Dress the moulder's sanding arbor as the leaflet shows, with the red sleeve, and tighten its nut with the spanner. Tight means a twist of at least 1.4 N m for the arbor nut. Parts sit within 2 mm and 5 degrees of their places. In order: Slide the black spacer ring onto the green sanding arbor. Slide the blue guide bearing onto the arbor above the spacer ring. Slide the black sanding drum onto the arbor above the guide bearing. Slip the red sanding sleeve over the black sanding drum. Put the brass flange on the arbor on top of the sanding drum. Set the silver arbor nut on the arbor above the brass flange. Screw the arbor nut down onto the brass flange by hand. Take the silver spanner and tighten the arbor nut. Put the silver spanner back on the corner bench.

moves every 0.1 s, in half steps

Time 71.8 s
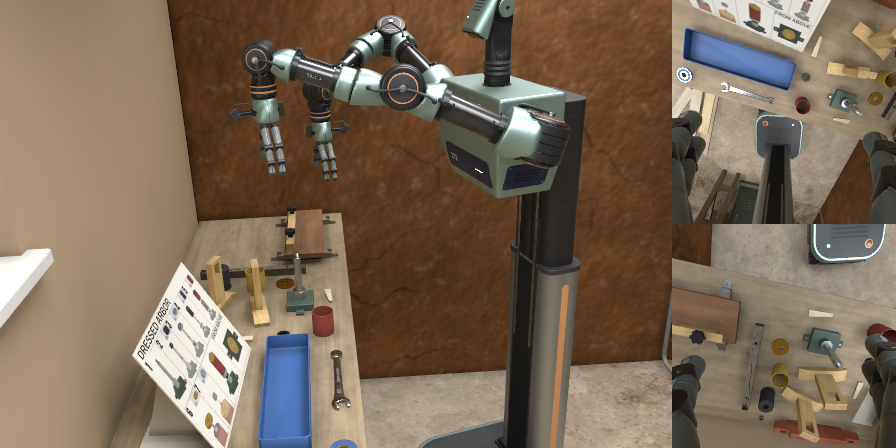C522 R478654740500600500529500404126t500425646i512574647m488574647e535566789 L451612633500600500471500596126t500575645i512426647m488426647e529572623

R504498499 L507498498
R504494499 L507496498e498502499
R504482499e497482497 L507486498e498488499
R504468499e497466497 L507470498e500472500
R504454499e497454495 L507454498e496466499
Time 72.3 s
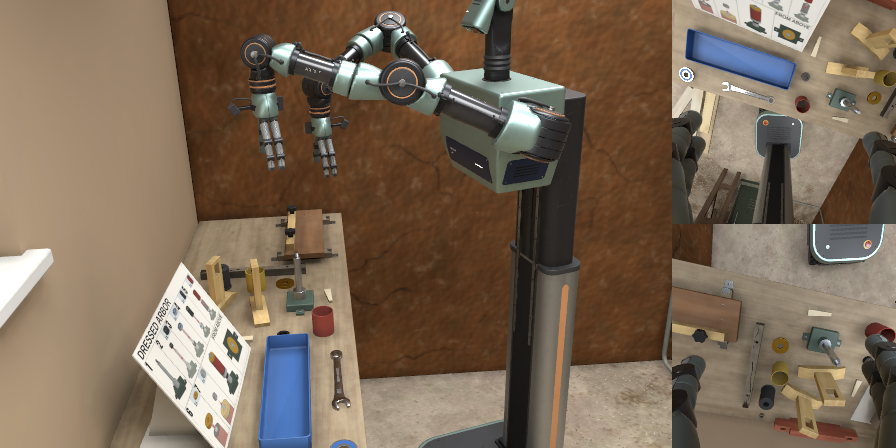C522 R478649740500600500529500404126t500425646i512574647m488574647e535563789 L451608633500600500471500596126t500575645i512426647m488426647e529569623

R504444499e499446496 L508444496e492474497
R504438499e502444494 L508440496e489482496
R503444499e500446494 L507446498e492474497
R503450499e497448495 L507452498e498462499
R504452499e497450495 L507454498e500456500
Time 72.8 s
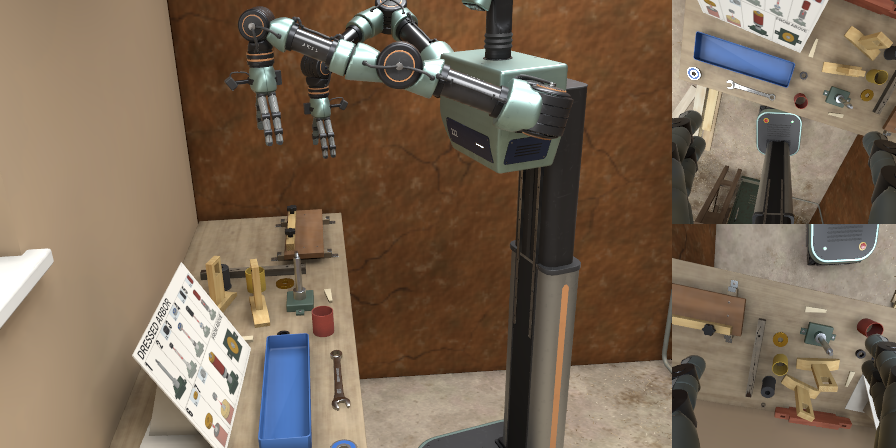C522 R478635740500600500529500404126t500425646i512574647m488574647e535550789 L451594633500600500471500596126t500575645i512426647m488426647e527560623

R504452499e497452497 L507454498e500454500
R504452499e497452497 L507454498e500456500
R504452499e497450495 L508452496e500454500
R504458499e495452496 L508458496e504442501
R504472499e493462496 L508474496e509440503
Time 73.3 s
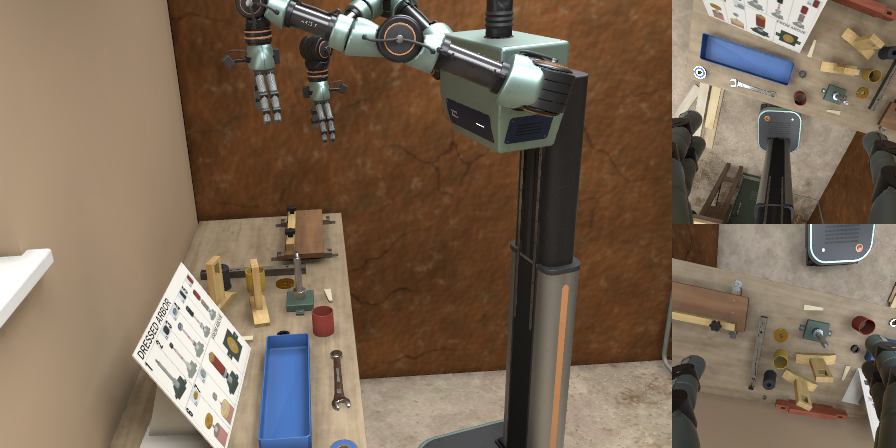C522 R478625740500600500529500404126t500425646i512574647m488574647e535538789 L451583633500600500471500596126t500575645i512426647m488426647e528547623

L507486498
hold
hold
hold
hold
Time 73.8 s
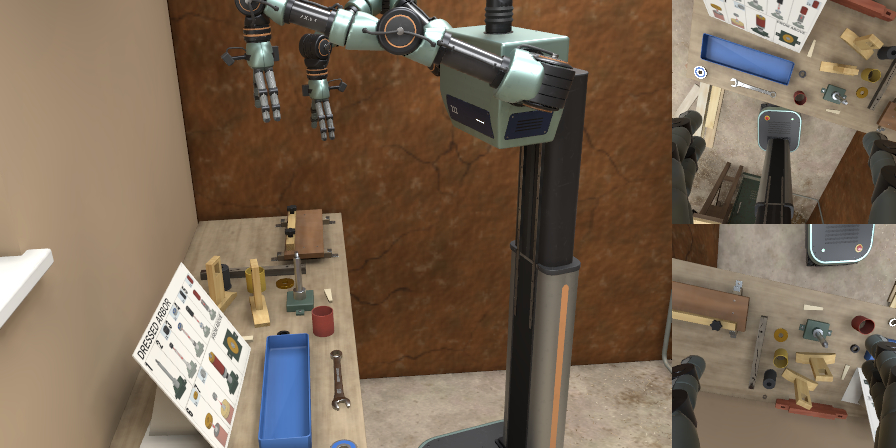C522 R478623740500600500529500404126t500425646i512574647m488574647e535536789 L451582633500600500471500596126t500575645i512426647m488426647e528543623

L509498497
hold
L507502498504504501500
L504506501506508502500
L499510502508510501500
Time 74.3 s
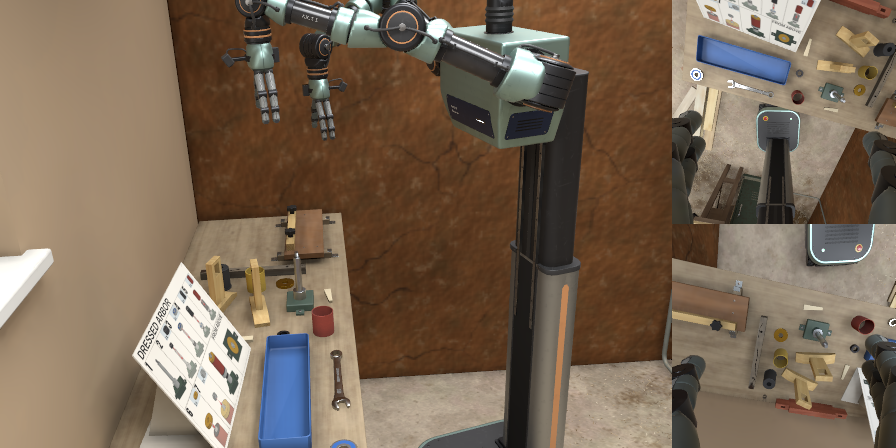C522 R478623740500600500529500404126t500425646i512574647m488574647e535536789 L451583634500600502475498597126t500575645i512426647m488426647e529541623

L497512503510512501500
L495518503514516502500
L494518504516522503500e485538487
L494520504518524504500e483558482
L494526504519526506500e479560480
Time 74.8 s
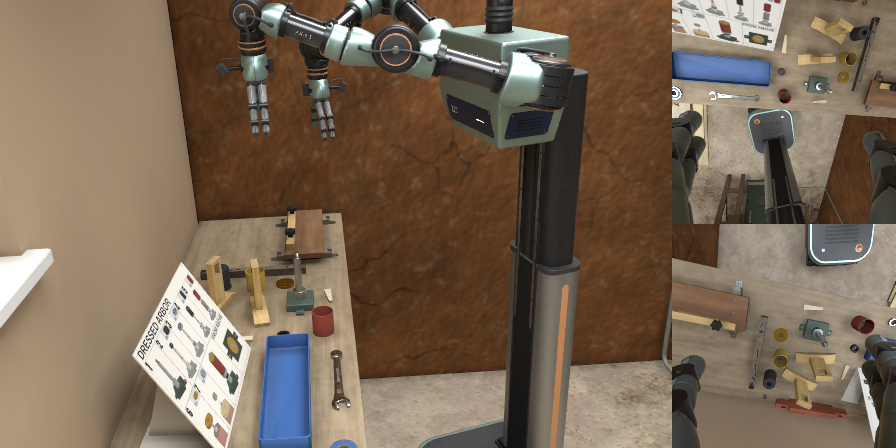C522 R478623740500600500529500404126t500425646i512574647m488574647e535536789 L447588636499599516492484598126t500575645i512426647m488426647e525551620

L494528504523528508500e485554480
L495532503524532510500
L496534501523534512500
L498536499525536514500
L503538499526536517500
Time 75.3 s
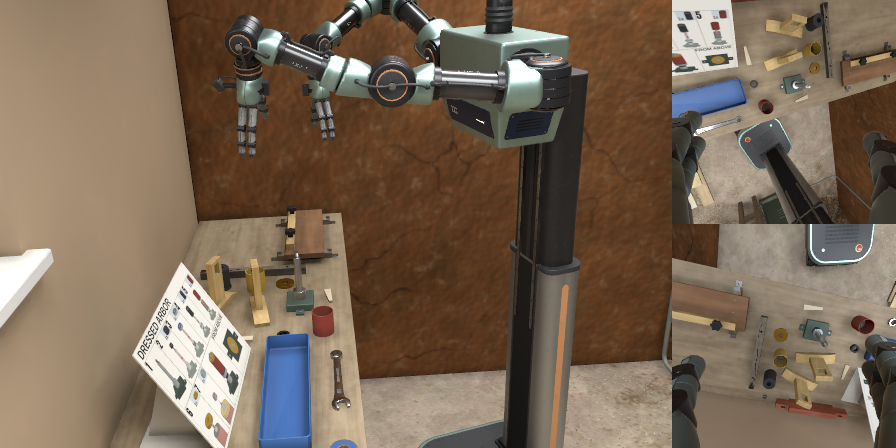C522 R478623740500600500529500404126t500425646i512574647m488574647e535536789 L444597637497593537525465590126t500575645i512426647m488426647e522567615

L506540494525536521500
L510544489526536523500
L515548482523534525500
L518556472522530524500
L524564459518524523500
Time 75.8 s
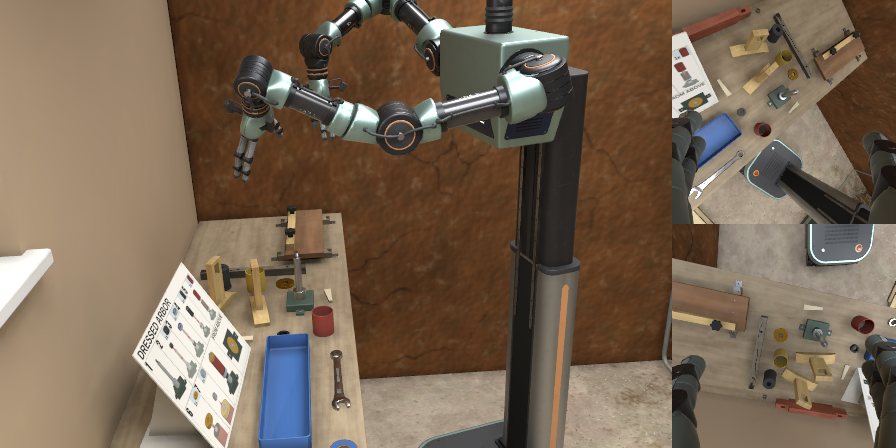C522 R478623740500600500529500404126t500425646i512574647m488574647e535536789 L447610633492582557558457570126t500575645i512426647m488426647e524591609

L529574444513516519500
L536588430506506513500
L545600416500496506500
L554612402494488498500
L565618393490482492500
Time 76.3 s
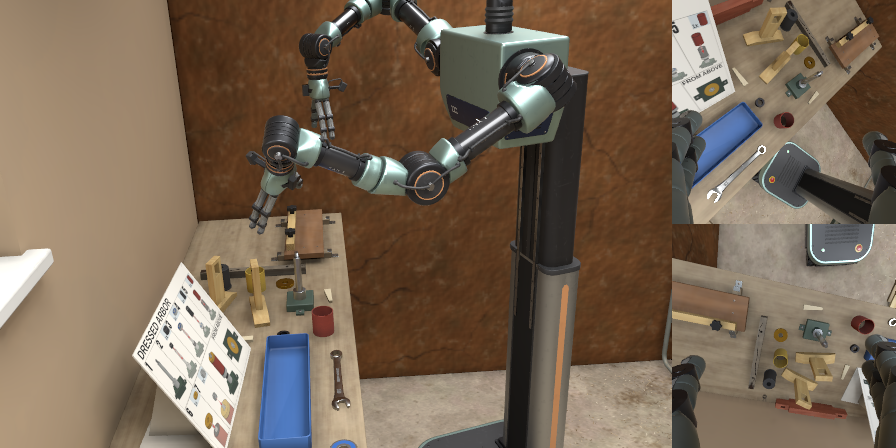C522 R478623740500600500529500404126t500425646i512574647m488574647e535536789 L456633615486580558561461568126t500575645i512426647m488426647e536616599

L575618388485478487500
L588618388482476484500
L598614389478476482500
L605604393477478482500
L609590401477480482500
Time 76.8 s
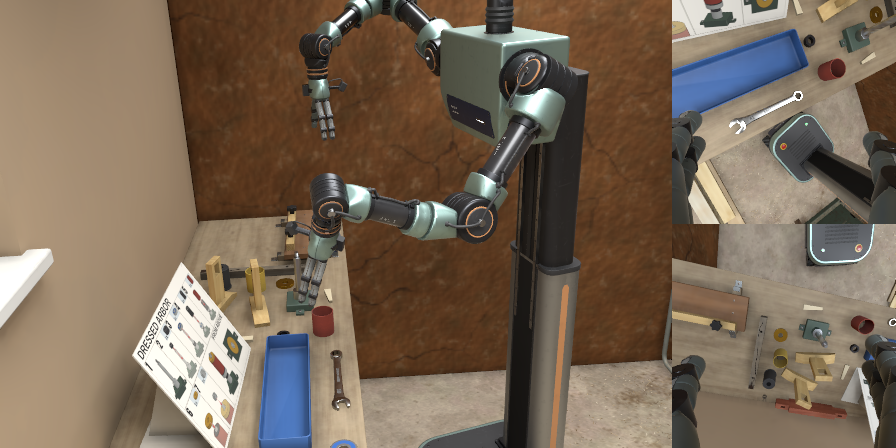C522 R478623740500600500529500404126t500425646i512574647m488574647e535536789 L482666584488591539538467586126t500575645i512426647m488426647e558635587

L609578412476484484500
L608566422476488484500
L608558428476490484500
L605548438478492484500
L600538445480494485500
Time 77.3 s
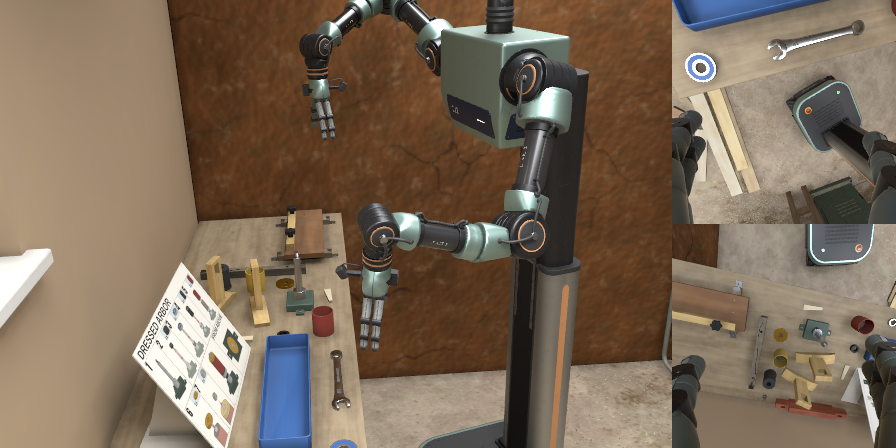C522 R478623740500600500529500404126t500425646i512574647m488574647e535536789 L510682565499598519525482595126t500575645i512426647m488426647e582642578

L592528452479496487500
L583522458481498487500
L575516466483498488500
L567510469485500489500
L559508475488500492500
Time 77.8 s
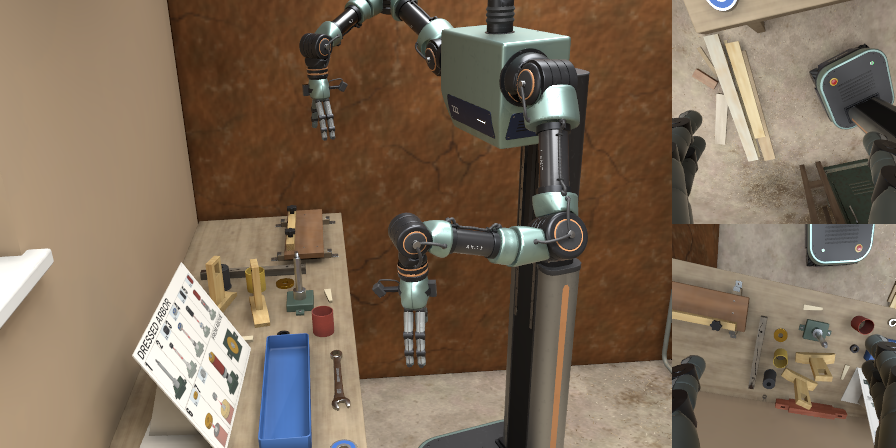C522 R479623740500600500529500404126t500425646i512574647m488574647e534535789 L530687555509600504522494597126t500575645i512426647m488426647e600642572

L549506480490500492500
L540502486492500493500
L531500489493502496500
L521500492495502496500
L514500496
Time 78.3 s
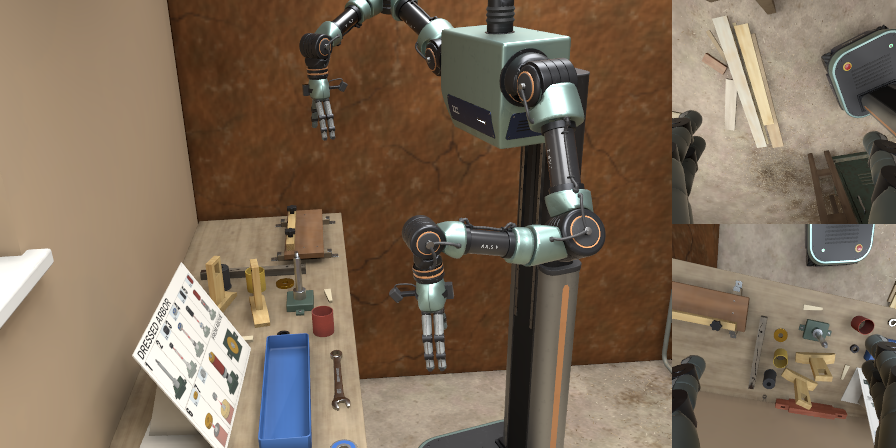C522 R479623740500600500529500404126t500425646i512574647m488574647e534535789 L538688551514599497523500597126t500575645i512426647m488426647e607640569

L507498498
hold
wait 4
L504498501
hold
hold
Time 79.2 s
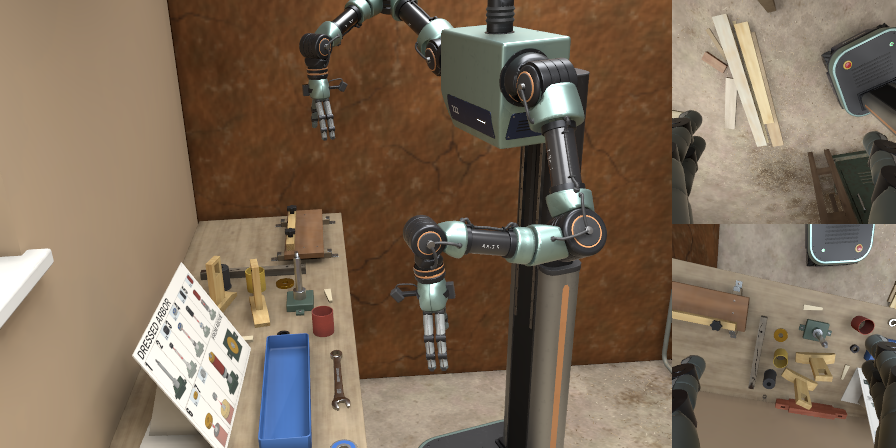C522 R478623740500600500529500404126t500425646i512574647m488574647e534535789 L538688551514599497523500597126t500575645i512426647m488426647e608640569

hold
Rt500507500i500493500m500493500 Lt500492500i500508500m500508500
Rt500512500i500488500m500488500 Lt500488500i500512500m500512500
Rt500511500i500489500m500489500 Lt500489500i500512500m500512500
Rt500509499i500490499m500490499 Lt500491500i500511500m500511500
Rt500507500i500489500m500489500 Lt500493500i500511500m500511500
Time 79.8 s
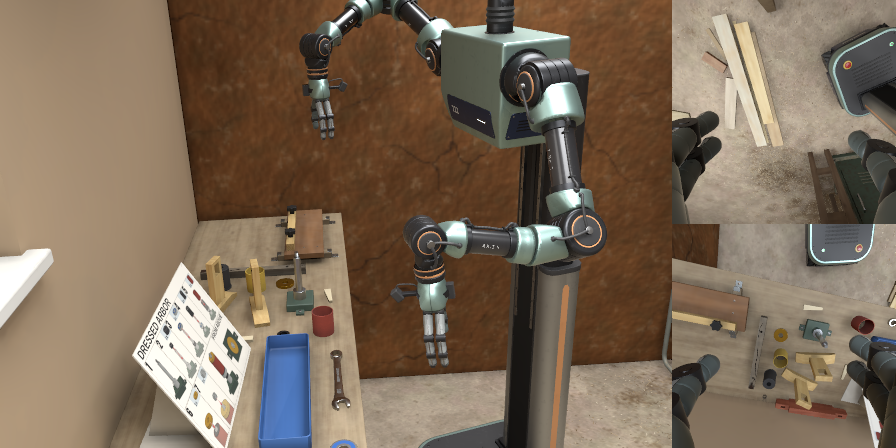C522 R478623740500600500529500404104t500439646i512559647m488559647e534535789 L538688551514599497523500597103t500561646i512441647m488441647e608640569

Rt500506500i500489500m500489500 Lt500494500i500511500m500511500
Rt500506500i500488500m500488500 Lt500494500i500511500m500511500
Rt500506500i500489500m500489500 Lt500494500i500511500m500511500
Rt500507500i500489500m500489500 Lt500493500i500511500m500511500
Rt500508500i500488500m500488500 Lt500492500i500511500m500511500
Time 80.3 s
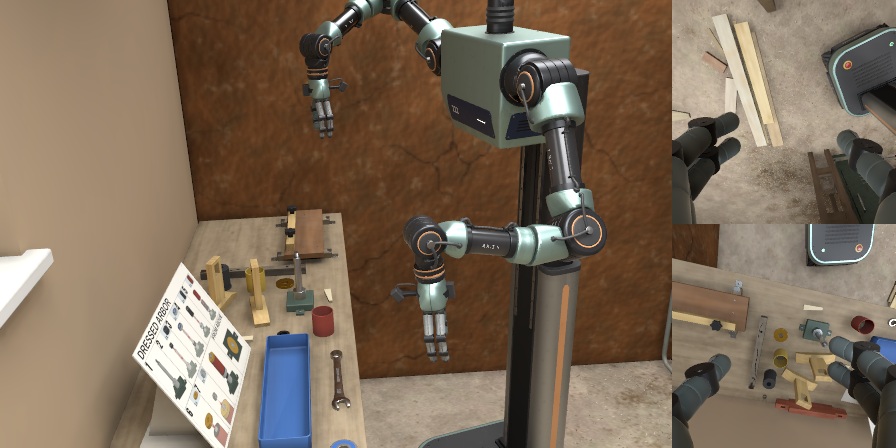C522 R478623740500600500529500404078t500448646i512543647m488543647e534535789 L538688551514599497523500597078t500552646i512457647m488457647e608640569

Rt500509500i500488500m500488500 Lt500491500i500512500m500512500
Rt500509500i500495500m500495500 Lt500491500i500505500m500505500
Rt500509500i500495500m500495500 Lt500491500i500505500m500505500
Rt500509500 Lt500491500i500503500m500503500
Rt500501500 Lt500498500i500501500m500501500
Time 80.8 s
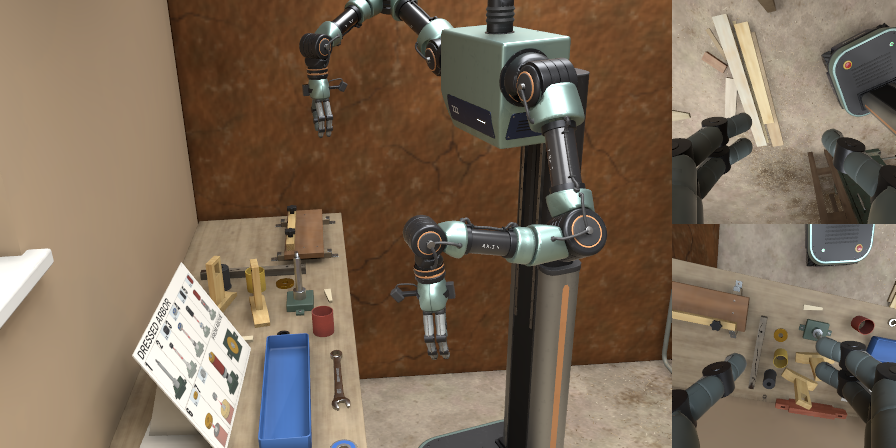C522 R478623740500600500529500404055t500461646i512533647m488533647e534535789 L538688551514599497523500597056t500539646i512466647m488466647e608640569

Rt500509498i500491498m500491498 Lt500494499i500507499m500507499
Rt500505500i500499500m500499500 Lt500497500i500501500m500501500
Rt500505500 Lt500495500i500501500m500501500
Lt500492499i500505499m500505499
Rt500501500 Lt500498500i500499500m500499500
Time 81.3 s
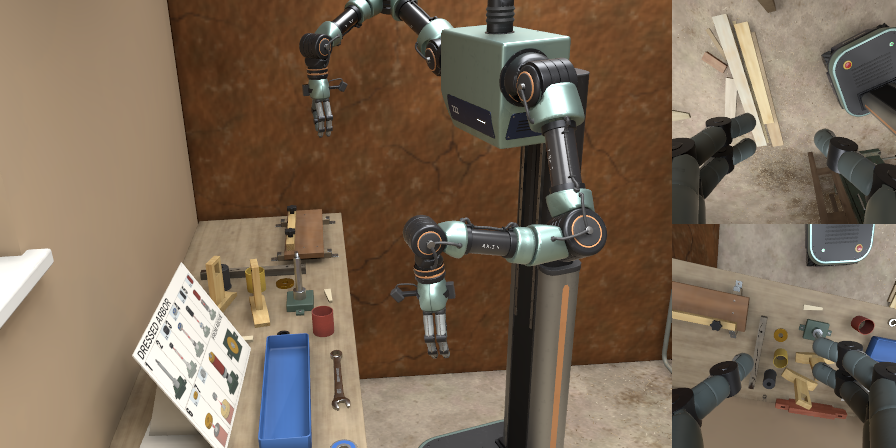C522 R478623740500600500529500404048t500466646i512532647m488532647e534535789 L538688551514599497523500597044t500532645i512471646m488471646e608640569

hold
hold
Lt500501500
hold
R506496500
hold
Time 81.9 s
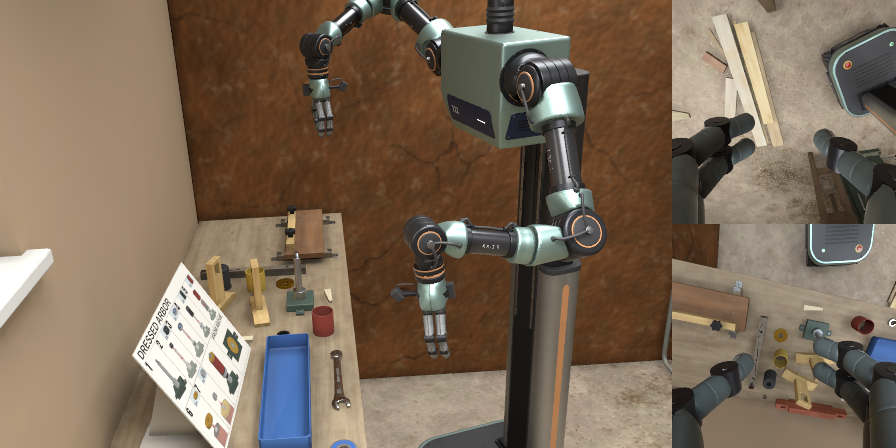C522 R479623740500600500529500404048t500467645i512532647m488532647e535536789 L538688551514599497523500597048t500533646i512468647m488468647e608640569

hold
R504498501
hold
hold
R503500499
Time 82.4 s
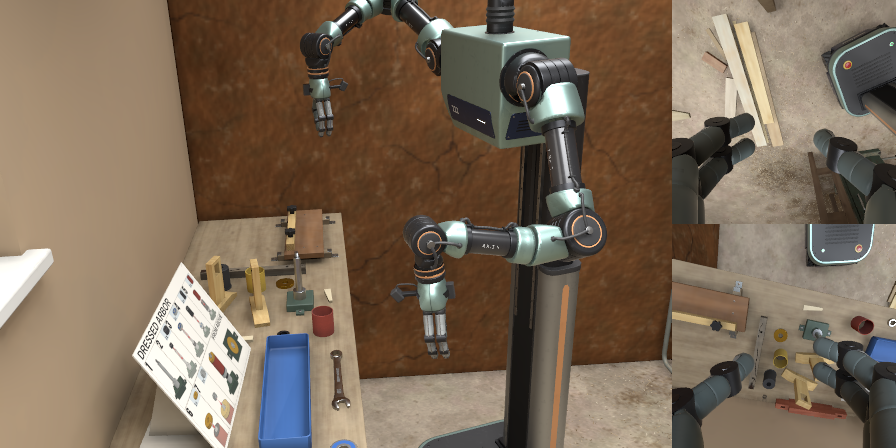C522 R479623740500600500529500404048t500467645i512532647m488532647e535536789 L538688551514599497523500597048t500533646i512468647m488468647e608640569

R504504493496500501500
R507508485492502499500
R509514478486502498500
R510518470482502498500
R511522461475504498500
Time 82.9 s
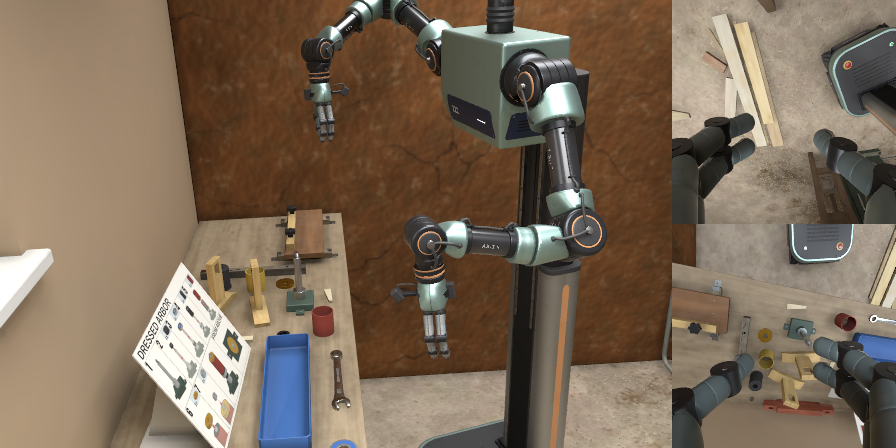C522 R480626735501600491528491404048t500467645i512532647m488532647e534539791 L538688551514599497523500597048t500533646i512468647m488468647e608640569

R514524452472506497500
R514526444468508496500
R514526437463510496500
R516522432460512495500 L503498499
R516518427456516494500
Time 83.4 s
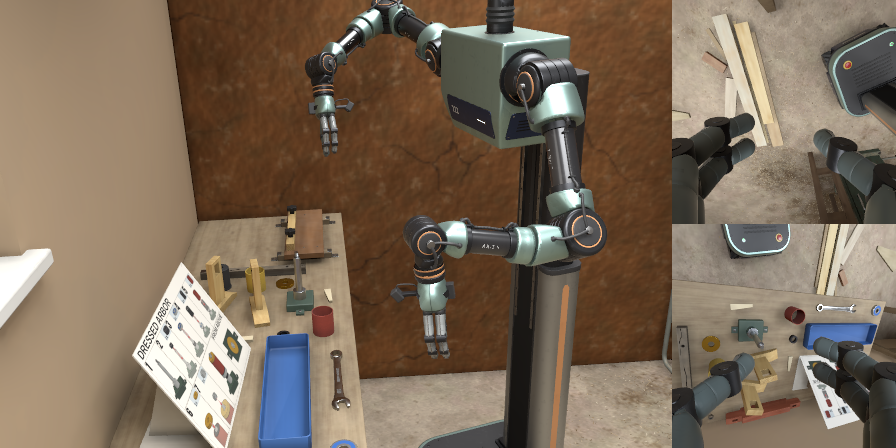C522 R483633719503592461519461410048t500467645i512532647m488532647e534551795 L538688551514599497523500597048t500533646i512468647m488468647e608640569

R512512426452520493500
R511506423449524494500
R507500427447528493500e516590520
R501494433446532491500e518586515
R494490441447536489500e524582510
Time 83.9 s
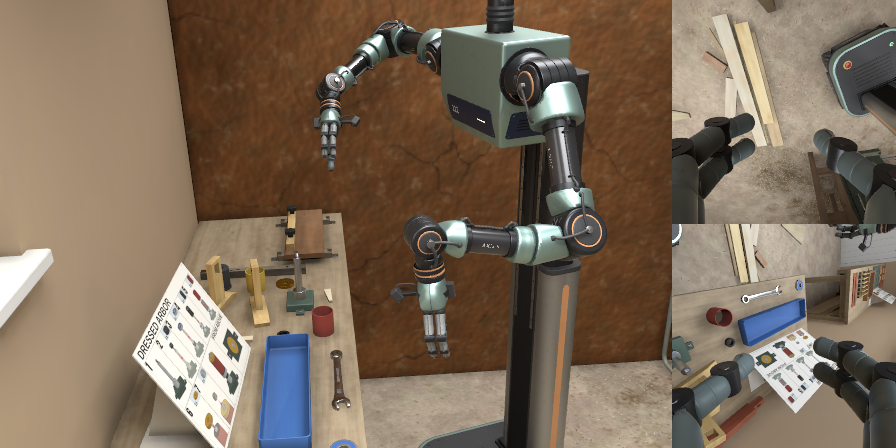C522 R484633697494562422493421439048t500467645i512532647m488532647e537570800 L539688551514599497523500597048t500533646i512468647m488468647e608640569

R488486448447540487500e535588509
R482484460448546485500e540590505
R477486475449550483500e548590501
R473492491451554482500e554588497
R470500507454556479500
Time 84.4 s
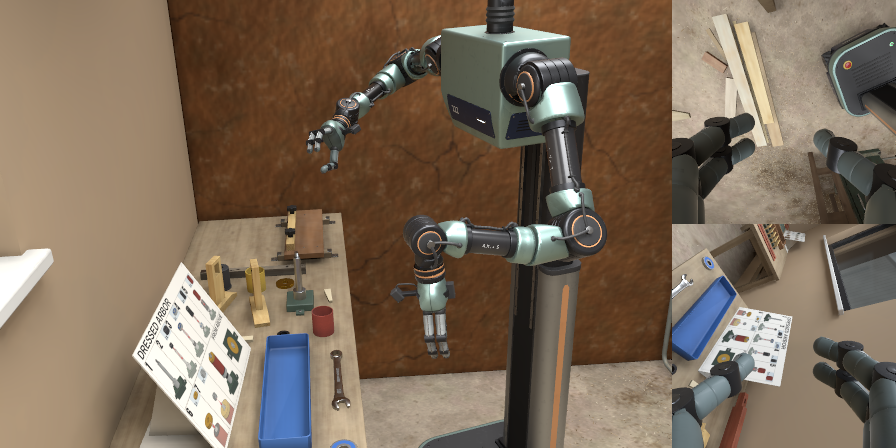C522 R478630689466528410465408484048t500467645i512532647m488532647e548593801 L538688551514599497523500597048t500533646i512468647m488468647e608640569

R470508522456560475500
R469520536458564469500
R477532549463562467500
R487546559468562464500
R497560566470564463500
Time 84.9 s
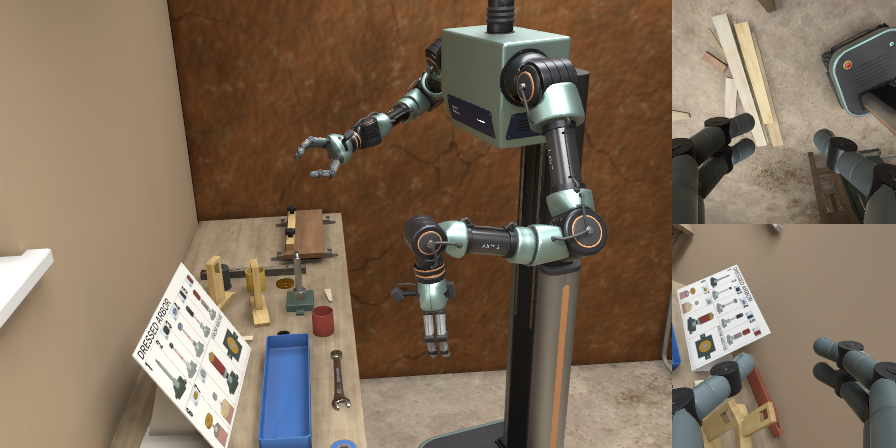C522 R469638702423516438448428546048t500467645i512532647m488532647e566612796 L539688551514599497523500597048t500533646i512468647m488468647e608640569

R510574571472566457500
R527584570475562456500
R543590567478560453500
R559594564480558451500
R574596558481554449500
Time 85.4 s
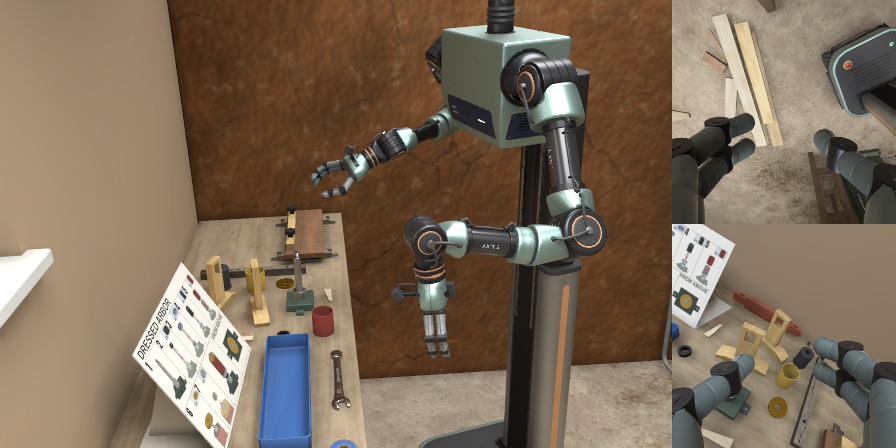C522 R479662720412543479462462584048t500467645i512532647m488532647e589625783 L539688551514599497523500597048t500533646i512468647m488468647e608640569

R586592547483550450500
R597588538483548448500
R603580526485542449500
R608572517487540451500
R611564507487536451500
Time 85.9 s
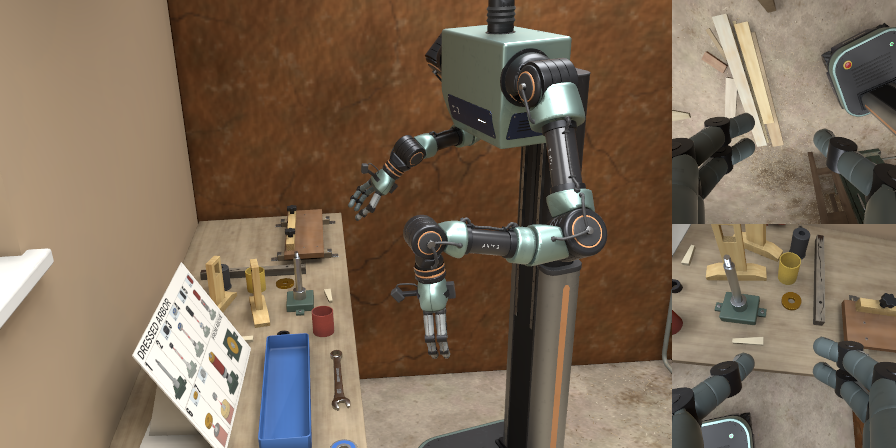C522 R505685729437577503488487598048t500467645i512532647m488532647e609628768 L539688551514599497523500597048t500533646i512468647m488468647e608640569

R612554499486532453500
R606544493487530458500
R599534488488526460500
R594526485487522462500
R584518481489520465500
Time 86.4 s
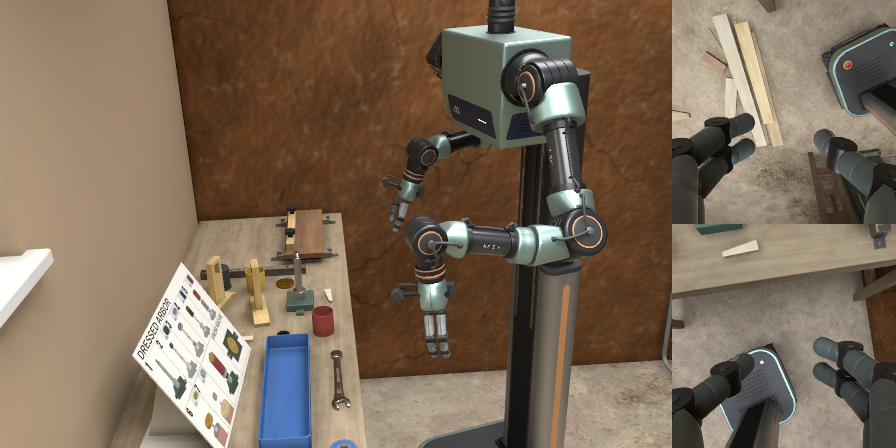C522 R532695726470595504509499600048t500467645i512532647m488532647e621625754 L539688551514599497523500597048t500533646i512468647m488468647e608640569

R574512480491516470500
R565508482492514474500
R556506483492512479500
R542502487493510483500
R531500489494506487500
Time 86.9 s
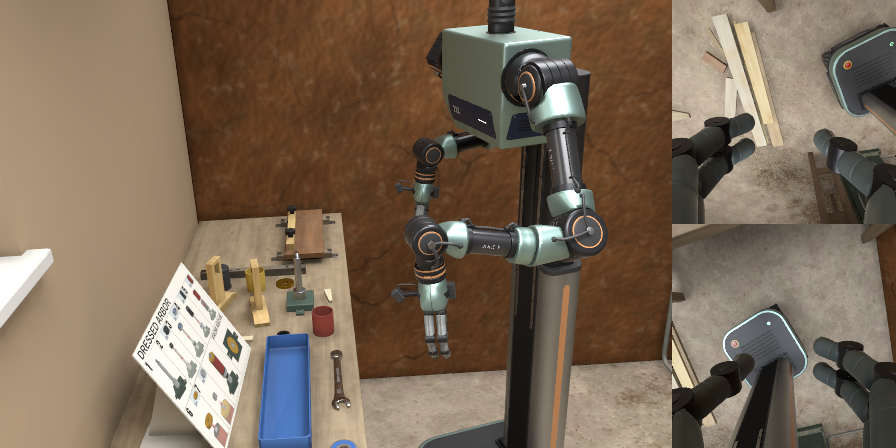C522 R548697721490599500521502598048t500467645i512532647m488532647e628623745 L539688551514599497523499597048t500533646i512468647m488468647e608640569

R521500494497504491500
R511500499
hold
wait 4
R497500501
hold
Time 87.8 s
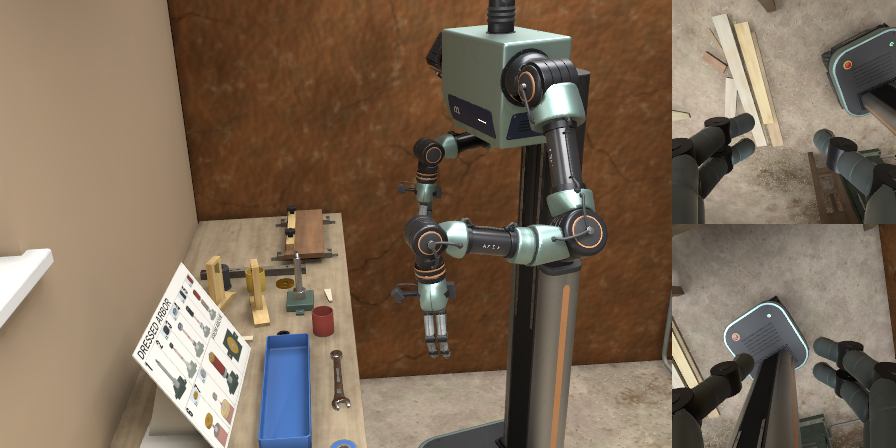C522 R549697721493600499522502598048t500467645i512532647m488532647e628623744 L539688551514599497523500597048t500533646i512468647m488468647e608640569

R499500502
hold
R501500503498500499500
B500500498
B501499492
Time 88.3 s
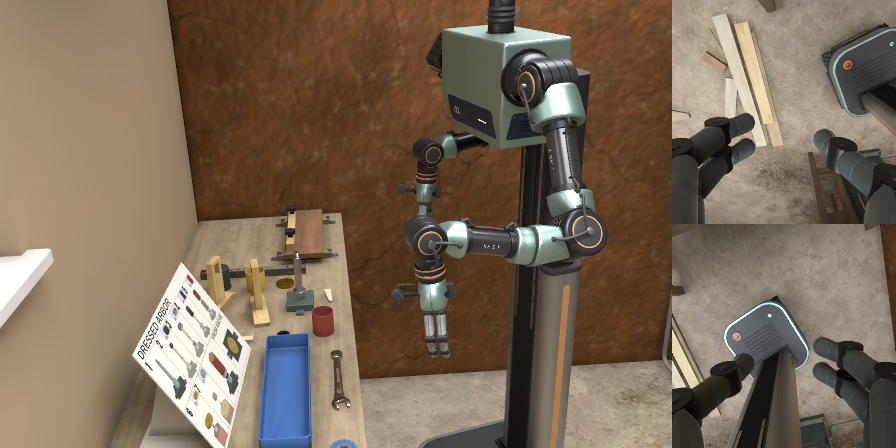C522 R549697721493600499522503598048t500467645i512532647m488532647e628623745 L539688551514599497523499597048t500533646i512468647m488468647e608640569

B503498482
B505498471
B507497460
B508496451
B510495442
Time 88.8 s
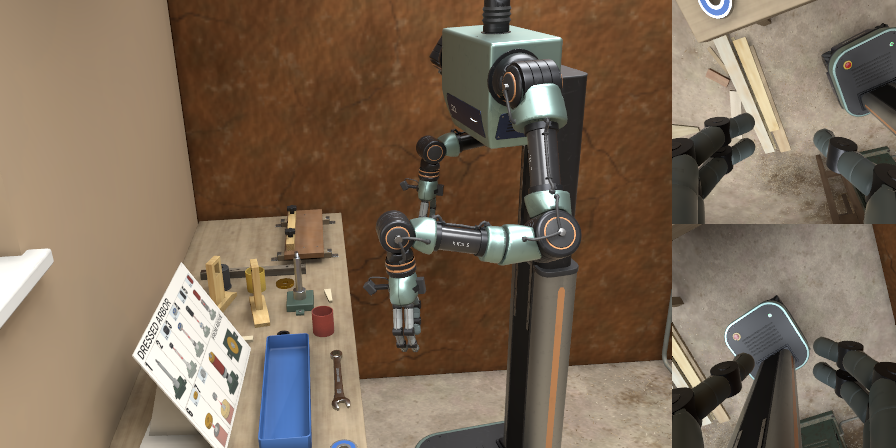C522 R552697727493600500533503594048t500467645i512532647m488532647e633623743 L522688560513599496534499594048t500533646i512468647m488468647e592640570

B511494435
B512493429
B512493424
B512493422
B513493419
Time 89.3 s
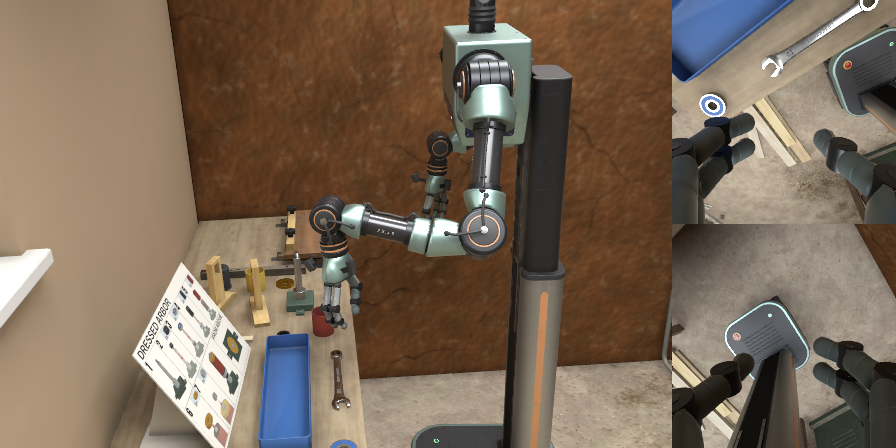C522 R561697740493600501556503583048t500467645i512532647m488532647e643623734 L488688587512599492557499582048t500533646i512468647m488468647e559640578

B514493416
B513493418
B513493421
B512493427
B511494432
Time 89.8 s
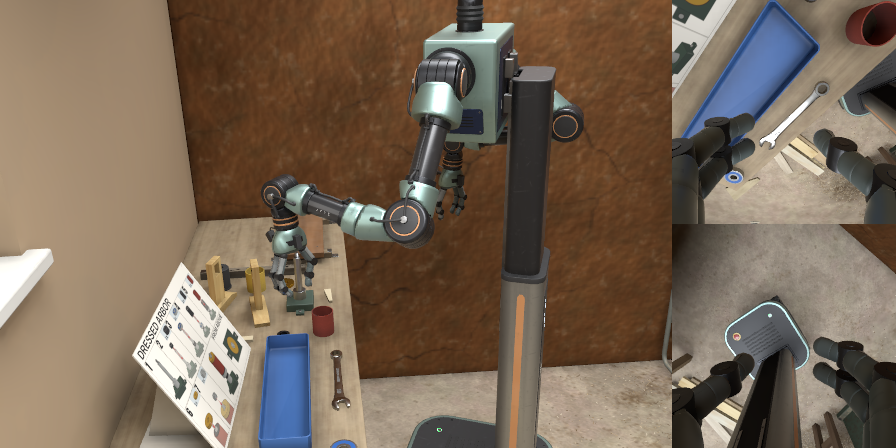C522 R573697751494600503576503565048t500467645i512532647m488532647e651623722 L462688622509599489577499564048t500533646i512468647m488468647e525640597

B510494439
B509495448
B507496455
B505498465
B504498476
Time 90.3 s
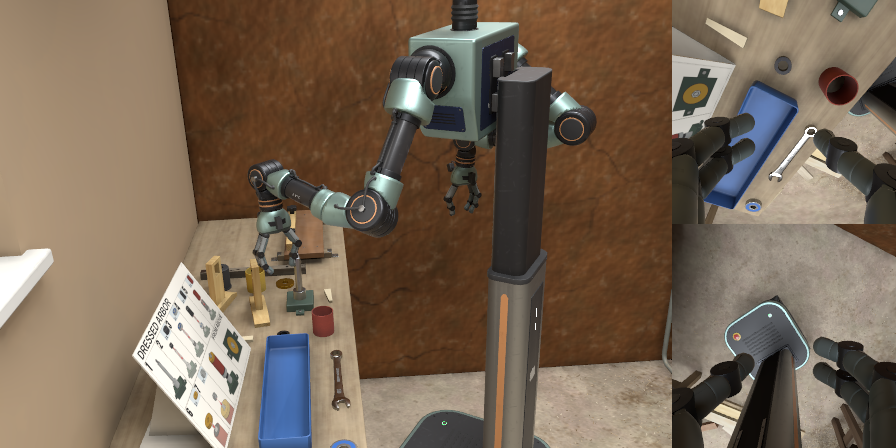C522 R584697757494600504588503547048t500467645i512532647m488532647e654623713 L449688654507599488589500546048t500533646i512468647m488468647e508640613

B503499487
hold
hold
hold
L503520498496500500500
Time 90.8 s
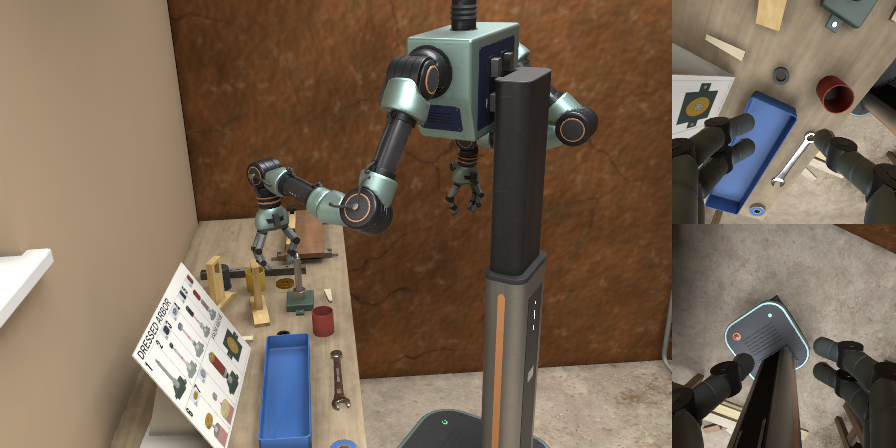C522 R586697757495600505589503545048t500467645i512532647m488532647e654623712 L448688657507599488590499544048t500533646i512468647m488468647e506640615

L502544496492500498500
L501570497487500499500
L500584496483500499500
L503596493480500498500
L502596492479500497500
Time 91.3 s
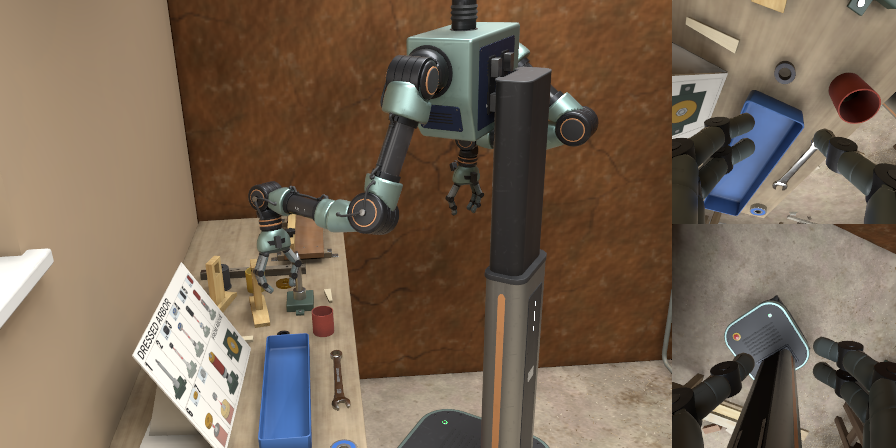C522 R586697757495600505589503545048t500467645i512532647m488532647e654623712 L448706655509597476590503544048t500533646i512468647m488468647e510646627

L502596492477502498500
L501588494481502500500
L501568497488500500500
L502546499
L502522499
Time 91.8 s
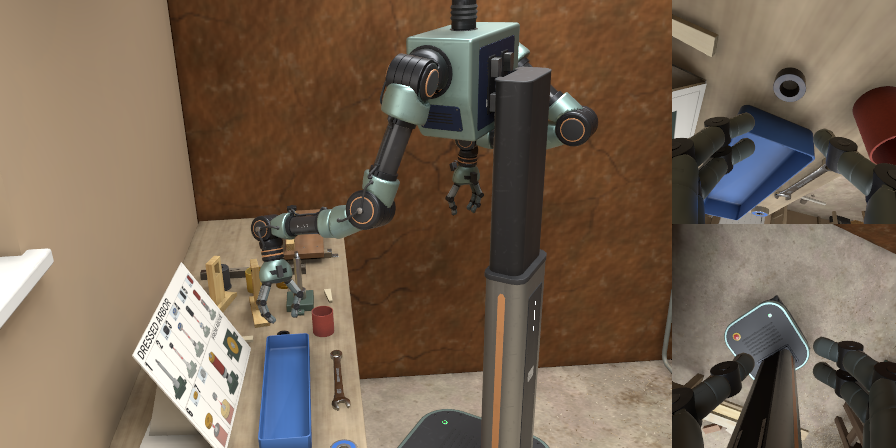C522 R586697757495600505589503545048t500467645i512532647m488532647e654623712 L448727654511592463590507544048t500533646i512468647m488468647e509648641

L502508499
hold
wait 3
L501498502
hold
L501498502
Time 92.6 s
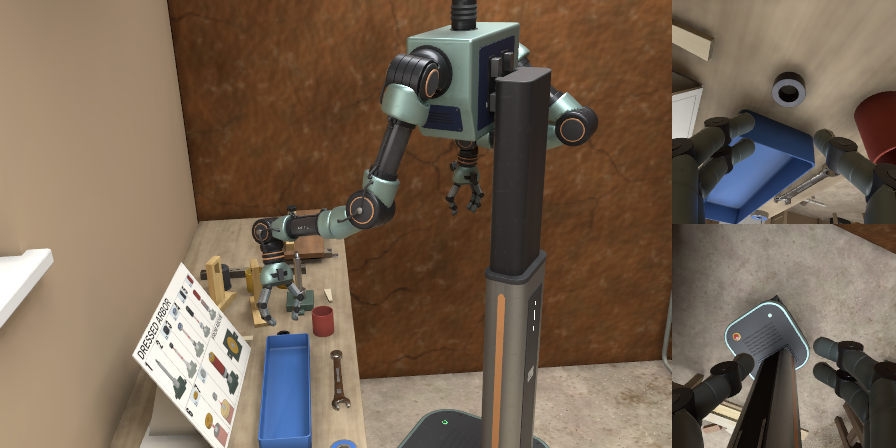C522 R586697757495600505589503545048t500467645i512532647m488532647e654623712 L448728654511592463590507543048t500533646i512468647m488468647e509648641

hold
hold
L499516506
L495534510
L494548513
L495550510
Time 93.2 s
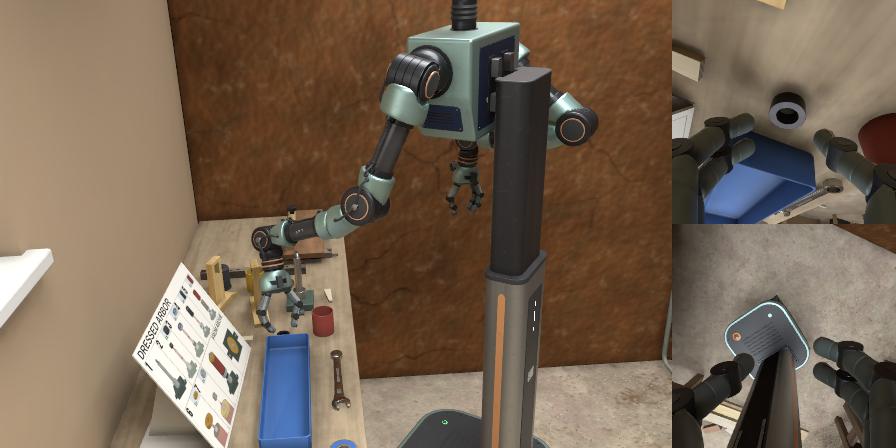C522 R586697757495600505589503545048t500467645i512532647m488532647e654623712 L447736656511592463590507544048t500533646i512468647m488468647e506647646

L499540506501502502500
L501526502
L504512500501500502500
hold
L502502499
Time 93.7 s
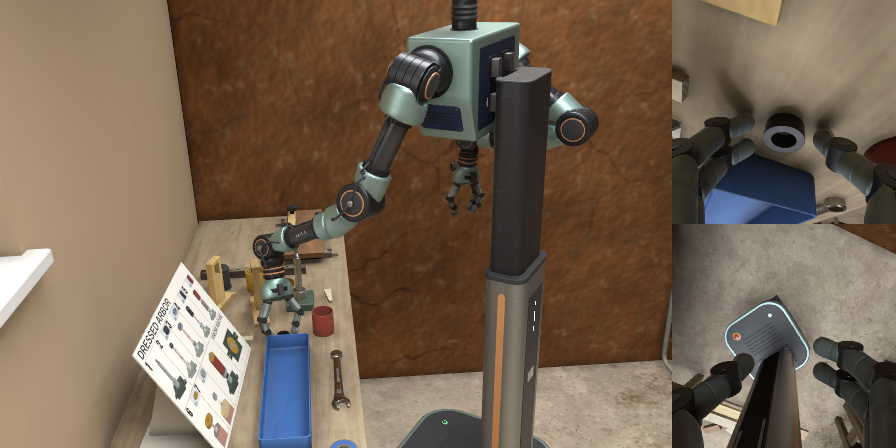C522 R586697757495600505589503545048t500467645i512532647m488532647e654623712 L447740656510593463590507543047t500533645i512468647m488468647e503646649

hold
hold
Lt500496500i500504500m500504500
Li500505500m500505500
Lt500495500m500505500
Lt500495500i500505500m500505500
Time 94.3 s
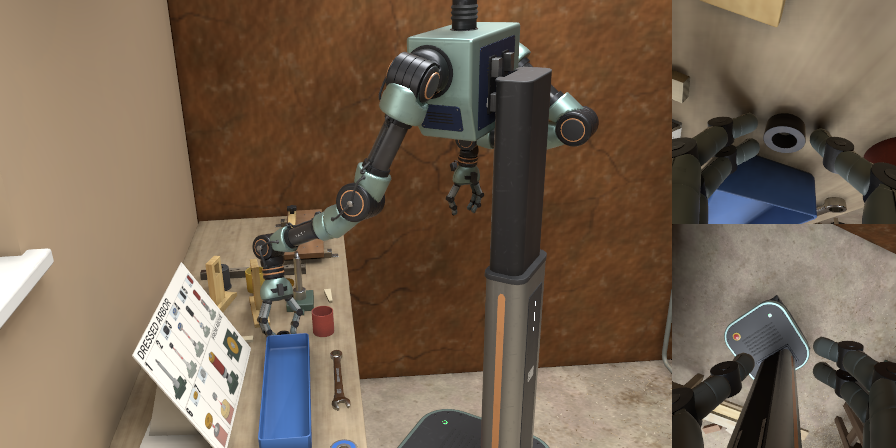C522 R586697757495600505589503545048t500467645i512532647m488532647e654623712 L446740656510593464590507543041t500530645i512471647m488473647e503646649

Lt500495500i500505500m500505500
Lt500495500i500505500m500505500
Lt500495500i500506500m500505500
Lt500495500m500505500
Lt500498500i500506500m500505500
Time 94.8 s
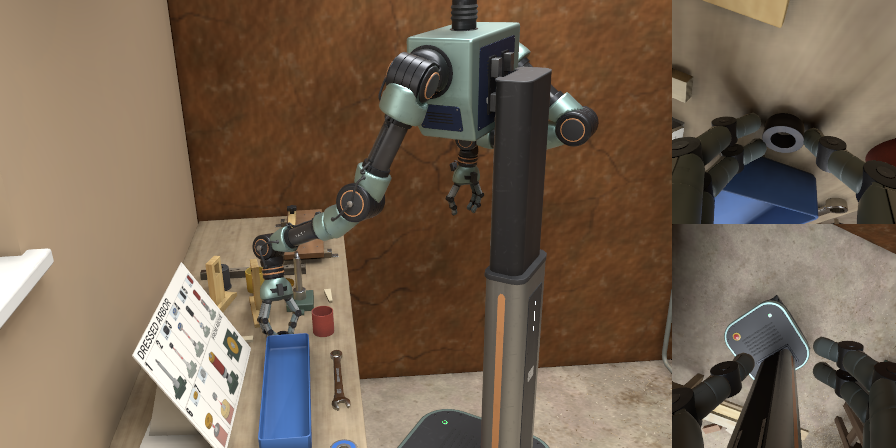C522 R586697757495600505589503545048t500467645i512532647m488532647e654623712 L446740656509593463590508543032t500524646i512473647m488478647e503646649

Lt500501500i500506500m500500499
Li500506500
Li500507500
Li500507499
Li500507499m500499501
Li500508499
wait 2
Li500506500
Li500507500
hold
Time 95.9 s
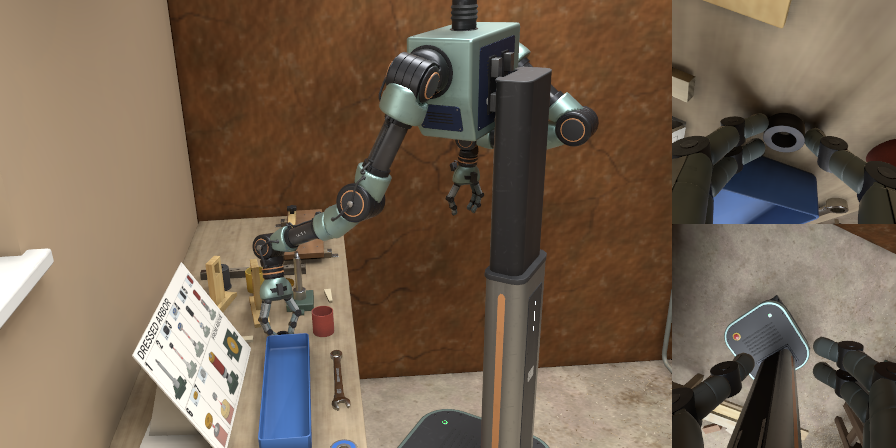C522 R586697757495600505589503545048t500467645i512532647m488532647e654623712 L446740656509593463590509543030t500526646i512480648m488477647e503646649

Li500508499
Li500509499
Lt500499500i500504499m500501500
Lt500495499i500506498m500504499
Lt500490497i500509496m500508497
Lt500488496i500512496m500509497
Li500512496
hold
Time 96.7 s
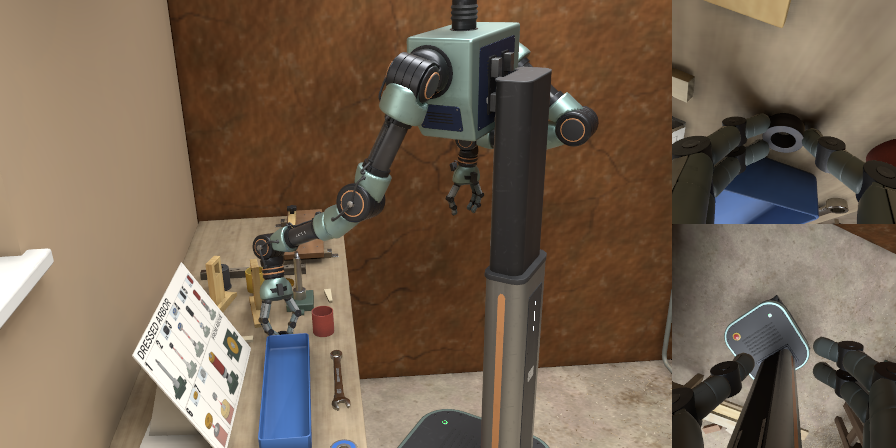C522 R586697757495600505589503545048t500467645i512532647m488532647e654623712 L446740656509593463590509543025t500523645i512481647m488481646e503646649

Li500512496
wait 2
L506496501
L506484501
L503462501t500492498i500511497m500503500
L501438497t500494498i500510497m500500501
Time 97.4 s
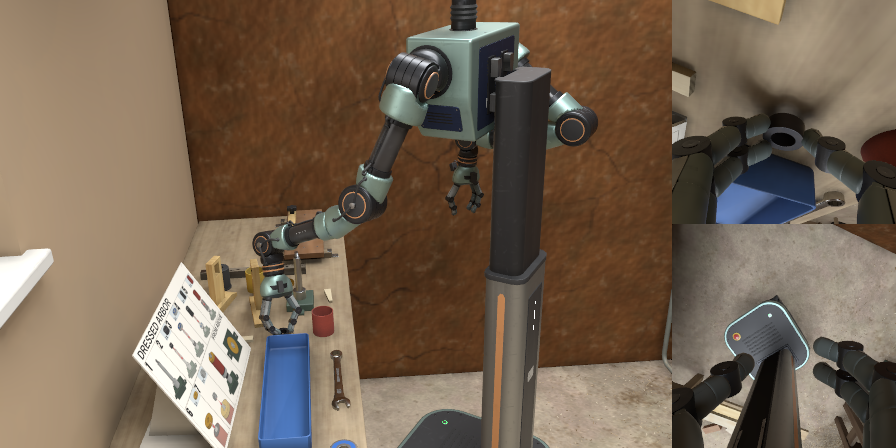C522 R585697757495600504589503545048t500467645i512532647m488532647e654623712 L447737656510593464590508543024t500523645i512481647m488483645e505647647

L500408500
L500388504500502500500t500493498i500511497m500501500
L503392517499514498500t500491497i500512496
L504406526499530498500t500490497i500513496m500502499
L507428533499548498500
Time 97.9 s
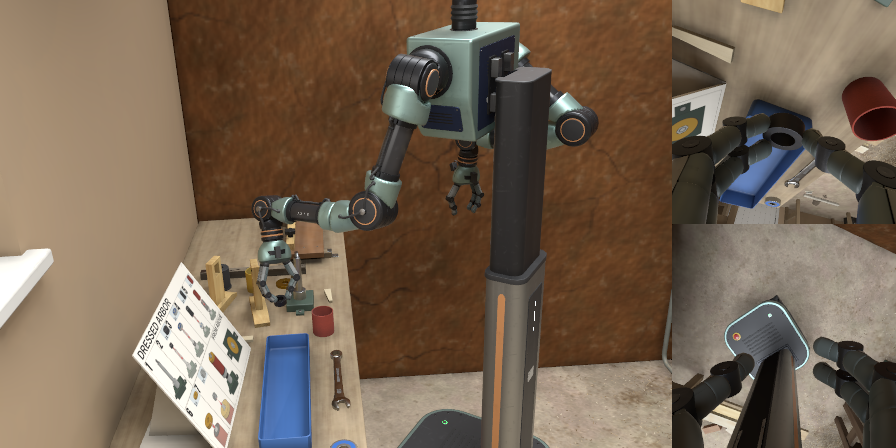C522 R586697757495600505589503545048t500467645i512532647m488532647e654623712 L446712659506593463594508533024t500523645i512481647m488483646e511649641

L508446535500562500500m500503499
L510454539500572500500
L508458540500572500500
L509462541500570500500
L508466542500570500500
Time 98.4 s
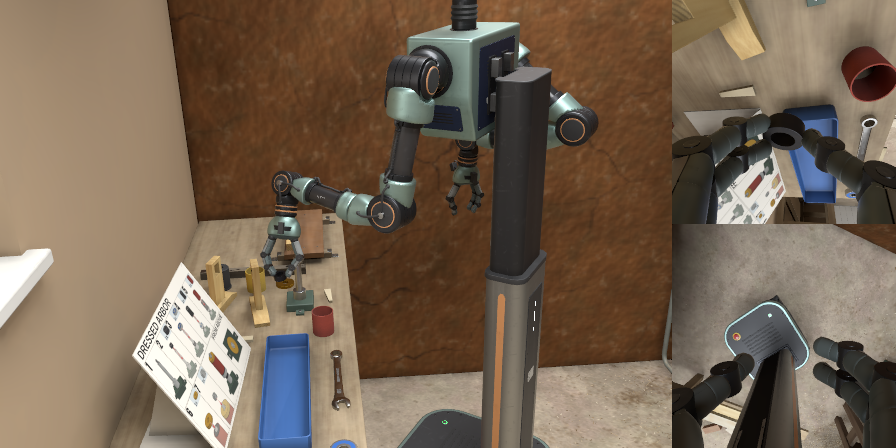C522 R586697757495600505589503545048t500467645i512532647m488532647e654623712 L448700670483593467596508473024t500523645i512481647m488483646e523652645

L507470545500572500500
L508472547500572500500
L508476547500570500500
L508480542500570500500
L507484541501572502500
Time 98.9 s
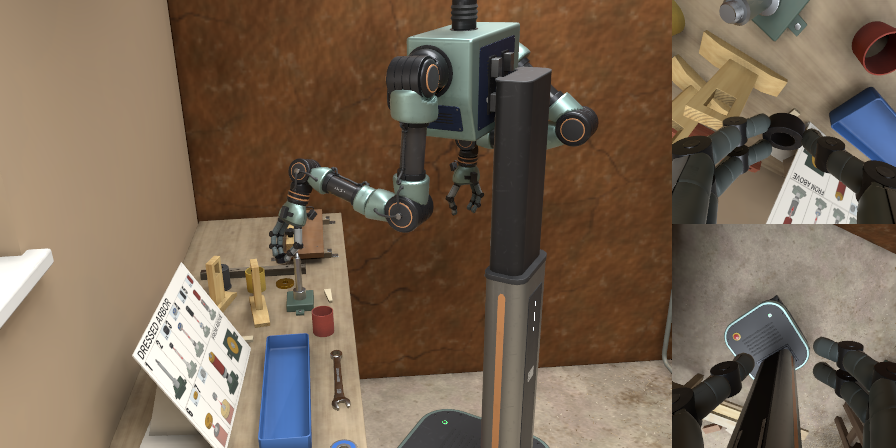C522 R586697757495600504589503545048t500467645i512532647m488532647e654623712 L449693682467593484560508421024t500523645i512481647m488483646e533653648

L507488538503572501500
L507490541502572499500
L506492539500570500500
L505494542500572500500
L505496542503572501500
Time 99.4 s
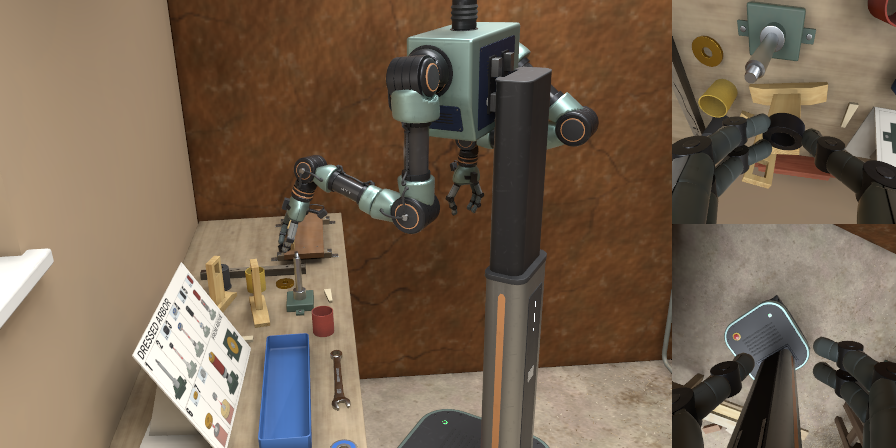C522 R586697757495600505589503545048t500467645i512532647m488532647e654623712 L450691692463593505507508401024t500523645i512481647m488483646e536653646

L505496542503572501500
L504498540500568500500
L503498536500560500500
L503498527502548499500
L501498513500526500500
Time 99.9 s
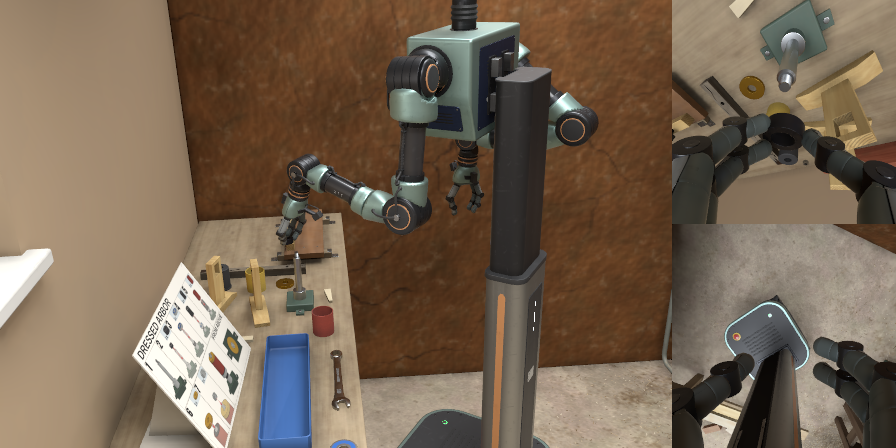C522 R586697757495600505589503545048t500467645i512532647m488532647e654623712 L451691704474593527447509416024t500523645i512481647m488483646e531653644

hold
hold
hold
hold
L510504494507500503500
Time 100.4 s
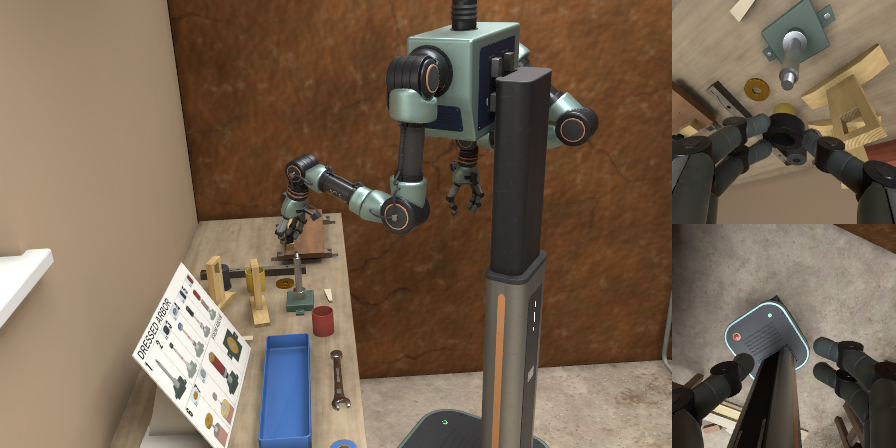C522 R586697757495600505589503545048t500467645i512532647m488532647e654623712 L451691704475593527444509418024t500523645i512481647m488483646e530653644

L519508488511500507500
L527512483515500509500
L529514482517500508500
L524520485513500506500
L514524491508500505500
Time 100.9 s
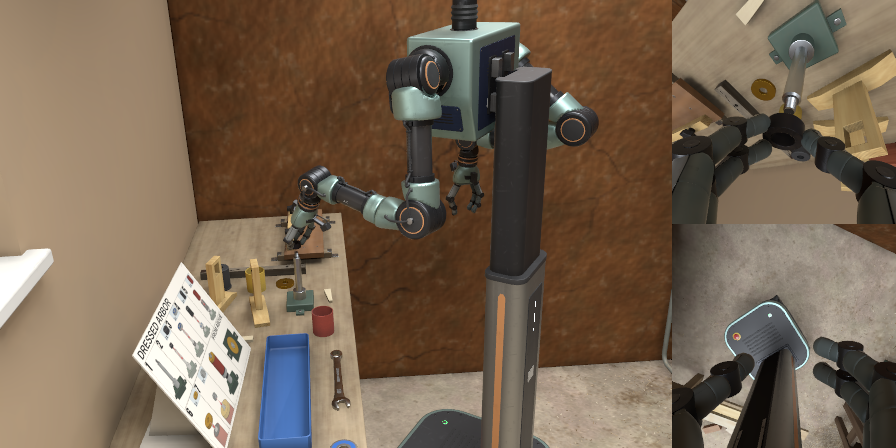C522 R586697757494600505589503545048t500467645i512532647m488532647e654623712 L457694701469587538443515419024t500523645i512481647m488483646e539652632

L505526497
L503526501
L501516502
hold
hold
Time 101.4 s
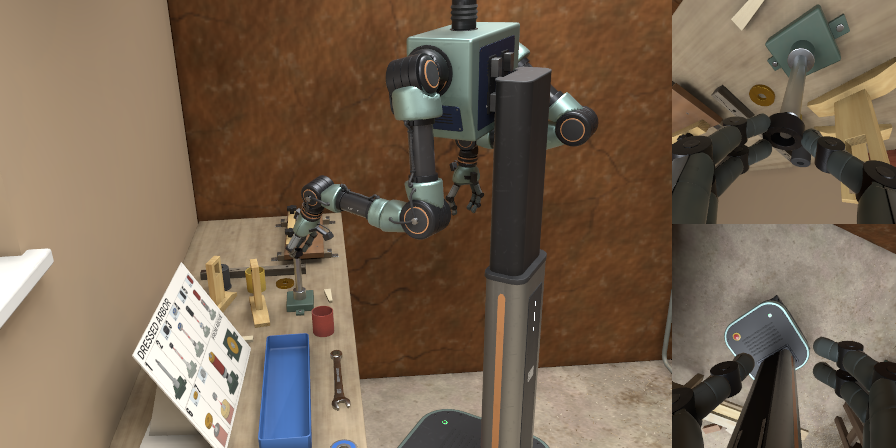C522 R586697757495600505589503545048t500467645i512532647m488532647e654623712 L458700701468586539443515420024t500523645i512481647m488483646e541651631

hold
L499500498
L499504498498500501500
L499508498
L500510500
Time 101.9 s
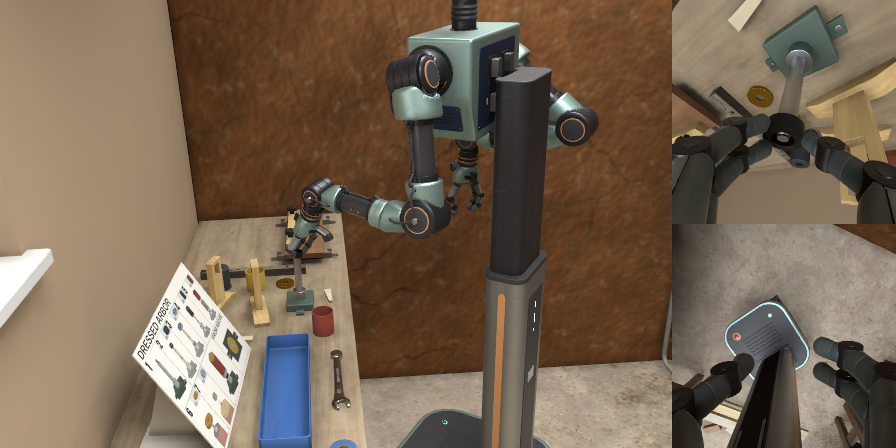C522 R586697757495600505589503545048t500467645i512532647m488532647e654623712 L457701700468587539442514420024t500523645i512481647m488483646e541651632

L500510500
L500508500
L500508500
L500508500
L502506499
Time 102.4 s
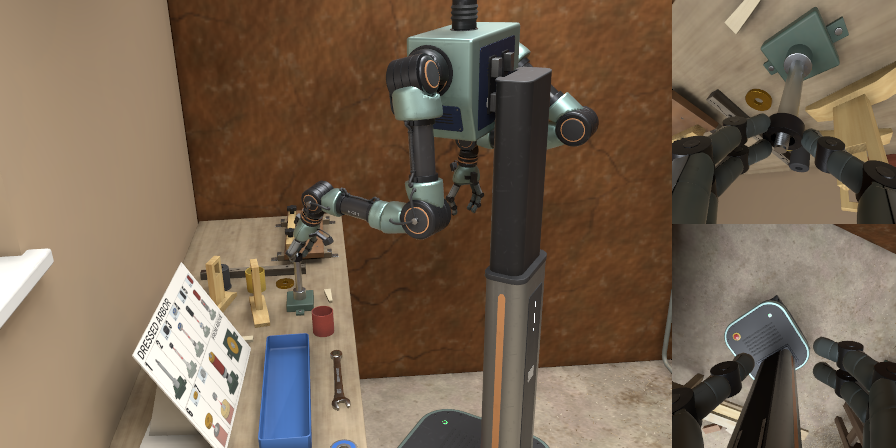C522 R586697757495600505589503545048t500467645i512532647m488532647e654623712 L457704700468587539442514420024t500523645i512481647m488483646e541651632

hold
L500500500
L500500500
hold
L502510499
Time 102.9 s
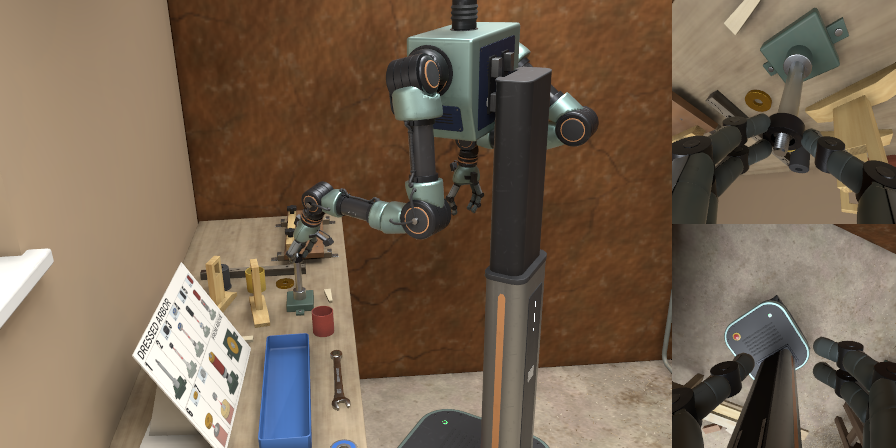C522 R586697757495600505589503545048t500467645i512532647m488532647e654623712 L457704700468586539442514420024t500523645i512481647m488483646e541651632

L502528499
L502544499
L500554500
L500556500
L502556499
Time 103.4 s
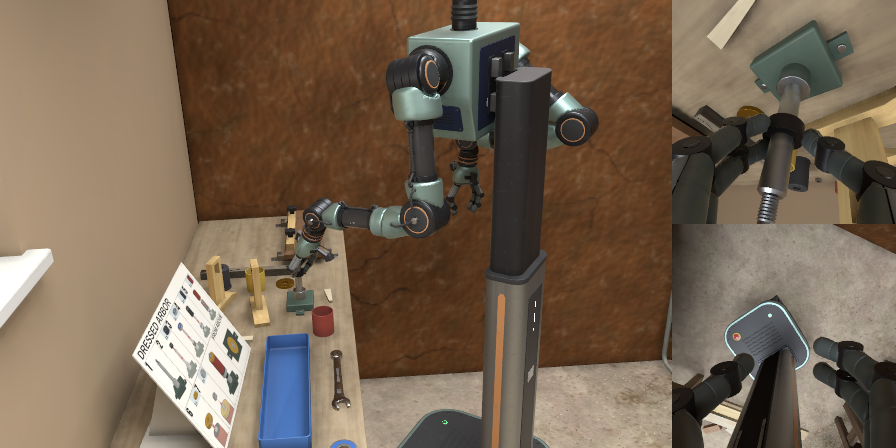C522 R586697757494600505589503545048t500467645i512532647m488532647e654623712 L457717700468587539442514420024t500523645i512481647m488483646e541652634

L502554499
L502548499
L502536499
L502526499
L502514499t500492498m500501500
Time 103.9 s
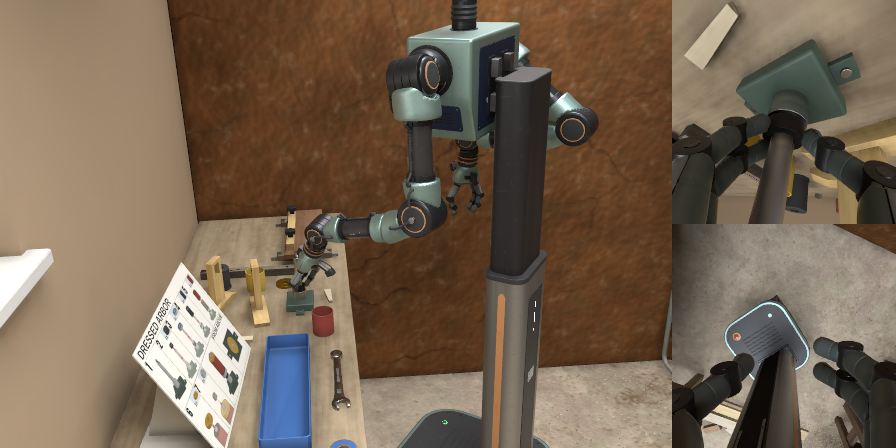C522 R586697757495600505589503545048t500467645i512532647m488532647e654623712 L457727700468586539442515420024t500523645i512481647m488483646e540652636

Lt500494498i500512496m500499500
hold
Lt500493498
L500500500i500511496m500501500
Lt500496499i500506498m500501500
Lt500501500i500500501m500501500
Lt500502500i500498500m500498500
Lt500503500i500497500m500497500
Lt500504500i500496499m500495500
Lt500508500i500489499m500489500
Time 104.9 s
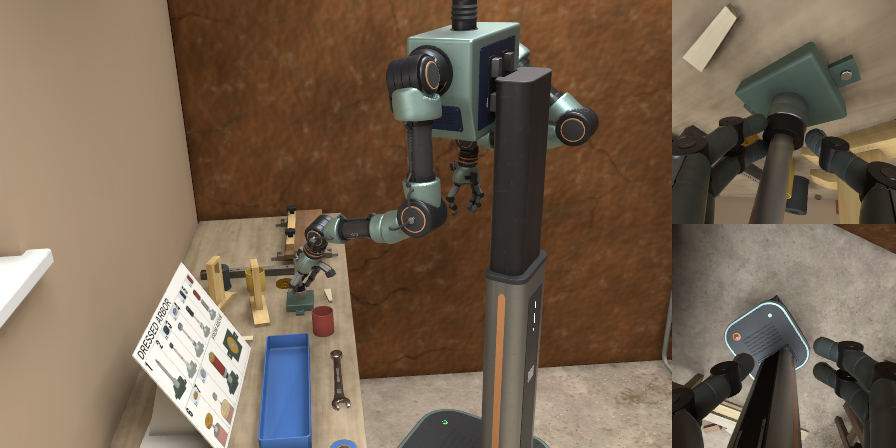C522 R586697757495600505589503545048t500467645i512532647m488532647e654623712 L458728700468587539442514420032t500527645i512477647m488479646e539652637

Lt500515500i500482499m500480500
Lt500515501i500482500m500480501
Lt500511500
Lt500505500i500494500
hold
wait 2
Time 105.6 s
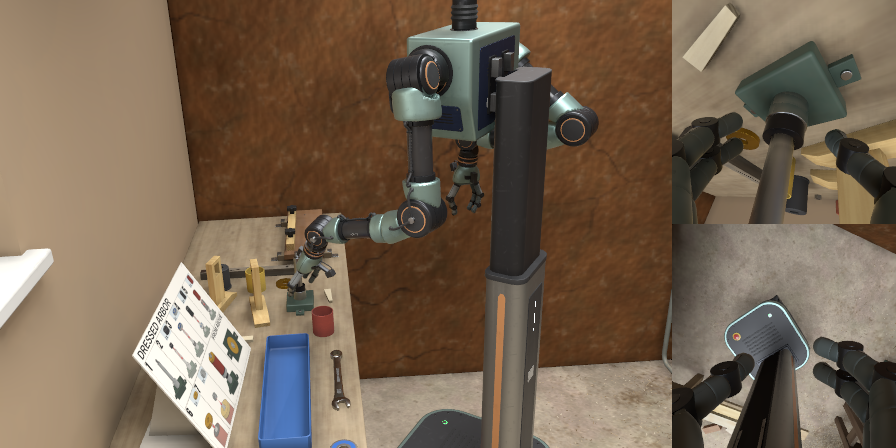C522 R586697757495600505589503545048t500467645i512532647m488532647e654623712 L457728700468586539442514420068t500543645i512458647m488458647e539652637

hold
L500492500
L500476500
L501454497
L502430499499500498500
L499420503493500493500
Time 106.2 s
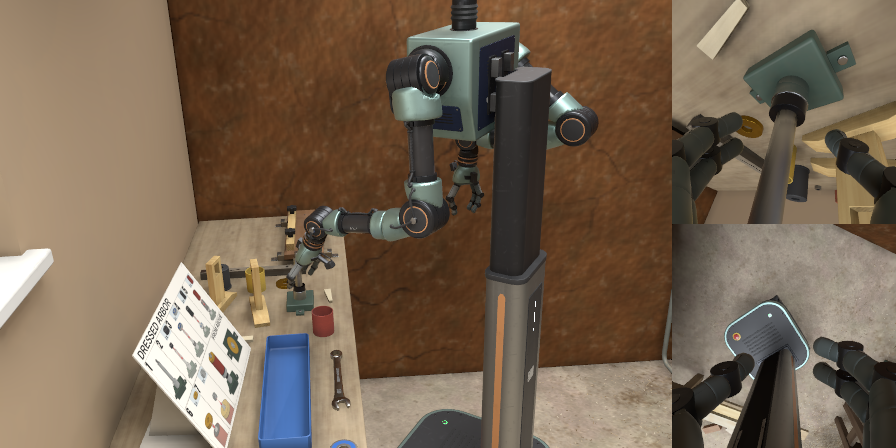C522 R586697757495600505589503545048t500467645i512532647m488532647e654623712 L457719700468587538443514419068t500543645i512458647m488458647e541652635

L496424505480498484500
L494434506472498478500
L494434509469496473500
L494438509469496473500
L494438506470496474500
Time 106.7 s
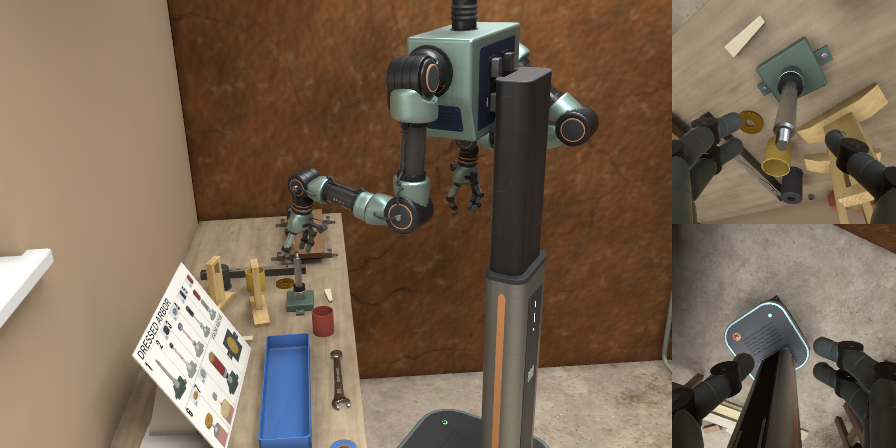C522 R586697757495600505589503545048t500467645i512532647m488532647e654623712 L457701701485597517447507416068t500543645i512458647m488458647e531653647

L496442505472498475500
L498452504477498479500
L499466506484498486500
L501484502491500494500
hold
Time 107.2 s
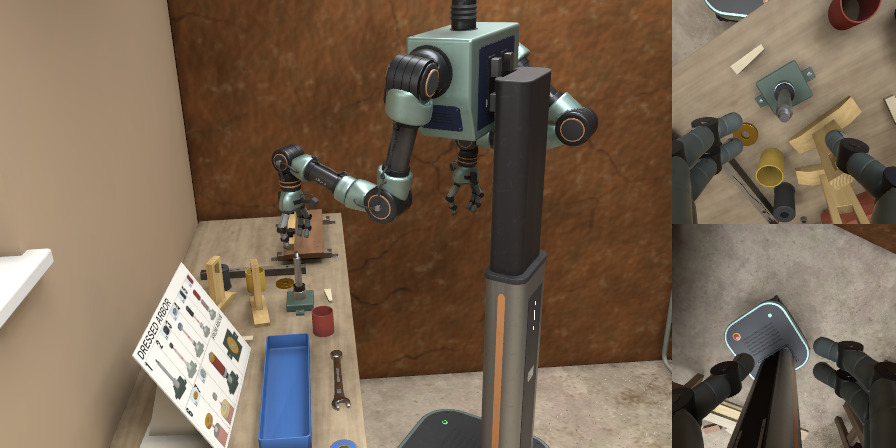C522 R586697757495600504589503545048t500467645i512532647m488532647e654623712 L456691702500600500449500414068t500543645i512458647m488458647e521651659

L502498499
hold
B499501503
B497504513
B494509527
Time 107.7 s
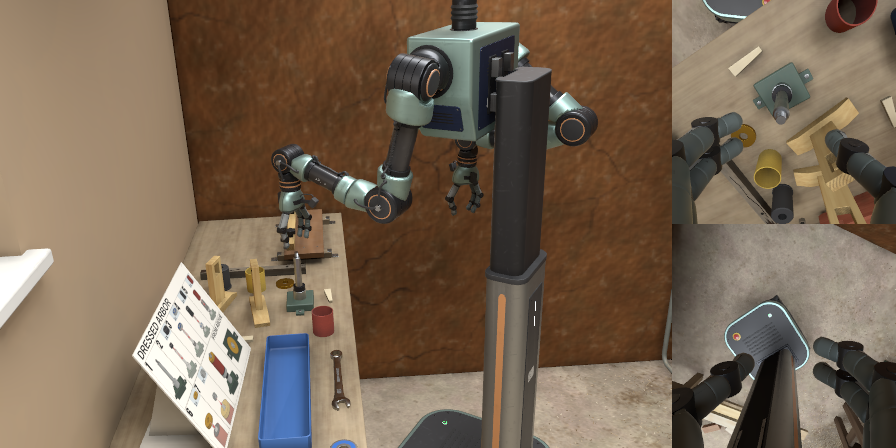C522 R585698757494600504588503547048t500467645i512532647m488532647e654623713 L456691700500600500449500414068t500543645i512458647m488458647e521651658

B491515542
B488519554
B485522565
B483523571
B482525576
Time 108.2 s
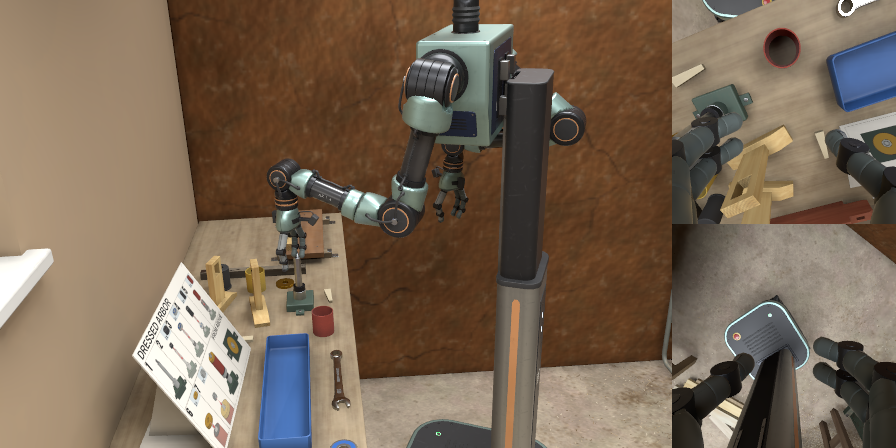C522 R573697745494600503579503561048t500467645i512532647m488532647e648623715 L456691667500600500465500406068t500543645i512458647m488458647e529651634

B482525575
B483524573
B485521565
B487518556
B490514544
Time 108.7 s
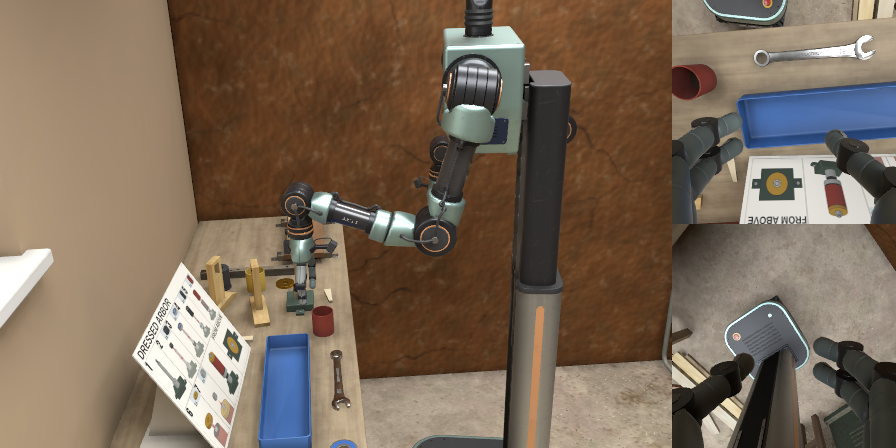C522 R560697726493600502561503579048t500467645i512532647m488532647e640623715 L467691619500600500491500400068t500543645i512458647m488458647e545651608

B493510531
B497505515
hold
hold
hold
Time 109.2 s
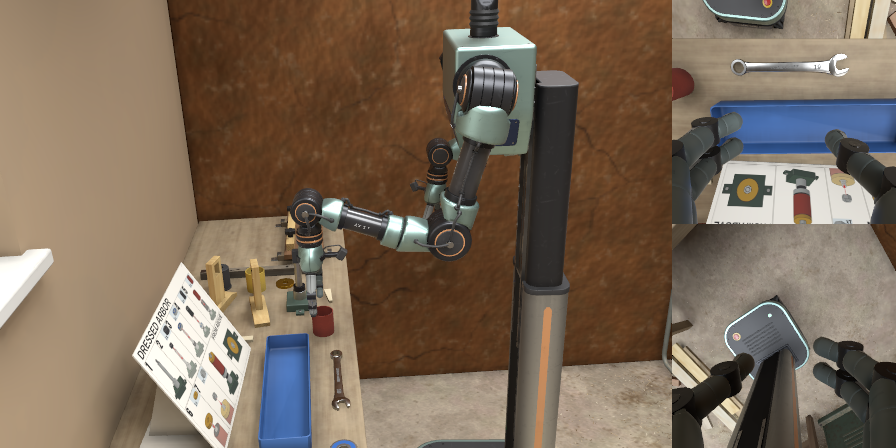C522 R557697720493600501555503584048t500467645i512532647m488532647e638623715 L472691607500600500498500400068t500543645i512458647m488458647e549651602

hold
hold
L507512476500496500500
L512526454500490500500
L518538433500486500500
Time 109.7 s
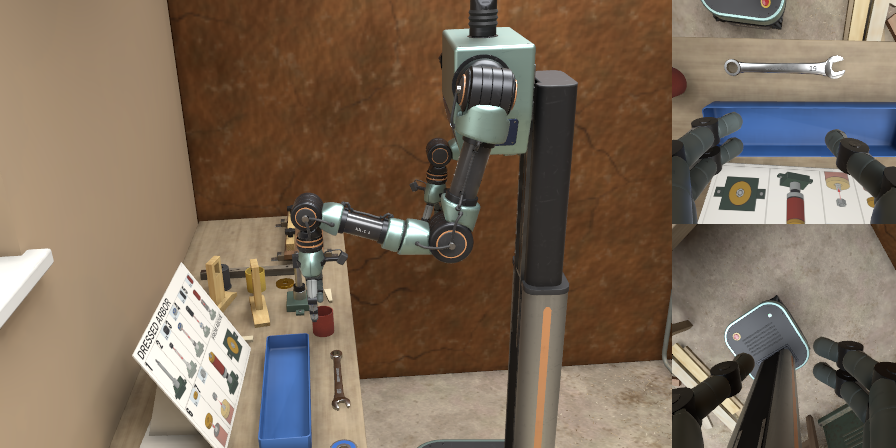C522 R557697720493600501555503584048t500467645i512532647m488532647e638623715 L473693604500600500500500400068t500543645i512458647m488458647e551651598

L519544421500484500500
L521550415500484502500
L521552413500484502500
L523550413500482500500
L521548413500482500500
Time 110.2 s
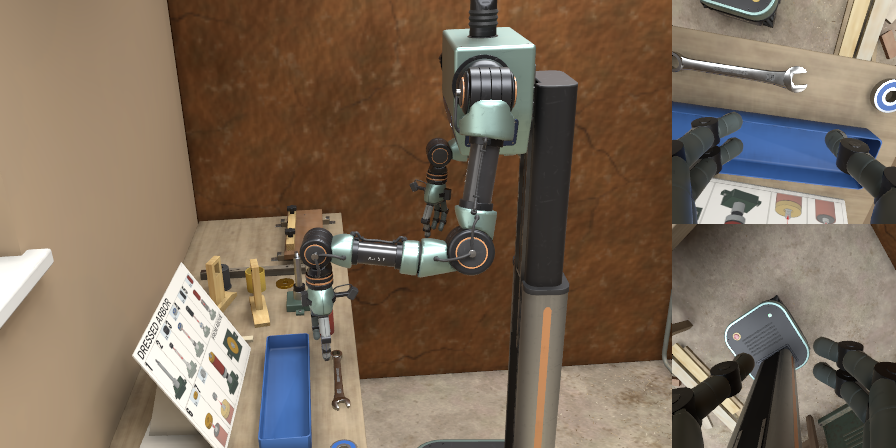C522 R557697720493600501555503584048t500467645i512532647m488532647e639623716 L478705584500600500514500401068t500543645i512458647m488458647e557649577

L523548411500482500500
L521544413500482502500
L521544413500482500500
L521544411500482500500
L521542413500482502500
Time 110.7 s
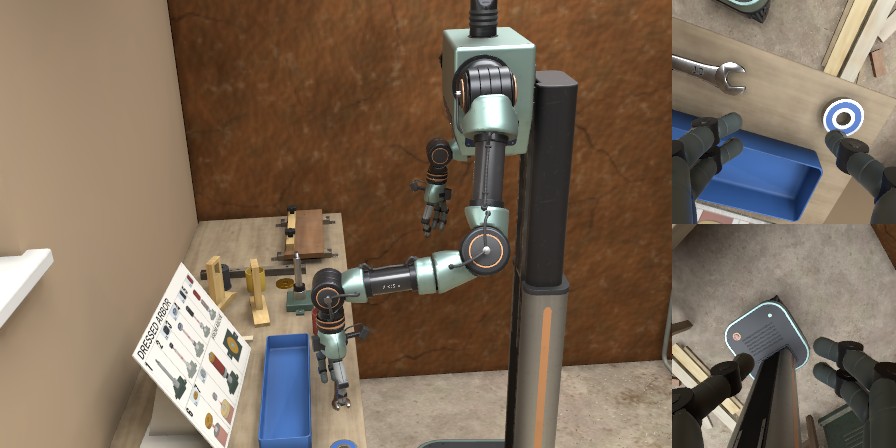C522 R557697720493600501555503584048t500467645i512532647m488532647e639623716 L484719558500600500532500405068t500543645i512458647m488458647e561643561

L523544411500482502500
L521544417500482500500
L517544427498484500500
L510544452498490500500
L507538478
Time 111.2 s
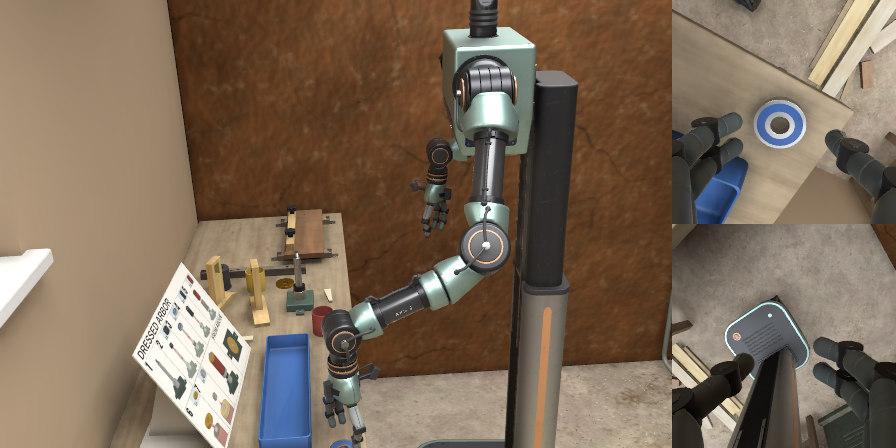C522 R557697720493600501555503584048t500467645i512532647m488532647e639623715 L489732538500600500545500411068t500543645i512458647m488458647e558639556

L502522496
hold
hold
L502498502
hold
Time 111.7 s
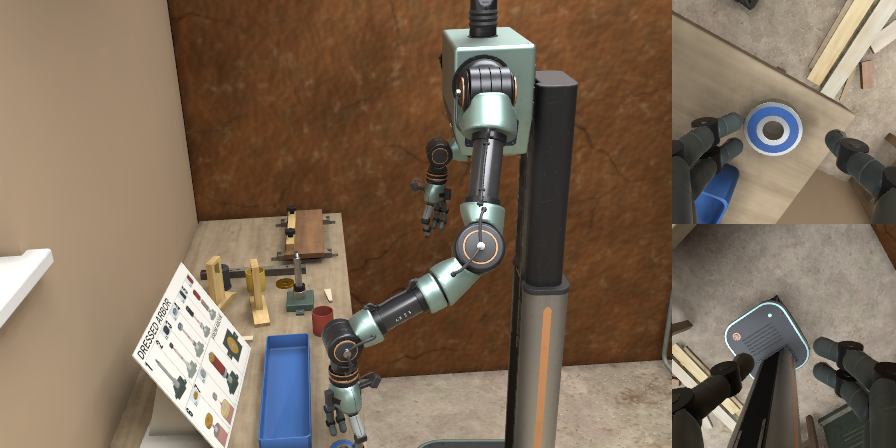C522 R557697720493600501555503584048t500467645i512532647m488532647e639623715 L489735537500600500545500411068t500543645i512458647m488458647e557640557

hold
L490510508
L483522515
L484526513
L494522504
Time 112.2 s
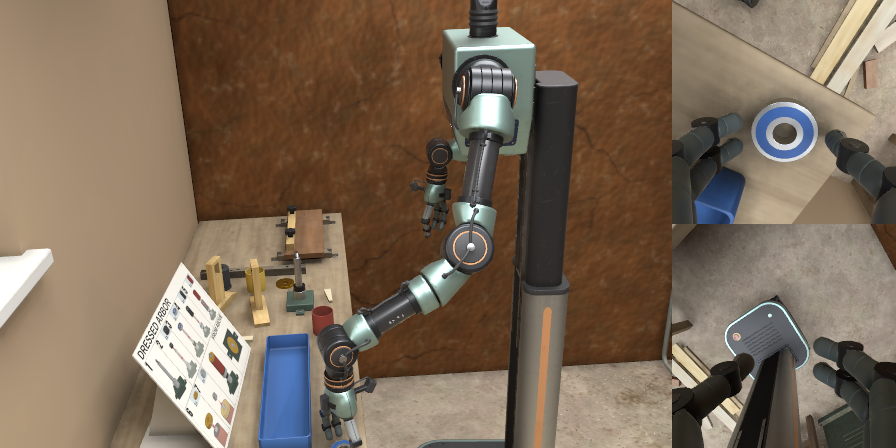C522 R557697720493600501555503584048t500467645i512532647m488532647e639623715 L486739539500600500545500411068t500543645i512458647m488458647e552641560

L500514500
L502504500500500502500
hold
hold
L502498502
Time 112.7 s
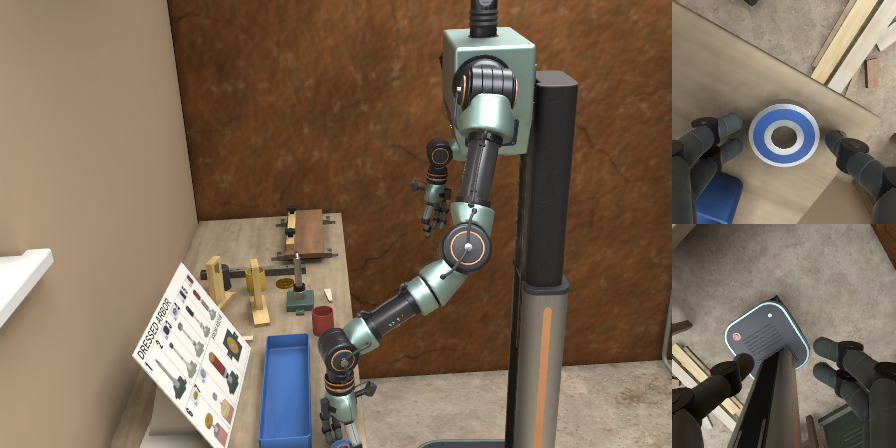C522 R557697720493600501555503584048t500467645i512532647m488532647e639623715 L486741539499600500545500411068t500543645i512458647m488458647e551641561

hold
Lt500495500i500505500m500505500
hold
Lt500495500m500505500
Lt500495500i500505500m500505500
Lt500495500i500505500m500505500
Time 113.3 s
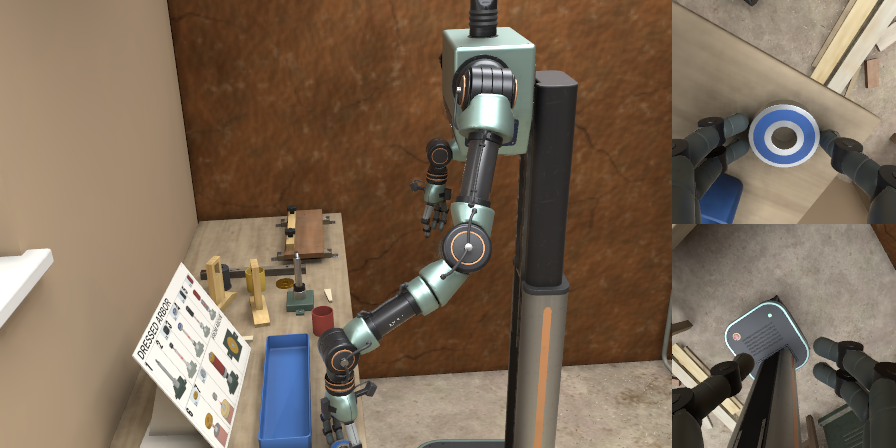C522 R557697720493600501555503584048t500467645i512532647m488532647e639623715 L486741539499600500545500411056t500537646i512464647m488464647e551641561

Lt500495500i500505500m500505500
Lt500500499i500505500m500505500
Lt500501500i500501500m500505500
Lt500497499i500503499m500502499
Lt500490499i500505499m500504499
Lt500484497i500509498m500507498
Lt500484497i500510498m500509498
Li500511498m500510498
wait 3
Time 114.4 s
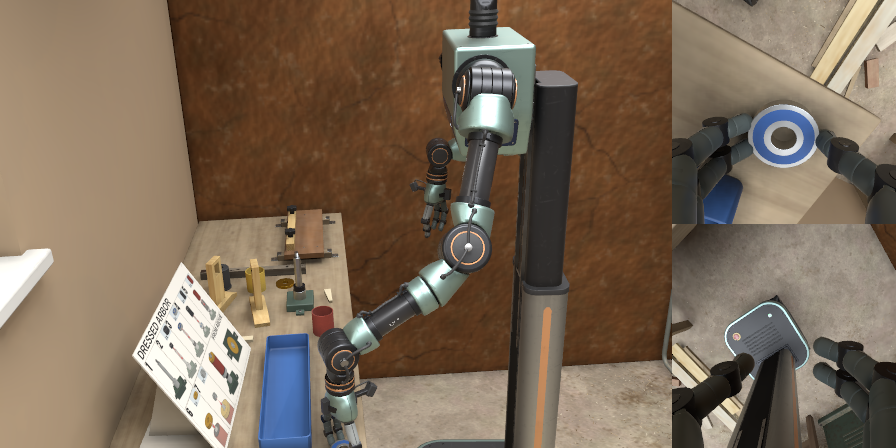C522 R557697720493600501555503584048t500467645i512532647m488532647e639623715 L486741539500600500545500411050t500534645i512467647m488468646e551641561

hold
L502496502
hold
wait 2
L502476506
L507454514
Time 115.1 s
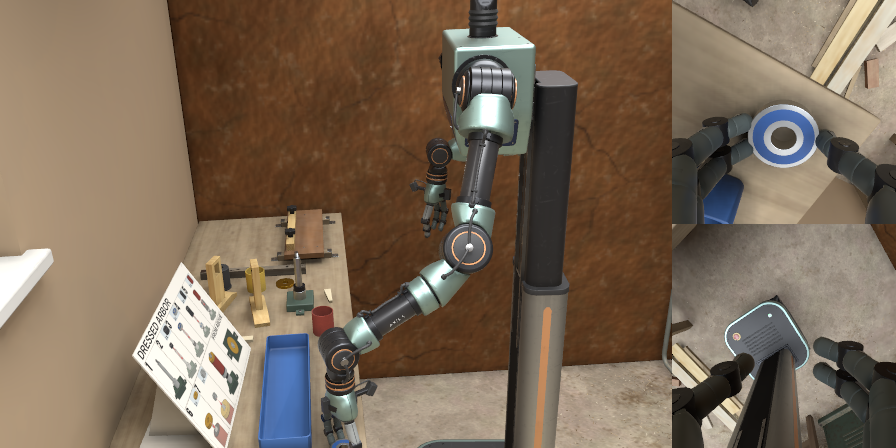C522 R557697720493600501555503584048t500467645i512532647m488532647e639623715 L486739540499600500545500411050t500534645i512467647m488468646e553641561

L515436537
L524428559
L529424575
L529422579
L529424577
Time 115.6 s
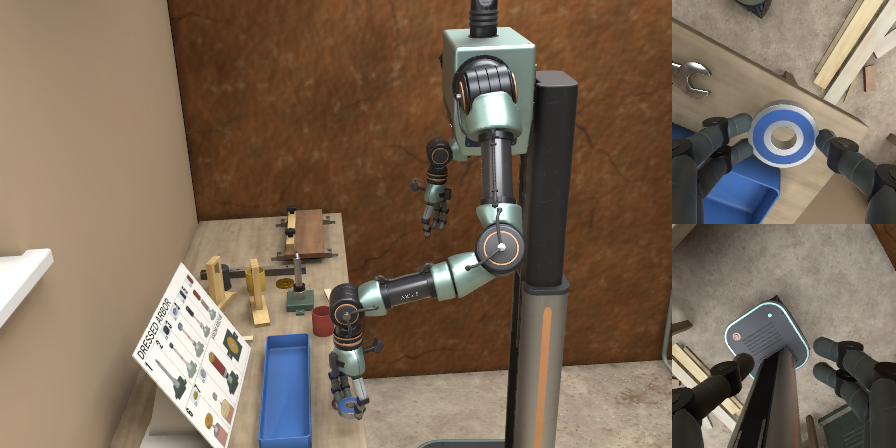C522 R557697720493600501555503584048t500467645i512532647m488532647e638623715 L492721554499600500545500411050t500534645i512467647m488468646e569641556

L527422577
L527422575
L527422575
L527422573502502498500
L525424569
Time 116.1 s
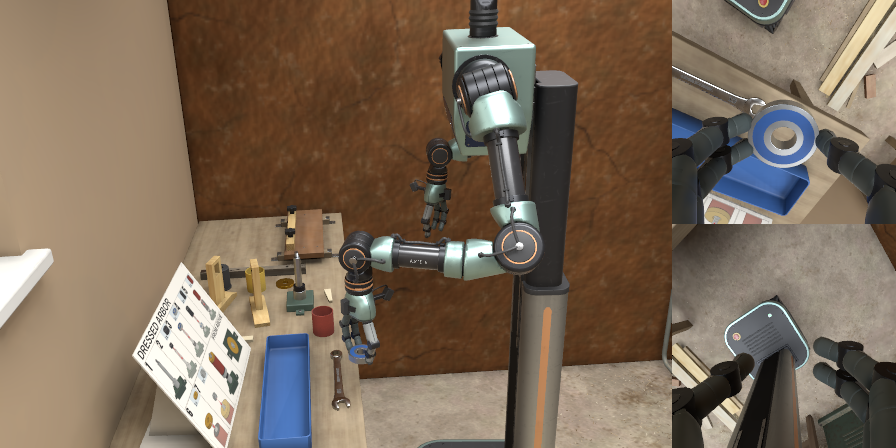C522 R557697720493600501555503584048t500467645i512532647m488532647e638623715 L499701574499600500545500411050t500534645i512467647m488468646e577641557

L520432559
L516448547500500500500
L509470528
hold
hold
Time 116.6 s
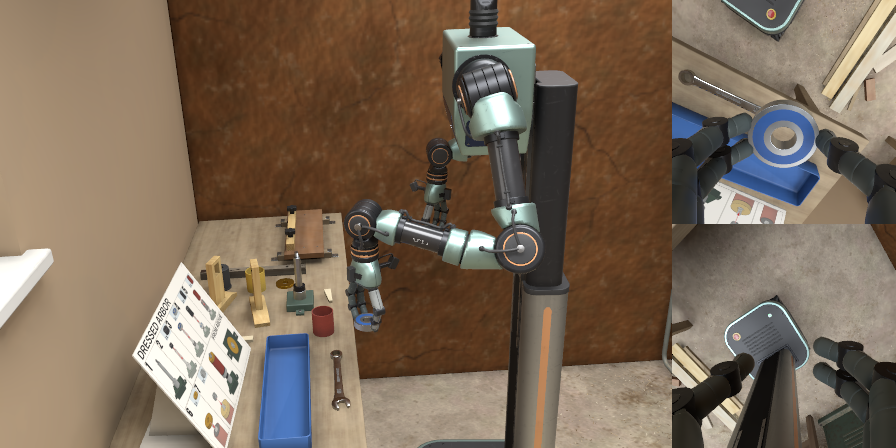C522 R557697720493600501555503584048t500467645i512532647m488532647e638623715 L502690584499600500545500410050t500534645i512467647m488468646e578643563

hold
hold
hold
hold
hold
L500498500 B501499497
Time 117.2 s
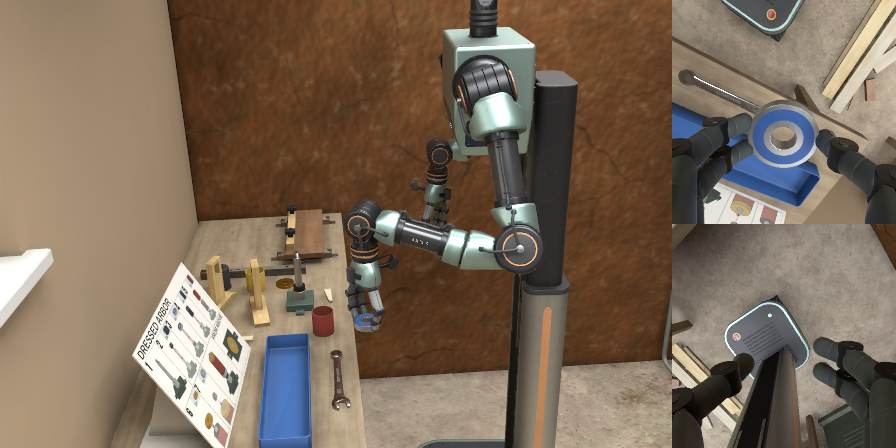C522 R557697720493600501555503584048t500467645i512532647m488532647e639623715 L502691583499600500544500410050t500534645i512467647m488468646e578643563

B505496489
B511491476
B517486463
B522481452
B527477441
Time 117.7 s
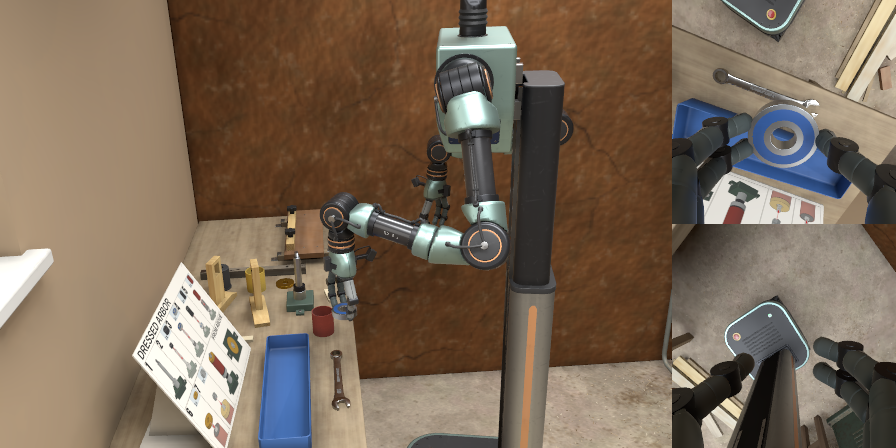C522 R558697730493600502564503577048t500467645i512532647m488532647e638623716 L487691601499600501533501406050t500534645i512467647m488468646e563643570

L497498506 B530474433
B532472427
B533471424
B534470422
B534470421
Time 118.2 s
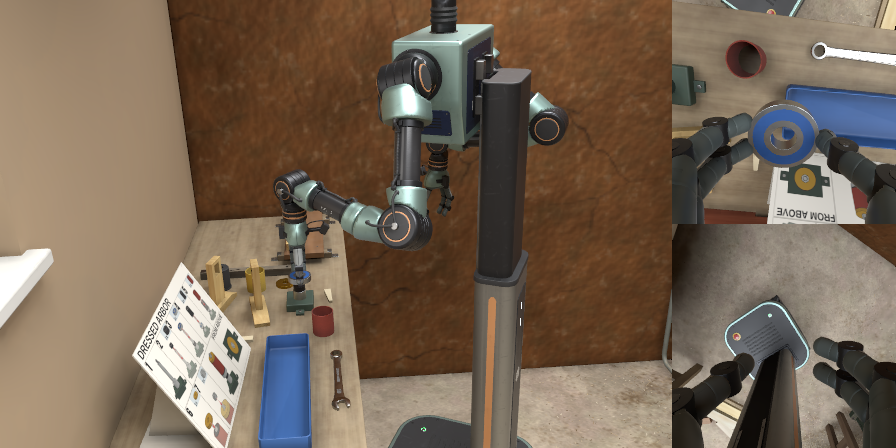C522 R563697754494600504583503556048t500467645i512532647m488532647e637623718 L460691649500600500507500400050t500534645i512467647m488468646e526643597

B533470424
B532472428
B529475435
B525478443
B520483455
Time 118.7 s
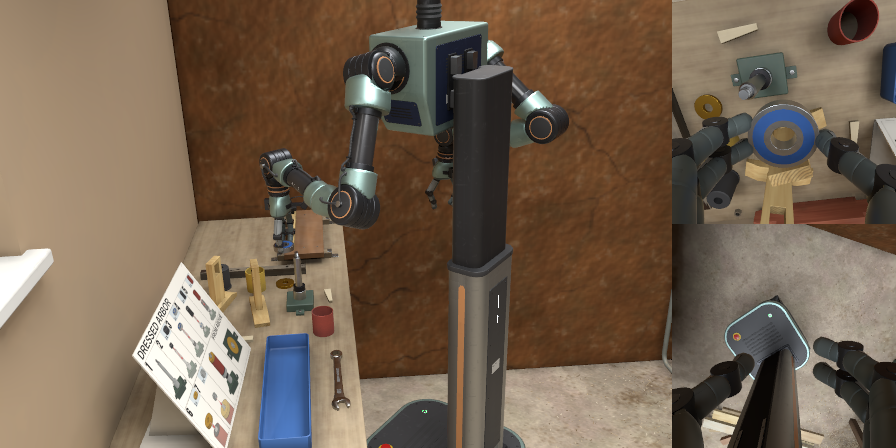C522 R572698772495600505593503537048t500467645i512532647m488532647e637623720 L449691692500600500484500401050t500534645i512467647m488468646e499643631

B515488466
B510493478
hold
hold
hold
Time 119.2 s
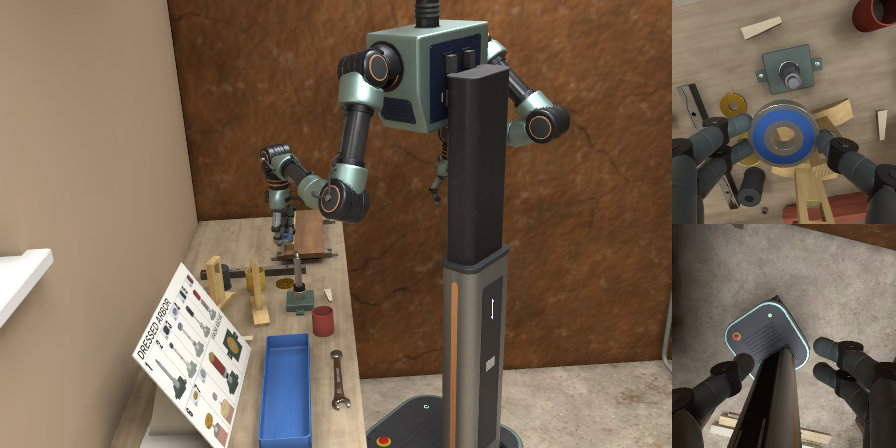C522 R576697776495600505595503530048t500467645i512532647m488532647e637623721 L447691705500600500477500403050t500534645i512467647m488468646e493643641

hold
hold
hold
L520504496
L539514487
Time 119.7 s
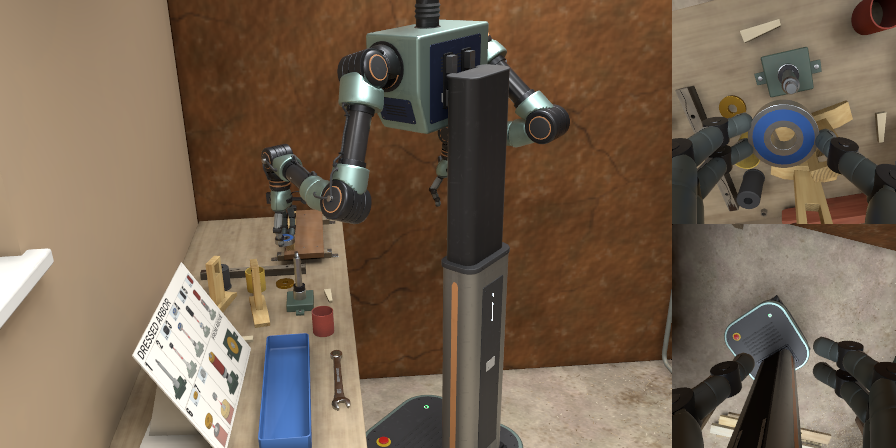C522 R576697776495600505595503530048t500467645i512532647m488532647e637623721 L450692704500600500478500403050t500534645i512467647m488468646e494643640

L546522483499500501500
L541526485
L526532493
L510530499
L500520503
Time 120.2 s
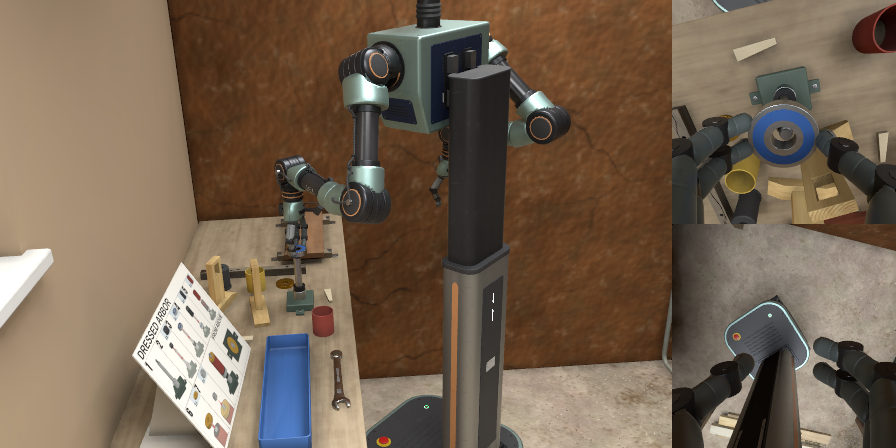C522 R577697776495600505595503530048t500467645i512532647m488532647e637623721 L457700702499600500477500403050t500534645i512467647m488468646e505644640

L499506501
hold
hold
hold
hold
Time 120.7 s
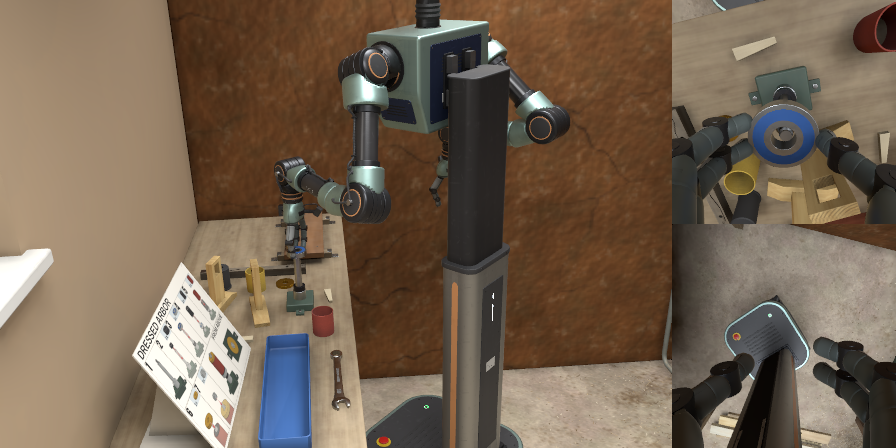C522 R576697776495600505595503530048t500467645i512532647m488532647e637623721 L456700702499600500477500403050t500534645i512467647m488468646e506645640

L500500500
L499504499499500499500
L500508497
L501508499
L501508499
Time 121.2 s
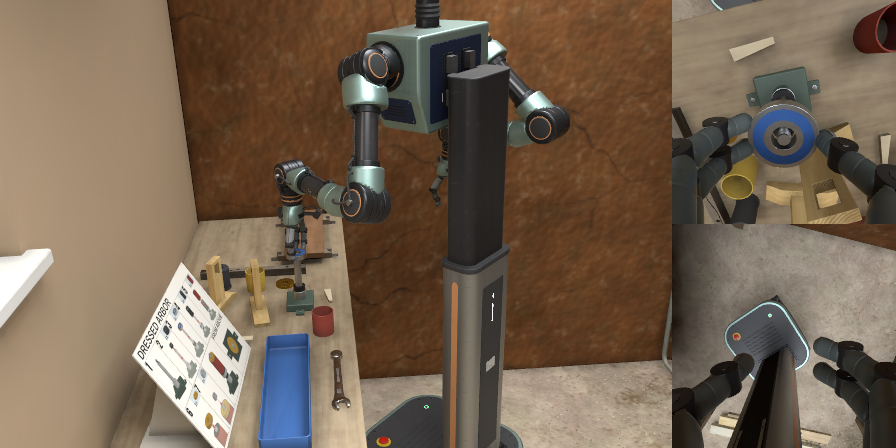C522 R576697776495600505595503530048t500467645i512532647m488532647e637623721 L456702702500600499477499403050t500534645i512467647m488468646e506645640

L500508500
L501508501
L501510501
L500506500
L500502500
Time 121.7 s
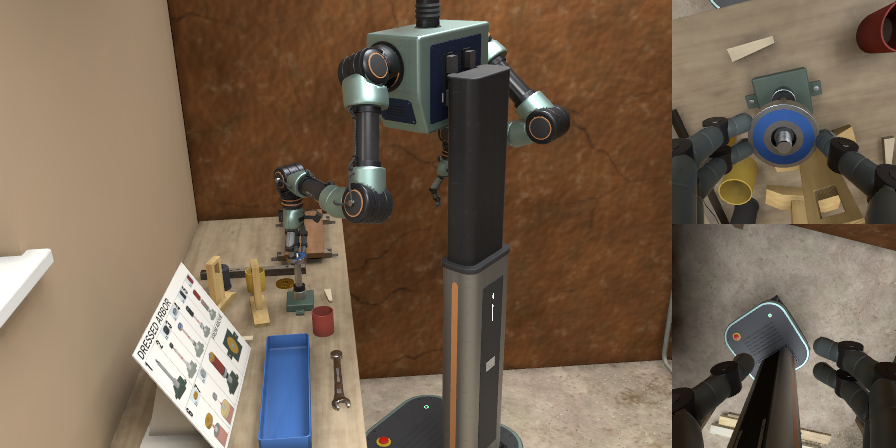C522 R576697776495600505595503530048t500467645i512532647m488532647e637623721 L456705702500600499477499403050t500534645i512467647m488468646e507645641

hold
hold
hold
L503520500
L501542499
L500558500
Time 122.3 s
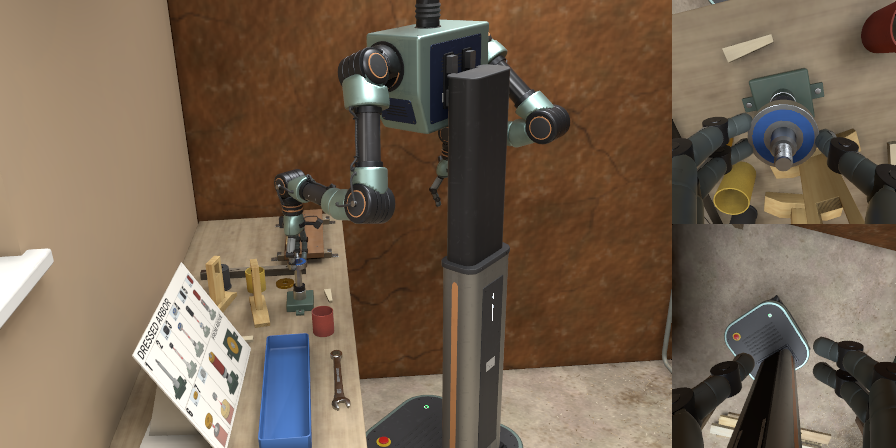C522 R576697776495600505595503530048t500467645i512532647m488532647e637623721 L456711702500600499477499403050t500534645i512467647m488468646e508646642

L501560501
L501556501
L503550500
L500536500
L500522500
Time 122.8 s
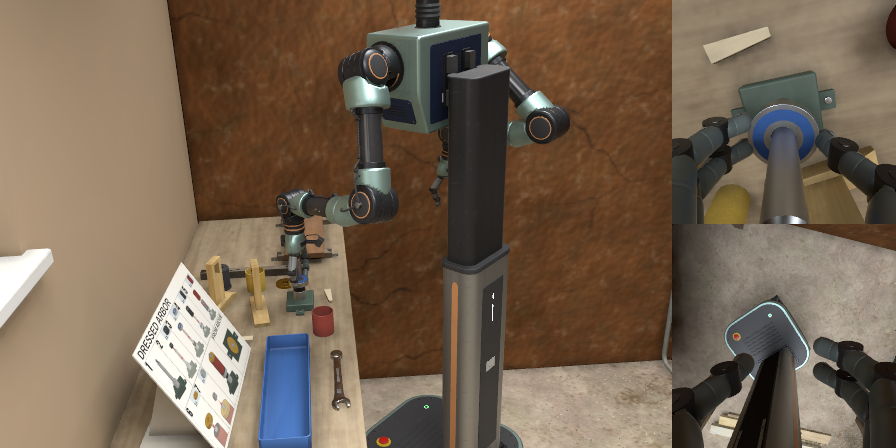C522 R576697776495600505595503530048t500467645i512532647m488532647e637623721 L456724702500600499477499403050t500534645i512467647m488468646e511648647

L500508500
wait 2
L501500499t500490498i500509498m500508499
Lt500496500i500503500m500503500
Lt500501500i500499500m500499500
Lt500502500i500498500m500498500
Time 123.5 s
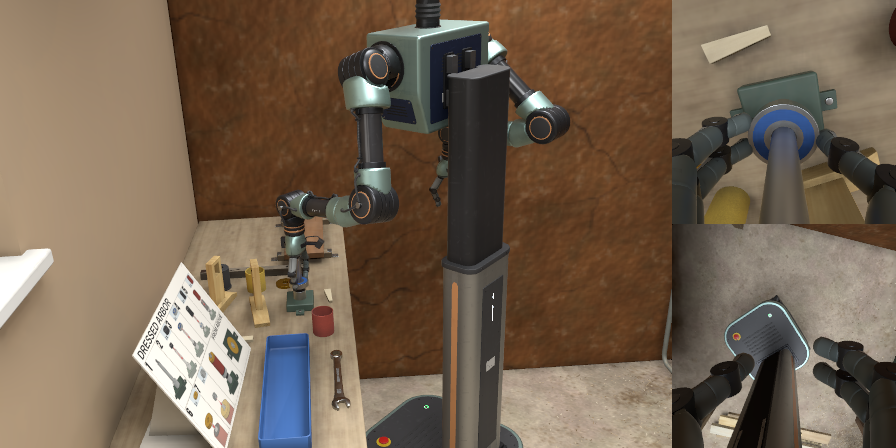C522 R576697776495600505595503530048t500467645i512532647m488532647e637623721 L456724702500600499477499403052t500536646i512466647m488467647e511648647

Lt500503500i500497500m500497500
Lt500504500i500496500m500496500
Lt500507500i500493500m500492500
L501500501
Lm500495500
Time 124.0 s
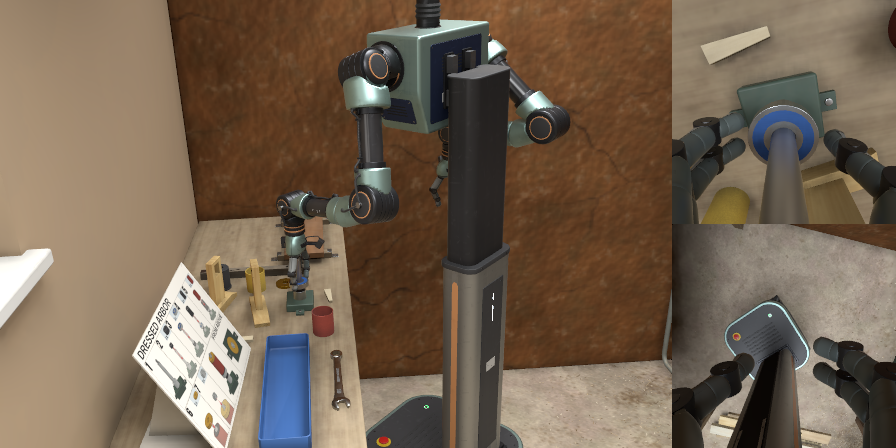C522 R576697776495600505595503530048t500467645i512532647m488532647e637623721 L456724702500600499477499403066t500542646i512459647m488459647e511648647

Lt500501500
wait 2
L500498500
L500484500
L500464500
L500434500
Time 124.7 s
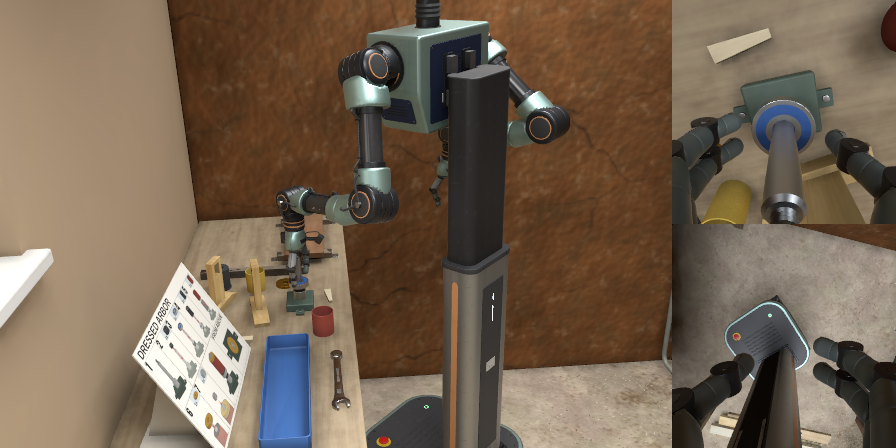C522 R576697776495600505595503530048t500467645i512532647m488532647e637623721 L456719702500600499477499403068t500543646i512458647m488458647e511647646

L500412500
L499396501
L500394500
L501406501
L501430501
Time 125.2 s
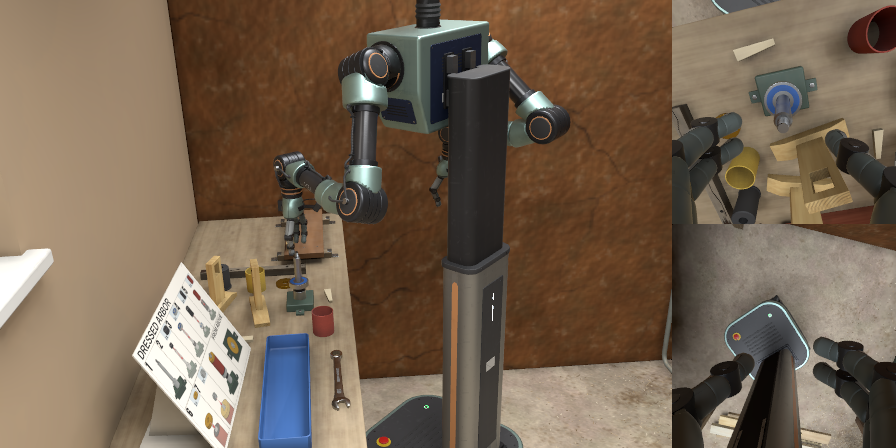C522 R576697776495600505595503530048t500467645i512532647m488532647e637623721 L456694702499600500477499403068t500543646i512458647m488458647e503644638

L499458501
L500484500
hold
hold
B502501495
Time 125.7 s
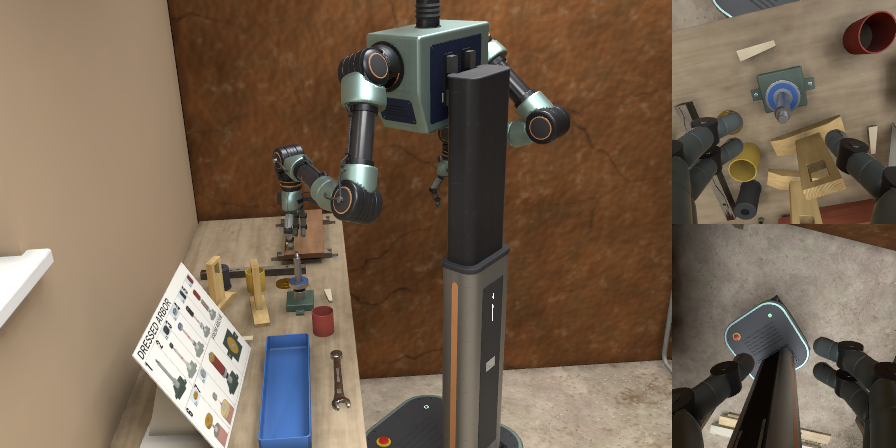C522 R576697776495600505595503530048t500467645i512532647m488532647e637623721 L456691702500600499477499403068t500543646i512458647m488458647e500642637

B510503481
B519505463
B525506451
B525506451
B520505461
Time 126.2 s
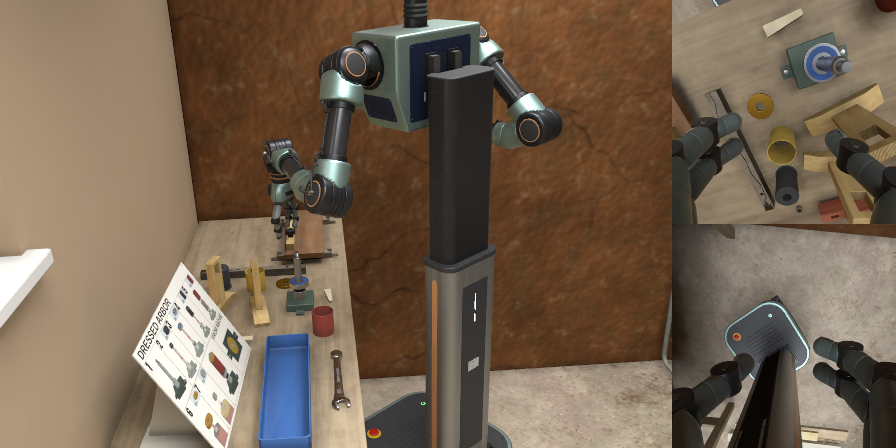C522 R576697779496600506599503516048t500467645i512532647m488532647e629623716 L447691723500600499464499407068t500543646i512458647m488458647e484643650

B511502479
hold
hold
hold
hold
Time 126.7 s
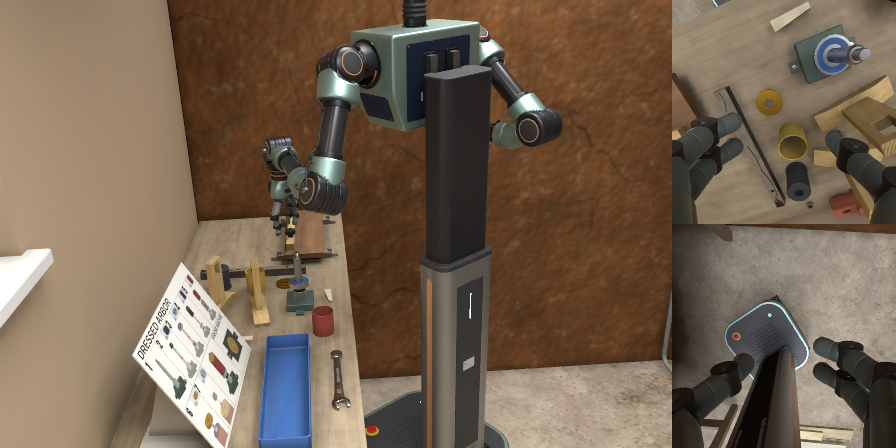C522 R578697778496600506599503514048t500467645i512532647m488532647e628623715 L448691725499600499462499408068t500543646i512458647m488458647e479642654

hold
hold
hold
hold
hold
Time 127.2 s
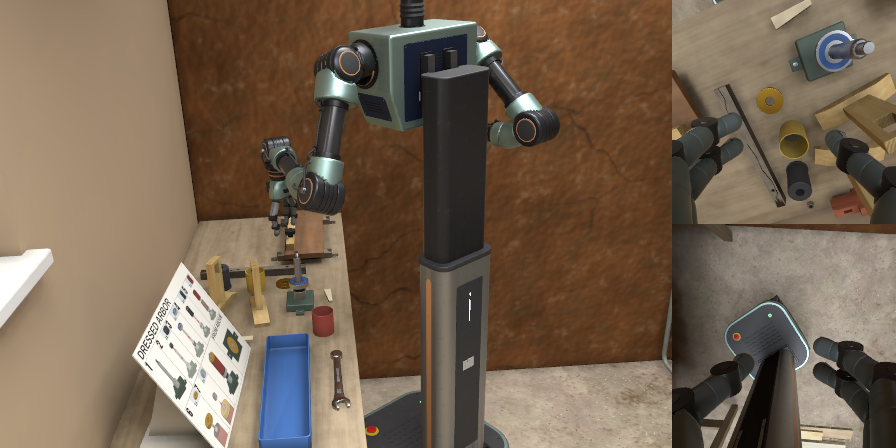C522 R577697779496600506599503514048t500467645i512532647m488532647e628623715 L446691726500600499462499408068t500543646i512458647m488458647e479643654

hold
L479510504500510500500
L453522511500520500500
L429532515500528500500
L415540516500534500500
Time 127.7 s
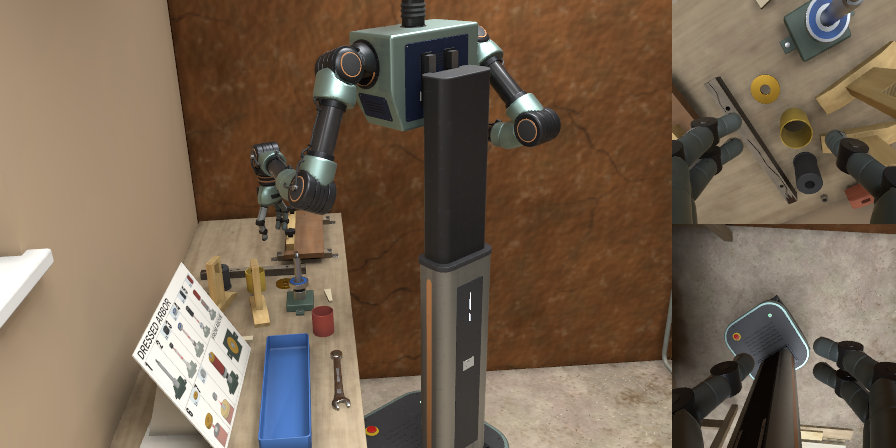C522 R577697779496600506599503514048t500467645i512532647m488532647e628623715 L436696727500600499448499415068t500543646i512458647m488458647e473642657

L409542517500538500500
L410542520502538501500
L411540518502538501500
L411538518502538501500
L409536517502538501500
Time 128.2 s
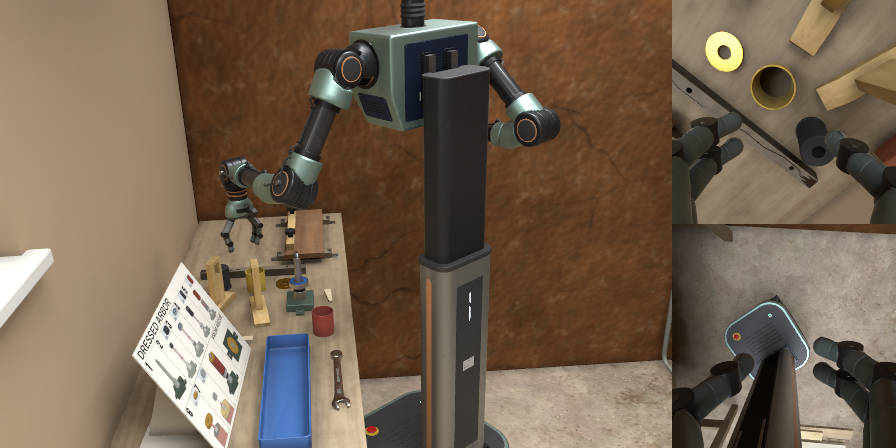C522 R577697779496600506599503514048t500467645i512532647m488532647e628623715 L411708732500600500422500438068t500543646i512458647m488458647e461642668

L409536517500538500500
L418536516499538502500
L425536517500536503500
L453538511500522503500
L475538506500510503500
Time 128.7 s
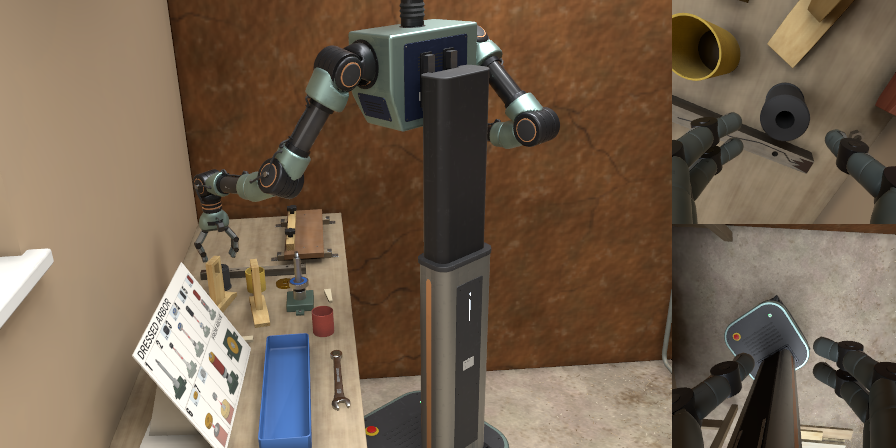C522 R577697779496600506599503514048t500467645i512532647m488532647e628623715 L393718735501600500408500461068t500543646i512458647m488458647e452641685

L494524501
hold
hold
hold
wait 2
L501498498
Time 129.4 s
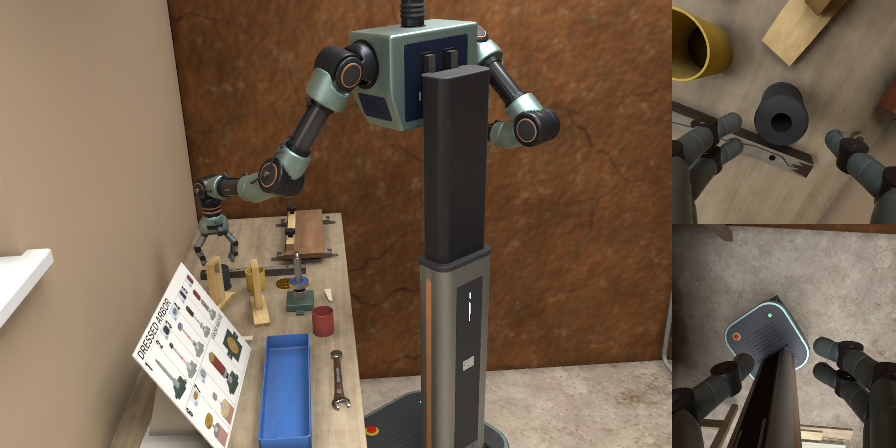C522 R577697779496600506599503514048t500467645i512532647m488532647e628623715 L392720736500600500408500462068t500543646i512458647m488458647e452641687

hold
hold
hold
L506512499
L508528499
L507538501
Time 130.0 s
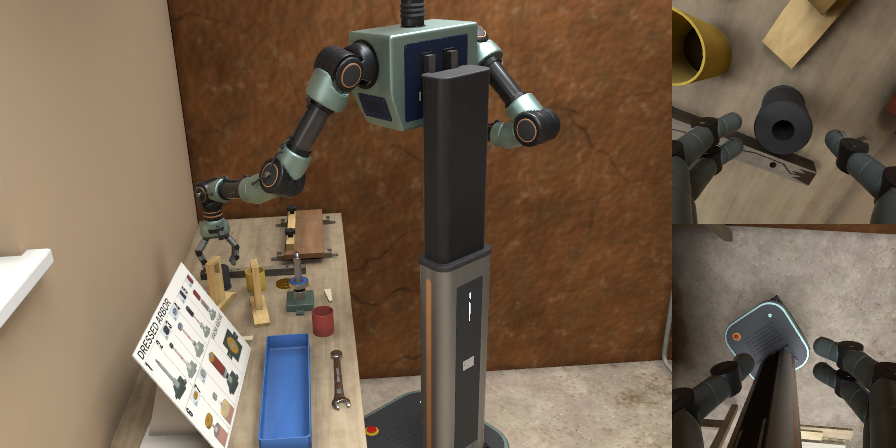C522 R577697779496600506599503514048t500467645i512532647m488532647e628623715 L393724735500600500408500462068t500543646i512458647m488458647e453642688

L503540500
L502534501
L503522500500500500500
L502508501
L501502498
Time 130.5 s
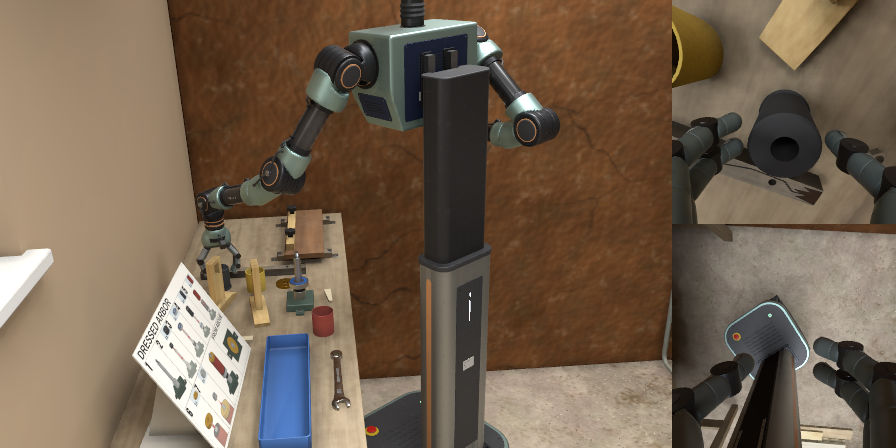C522 R577697779496600506599503514048t500467645i512532647m488532647e628623715 L393731735500600500408500462068t500543646i512458647m488458647e453642692

L501498498
hold
Lt500496500i500504500m500504500
Lt500495500i500505500m500505500
Lt500495500
Lt500495500i500505500m500505500
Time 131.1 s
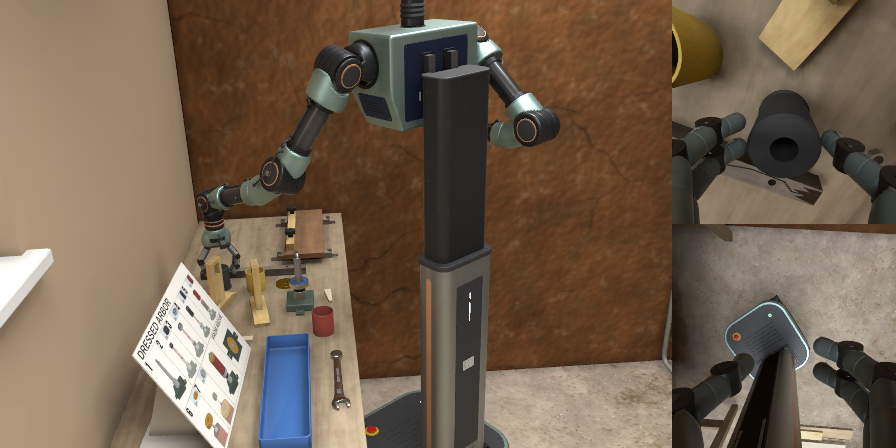C522 R577697779496600506599503514048t500467645i512532647m488532647e628623715 L393731735500600500408500462061t500540646i512461647m488461647e453642692

Lt500495500i500505500m500505500
Lt500495500i500505500m500505500
Lt500495500i500505500m500505500
Lt500495500i500505500m500505500
Lt500501500i500505500m500505500
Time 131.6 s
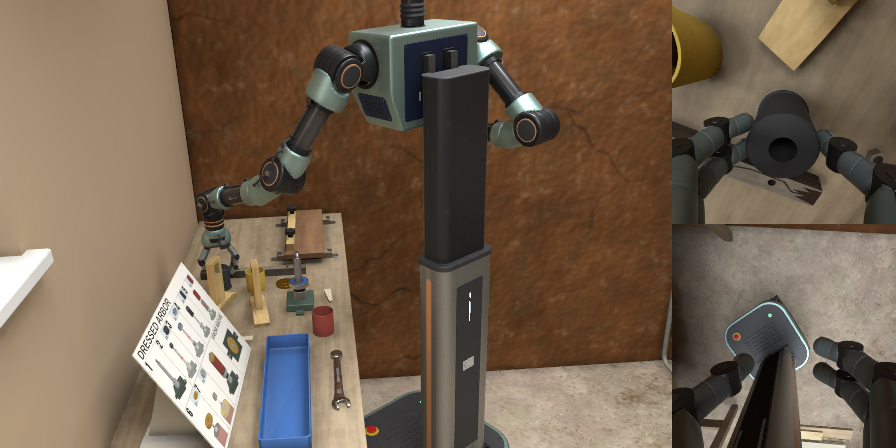C522 R577697779496600506599503514048t500467645i512532647m488532647e628623715 L393731735500600500408500462048t500534646i512468647m488469647e453642692

Lt500497499i500502499m500502499
Lt500490498i500507499m500506499
Lt500482496i500510498m500510498
Lt500481495i500512497m500512497
Lt500482495i500514497m500513497
Lm500514497
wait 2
L503480500
L506458502500502500500
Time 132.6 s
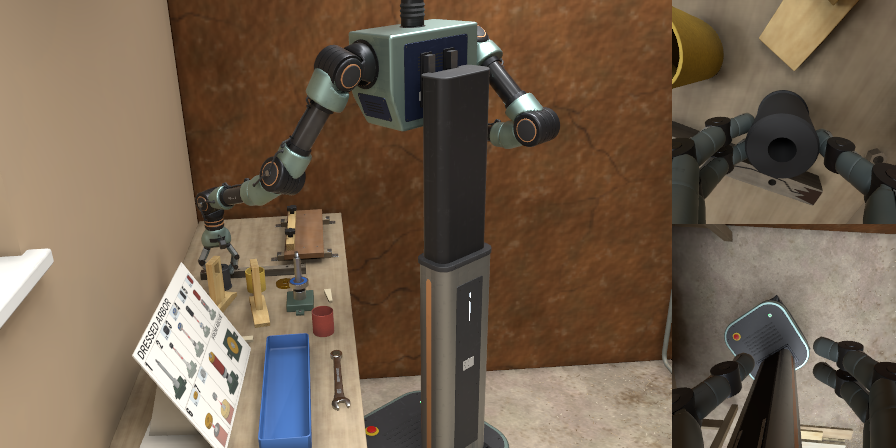C522 R577697779496600506599503514048t500467645i512532647m488532647e628623715 L393730735500600500408500462045t500531645i512469647m488469646e453642691

L512432502500508500500
L519414502500512500500
L526402503500516500500
L529400505500518500500
L528400507501518498500
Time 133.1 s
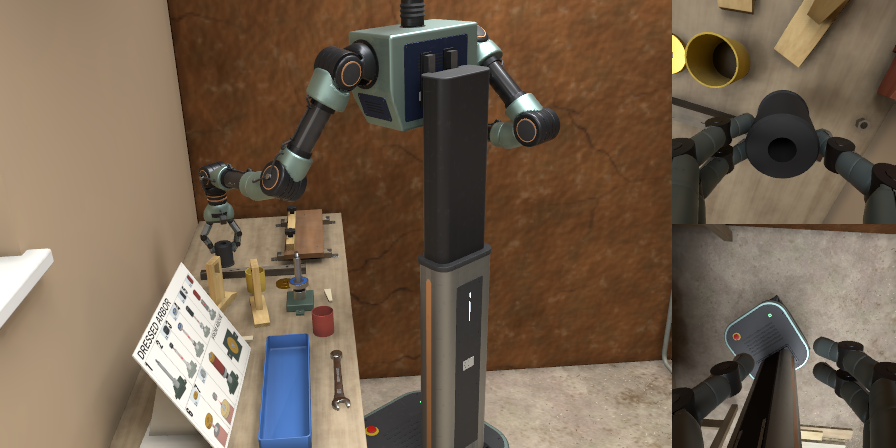C522 R577697779496600506599503514048t500467645i512532647m488532647e628623715 L397711736500600500404500471045t500531645i512469647m488469646e454641680

L526402506501516498500
L525402504498514499500
L523406506498514499500
L519420505500512500500
L515442504500508500500
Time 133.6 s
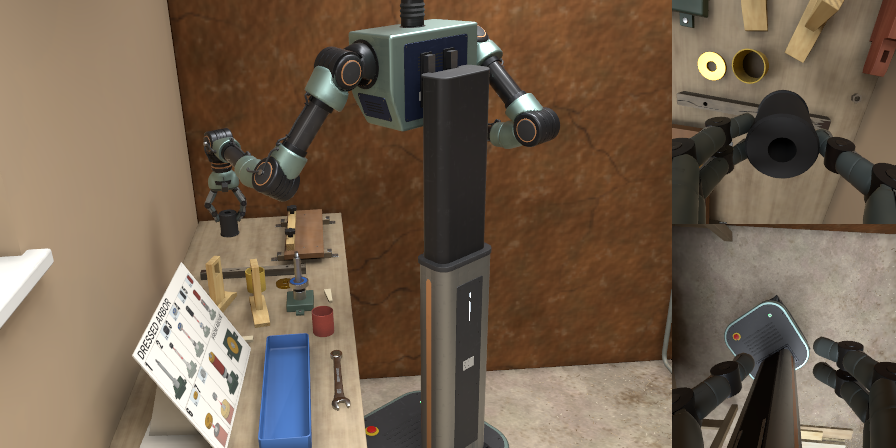C522 R577697779496600506599503514048t500467645i512532647m488532647e628623715 L404685738499600500401499485045t500531645i512469647m488469646e449637673

L509468502
L504486501
hold
hold
B498498502
B491490507
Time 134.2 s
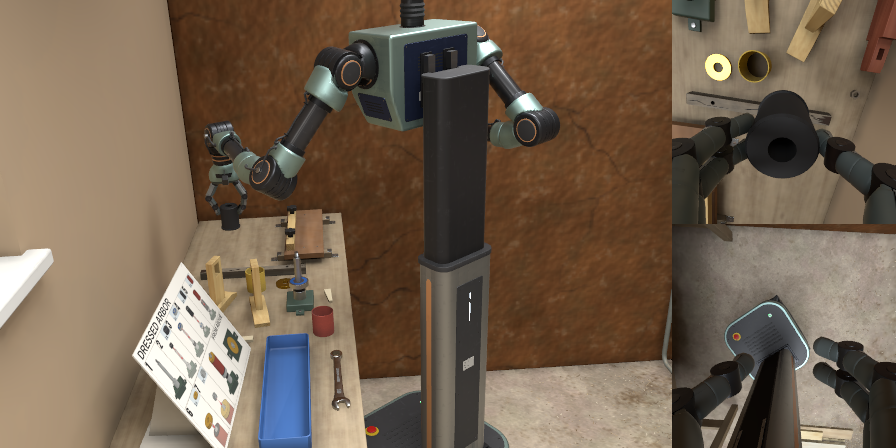C522 R577697779496600506599503514048t500467645i512532647m488532647e628623715 L405681738500600500401500487045t500531645i512469647m488469646e449636673

B481479515
L511490499500502500500 B472468522
B465460528
B460455532
B458453533
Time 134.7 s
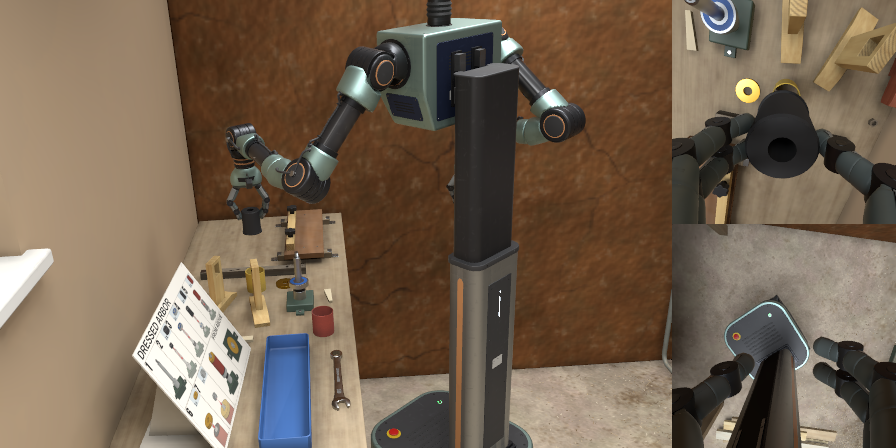C522 R594697780496600506597503522048t500467645i512532647m488532647e651623721 L426680724500600500402500479045t500531645i512469647m488469646e475636663

B460454532
B465459528
B472468523
B479477518
B489488509
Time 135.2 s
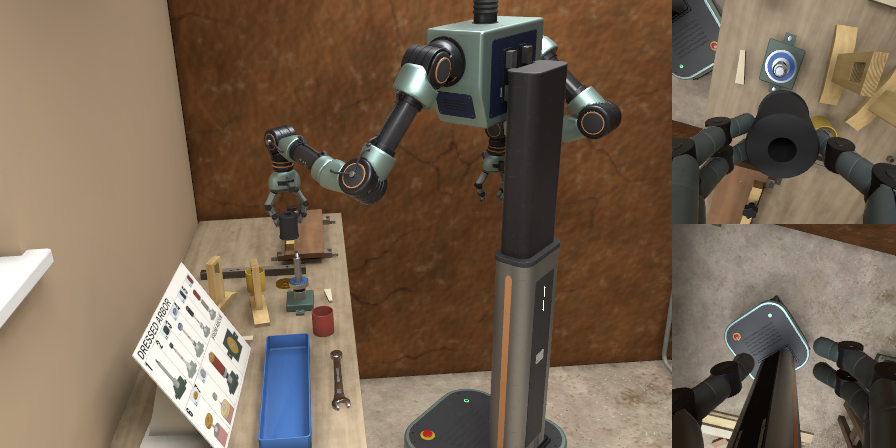C522 R615697783495600505595503531048t500467645i512532647m488532647e675623728 L452680711500600500405500470045t500531645i512469647m488469646e505636655

hold
hold
hold
hold
hold
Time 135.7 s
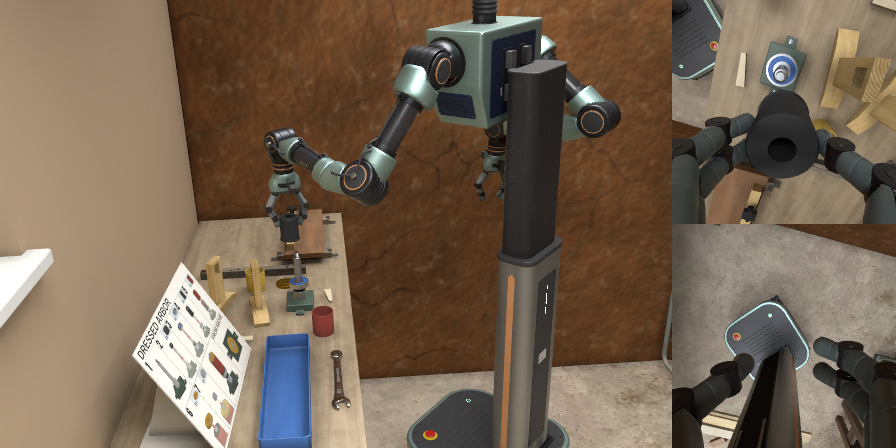C522 R613697783496600505595502532048t500467645i512532647m488532647e676623728 L452681711501600500405501470045t500531645i512469647m488469646e507636655

hold
hold
hold
hold
L500500497
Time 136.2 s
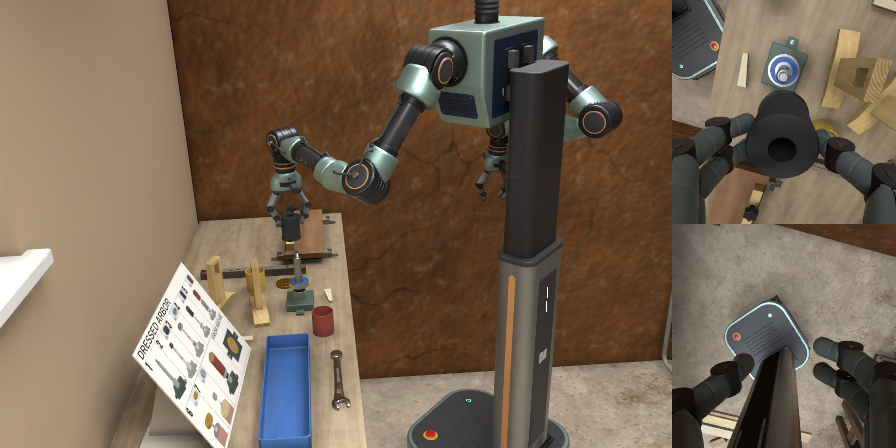C522 R614697783495600505595503532048t500467645i512532647m488532647e676623728 L453681711500600500405500470045t500531645i512469647m488469646e507636655

L510504481
L518512463
L520520456498500501500
L517526462
L512530477
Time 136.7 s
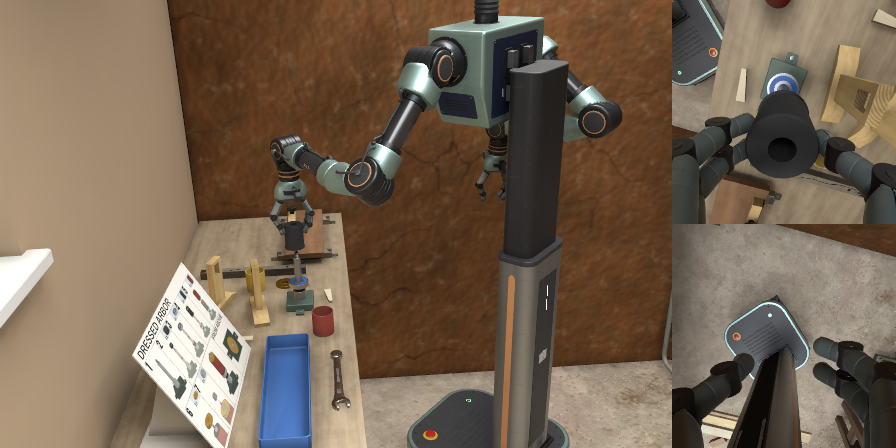C522 R614697782495600505595503532048t500467645i512532647m488532647e676623728 L456685703500600499405500470045t500531645i512469647m488469646e509633645

L505530493
L501520502
hold
hold
hold
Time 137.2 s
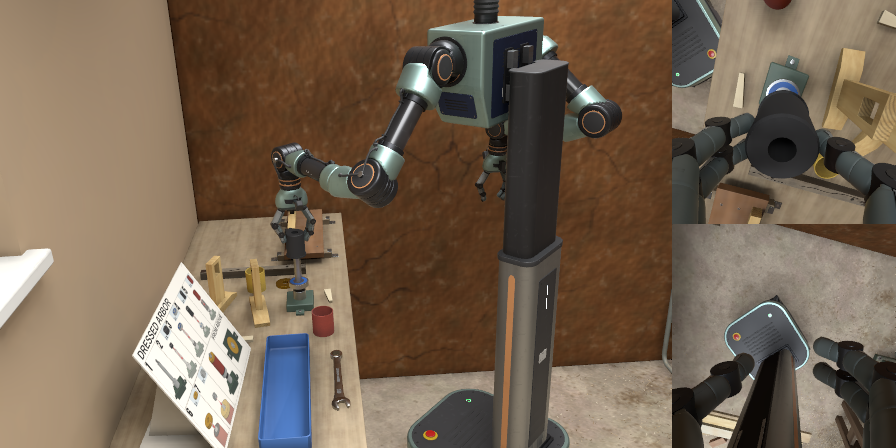C522 R614697783495600505595503532048t500467645i512532647m488532647e676623728 L456690702500600499405500470045t500531645i512469647m488469646e511634645

hold
hold
L503500500
L504504499
L504506499
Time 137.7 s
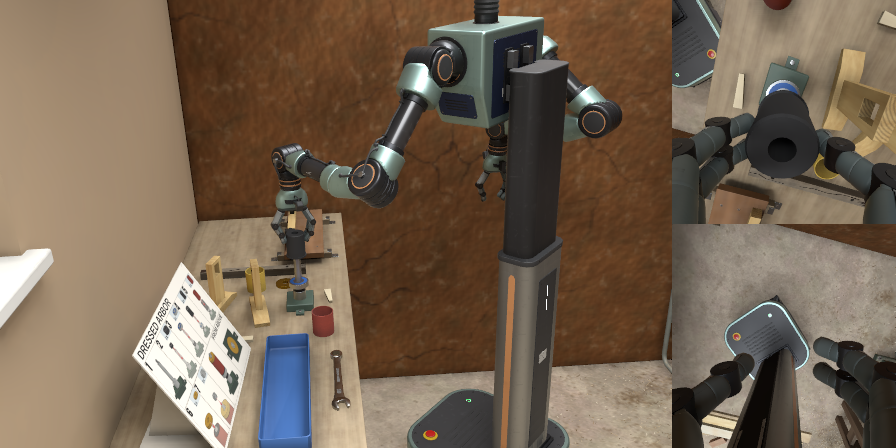C522 R614697783495600505595503532048t500467645i512532647m488532647e676623728 L456691702500600499405500470045t500531645i512469647m488469646e511634645

L503508500
L501508502
L501508502
L503506500
L503508500
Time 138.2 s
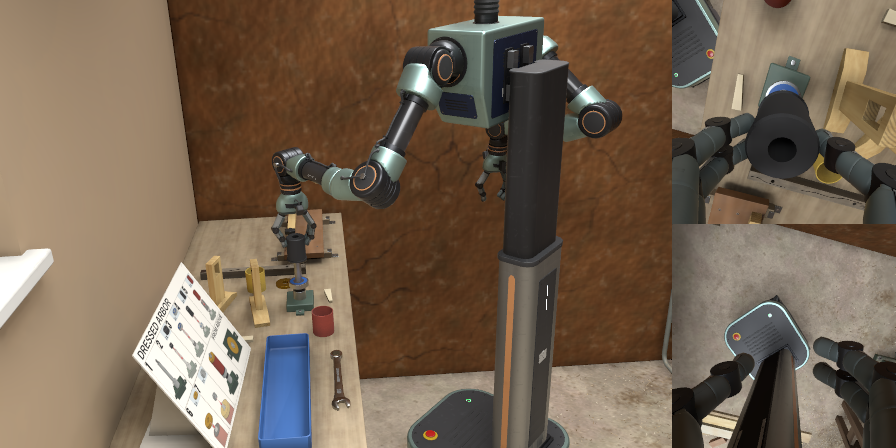C522 R614697783495600505595503532048t500467645i512532647m488532647e676623728 L456694702500600499405500470045t500531645i512469647m488469646e512635646

L503506500
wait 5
L504496502
hold
hold
hold
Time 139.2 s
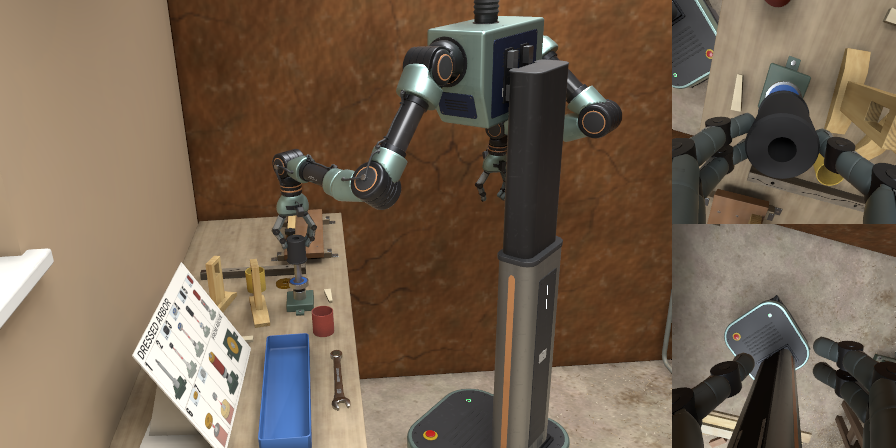C522 R614697783495600505595503532048t500467645i512532647m488532647e676623728 L456695702500600499405500470045t500531645i512469647m488469646e513636646

L503516500
L503534500
L503546500
L503550500
L504548499
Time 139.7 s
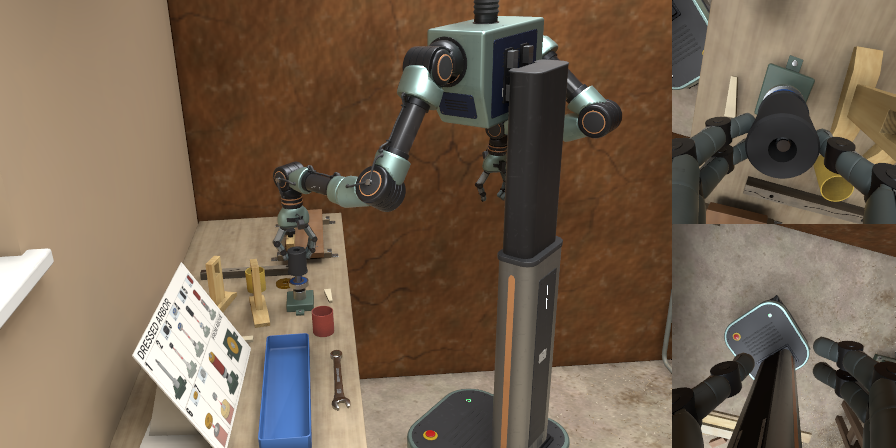C522 R614697783495600505595503532048t500467645i512532647m488532647e676623728 L456705702500600499405500470045t500531645i512469647m488470646e516639650

L504540499
L504528499
L504518499
hold
hold
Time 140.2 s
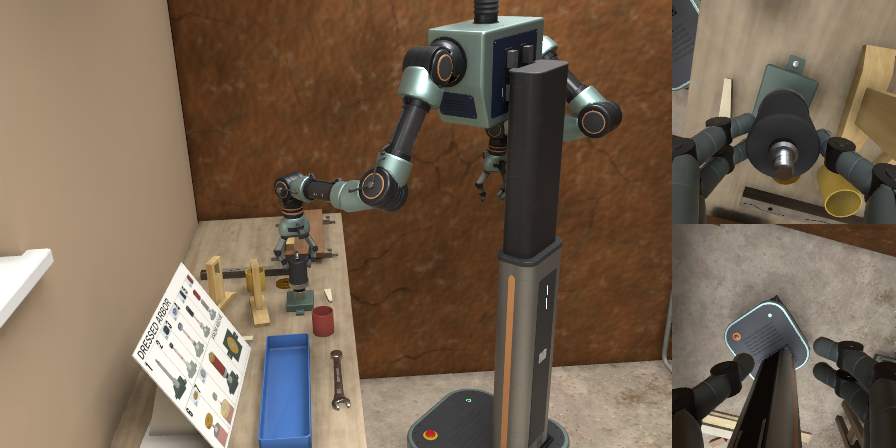C522 R614697783495600505595503532048t500467645i512532647m488532647e676623728 L456711702500600499405500470045t500532645i512469647m488470646e518641653

hold
L504500499
L504506499
L504506499
L503496500
hold
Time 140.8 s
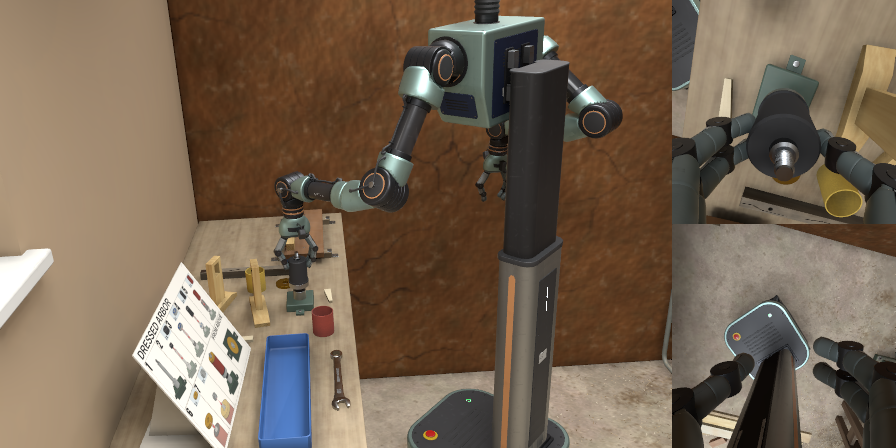C522 R614697783495600505595503532048t500467645i512532647m488532647e676623728 L456711702500600499405500470045t500532645i512470647m488470646e518641653

hold
hold
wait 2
L503498500t500487497i500510498m500509498
L504498499t500495499i500503499m500503499
Lt500501500i500499500m500499500
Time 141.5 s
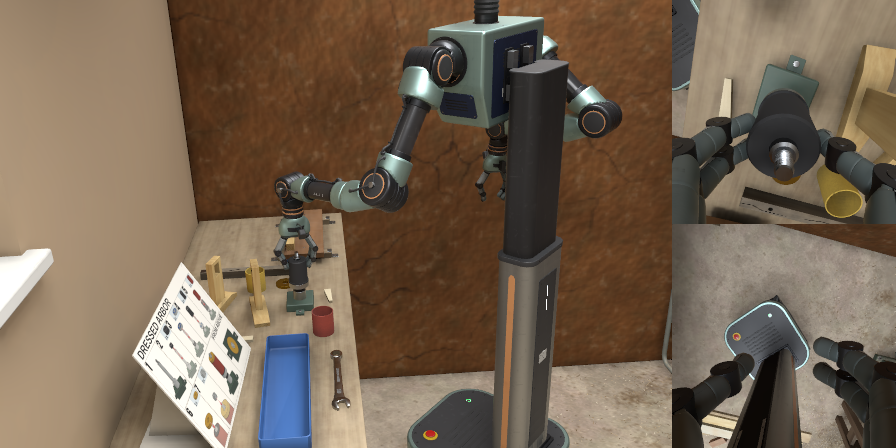C522 R614697783495600505595503532048t500467645i512532647m488532647e676623728 L456711702500600499405500470046t500533645i512469647m488470646e518641653

Lt500502500i500498500m500498500
Lt500503500i500497500m500497500
Lt500503500i500495500m500495500
Lt500511500i500489500m500489500
hold
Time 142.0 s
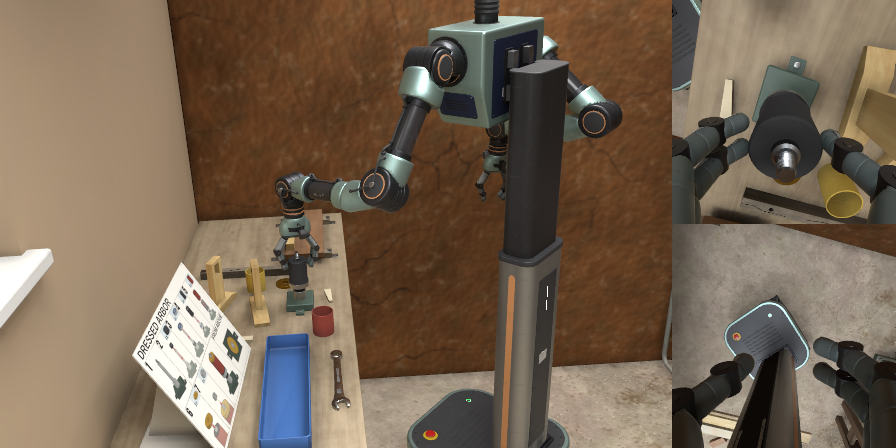C522 R614697783495600505595503532048t500467645i512532647m488532647e676623728 L457711702500600499405500470062t500541646i512462647m488462646e518641653

Lt500506500
hold
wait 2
L501496502
L501482502
L501464502
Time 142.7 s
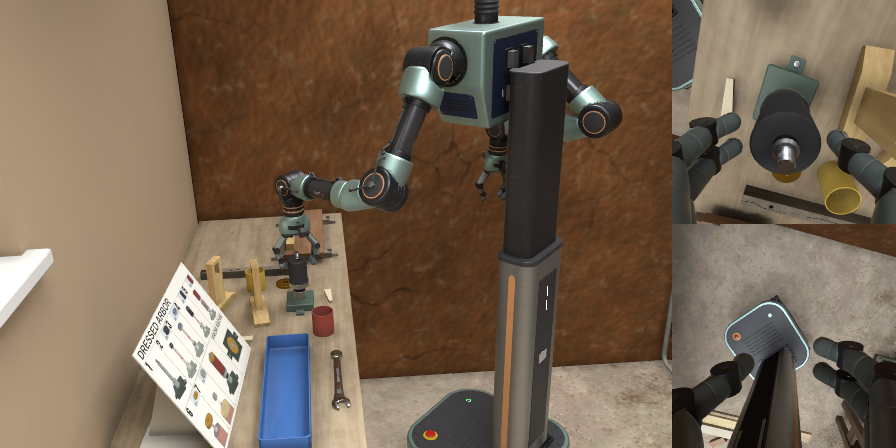C522 R614697783495600505595503532048t500467645i512532647m488532647e676623728 L457709702500600499405500470070t500544646i512457647m488458646e518641652

L502438499
L502420499
L502420499
L501436502
L501462502
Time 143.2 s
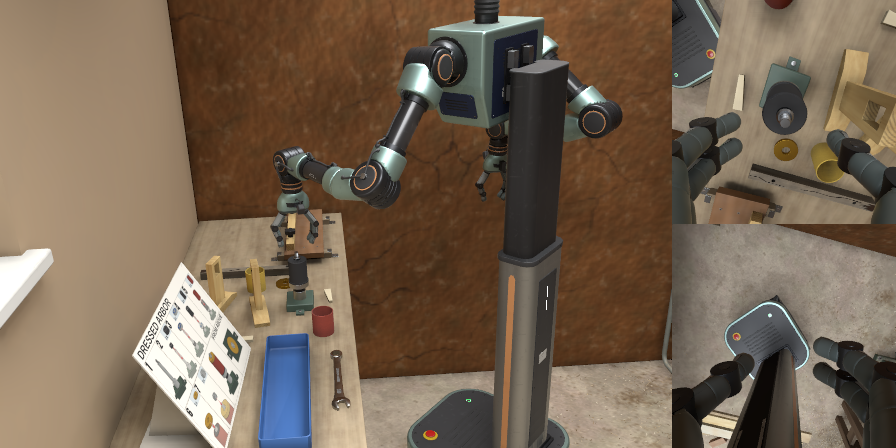C522 R614697783495600505595503532048t500467645i512532647m488532647e676623728 L457692702500600499405499470070t500544646i512457647m488458646e512635645

hold
hold
hold
hold
B500500501
B499502511
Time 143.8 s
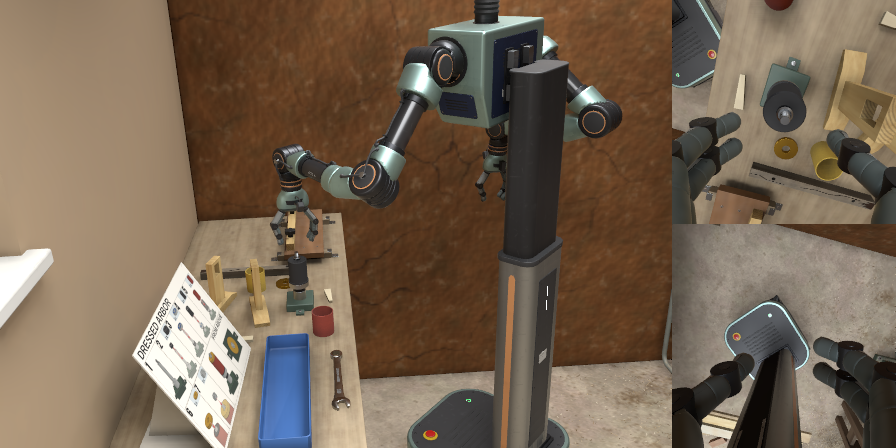C522 R614697783495600505595503532048t500467645i512532647m488532647e676623729 L457691702500600499405500470070t500544646i512457647m488458646e512634645

B497506529
B496510545
B495512551
B496511546
B497507534
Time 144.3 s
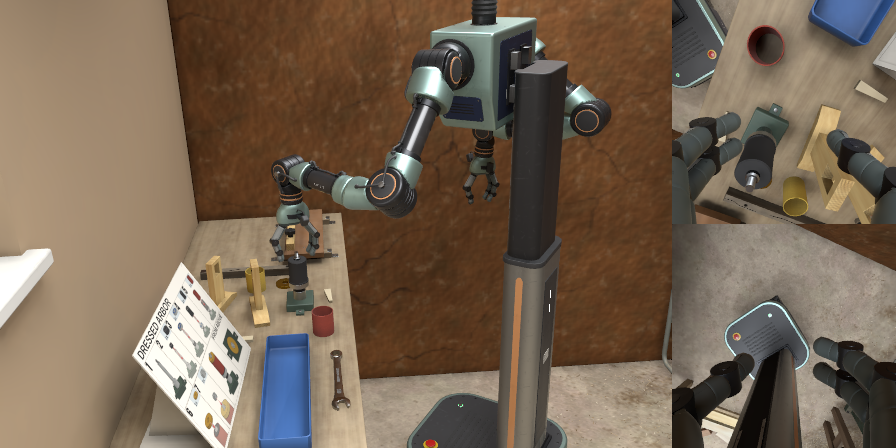C522 R603697779495600505589503545048t500467645i512532647m488532647e671623734 L458691676500600499410500456070t500544646i512457647m488458646e521634628

hold
hold
hold
hold
hold
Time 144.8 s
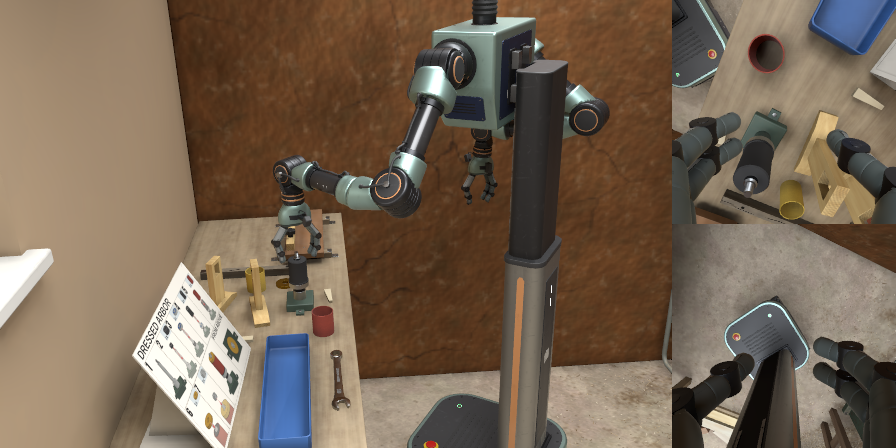C522 R601698779494600504588503547048t500467645i512532647m488532647e671623736 L459691673500600499411499454070t500544646i512457647m488458646e523634625

L499500494
hold
hold
hold
L512512497500504500500
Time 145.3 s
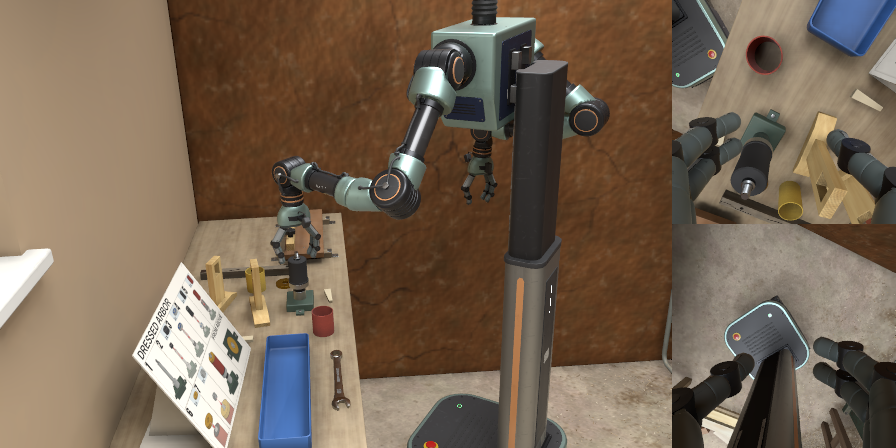C522 R601697778494600504588503547048t500467645i512532647m488532647e671623735 L459691672500600499411500454070t500544646i512457647m488458646e523634625

L522532489500508500500
L532552479500514500500
L540564474500518500500
L545568471500520500500
L546570472501522502500
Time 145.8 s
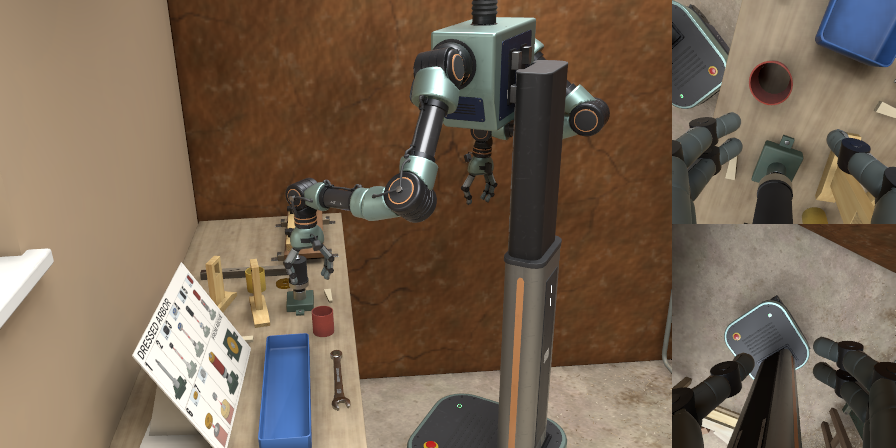C522 R601697778494600504588503547048t500467645i512532647m488532647e671623735 L468706666500600499405500468070t500544646i512457647m488458646e531635622

L545570473501522502500
L540568476500520500500
L524554486
L510540494
L503520498
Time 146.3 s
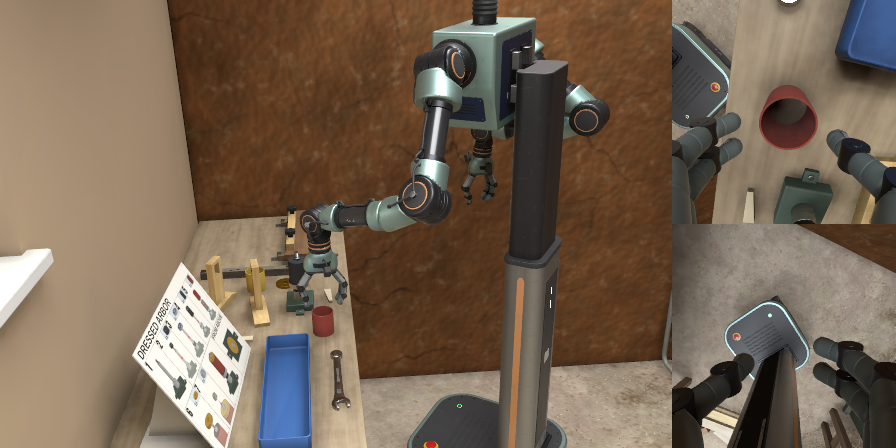C522 R601697778494600504588503547048t500467645i512532647m488532647e671623735 L475721662500600500402500478070t500544646i512457647m488458646e539638622

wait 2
L501498502
L501500502
L497512502
L492526502
L495538503
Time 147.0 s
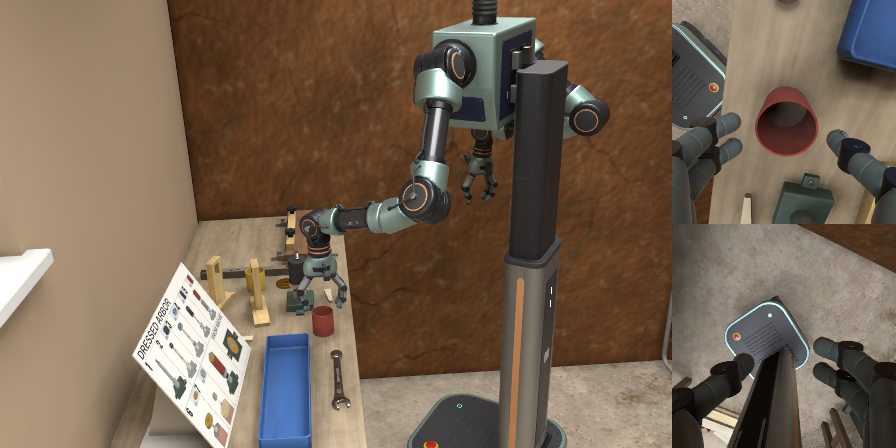C522 R601697778494600504588503547048t500467645i512532647m488532647e671623735 L474724662500600500402500478070t500544646i512457647m488458646e539640625

L499542503
L501532502
L501522502
L500510500
hold
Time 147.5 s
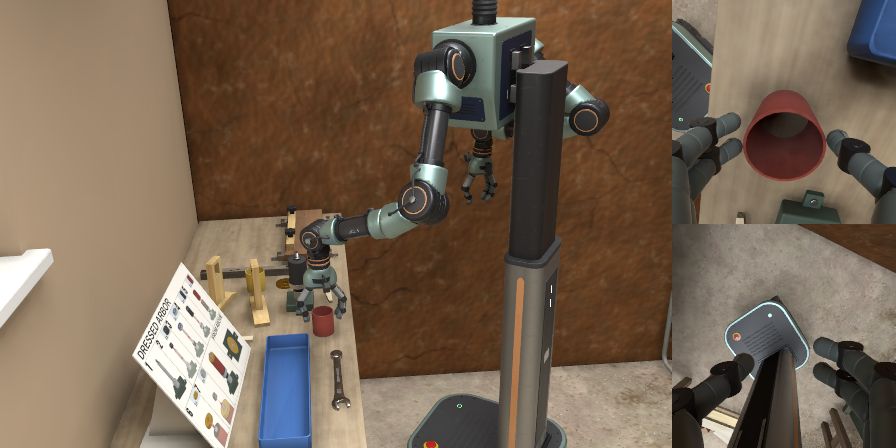C522 R601697778494600504588503547048t500467645i512532647m488532647e671623735 L474732662500600500402500478070t500544646i512457647m488458646e540643630

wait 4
L500500500
hold
hold
hold
Lt500495500i500505500m500505500
hold
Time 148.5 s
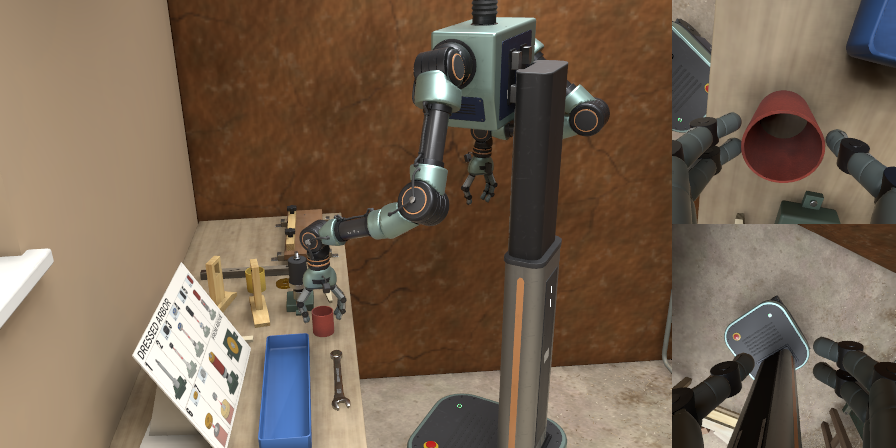C522 R601697778494600504588503547048t500467645i512532647m488532647e671623735 L474732662500600500402500478066t500542646i512459647m488459646e540643630

Lt500495500i500505500m500505500
Lt500495500i500505500m500505500
Lt500495500i500505500m500505500
Lt500495500i500505500m500505500
Lt500495500i500505500m500505500
Lt500499500i500501500m500501500
Lt500495499i500503500m500503500
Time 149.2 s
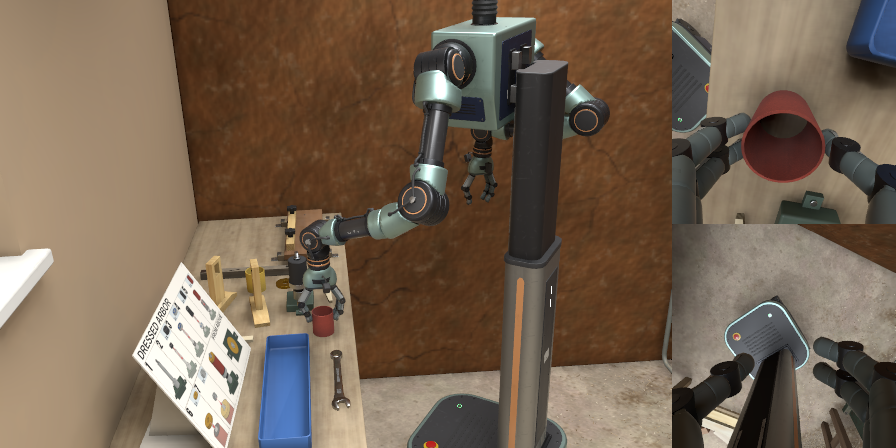C522 R601697778494600504588503547048t500467645i512532647m488532647e671623735 L474732662500600500402500478054t500536646i512465647m488466647e540643630

Lt500490498i500506499m500506499
L500498500t500488497i500509498m500508498
hold
Lt500488498i500510499m500510499
Lm500509499
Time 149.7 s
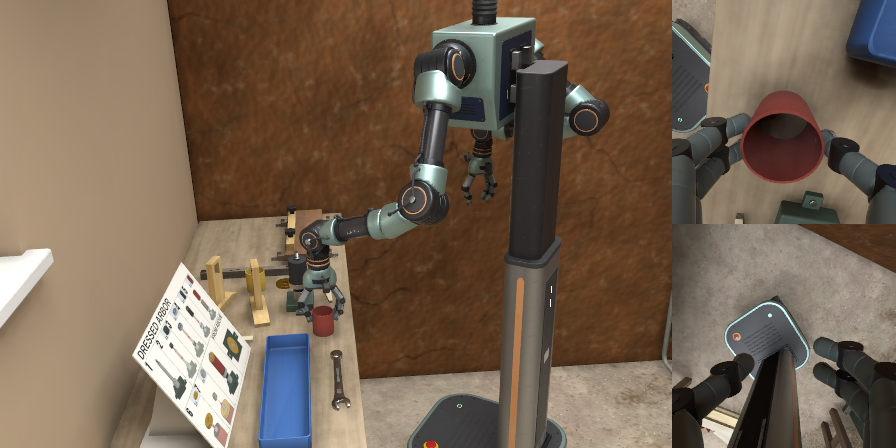C522 R601697778494600504588503547048t500467645i512532647m488532647e671623735 L474732662500600500402500478051t500535645i512466646m488466646e539643630

hold
hold
L501476502
L500452504
L496428509
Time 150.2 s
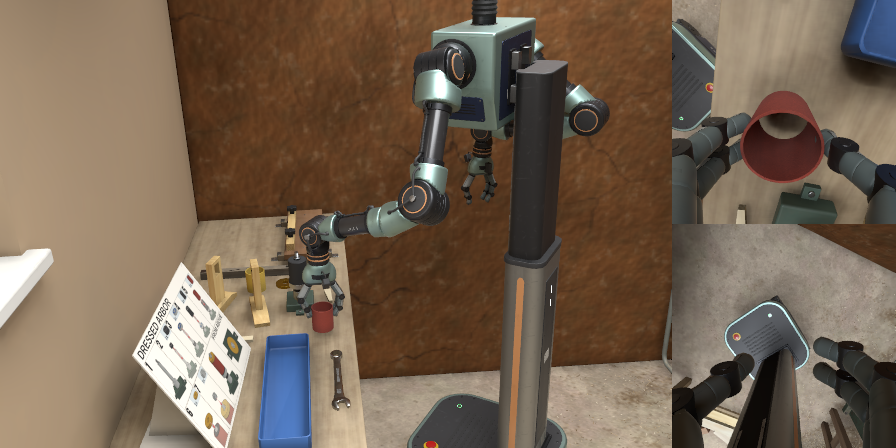C522 R601697778494600504588503547048t500467645i512532647m488532647e671623735 L474727662500600500402500478051t500534645i512466647m488466646e539641627

L493414516
L488404523500494500500
L484406533502486499500
L477408544502478499500
L472414551500474500500
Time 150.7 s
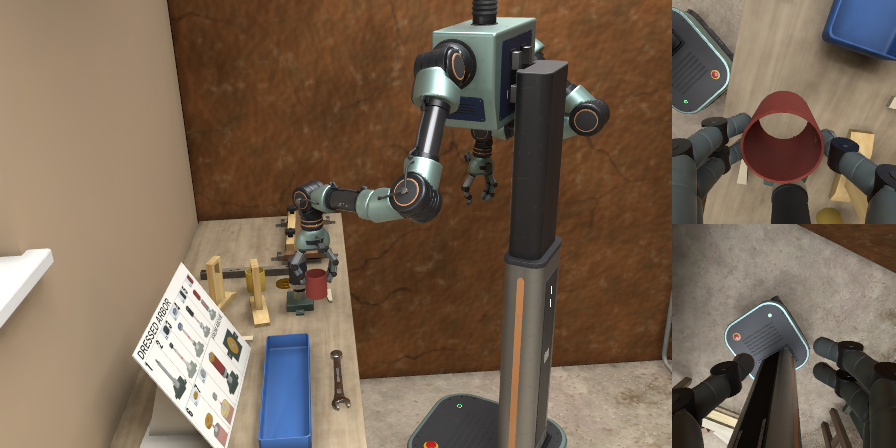C522 R601697778494600504588503547048t500467645i512532647m488532647e671623735 L471707668500600500404500472051t500534645i512466647m488466646e533636622

L469420558500474500500
L466428564499474498500
L461436572499472498500
L460446577500470500500
L462460576500470500500
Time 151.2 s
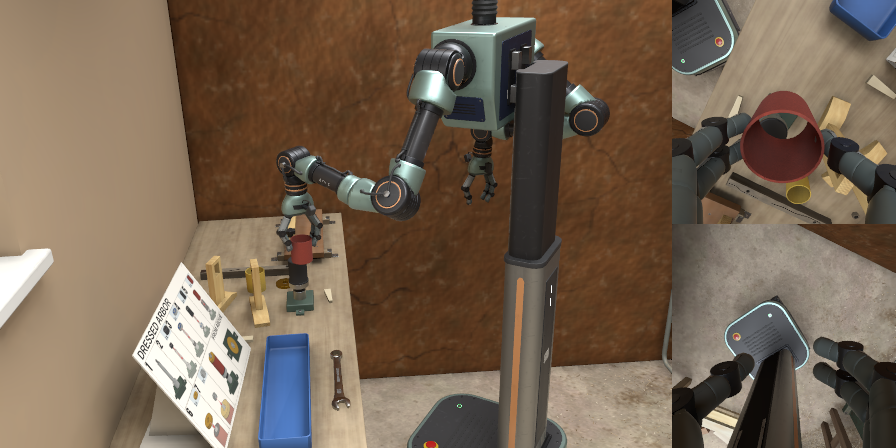C522 R601697778494600505588503547048t500467645i512532647m488532647e671623735 L460686686500600500416500446051t500534645i512466647m488466646e523642640

L462472576500468500500
L460482577500466500500
L462488576500466500500
L467492566498472501500
L474496550499478503500
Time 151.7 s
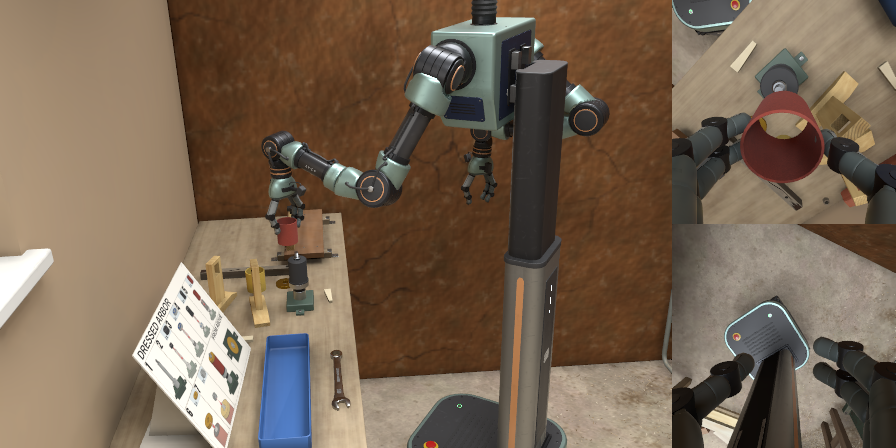C522 R601697779495600504588503547048t500467645i512532647m488532647e671623735 L450682706501600500434500425051t500534645i512466647m488466646e515643666

L487498529501488502500
hold
hold
hold
hold
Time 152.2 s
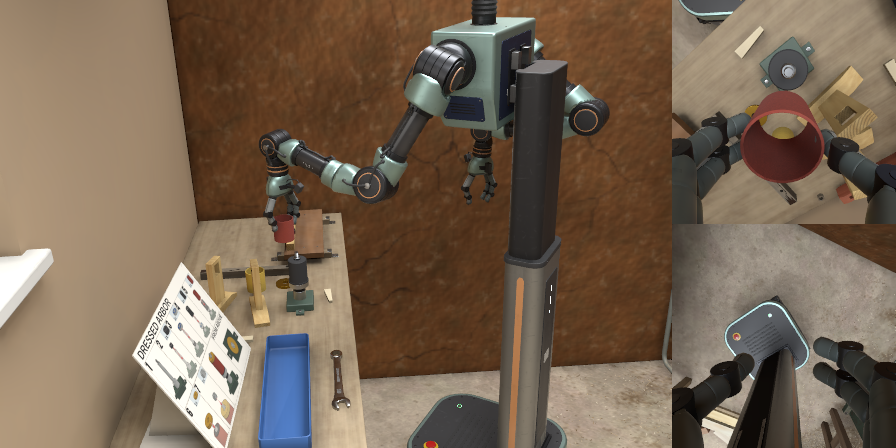C522 R601697778494600504588503547048t500467645i512532647m488532647e671623735 L448682709500600500438500421051t500534645i512466647m488466646e514643670

hold
L513504487
L527510475499500498500
L540518465498500497500
L541520464498500497500
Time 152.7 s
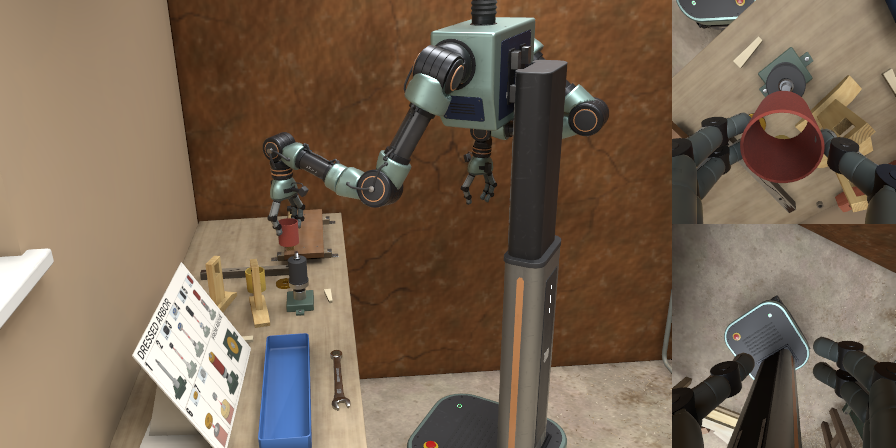C522 R601697779495600504588503547048t500467645i512532647m488532647e671623735 L452685705501600500438500421051t500534645i512466647m488466646e517644665

L529526474
L514530489
L504530500
L501530502
L502518499
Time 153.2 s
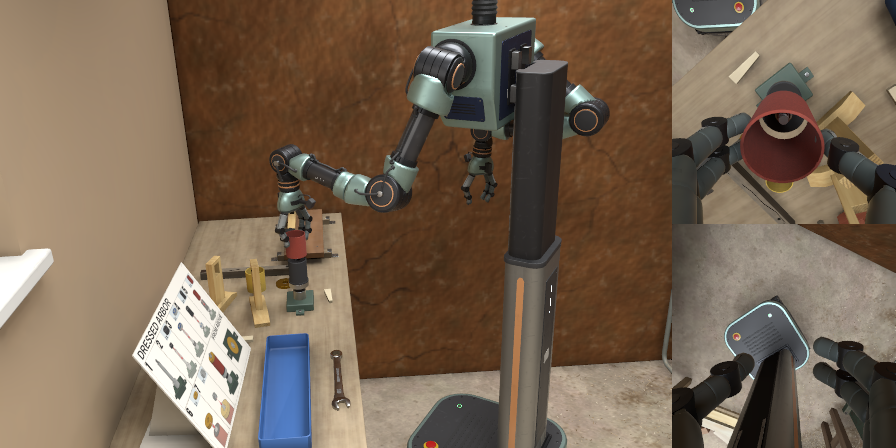C522 R601697779494600504588503547048t500467645i512532647m488532647e671623735 L456692702502600499439500421051t500534645i512466647m488466646e522646662

L502504499
hold
hold
hold
hold
L503500501
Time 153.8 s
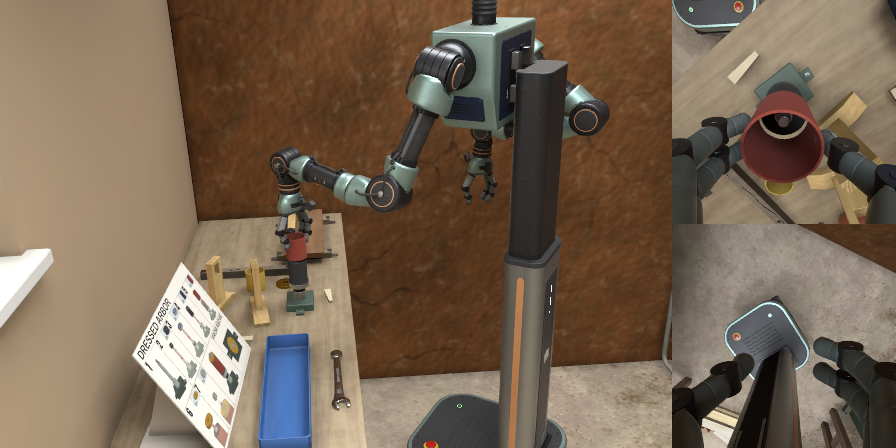C522 R601697779494600504588503547048t500467645i512532647m488532647e671623735 L456693702502600499438500421051t500534645i512466647m488466646e522646661

L503504501
L503508498
L503510498
L502510499
L503508501
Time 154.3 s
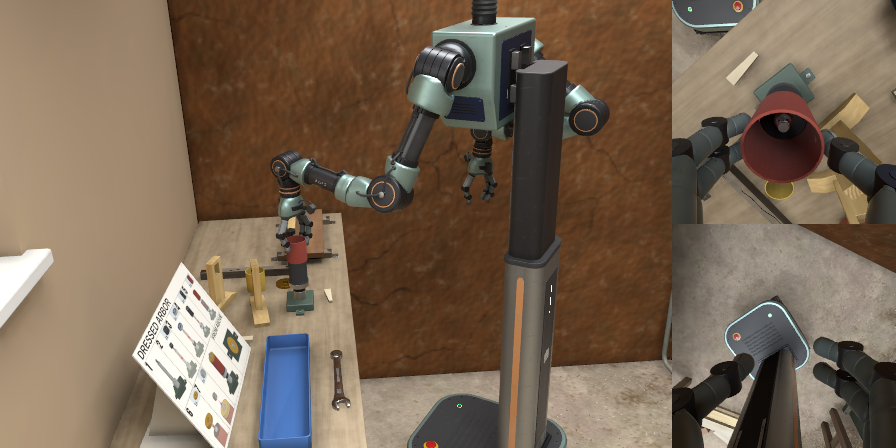C522 R601697779494600504588503547048t500467645i512532647m488532647e671623735 L456696702502600499438500421051t500534645i512466647m488466646e523647662

L503508501
L502510499
L502508499
hold
hold
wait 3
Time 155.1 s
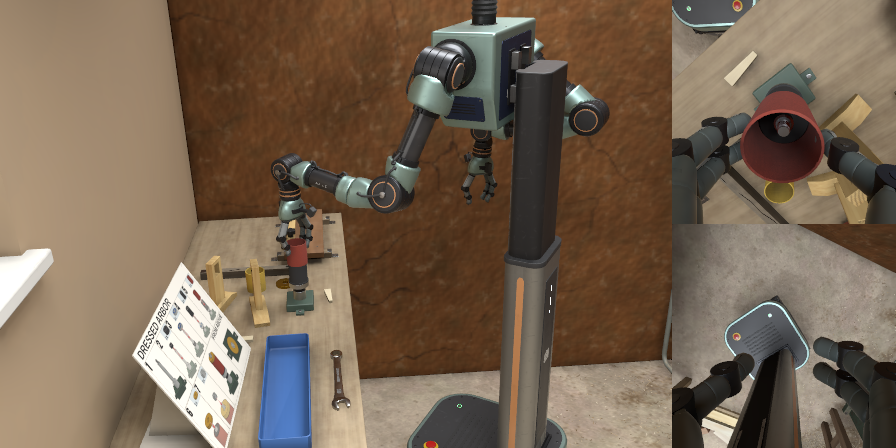C522 R601697779494600504588503547048t500467645i512532647m488532647e671623735 L456698702502600499438500421051t500534645i512466647m488466646e523647662

hold
hold
L502512499
L502530499
L504542500
L503544501
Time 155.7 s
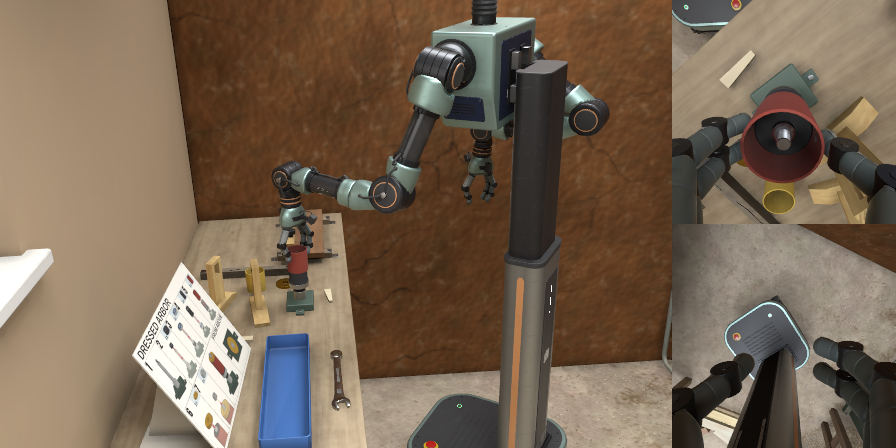C522 R601697779494600504588503547048t500467645i512532647m488532647e671623735 L456705702502600499439501421051t500535645i512466647m488466646e524647663

L502540499
L502530499
L502520499
L502514499
hold
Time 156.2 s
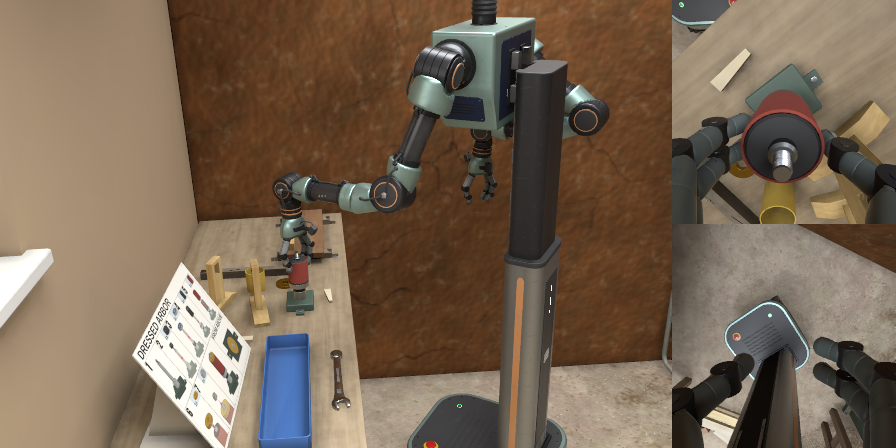C522 R601697779494600504588503547048t500467645i512532647m488532647e671623735 L456711702502600499438500421051t500535645i512466647m488466646e524647664

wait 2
L503500501
L503504501
L502508499
L502498499
hold
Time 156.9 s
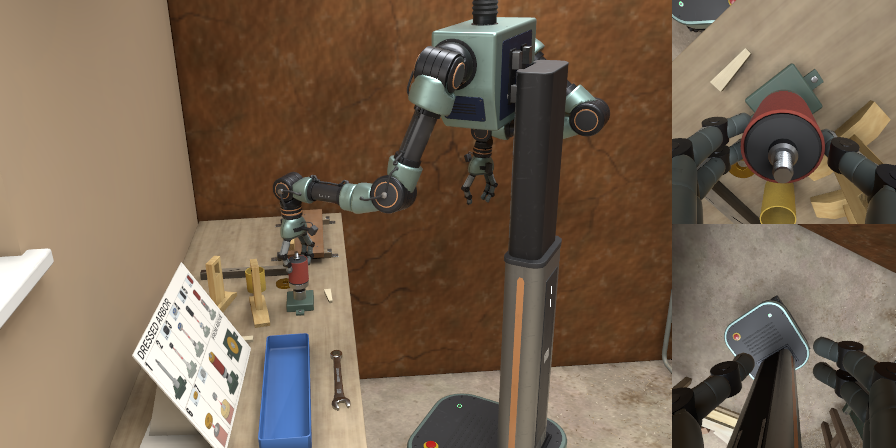C522 R601697779494600504588503547048t500467645i512532647m488532647e671623735 L456711702502600499438500421051t500535645i512466647m488467646e524647664

hold
hold
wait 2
Lt500489498i500510498
Lt500494500i500505499m500504500
Lt500509504i500494502m500490504
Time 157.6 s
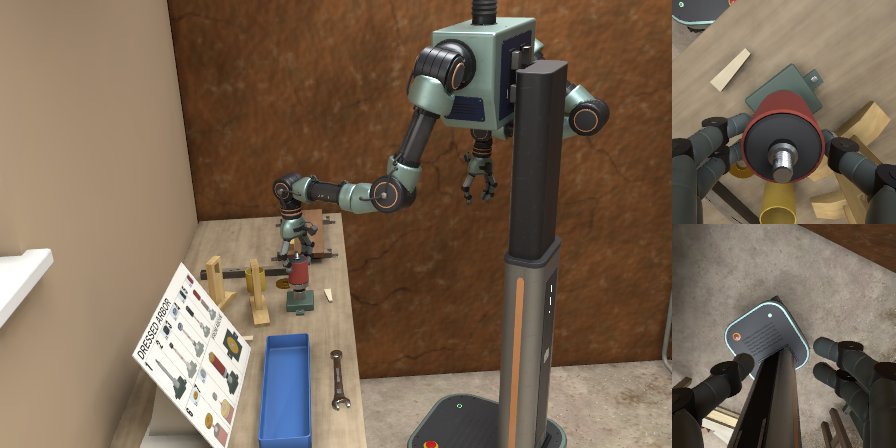C522 R601697779494600504588503547048t500467645i512532647m488532647e671623735 L456712702502600499438500421052t500535646i512466647m488466646e524648664

Lt500527504i500477503m500477503
Lt500537499i500464500m500464500
Lt500531497m500472498
hold
Lt500507498i500490498m500491498
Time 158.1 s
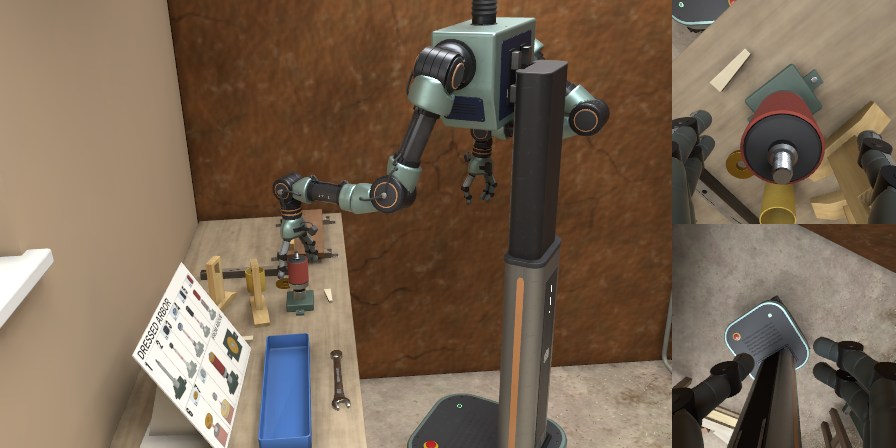C522 R601697779494600504588503547048t500467645i512532647m488532647e671623735 L456712702502600499438500421124t500573647i512431648m488432648e524648664

Lt500503499
Lt500499499i500501499m500500499
L502480499t500490499i500511499m500510499
L503458501t500488500i500511500
L502434499t500489499i500511499m500510499
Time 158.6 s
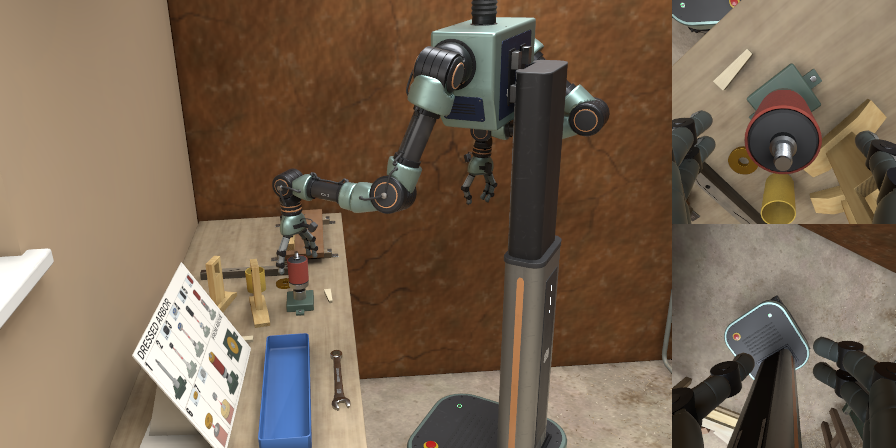C522 R601697779494600504588503547048t500467645i512532647m488532647e671623735 L456708702502600499438500421113t500566646i512436647m488436647e524647663

L502418499t500492500i500512500m500511500
L500420500t500494500i500512500m500512500
L503438501t500494500i500512500m500512500
L502462499t500494500i500512498m500512499
Lt500493500i500512494m500512494
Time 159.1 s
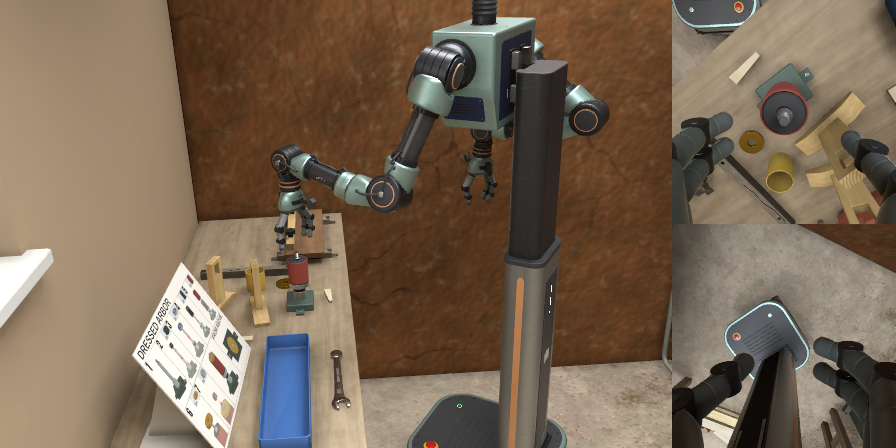C522 R601697779494600504588503547048t500467645i512532647m488532647e671623735 L456691702502600499438500421086t500555646i512453646m488452646e522646661

Lt500492500i500506497m500507496
Lt500491500i500505495m500505494
Lt500491496i500502497
Lt500491492
Lt500500501i500502499m500503499
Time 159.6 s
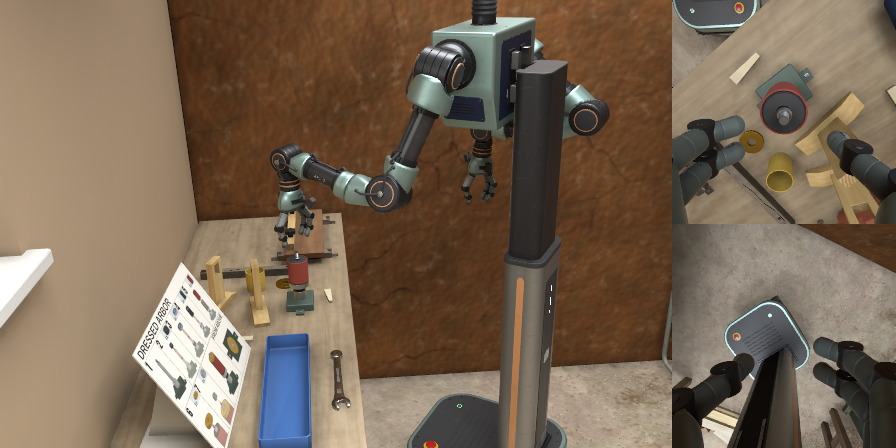C522 R601697779494600504588503547048t500467645i512532647m488532647e671623735 L456691702502600499438500421064t500543643i512462640m488461640e522646661

Lt500501500i500500499m500500499
Lt500498500m500501500 B500503493
Lt500492497i500502500m500503500 B501509479
Lt500498496i500499500m500499500 B502515462
L498500497t500500497 B503521448
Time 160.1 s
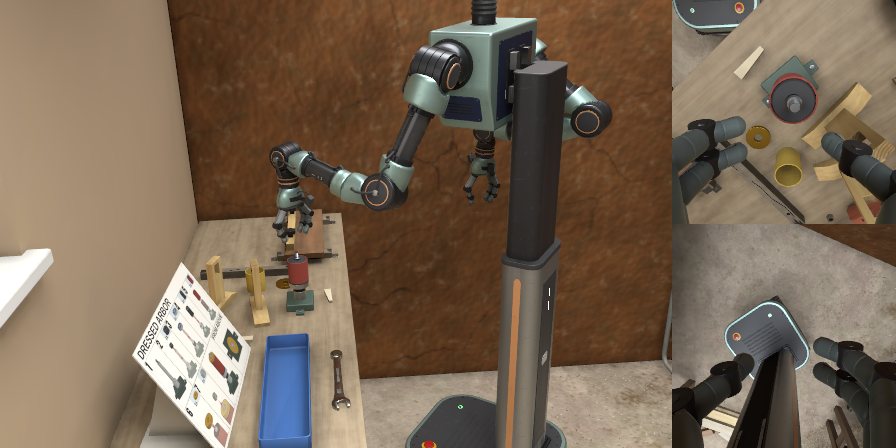C522 R603698776495600504591503542048t500467645i512532647m488532647e670623729 L455691708502600499434500425058t500538641i512463639m488464639e517646663

B504525438
Lt500500499 B505528431
B505529427
B505528429
B504525436
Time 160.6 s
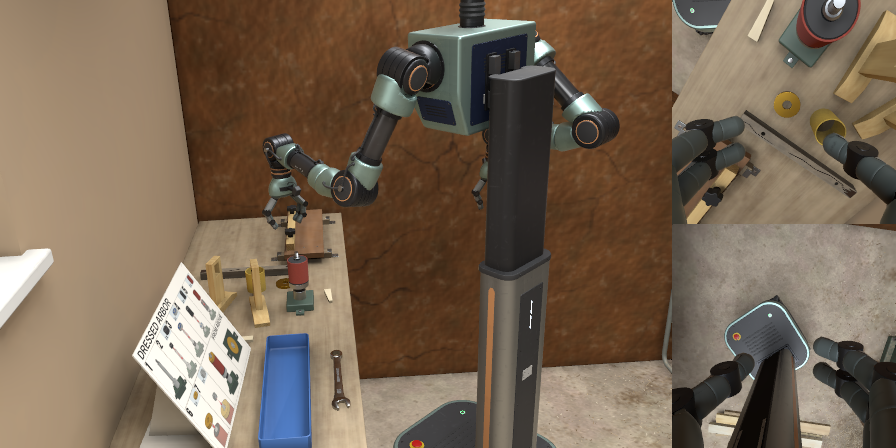C522 R609697763496600506598503519048t500467645i512532647m488532647e663623701 L448691733502600498418501443061t500539639i512462639m488462639e498646675

B503522446
B502517459
B502510474
hold
hold
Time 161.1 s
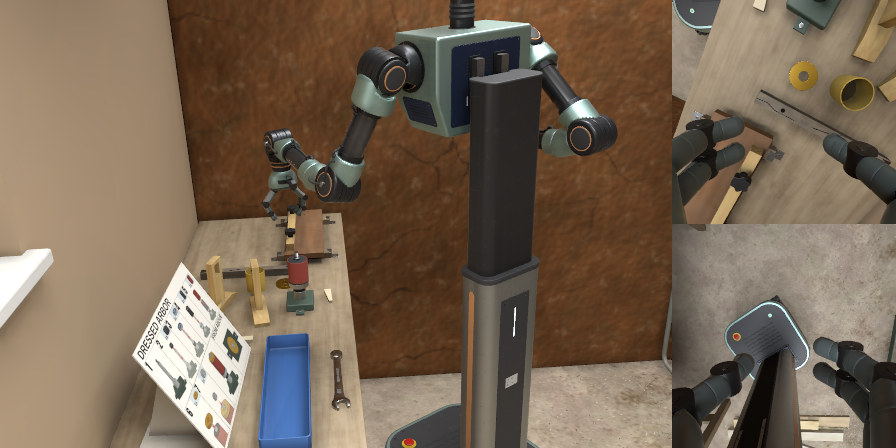C522 R611697755497600507600503506048t500467645i512532647m488532647e656623687 L447691746502600498411501454061t500539639i512462639m488462639e490646683

hold
hold
hold
hold
hold
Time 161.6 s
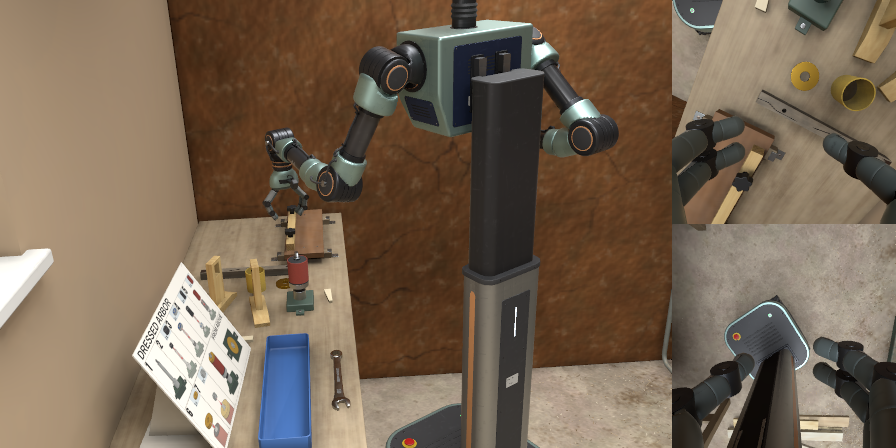C522 R611697756497600506600503506048t500467645i512532647m488532647e657623688 L448691747501600498411500454061t500539639i512462639m488462639e490646682

hold
hold
L501514496500510500500
L498532489500520500500
L494548484502530501500
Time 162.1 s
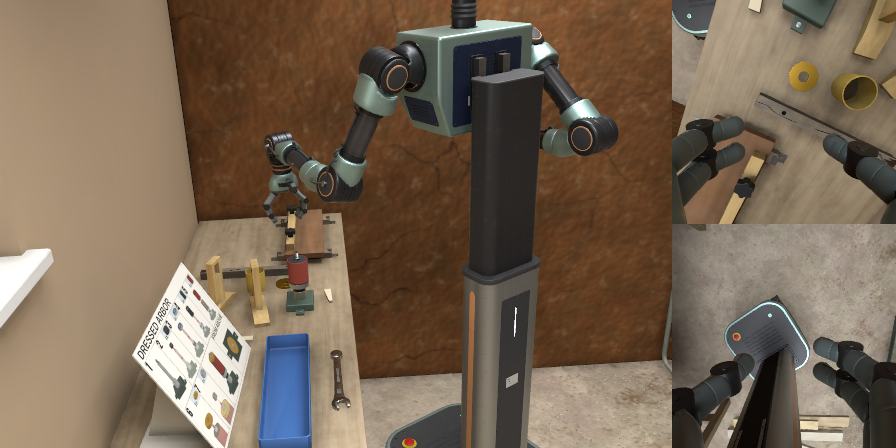C522 R611697756497600506600503506048t500467645i512532647m488532647e656623688 L447694746502600498408501461061t500539639i512462639m488462639e490646682

L494556481502536501500
L494562481502538501500
L494562481502540501500
L494560481502540501500
L495558482502538501500
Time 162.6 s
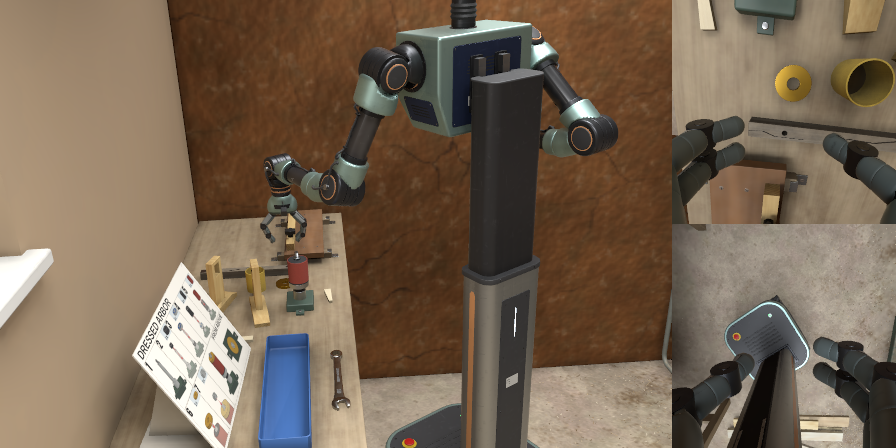C522 R611697756497600506600503506048t500467645i512532647m488532647e657623688 L445709741501600498400500491061t500539639i512462639m488462639e492647678

L495554482502538501500
L494552481500540500500
L494550481502540501500
L492550483503540499500
L494548484503538499500
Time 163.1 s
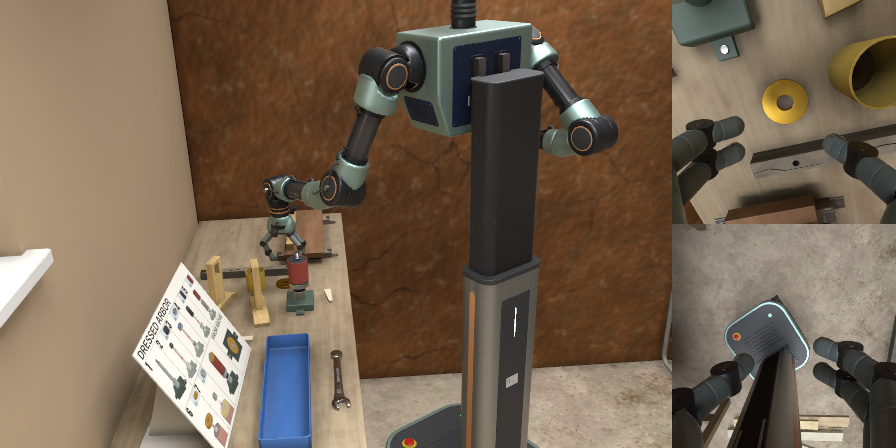C522 R611697756497600506600503506048t500467645i512532647m488532647e657623688 L443725736501600499405501530061t500539639i512462639m488462639e492647677

L495548487502534501500
L498548489500522500500
L499542494500510500500
L499524497
L501508498
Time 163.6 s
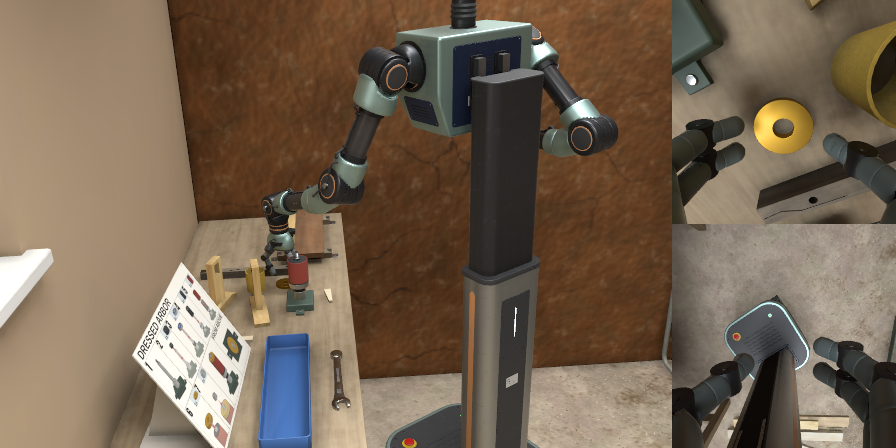C522 R611697756497600506600503506048t500467645i512532647m488532647e657623688 L442736734501600500411501546061t500539639i512462639m488462639e491647680

hold
hold
L503514502
L505530503
L505534503501500503500
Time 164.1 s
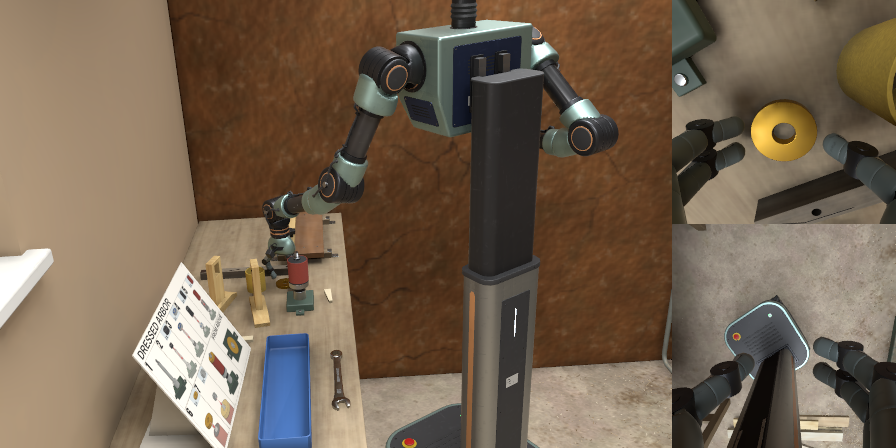C522 R611697756497600506600503506048t500467645i512532647m488532647e657623688 L443741735501600500411501546061t500539639i512462639m488462639e491647682

L503526502
L503512499
L501502498
hold
hold
L501504498t500498497i500504494m500504494
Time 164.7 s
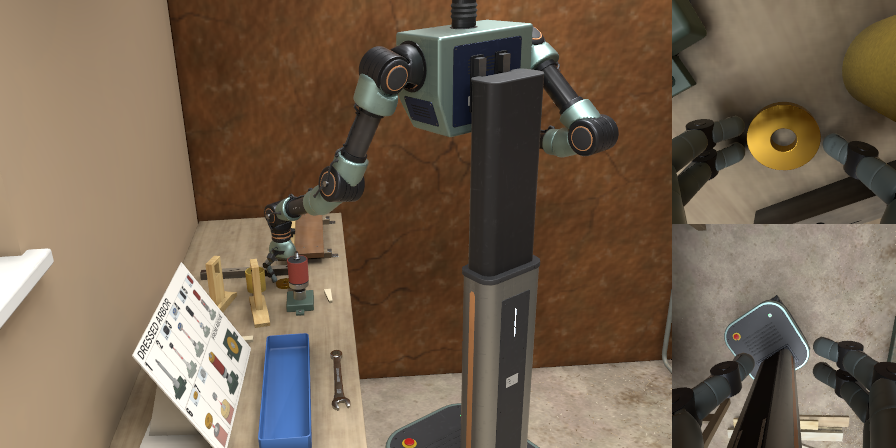C522 R611697756497600506600503506048t500467645i512532647m488532647e657623688 L443743735499600500411499546061t500539638i512462639m488462639e492647684

L501506498t500495493i500505493m500505493
L501506498i500505493m500505493
Li500504496m500505496
Lt500501502i500499500m500501500
Lt500499505i500502501m500502501
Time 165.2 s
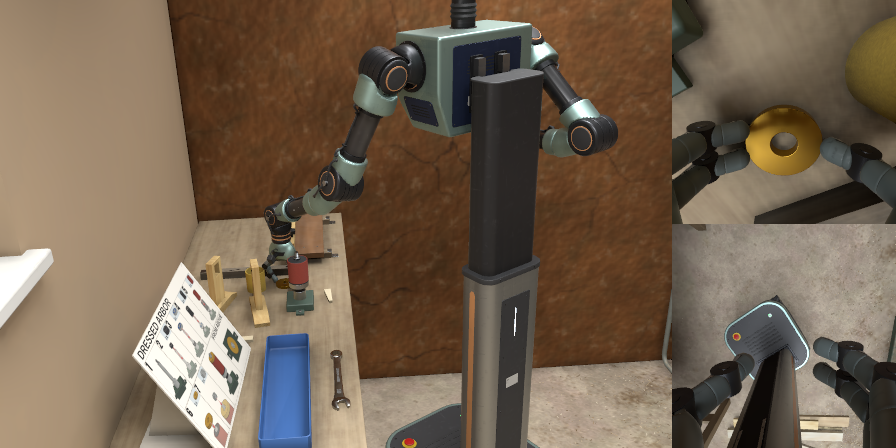C522 R611697756497600506600503506048t500467645i512532647m488532647e657623688 L443744735500600500411500546052t500536632i512467632m488467632e491646685

Lt500495503i500504500m500505500
Lt500491501i500507499m500507499
hold
Lt500493496i500506497m500506497
hold
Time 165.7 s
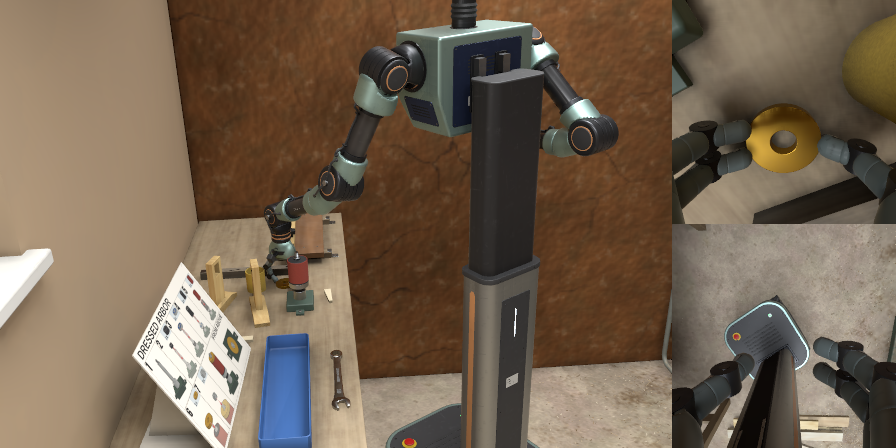C522 R611697756497600506600503506048t500467645i512532647m488532647e657623688 L443744735499600500411499546049t500535636i512468632m488469632e491646685

Lt500493496
L501498498t500492497
L501492498t500491497
L501482498500498500500
L502466497500496500500
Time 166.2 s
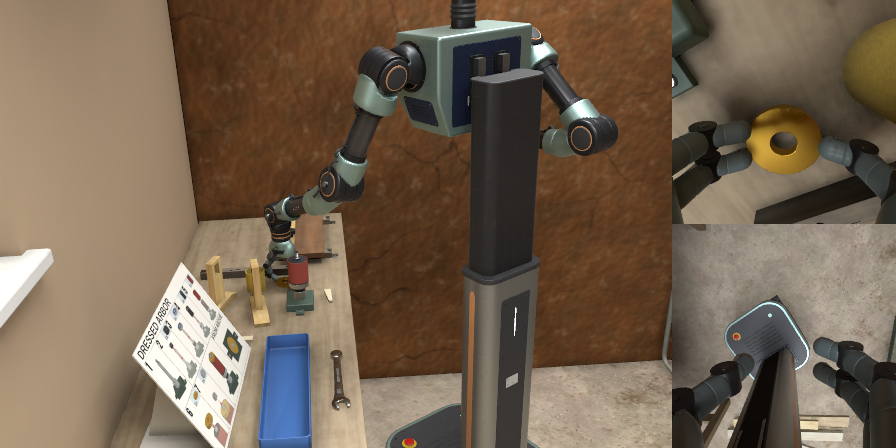C522 R611697756497600506600503506048t500467645i512532647m488532647e657623688 L443742735500600500411500545049t500534634i512468631m488469631e492647684

L503450492500490500500
L506434480500478500500
L509418472500468500500
L511412466500462500500
L511412466500460500500
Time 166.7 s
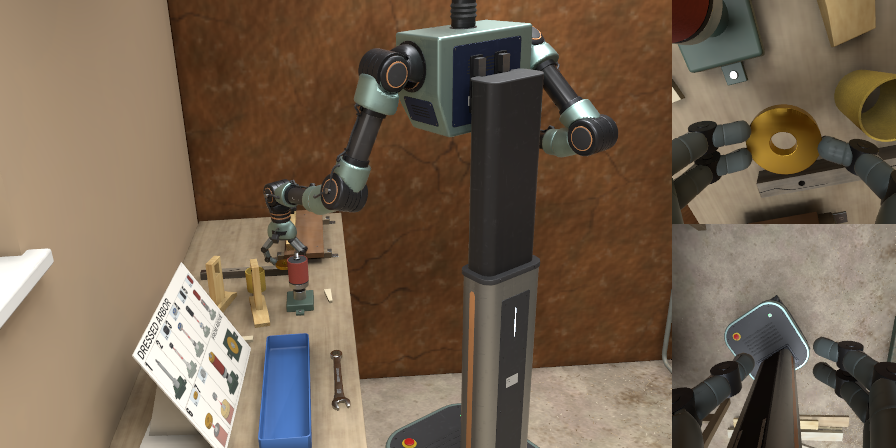C522 R611697756497600506600503506048t500467645i512532647m488532647e657623688 L444725730499600500403499525049t500534633i512468631m488469631e493648669

L510414464500460500500
L512416462498460499500
L514426459498460499500
L514436459500460500500
L512452465501462498500
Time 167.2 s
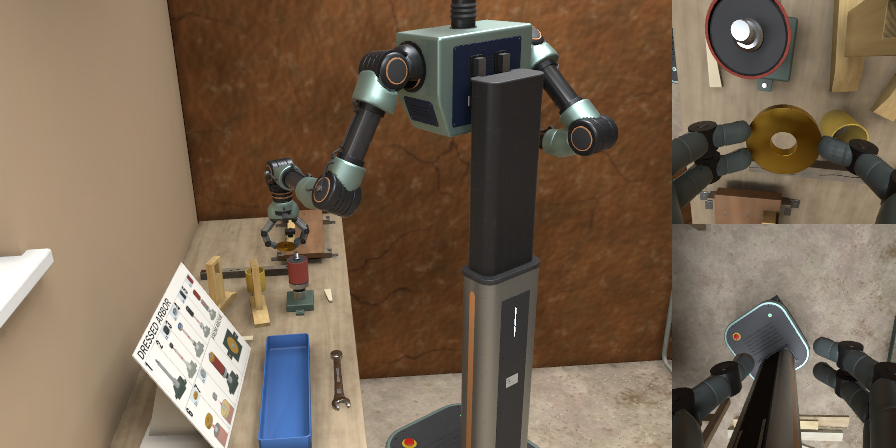C522 R611697756497600506600503506048t500467645i512532647m488532647e657623688 L448704718499600500401499486049t500534633i512468631m488469631e489642651

L510462471499460497500
L509470472498460499500
L509472472500460500500
L510472471500460500500t500491497
L510474471500460500500
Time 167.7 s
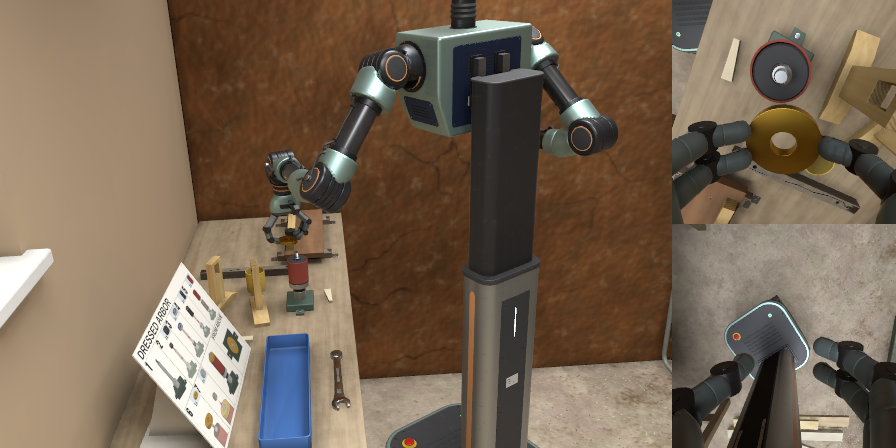C522 R611697756497600506600503506048t500467645i512532647m488532647e657623688 L450697711500600499413499452049t500534633i512468631m488469631e482634639

L509478472498466499500
L507482478500474500500
L505488489500486500500
hold
hold
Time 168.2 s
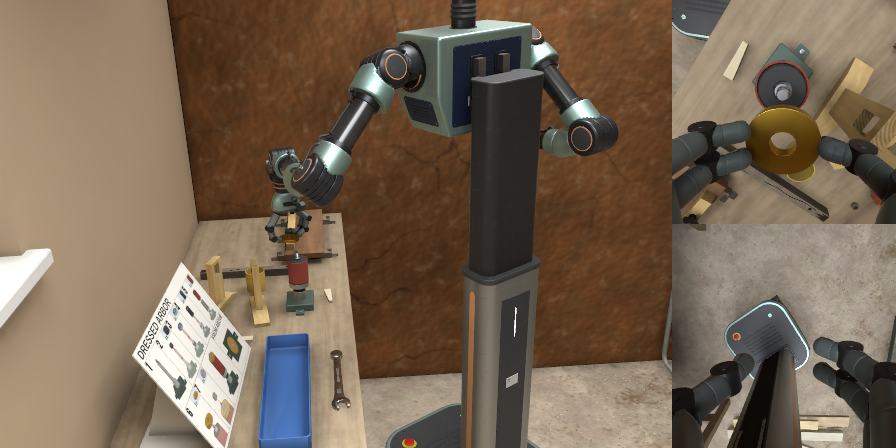C522 R611697756497600506600503506048t500467645i512532647m488532647e657623688 L451694707500600499421499438049t500534633i512468631m488468631e478626633

hold
hold
L513508487503500495500
L525516474507500493500
L526524469507500493500
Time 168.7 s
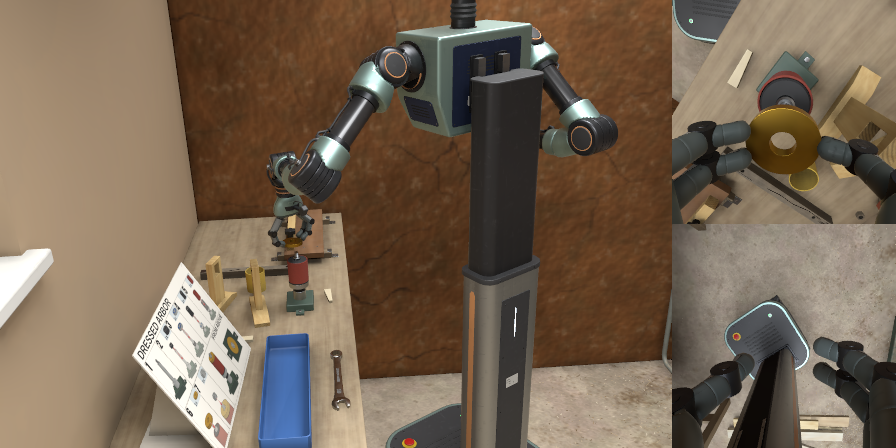C522 R611697756497600506600503506048t500467645i512532647m488532647e657623688 L454697704503600502421504439048t500534633i512468631m488468631e477623630

L521528476506500495500
L513532487
L507528497501500498500
L503518502
hold
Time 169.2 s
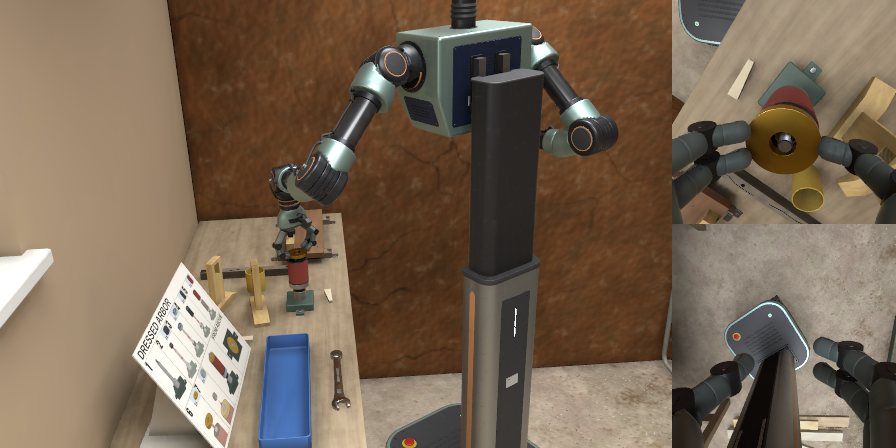C522 R611697756497600506600503506048t500467645i512532647m488532647e657623688 L457703702506600505421507439048t500534633i512468631m488468631e481624628

L500498500
hold
hold
L499500502
L496504502
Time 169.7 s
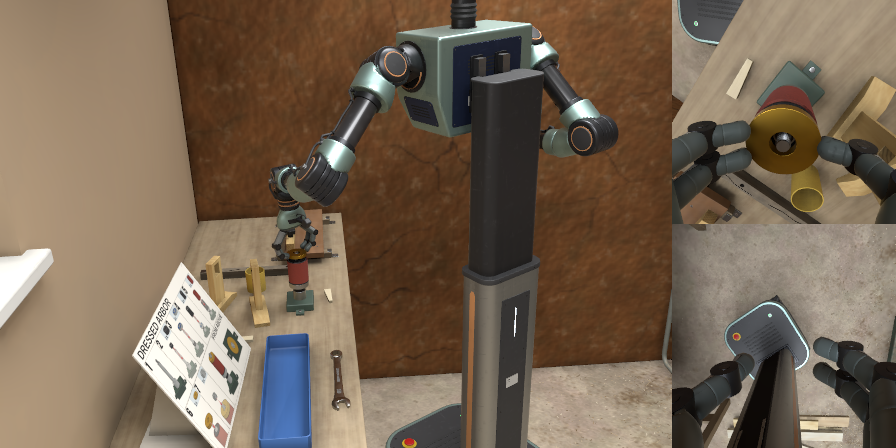C522 R611697756497600506600503506048t500467645i512532647m488532647e657623688 L456704702506600504421507439048t500534633i512468631m488468631e481624628

L498506503
L499506502
L502506501
L502508501
L500508500
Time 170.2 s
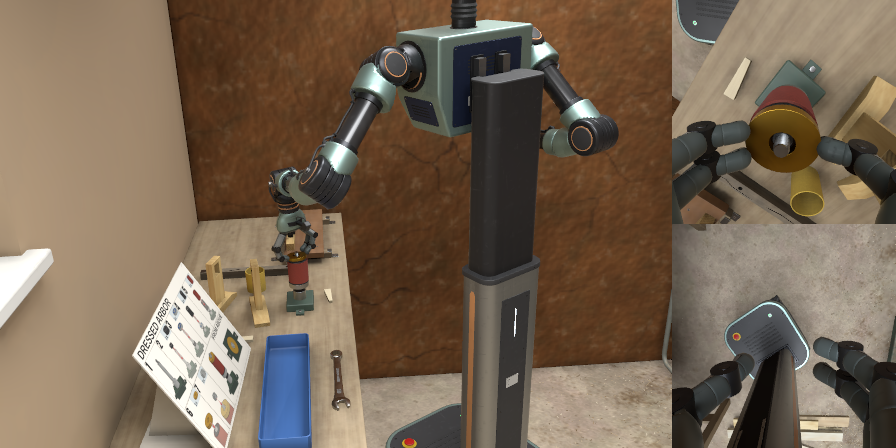C522 R611697756497600506600503506048t500467645i512532647m488532647e657623688 L456706702506600504421507439048t500533633i512468631m488468632e483626629

L500508500
hold
L499498502
hold
hold
hold
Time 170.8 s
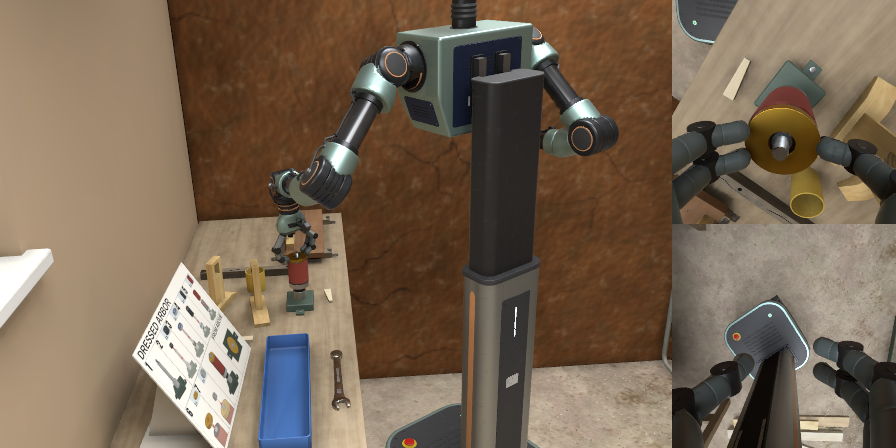C522 R611697756497600506600503506048t500467645i512532647m488532647e657623688 L456707702506600504421507439048t500533633i512467632m488468631e483627629

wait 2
Lt500492497i500507499m500507499
L501500503t500496499i500503500m500503500
Lt500500501i500500501m500500501
Lt500502502i500498502m500498502
Lt500503504i500497504m500497504
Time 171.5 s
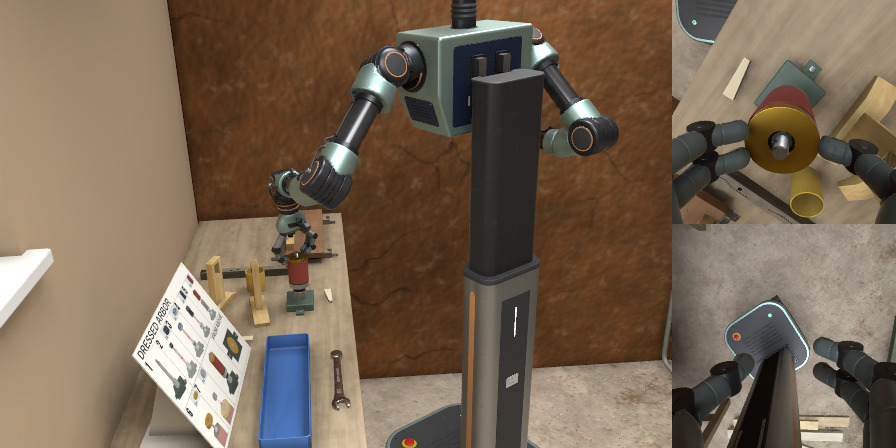C522 R611697756497600506600503506048t500467645i512532647m488532647e657623688 L456707702505600505421507439051t500535634i512466633m488466632e483627629

Lt500504505i500495506m500498505
Lt500504505i500497505m500496505
Li500498504m500498504
Lt500501501m500498503
hold
Lt500500499
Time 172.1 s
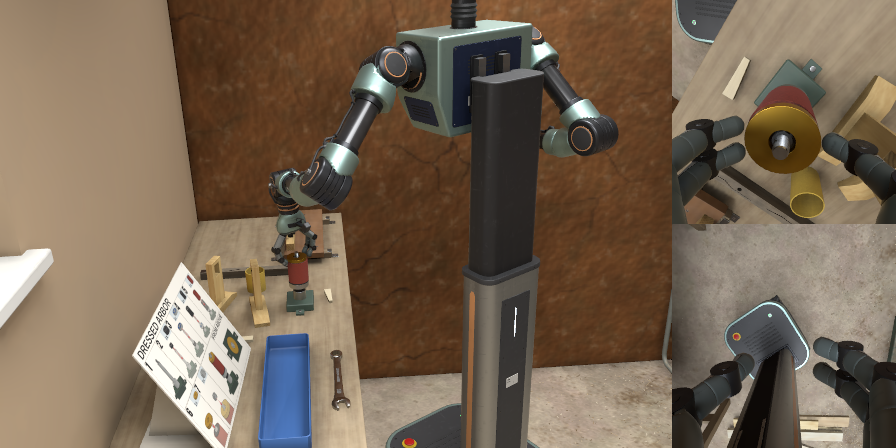C522 R611697756497600506600503506048t500467645i512532647m488532647e656623688 L456707702505600504421507439060t500539640i512462640m488462639e483627629

hold
Lt500501499
L500490500
L501478498
L503460499
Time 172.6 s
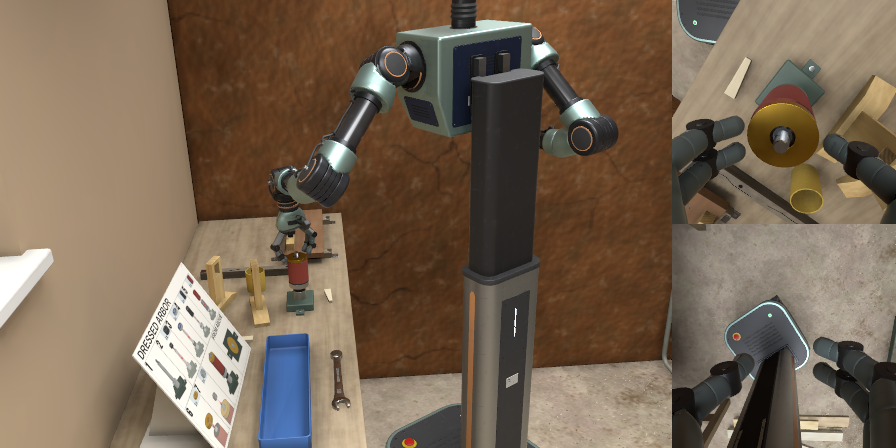C522 R611697756497600506600503506048t500467645i512532647m488532647e657623688 L456704702505600504421507439061t500540638i512462640m488462639e482625628

L502442501502500501500
L502436501
L502444501
L502462501
hold
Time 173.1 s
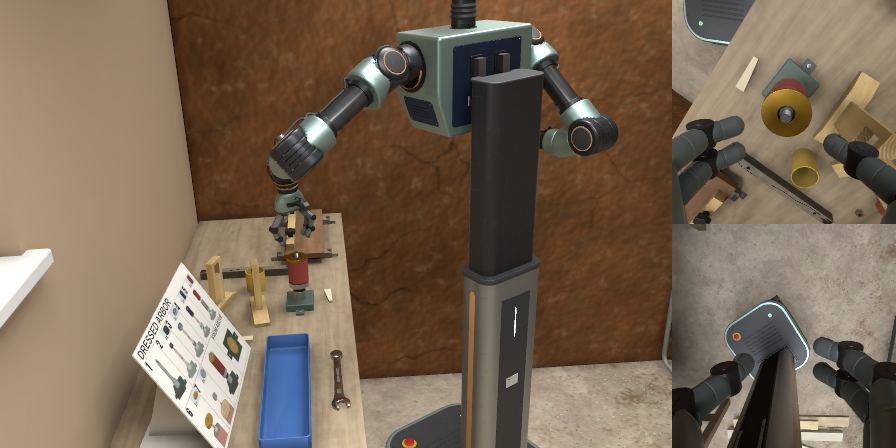C522 R611697756497600506600503506048t500467645i512532647m488532647e657623688 L456691702505600505421507439061t500540638i512462640m488462639e468607625

hold
hold
hold
B503500501
B510500505
B521500510
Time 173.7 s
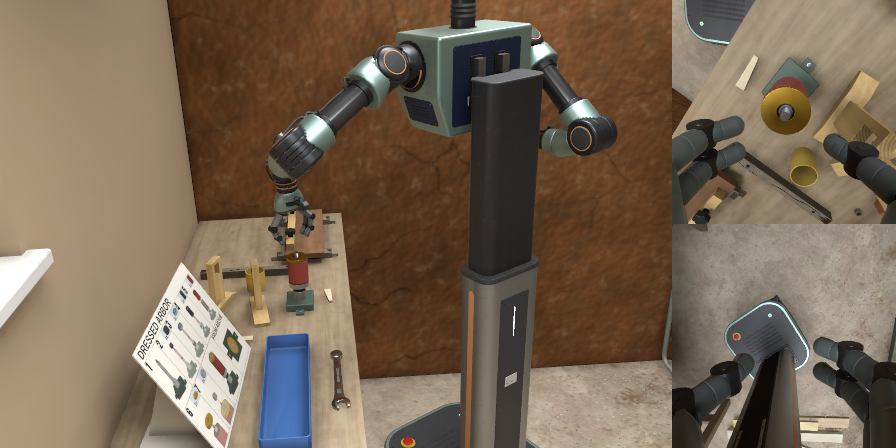C522 R610697757496600507600503507048t500467645i512532647m488532647e656623689 L455691702505600506422507438061t500540638i512462640m488462639e467606626

L498500506 B532501516
B541501520
B550501524
B557501528
B562502531
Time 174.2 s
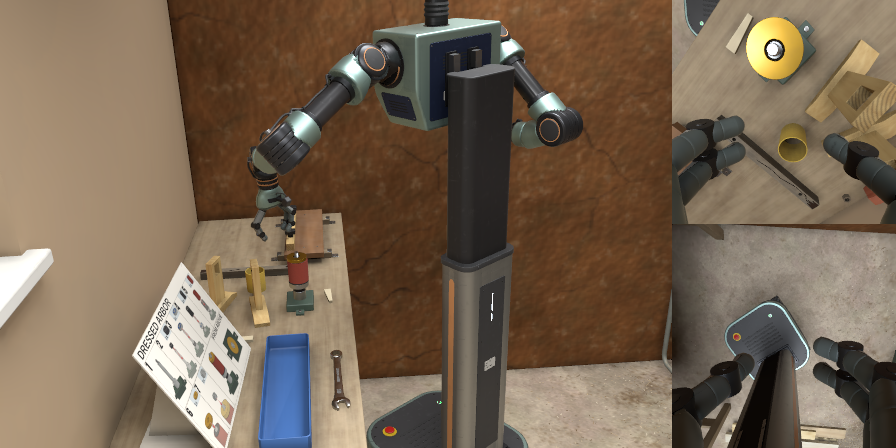C522 R589697781496600506599503515048t500467645i512532647m488532647e643623714 L440691712504600506428507431061t500540638i512462640m488462639e459607636

B566503533
B570503534
B570503534
B570502534
B567502533
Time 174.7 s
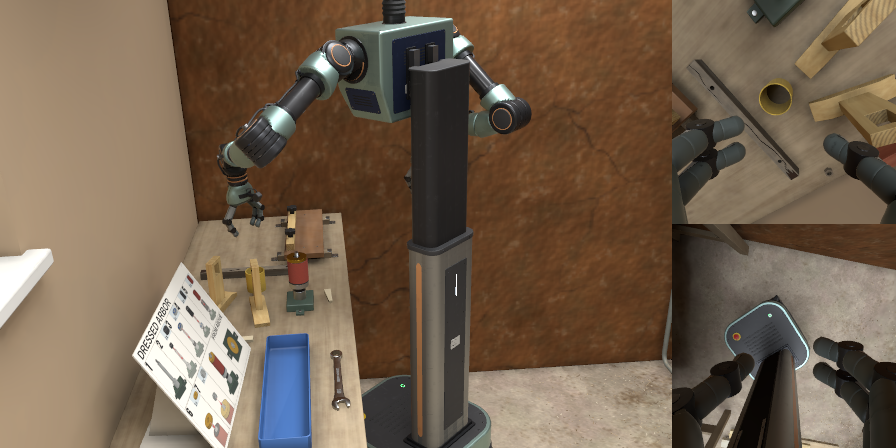C522 R556697810496600505596503528048t500467645i512532647m488532647e618623750 L416691724504600506437507423061t500540638i512462640m488462639e445606650

B562502531
B558502529
B550502525
B542501521
B532501515
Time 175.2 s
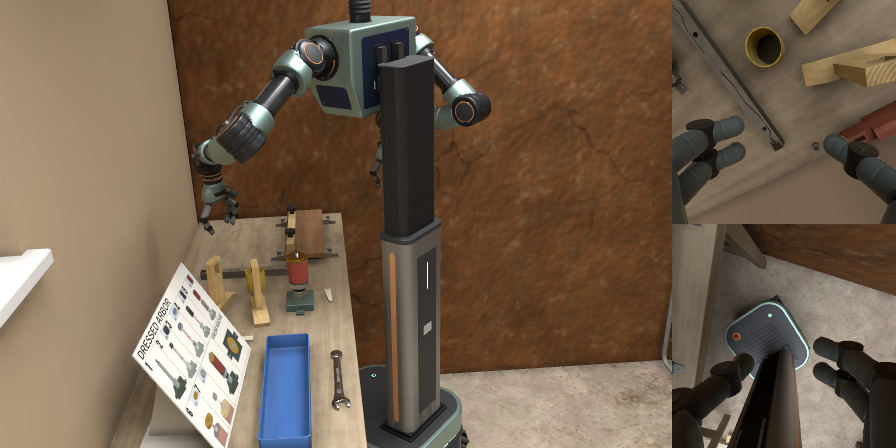C522 R529697830495600505593503536048t500467645i512532647m488532647e595623777 L398691731503600506444507417061t500540638i512462640m488462639e433606660

B522500511
B512500506
hold
hold
hold
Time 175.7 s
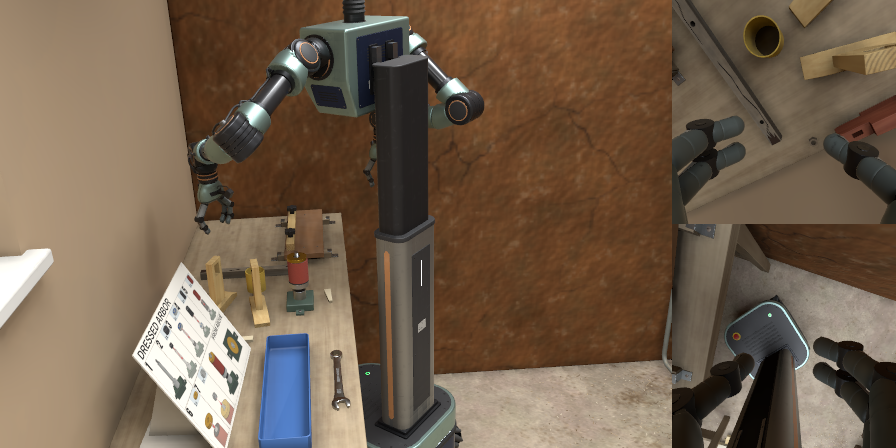C522 R525697832495600505593503538048t500467645i512532647m488532647e590623782 L396691731503600506445507417061t500540638i512462640m488462639e430606662

hold
hold
L495502504500498500500t500499499i500500499m500500499
L488516504500490503500t500494494i500509491m500509491
L479532506500480503500t500488491i500512491m500512491
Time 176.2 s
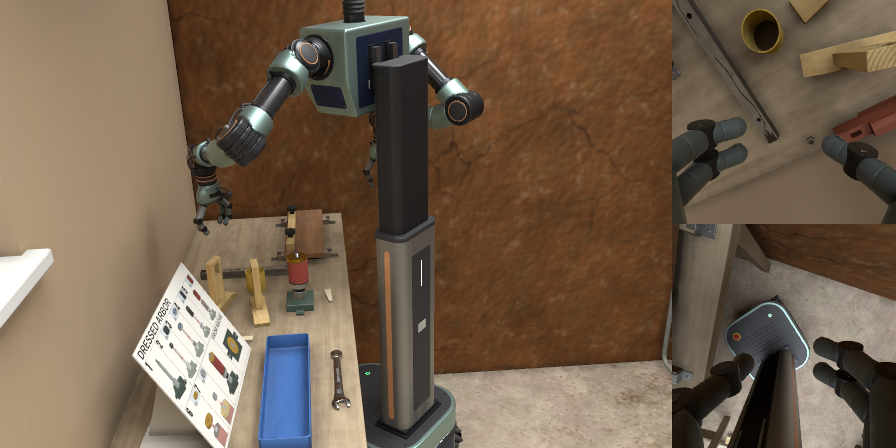C522 R525697832495600505593503538048t500467645i512532647m488532647e590623782 L394694731502600507449507414053t500536635i512467635m488467635e432609663

L470546507499470506500i500511493m500511493
L463556508499464508500t500493496i500508498m500508498
L459560508499462508500i500505499
L456562508498460507500t500498500
L456560508498460507500t500498500
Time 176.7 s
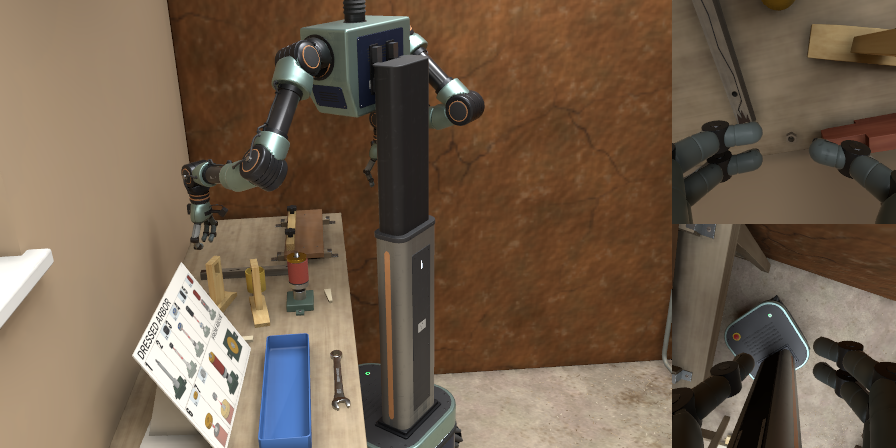C522 R525697832495600505593503538048t500467645i512532647m488532647e590623782 L383709733495600505480504402033t500527629i512477631m488477631e442630676

L457560510499460508500t500496500
L457556510497460510500t500497500
L459552508496462508500
L459550508495462506500
L459550508495460506500
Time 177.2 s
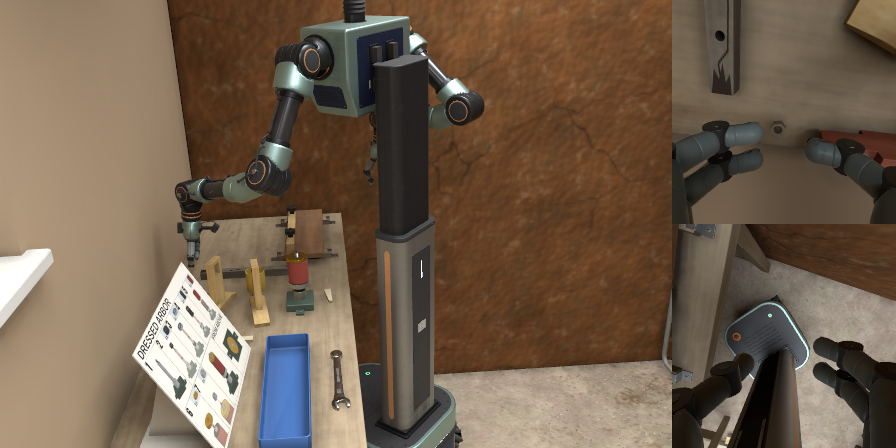C522 R525697832495600505593503538048t500467645i512532647m488532647e590623782 L371724735489599499515501401030t500524629i512477630m488477631e443642693

L460550510496462508500
L466548508498466507500
L478546504498478504500
L488544501500490503500
L496526501
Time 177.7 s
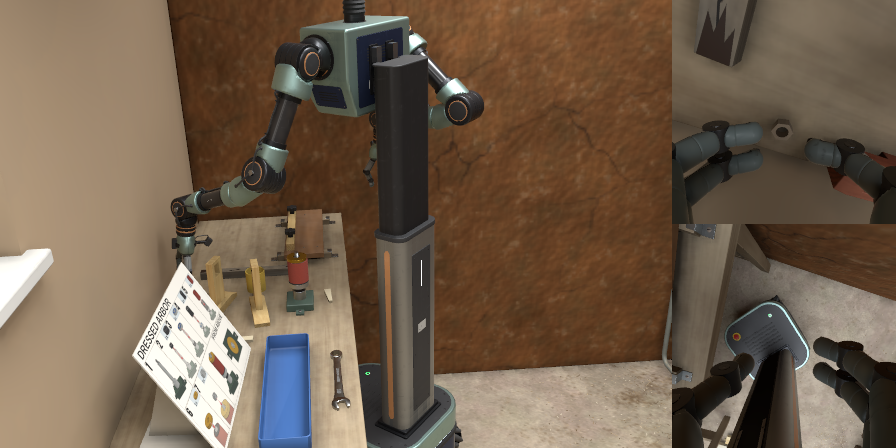C522 R525697832495600505593503538048t500467645i512532647m488532647e590623782 L365736736486599495535500406030t500524629i512477630m488477631e438645707

hold
L502498499498500501500
hold
hold
L496510498502500499500t500498500i500502500m500502500
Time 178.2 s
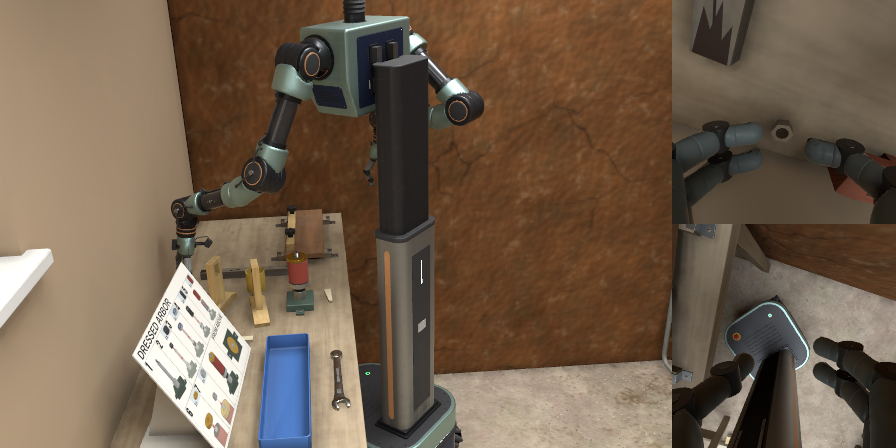C522 R525697832495600505593503538048t500467645i512532647m488532647e590623782 L364737736485599494535500406030t500524629i512477630m488477631e438646708

L491522494t500499499m500502499
L489526496502498499500t500498500i500502500m500502500
L490524497t500498499i500502499m500502499
L494520499502500499500t500500501i500501500m500501500
L499518498t500499499i500502499m500502499
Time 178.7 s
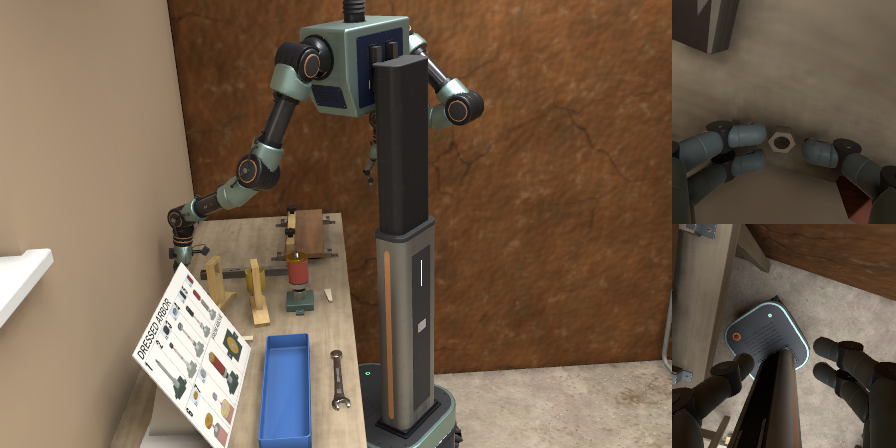C522 R525697832495600505593503538048t500467645i512532647m488532647e590623782 L362743735487599496536501407025t500522629i512479630m488480630e434645713

L500514500t500500501i500500501m500500501
L500510500m500499500
hold
L502500499
Li500498501
hold
Lt500496500i500503501m500504500
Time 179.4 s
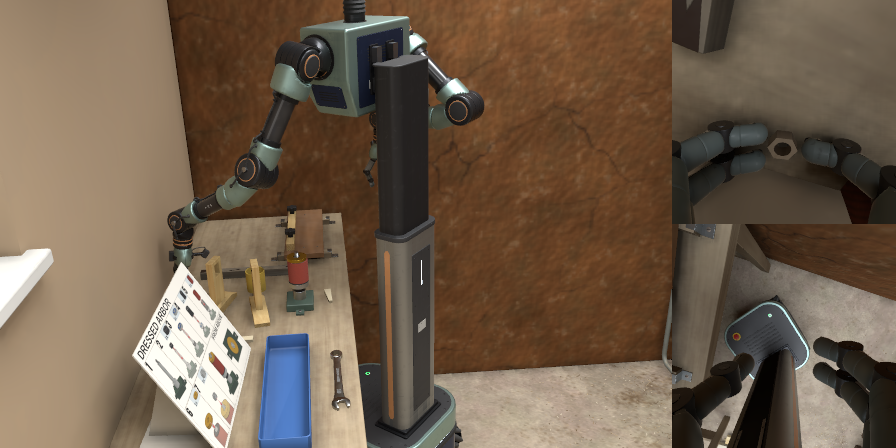C522 R525697832495600505593503538048t500467645i512532647m488532647e590623782 L362745735487599496536501407025t500521630i512480630m488479630e432645715

Lt500495500i500504501m500505500
hold
Lt500496500i500504501m500505501
Li500504501m500505501
Lt500497500i500504501m500505500
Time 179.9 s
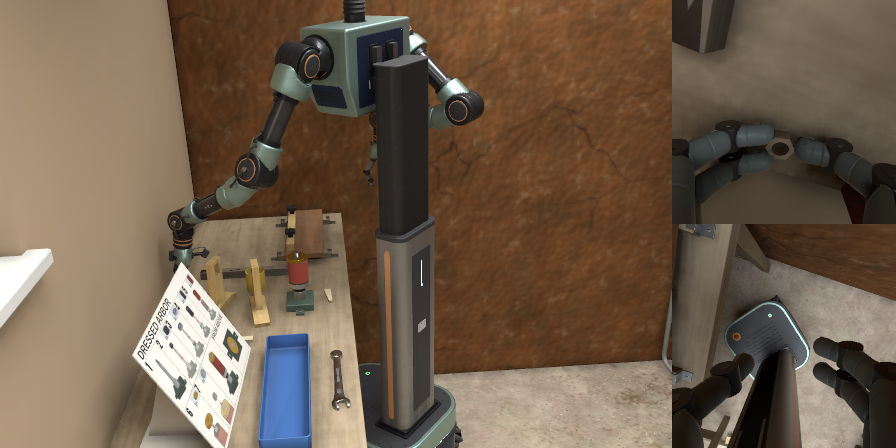C522 R525697832495600505593503538048t500467645i512532647m488532647e590623782 L362745735487599496536501407014t500516630i512485630m488485631e432645715

Lt500501499i500500501m500501499
Lt500499498i500501499m500502498
Lt500497497i500502499m500503498
Li500502499
hold
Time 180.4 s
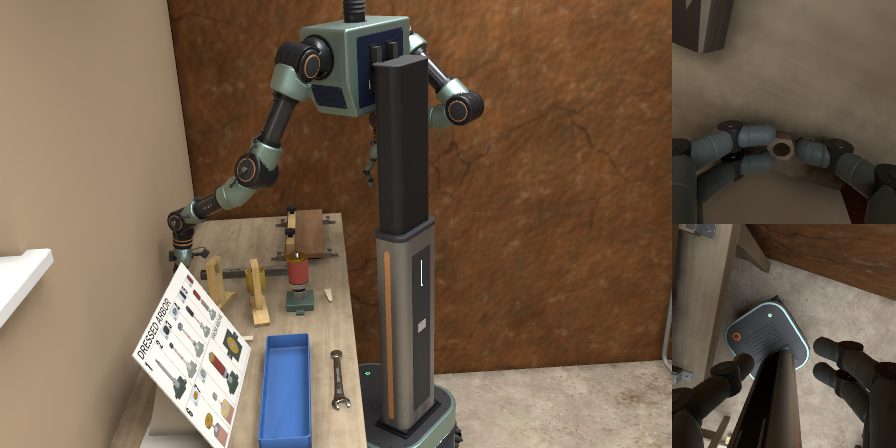C522 R525697832495600505593503538048t500467645i512532647m488532647e590623782 L362745735487599496536501407013t500516629i512486630m488486631e432645715

Li500502500
Lt500497499
hold
hold
L504494499
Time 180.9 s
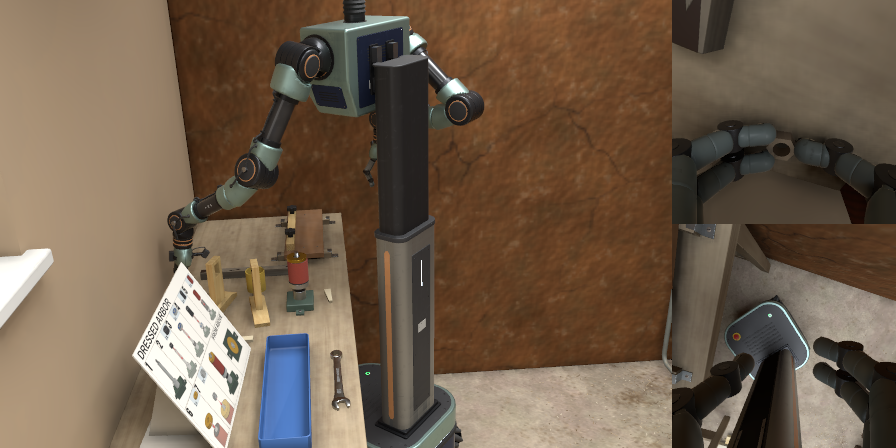C522 R525697832495600505593503538048t500467645i512532647m488532647e590623782 L362745735487599496536501407013t500516629i512486630m488486631e432645715

L507490500
L514486502500500497500t500497499i500503499m500504499
L521486502501500492500
L530486500503500488500
L533488500505500486500
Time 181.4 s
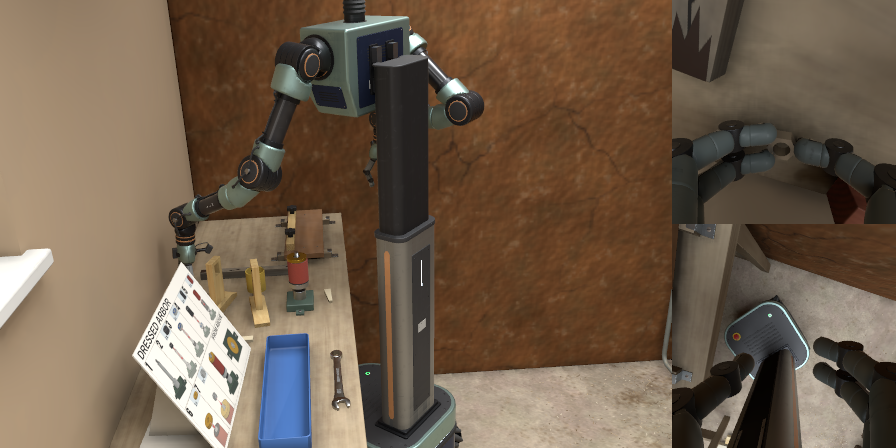C522 R525697832495600505593503538048t500467645i512532647m488532647e590623782 L367742735493600497536500407013t500516629i512487630m488486631e435645711

L533490500503500488500
L530490503504500489500t500498500i500502499
L520492503
Lm500503498
Lt500497499
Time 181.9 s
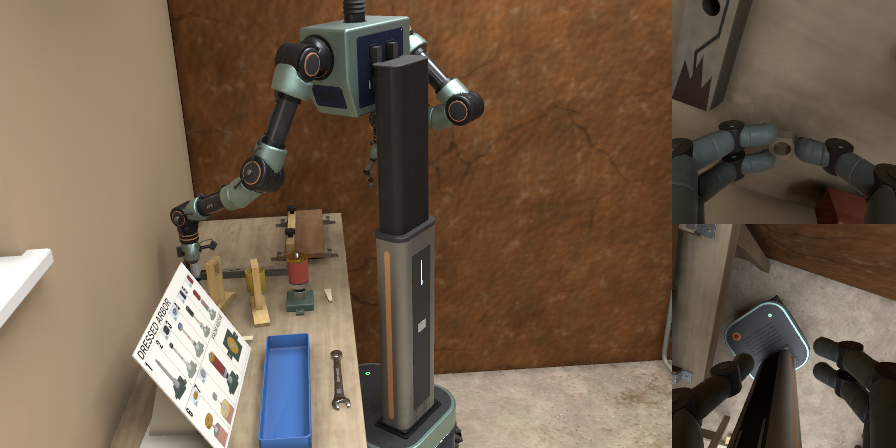C522 R525697832495600505593503538048t500467645i512532647m488532647e590623782 L372741735500600499536500407013t500517630i512487630m488486631e437645708

hold
hold
hold
L502492499
L502482499
L506472501499496498500
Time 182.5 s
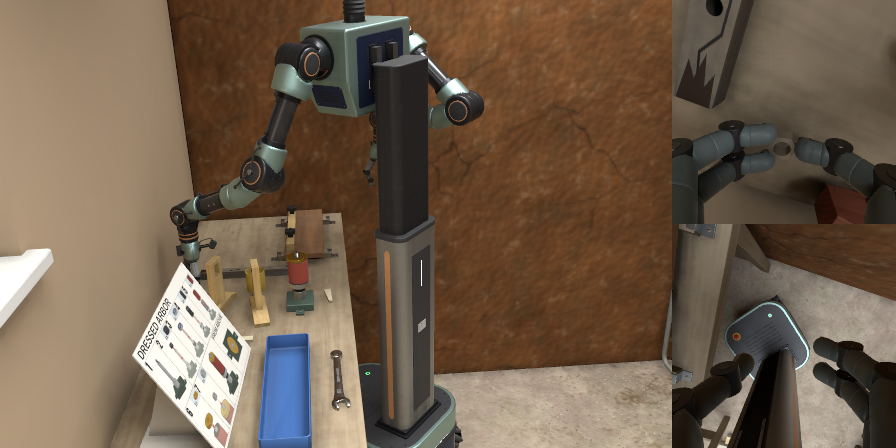C522 R525697832495600505593503538048t500467645i512532647m488532647e590623782 L372739735499600500536500407013t500516630i512487630m488486631e437645707

L511466502499488498500
L521466504500470500500
L534466509500450500500
L543466510500440500500
L548462511500434500500
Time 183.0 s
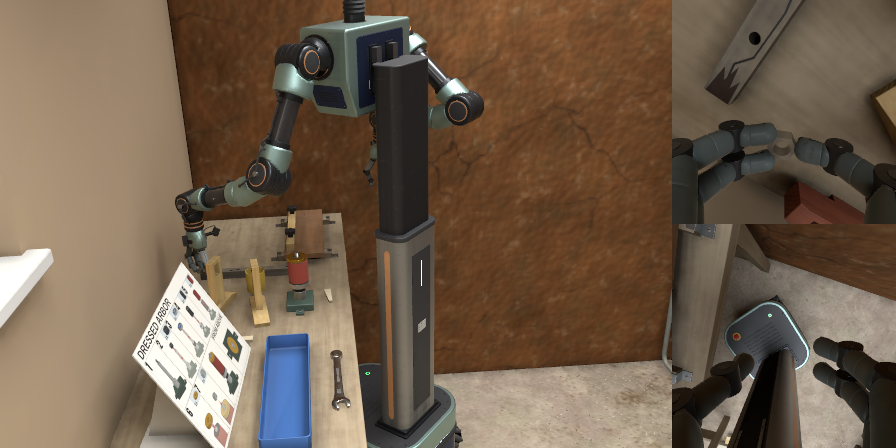C522 R525697832495600505593503538048t500467645i512532647m488532647e590623782 L378731737500600499564499423013t500516630i512487630m488486631e443645700

L547462510500432500500t500497498i500503498m500503499
L546462511500432500500t500496498
L546462511500432500500
L546462511499430498500
L546462511500432497500m500504498
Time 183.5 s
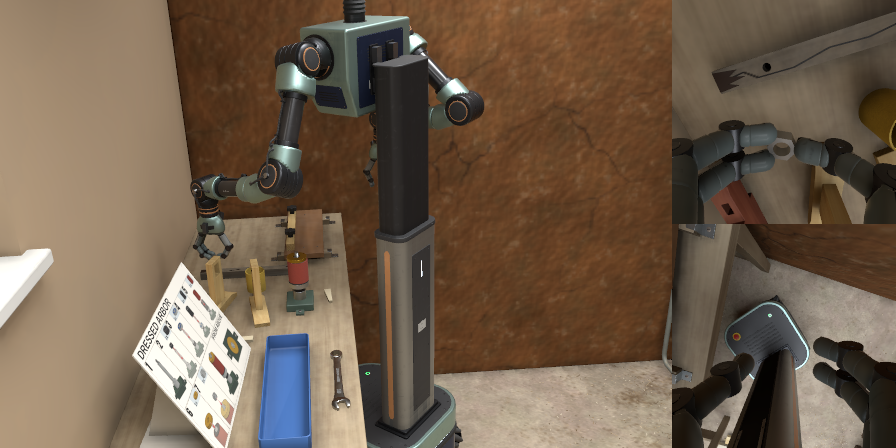C522 R525697832495600505593503538048t500467645i512532647m488532647e590623782 L389722740500600499595500468013t500516630i512487630m488486631e451644693

L546460511502432499500
L547458510500432500500
L546458511499434498500
L547456512499432498500
L548456514500430500500
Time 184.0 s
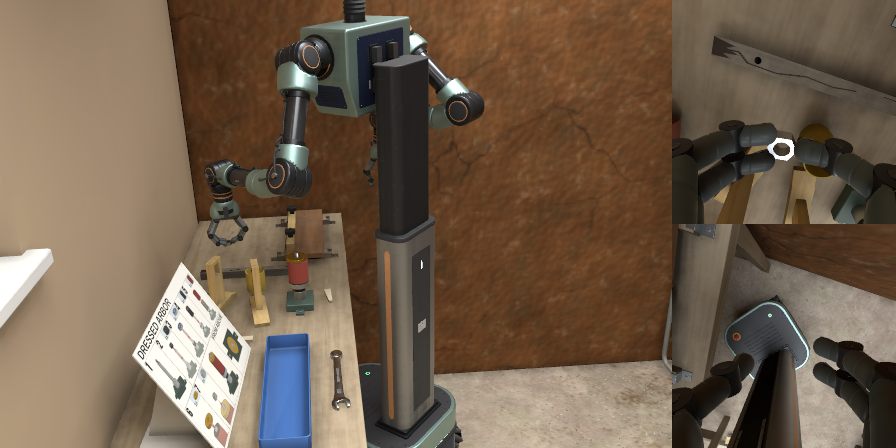C522 R525697832495600505593503538048t500467645i512532647m488532647e590623782 L402710743501600500594499534012t500516630i512487630m488486631e458642687

L547456512500432500500
L546456511500432500500
L546456511499434498500
L546458511499436498500
L537464510499446498500
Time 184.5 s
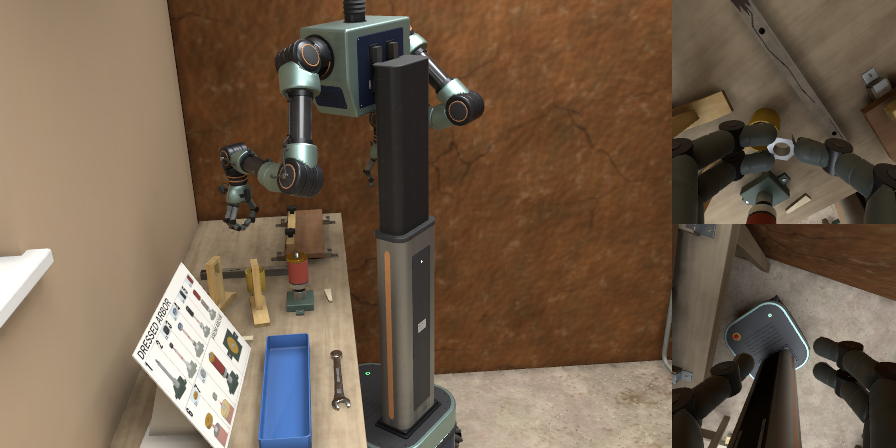C522 R525697832495600505593503538048t500467645i512532647m488532647e590623782 L413700746501600500562499578012t500516630i512487630m488486631e465642685

L528472507500458500500
L515484504500474500500t500497499m500503499
L506494501t500498499i500502498
hold
hold
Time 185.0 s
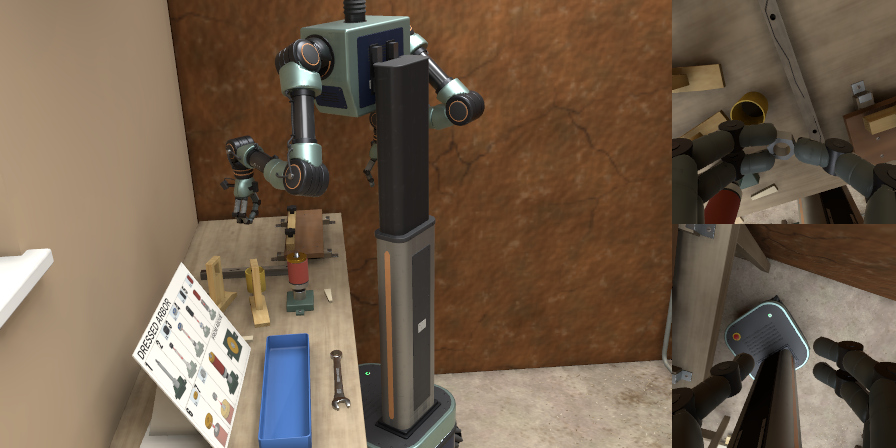C522 R525697832495600505593503538048t500467645i512532647m488532647e590623782 L418695747501600500540500592013t500516630i512487630m488486631e468642686

Li500502499
hold
L500500503
hold
hold
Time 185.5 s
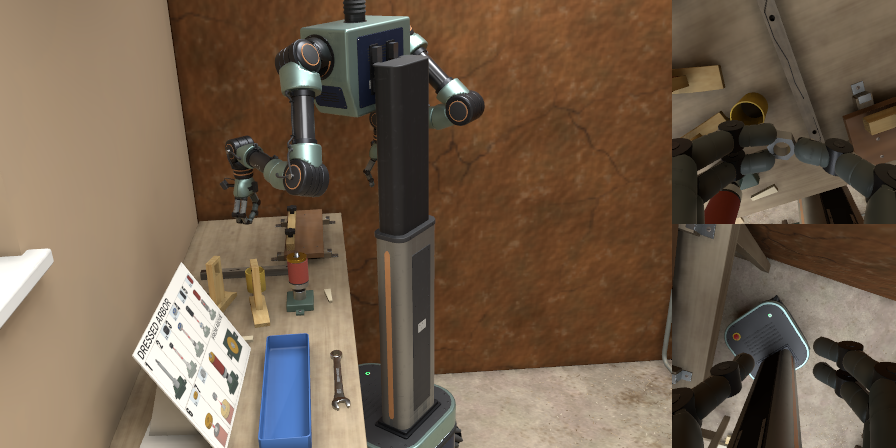C522 R525697832495600505593503538048t500467645i512532647m488532647e590623782 L418695747501600500540499592013t500516630i512487630m488486631e468642686

hold
B498499504
B494498515
B487495530
B481492545
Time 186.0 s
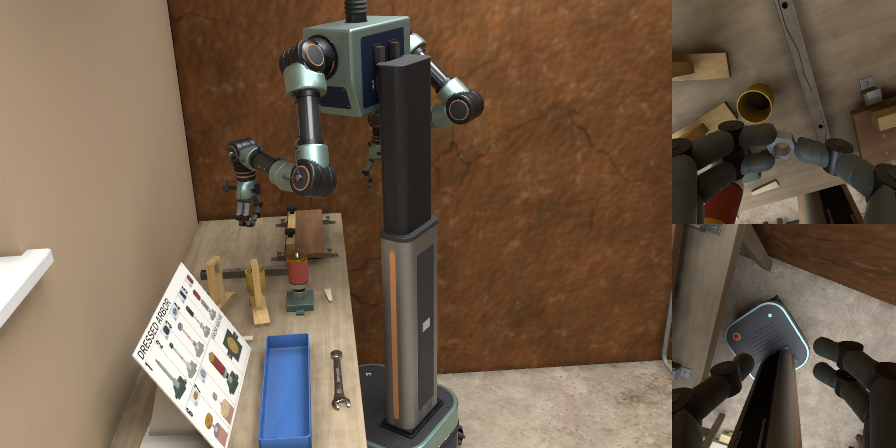C522 R524697832495600505591503542048t500467645i512532647m488532647e592623784 L420696742501600500536500593013t500516630i512487630m488486631e474642683

B476489557
B472487567
B470486572
L501498502 B470486573
B472487570
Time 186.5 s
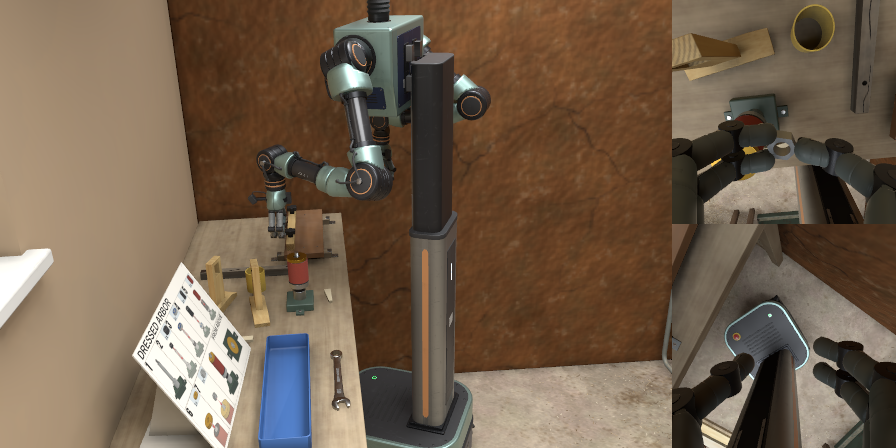C522 R524697828494600504578503562048t500467645i512532647m488532647e600623799 L445695717501600501513499599013t500516630i512487630m488486631e509642673

B475488563
B479490553
B485493537
B492497521
hold
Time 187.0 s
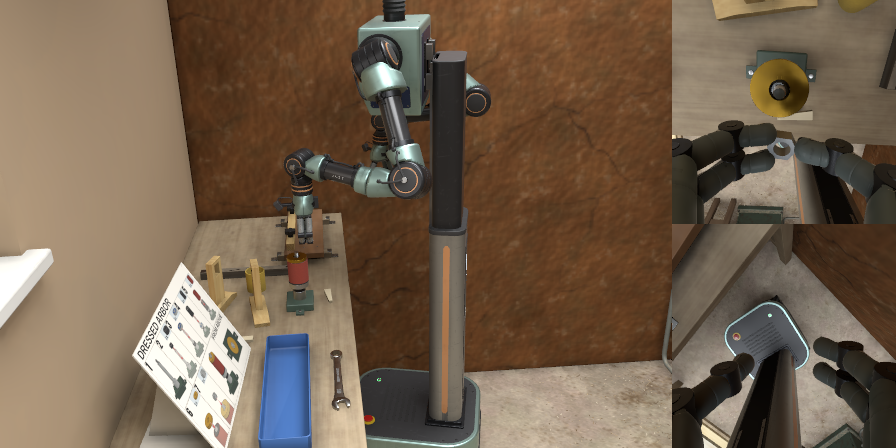C522 R524697827493600502567503574048t500467645i512532647m488532647e603623810 L464695703500600501496499600013t500516630i512487630m488486631e535642670

hold
hold
hold
hold
hold
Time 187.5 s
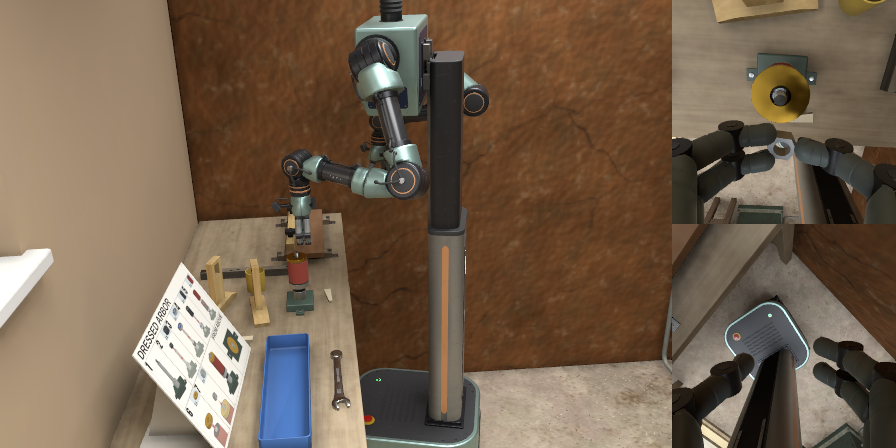C522 R522697827493600502567503574048t500467645i512532647m488532647e603623810 L463695703501600501496499600013t500516630i512487630m488486631e535642670

L485508499497500494500
L467518496496500489500
L463524497498500488500
L473526497498500492500
L489516498
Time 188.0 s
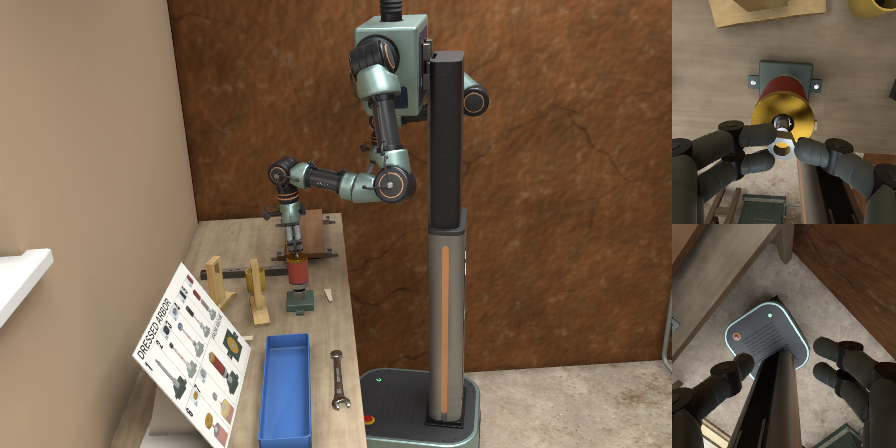C522 R522697827493600502567503574048t500467645i512532647m488532647e603623810 L457701702508600499496502600013t500516630i512487630m488486631e527646675

L500504500498500498500
hold
hold
L500500500
L496502499502500500500
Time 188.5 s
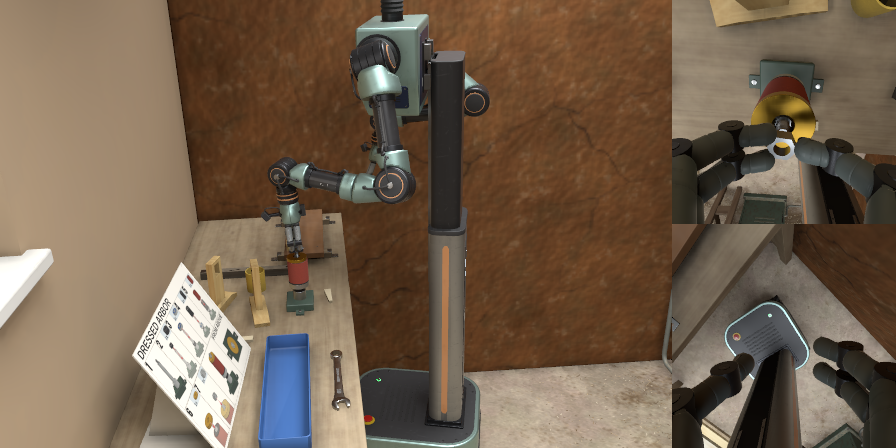C522 R523697827493600502567503574048t500467645i512532647m488532647e603623810 L457701702509600498496502600013t500516630i512487630m488486631e526647677

L494506499
L496508499
L500508502
L502508502
L500508500
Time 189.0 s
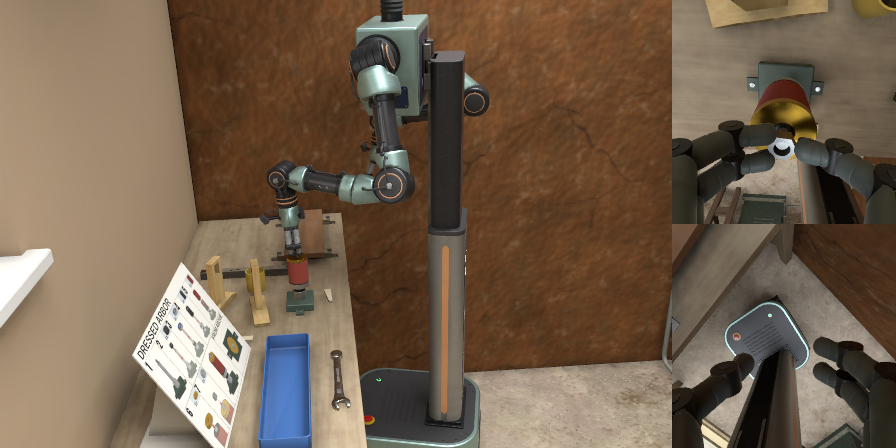C522 R523697827493600502567503574048t500467645i512532647m488532647e603623810 L456703702509600499496502600013t500516630i512487630m488486631e526647677

L500508500
L500508500
L500498500t500497499m500503498
hold
hold
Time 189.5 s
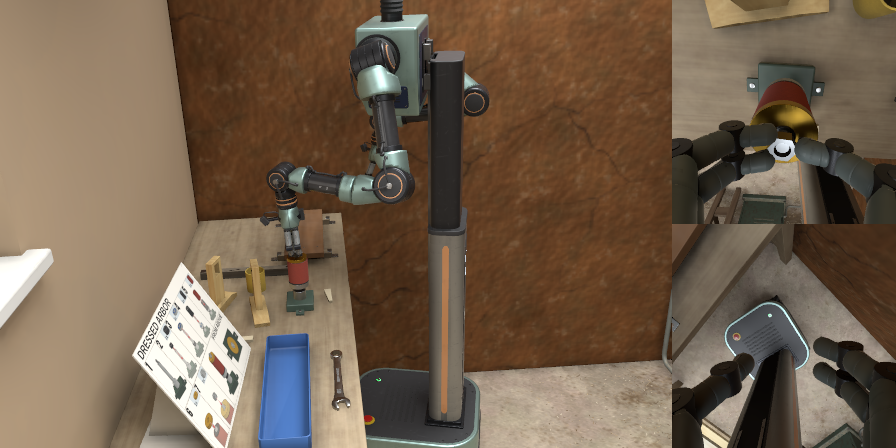C522 R523697827493600502567503574048t500467645i512532647m488532647e603623810 L456704702509600499496502600013t500516630i512487629m488486631e526647677

Lm500504498
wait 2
L500498502500544502500i500501500m500503498
L500498502500588502500m500504498
L502500502500608500500t500496498
L502500502500612500500i500502499
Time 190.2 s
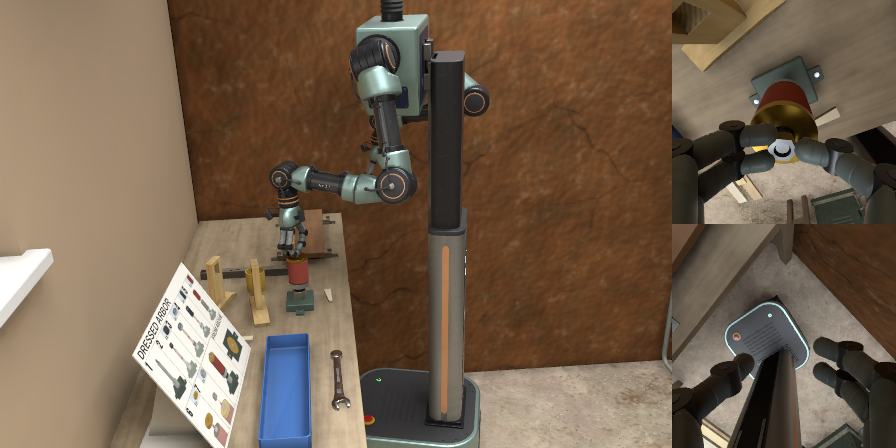C522 R523697827493600502567503574048t500467645i512532647m488532647e603623810 L456704702506600494553502585013t500516630i512487630m488486631e528648680

L500500502500612500500t500495497
L500500502500610500500i500503499m500505497
L502498502500610500500
L502498500500610500500
L500500500500610500500
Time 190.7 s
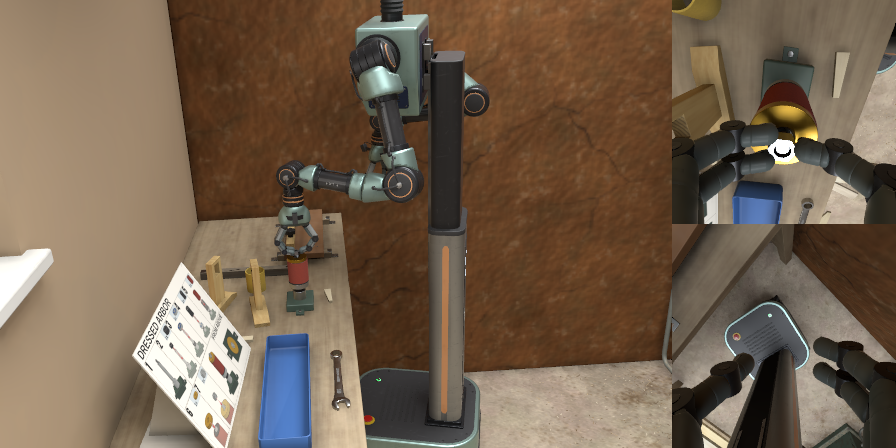C522 R523697827493600502567503574048t500467645i512532647m488532647e603623810 L457704702498600492600502501012t500516630i512488630m488486631e533648683

L500498500500610500500
L500498500500610500500
L500498500500612502500
L500498500500610502500
L500498500498610500500
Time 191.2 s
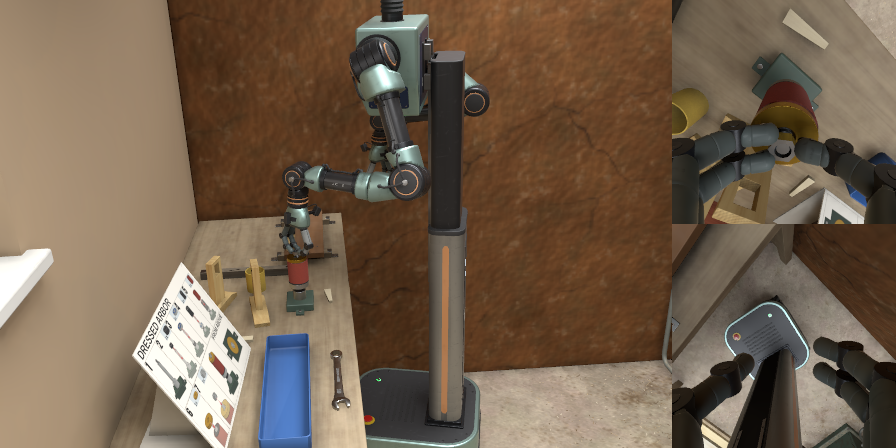C522 R523697827493600502567503574048t500467645i512532647m488532647e603623810 L457704702491600497555503416012t500516630i512488630m488486631e536645677

L500498500498608500500
L500498500500610500500
L500500500500610500500
L498500500500612500500
L498498500500610500500
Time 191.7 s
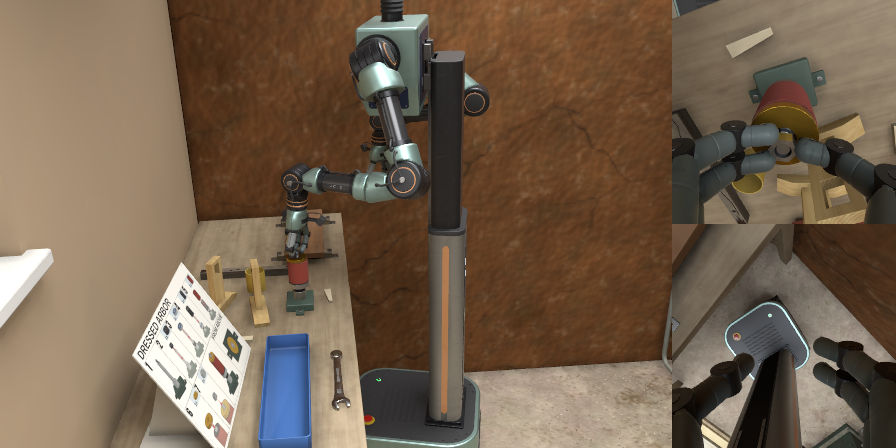C522 R523697826493600502567503574048t500467645i512532647m488532647e603623810 L457704701493600506460503408012t500517630i512488630m488486630e534641668

L498498502500610500500
L498498502498610502500
L498498502500610502500
L498498502500610500500
L498498502498602500500
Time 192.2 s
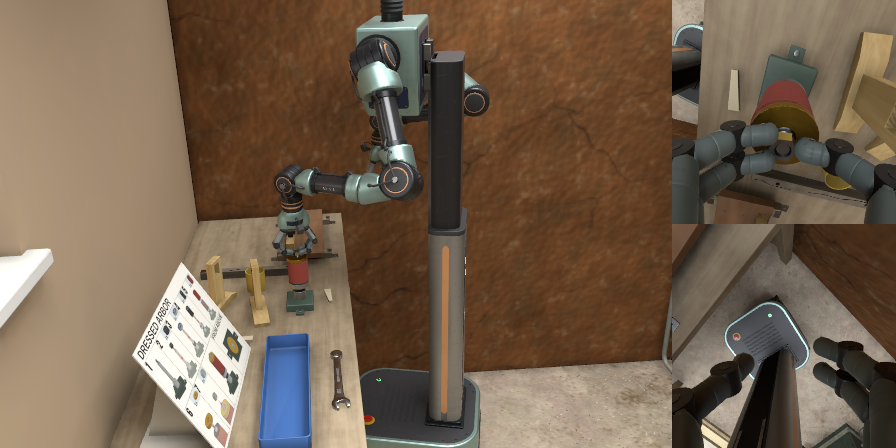C522 R523697826493600502567503574048t500467645i512532647m488532647e603623810 L456704701500600510401502483012t500516630i512488630m488486631e530641665

L500498502500568500500
hold
hold
Lt500495498i500502499m500504498
L500498502498500502500t500497499i500501499m500502499
Lt500499500i500501500m500501500
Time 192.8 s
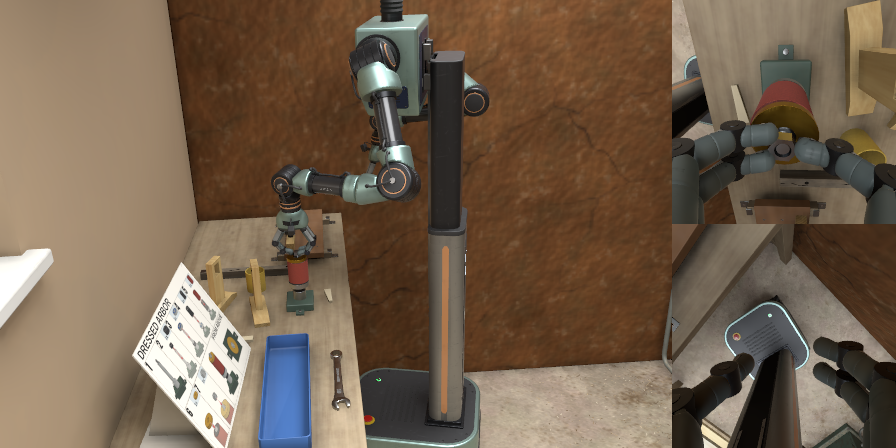C522 R523697827493600502567503574048t500467645i512532647m488532647e603623810 L456704701502600509400502503012t500516630i512488630m488486631e528641666

Lt500501500i500499500m500499500
Lt500502500i500498500m500498500
Lt500504500i500496500m500496500
L502500502t500505500i500495500m500495500
Lt500505499i500493500m500494499
Lt500503499
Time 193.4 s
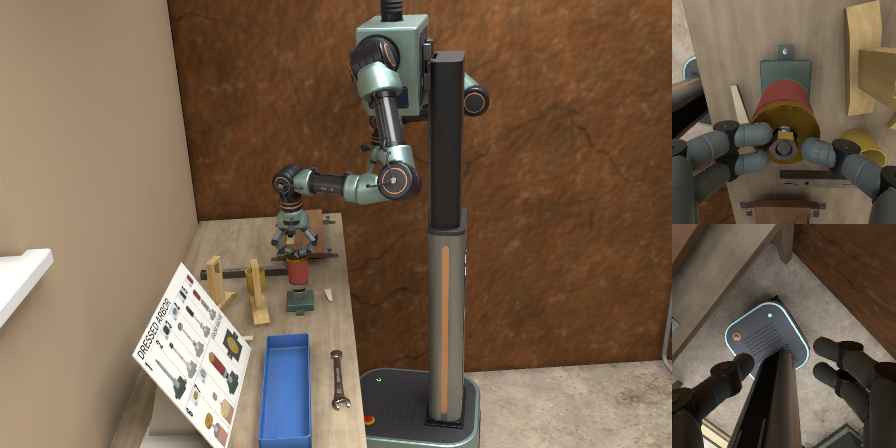C522 R523697827493600502567503574048t500467645i512532647m488532647e603623810 L456704702502600509400501503021t500521630i512484630m488482631e529641666

Lm500497500
hold
L500498500500494500500
L500498500500458500500t500499500
L500498502498416500500
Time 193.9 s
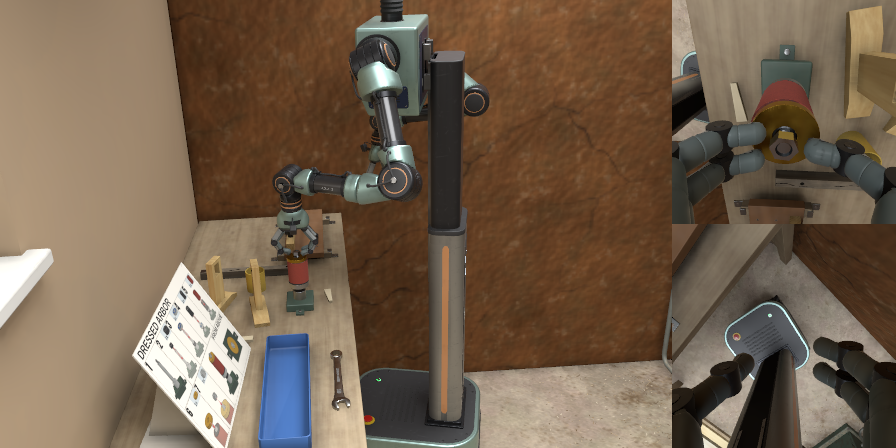C522 R523697827493600502567503574048t500467645i512532647m488532647e603623810 L456704702500600509400501491028t500523629i512479630m488478631e529641666

L502500502498396500500
L502500502498392498500
L503498504498394498500
L501498504498394498500
L500500502498392498500
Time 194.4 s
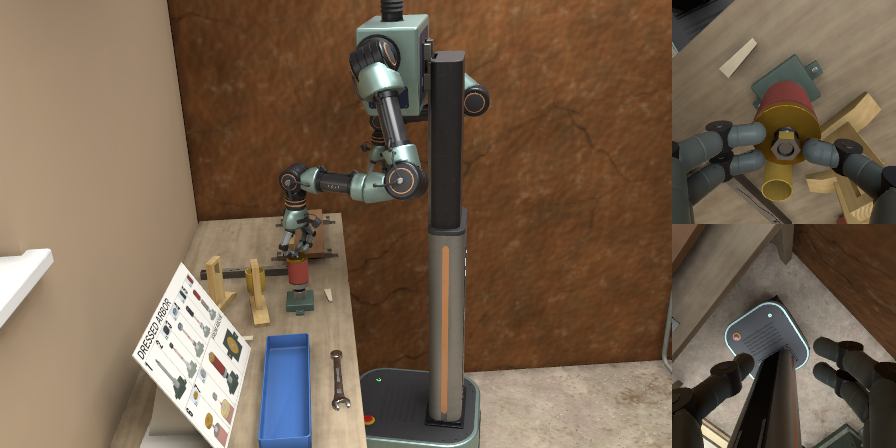C522 R523697827493600502567503574048t500467645i512532647m488532647e603623810 L457704702495600505441501419027t500522629i512479630m488478631e533642670

L500500502499392496500
L500498502499394496500
L498498502499392496500
L500500502502392498500
L500500500502394498500
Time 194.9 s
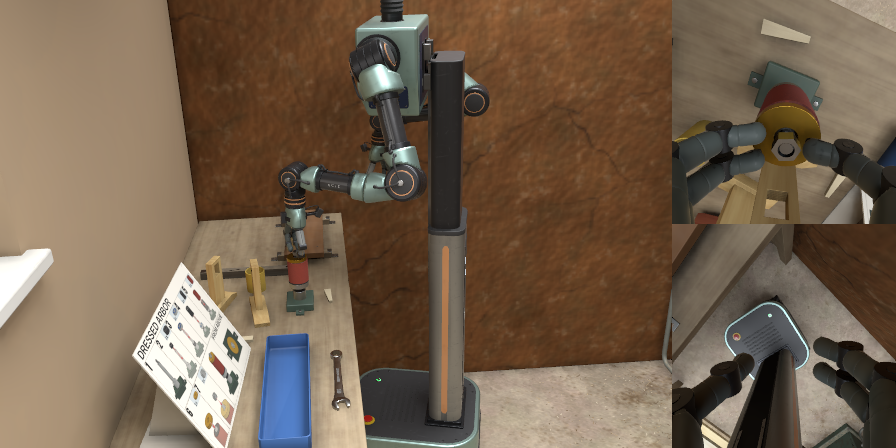C522 R523697827493600502567503574048t500467645i512532647m488532647e603623810 L457704702496600499543501410027t500522629i512479630m488478631e534645675

L500500500502392498500
L498498500502394498500
L498498500504394497500
L500498500504394499500
L500500500504392499500
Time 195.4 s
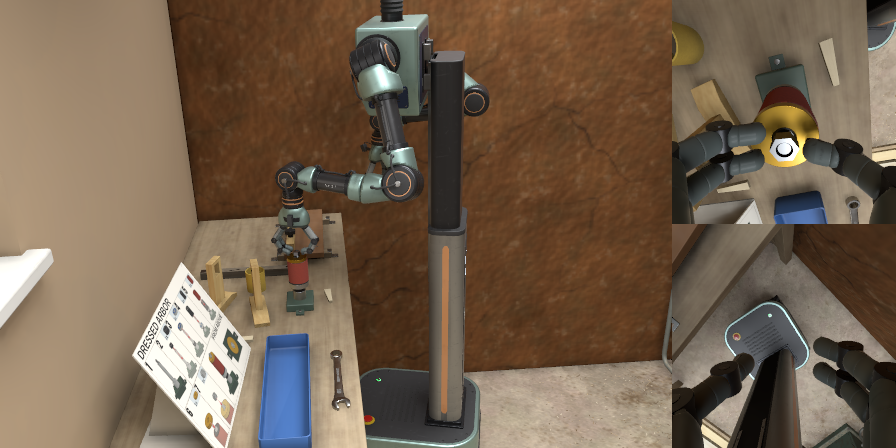C522 R523697827493600502567503574048t500467645i512532647m488532647e603623810 L456704702499600499599501484027t500522629i512479630m488478631e532645675

L502500500502392500500
L500498500500394500500
L500498502500392500500
L500498502500392502500
L500500500500394502500
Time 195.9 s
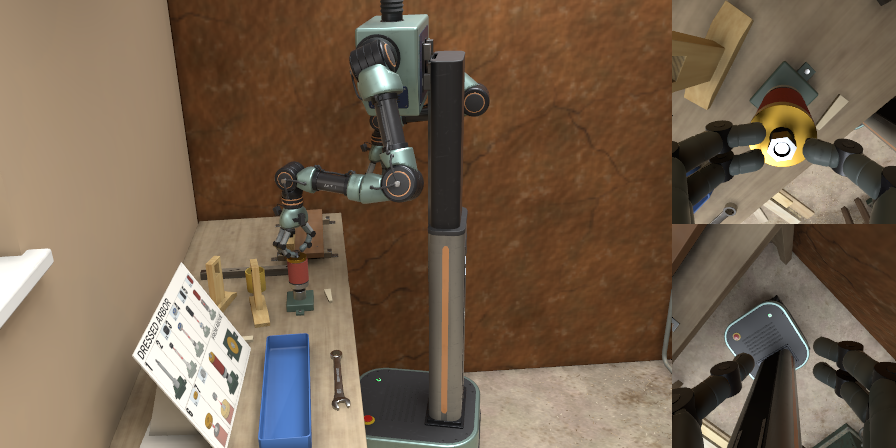C522 R523697827493600502567503574048t500467645i512532647m488532647e603623810 L456704702499600499568501573027t500522629i512479630m488478631e531645675

L500500500500394500500
L500498500502400500500
L500498500500434500500
L500498500500476500500
L500500502500496500500
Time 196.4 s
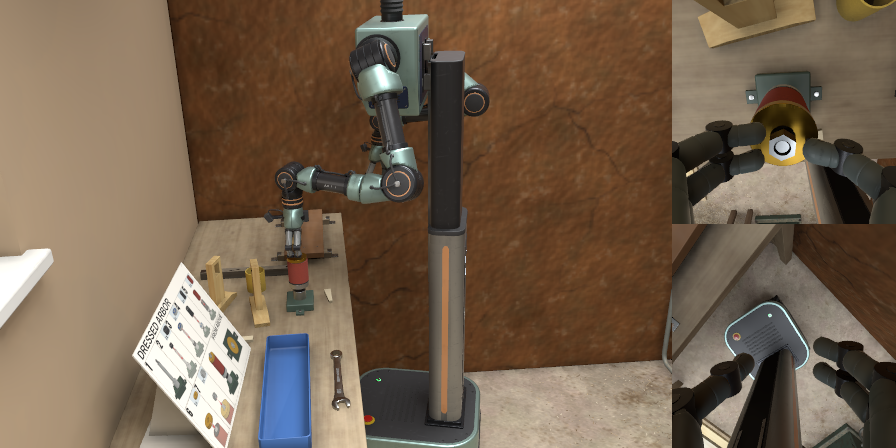C522 R523697827493600502567503574048t500467645i512532647m488532647e603623810 L456704702500600500507501600027t500522629i512479630m488478631e531645675

hold
hold
Lt500496500i500504500m500504500
Lt500495500m500505500
Li500504500m500505500
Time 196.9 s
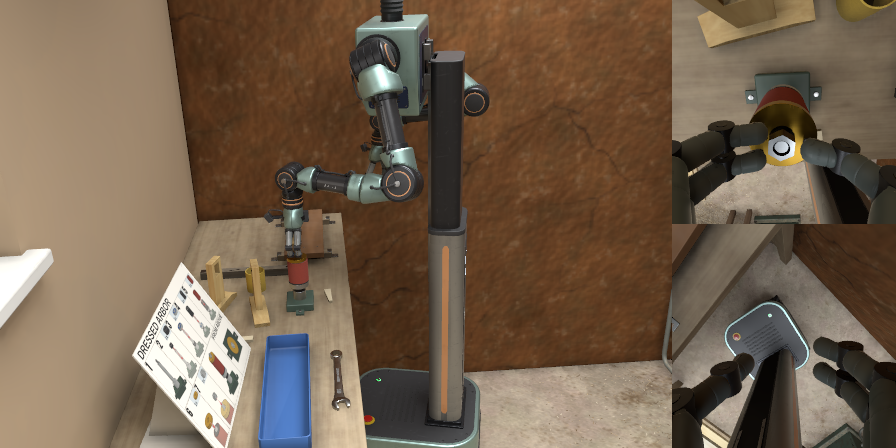C522 R523697827493600502567503574048t500467645i512532647m488532647e603623810 L456704702499600499507501600022t500520629i512481630m488481631e531645675

L500498500t500497500i500504500m500505500
Lt500498500i500504500m500505500
Lt500498500i500504500m500505500
Lt500497500i500504500m500505500
Lt500499500i500499500m500501500
Lt500500499i500501500m500501499
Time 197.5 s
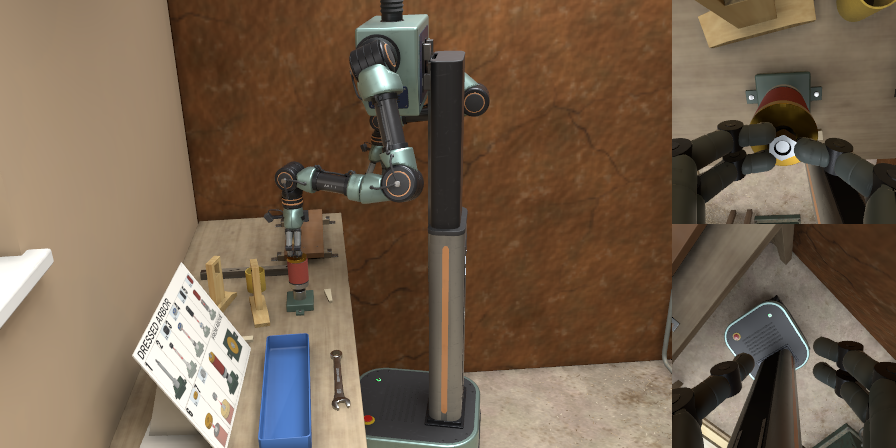C522 R523697827493600502567503574048t500467645i512532647m488532647e603623810 L456704702499600500507501600013t500516630i512485631m488487631e531645675

Lt500498498i500502499m500503498
Lt500496497i500504498m500504497
Lt500497498m500503498
Lt500496498i500504498m500504498
Lt500497499
L500498502500508500500
L500498502500544500500
L500498502500584500500
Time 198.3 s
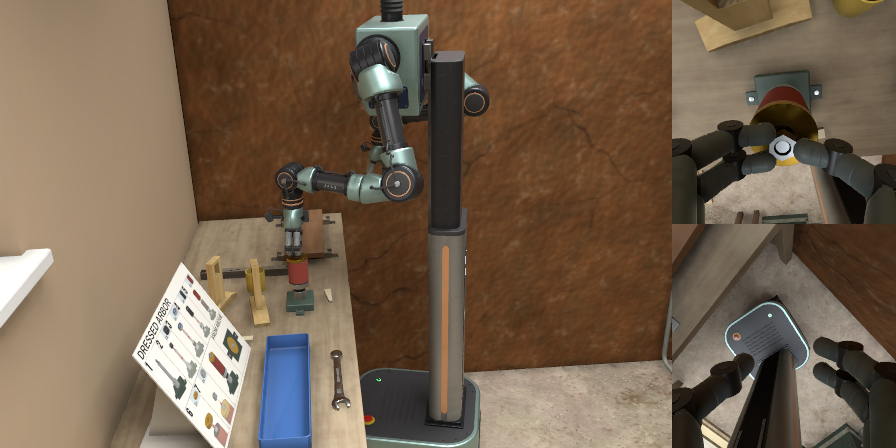C522 R523697827493600502567503574048t500467645i512532647m488532647e603623810 L456704702499600500519501598012t500516629i512486630m488487631e531645675

L500498502500606500500t500496498m500505498
L500498502500610500500i500505498
L500498502498610500500
L500498502498608500500
L500498502500610500500
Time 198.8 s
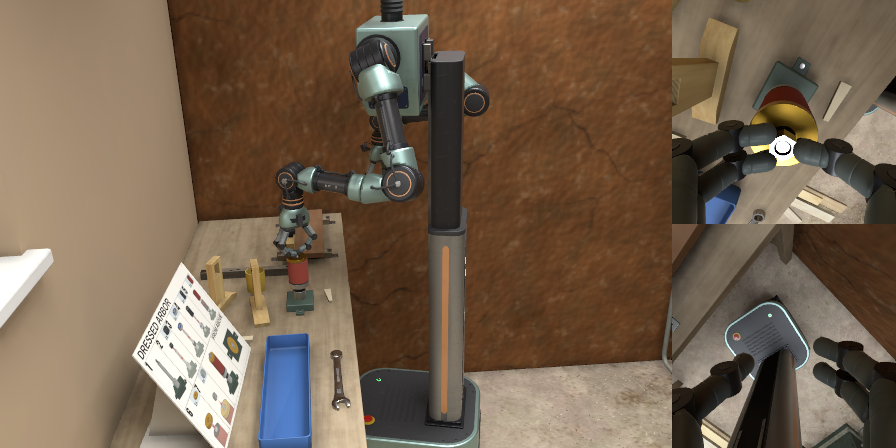C522 R523697826493600502567503574048t500467645i512532647m488532647e603623810 L457704702499600499592501540011t500515629i512486630m488487631e532645675

L500500502500610498500
L500500502498608498500
L501498504498608500500
L501498504500612500500
L501498504500612498500
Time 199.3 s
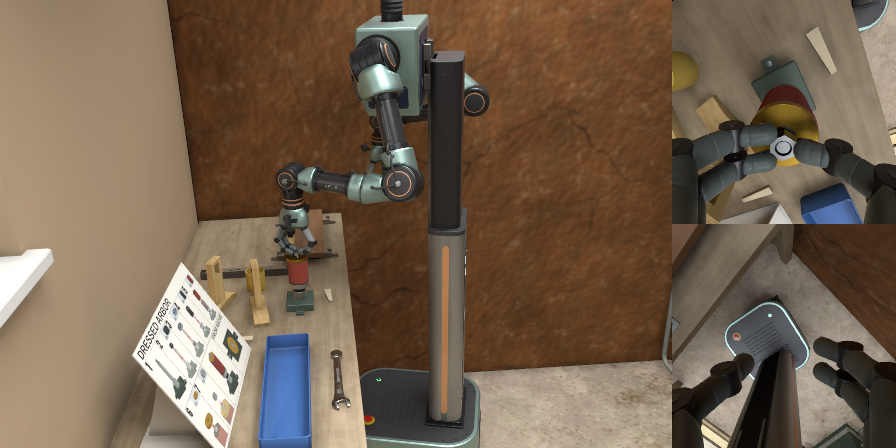C522 R523697826493600502567503574048t500467645i512532647m488532647e603623810 L456704702499600500583501445011t500516629i512487630m488488631e532645675

L501498504498610498500
L501500504498608500500
L501498504500610500500
L502498502500610498500
L502500502498608498500
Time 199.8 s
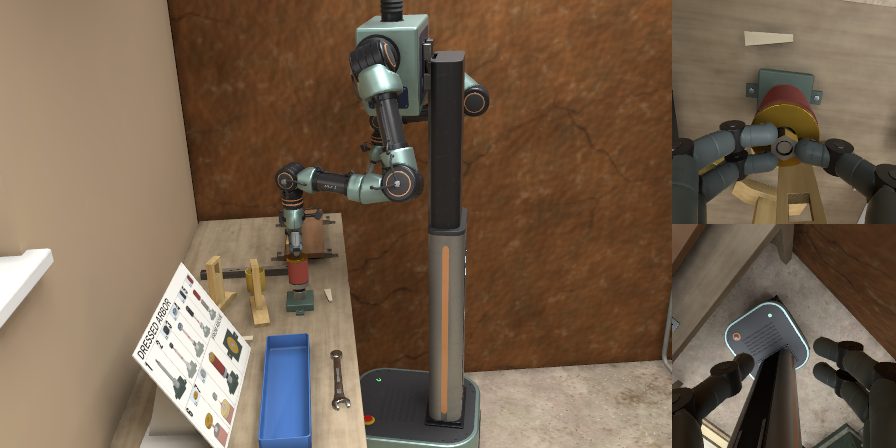C522 R523697826493600502567503574048t500467645i512532647m488532647e603623810 L456704702499600500499500400011t500516629i512487630m488488631e531645675

L502500502498610500500
L502498502500608500500
L500498502500610500500
L500500502498610500500
L500500502498612500500
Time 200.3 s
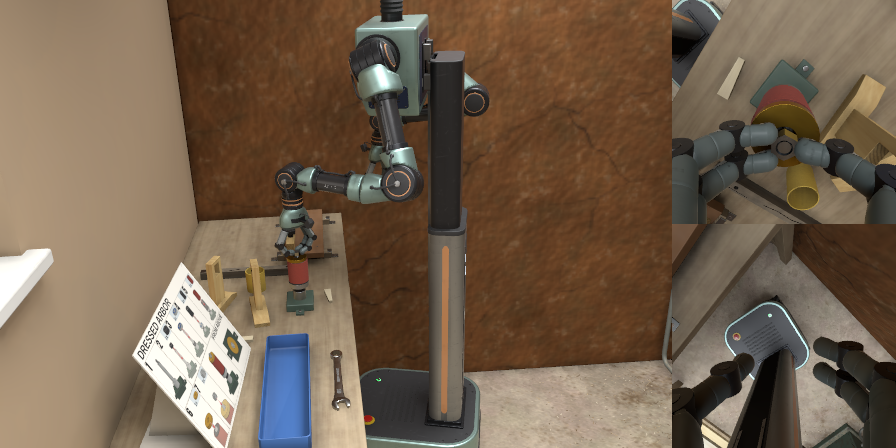C522 R523697827493600502567503574048t500467645i512532647m488532647e603623810 L456704702499600500415499447011t500516629i512487630m488488631e531645675

L500498502498608500500
L500498502498602500500
L500500502500566500500
L500500502500526500500
hold
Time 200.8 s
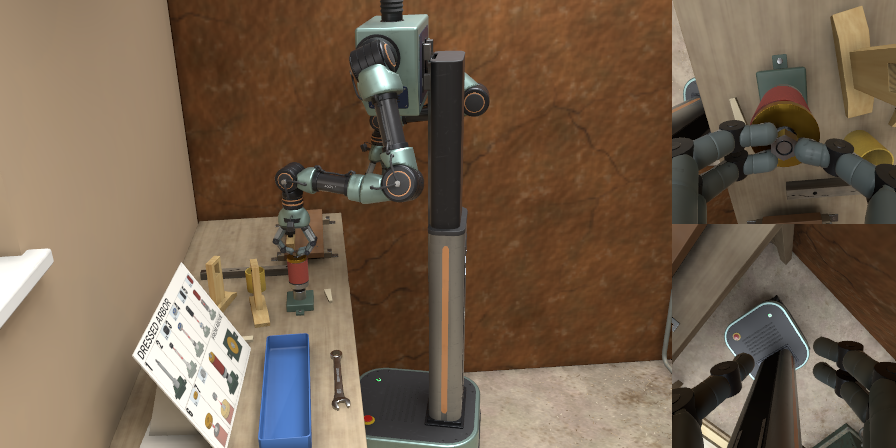C522 R523697827493600502567503574048t500467645i512532647m488532647e603623810 L456704702499600500401499513012t500516629i512487630m488488631e531645675

hold
Lt500496499i500503499m500503499
Lt500499500i500501500m500501500
Lt500501500i500499500m500499500
Lt500502500i500498500m500498500
Lt500504500i500496500m500496500
Lt500505500i500495500m500495500
Lt500505500i500493500m500492500
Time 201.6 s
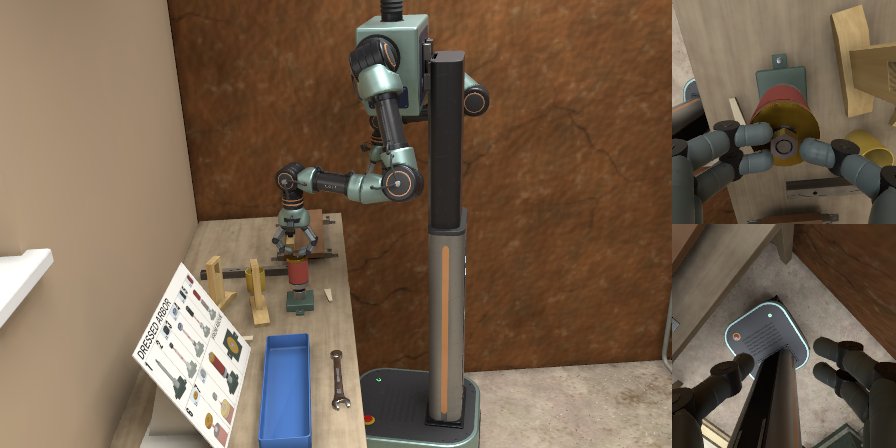C522 R523697827493600502567503574048t500467645i512532647m488532647e603623810 L456705702499600500401499512019t500520629i512484630m488485631e532645675

Lt500502500i500495500
L500498500
hold
L500498500500494500500
L500498500500456500500
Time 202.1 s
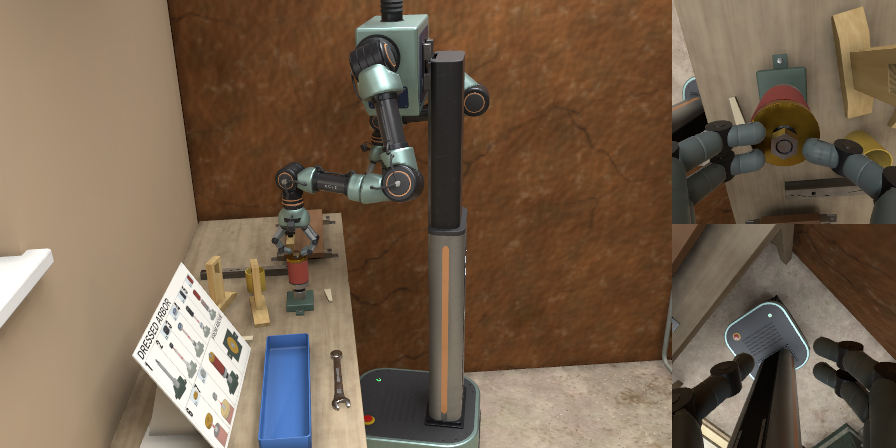C522 R523697827493600502567503574048t500467645i512532647m488532647e603623810 L456704702499600500400499507026t500522629i512479630m488479631e532645675

L500498500500414500500
L500500502500394500500
L500500502500388500500
L500500500500388500500
L500498500502390500500
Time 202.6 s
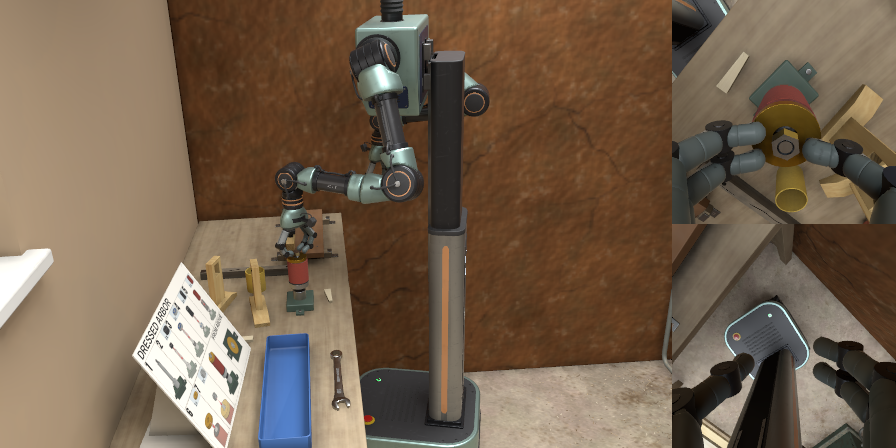C522 R523697827493600502567503574048t500467645i512532647m488532647e603623810 L456704702499600499437499423026t500522629i512479630m488479631e531645676

L500498500502388502500
L500498500500388502500
L502500500500386500500
L500500502502390500500
L500498502500390500500
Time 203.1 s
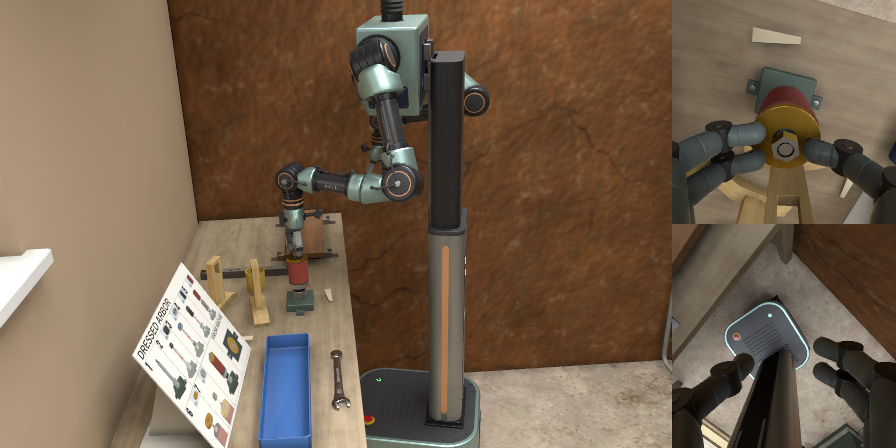C522 R523697827493600502567503574048t500467645i512532647m488532647e603623810 L456704702499600500531500405026t500522629i512479630m488479631e531645675

L500498500500388500500
L500498500500386500500
L500500500502390502500
L500500500500390502500
L502500500500390500500
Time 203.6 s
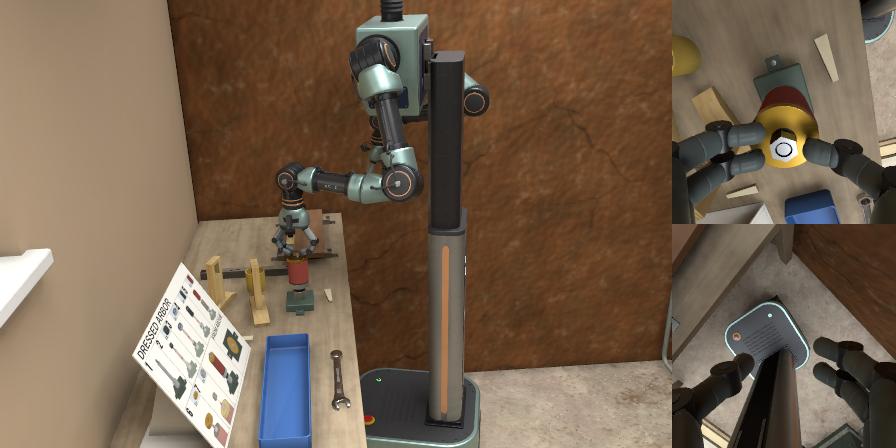C522 R523697827493600502567503574048t500467645i512532647m488532647e603623810 L456704702499600499597501477026t500522629i512479630m488479631e532645675

L500498502502388500500
L500498502502390500500
L500498500500390500500
L500500500500390500500
L500500500500388502500
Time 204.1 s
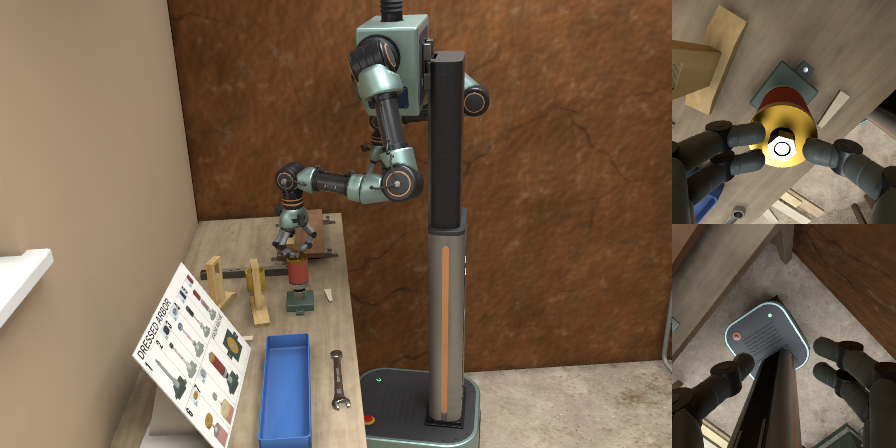C522 R523697827493600502567503574048t500467645i512532647m488532647e603623810 L456704702499600500572501569026t500522629i512479630m488479631e531645675

L500498500500388502500
L500498500500388500500
L500498500500388500500
L500500502500388500500
L500500502500398502500
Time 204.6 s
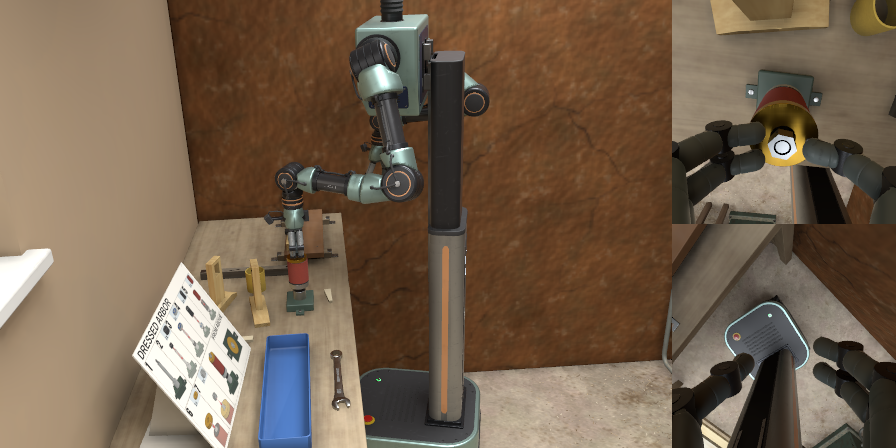C522 R523697827493600502567503574048t500467645i512532647m488532647e603623810 L456704702499600499480501598026t500522629i512479630m488479631e531645675

L500500500500432502500
L502498500500474500500
hold
hold
Lt500494500i500504500m500505500
Li500505500
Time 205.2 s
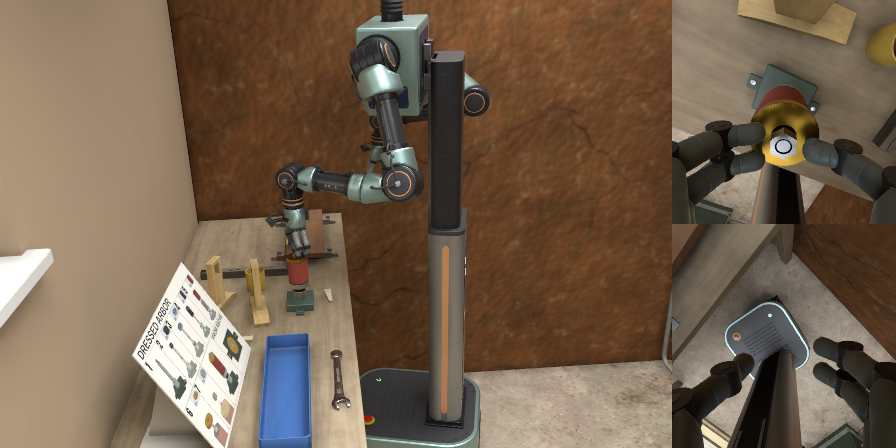C522 R523697827493600502567503574048t500467645i512532647m488532647e603623810 L457704702499600499461500592025t500521629i512479630m488479631e532645675

Lt500494500m500505500
Li500505500m500505500
Lt500503500i500505500m500505500
L500500500i500505500m500505500
Li500499500m500505500
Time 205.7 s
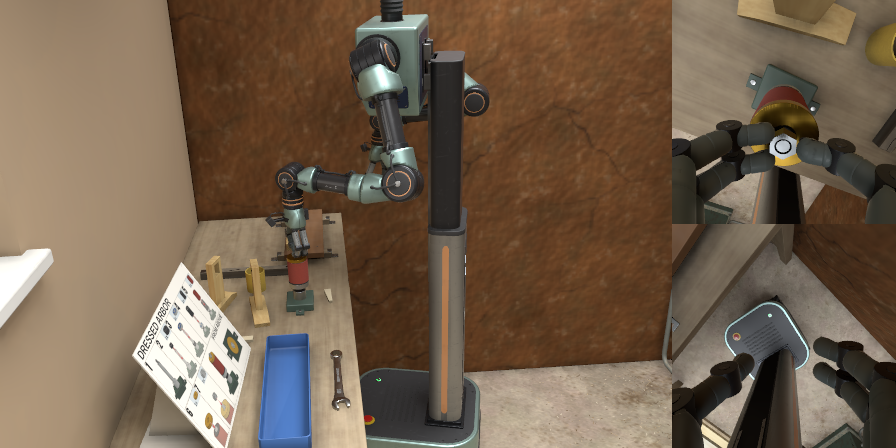C522 R523697827493600502567503574048t500467645i512532647m488532647e603623810 L457704702499600499461501592015t500519630i512486631m488487631e532645675

Lt500501500i500499500m500505500
Lm500506500
Lm500506499
Lt500498500i500501500m500502499
Lt500496499i500503499m500502498
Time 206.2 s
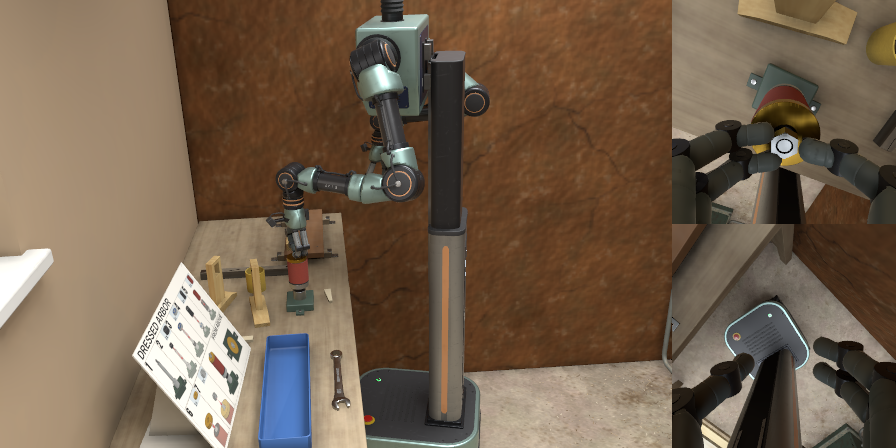C522 R523697827493600502567503574048t500467645i512532647m488532647e603623810 L457704702499600499461500592014t500519630i512485631m488491632e532645675

Lt500494498i500504498m500503497
Lt500494498i500505498m500505497
Lt500495498m500505497
Lt500495498i500505498m500506497
Li500506498
hold
L498498502500508500500
L498498502500544500500
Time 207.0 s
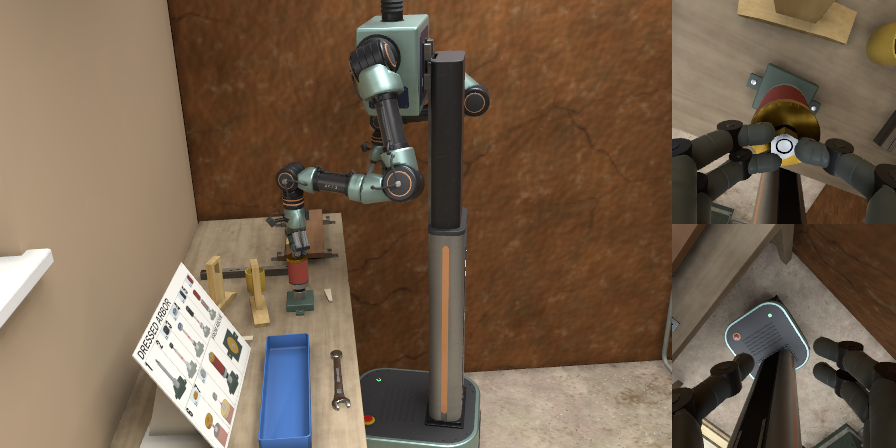C522 R523697827493600502567503574048t500467645i512532647m488532647e603623810 L457704702499600499463501593011t500516629i512485631m488491631e532645675

L498498502500586500500
L496498503500608500500
L496498503500612500500
L496498503500614500500
L497498505500612498500
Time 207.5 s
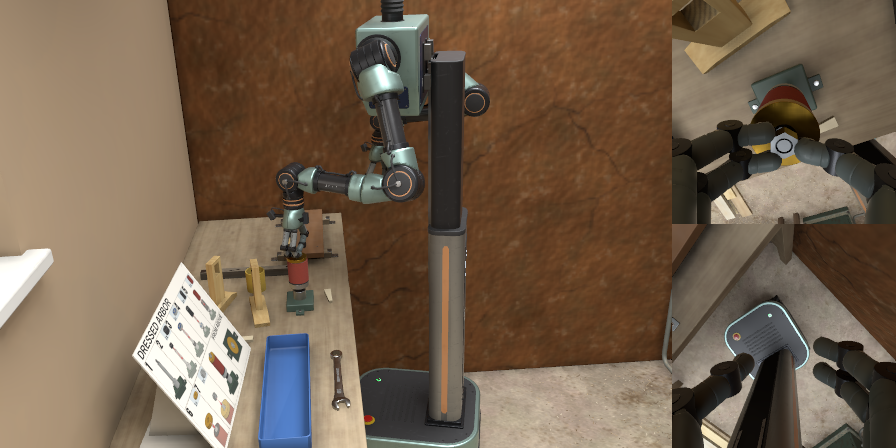C522 R523697826493600502567503574048t500467645i512532647m488532647e603623810 L457705701499600499548501588011t500516629i512485631m488491632e532645675

L499498504500614498500
L499498506500614500500
L499498506500614500500
L499498506500612500500
L501498506500612498500
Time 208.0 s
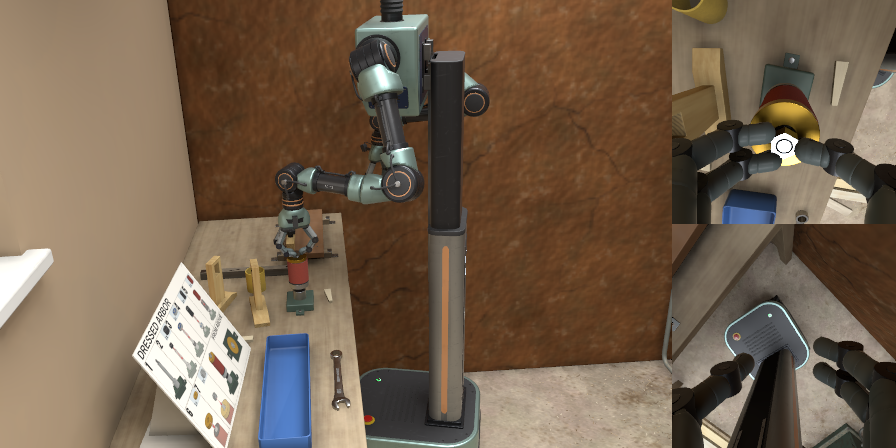C522 R523697826493600502567503574048t500467645i512532647m488532647e603623810 L456705701499600500600501507011t500516629i512486631m488491632e531645674

L501498506500614498500
L501498506500614498500
L503498506500612500500
L503498506498612500500
L505498505498612500500
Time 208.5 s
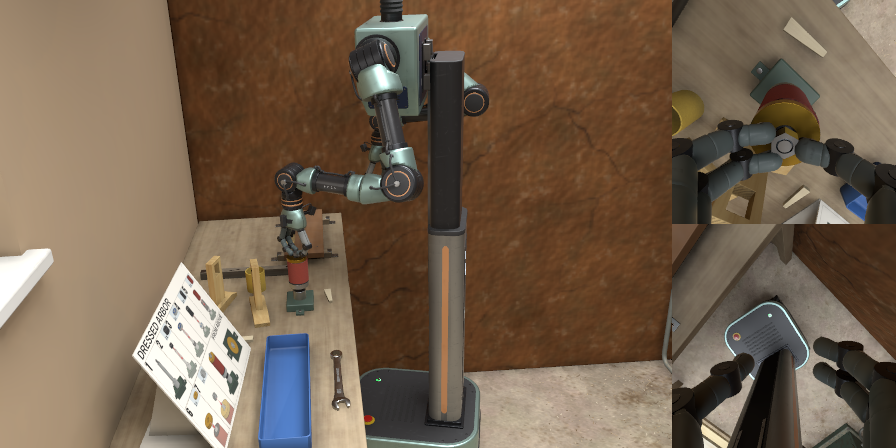C522 R522697826493600502567503574048t500467645i512532647m488532647e603623810 L456705701499600500558500419011t500517630i512486631m488492632e531645675

L505498505498614498500
L505498503500614498500
L505498503500614498500
L504500501498610500500
L504500501498612500500
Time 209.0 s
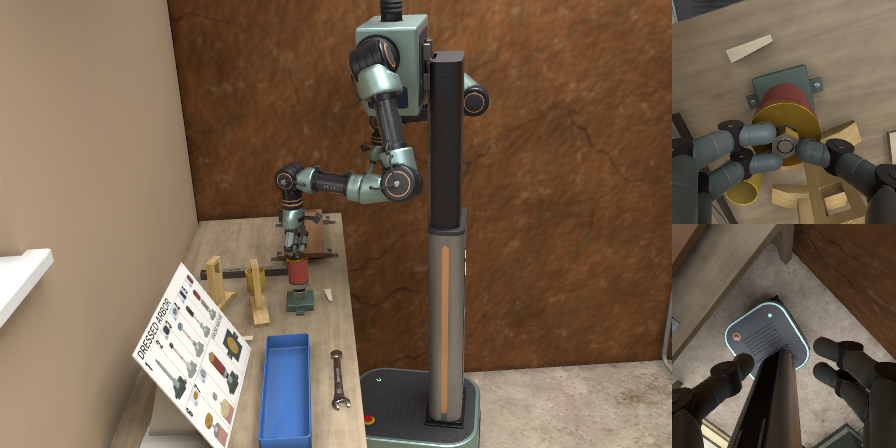C522 R522697827493600502567503574048t500467645i512532647m488532647e603623810 L456705702499600500472500404011t500517630i512486631m488492631e531645675

L504498501498614500500
L504498499498612498500
L502500500498612498500
L502500500498612500500
L502498500500606500500
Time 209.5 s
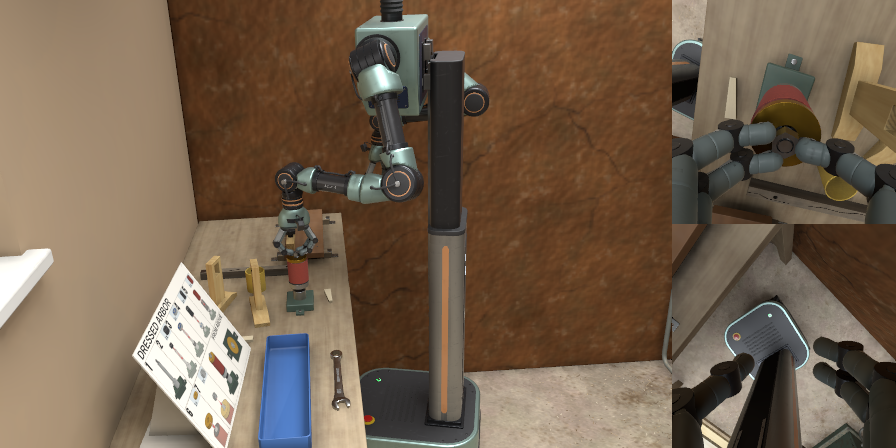C522 R523697827493600502567503574048t500467645i512532647m488532647e603623810 L456705702499600499401499483011t500517630i512486631m488492631e532645676

L500498498500566500500
L500500498500526500500
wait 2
Lt500496498i500504498m500503499
Lt500498499i500501499m500501499
Lt500501500i500499500m500499500
Lt500502500i500498500m500498500
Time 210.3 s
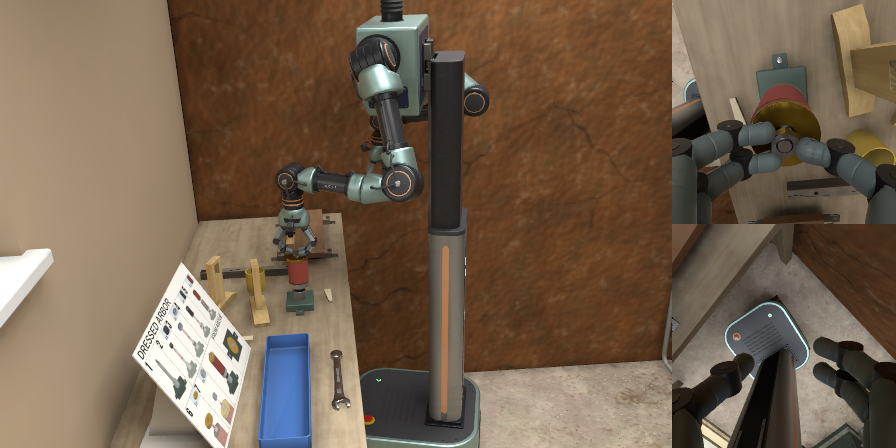C522 R523697827493600502567503574048t500467645i512532647m488532647e603623810 L457705702499600500401499513012t500517630i512486631m488492631e532645675

Lt500504500i500496500m500496500
Lt500505500i500495500m500495500
L500498500t500506500i500494500m500486500
Lt500502500m500486499
Li500498499m500491499
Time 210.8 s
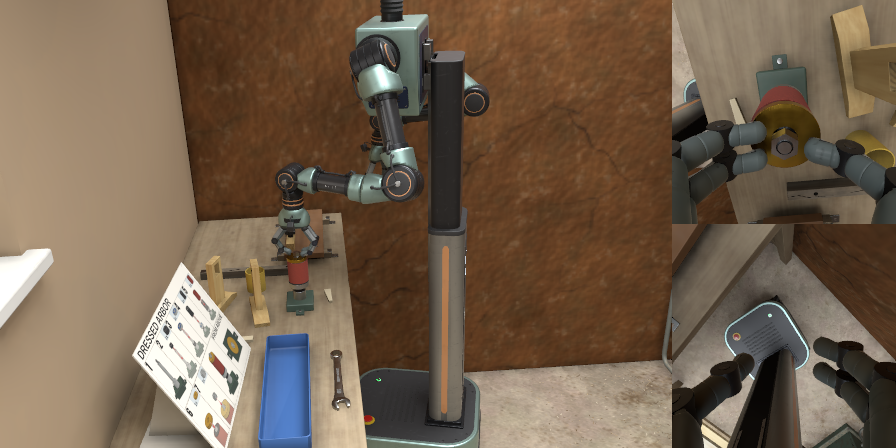C522 R523697827493600502567503574048t500467645i512532647m488532647e603623810 L456705702499600500401499513027t500524630i512479631m488480631e532645675

Lm500498499
L500500502500492500500t500499500
L500500502500454500500m500502500
L500498500500414500500
L500498500500394500500
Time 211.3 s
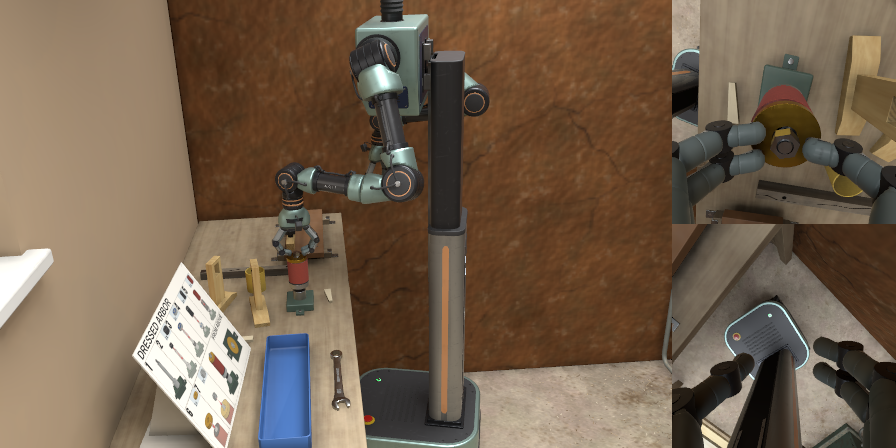C522 R523697827493600502567503574048t500467645i512532647m488532647e603623810 L456705702499600499404499472027t500522630i512479630m488479630e532645675

L500498500500390500500
L500500500502390500500
L500500500502390502500
L500500500500388502500
L500498502500386500500
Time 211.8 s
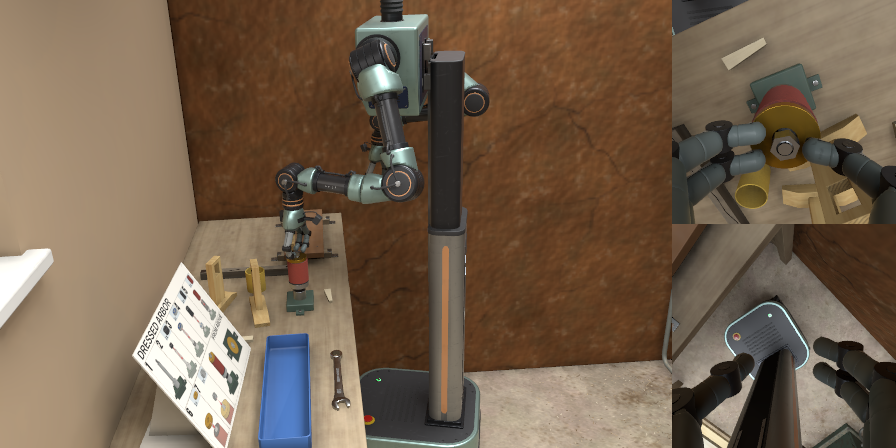C522 R523697827493600502567503574048t500467645i512532647m488532647e603623810 L456705702499600499472499404026t500522630i512479630m488479630e532645675

L500498502500388500500
L500498502500388500500
L500500500502388500500
L500500500502390502500
L502500500500390500500
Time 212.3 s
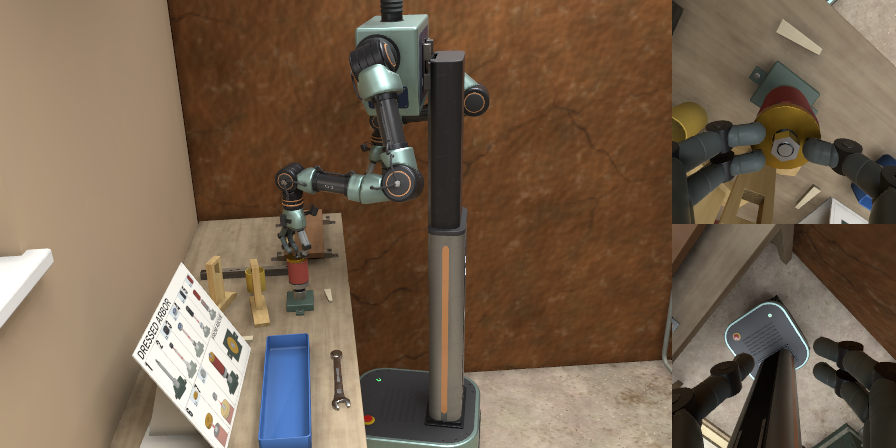C522 R523697827493600502567503574048t500467645i512532647m488532647e603623810 L456705702499600500566500425026t500522630i512479630m488479630e531645675

L502498500500386500500
L500498500500390500500
L500498502500392502500
L500500502500388502500
L500500500502386500500
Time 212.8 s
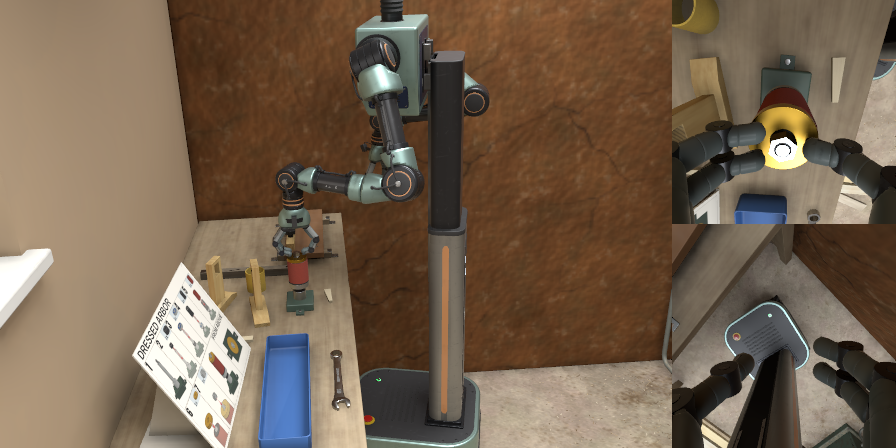C522 R523697827493600502567503574048t500467645i512532647m488532647e603623810 L457705702499600499599501517026t500522630i512479630m488479630e532645676

L500498500502390500500
L500498500500390500500
L500498500500388502500
L500500500500388502500
L500500502500388500500
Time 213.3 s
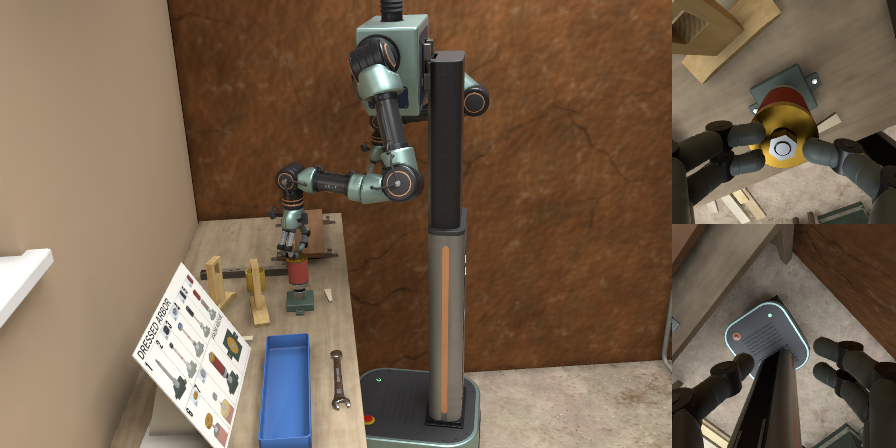C522 R523697827493600502567503574048t500467645i512532647m488532647e603623810 L456705702499600499539501592026t500522630i512479630m488479630e532645675

L500500502500388500500
L500498500500388500500
L500498500502398500500
L500498500500434502500
L500500500500474500500
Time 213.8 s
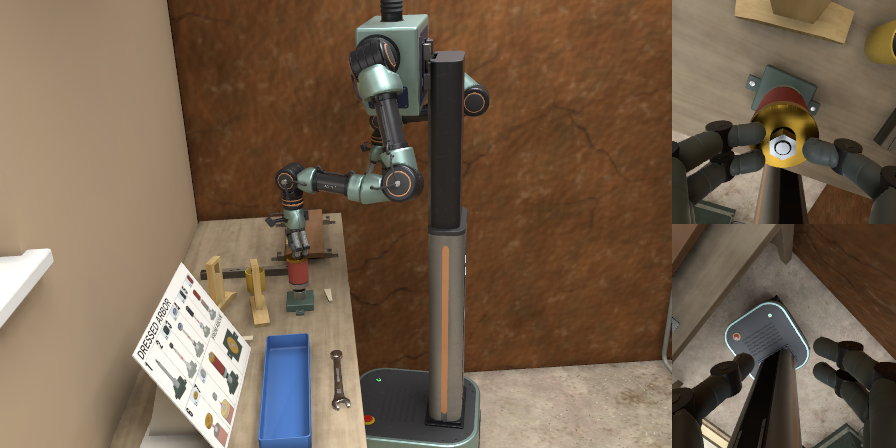C522 R523697827493600502567503574048t500467645i512532647m488532647e603623810 L456705702499600499462500592026t500522630i512479630m488479630e531645675

hold
L500498500500500500500
hold
Lt500496499i500504500m500504500
Li500505500m500505500
Lt500496500
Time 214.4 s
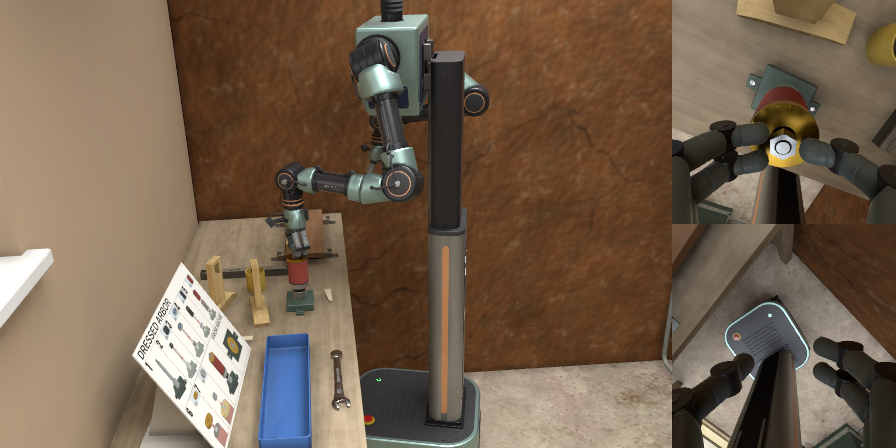C522 R523697827493600502567503574048t500467645i512532647m488532647e603623810 L456705702499600500461500592020t500519629i512482630m488482630e531645675

Lt500497500i500505500m500505500
Lt500497500i500505500m500505500
Lt500497500i500505500m500505500
Lt500497500i500500501m500505500
Lt500502500i500499500m500502500
L500500502t500499499i500502499
Lt500497498i500504498m500502499
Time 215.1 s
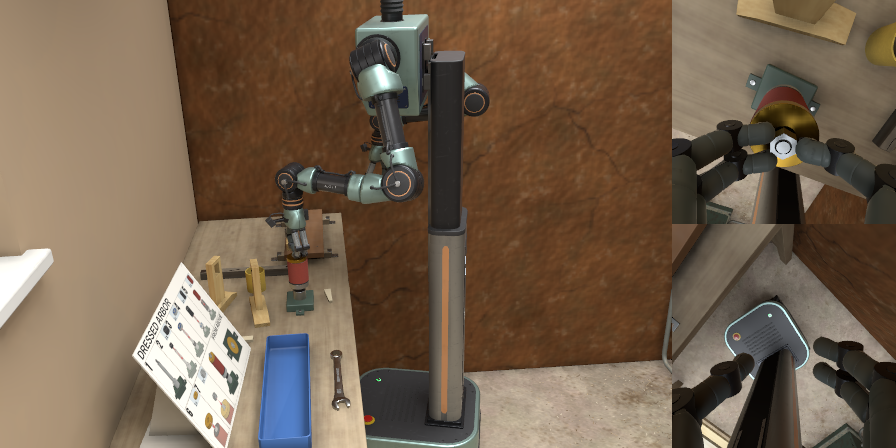C522 R523697827493600502567503574048t500467645i512532647m488532647e603623810 L456705702499600500461500592014t500517630i512485631m488488631e531645675

Lm500502498
Li500505498m500503498
hold
Lt500497499
L500498502500508500500
L500498502500544500500
L500500502500584500500
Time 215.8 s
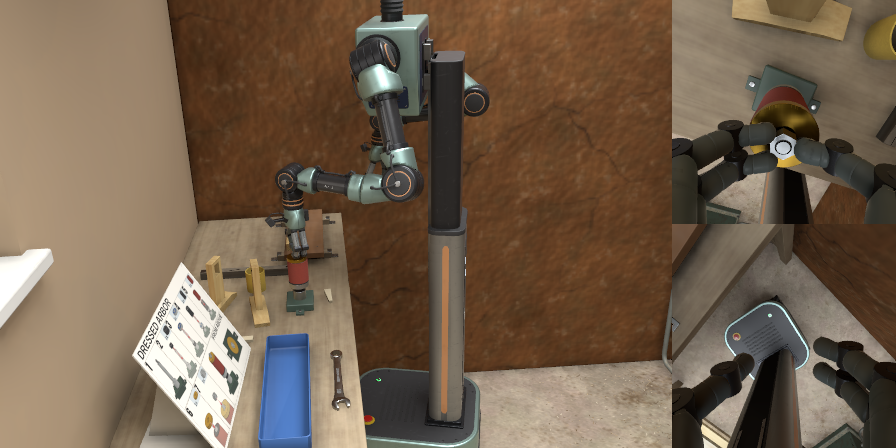C522 R523697827493600502567503574048t500467645i512532647m488532647e603623810 L456705702499600500473500596012t500516629i512486631m488488630e532645675

L500500502500606500500
L500500502498612500500
L500500502498610500500t500496498i500505498
L498498502500610498500i500506498m500504499
L498498502500612498500
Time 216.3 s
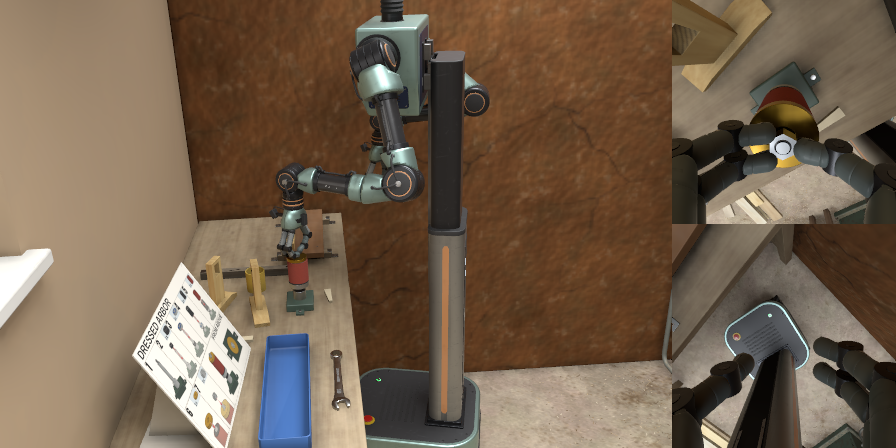C522 R523697827493600502567503574048t500467645i512532647m488532647e603623810 L457705702499600499565501576012t500516629i512486631m488488631e532645675

L498500502500610500500t500495498m500505498
L501500504500614500500i500506497
L501500504500612500500m500504498
L501500504498610500500
L501500504498612498500
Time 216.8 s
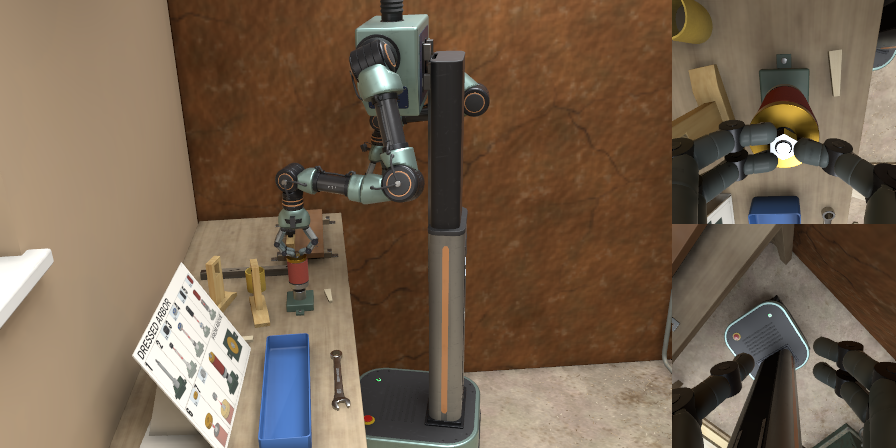C522 R523697826493600502567503574048t500467645i512532647m488532647e603623810 L456705701499600500599501485011t500516629i512487631m488488631e532645675

L501500504500612498500
L501500504500612498500
L501500504500612500500
L501500504498610500500
L503500504498610500500
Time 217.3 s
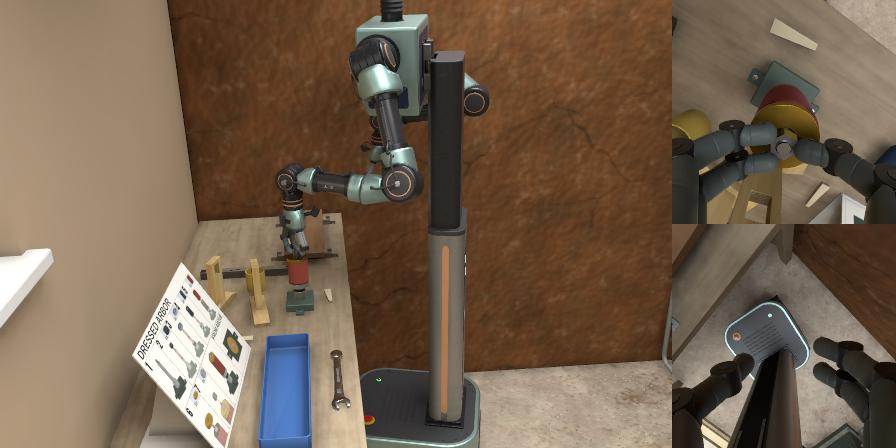C522 R523697826493600502567503574048t500467645i512532647m488532647e603623810 L456705702499600500541500409011t500516629i512487631m488489631e531645675

L503500504498614498500
L503500504500614498500
L503500504500612498500
L502500502498610500500
L502500502498610500500
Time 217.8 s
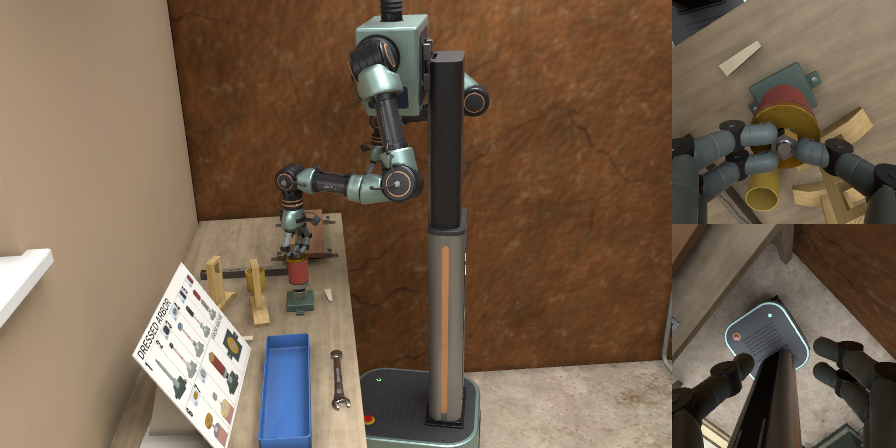C522 R522697827493600502567503574048t500467645i512532647m488532647e603623810 L456705702499600500444499417011t500516629i512487631m488489631e531645675

L502500502498610500500
L502500502500612498500
L502500502500610498500
L500500502498604500500
L500498502498568500500
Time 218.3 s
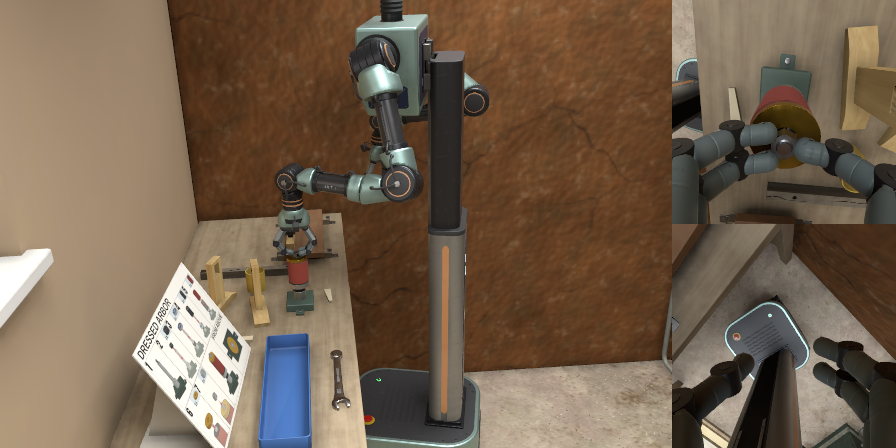C522 R522697827493600502567503574048t500467645i512532647m488532647e603623810 L456705702499600500400499500011t500516629i512487631m488489631e531645675

L500498502500526500500
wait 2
Lt500496498i500504498m500502499
Lt500499499i500502499m500501499
Lt500501500i500499500m500499500
Lt500502500i500498500m500498500
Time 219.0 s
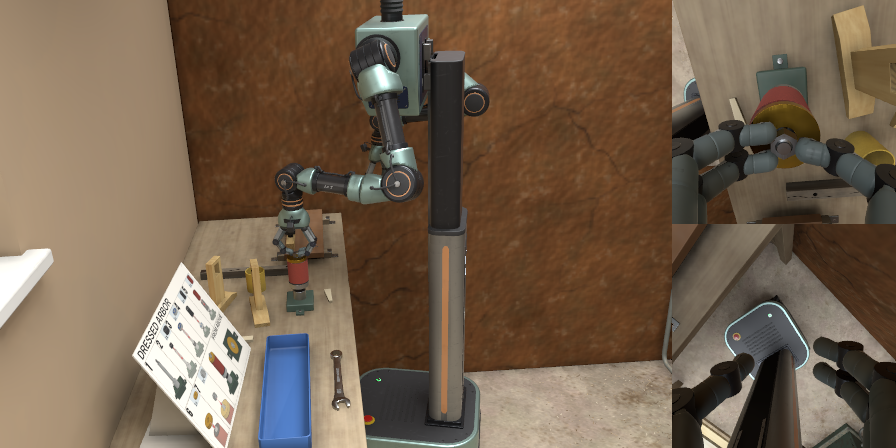C522 R523697827493600502567503574048t500467645i512532647m488532647e603623810 L456705702499600500401500512013t500517630i512486631m488488631e531645675

Lt500503500i500496500m500496500
Lt500505500i500495500m500495500
Lt500506500i500493500m500492500
Lt500503500i500495500
hold
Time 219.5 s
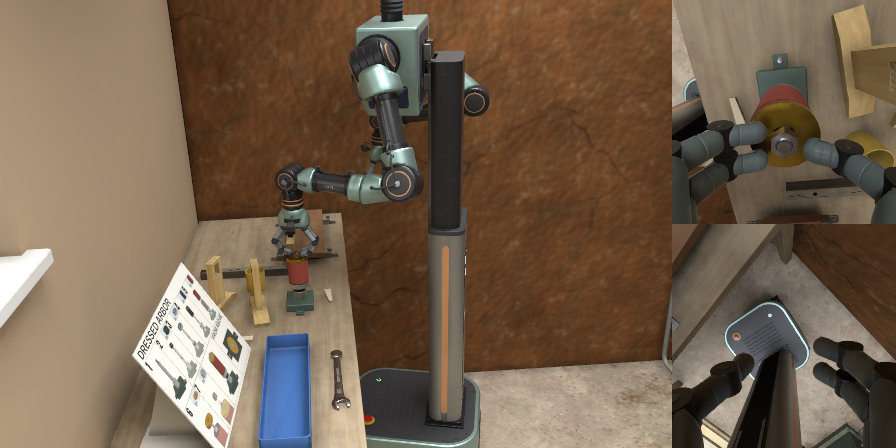C522 R523697827493600502567503574048t500467645i512532647m488532647e603623810 L456705702499600500401499512026t500523630i512479631m488480631e531645675

L500500500
L500500500500494500500i500500499
L500500500500456500500
L500498500500414502500
L500498500500394502500
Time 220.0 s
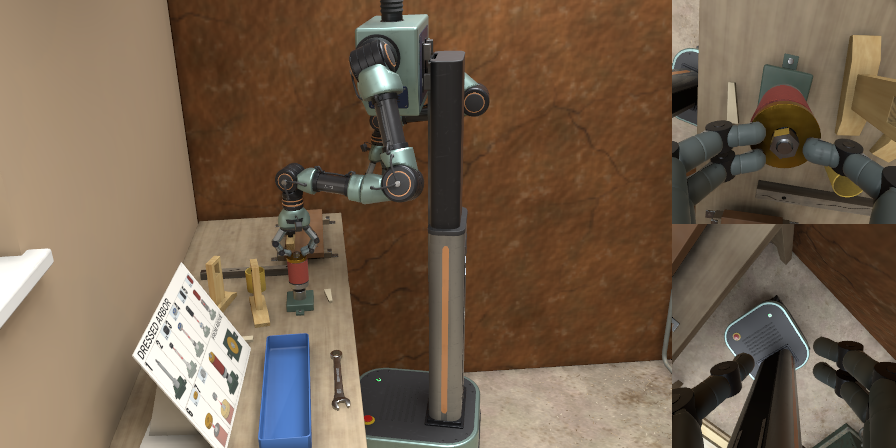C522 R523697827493600502567503574048t500467645i512532647m488532647e603623810 L456705702499600500404499472027t500523630i512479630m488479631e531645675

L502498500500388500500
L500500500502388500500
L500500502502390500500
L500500500500388500500
L500498500500388500500
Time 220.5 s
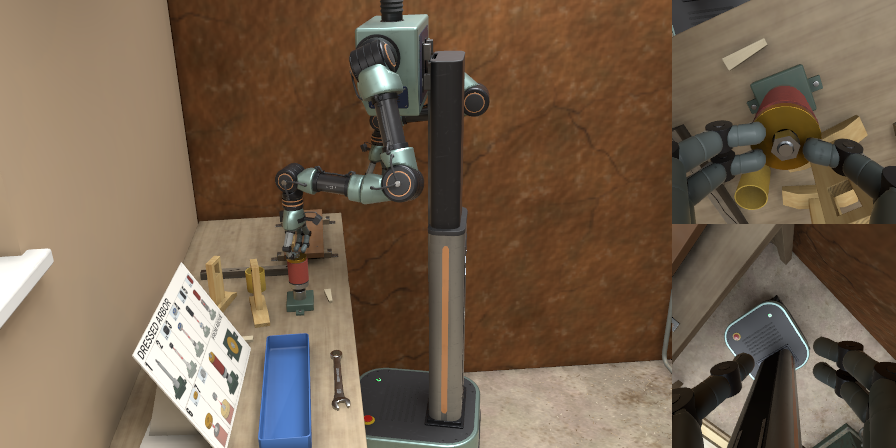C522 R523697827493600502567503574048t500467645i512532647m488532647e603623810 L456705702499600499473499404027t500523630i512479630m488479631e532645675

L500498502500388500500
L500498502500390500500
L500500500500388502500
L500500500500390502500
L500498500502390500500
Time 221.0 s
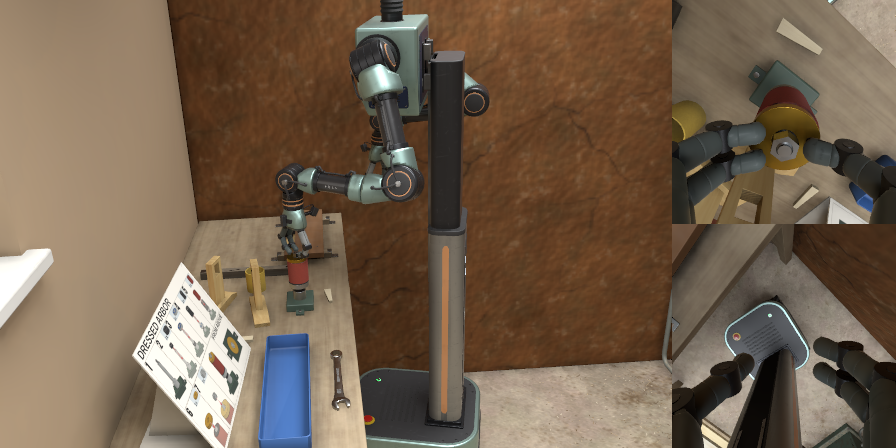C522 R523697827493600502567503574048t500467645i512532647m488532647e603623810 L456705702499600499567500425027t500523630i512479630m488479631e532645676

L500498502502388500500
L500500500500388500500
L500500500500390502500
L500498500500390502500
L502498502500390500500
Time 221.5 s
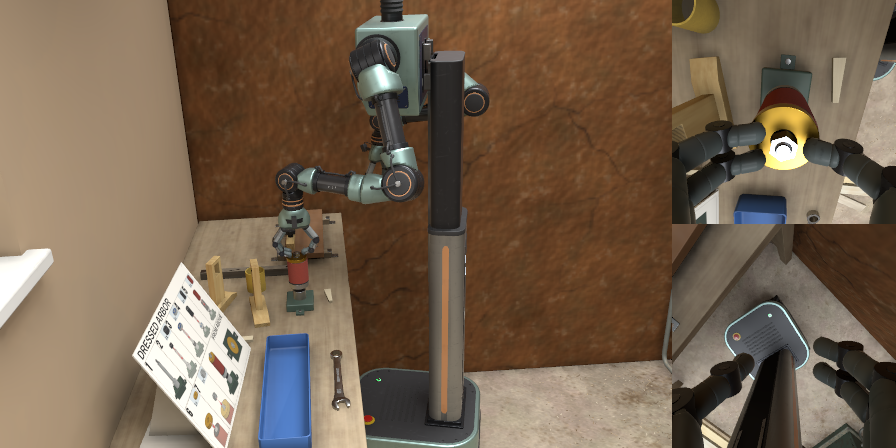C522 R523697827493600502567503574048t500467645i512532647m488532647e603623810 L456705702499600499599501516027t500523630i512479630m488479631e532645675

L500498502502390500500
L500500500502388502500
L500500500500390502500
L500500500500390500500
L500498500500390500500
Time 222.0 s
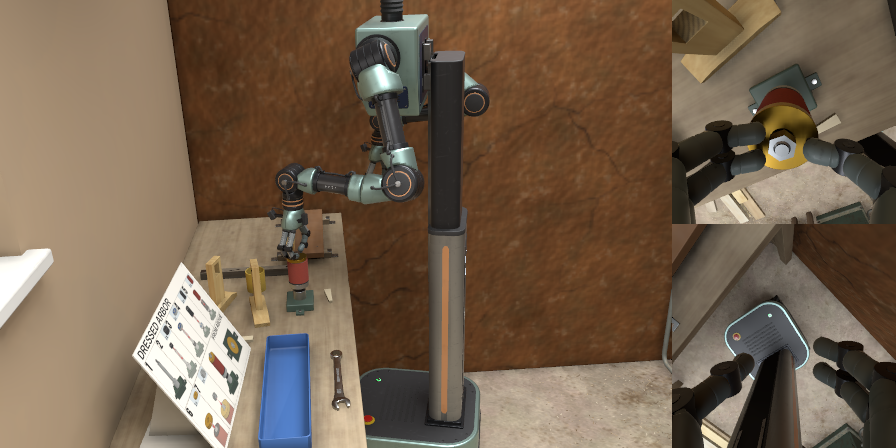C522 R523697827493600502567503574048t500467645i512532647m488532647e603623810 L456705702499600500547501588027t500523630i512479630m488479631e532645676

L500498500500390500500
L500498502500390500500
L500500502502396502500
L500500500500432502500
L500498500500474500500
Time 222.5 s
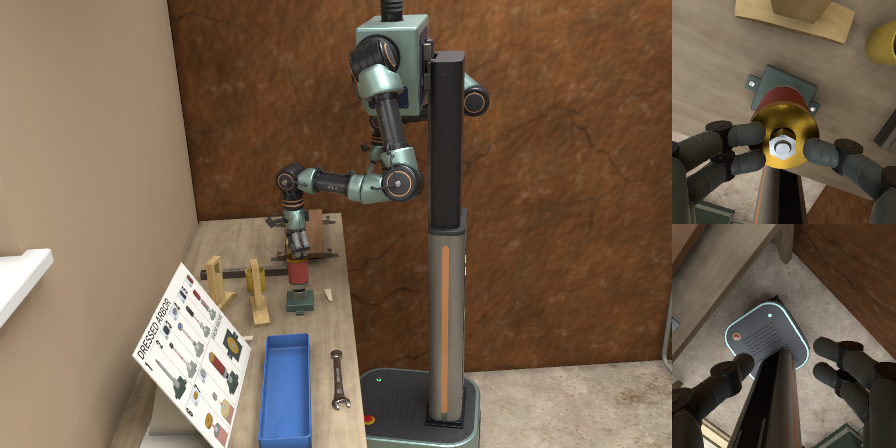C522 R523697827493600502567503574048t500467645i512532647m488532647e603623810 L456705702499600499461500592027t500523630i512479630m488479631e532645675

L500498500
hold
L500500500500500500500t500495500i500504500m500504500
Li500505500m500505500
Lt500495500m500505500
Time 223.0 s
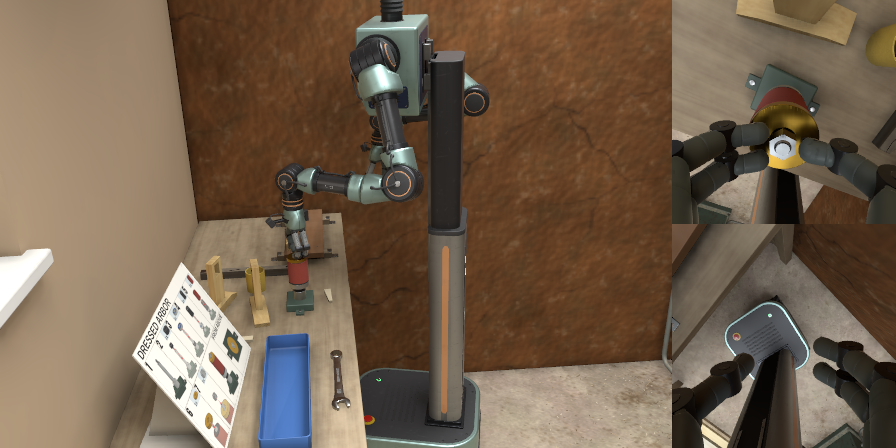C522 R523697827493600502567503574048t500467645i512532647m488532647e603623810 L456705702499600500461500592019t500519630i512482630m488482631e531645675

Lt500497500i500505500m500505500
Lt500497500i500505500m500505500
Li500505500m500505500
Lt500502500i500500501m500505500
Lt500500499i500501499m500501499
Lt500498498i500502498m500502498
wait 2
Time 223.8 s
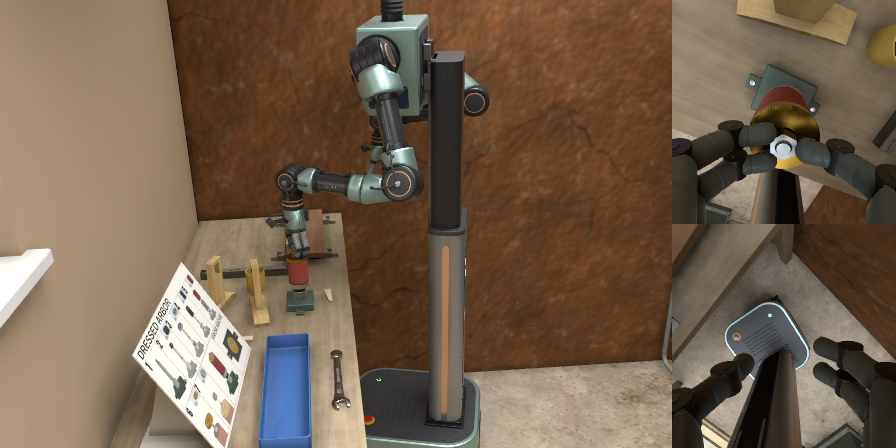C522 R523697827493600502567503574048t500467645i512532647m488532647e603623810 L456705702499600500461500592012t500516629i512486630m488488630e532645675

L500498502t500497499i500503499m500503499
hold
Lt500497499
L500498502500508500500t500497499i500504499
L500498502500544500500
L500498502500586500500
L500500502498608500500m500504498
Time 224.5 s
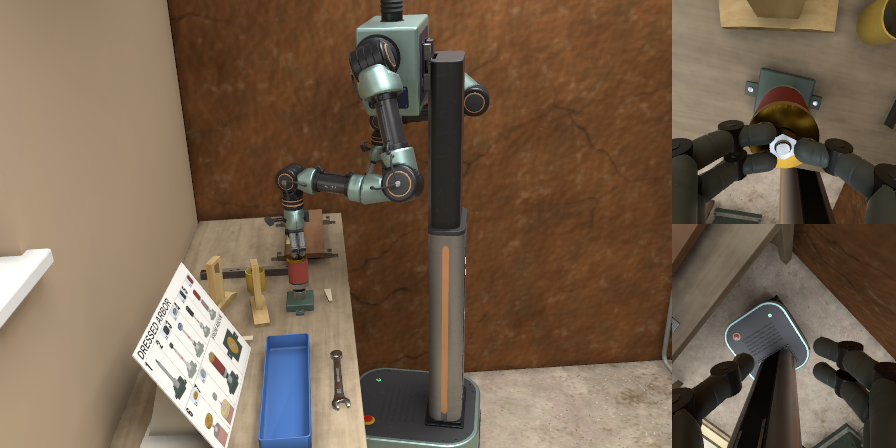C522 R523697827493600502567503574048t500467645i512532647m488532647e603623810 L456705702499600500491500600012t500516629i512486631m488488631e532645675

L500500502498610500500t500496498i500505498
L500498502500612498500m500505498
L500500502500612498500t500495498
L498500502500610500500i500506497m500505497
L500498502500610500500
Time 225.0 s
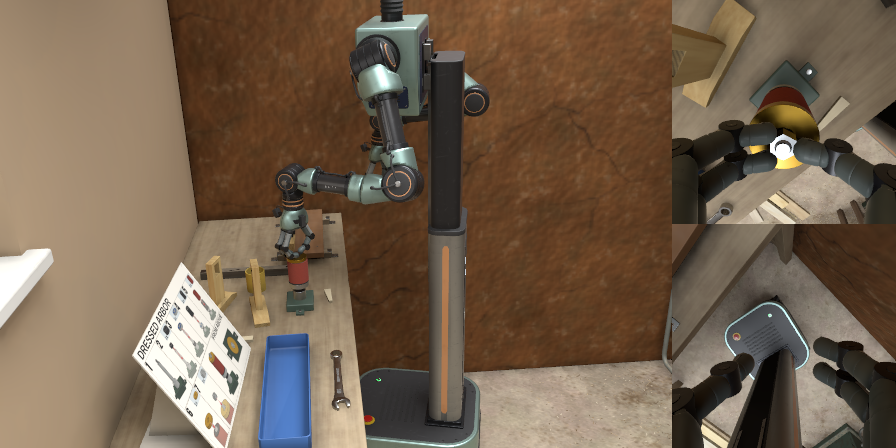C522 R523697826493600502567503574048t500467645i512532647m488532647e603623810 L457705702499600500579501562011t500516629i512487631m488488631e532645675

L500500502498612500500
L501500504498612500500
L501498504500612498500
L501498504500610498500
L501498504500612498500
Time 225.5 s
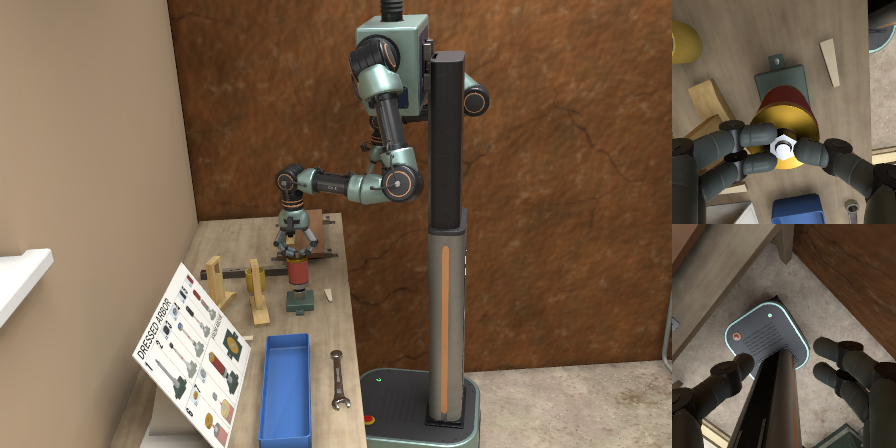C522 R523697826493600502567503574048t500467645i512532647m488532647e603623810 L456705701499600500594501467011t500516629i512487631m488488631e532645675

L501498504498612500500
L501498504498614500500
L501498504500612500500
L501498504500614498500
L503498504498610500500
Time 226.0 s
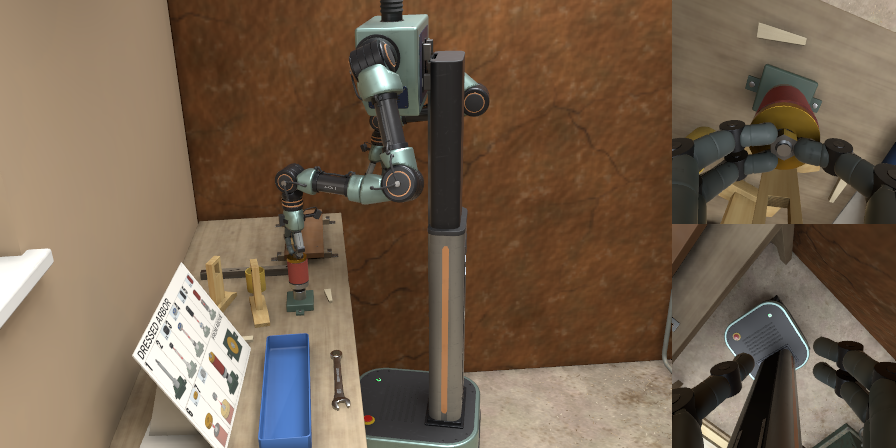C522 R523697826493600502567503574048t500467645i512532647m488532647e603623810 L456705702499600500531500405011t500516629i512487631m488488631e531645675

L503498504498610500500
L503498504498610500500
L503498504500612498500
L502498502500612498500
L502500502498612500500
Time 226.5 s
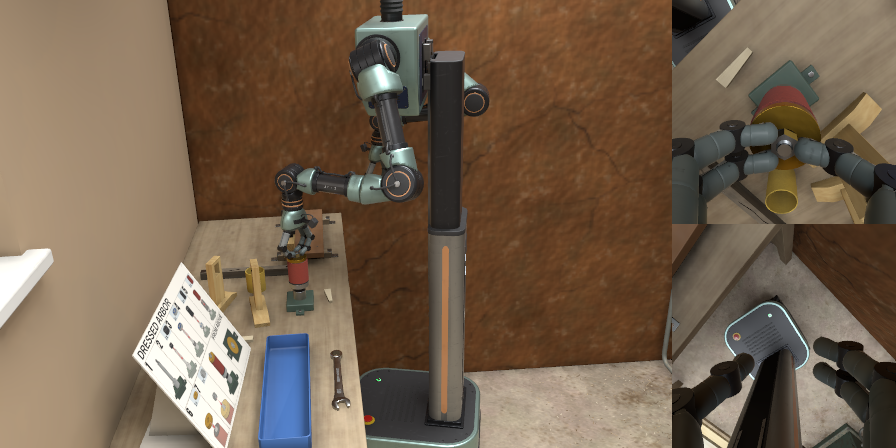C522 R522697827493600502567503574048t500467645i512532647m488532647e603623810 L456705702499600500436500423011t500516630i512487631m488489631e531645675

L502498502498610500500
L500498502498614500500
L500500502500606498500
L502500500500566500500
L502500500500526500500i500507497m500502499
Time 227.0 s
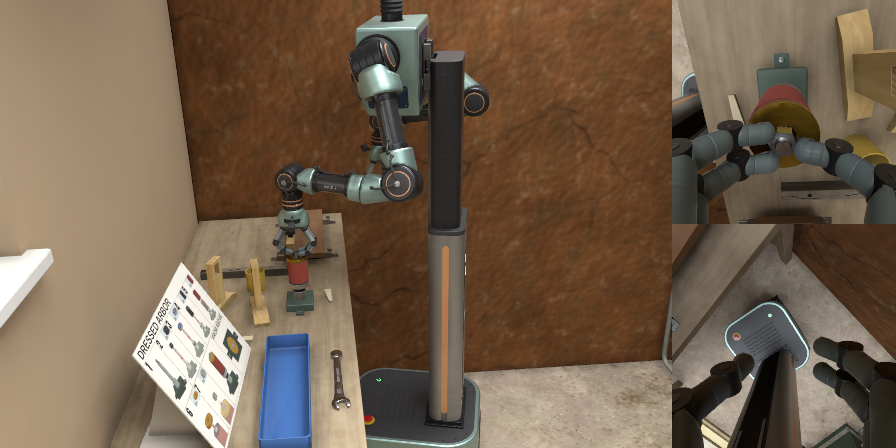C522 R523697827493600502567503574048t500467645i512532647m488532647e603623810 L456705702499600500400499510011t500516629i512486631m488490629e531645676

L502500498
hold
Lt500496498i500505497m500500501
Lt500499499i500502499m500500501
Lt500501500i500499500m500499500
Lt500502500i500498500m500498500
Lt500503500i500496500m500496500
Lt500505500i500495500m500495500
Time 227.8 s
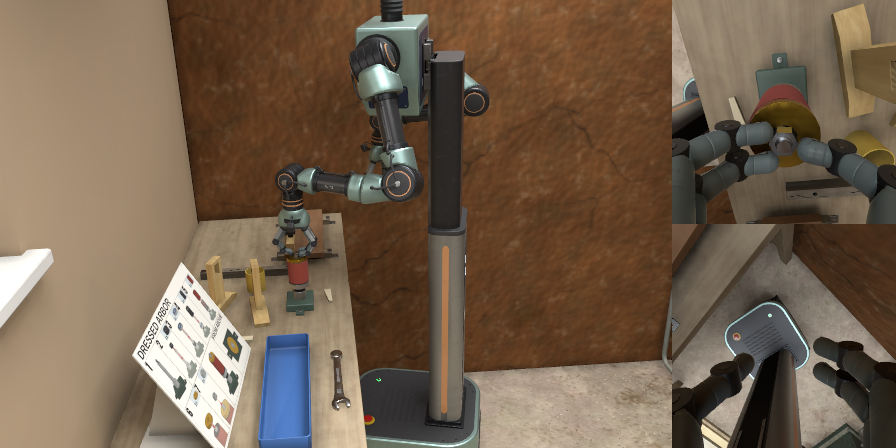C522 R523697827493600502567503574048t500467645i512532647m488532647e603623810 L456705702499600500401499512016t500519630i512483631m488489629e532645676

Lt500508501i500493500m500487501
Lt500505500
Lt500502500m500492501
Li500499499m500497500
hold
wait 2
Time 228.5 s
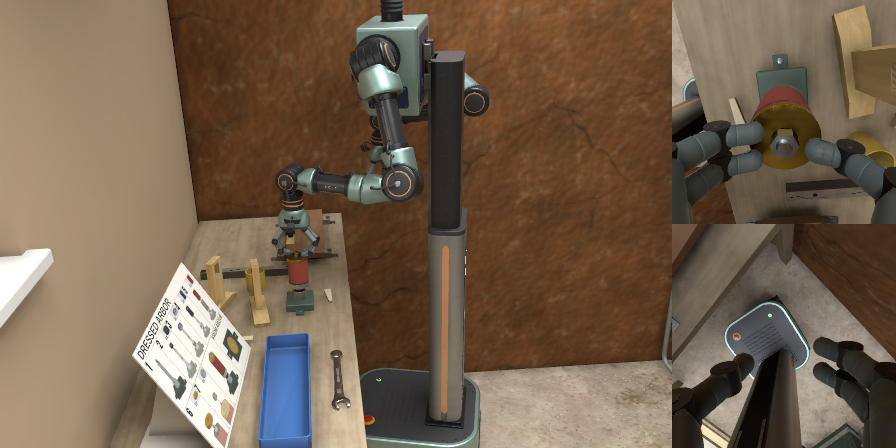C522 R523697827493600502567503574048t500467645i512532647m488532647e603623810 L456705702499600500401499512029t500524630i512478630m488477630e532645675

hold
L500498500
L500488502
L500474502
L500456500
L500444500
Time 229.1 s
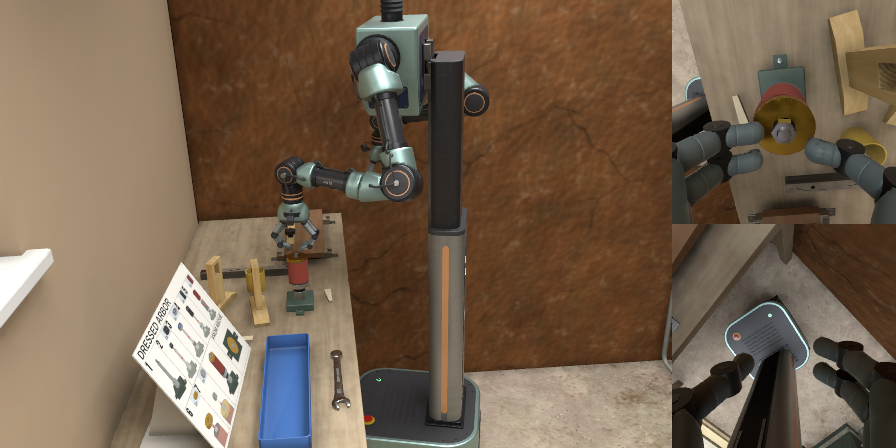C522 R523697827493600502567503574048t500467645i512532647m488532647e603623810 L456699702499600500401499512029t500524630i512478630m488477630e531644673

L500446500
L500456500
L500474500
L500488502
hold
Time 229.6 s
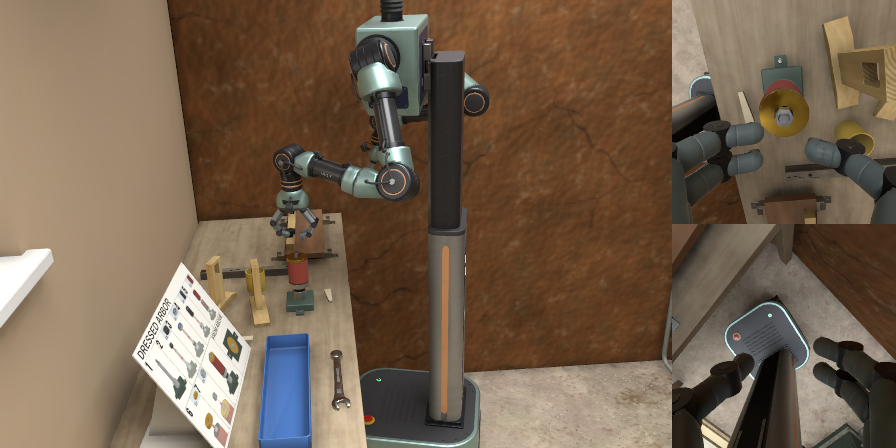C522 R523697827493600502567503574048t500467645i512532647m488532647e603623810 L456691702499600500401499512029t500524630i512478630m488477630e528643668

hold
B500500501
B496504510
B489511526
B481518543
B476523556
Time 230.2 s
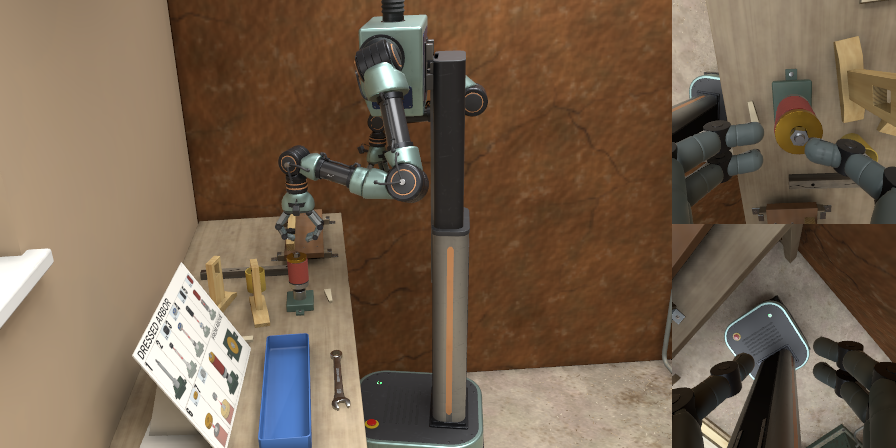C522 R520698822493600501562503579048t500467645i512532647m488532647e602623809 L463691693500600499400500505029t500524630i512478630m488477630e537643663

B473526564
B473526563
B476523557
B481518546
B489511529
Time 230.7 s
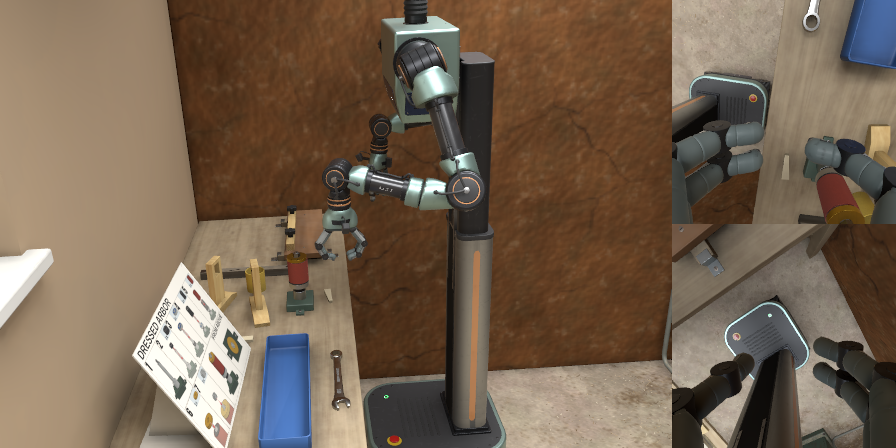C522 R520697799493600501544503590048t500467645i512532647m488532647e601623805 L491691660499600500401499484029t500524630i512478630m488477630e568643649

hold
hold
hold
hold
hold
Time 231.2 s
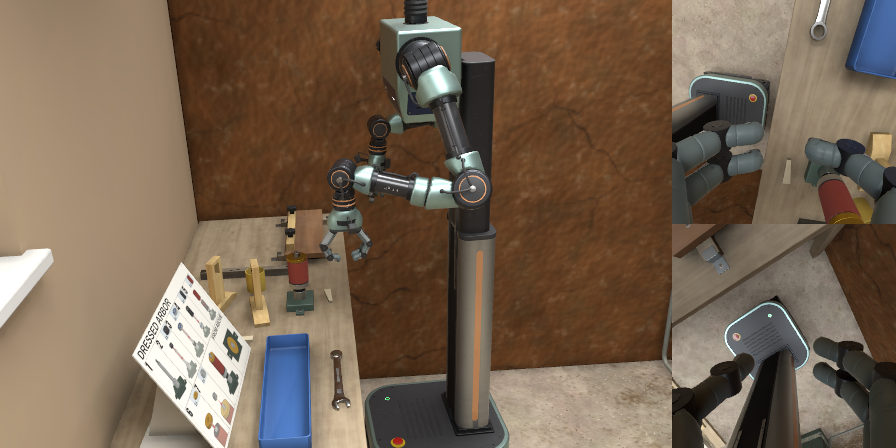C522 R519698798493600500542503591048t500467645i512532647m488532647e601623805 L492691660499600499402499482029t500524630i512478630m488477630e571643648

hold
hold
hold
hold
L497508492500484500500t500499500m500501500
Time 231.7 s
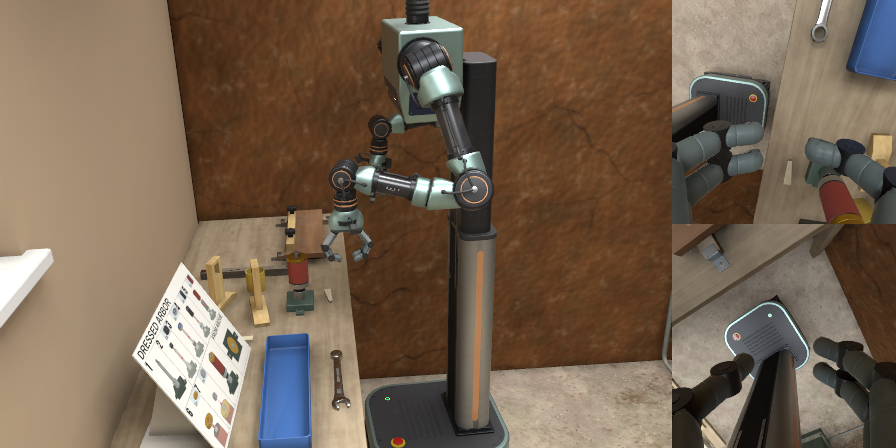C522 R520697798493600500542503591048t500467645i512532647m488532647e601623805 L493691659499600499402499482029t500524630i512478630m488477630e571643648

L496518479500466500500
L495526467500450500500
L494530461500442500500
L494532459502436500500
L494532459502434500500
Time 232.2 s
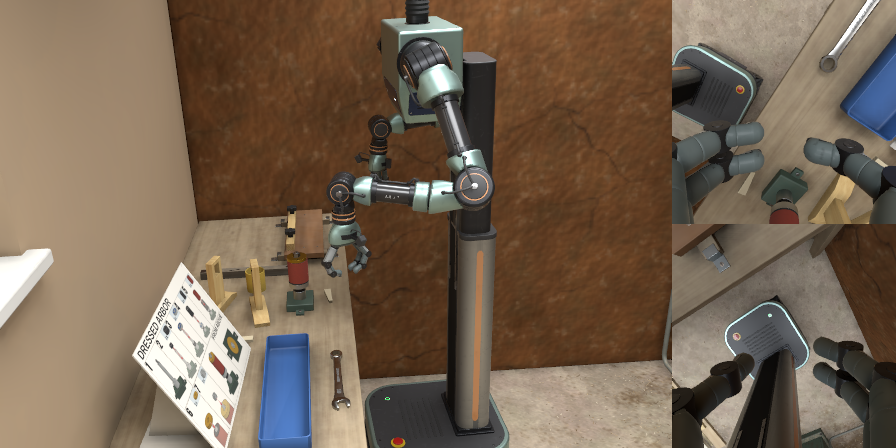C522 R520697798493600500542503591048t500467645i512532647m488532647e601623805 L492698651500600500419500441028t500523630i512478630m488478630e570639640

L494534459500432500500
L492534459500432500500
L492534459500434500500
L494534457500434500500
L494534457500432500500
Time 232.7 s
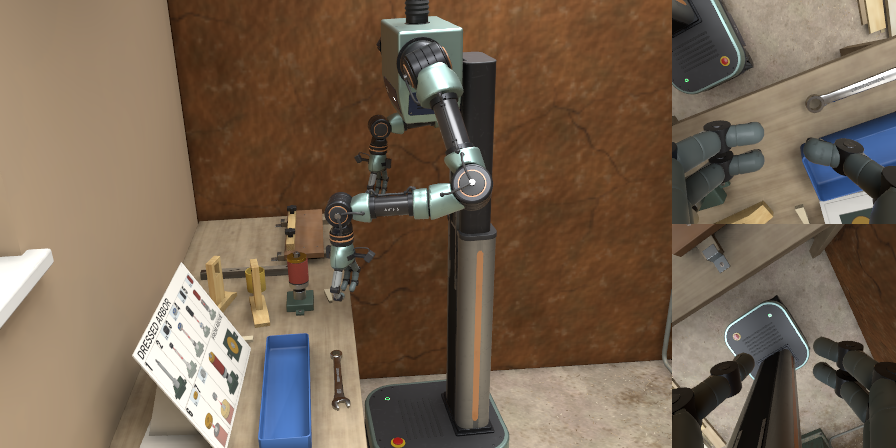C522 R520697798493600500542503591048t500467645i512532647m488532647e601623805 L490707640500600500467500405028t500523630i512478630m488478630e568636634

L494532457500432500500
L494532459500434500500
L492530459500434500500
L492530459500432500500
L494528459500434502500
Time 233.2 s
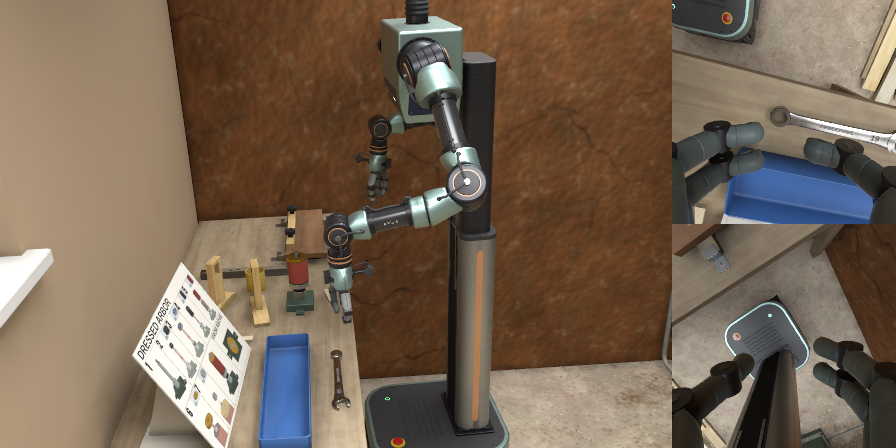C522 R520697798493600500542503591048t500467645i512532647m488532647e601623805 L488716628500600501528501404028t500523630i512478630m488478630e564635632

L494528461500434502500
L494528461500434500500
L494528459500434500500
L494528459500434502500
L494528459500434502500
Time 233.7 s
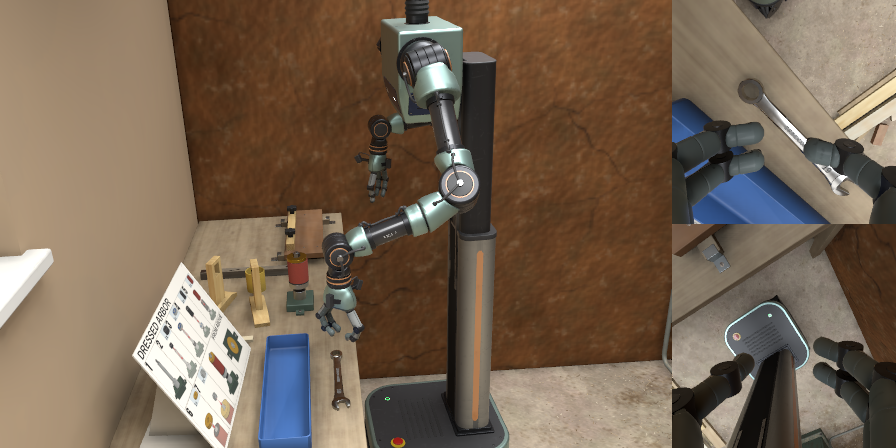C522 R520697798493600500542503591048t500467645i512532647m488532647e601623805 L487723618499600501573502432028t500523630i512478630m488478630e560636632

L494528459500432500500
L494526461500434500500
L494526461498434502500
L496528465498438502500
L495530471500444500500
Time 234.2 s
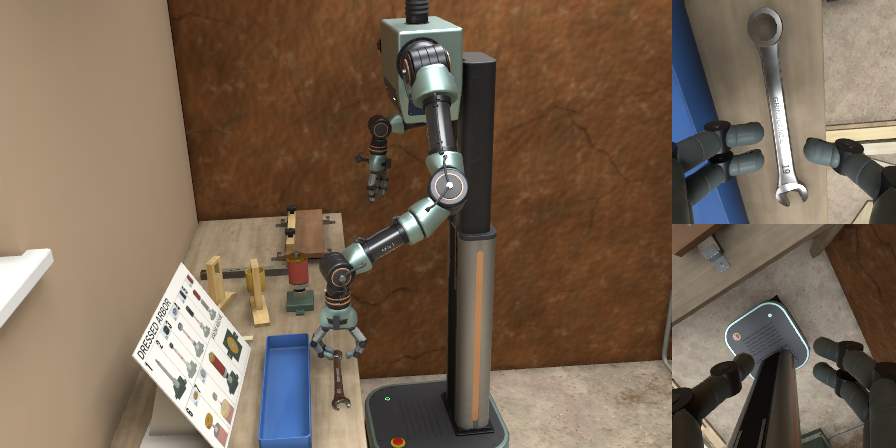C522 R519697798493600500542503591048t500467645i512532647m488532647e601623805 L485732607498600500600502492028t500523630i512478630m488478630e553637632

L498534482500466500500
L499534490
L500520498
hold
L500498502
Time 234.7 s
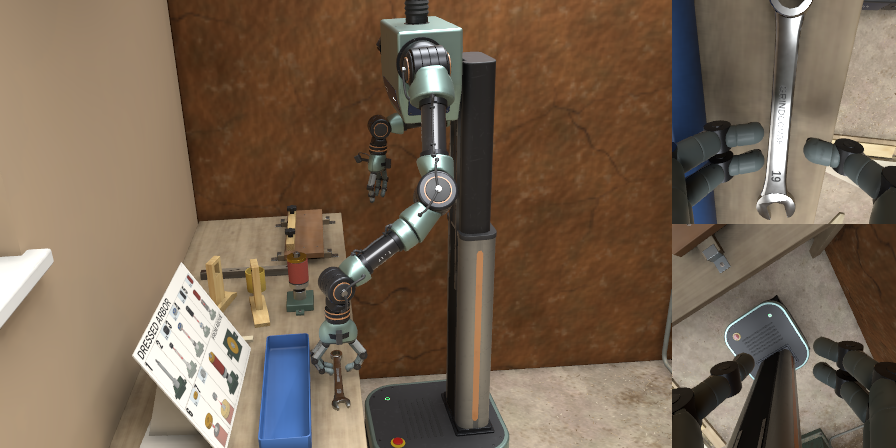C522 R519697798493600500542503591048t500467645i512532647m488532647e601623805 L485738604498600500600502507028t500523630i512478630m488478630e547639635

hold
L500502502
L498516502
L496532504500502502500
L496534504
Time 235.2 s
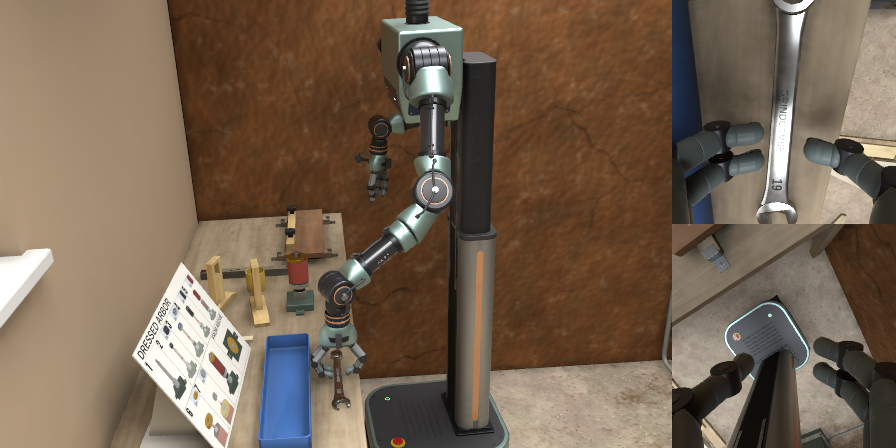C522 R520697798493600500542503591048t500467645i512532647m488532647e601623805 L484742604497600500600503506028t500523630i512478630m488478630e544640636

L498526502
L500514500498500500500
hold
L502502502
Lt500501501
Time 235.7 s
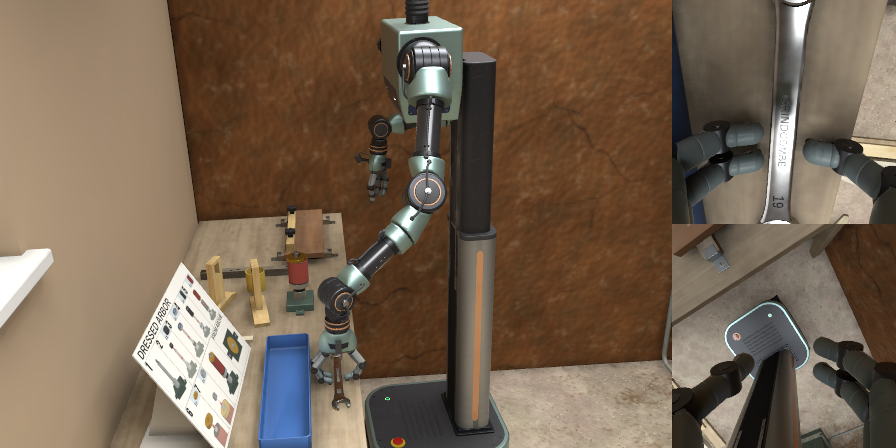C522 R520697798493600500542503591048t500467645i512532647m488532647e601623805 L484746604497600499600503506027t500522629i512478630m488478630e540641638

Lt500498501i500504500m500504500
Lt500491501i500505500m500505500
Lt500496501
Li500505500m500502500
L500502502t500504501i500505500m500499500
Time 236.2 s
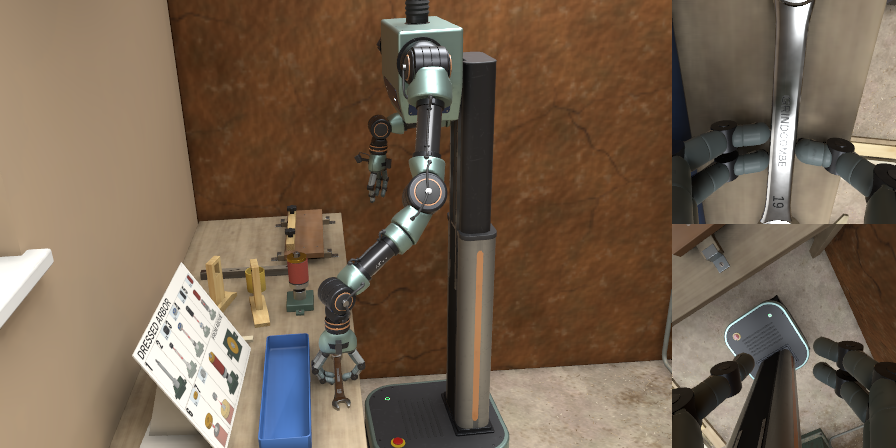C522 R520697798493600500542503591048t500467645i512532647m488532647e601623805 L484746604497600499600503506018t500517629i512482630m488482630e541641638

Li500499500m500501500
Lt500499499i500501499m500503499
Lt500495498i500502498m500505498
Lt500494497i500506497m500507497
hold
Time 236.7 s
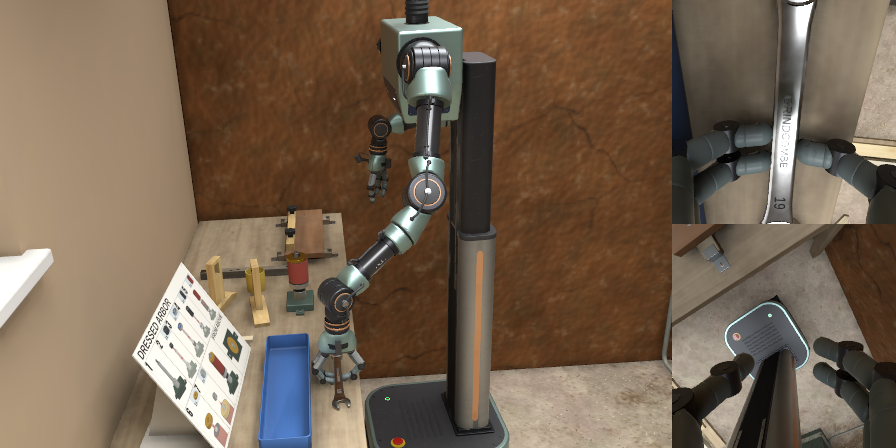C522 R519697798493600500542503591048t500467645i512532647m488532647e601623805 L484746604497600499600503506015t500517627i512484629m488484630e540641638

Lt500494498i500506498m500507498
Li500506498
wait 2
L502494502i500506498
L502484504
L497470508500498500500
L488458515500494502500
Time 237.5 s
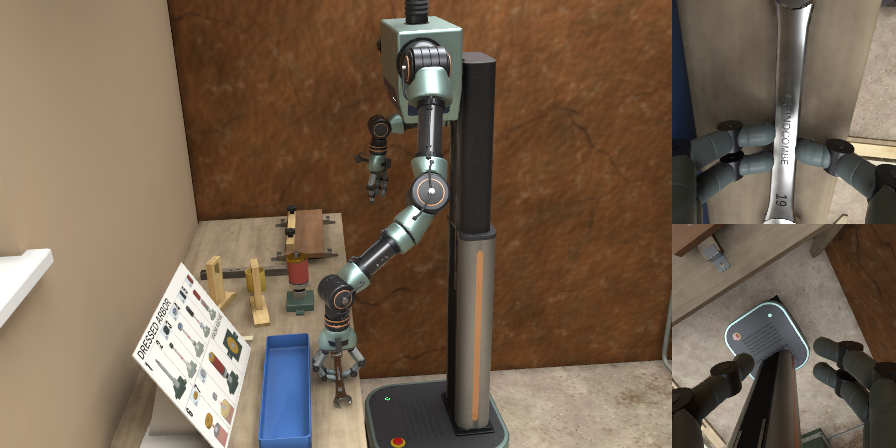C522 R519697798493600500542503591048t500467645i512532647m488532647e601623805 L484743605497600500600503506014t500516628i512486630m488486630e543641637

L472448537500488504500
L457440560500482504500t500493496i500506497m500506497
L450436571498480504500
L446434575497478506500
L446436575499476506500
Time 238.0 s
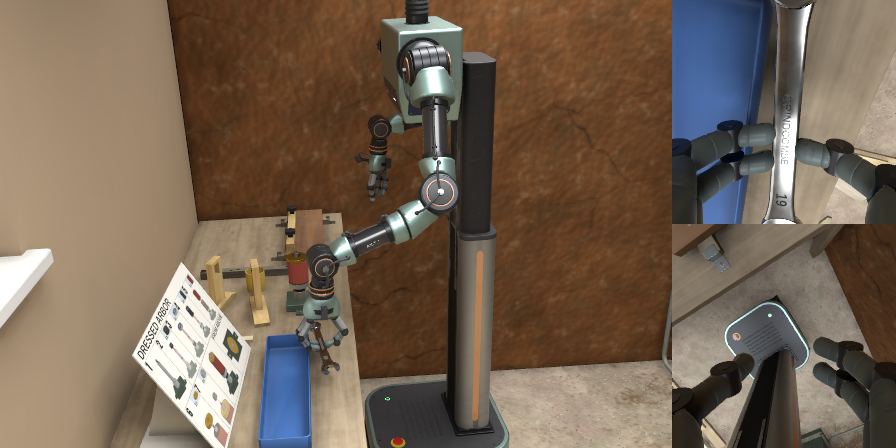C522 R519697798493600500542503591048t500467645i512532647m488532647e601623805 L473728619493600497597507521014t500516628i512486630m488486630e549642639

L446434575499476506500
L448432571497478506500
L448430573497478506500
L450432571498480504500
L448430571498480504500
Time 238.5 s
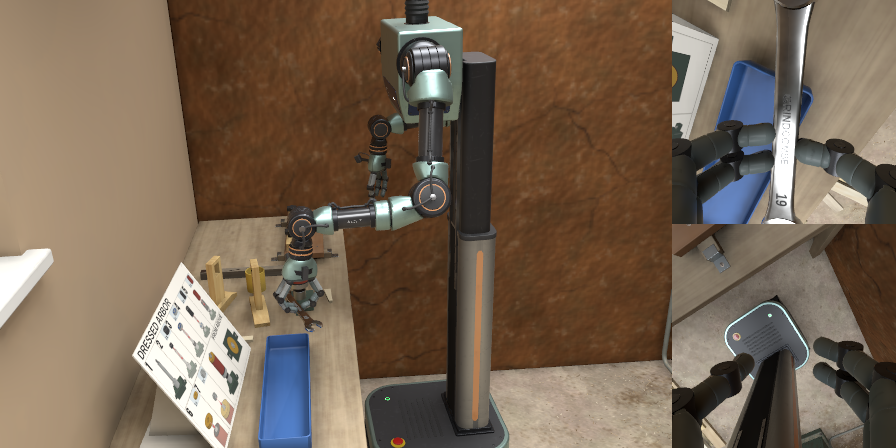C522 R519697798493600500542503591048t500467645i512532647m488532647e601623805 L459711637489599494591512540014t500516628i512486630m488486630e544647649

L448428569498480504500
L451430567497480506500
L460440556498482504500
L469452545498486502500
L483470526500492502500
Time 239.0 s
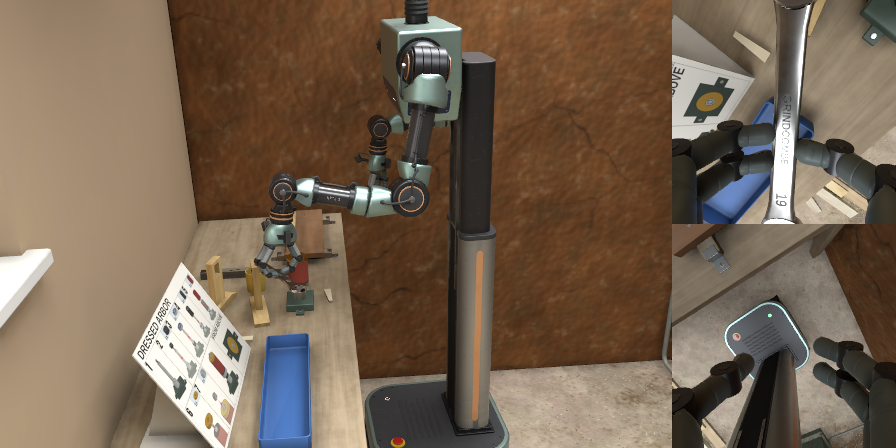C522 R519697798493600500542503591048t500467645i512532647m488532647e601623805 L447695653487599489582517555014t500516628i512486630m488486630e533650664

L497490510
hold
hold
hold
B500500499
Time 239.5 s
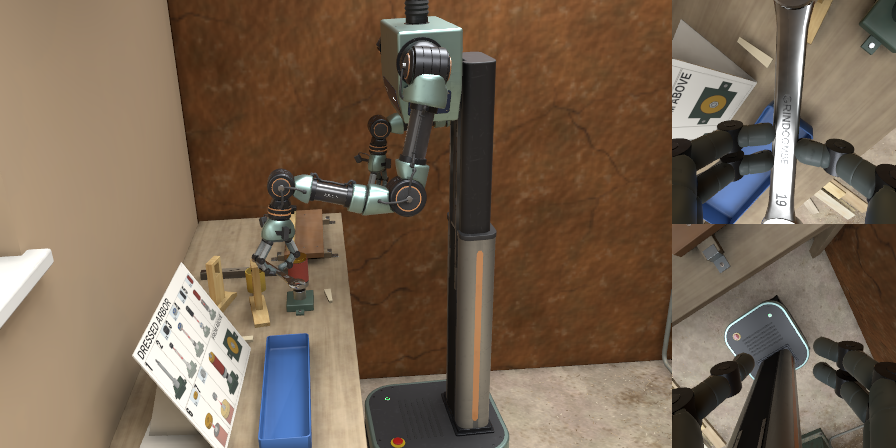C522 R519697798493600500542503591048t500467645i512532647m488532647e601623805 L446694654487599490581517556014t500516628i512486630m488486630e532650665

B498497492
B494491478
L502496502 B489485461
L504494506498500500500 B485479446
L506492510 B481475436
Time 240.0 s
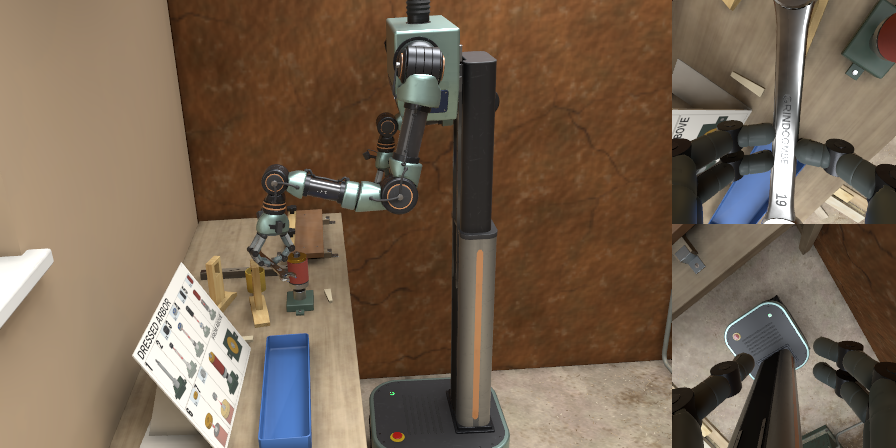C522 R526697804493600501549502587048t500467645i512532647m488532647e611623807 L442695666486599491586516549014t500516628i512486630m488486630e528650674

B480473431
B479473428
L502498496 B480474429
B481477435
B485480445
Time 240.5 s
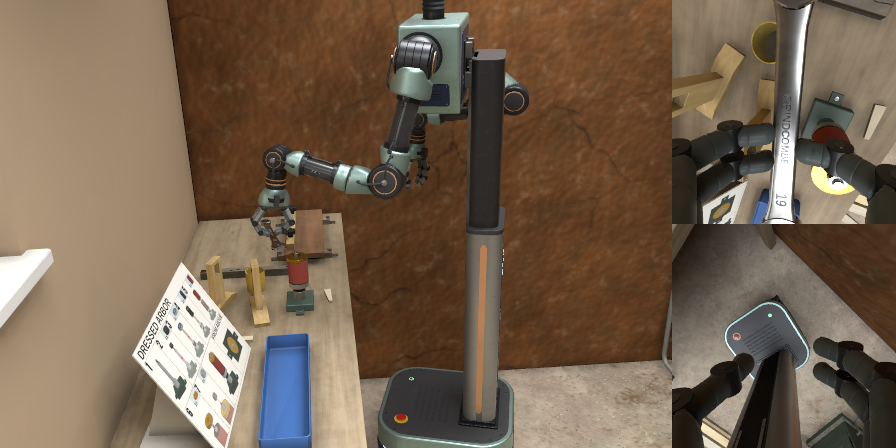C522 R557697828493600502571503570048t500467645i512532647m488532647e636623806 L438694718484599494596517524014t500516628i512486630m488486630e523650699

B488484458
B493490474
hold
hold
hold
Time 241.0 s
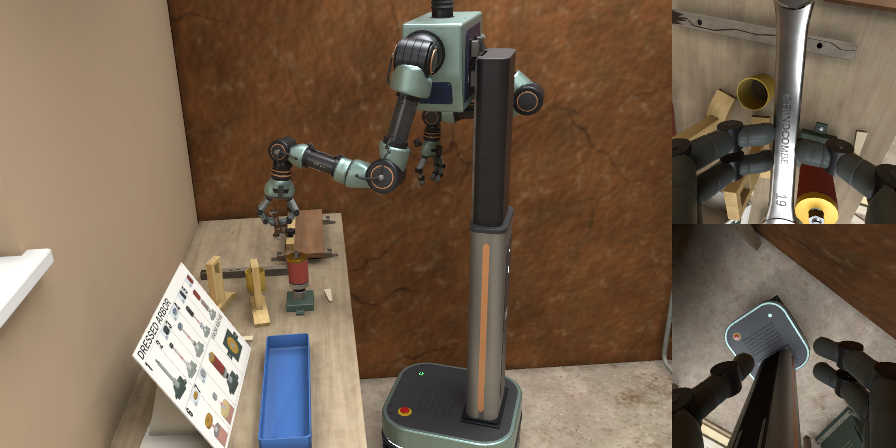C522 R568697832493600503577503564048t500467645i512532647m488532647e644623804 L440694733484599495597517516014t500516628i512486630m488486630e522650707

hold
hold
hold
L522506507502502499500
L535520509
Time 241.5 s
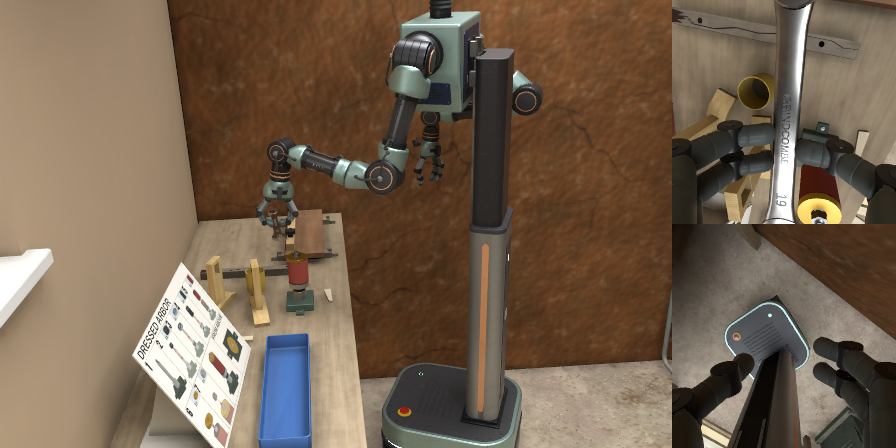C522 R567697832494600503577503564048t500467645i512532647m488532647e644623804 L441695733484599496597516515014t500516628i512486630m488486630e523650707

L541530509503502497500
L539534510503502497500
L525532506
L514528504
L505516502
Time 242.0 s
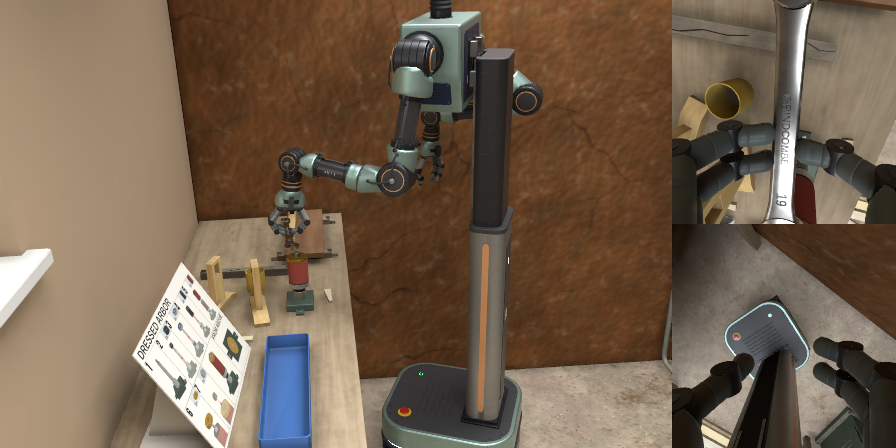C522 R567697832494600503577503564048t500467645i512532647m488532647e644623804 L448703735485599498598515514014t500516628i512486630m488486630e531652708

hold
L499498498
hold
hold
L503496497500502500500
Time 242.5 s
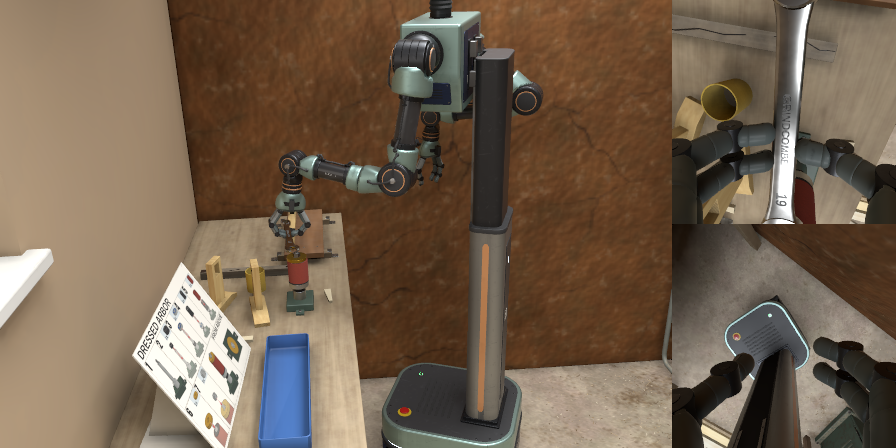C522 R567697832494600503577503564048t500467645i512532647m488532647e644623804 L448704735486599498598515514014t500516628i512486630m488486630e531652708

L504498492
L502498489499502498500
L502498489
L505498490
L505498490
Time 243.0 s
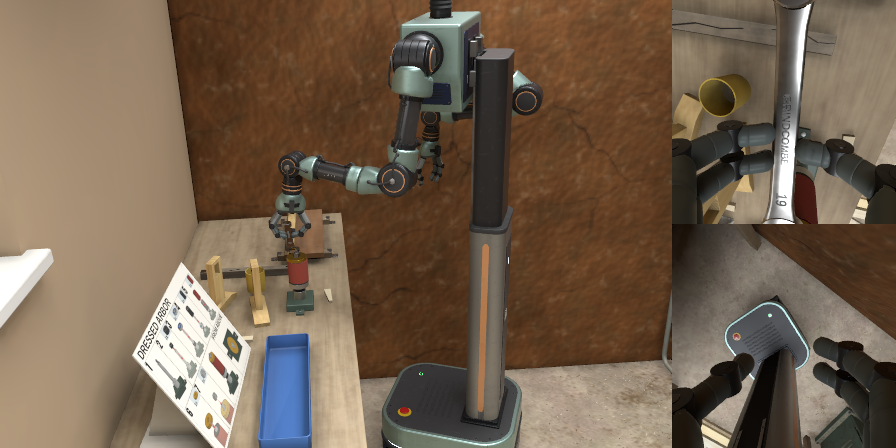C522 R567697832494600503577503564048t500467645i512532647m488532647e644623804 L449705732486599498598514513014t500516628i512486630m488486630e531652705

L505498490
L507498489
L507498489
L506498487
L506498485
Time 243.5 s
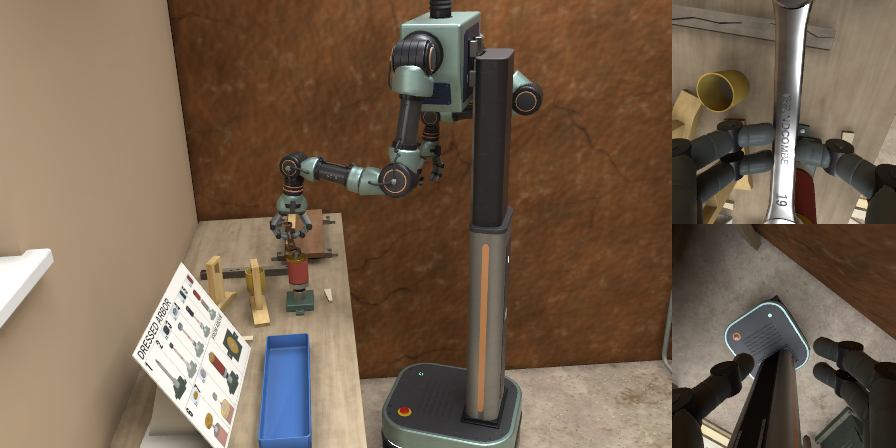C522 R567697832494600503577503564048t500467645i512532647m488532647e644623804 L450705731486599499598514513014t500516628i512486630m488486630e532651702

L509498482
L510498480
L509500478
L501498497500500500500
L498498505
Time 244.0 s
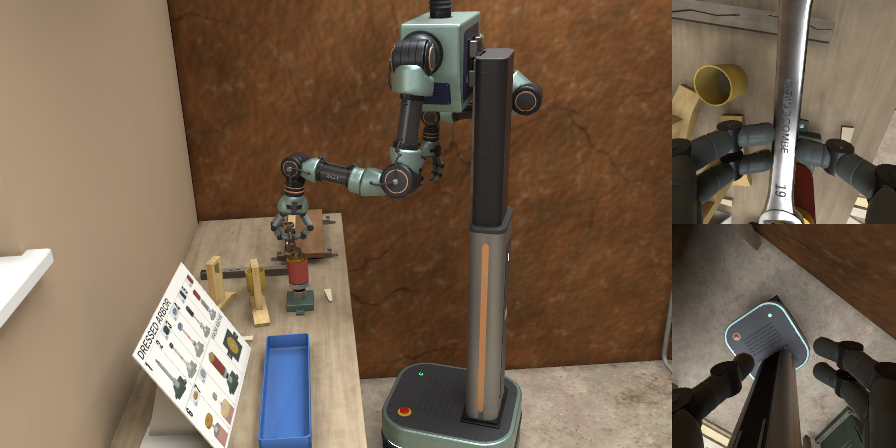C522 R567697832494600503577503564048t500467645i512532647m488532647e644623804 L451705729486599498598514513014t500516629i512486630m488485631e532651700

hold
hold
hold
hold
L497498510
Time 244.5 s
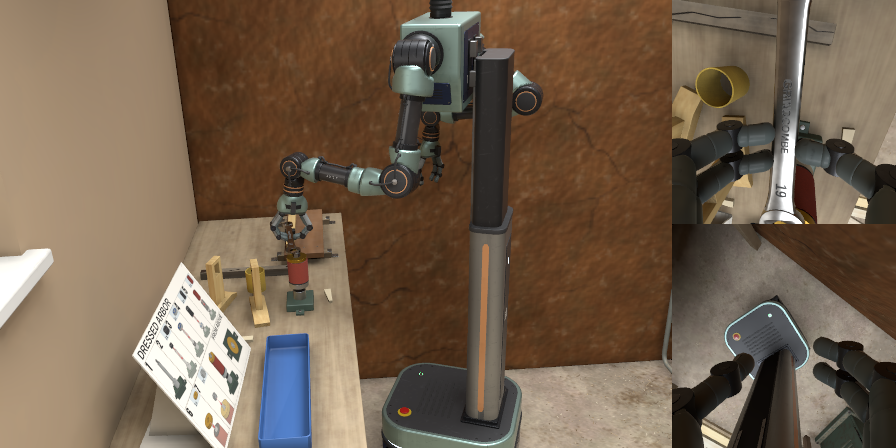C522 R567697832494600503577503564048t500467645i512532647m488532647e644623804 L450705729486599499598514513014t500516628i512485630m488485631e532651701

L494498519
L492498526
L493498523
L497498516
hold
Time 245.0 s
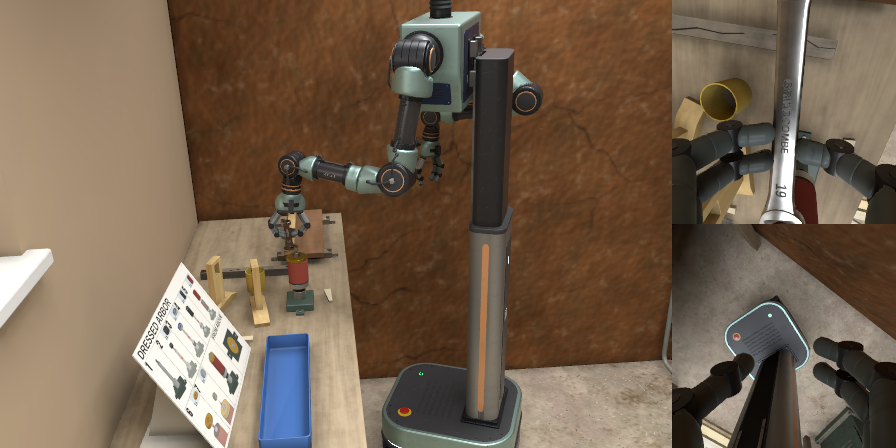C522 R567697832494600503577503564048t500467645i512532647m488532647e644623804 L448705734486599499598514513014t500516628i512485630m488485631e530652707

hold
L502498499500500500500
L502498499
L503498497
L504498492499500498500
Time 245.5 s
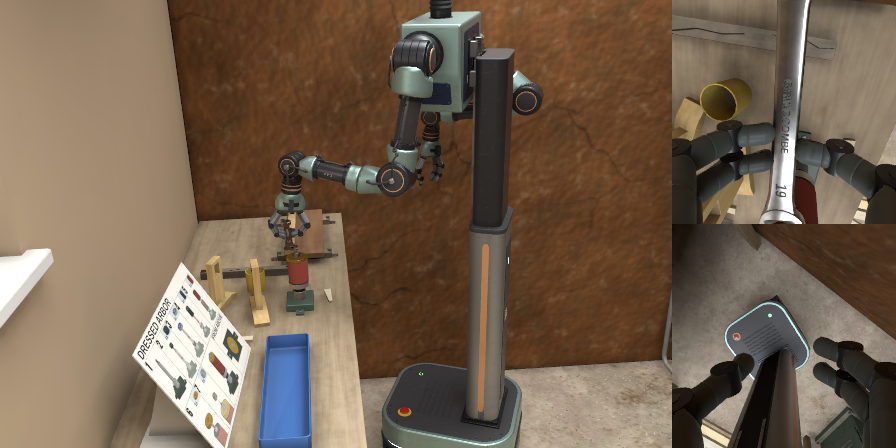C522 R567697832494600503577503564048t500467645i512532647m488532647e644623804 L448705734486599498598514513014t500516628i512485630m488485631e530652707

L505498490
L505496490
L507496489
L507496489
L507498489
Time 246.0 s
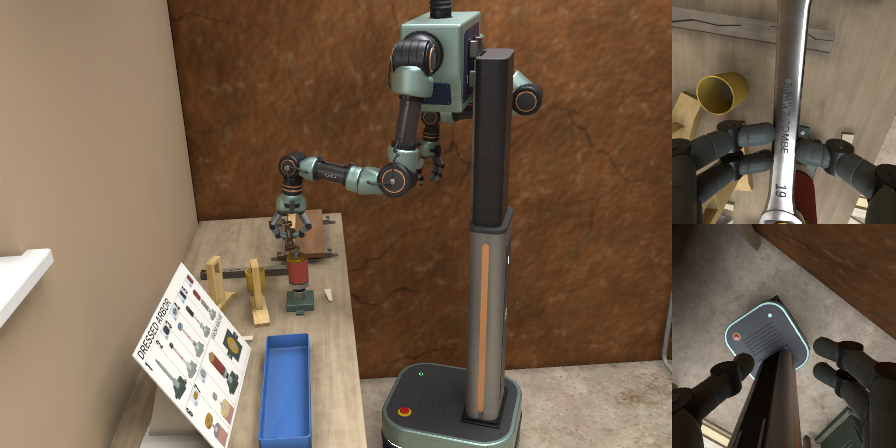C522 R567697832494600503577503564048t500467645i512532647m488532647e644623804 L449705732487599498598513513014t500516628i512485630m488485631e531651704

L506498492
L506498492
L505498490
L505498490
L505496490
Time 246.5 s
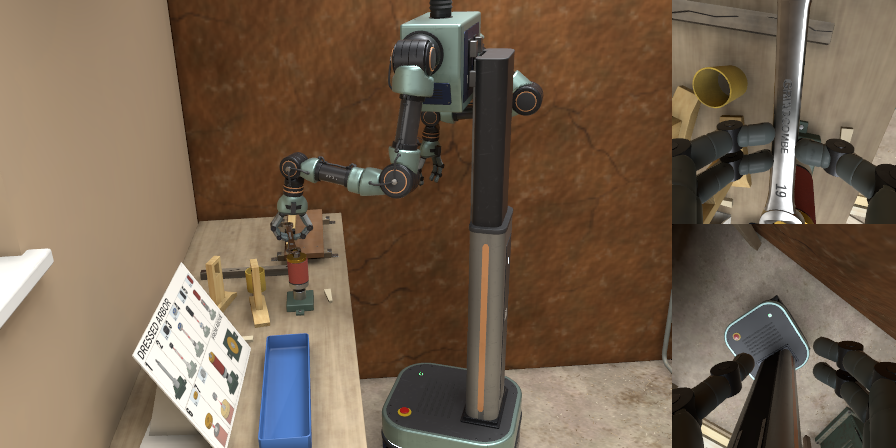C522 R567697832494600503577503564048t500467645i512532647m488532647e644623804 L450705729487599498598513513014t500516628i512485630m488485631e532651701

L506496492
L507498491
L508498487
L507498485
L506500485
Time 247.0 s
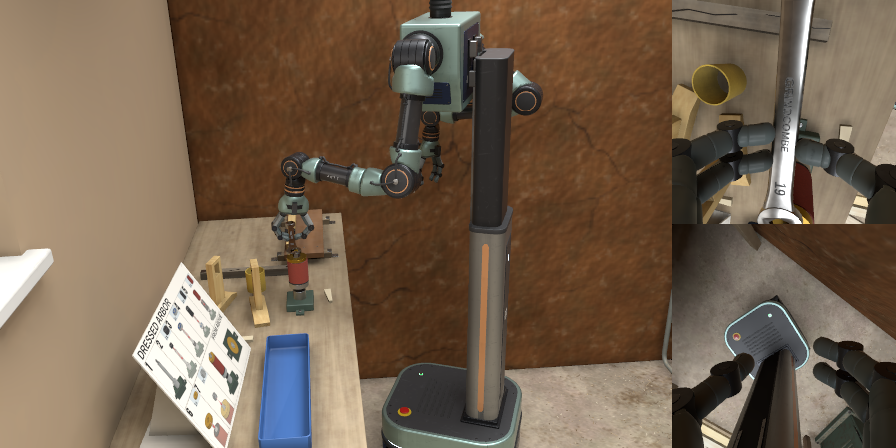C522 R567698832494600503577503564048t500467645i512532647m488532647e644623804 L451704728487599499598513512014t500516629i512486630m488485631e533651699

L504500486
hold
hold
L505498496500502500500t500490495i500508497m500509496
L506498500500504500500t500486491i500512494m500512494
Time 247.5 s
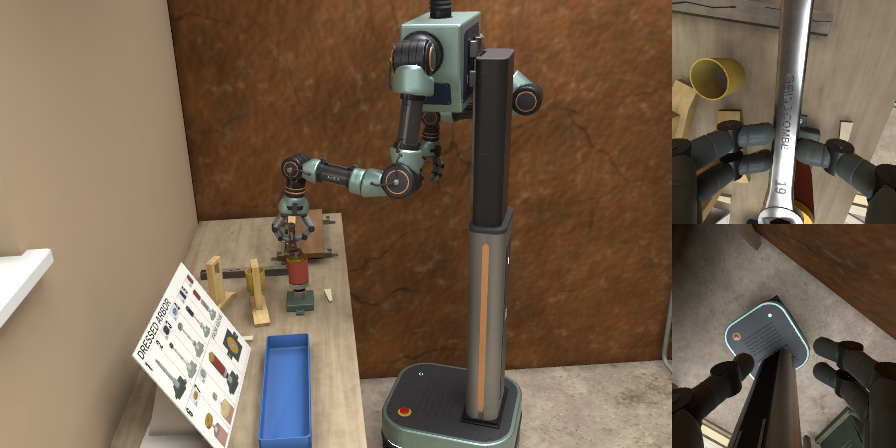C522 R567697832494600503577503564048t500467645i512532647m488532647e644623804 L452705726487599498598513513014t500517629i512486630m488485631e533651698

L511498502500510500500t500485491m500513494
L518498502501514502500t500484490i500513493m500514493
L522498501501518502500
L522498501499518503500
L523498500498518501500
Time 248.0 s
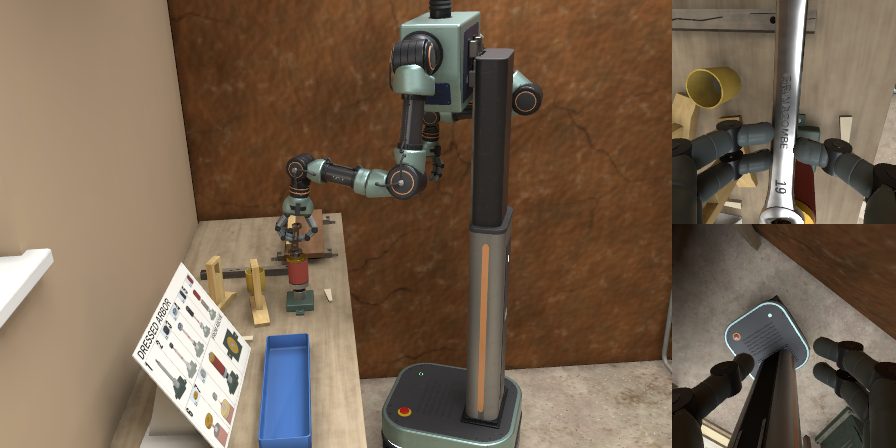C522 R567697832494600503577503564048t500467645i512532647m488532647e644623804 L454705727485599500599515500014t500515629i512485631m488485631e537651697

L523498500500518500500
L519496500
hold
L511498501
hold
L511498501499502498500t500487490m500514492
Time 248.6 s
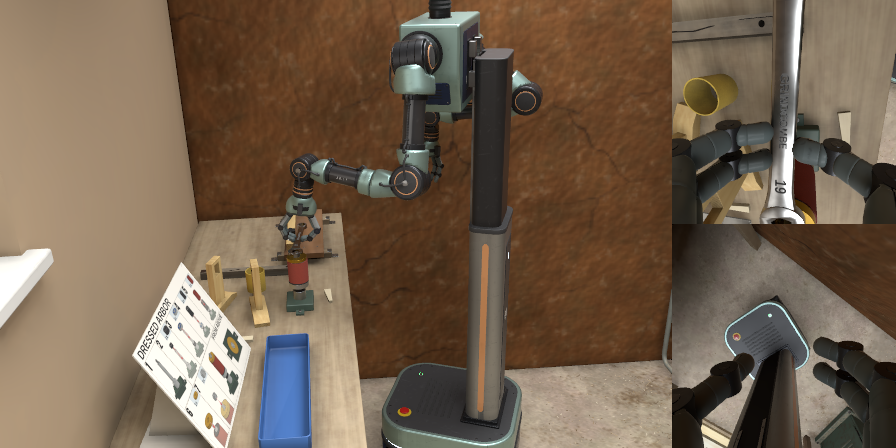C522 R567697832494600503577503564048t500467645i512532647m488532647e644623804 L456705727484599501598516492014t500515630i512484632m488484632e539651696

L517498500500506500500
L521498499501510502500
L523498498501514502500
L525498500500514500500
L527498497500514500500
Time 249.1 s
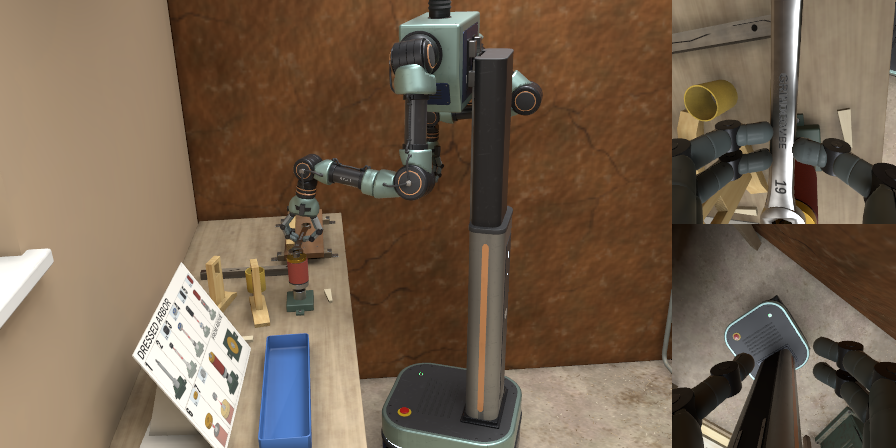C522 R567697832494600503577503564048t500467645i512532647m488532647e644623804 L458705727482598502597518484014t500515629i512484632m488484632e542651694

L527498497501514502500
hold
hold
hold
L513498500499498496500
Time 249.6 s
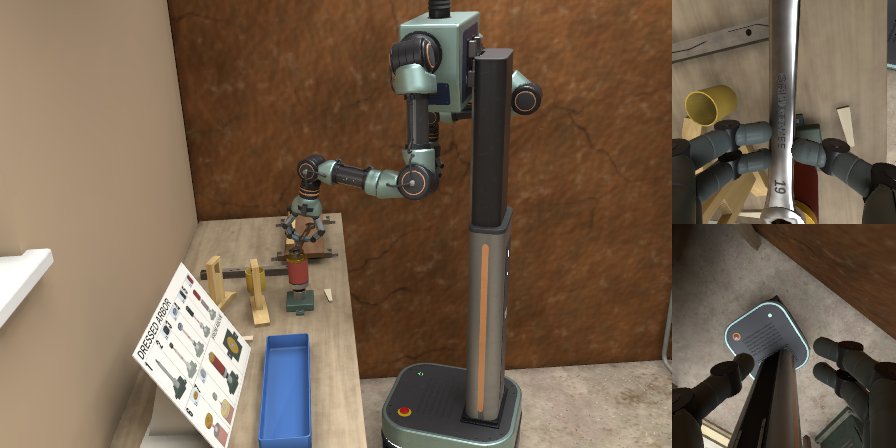C522 R567697832494600503577503564048t500467645i512532647m488532647e644623804 L459705727481598504596520479014t500514629i512483632m488484632e544650692

L509498501498496494500
L507498502498494494500
L503496501498492494500
L501498502498490494500
L498498501500492494500
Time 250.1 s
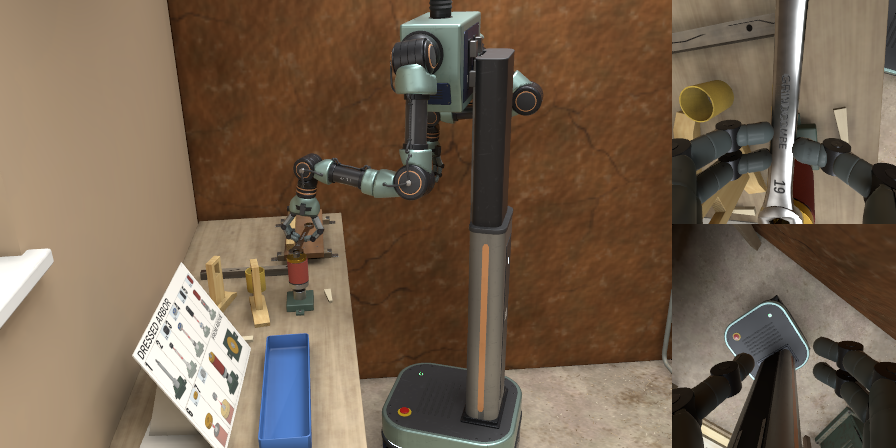C522 R567697832494600503577503564048t500467645i512532647m488532647e644623804 L459705727484599502598516485014t500515630i512484632m488484632e541651694

L498498501501494496500
hold
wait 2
L503496503t500488492i500513493m500513493
L502496506t500490493i500512494m500512494
L500498513t500491493i500511494m500511494
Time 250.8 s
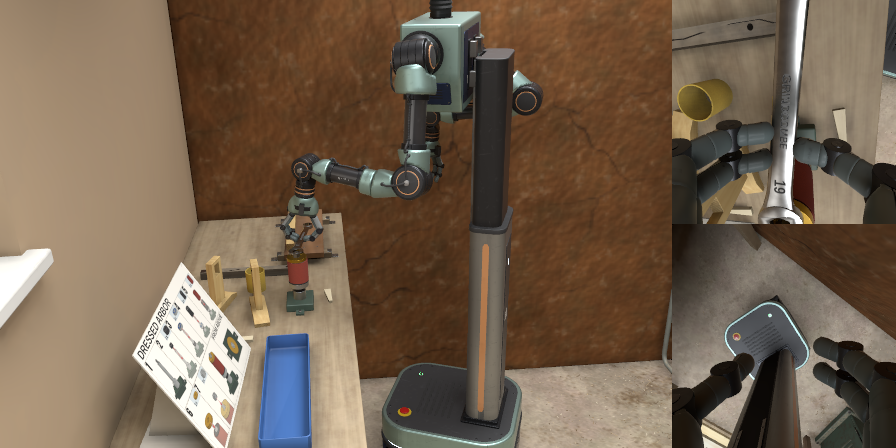C522 R567697832494600503577503564048t500467645i512532647m488532647e644623804 L458705727486599501598514486014t500515630i512485632m488484632e540651695

L501498521t500491494
L500496525t500491494i500510494m500510495
L498496526t500492494m500509495
L498496524t500492495i500509495
L497496522
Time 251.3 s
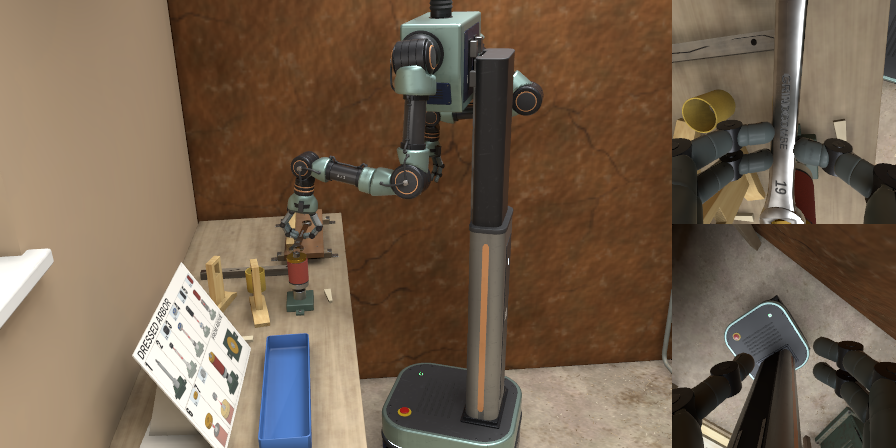C522 R567697832494600503577503564048t500467645i512532647m488532647e644623804 L458705733486599502598514487014t500516629i512485632m488485631e539652702

L498494520m500508496
L498488518
L499468515
L499448511
L499442509t500493496
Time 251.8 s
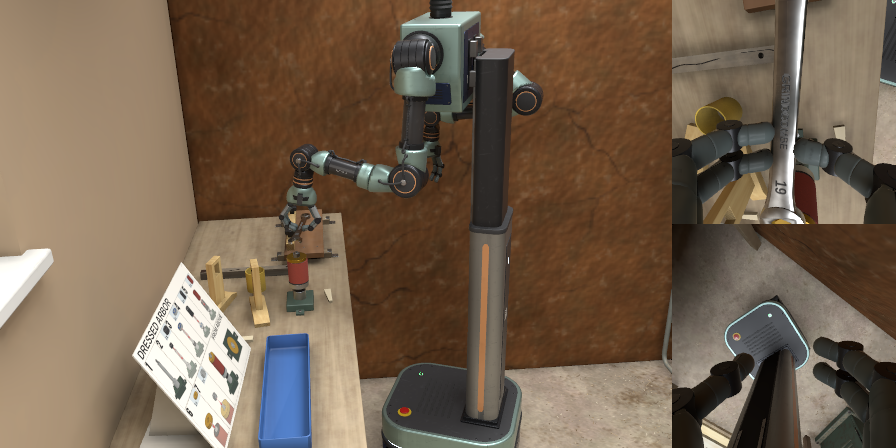C522 R567697832494600503577503564048t500467645i512532647m488532647e644623804 L457699737486599501598514487014t500516629i512485632m488485631e538653707

L500448506
L501468504
hold
hold
hold
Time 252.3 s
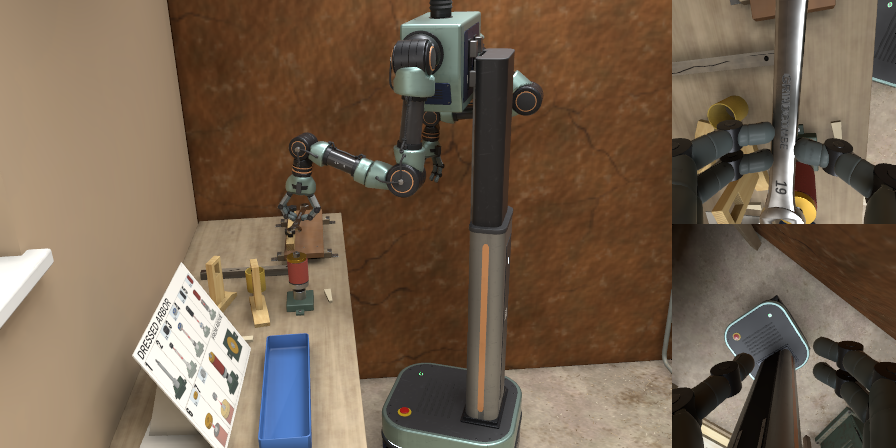C522 R567697832494600503577503564048t500467645i512532647m488532647e644623804 L457692738486599502598514487014t500516629i512485632m488485631e537653708

B500502504
B499510515
B497521531
B495531546
B493539559
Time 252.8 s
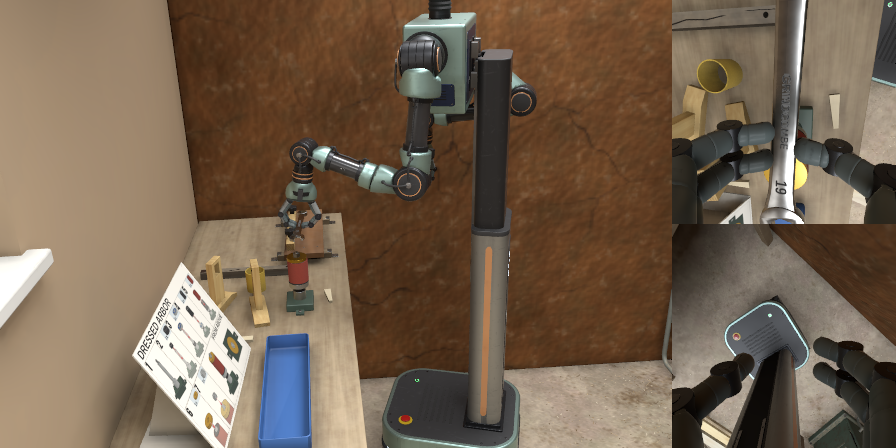C522 R558698822493600502569503572048t500467645i512532647m488532647e639623801 L458692717486599499599514497014t500516629i512485632m488485631e540652697

B492544567
L503498493 B491547570
B491546570
B492540563
B493534553
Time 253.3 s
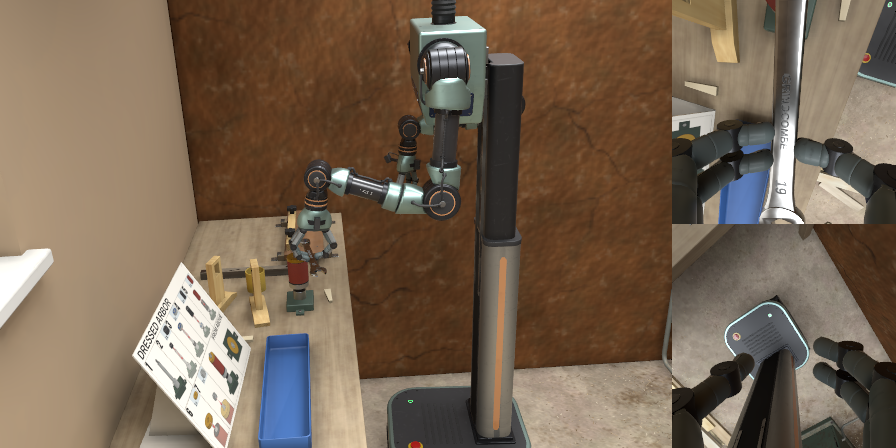C522 R542697789493600501550502586048t500467645i512532647m488532647e625623791 L471693663486599497597514521014t500516629i512485632m488485631e555652665

B495525538
B498515523
L500496508498500500500
hold
hold
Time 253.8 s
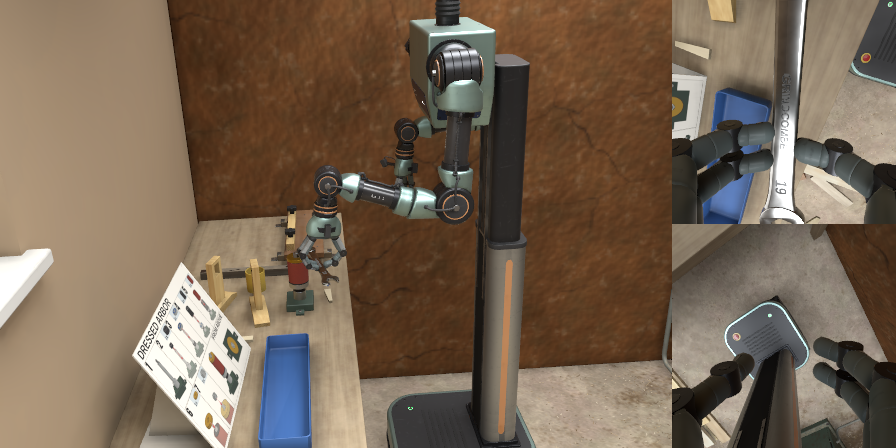C522 R540697783493600500545503589048t500467645i512532647m488532647e621623788 L475692653487599496595514526014t500516629i512485632m488485631e560653657

hold
hold
hold
L506514478500502500500
L509532463500506502500
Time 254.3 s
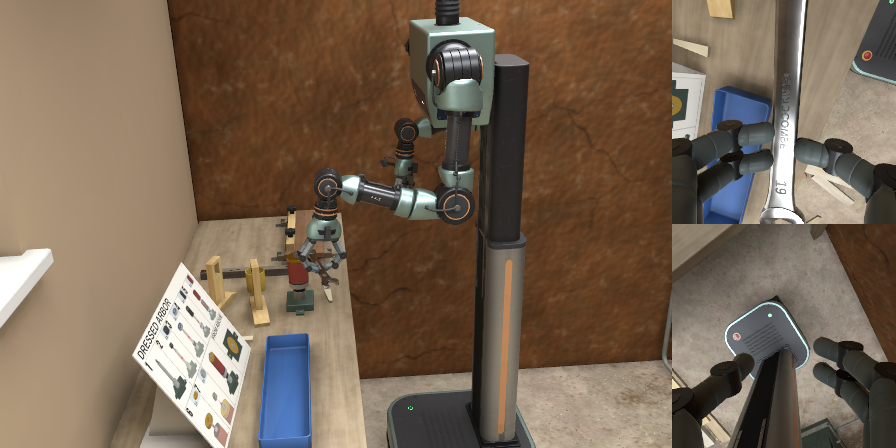C522 R540697783493600500545503589048t500467645i512532647m488532647e622623787 L476695650487599496596514525014t500516629i512485632m488485631e561652656

L512548445502508502500
L515560431502508502500
L514564421502510502500
L516566419502510502500
L516562419502510504500
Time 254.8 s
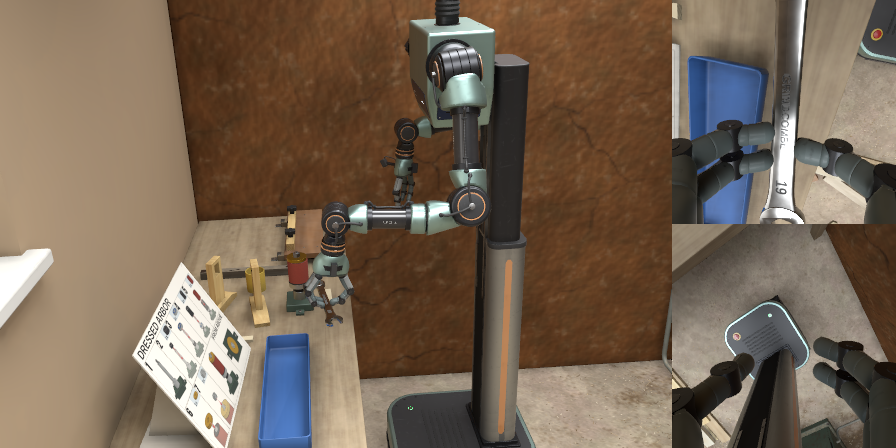C522 R540697783493600500545503589048t500467645i512532647m488532647e622623787 L479711631485599498597515517014t500516629i512485632m488485631e567648636

L516560421502510504500
L516558421502510504500
L514558419500512504500
L516558417500512504500
L514556419502510502500
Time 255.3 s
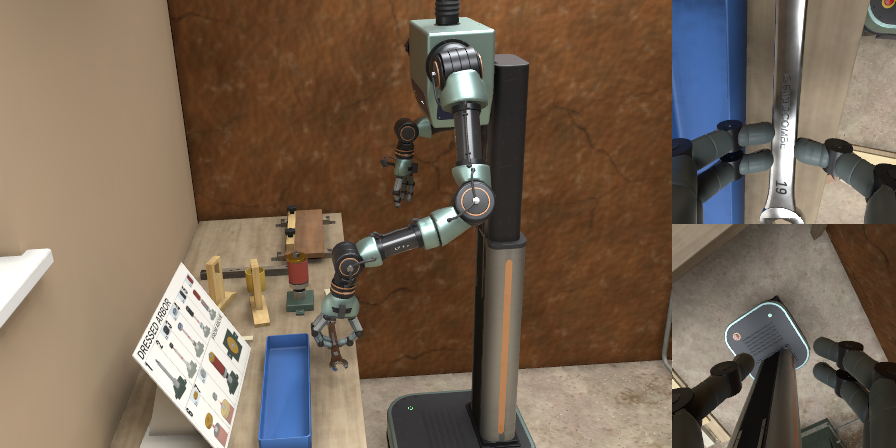C522 R540697783493600500545503589048t500467645i512532647m488532647e622623787 L483728610482598501598518508014t500516629i512485632m488485631e567642624

L513560425502510502500
L510560441500508502500
L508558465
L503548490
L502534504
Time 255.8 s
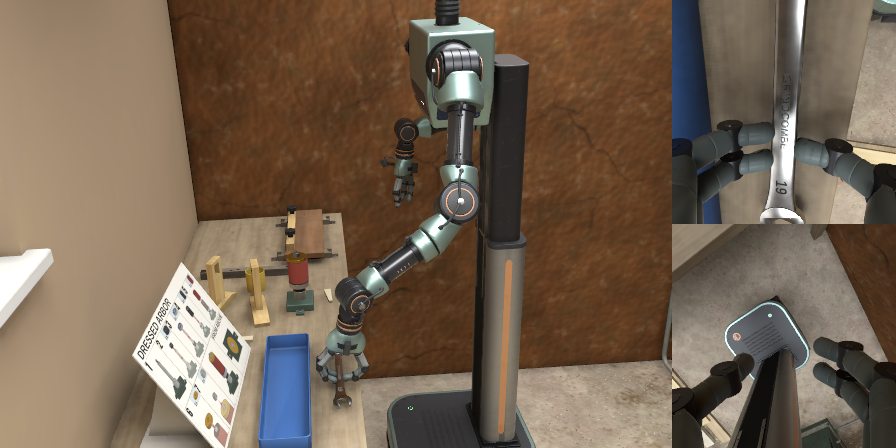C522 R540697783493600501545503589048t500467645i512532647m488532647e622623787 L485743599481598503598519504014t500516629i512485632m488485631e558642624

L502520504
hold
L502500502
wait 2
L502500502t500496498i500505497m500504498
Lt500501500i500501500m500501500
Lt500502500i500498500m500498500
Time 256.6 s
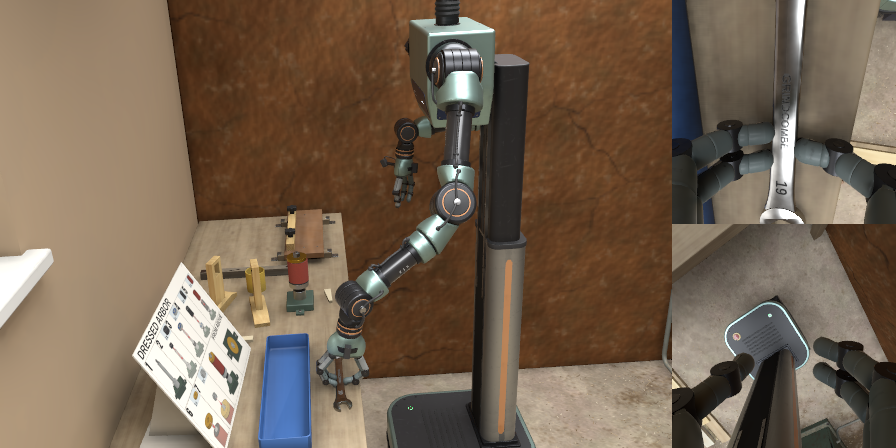C522 R540697783493600500545503589048t500467645i512532647m488532647e622623787 L485745600481598502598519503014t500516629i512485632m488485631e556643626

Lt500503500i500497500m500497500
Lt500504500i500495500m500495500
Lt500508501i500491500m500491500
L500498500t500508502
Lt500508502i500495499m500495499
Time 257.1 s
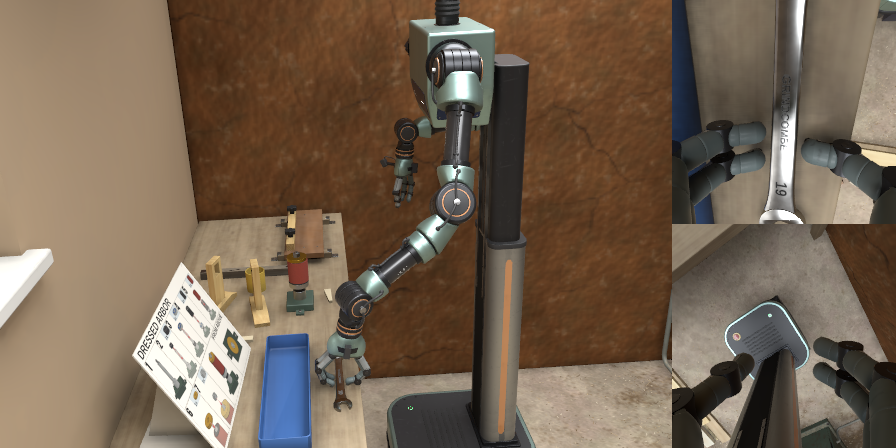C522 R540697783493600500545503589048t500467645i512532647m488532647e622623787 L485745600481598503598519504028t500522629i512478632m488477631e556643626

hold
Lt500505501
hold
hold
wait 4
L502494500t500502502
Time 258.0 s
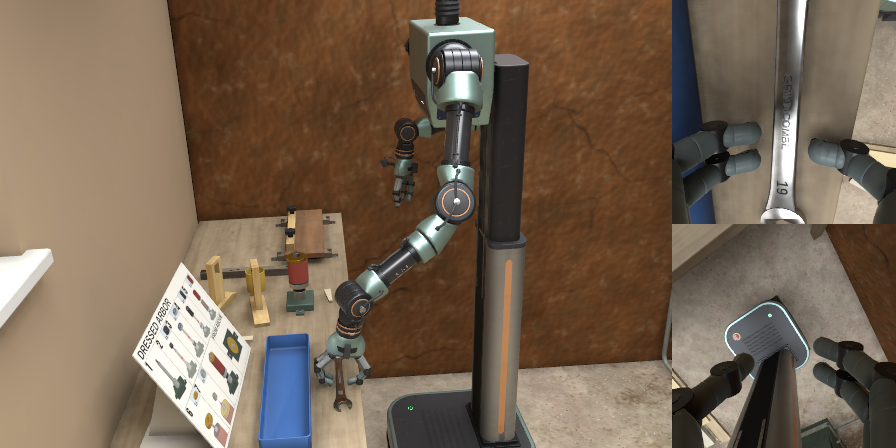C522 R540697783493600500545503589048t500467645i512532647m488532647e622623787 L484744600481598503598519504034t500526629i512476631m488476630e555643626

L502482500
L502464500t500500501
L500442500t500498499
L502422500t500497499
L502408502
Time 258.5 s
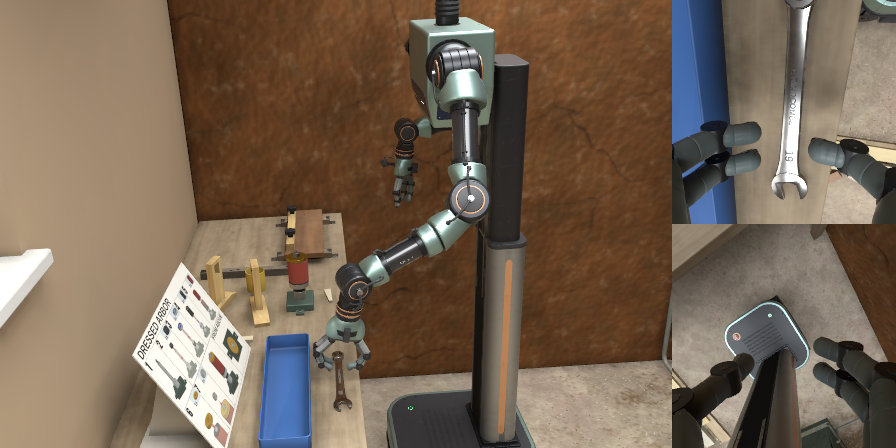C522 R540697783493600500545503589048t500467645i512532647m488532647e622623787 L485731599481598502598519504033t500526630i512476631m488476630e563640621

L500400502
L500402502
L500412502
L500428502
L500450502
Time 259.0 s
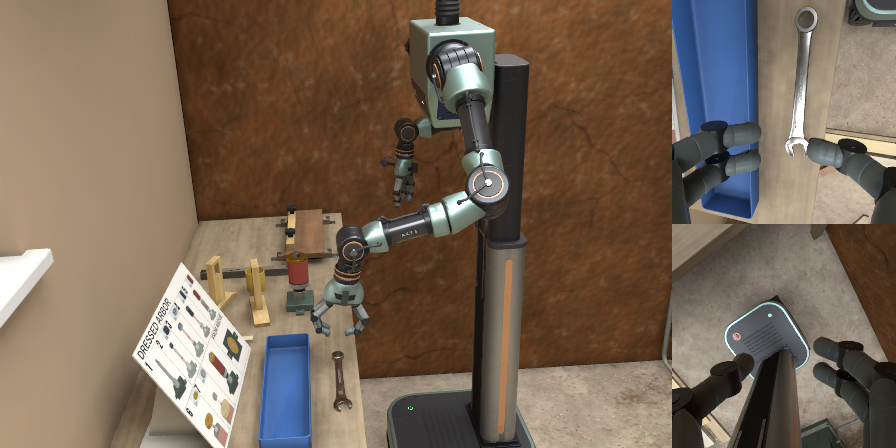C522 R540697783493600501545503589048t500467645i512532647m488532647e622623787 L485710599481598502598519504033t500525630i512476631m488476630e571629608

L500478502
hold
hold
hold
hold
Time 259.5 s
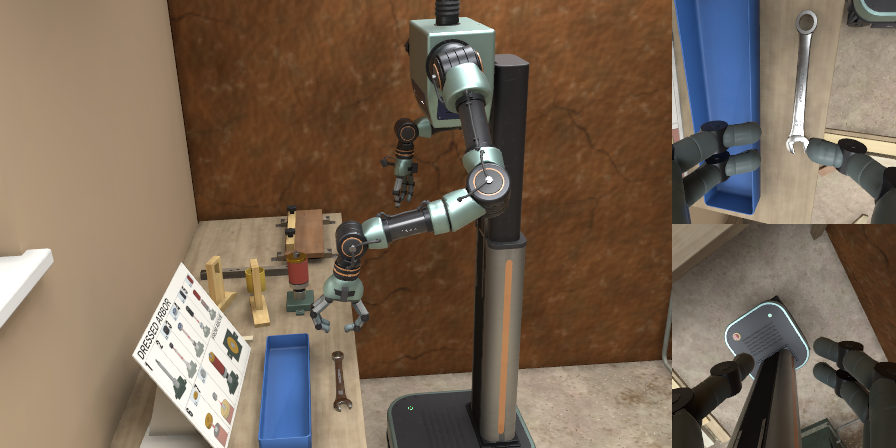C522 R540697783493600501545503589048t500467645i512532647m488532647e622623787 L485707600481598503598519504033t500525630i512476631m488476630e572628606

hold
hold
hold
hold
hold
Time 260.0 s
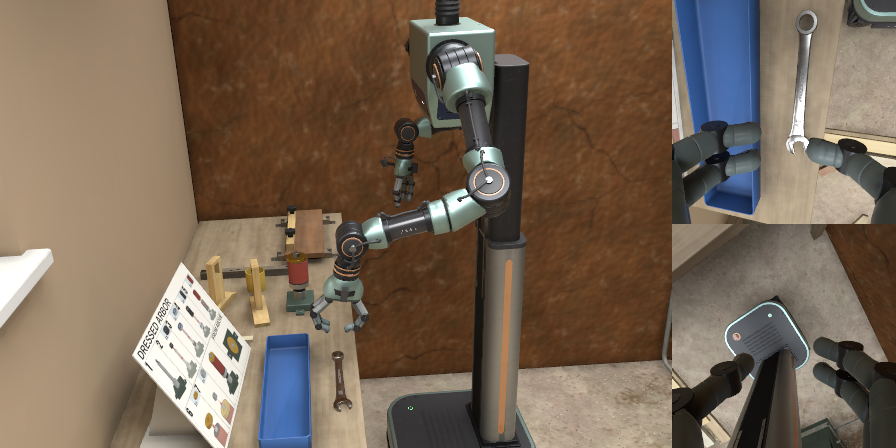C522 R540697783493600501545503589048t500467645i512532647m488532647e622623787 L485707599481598503598519504033t500525630i512476631m488476630e572628606

done
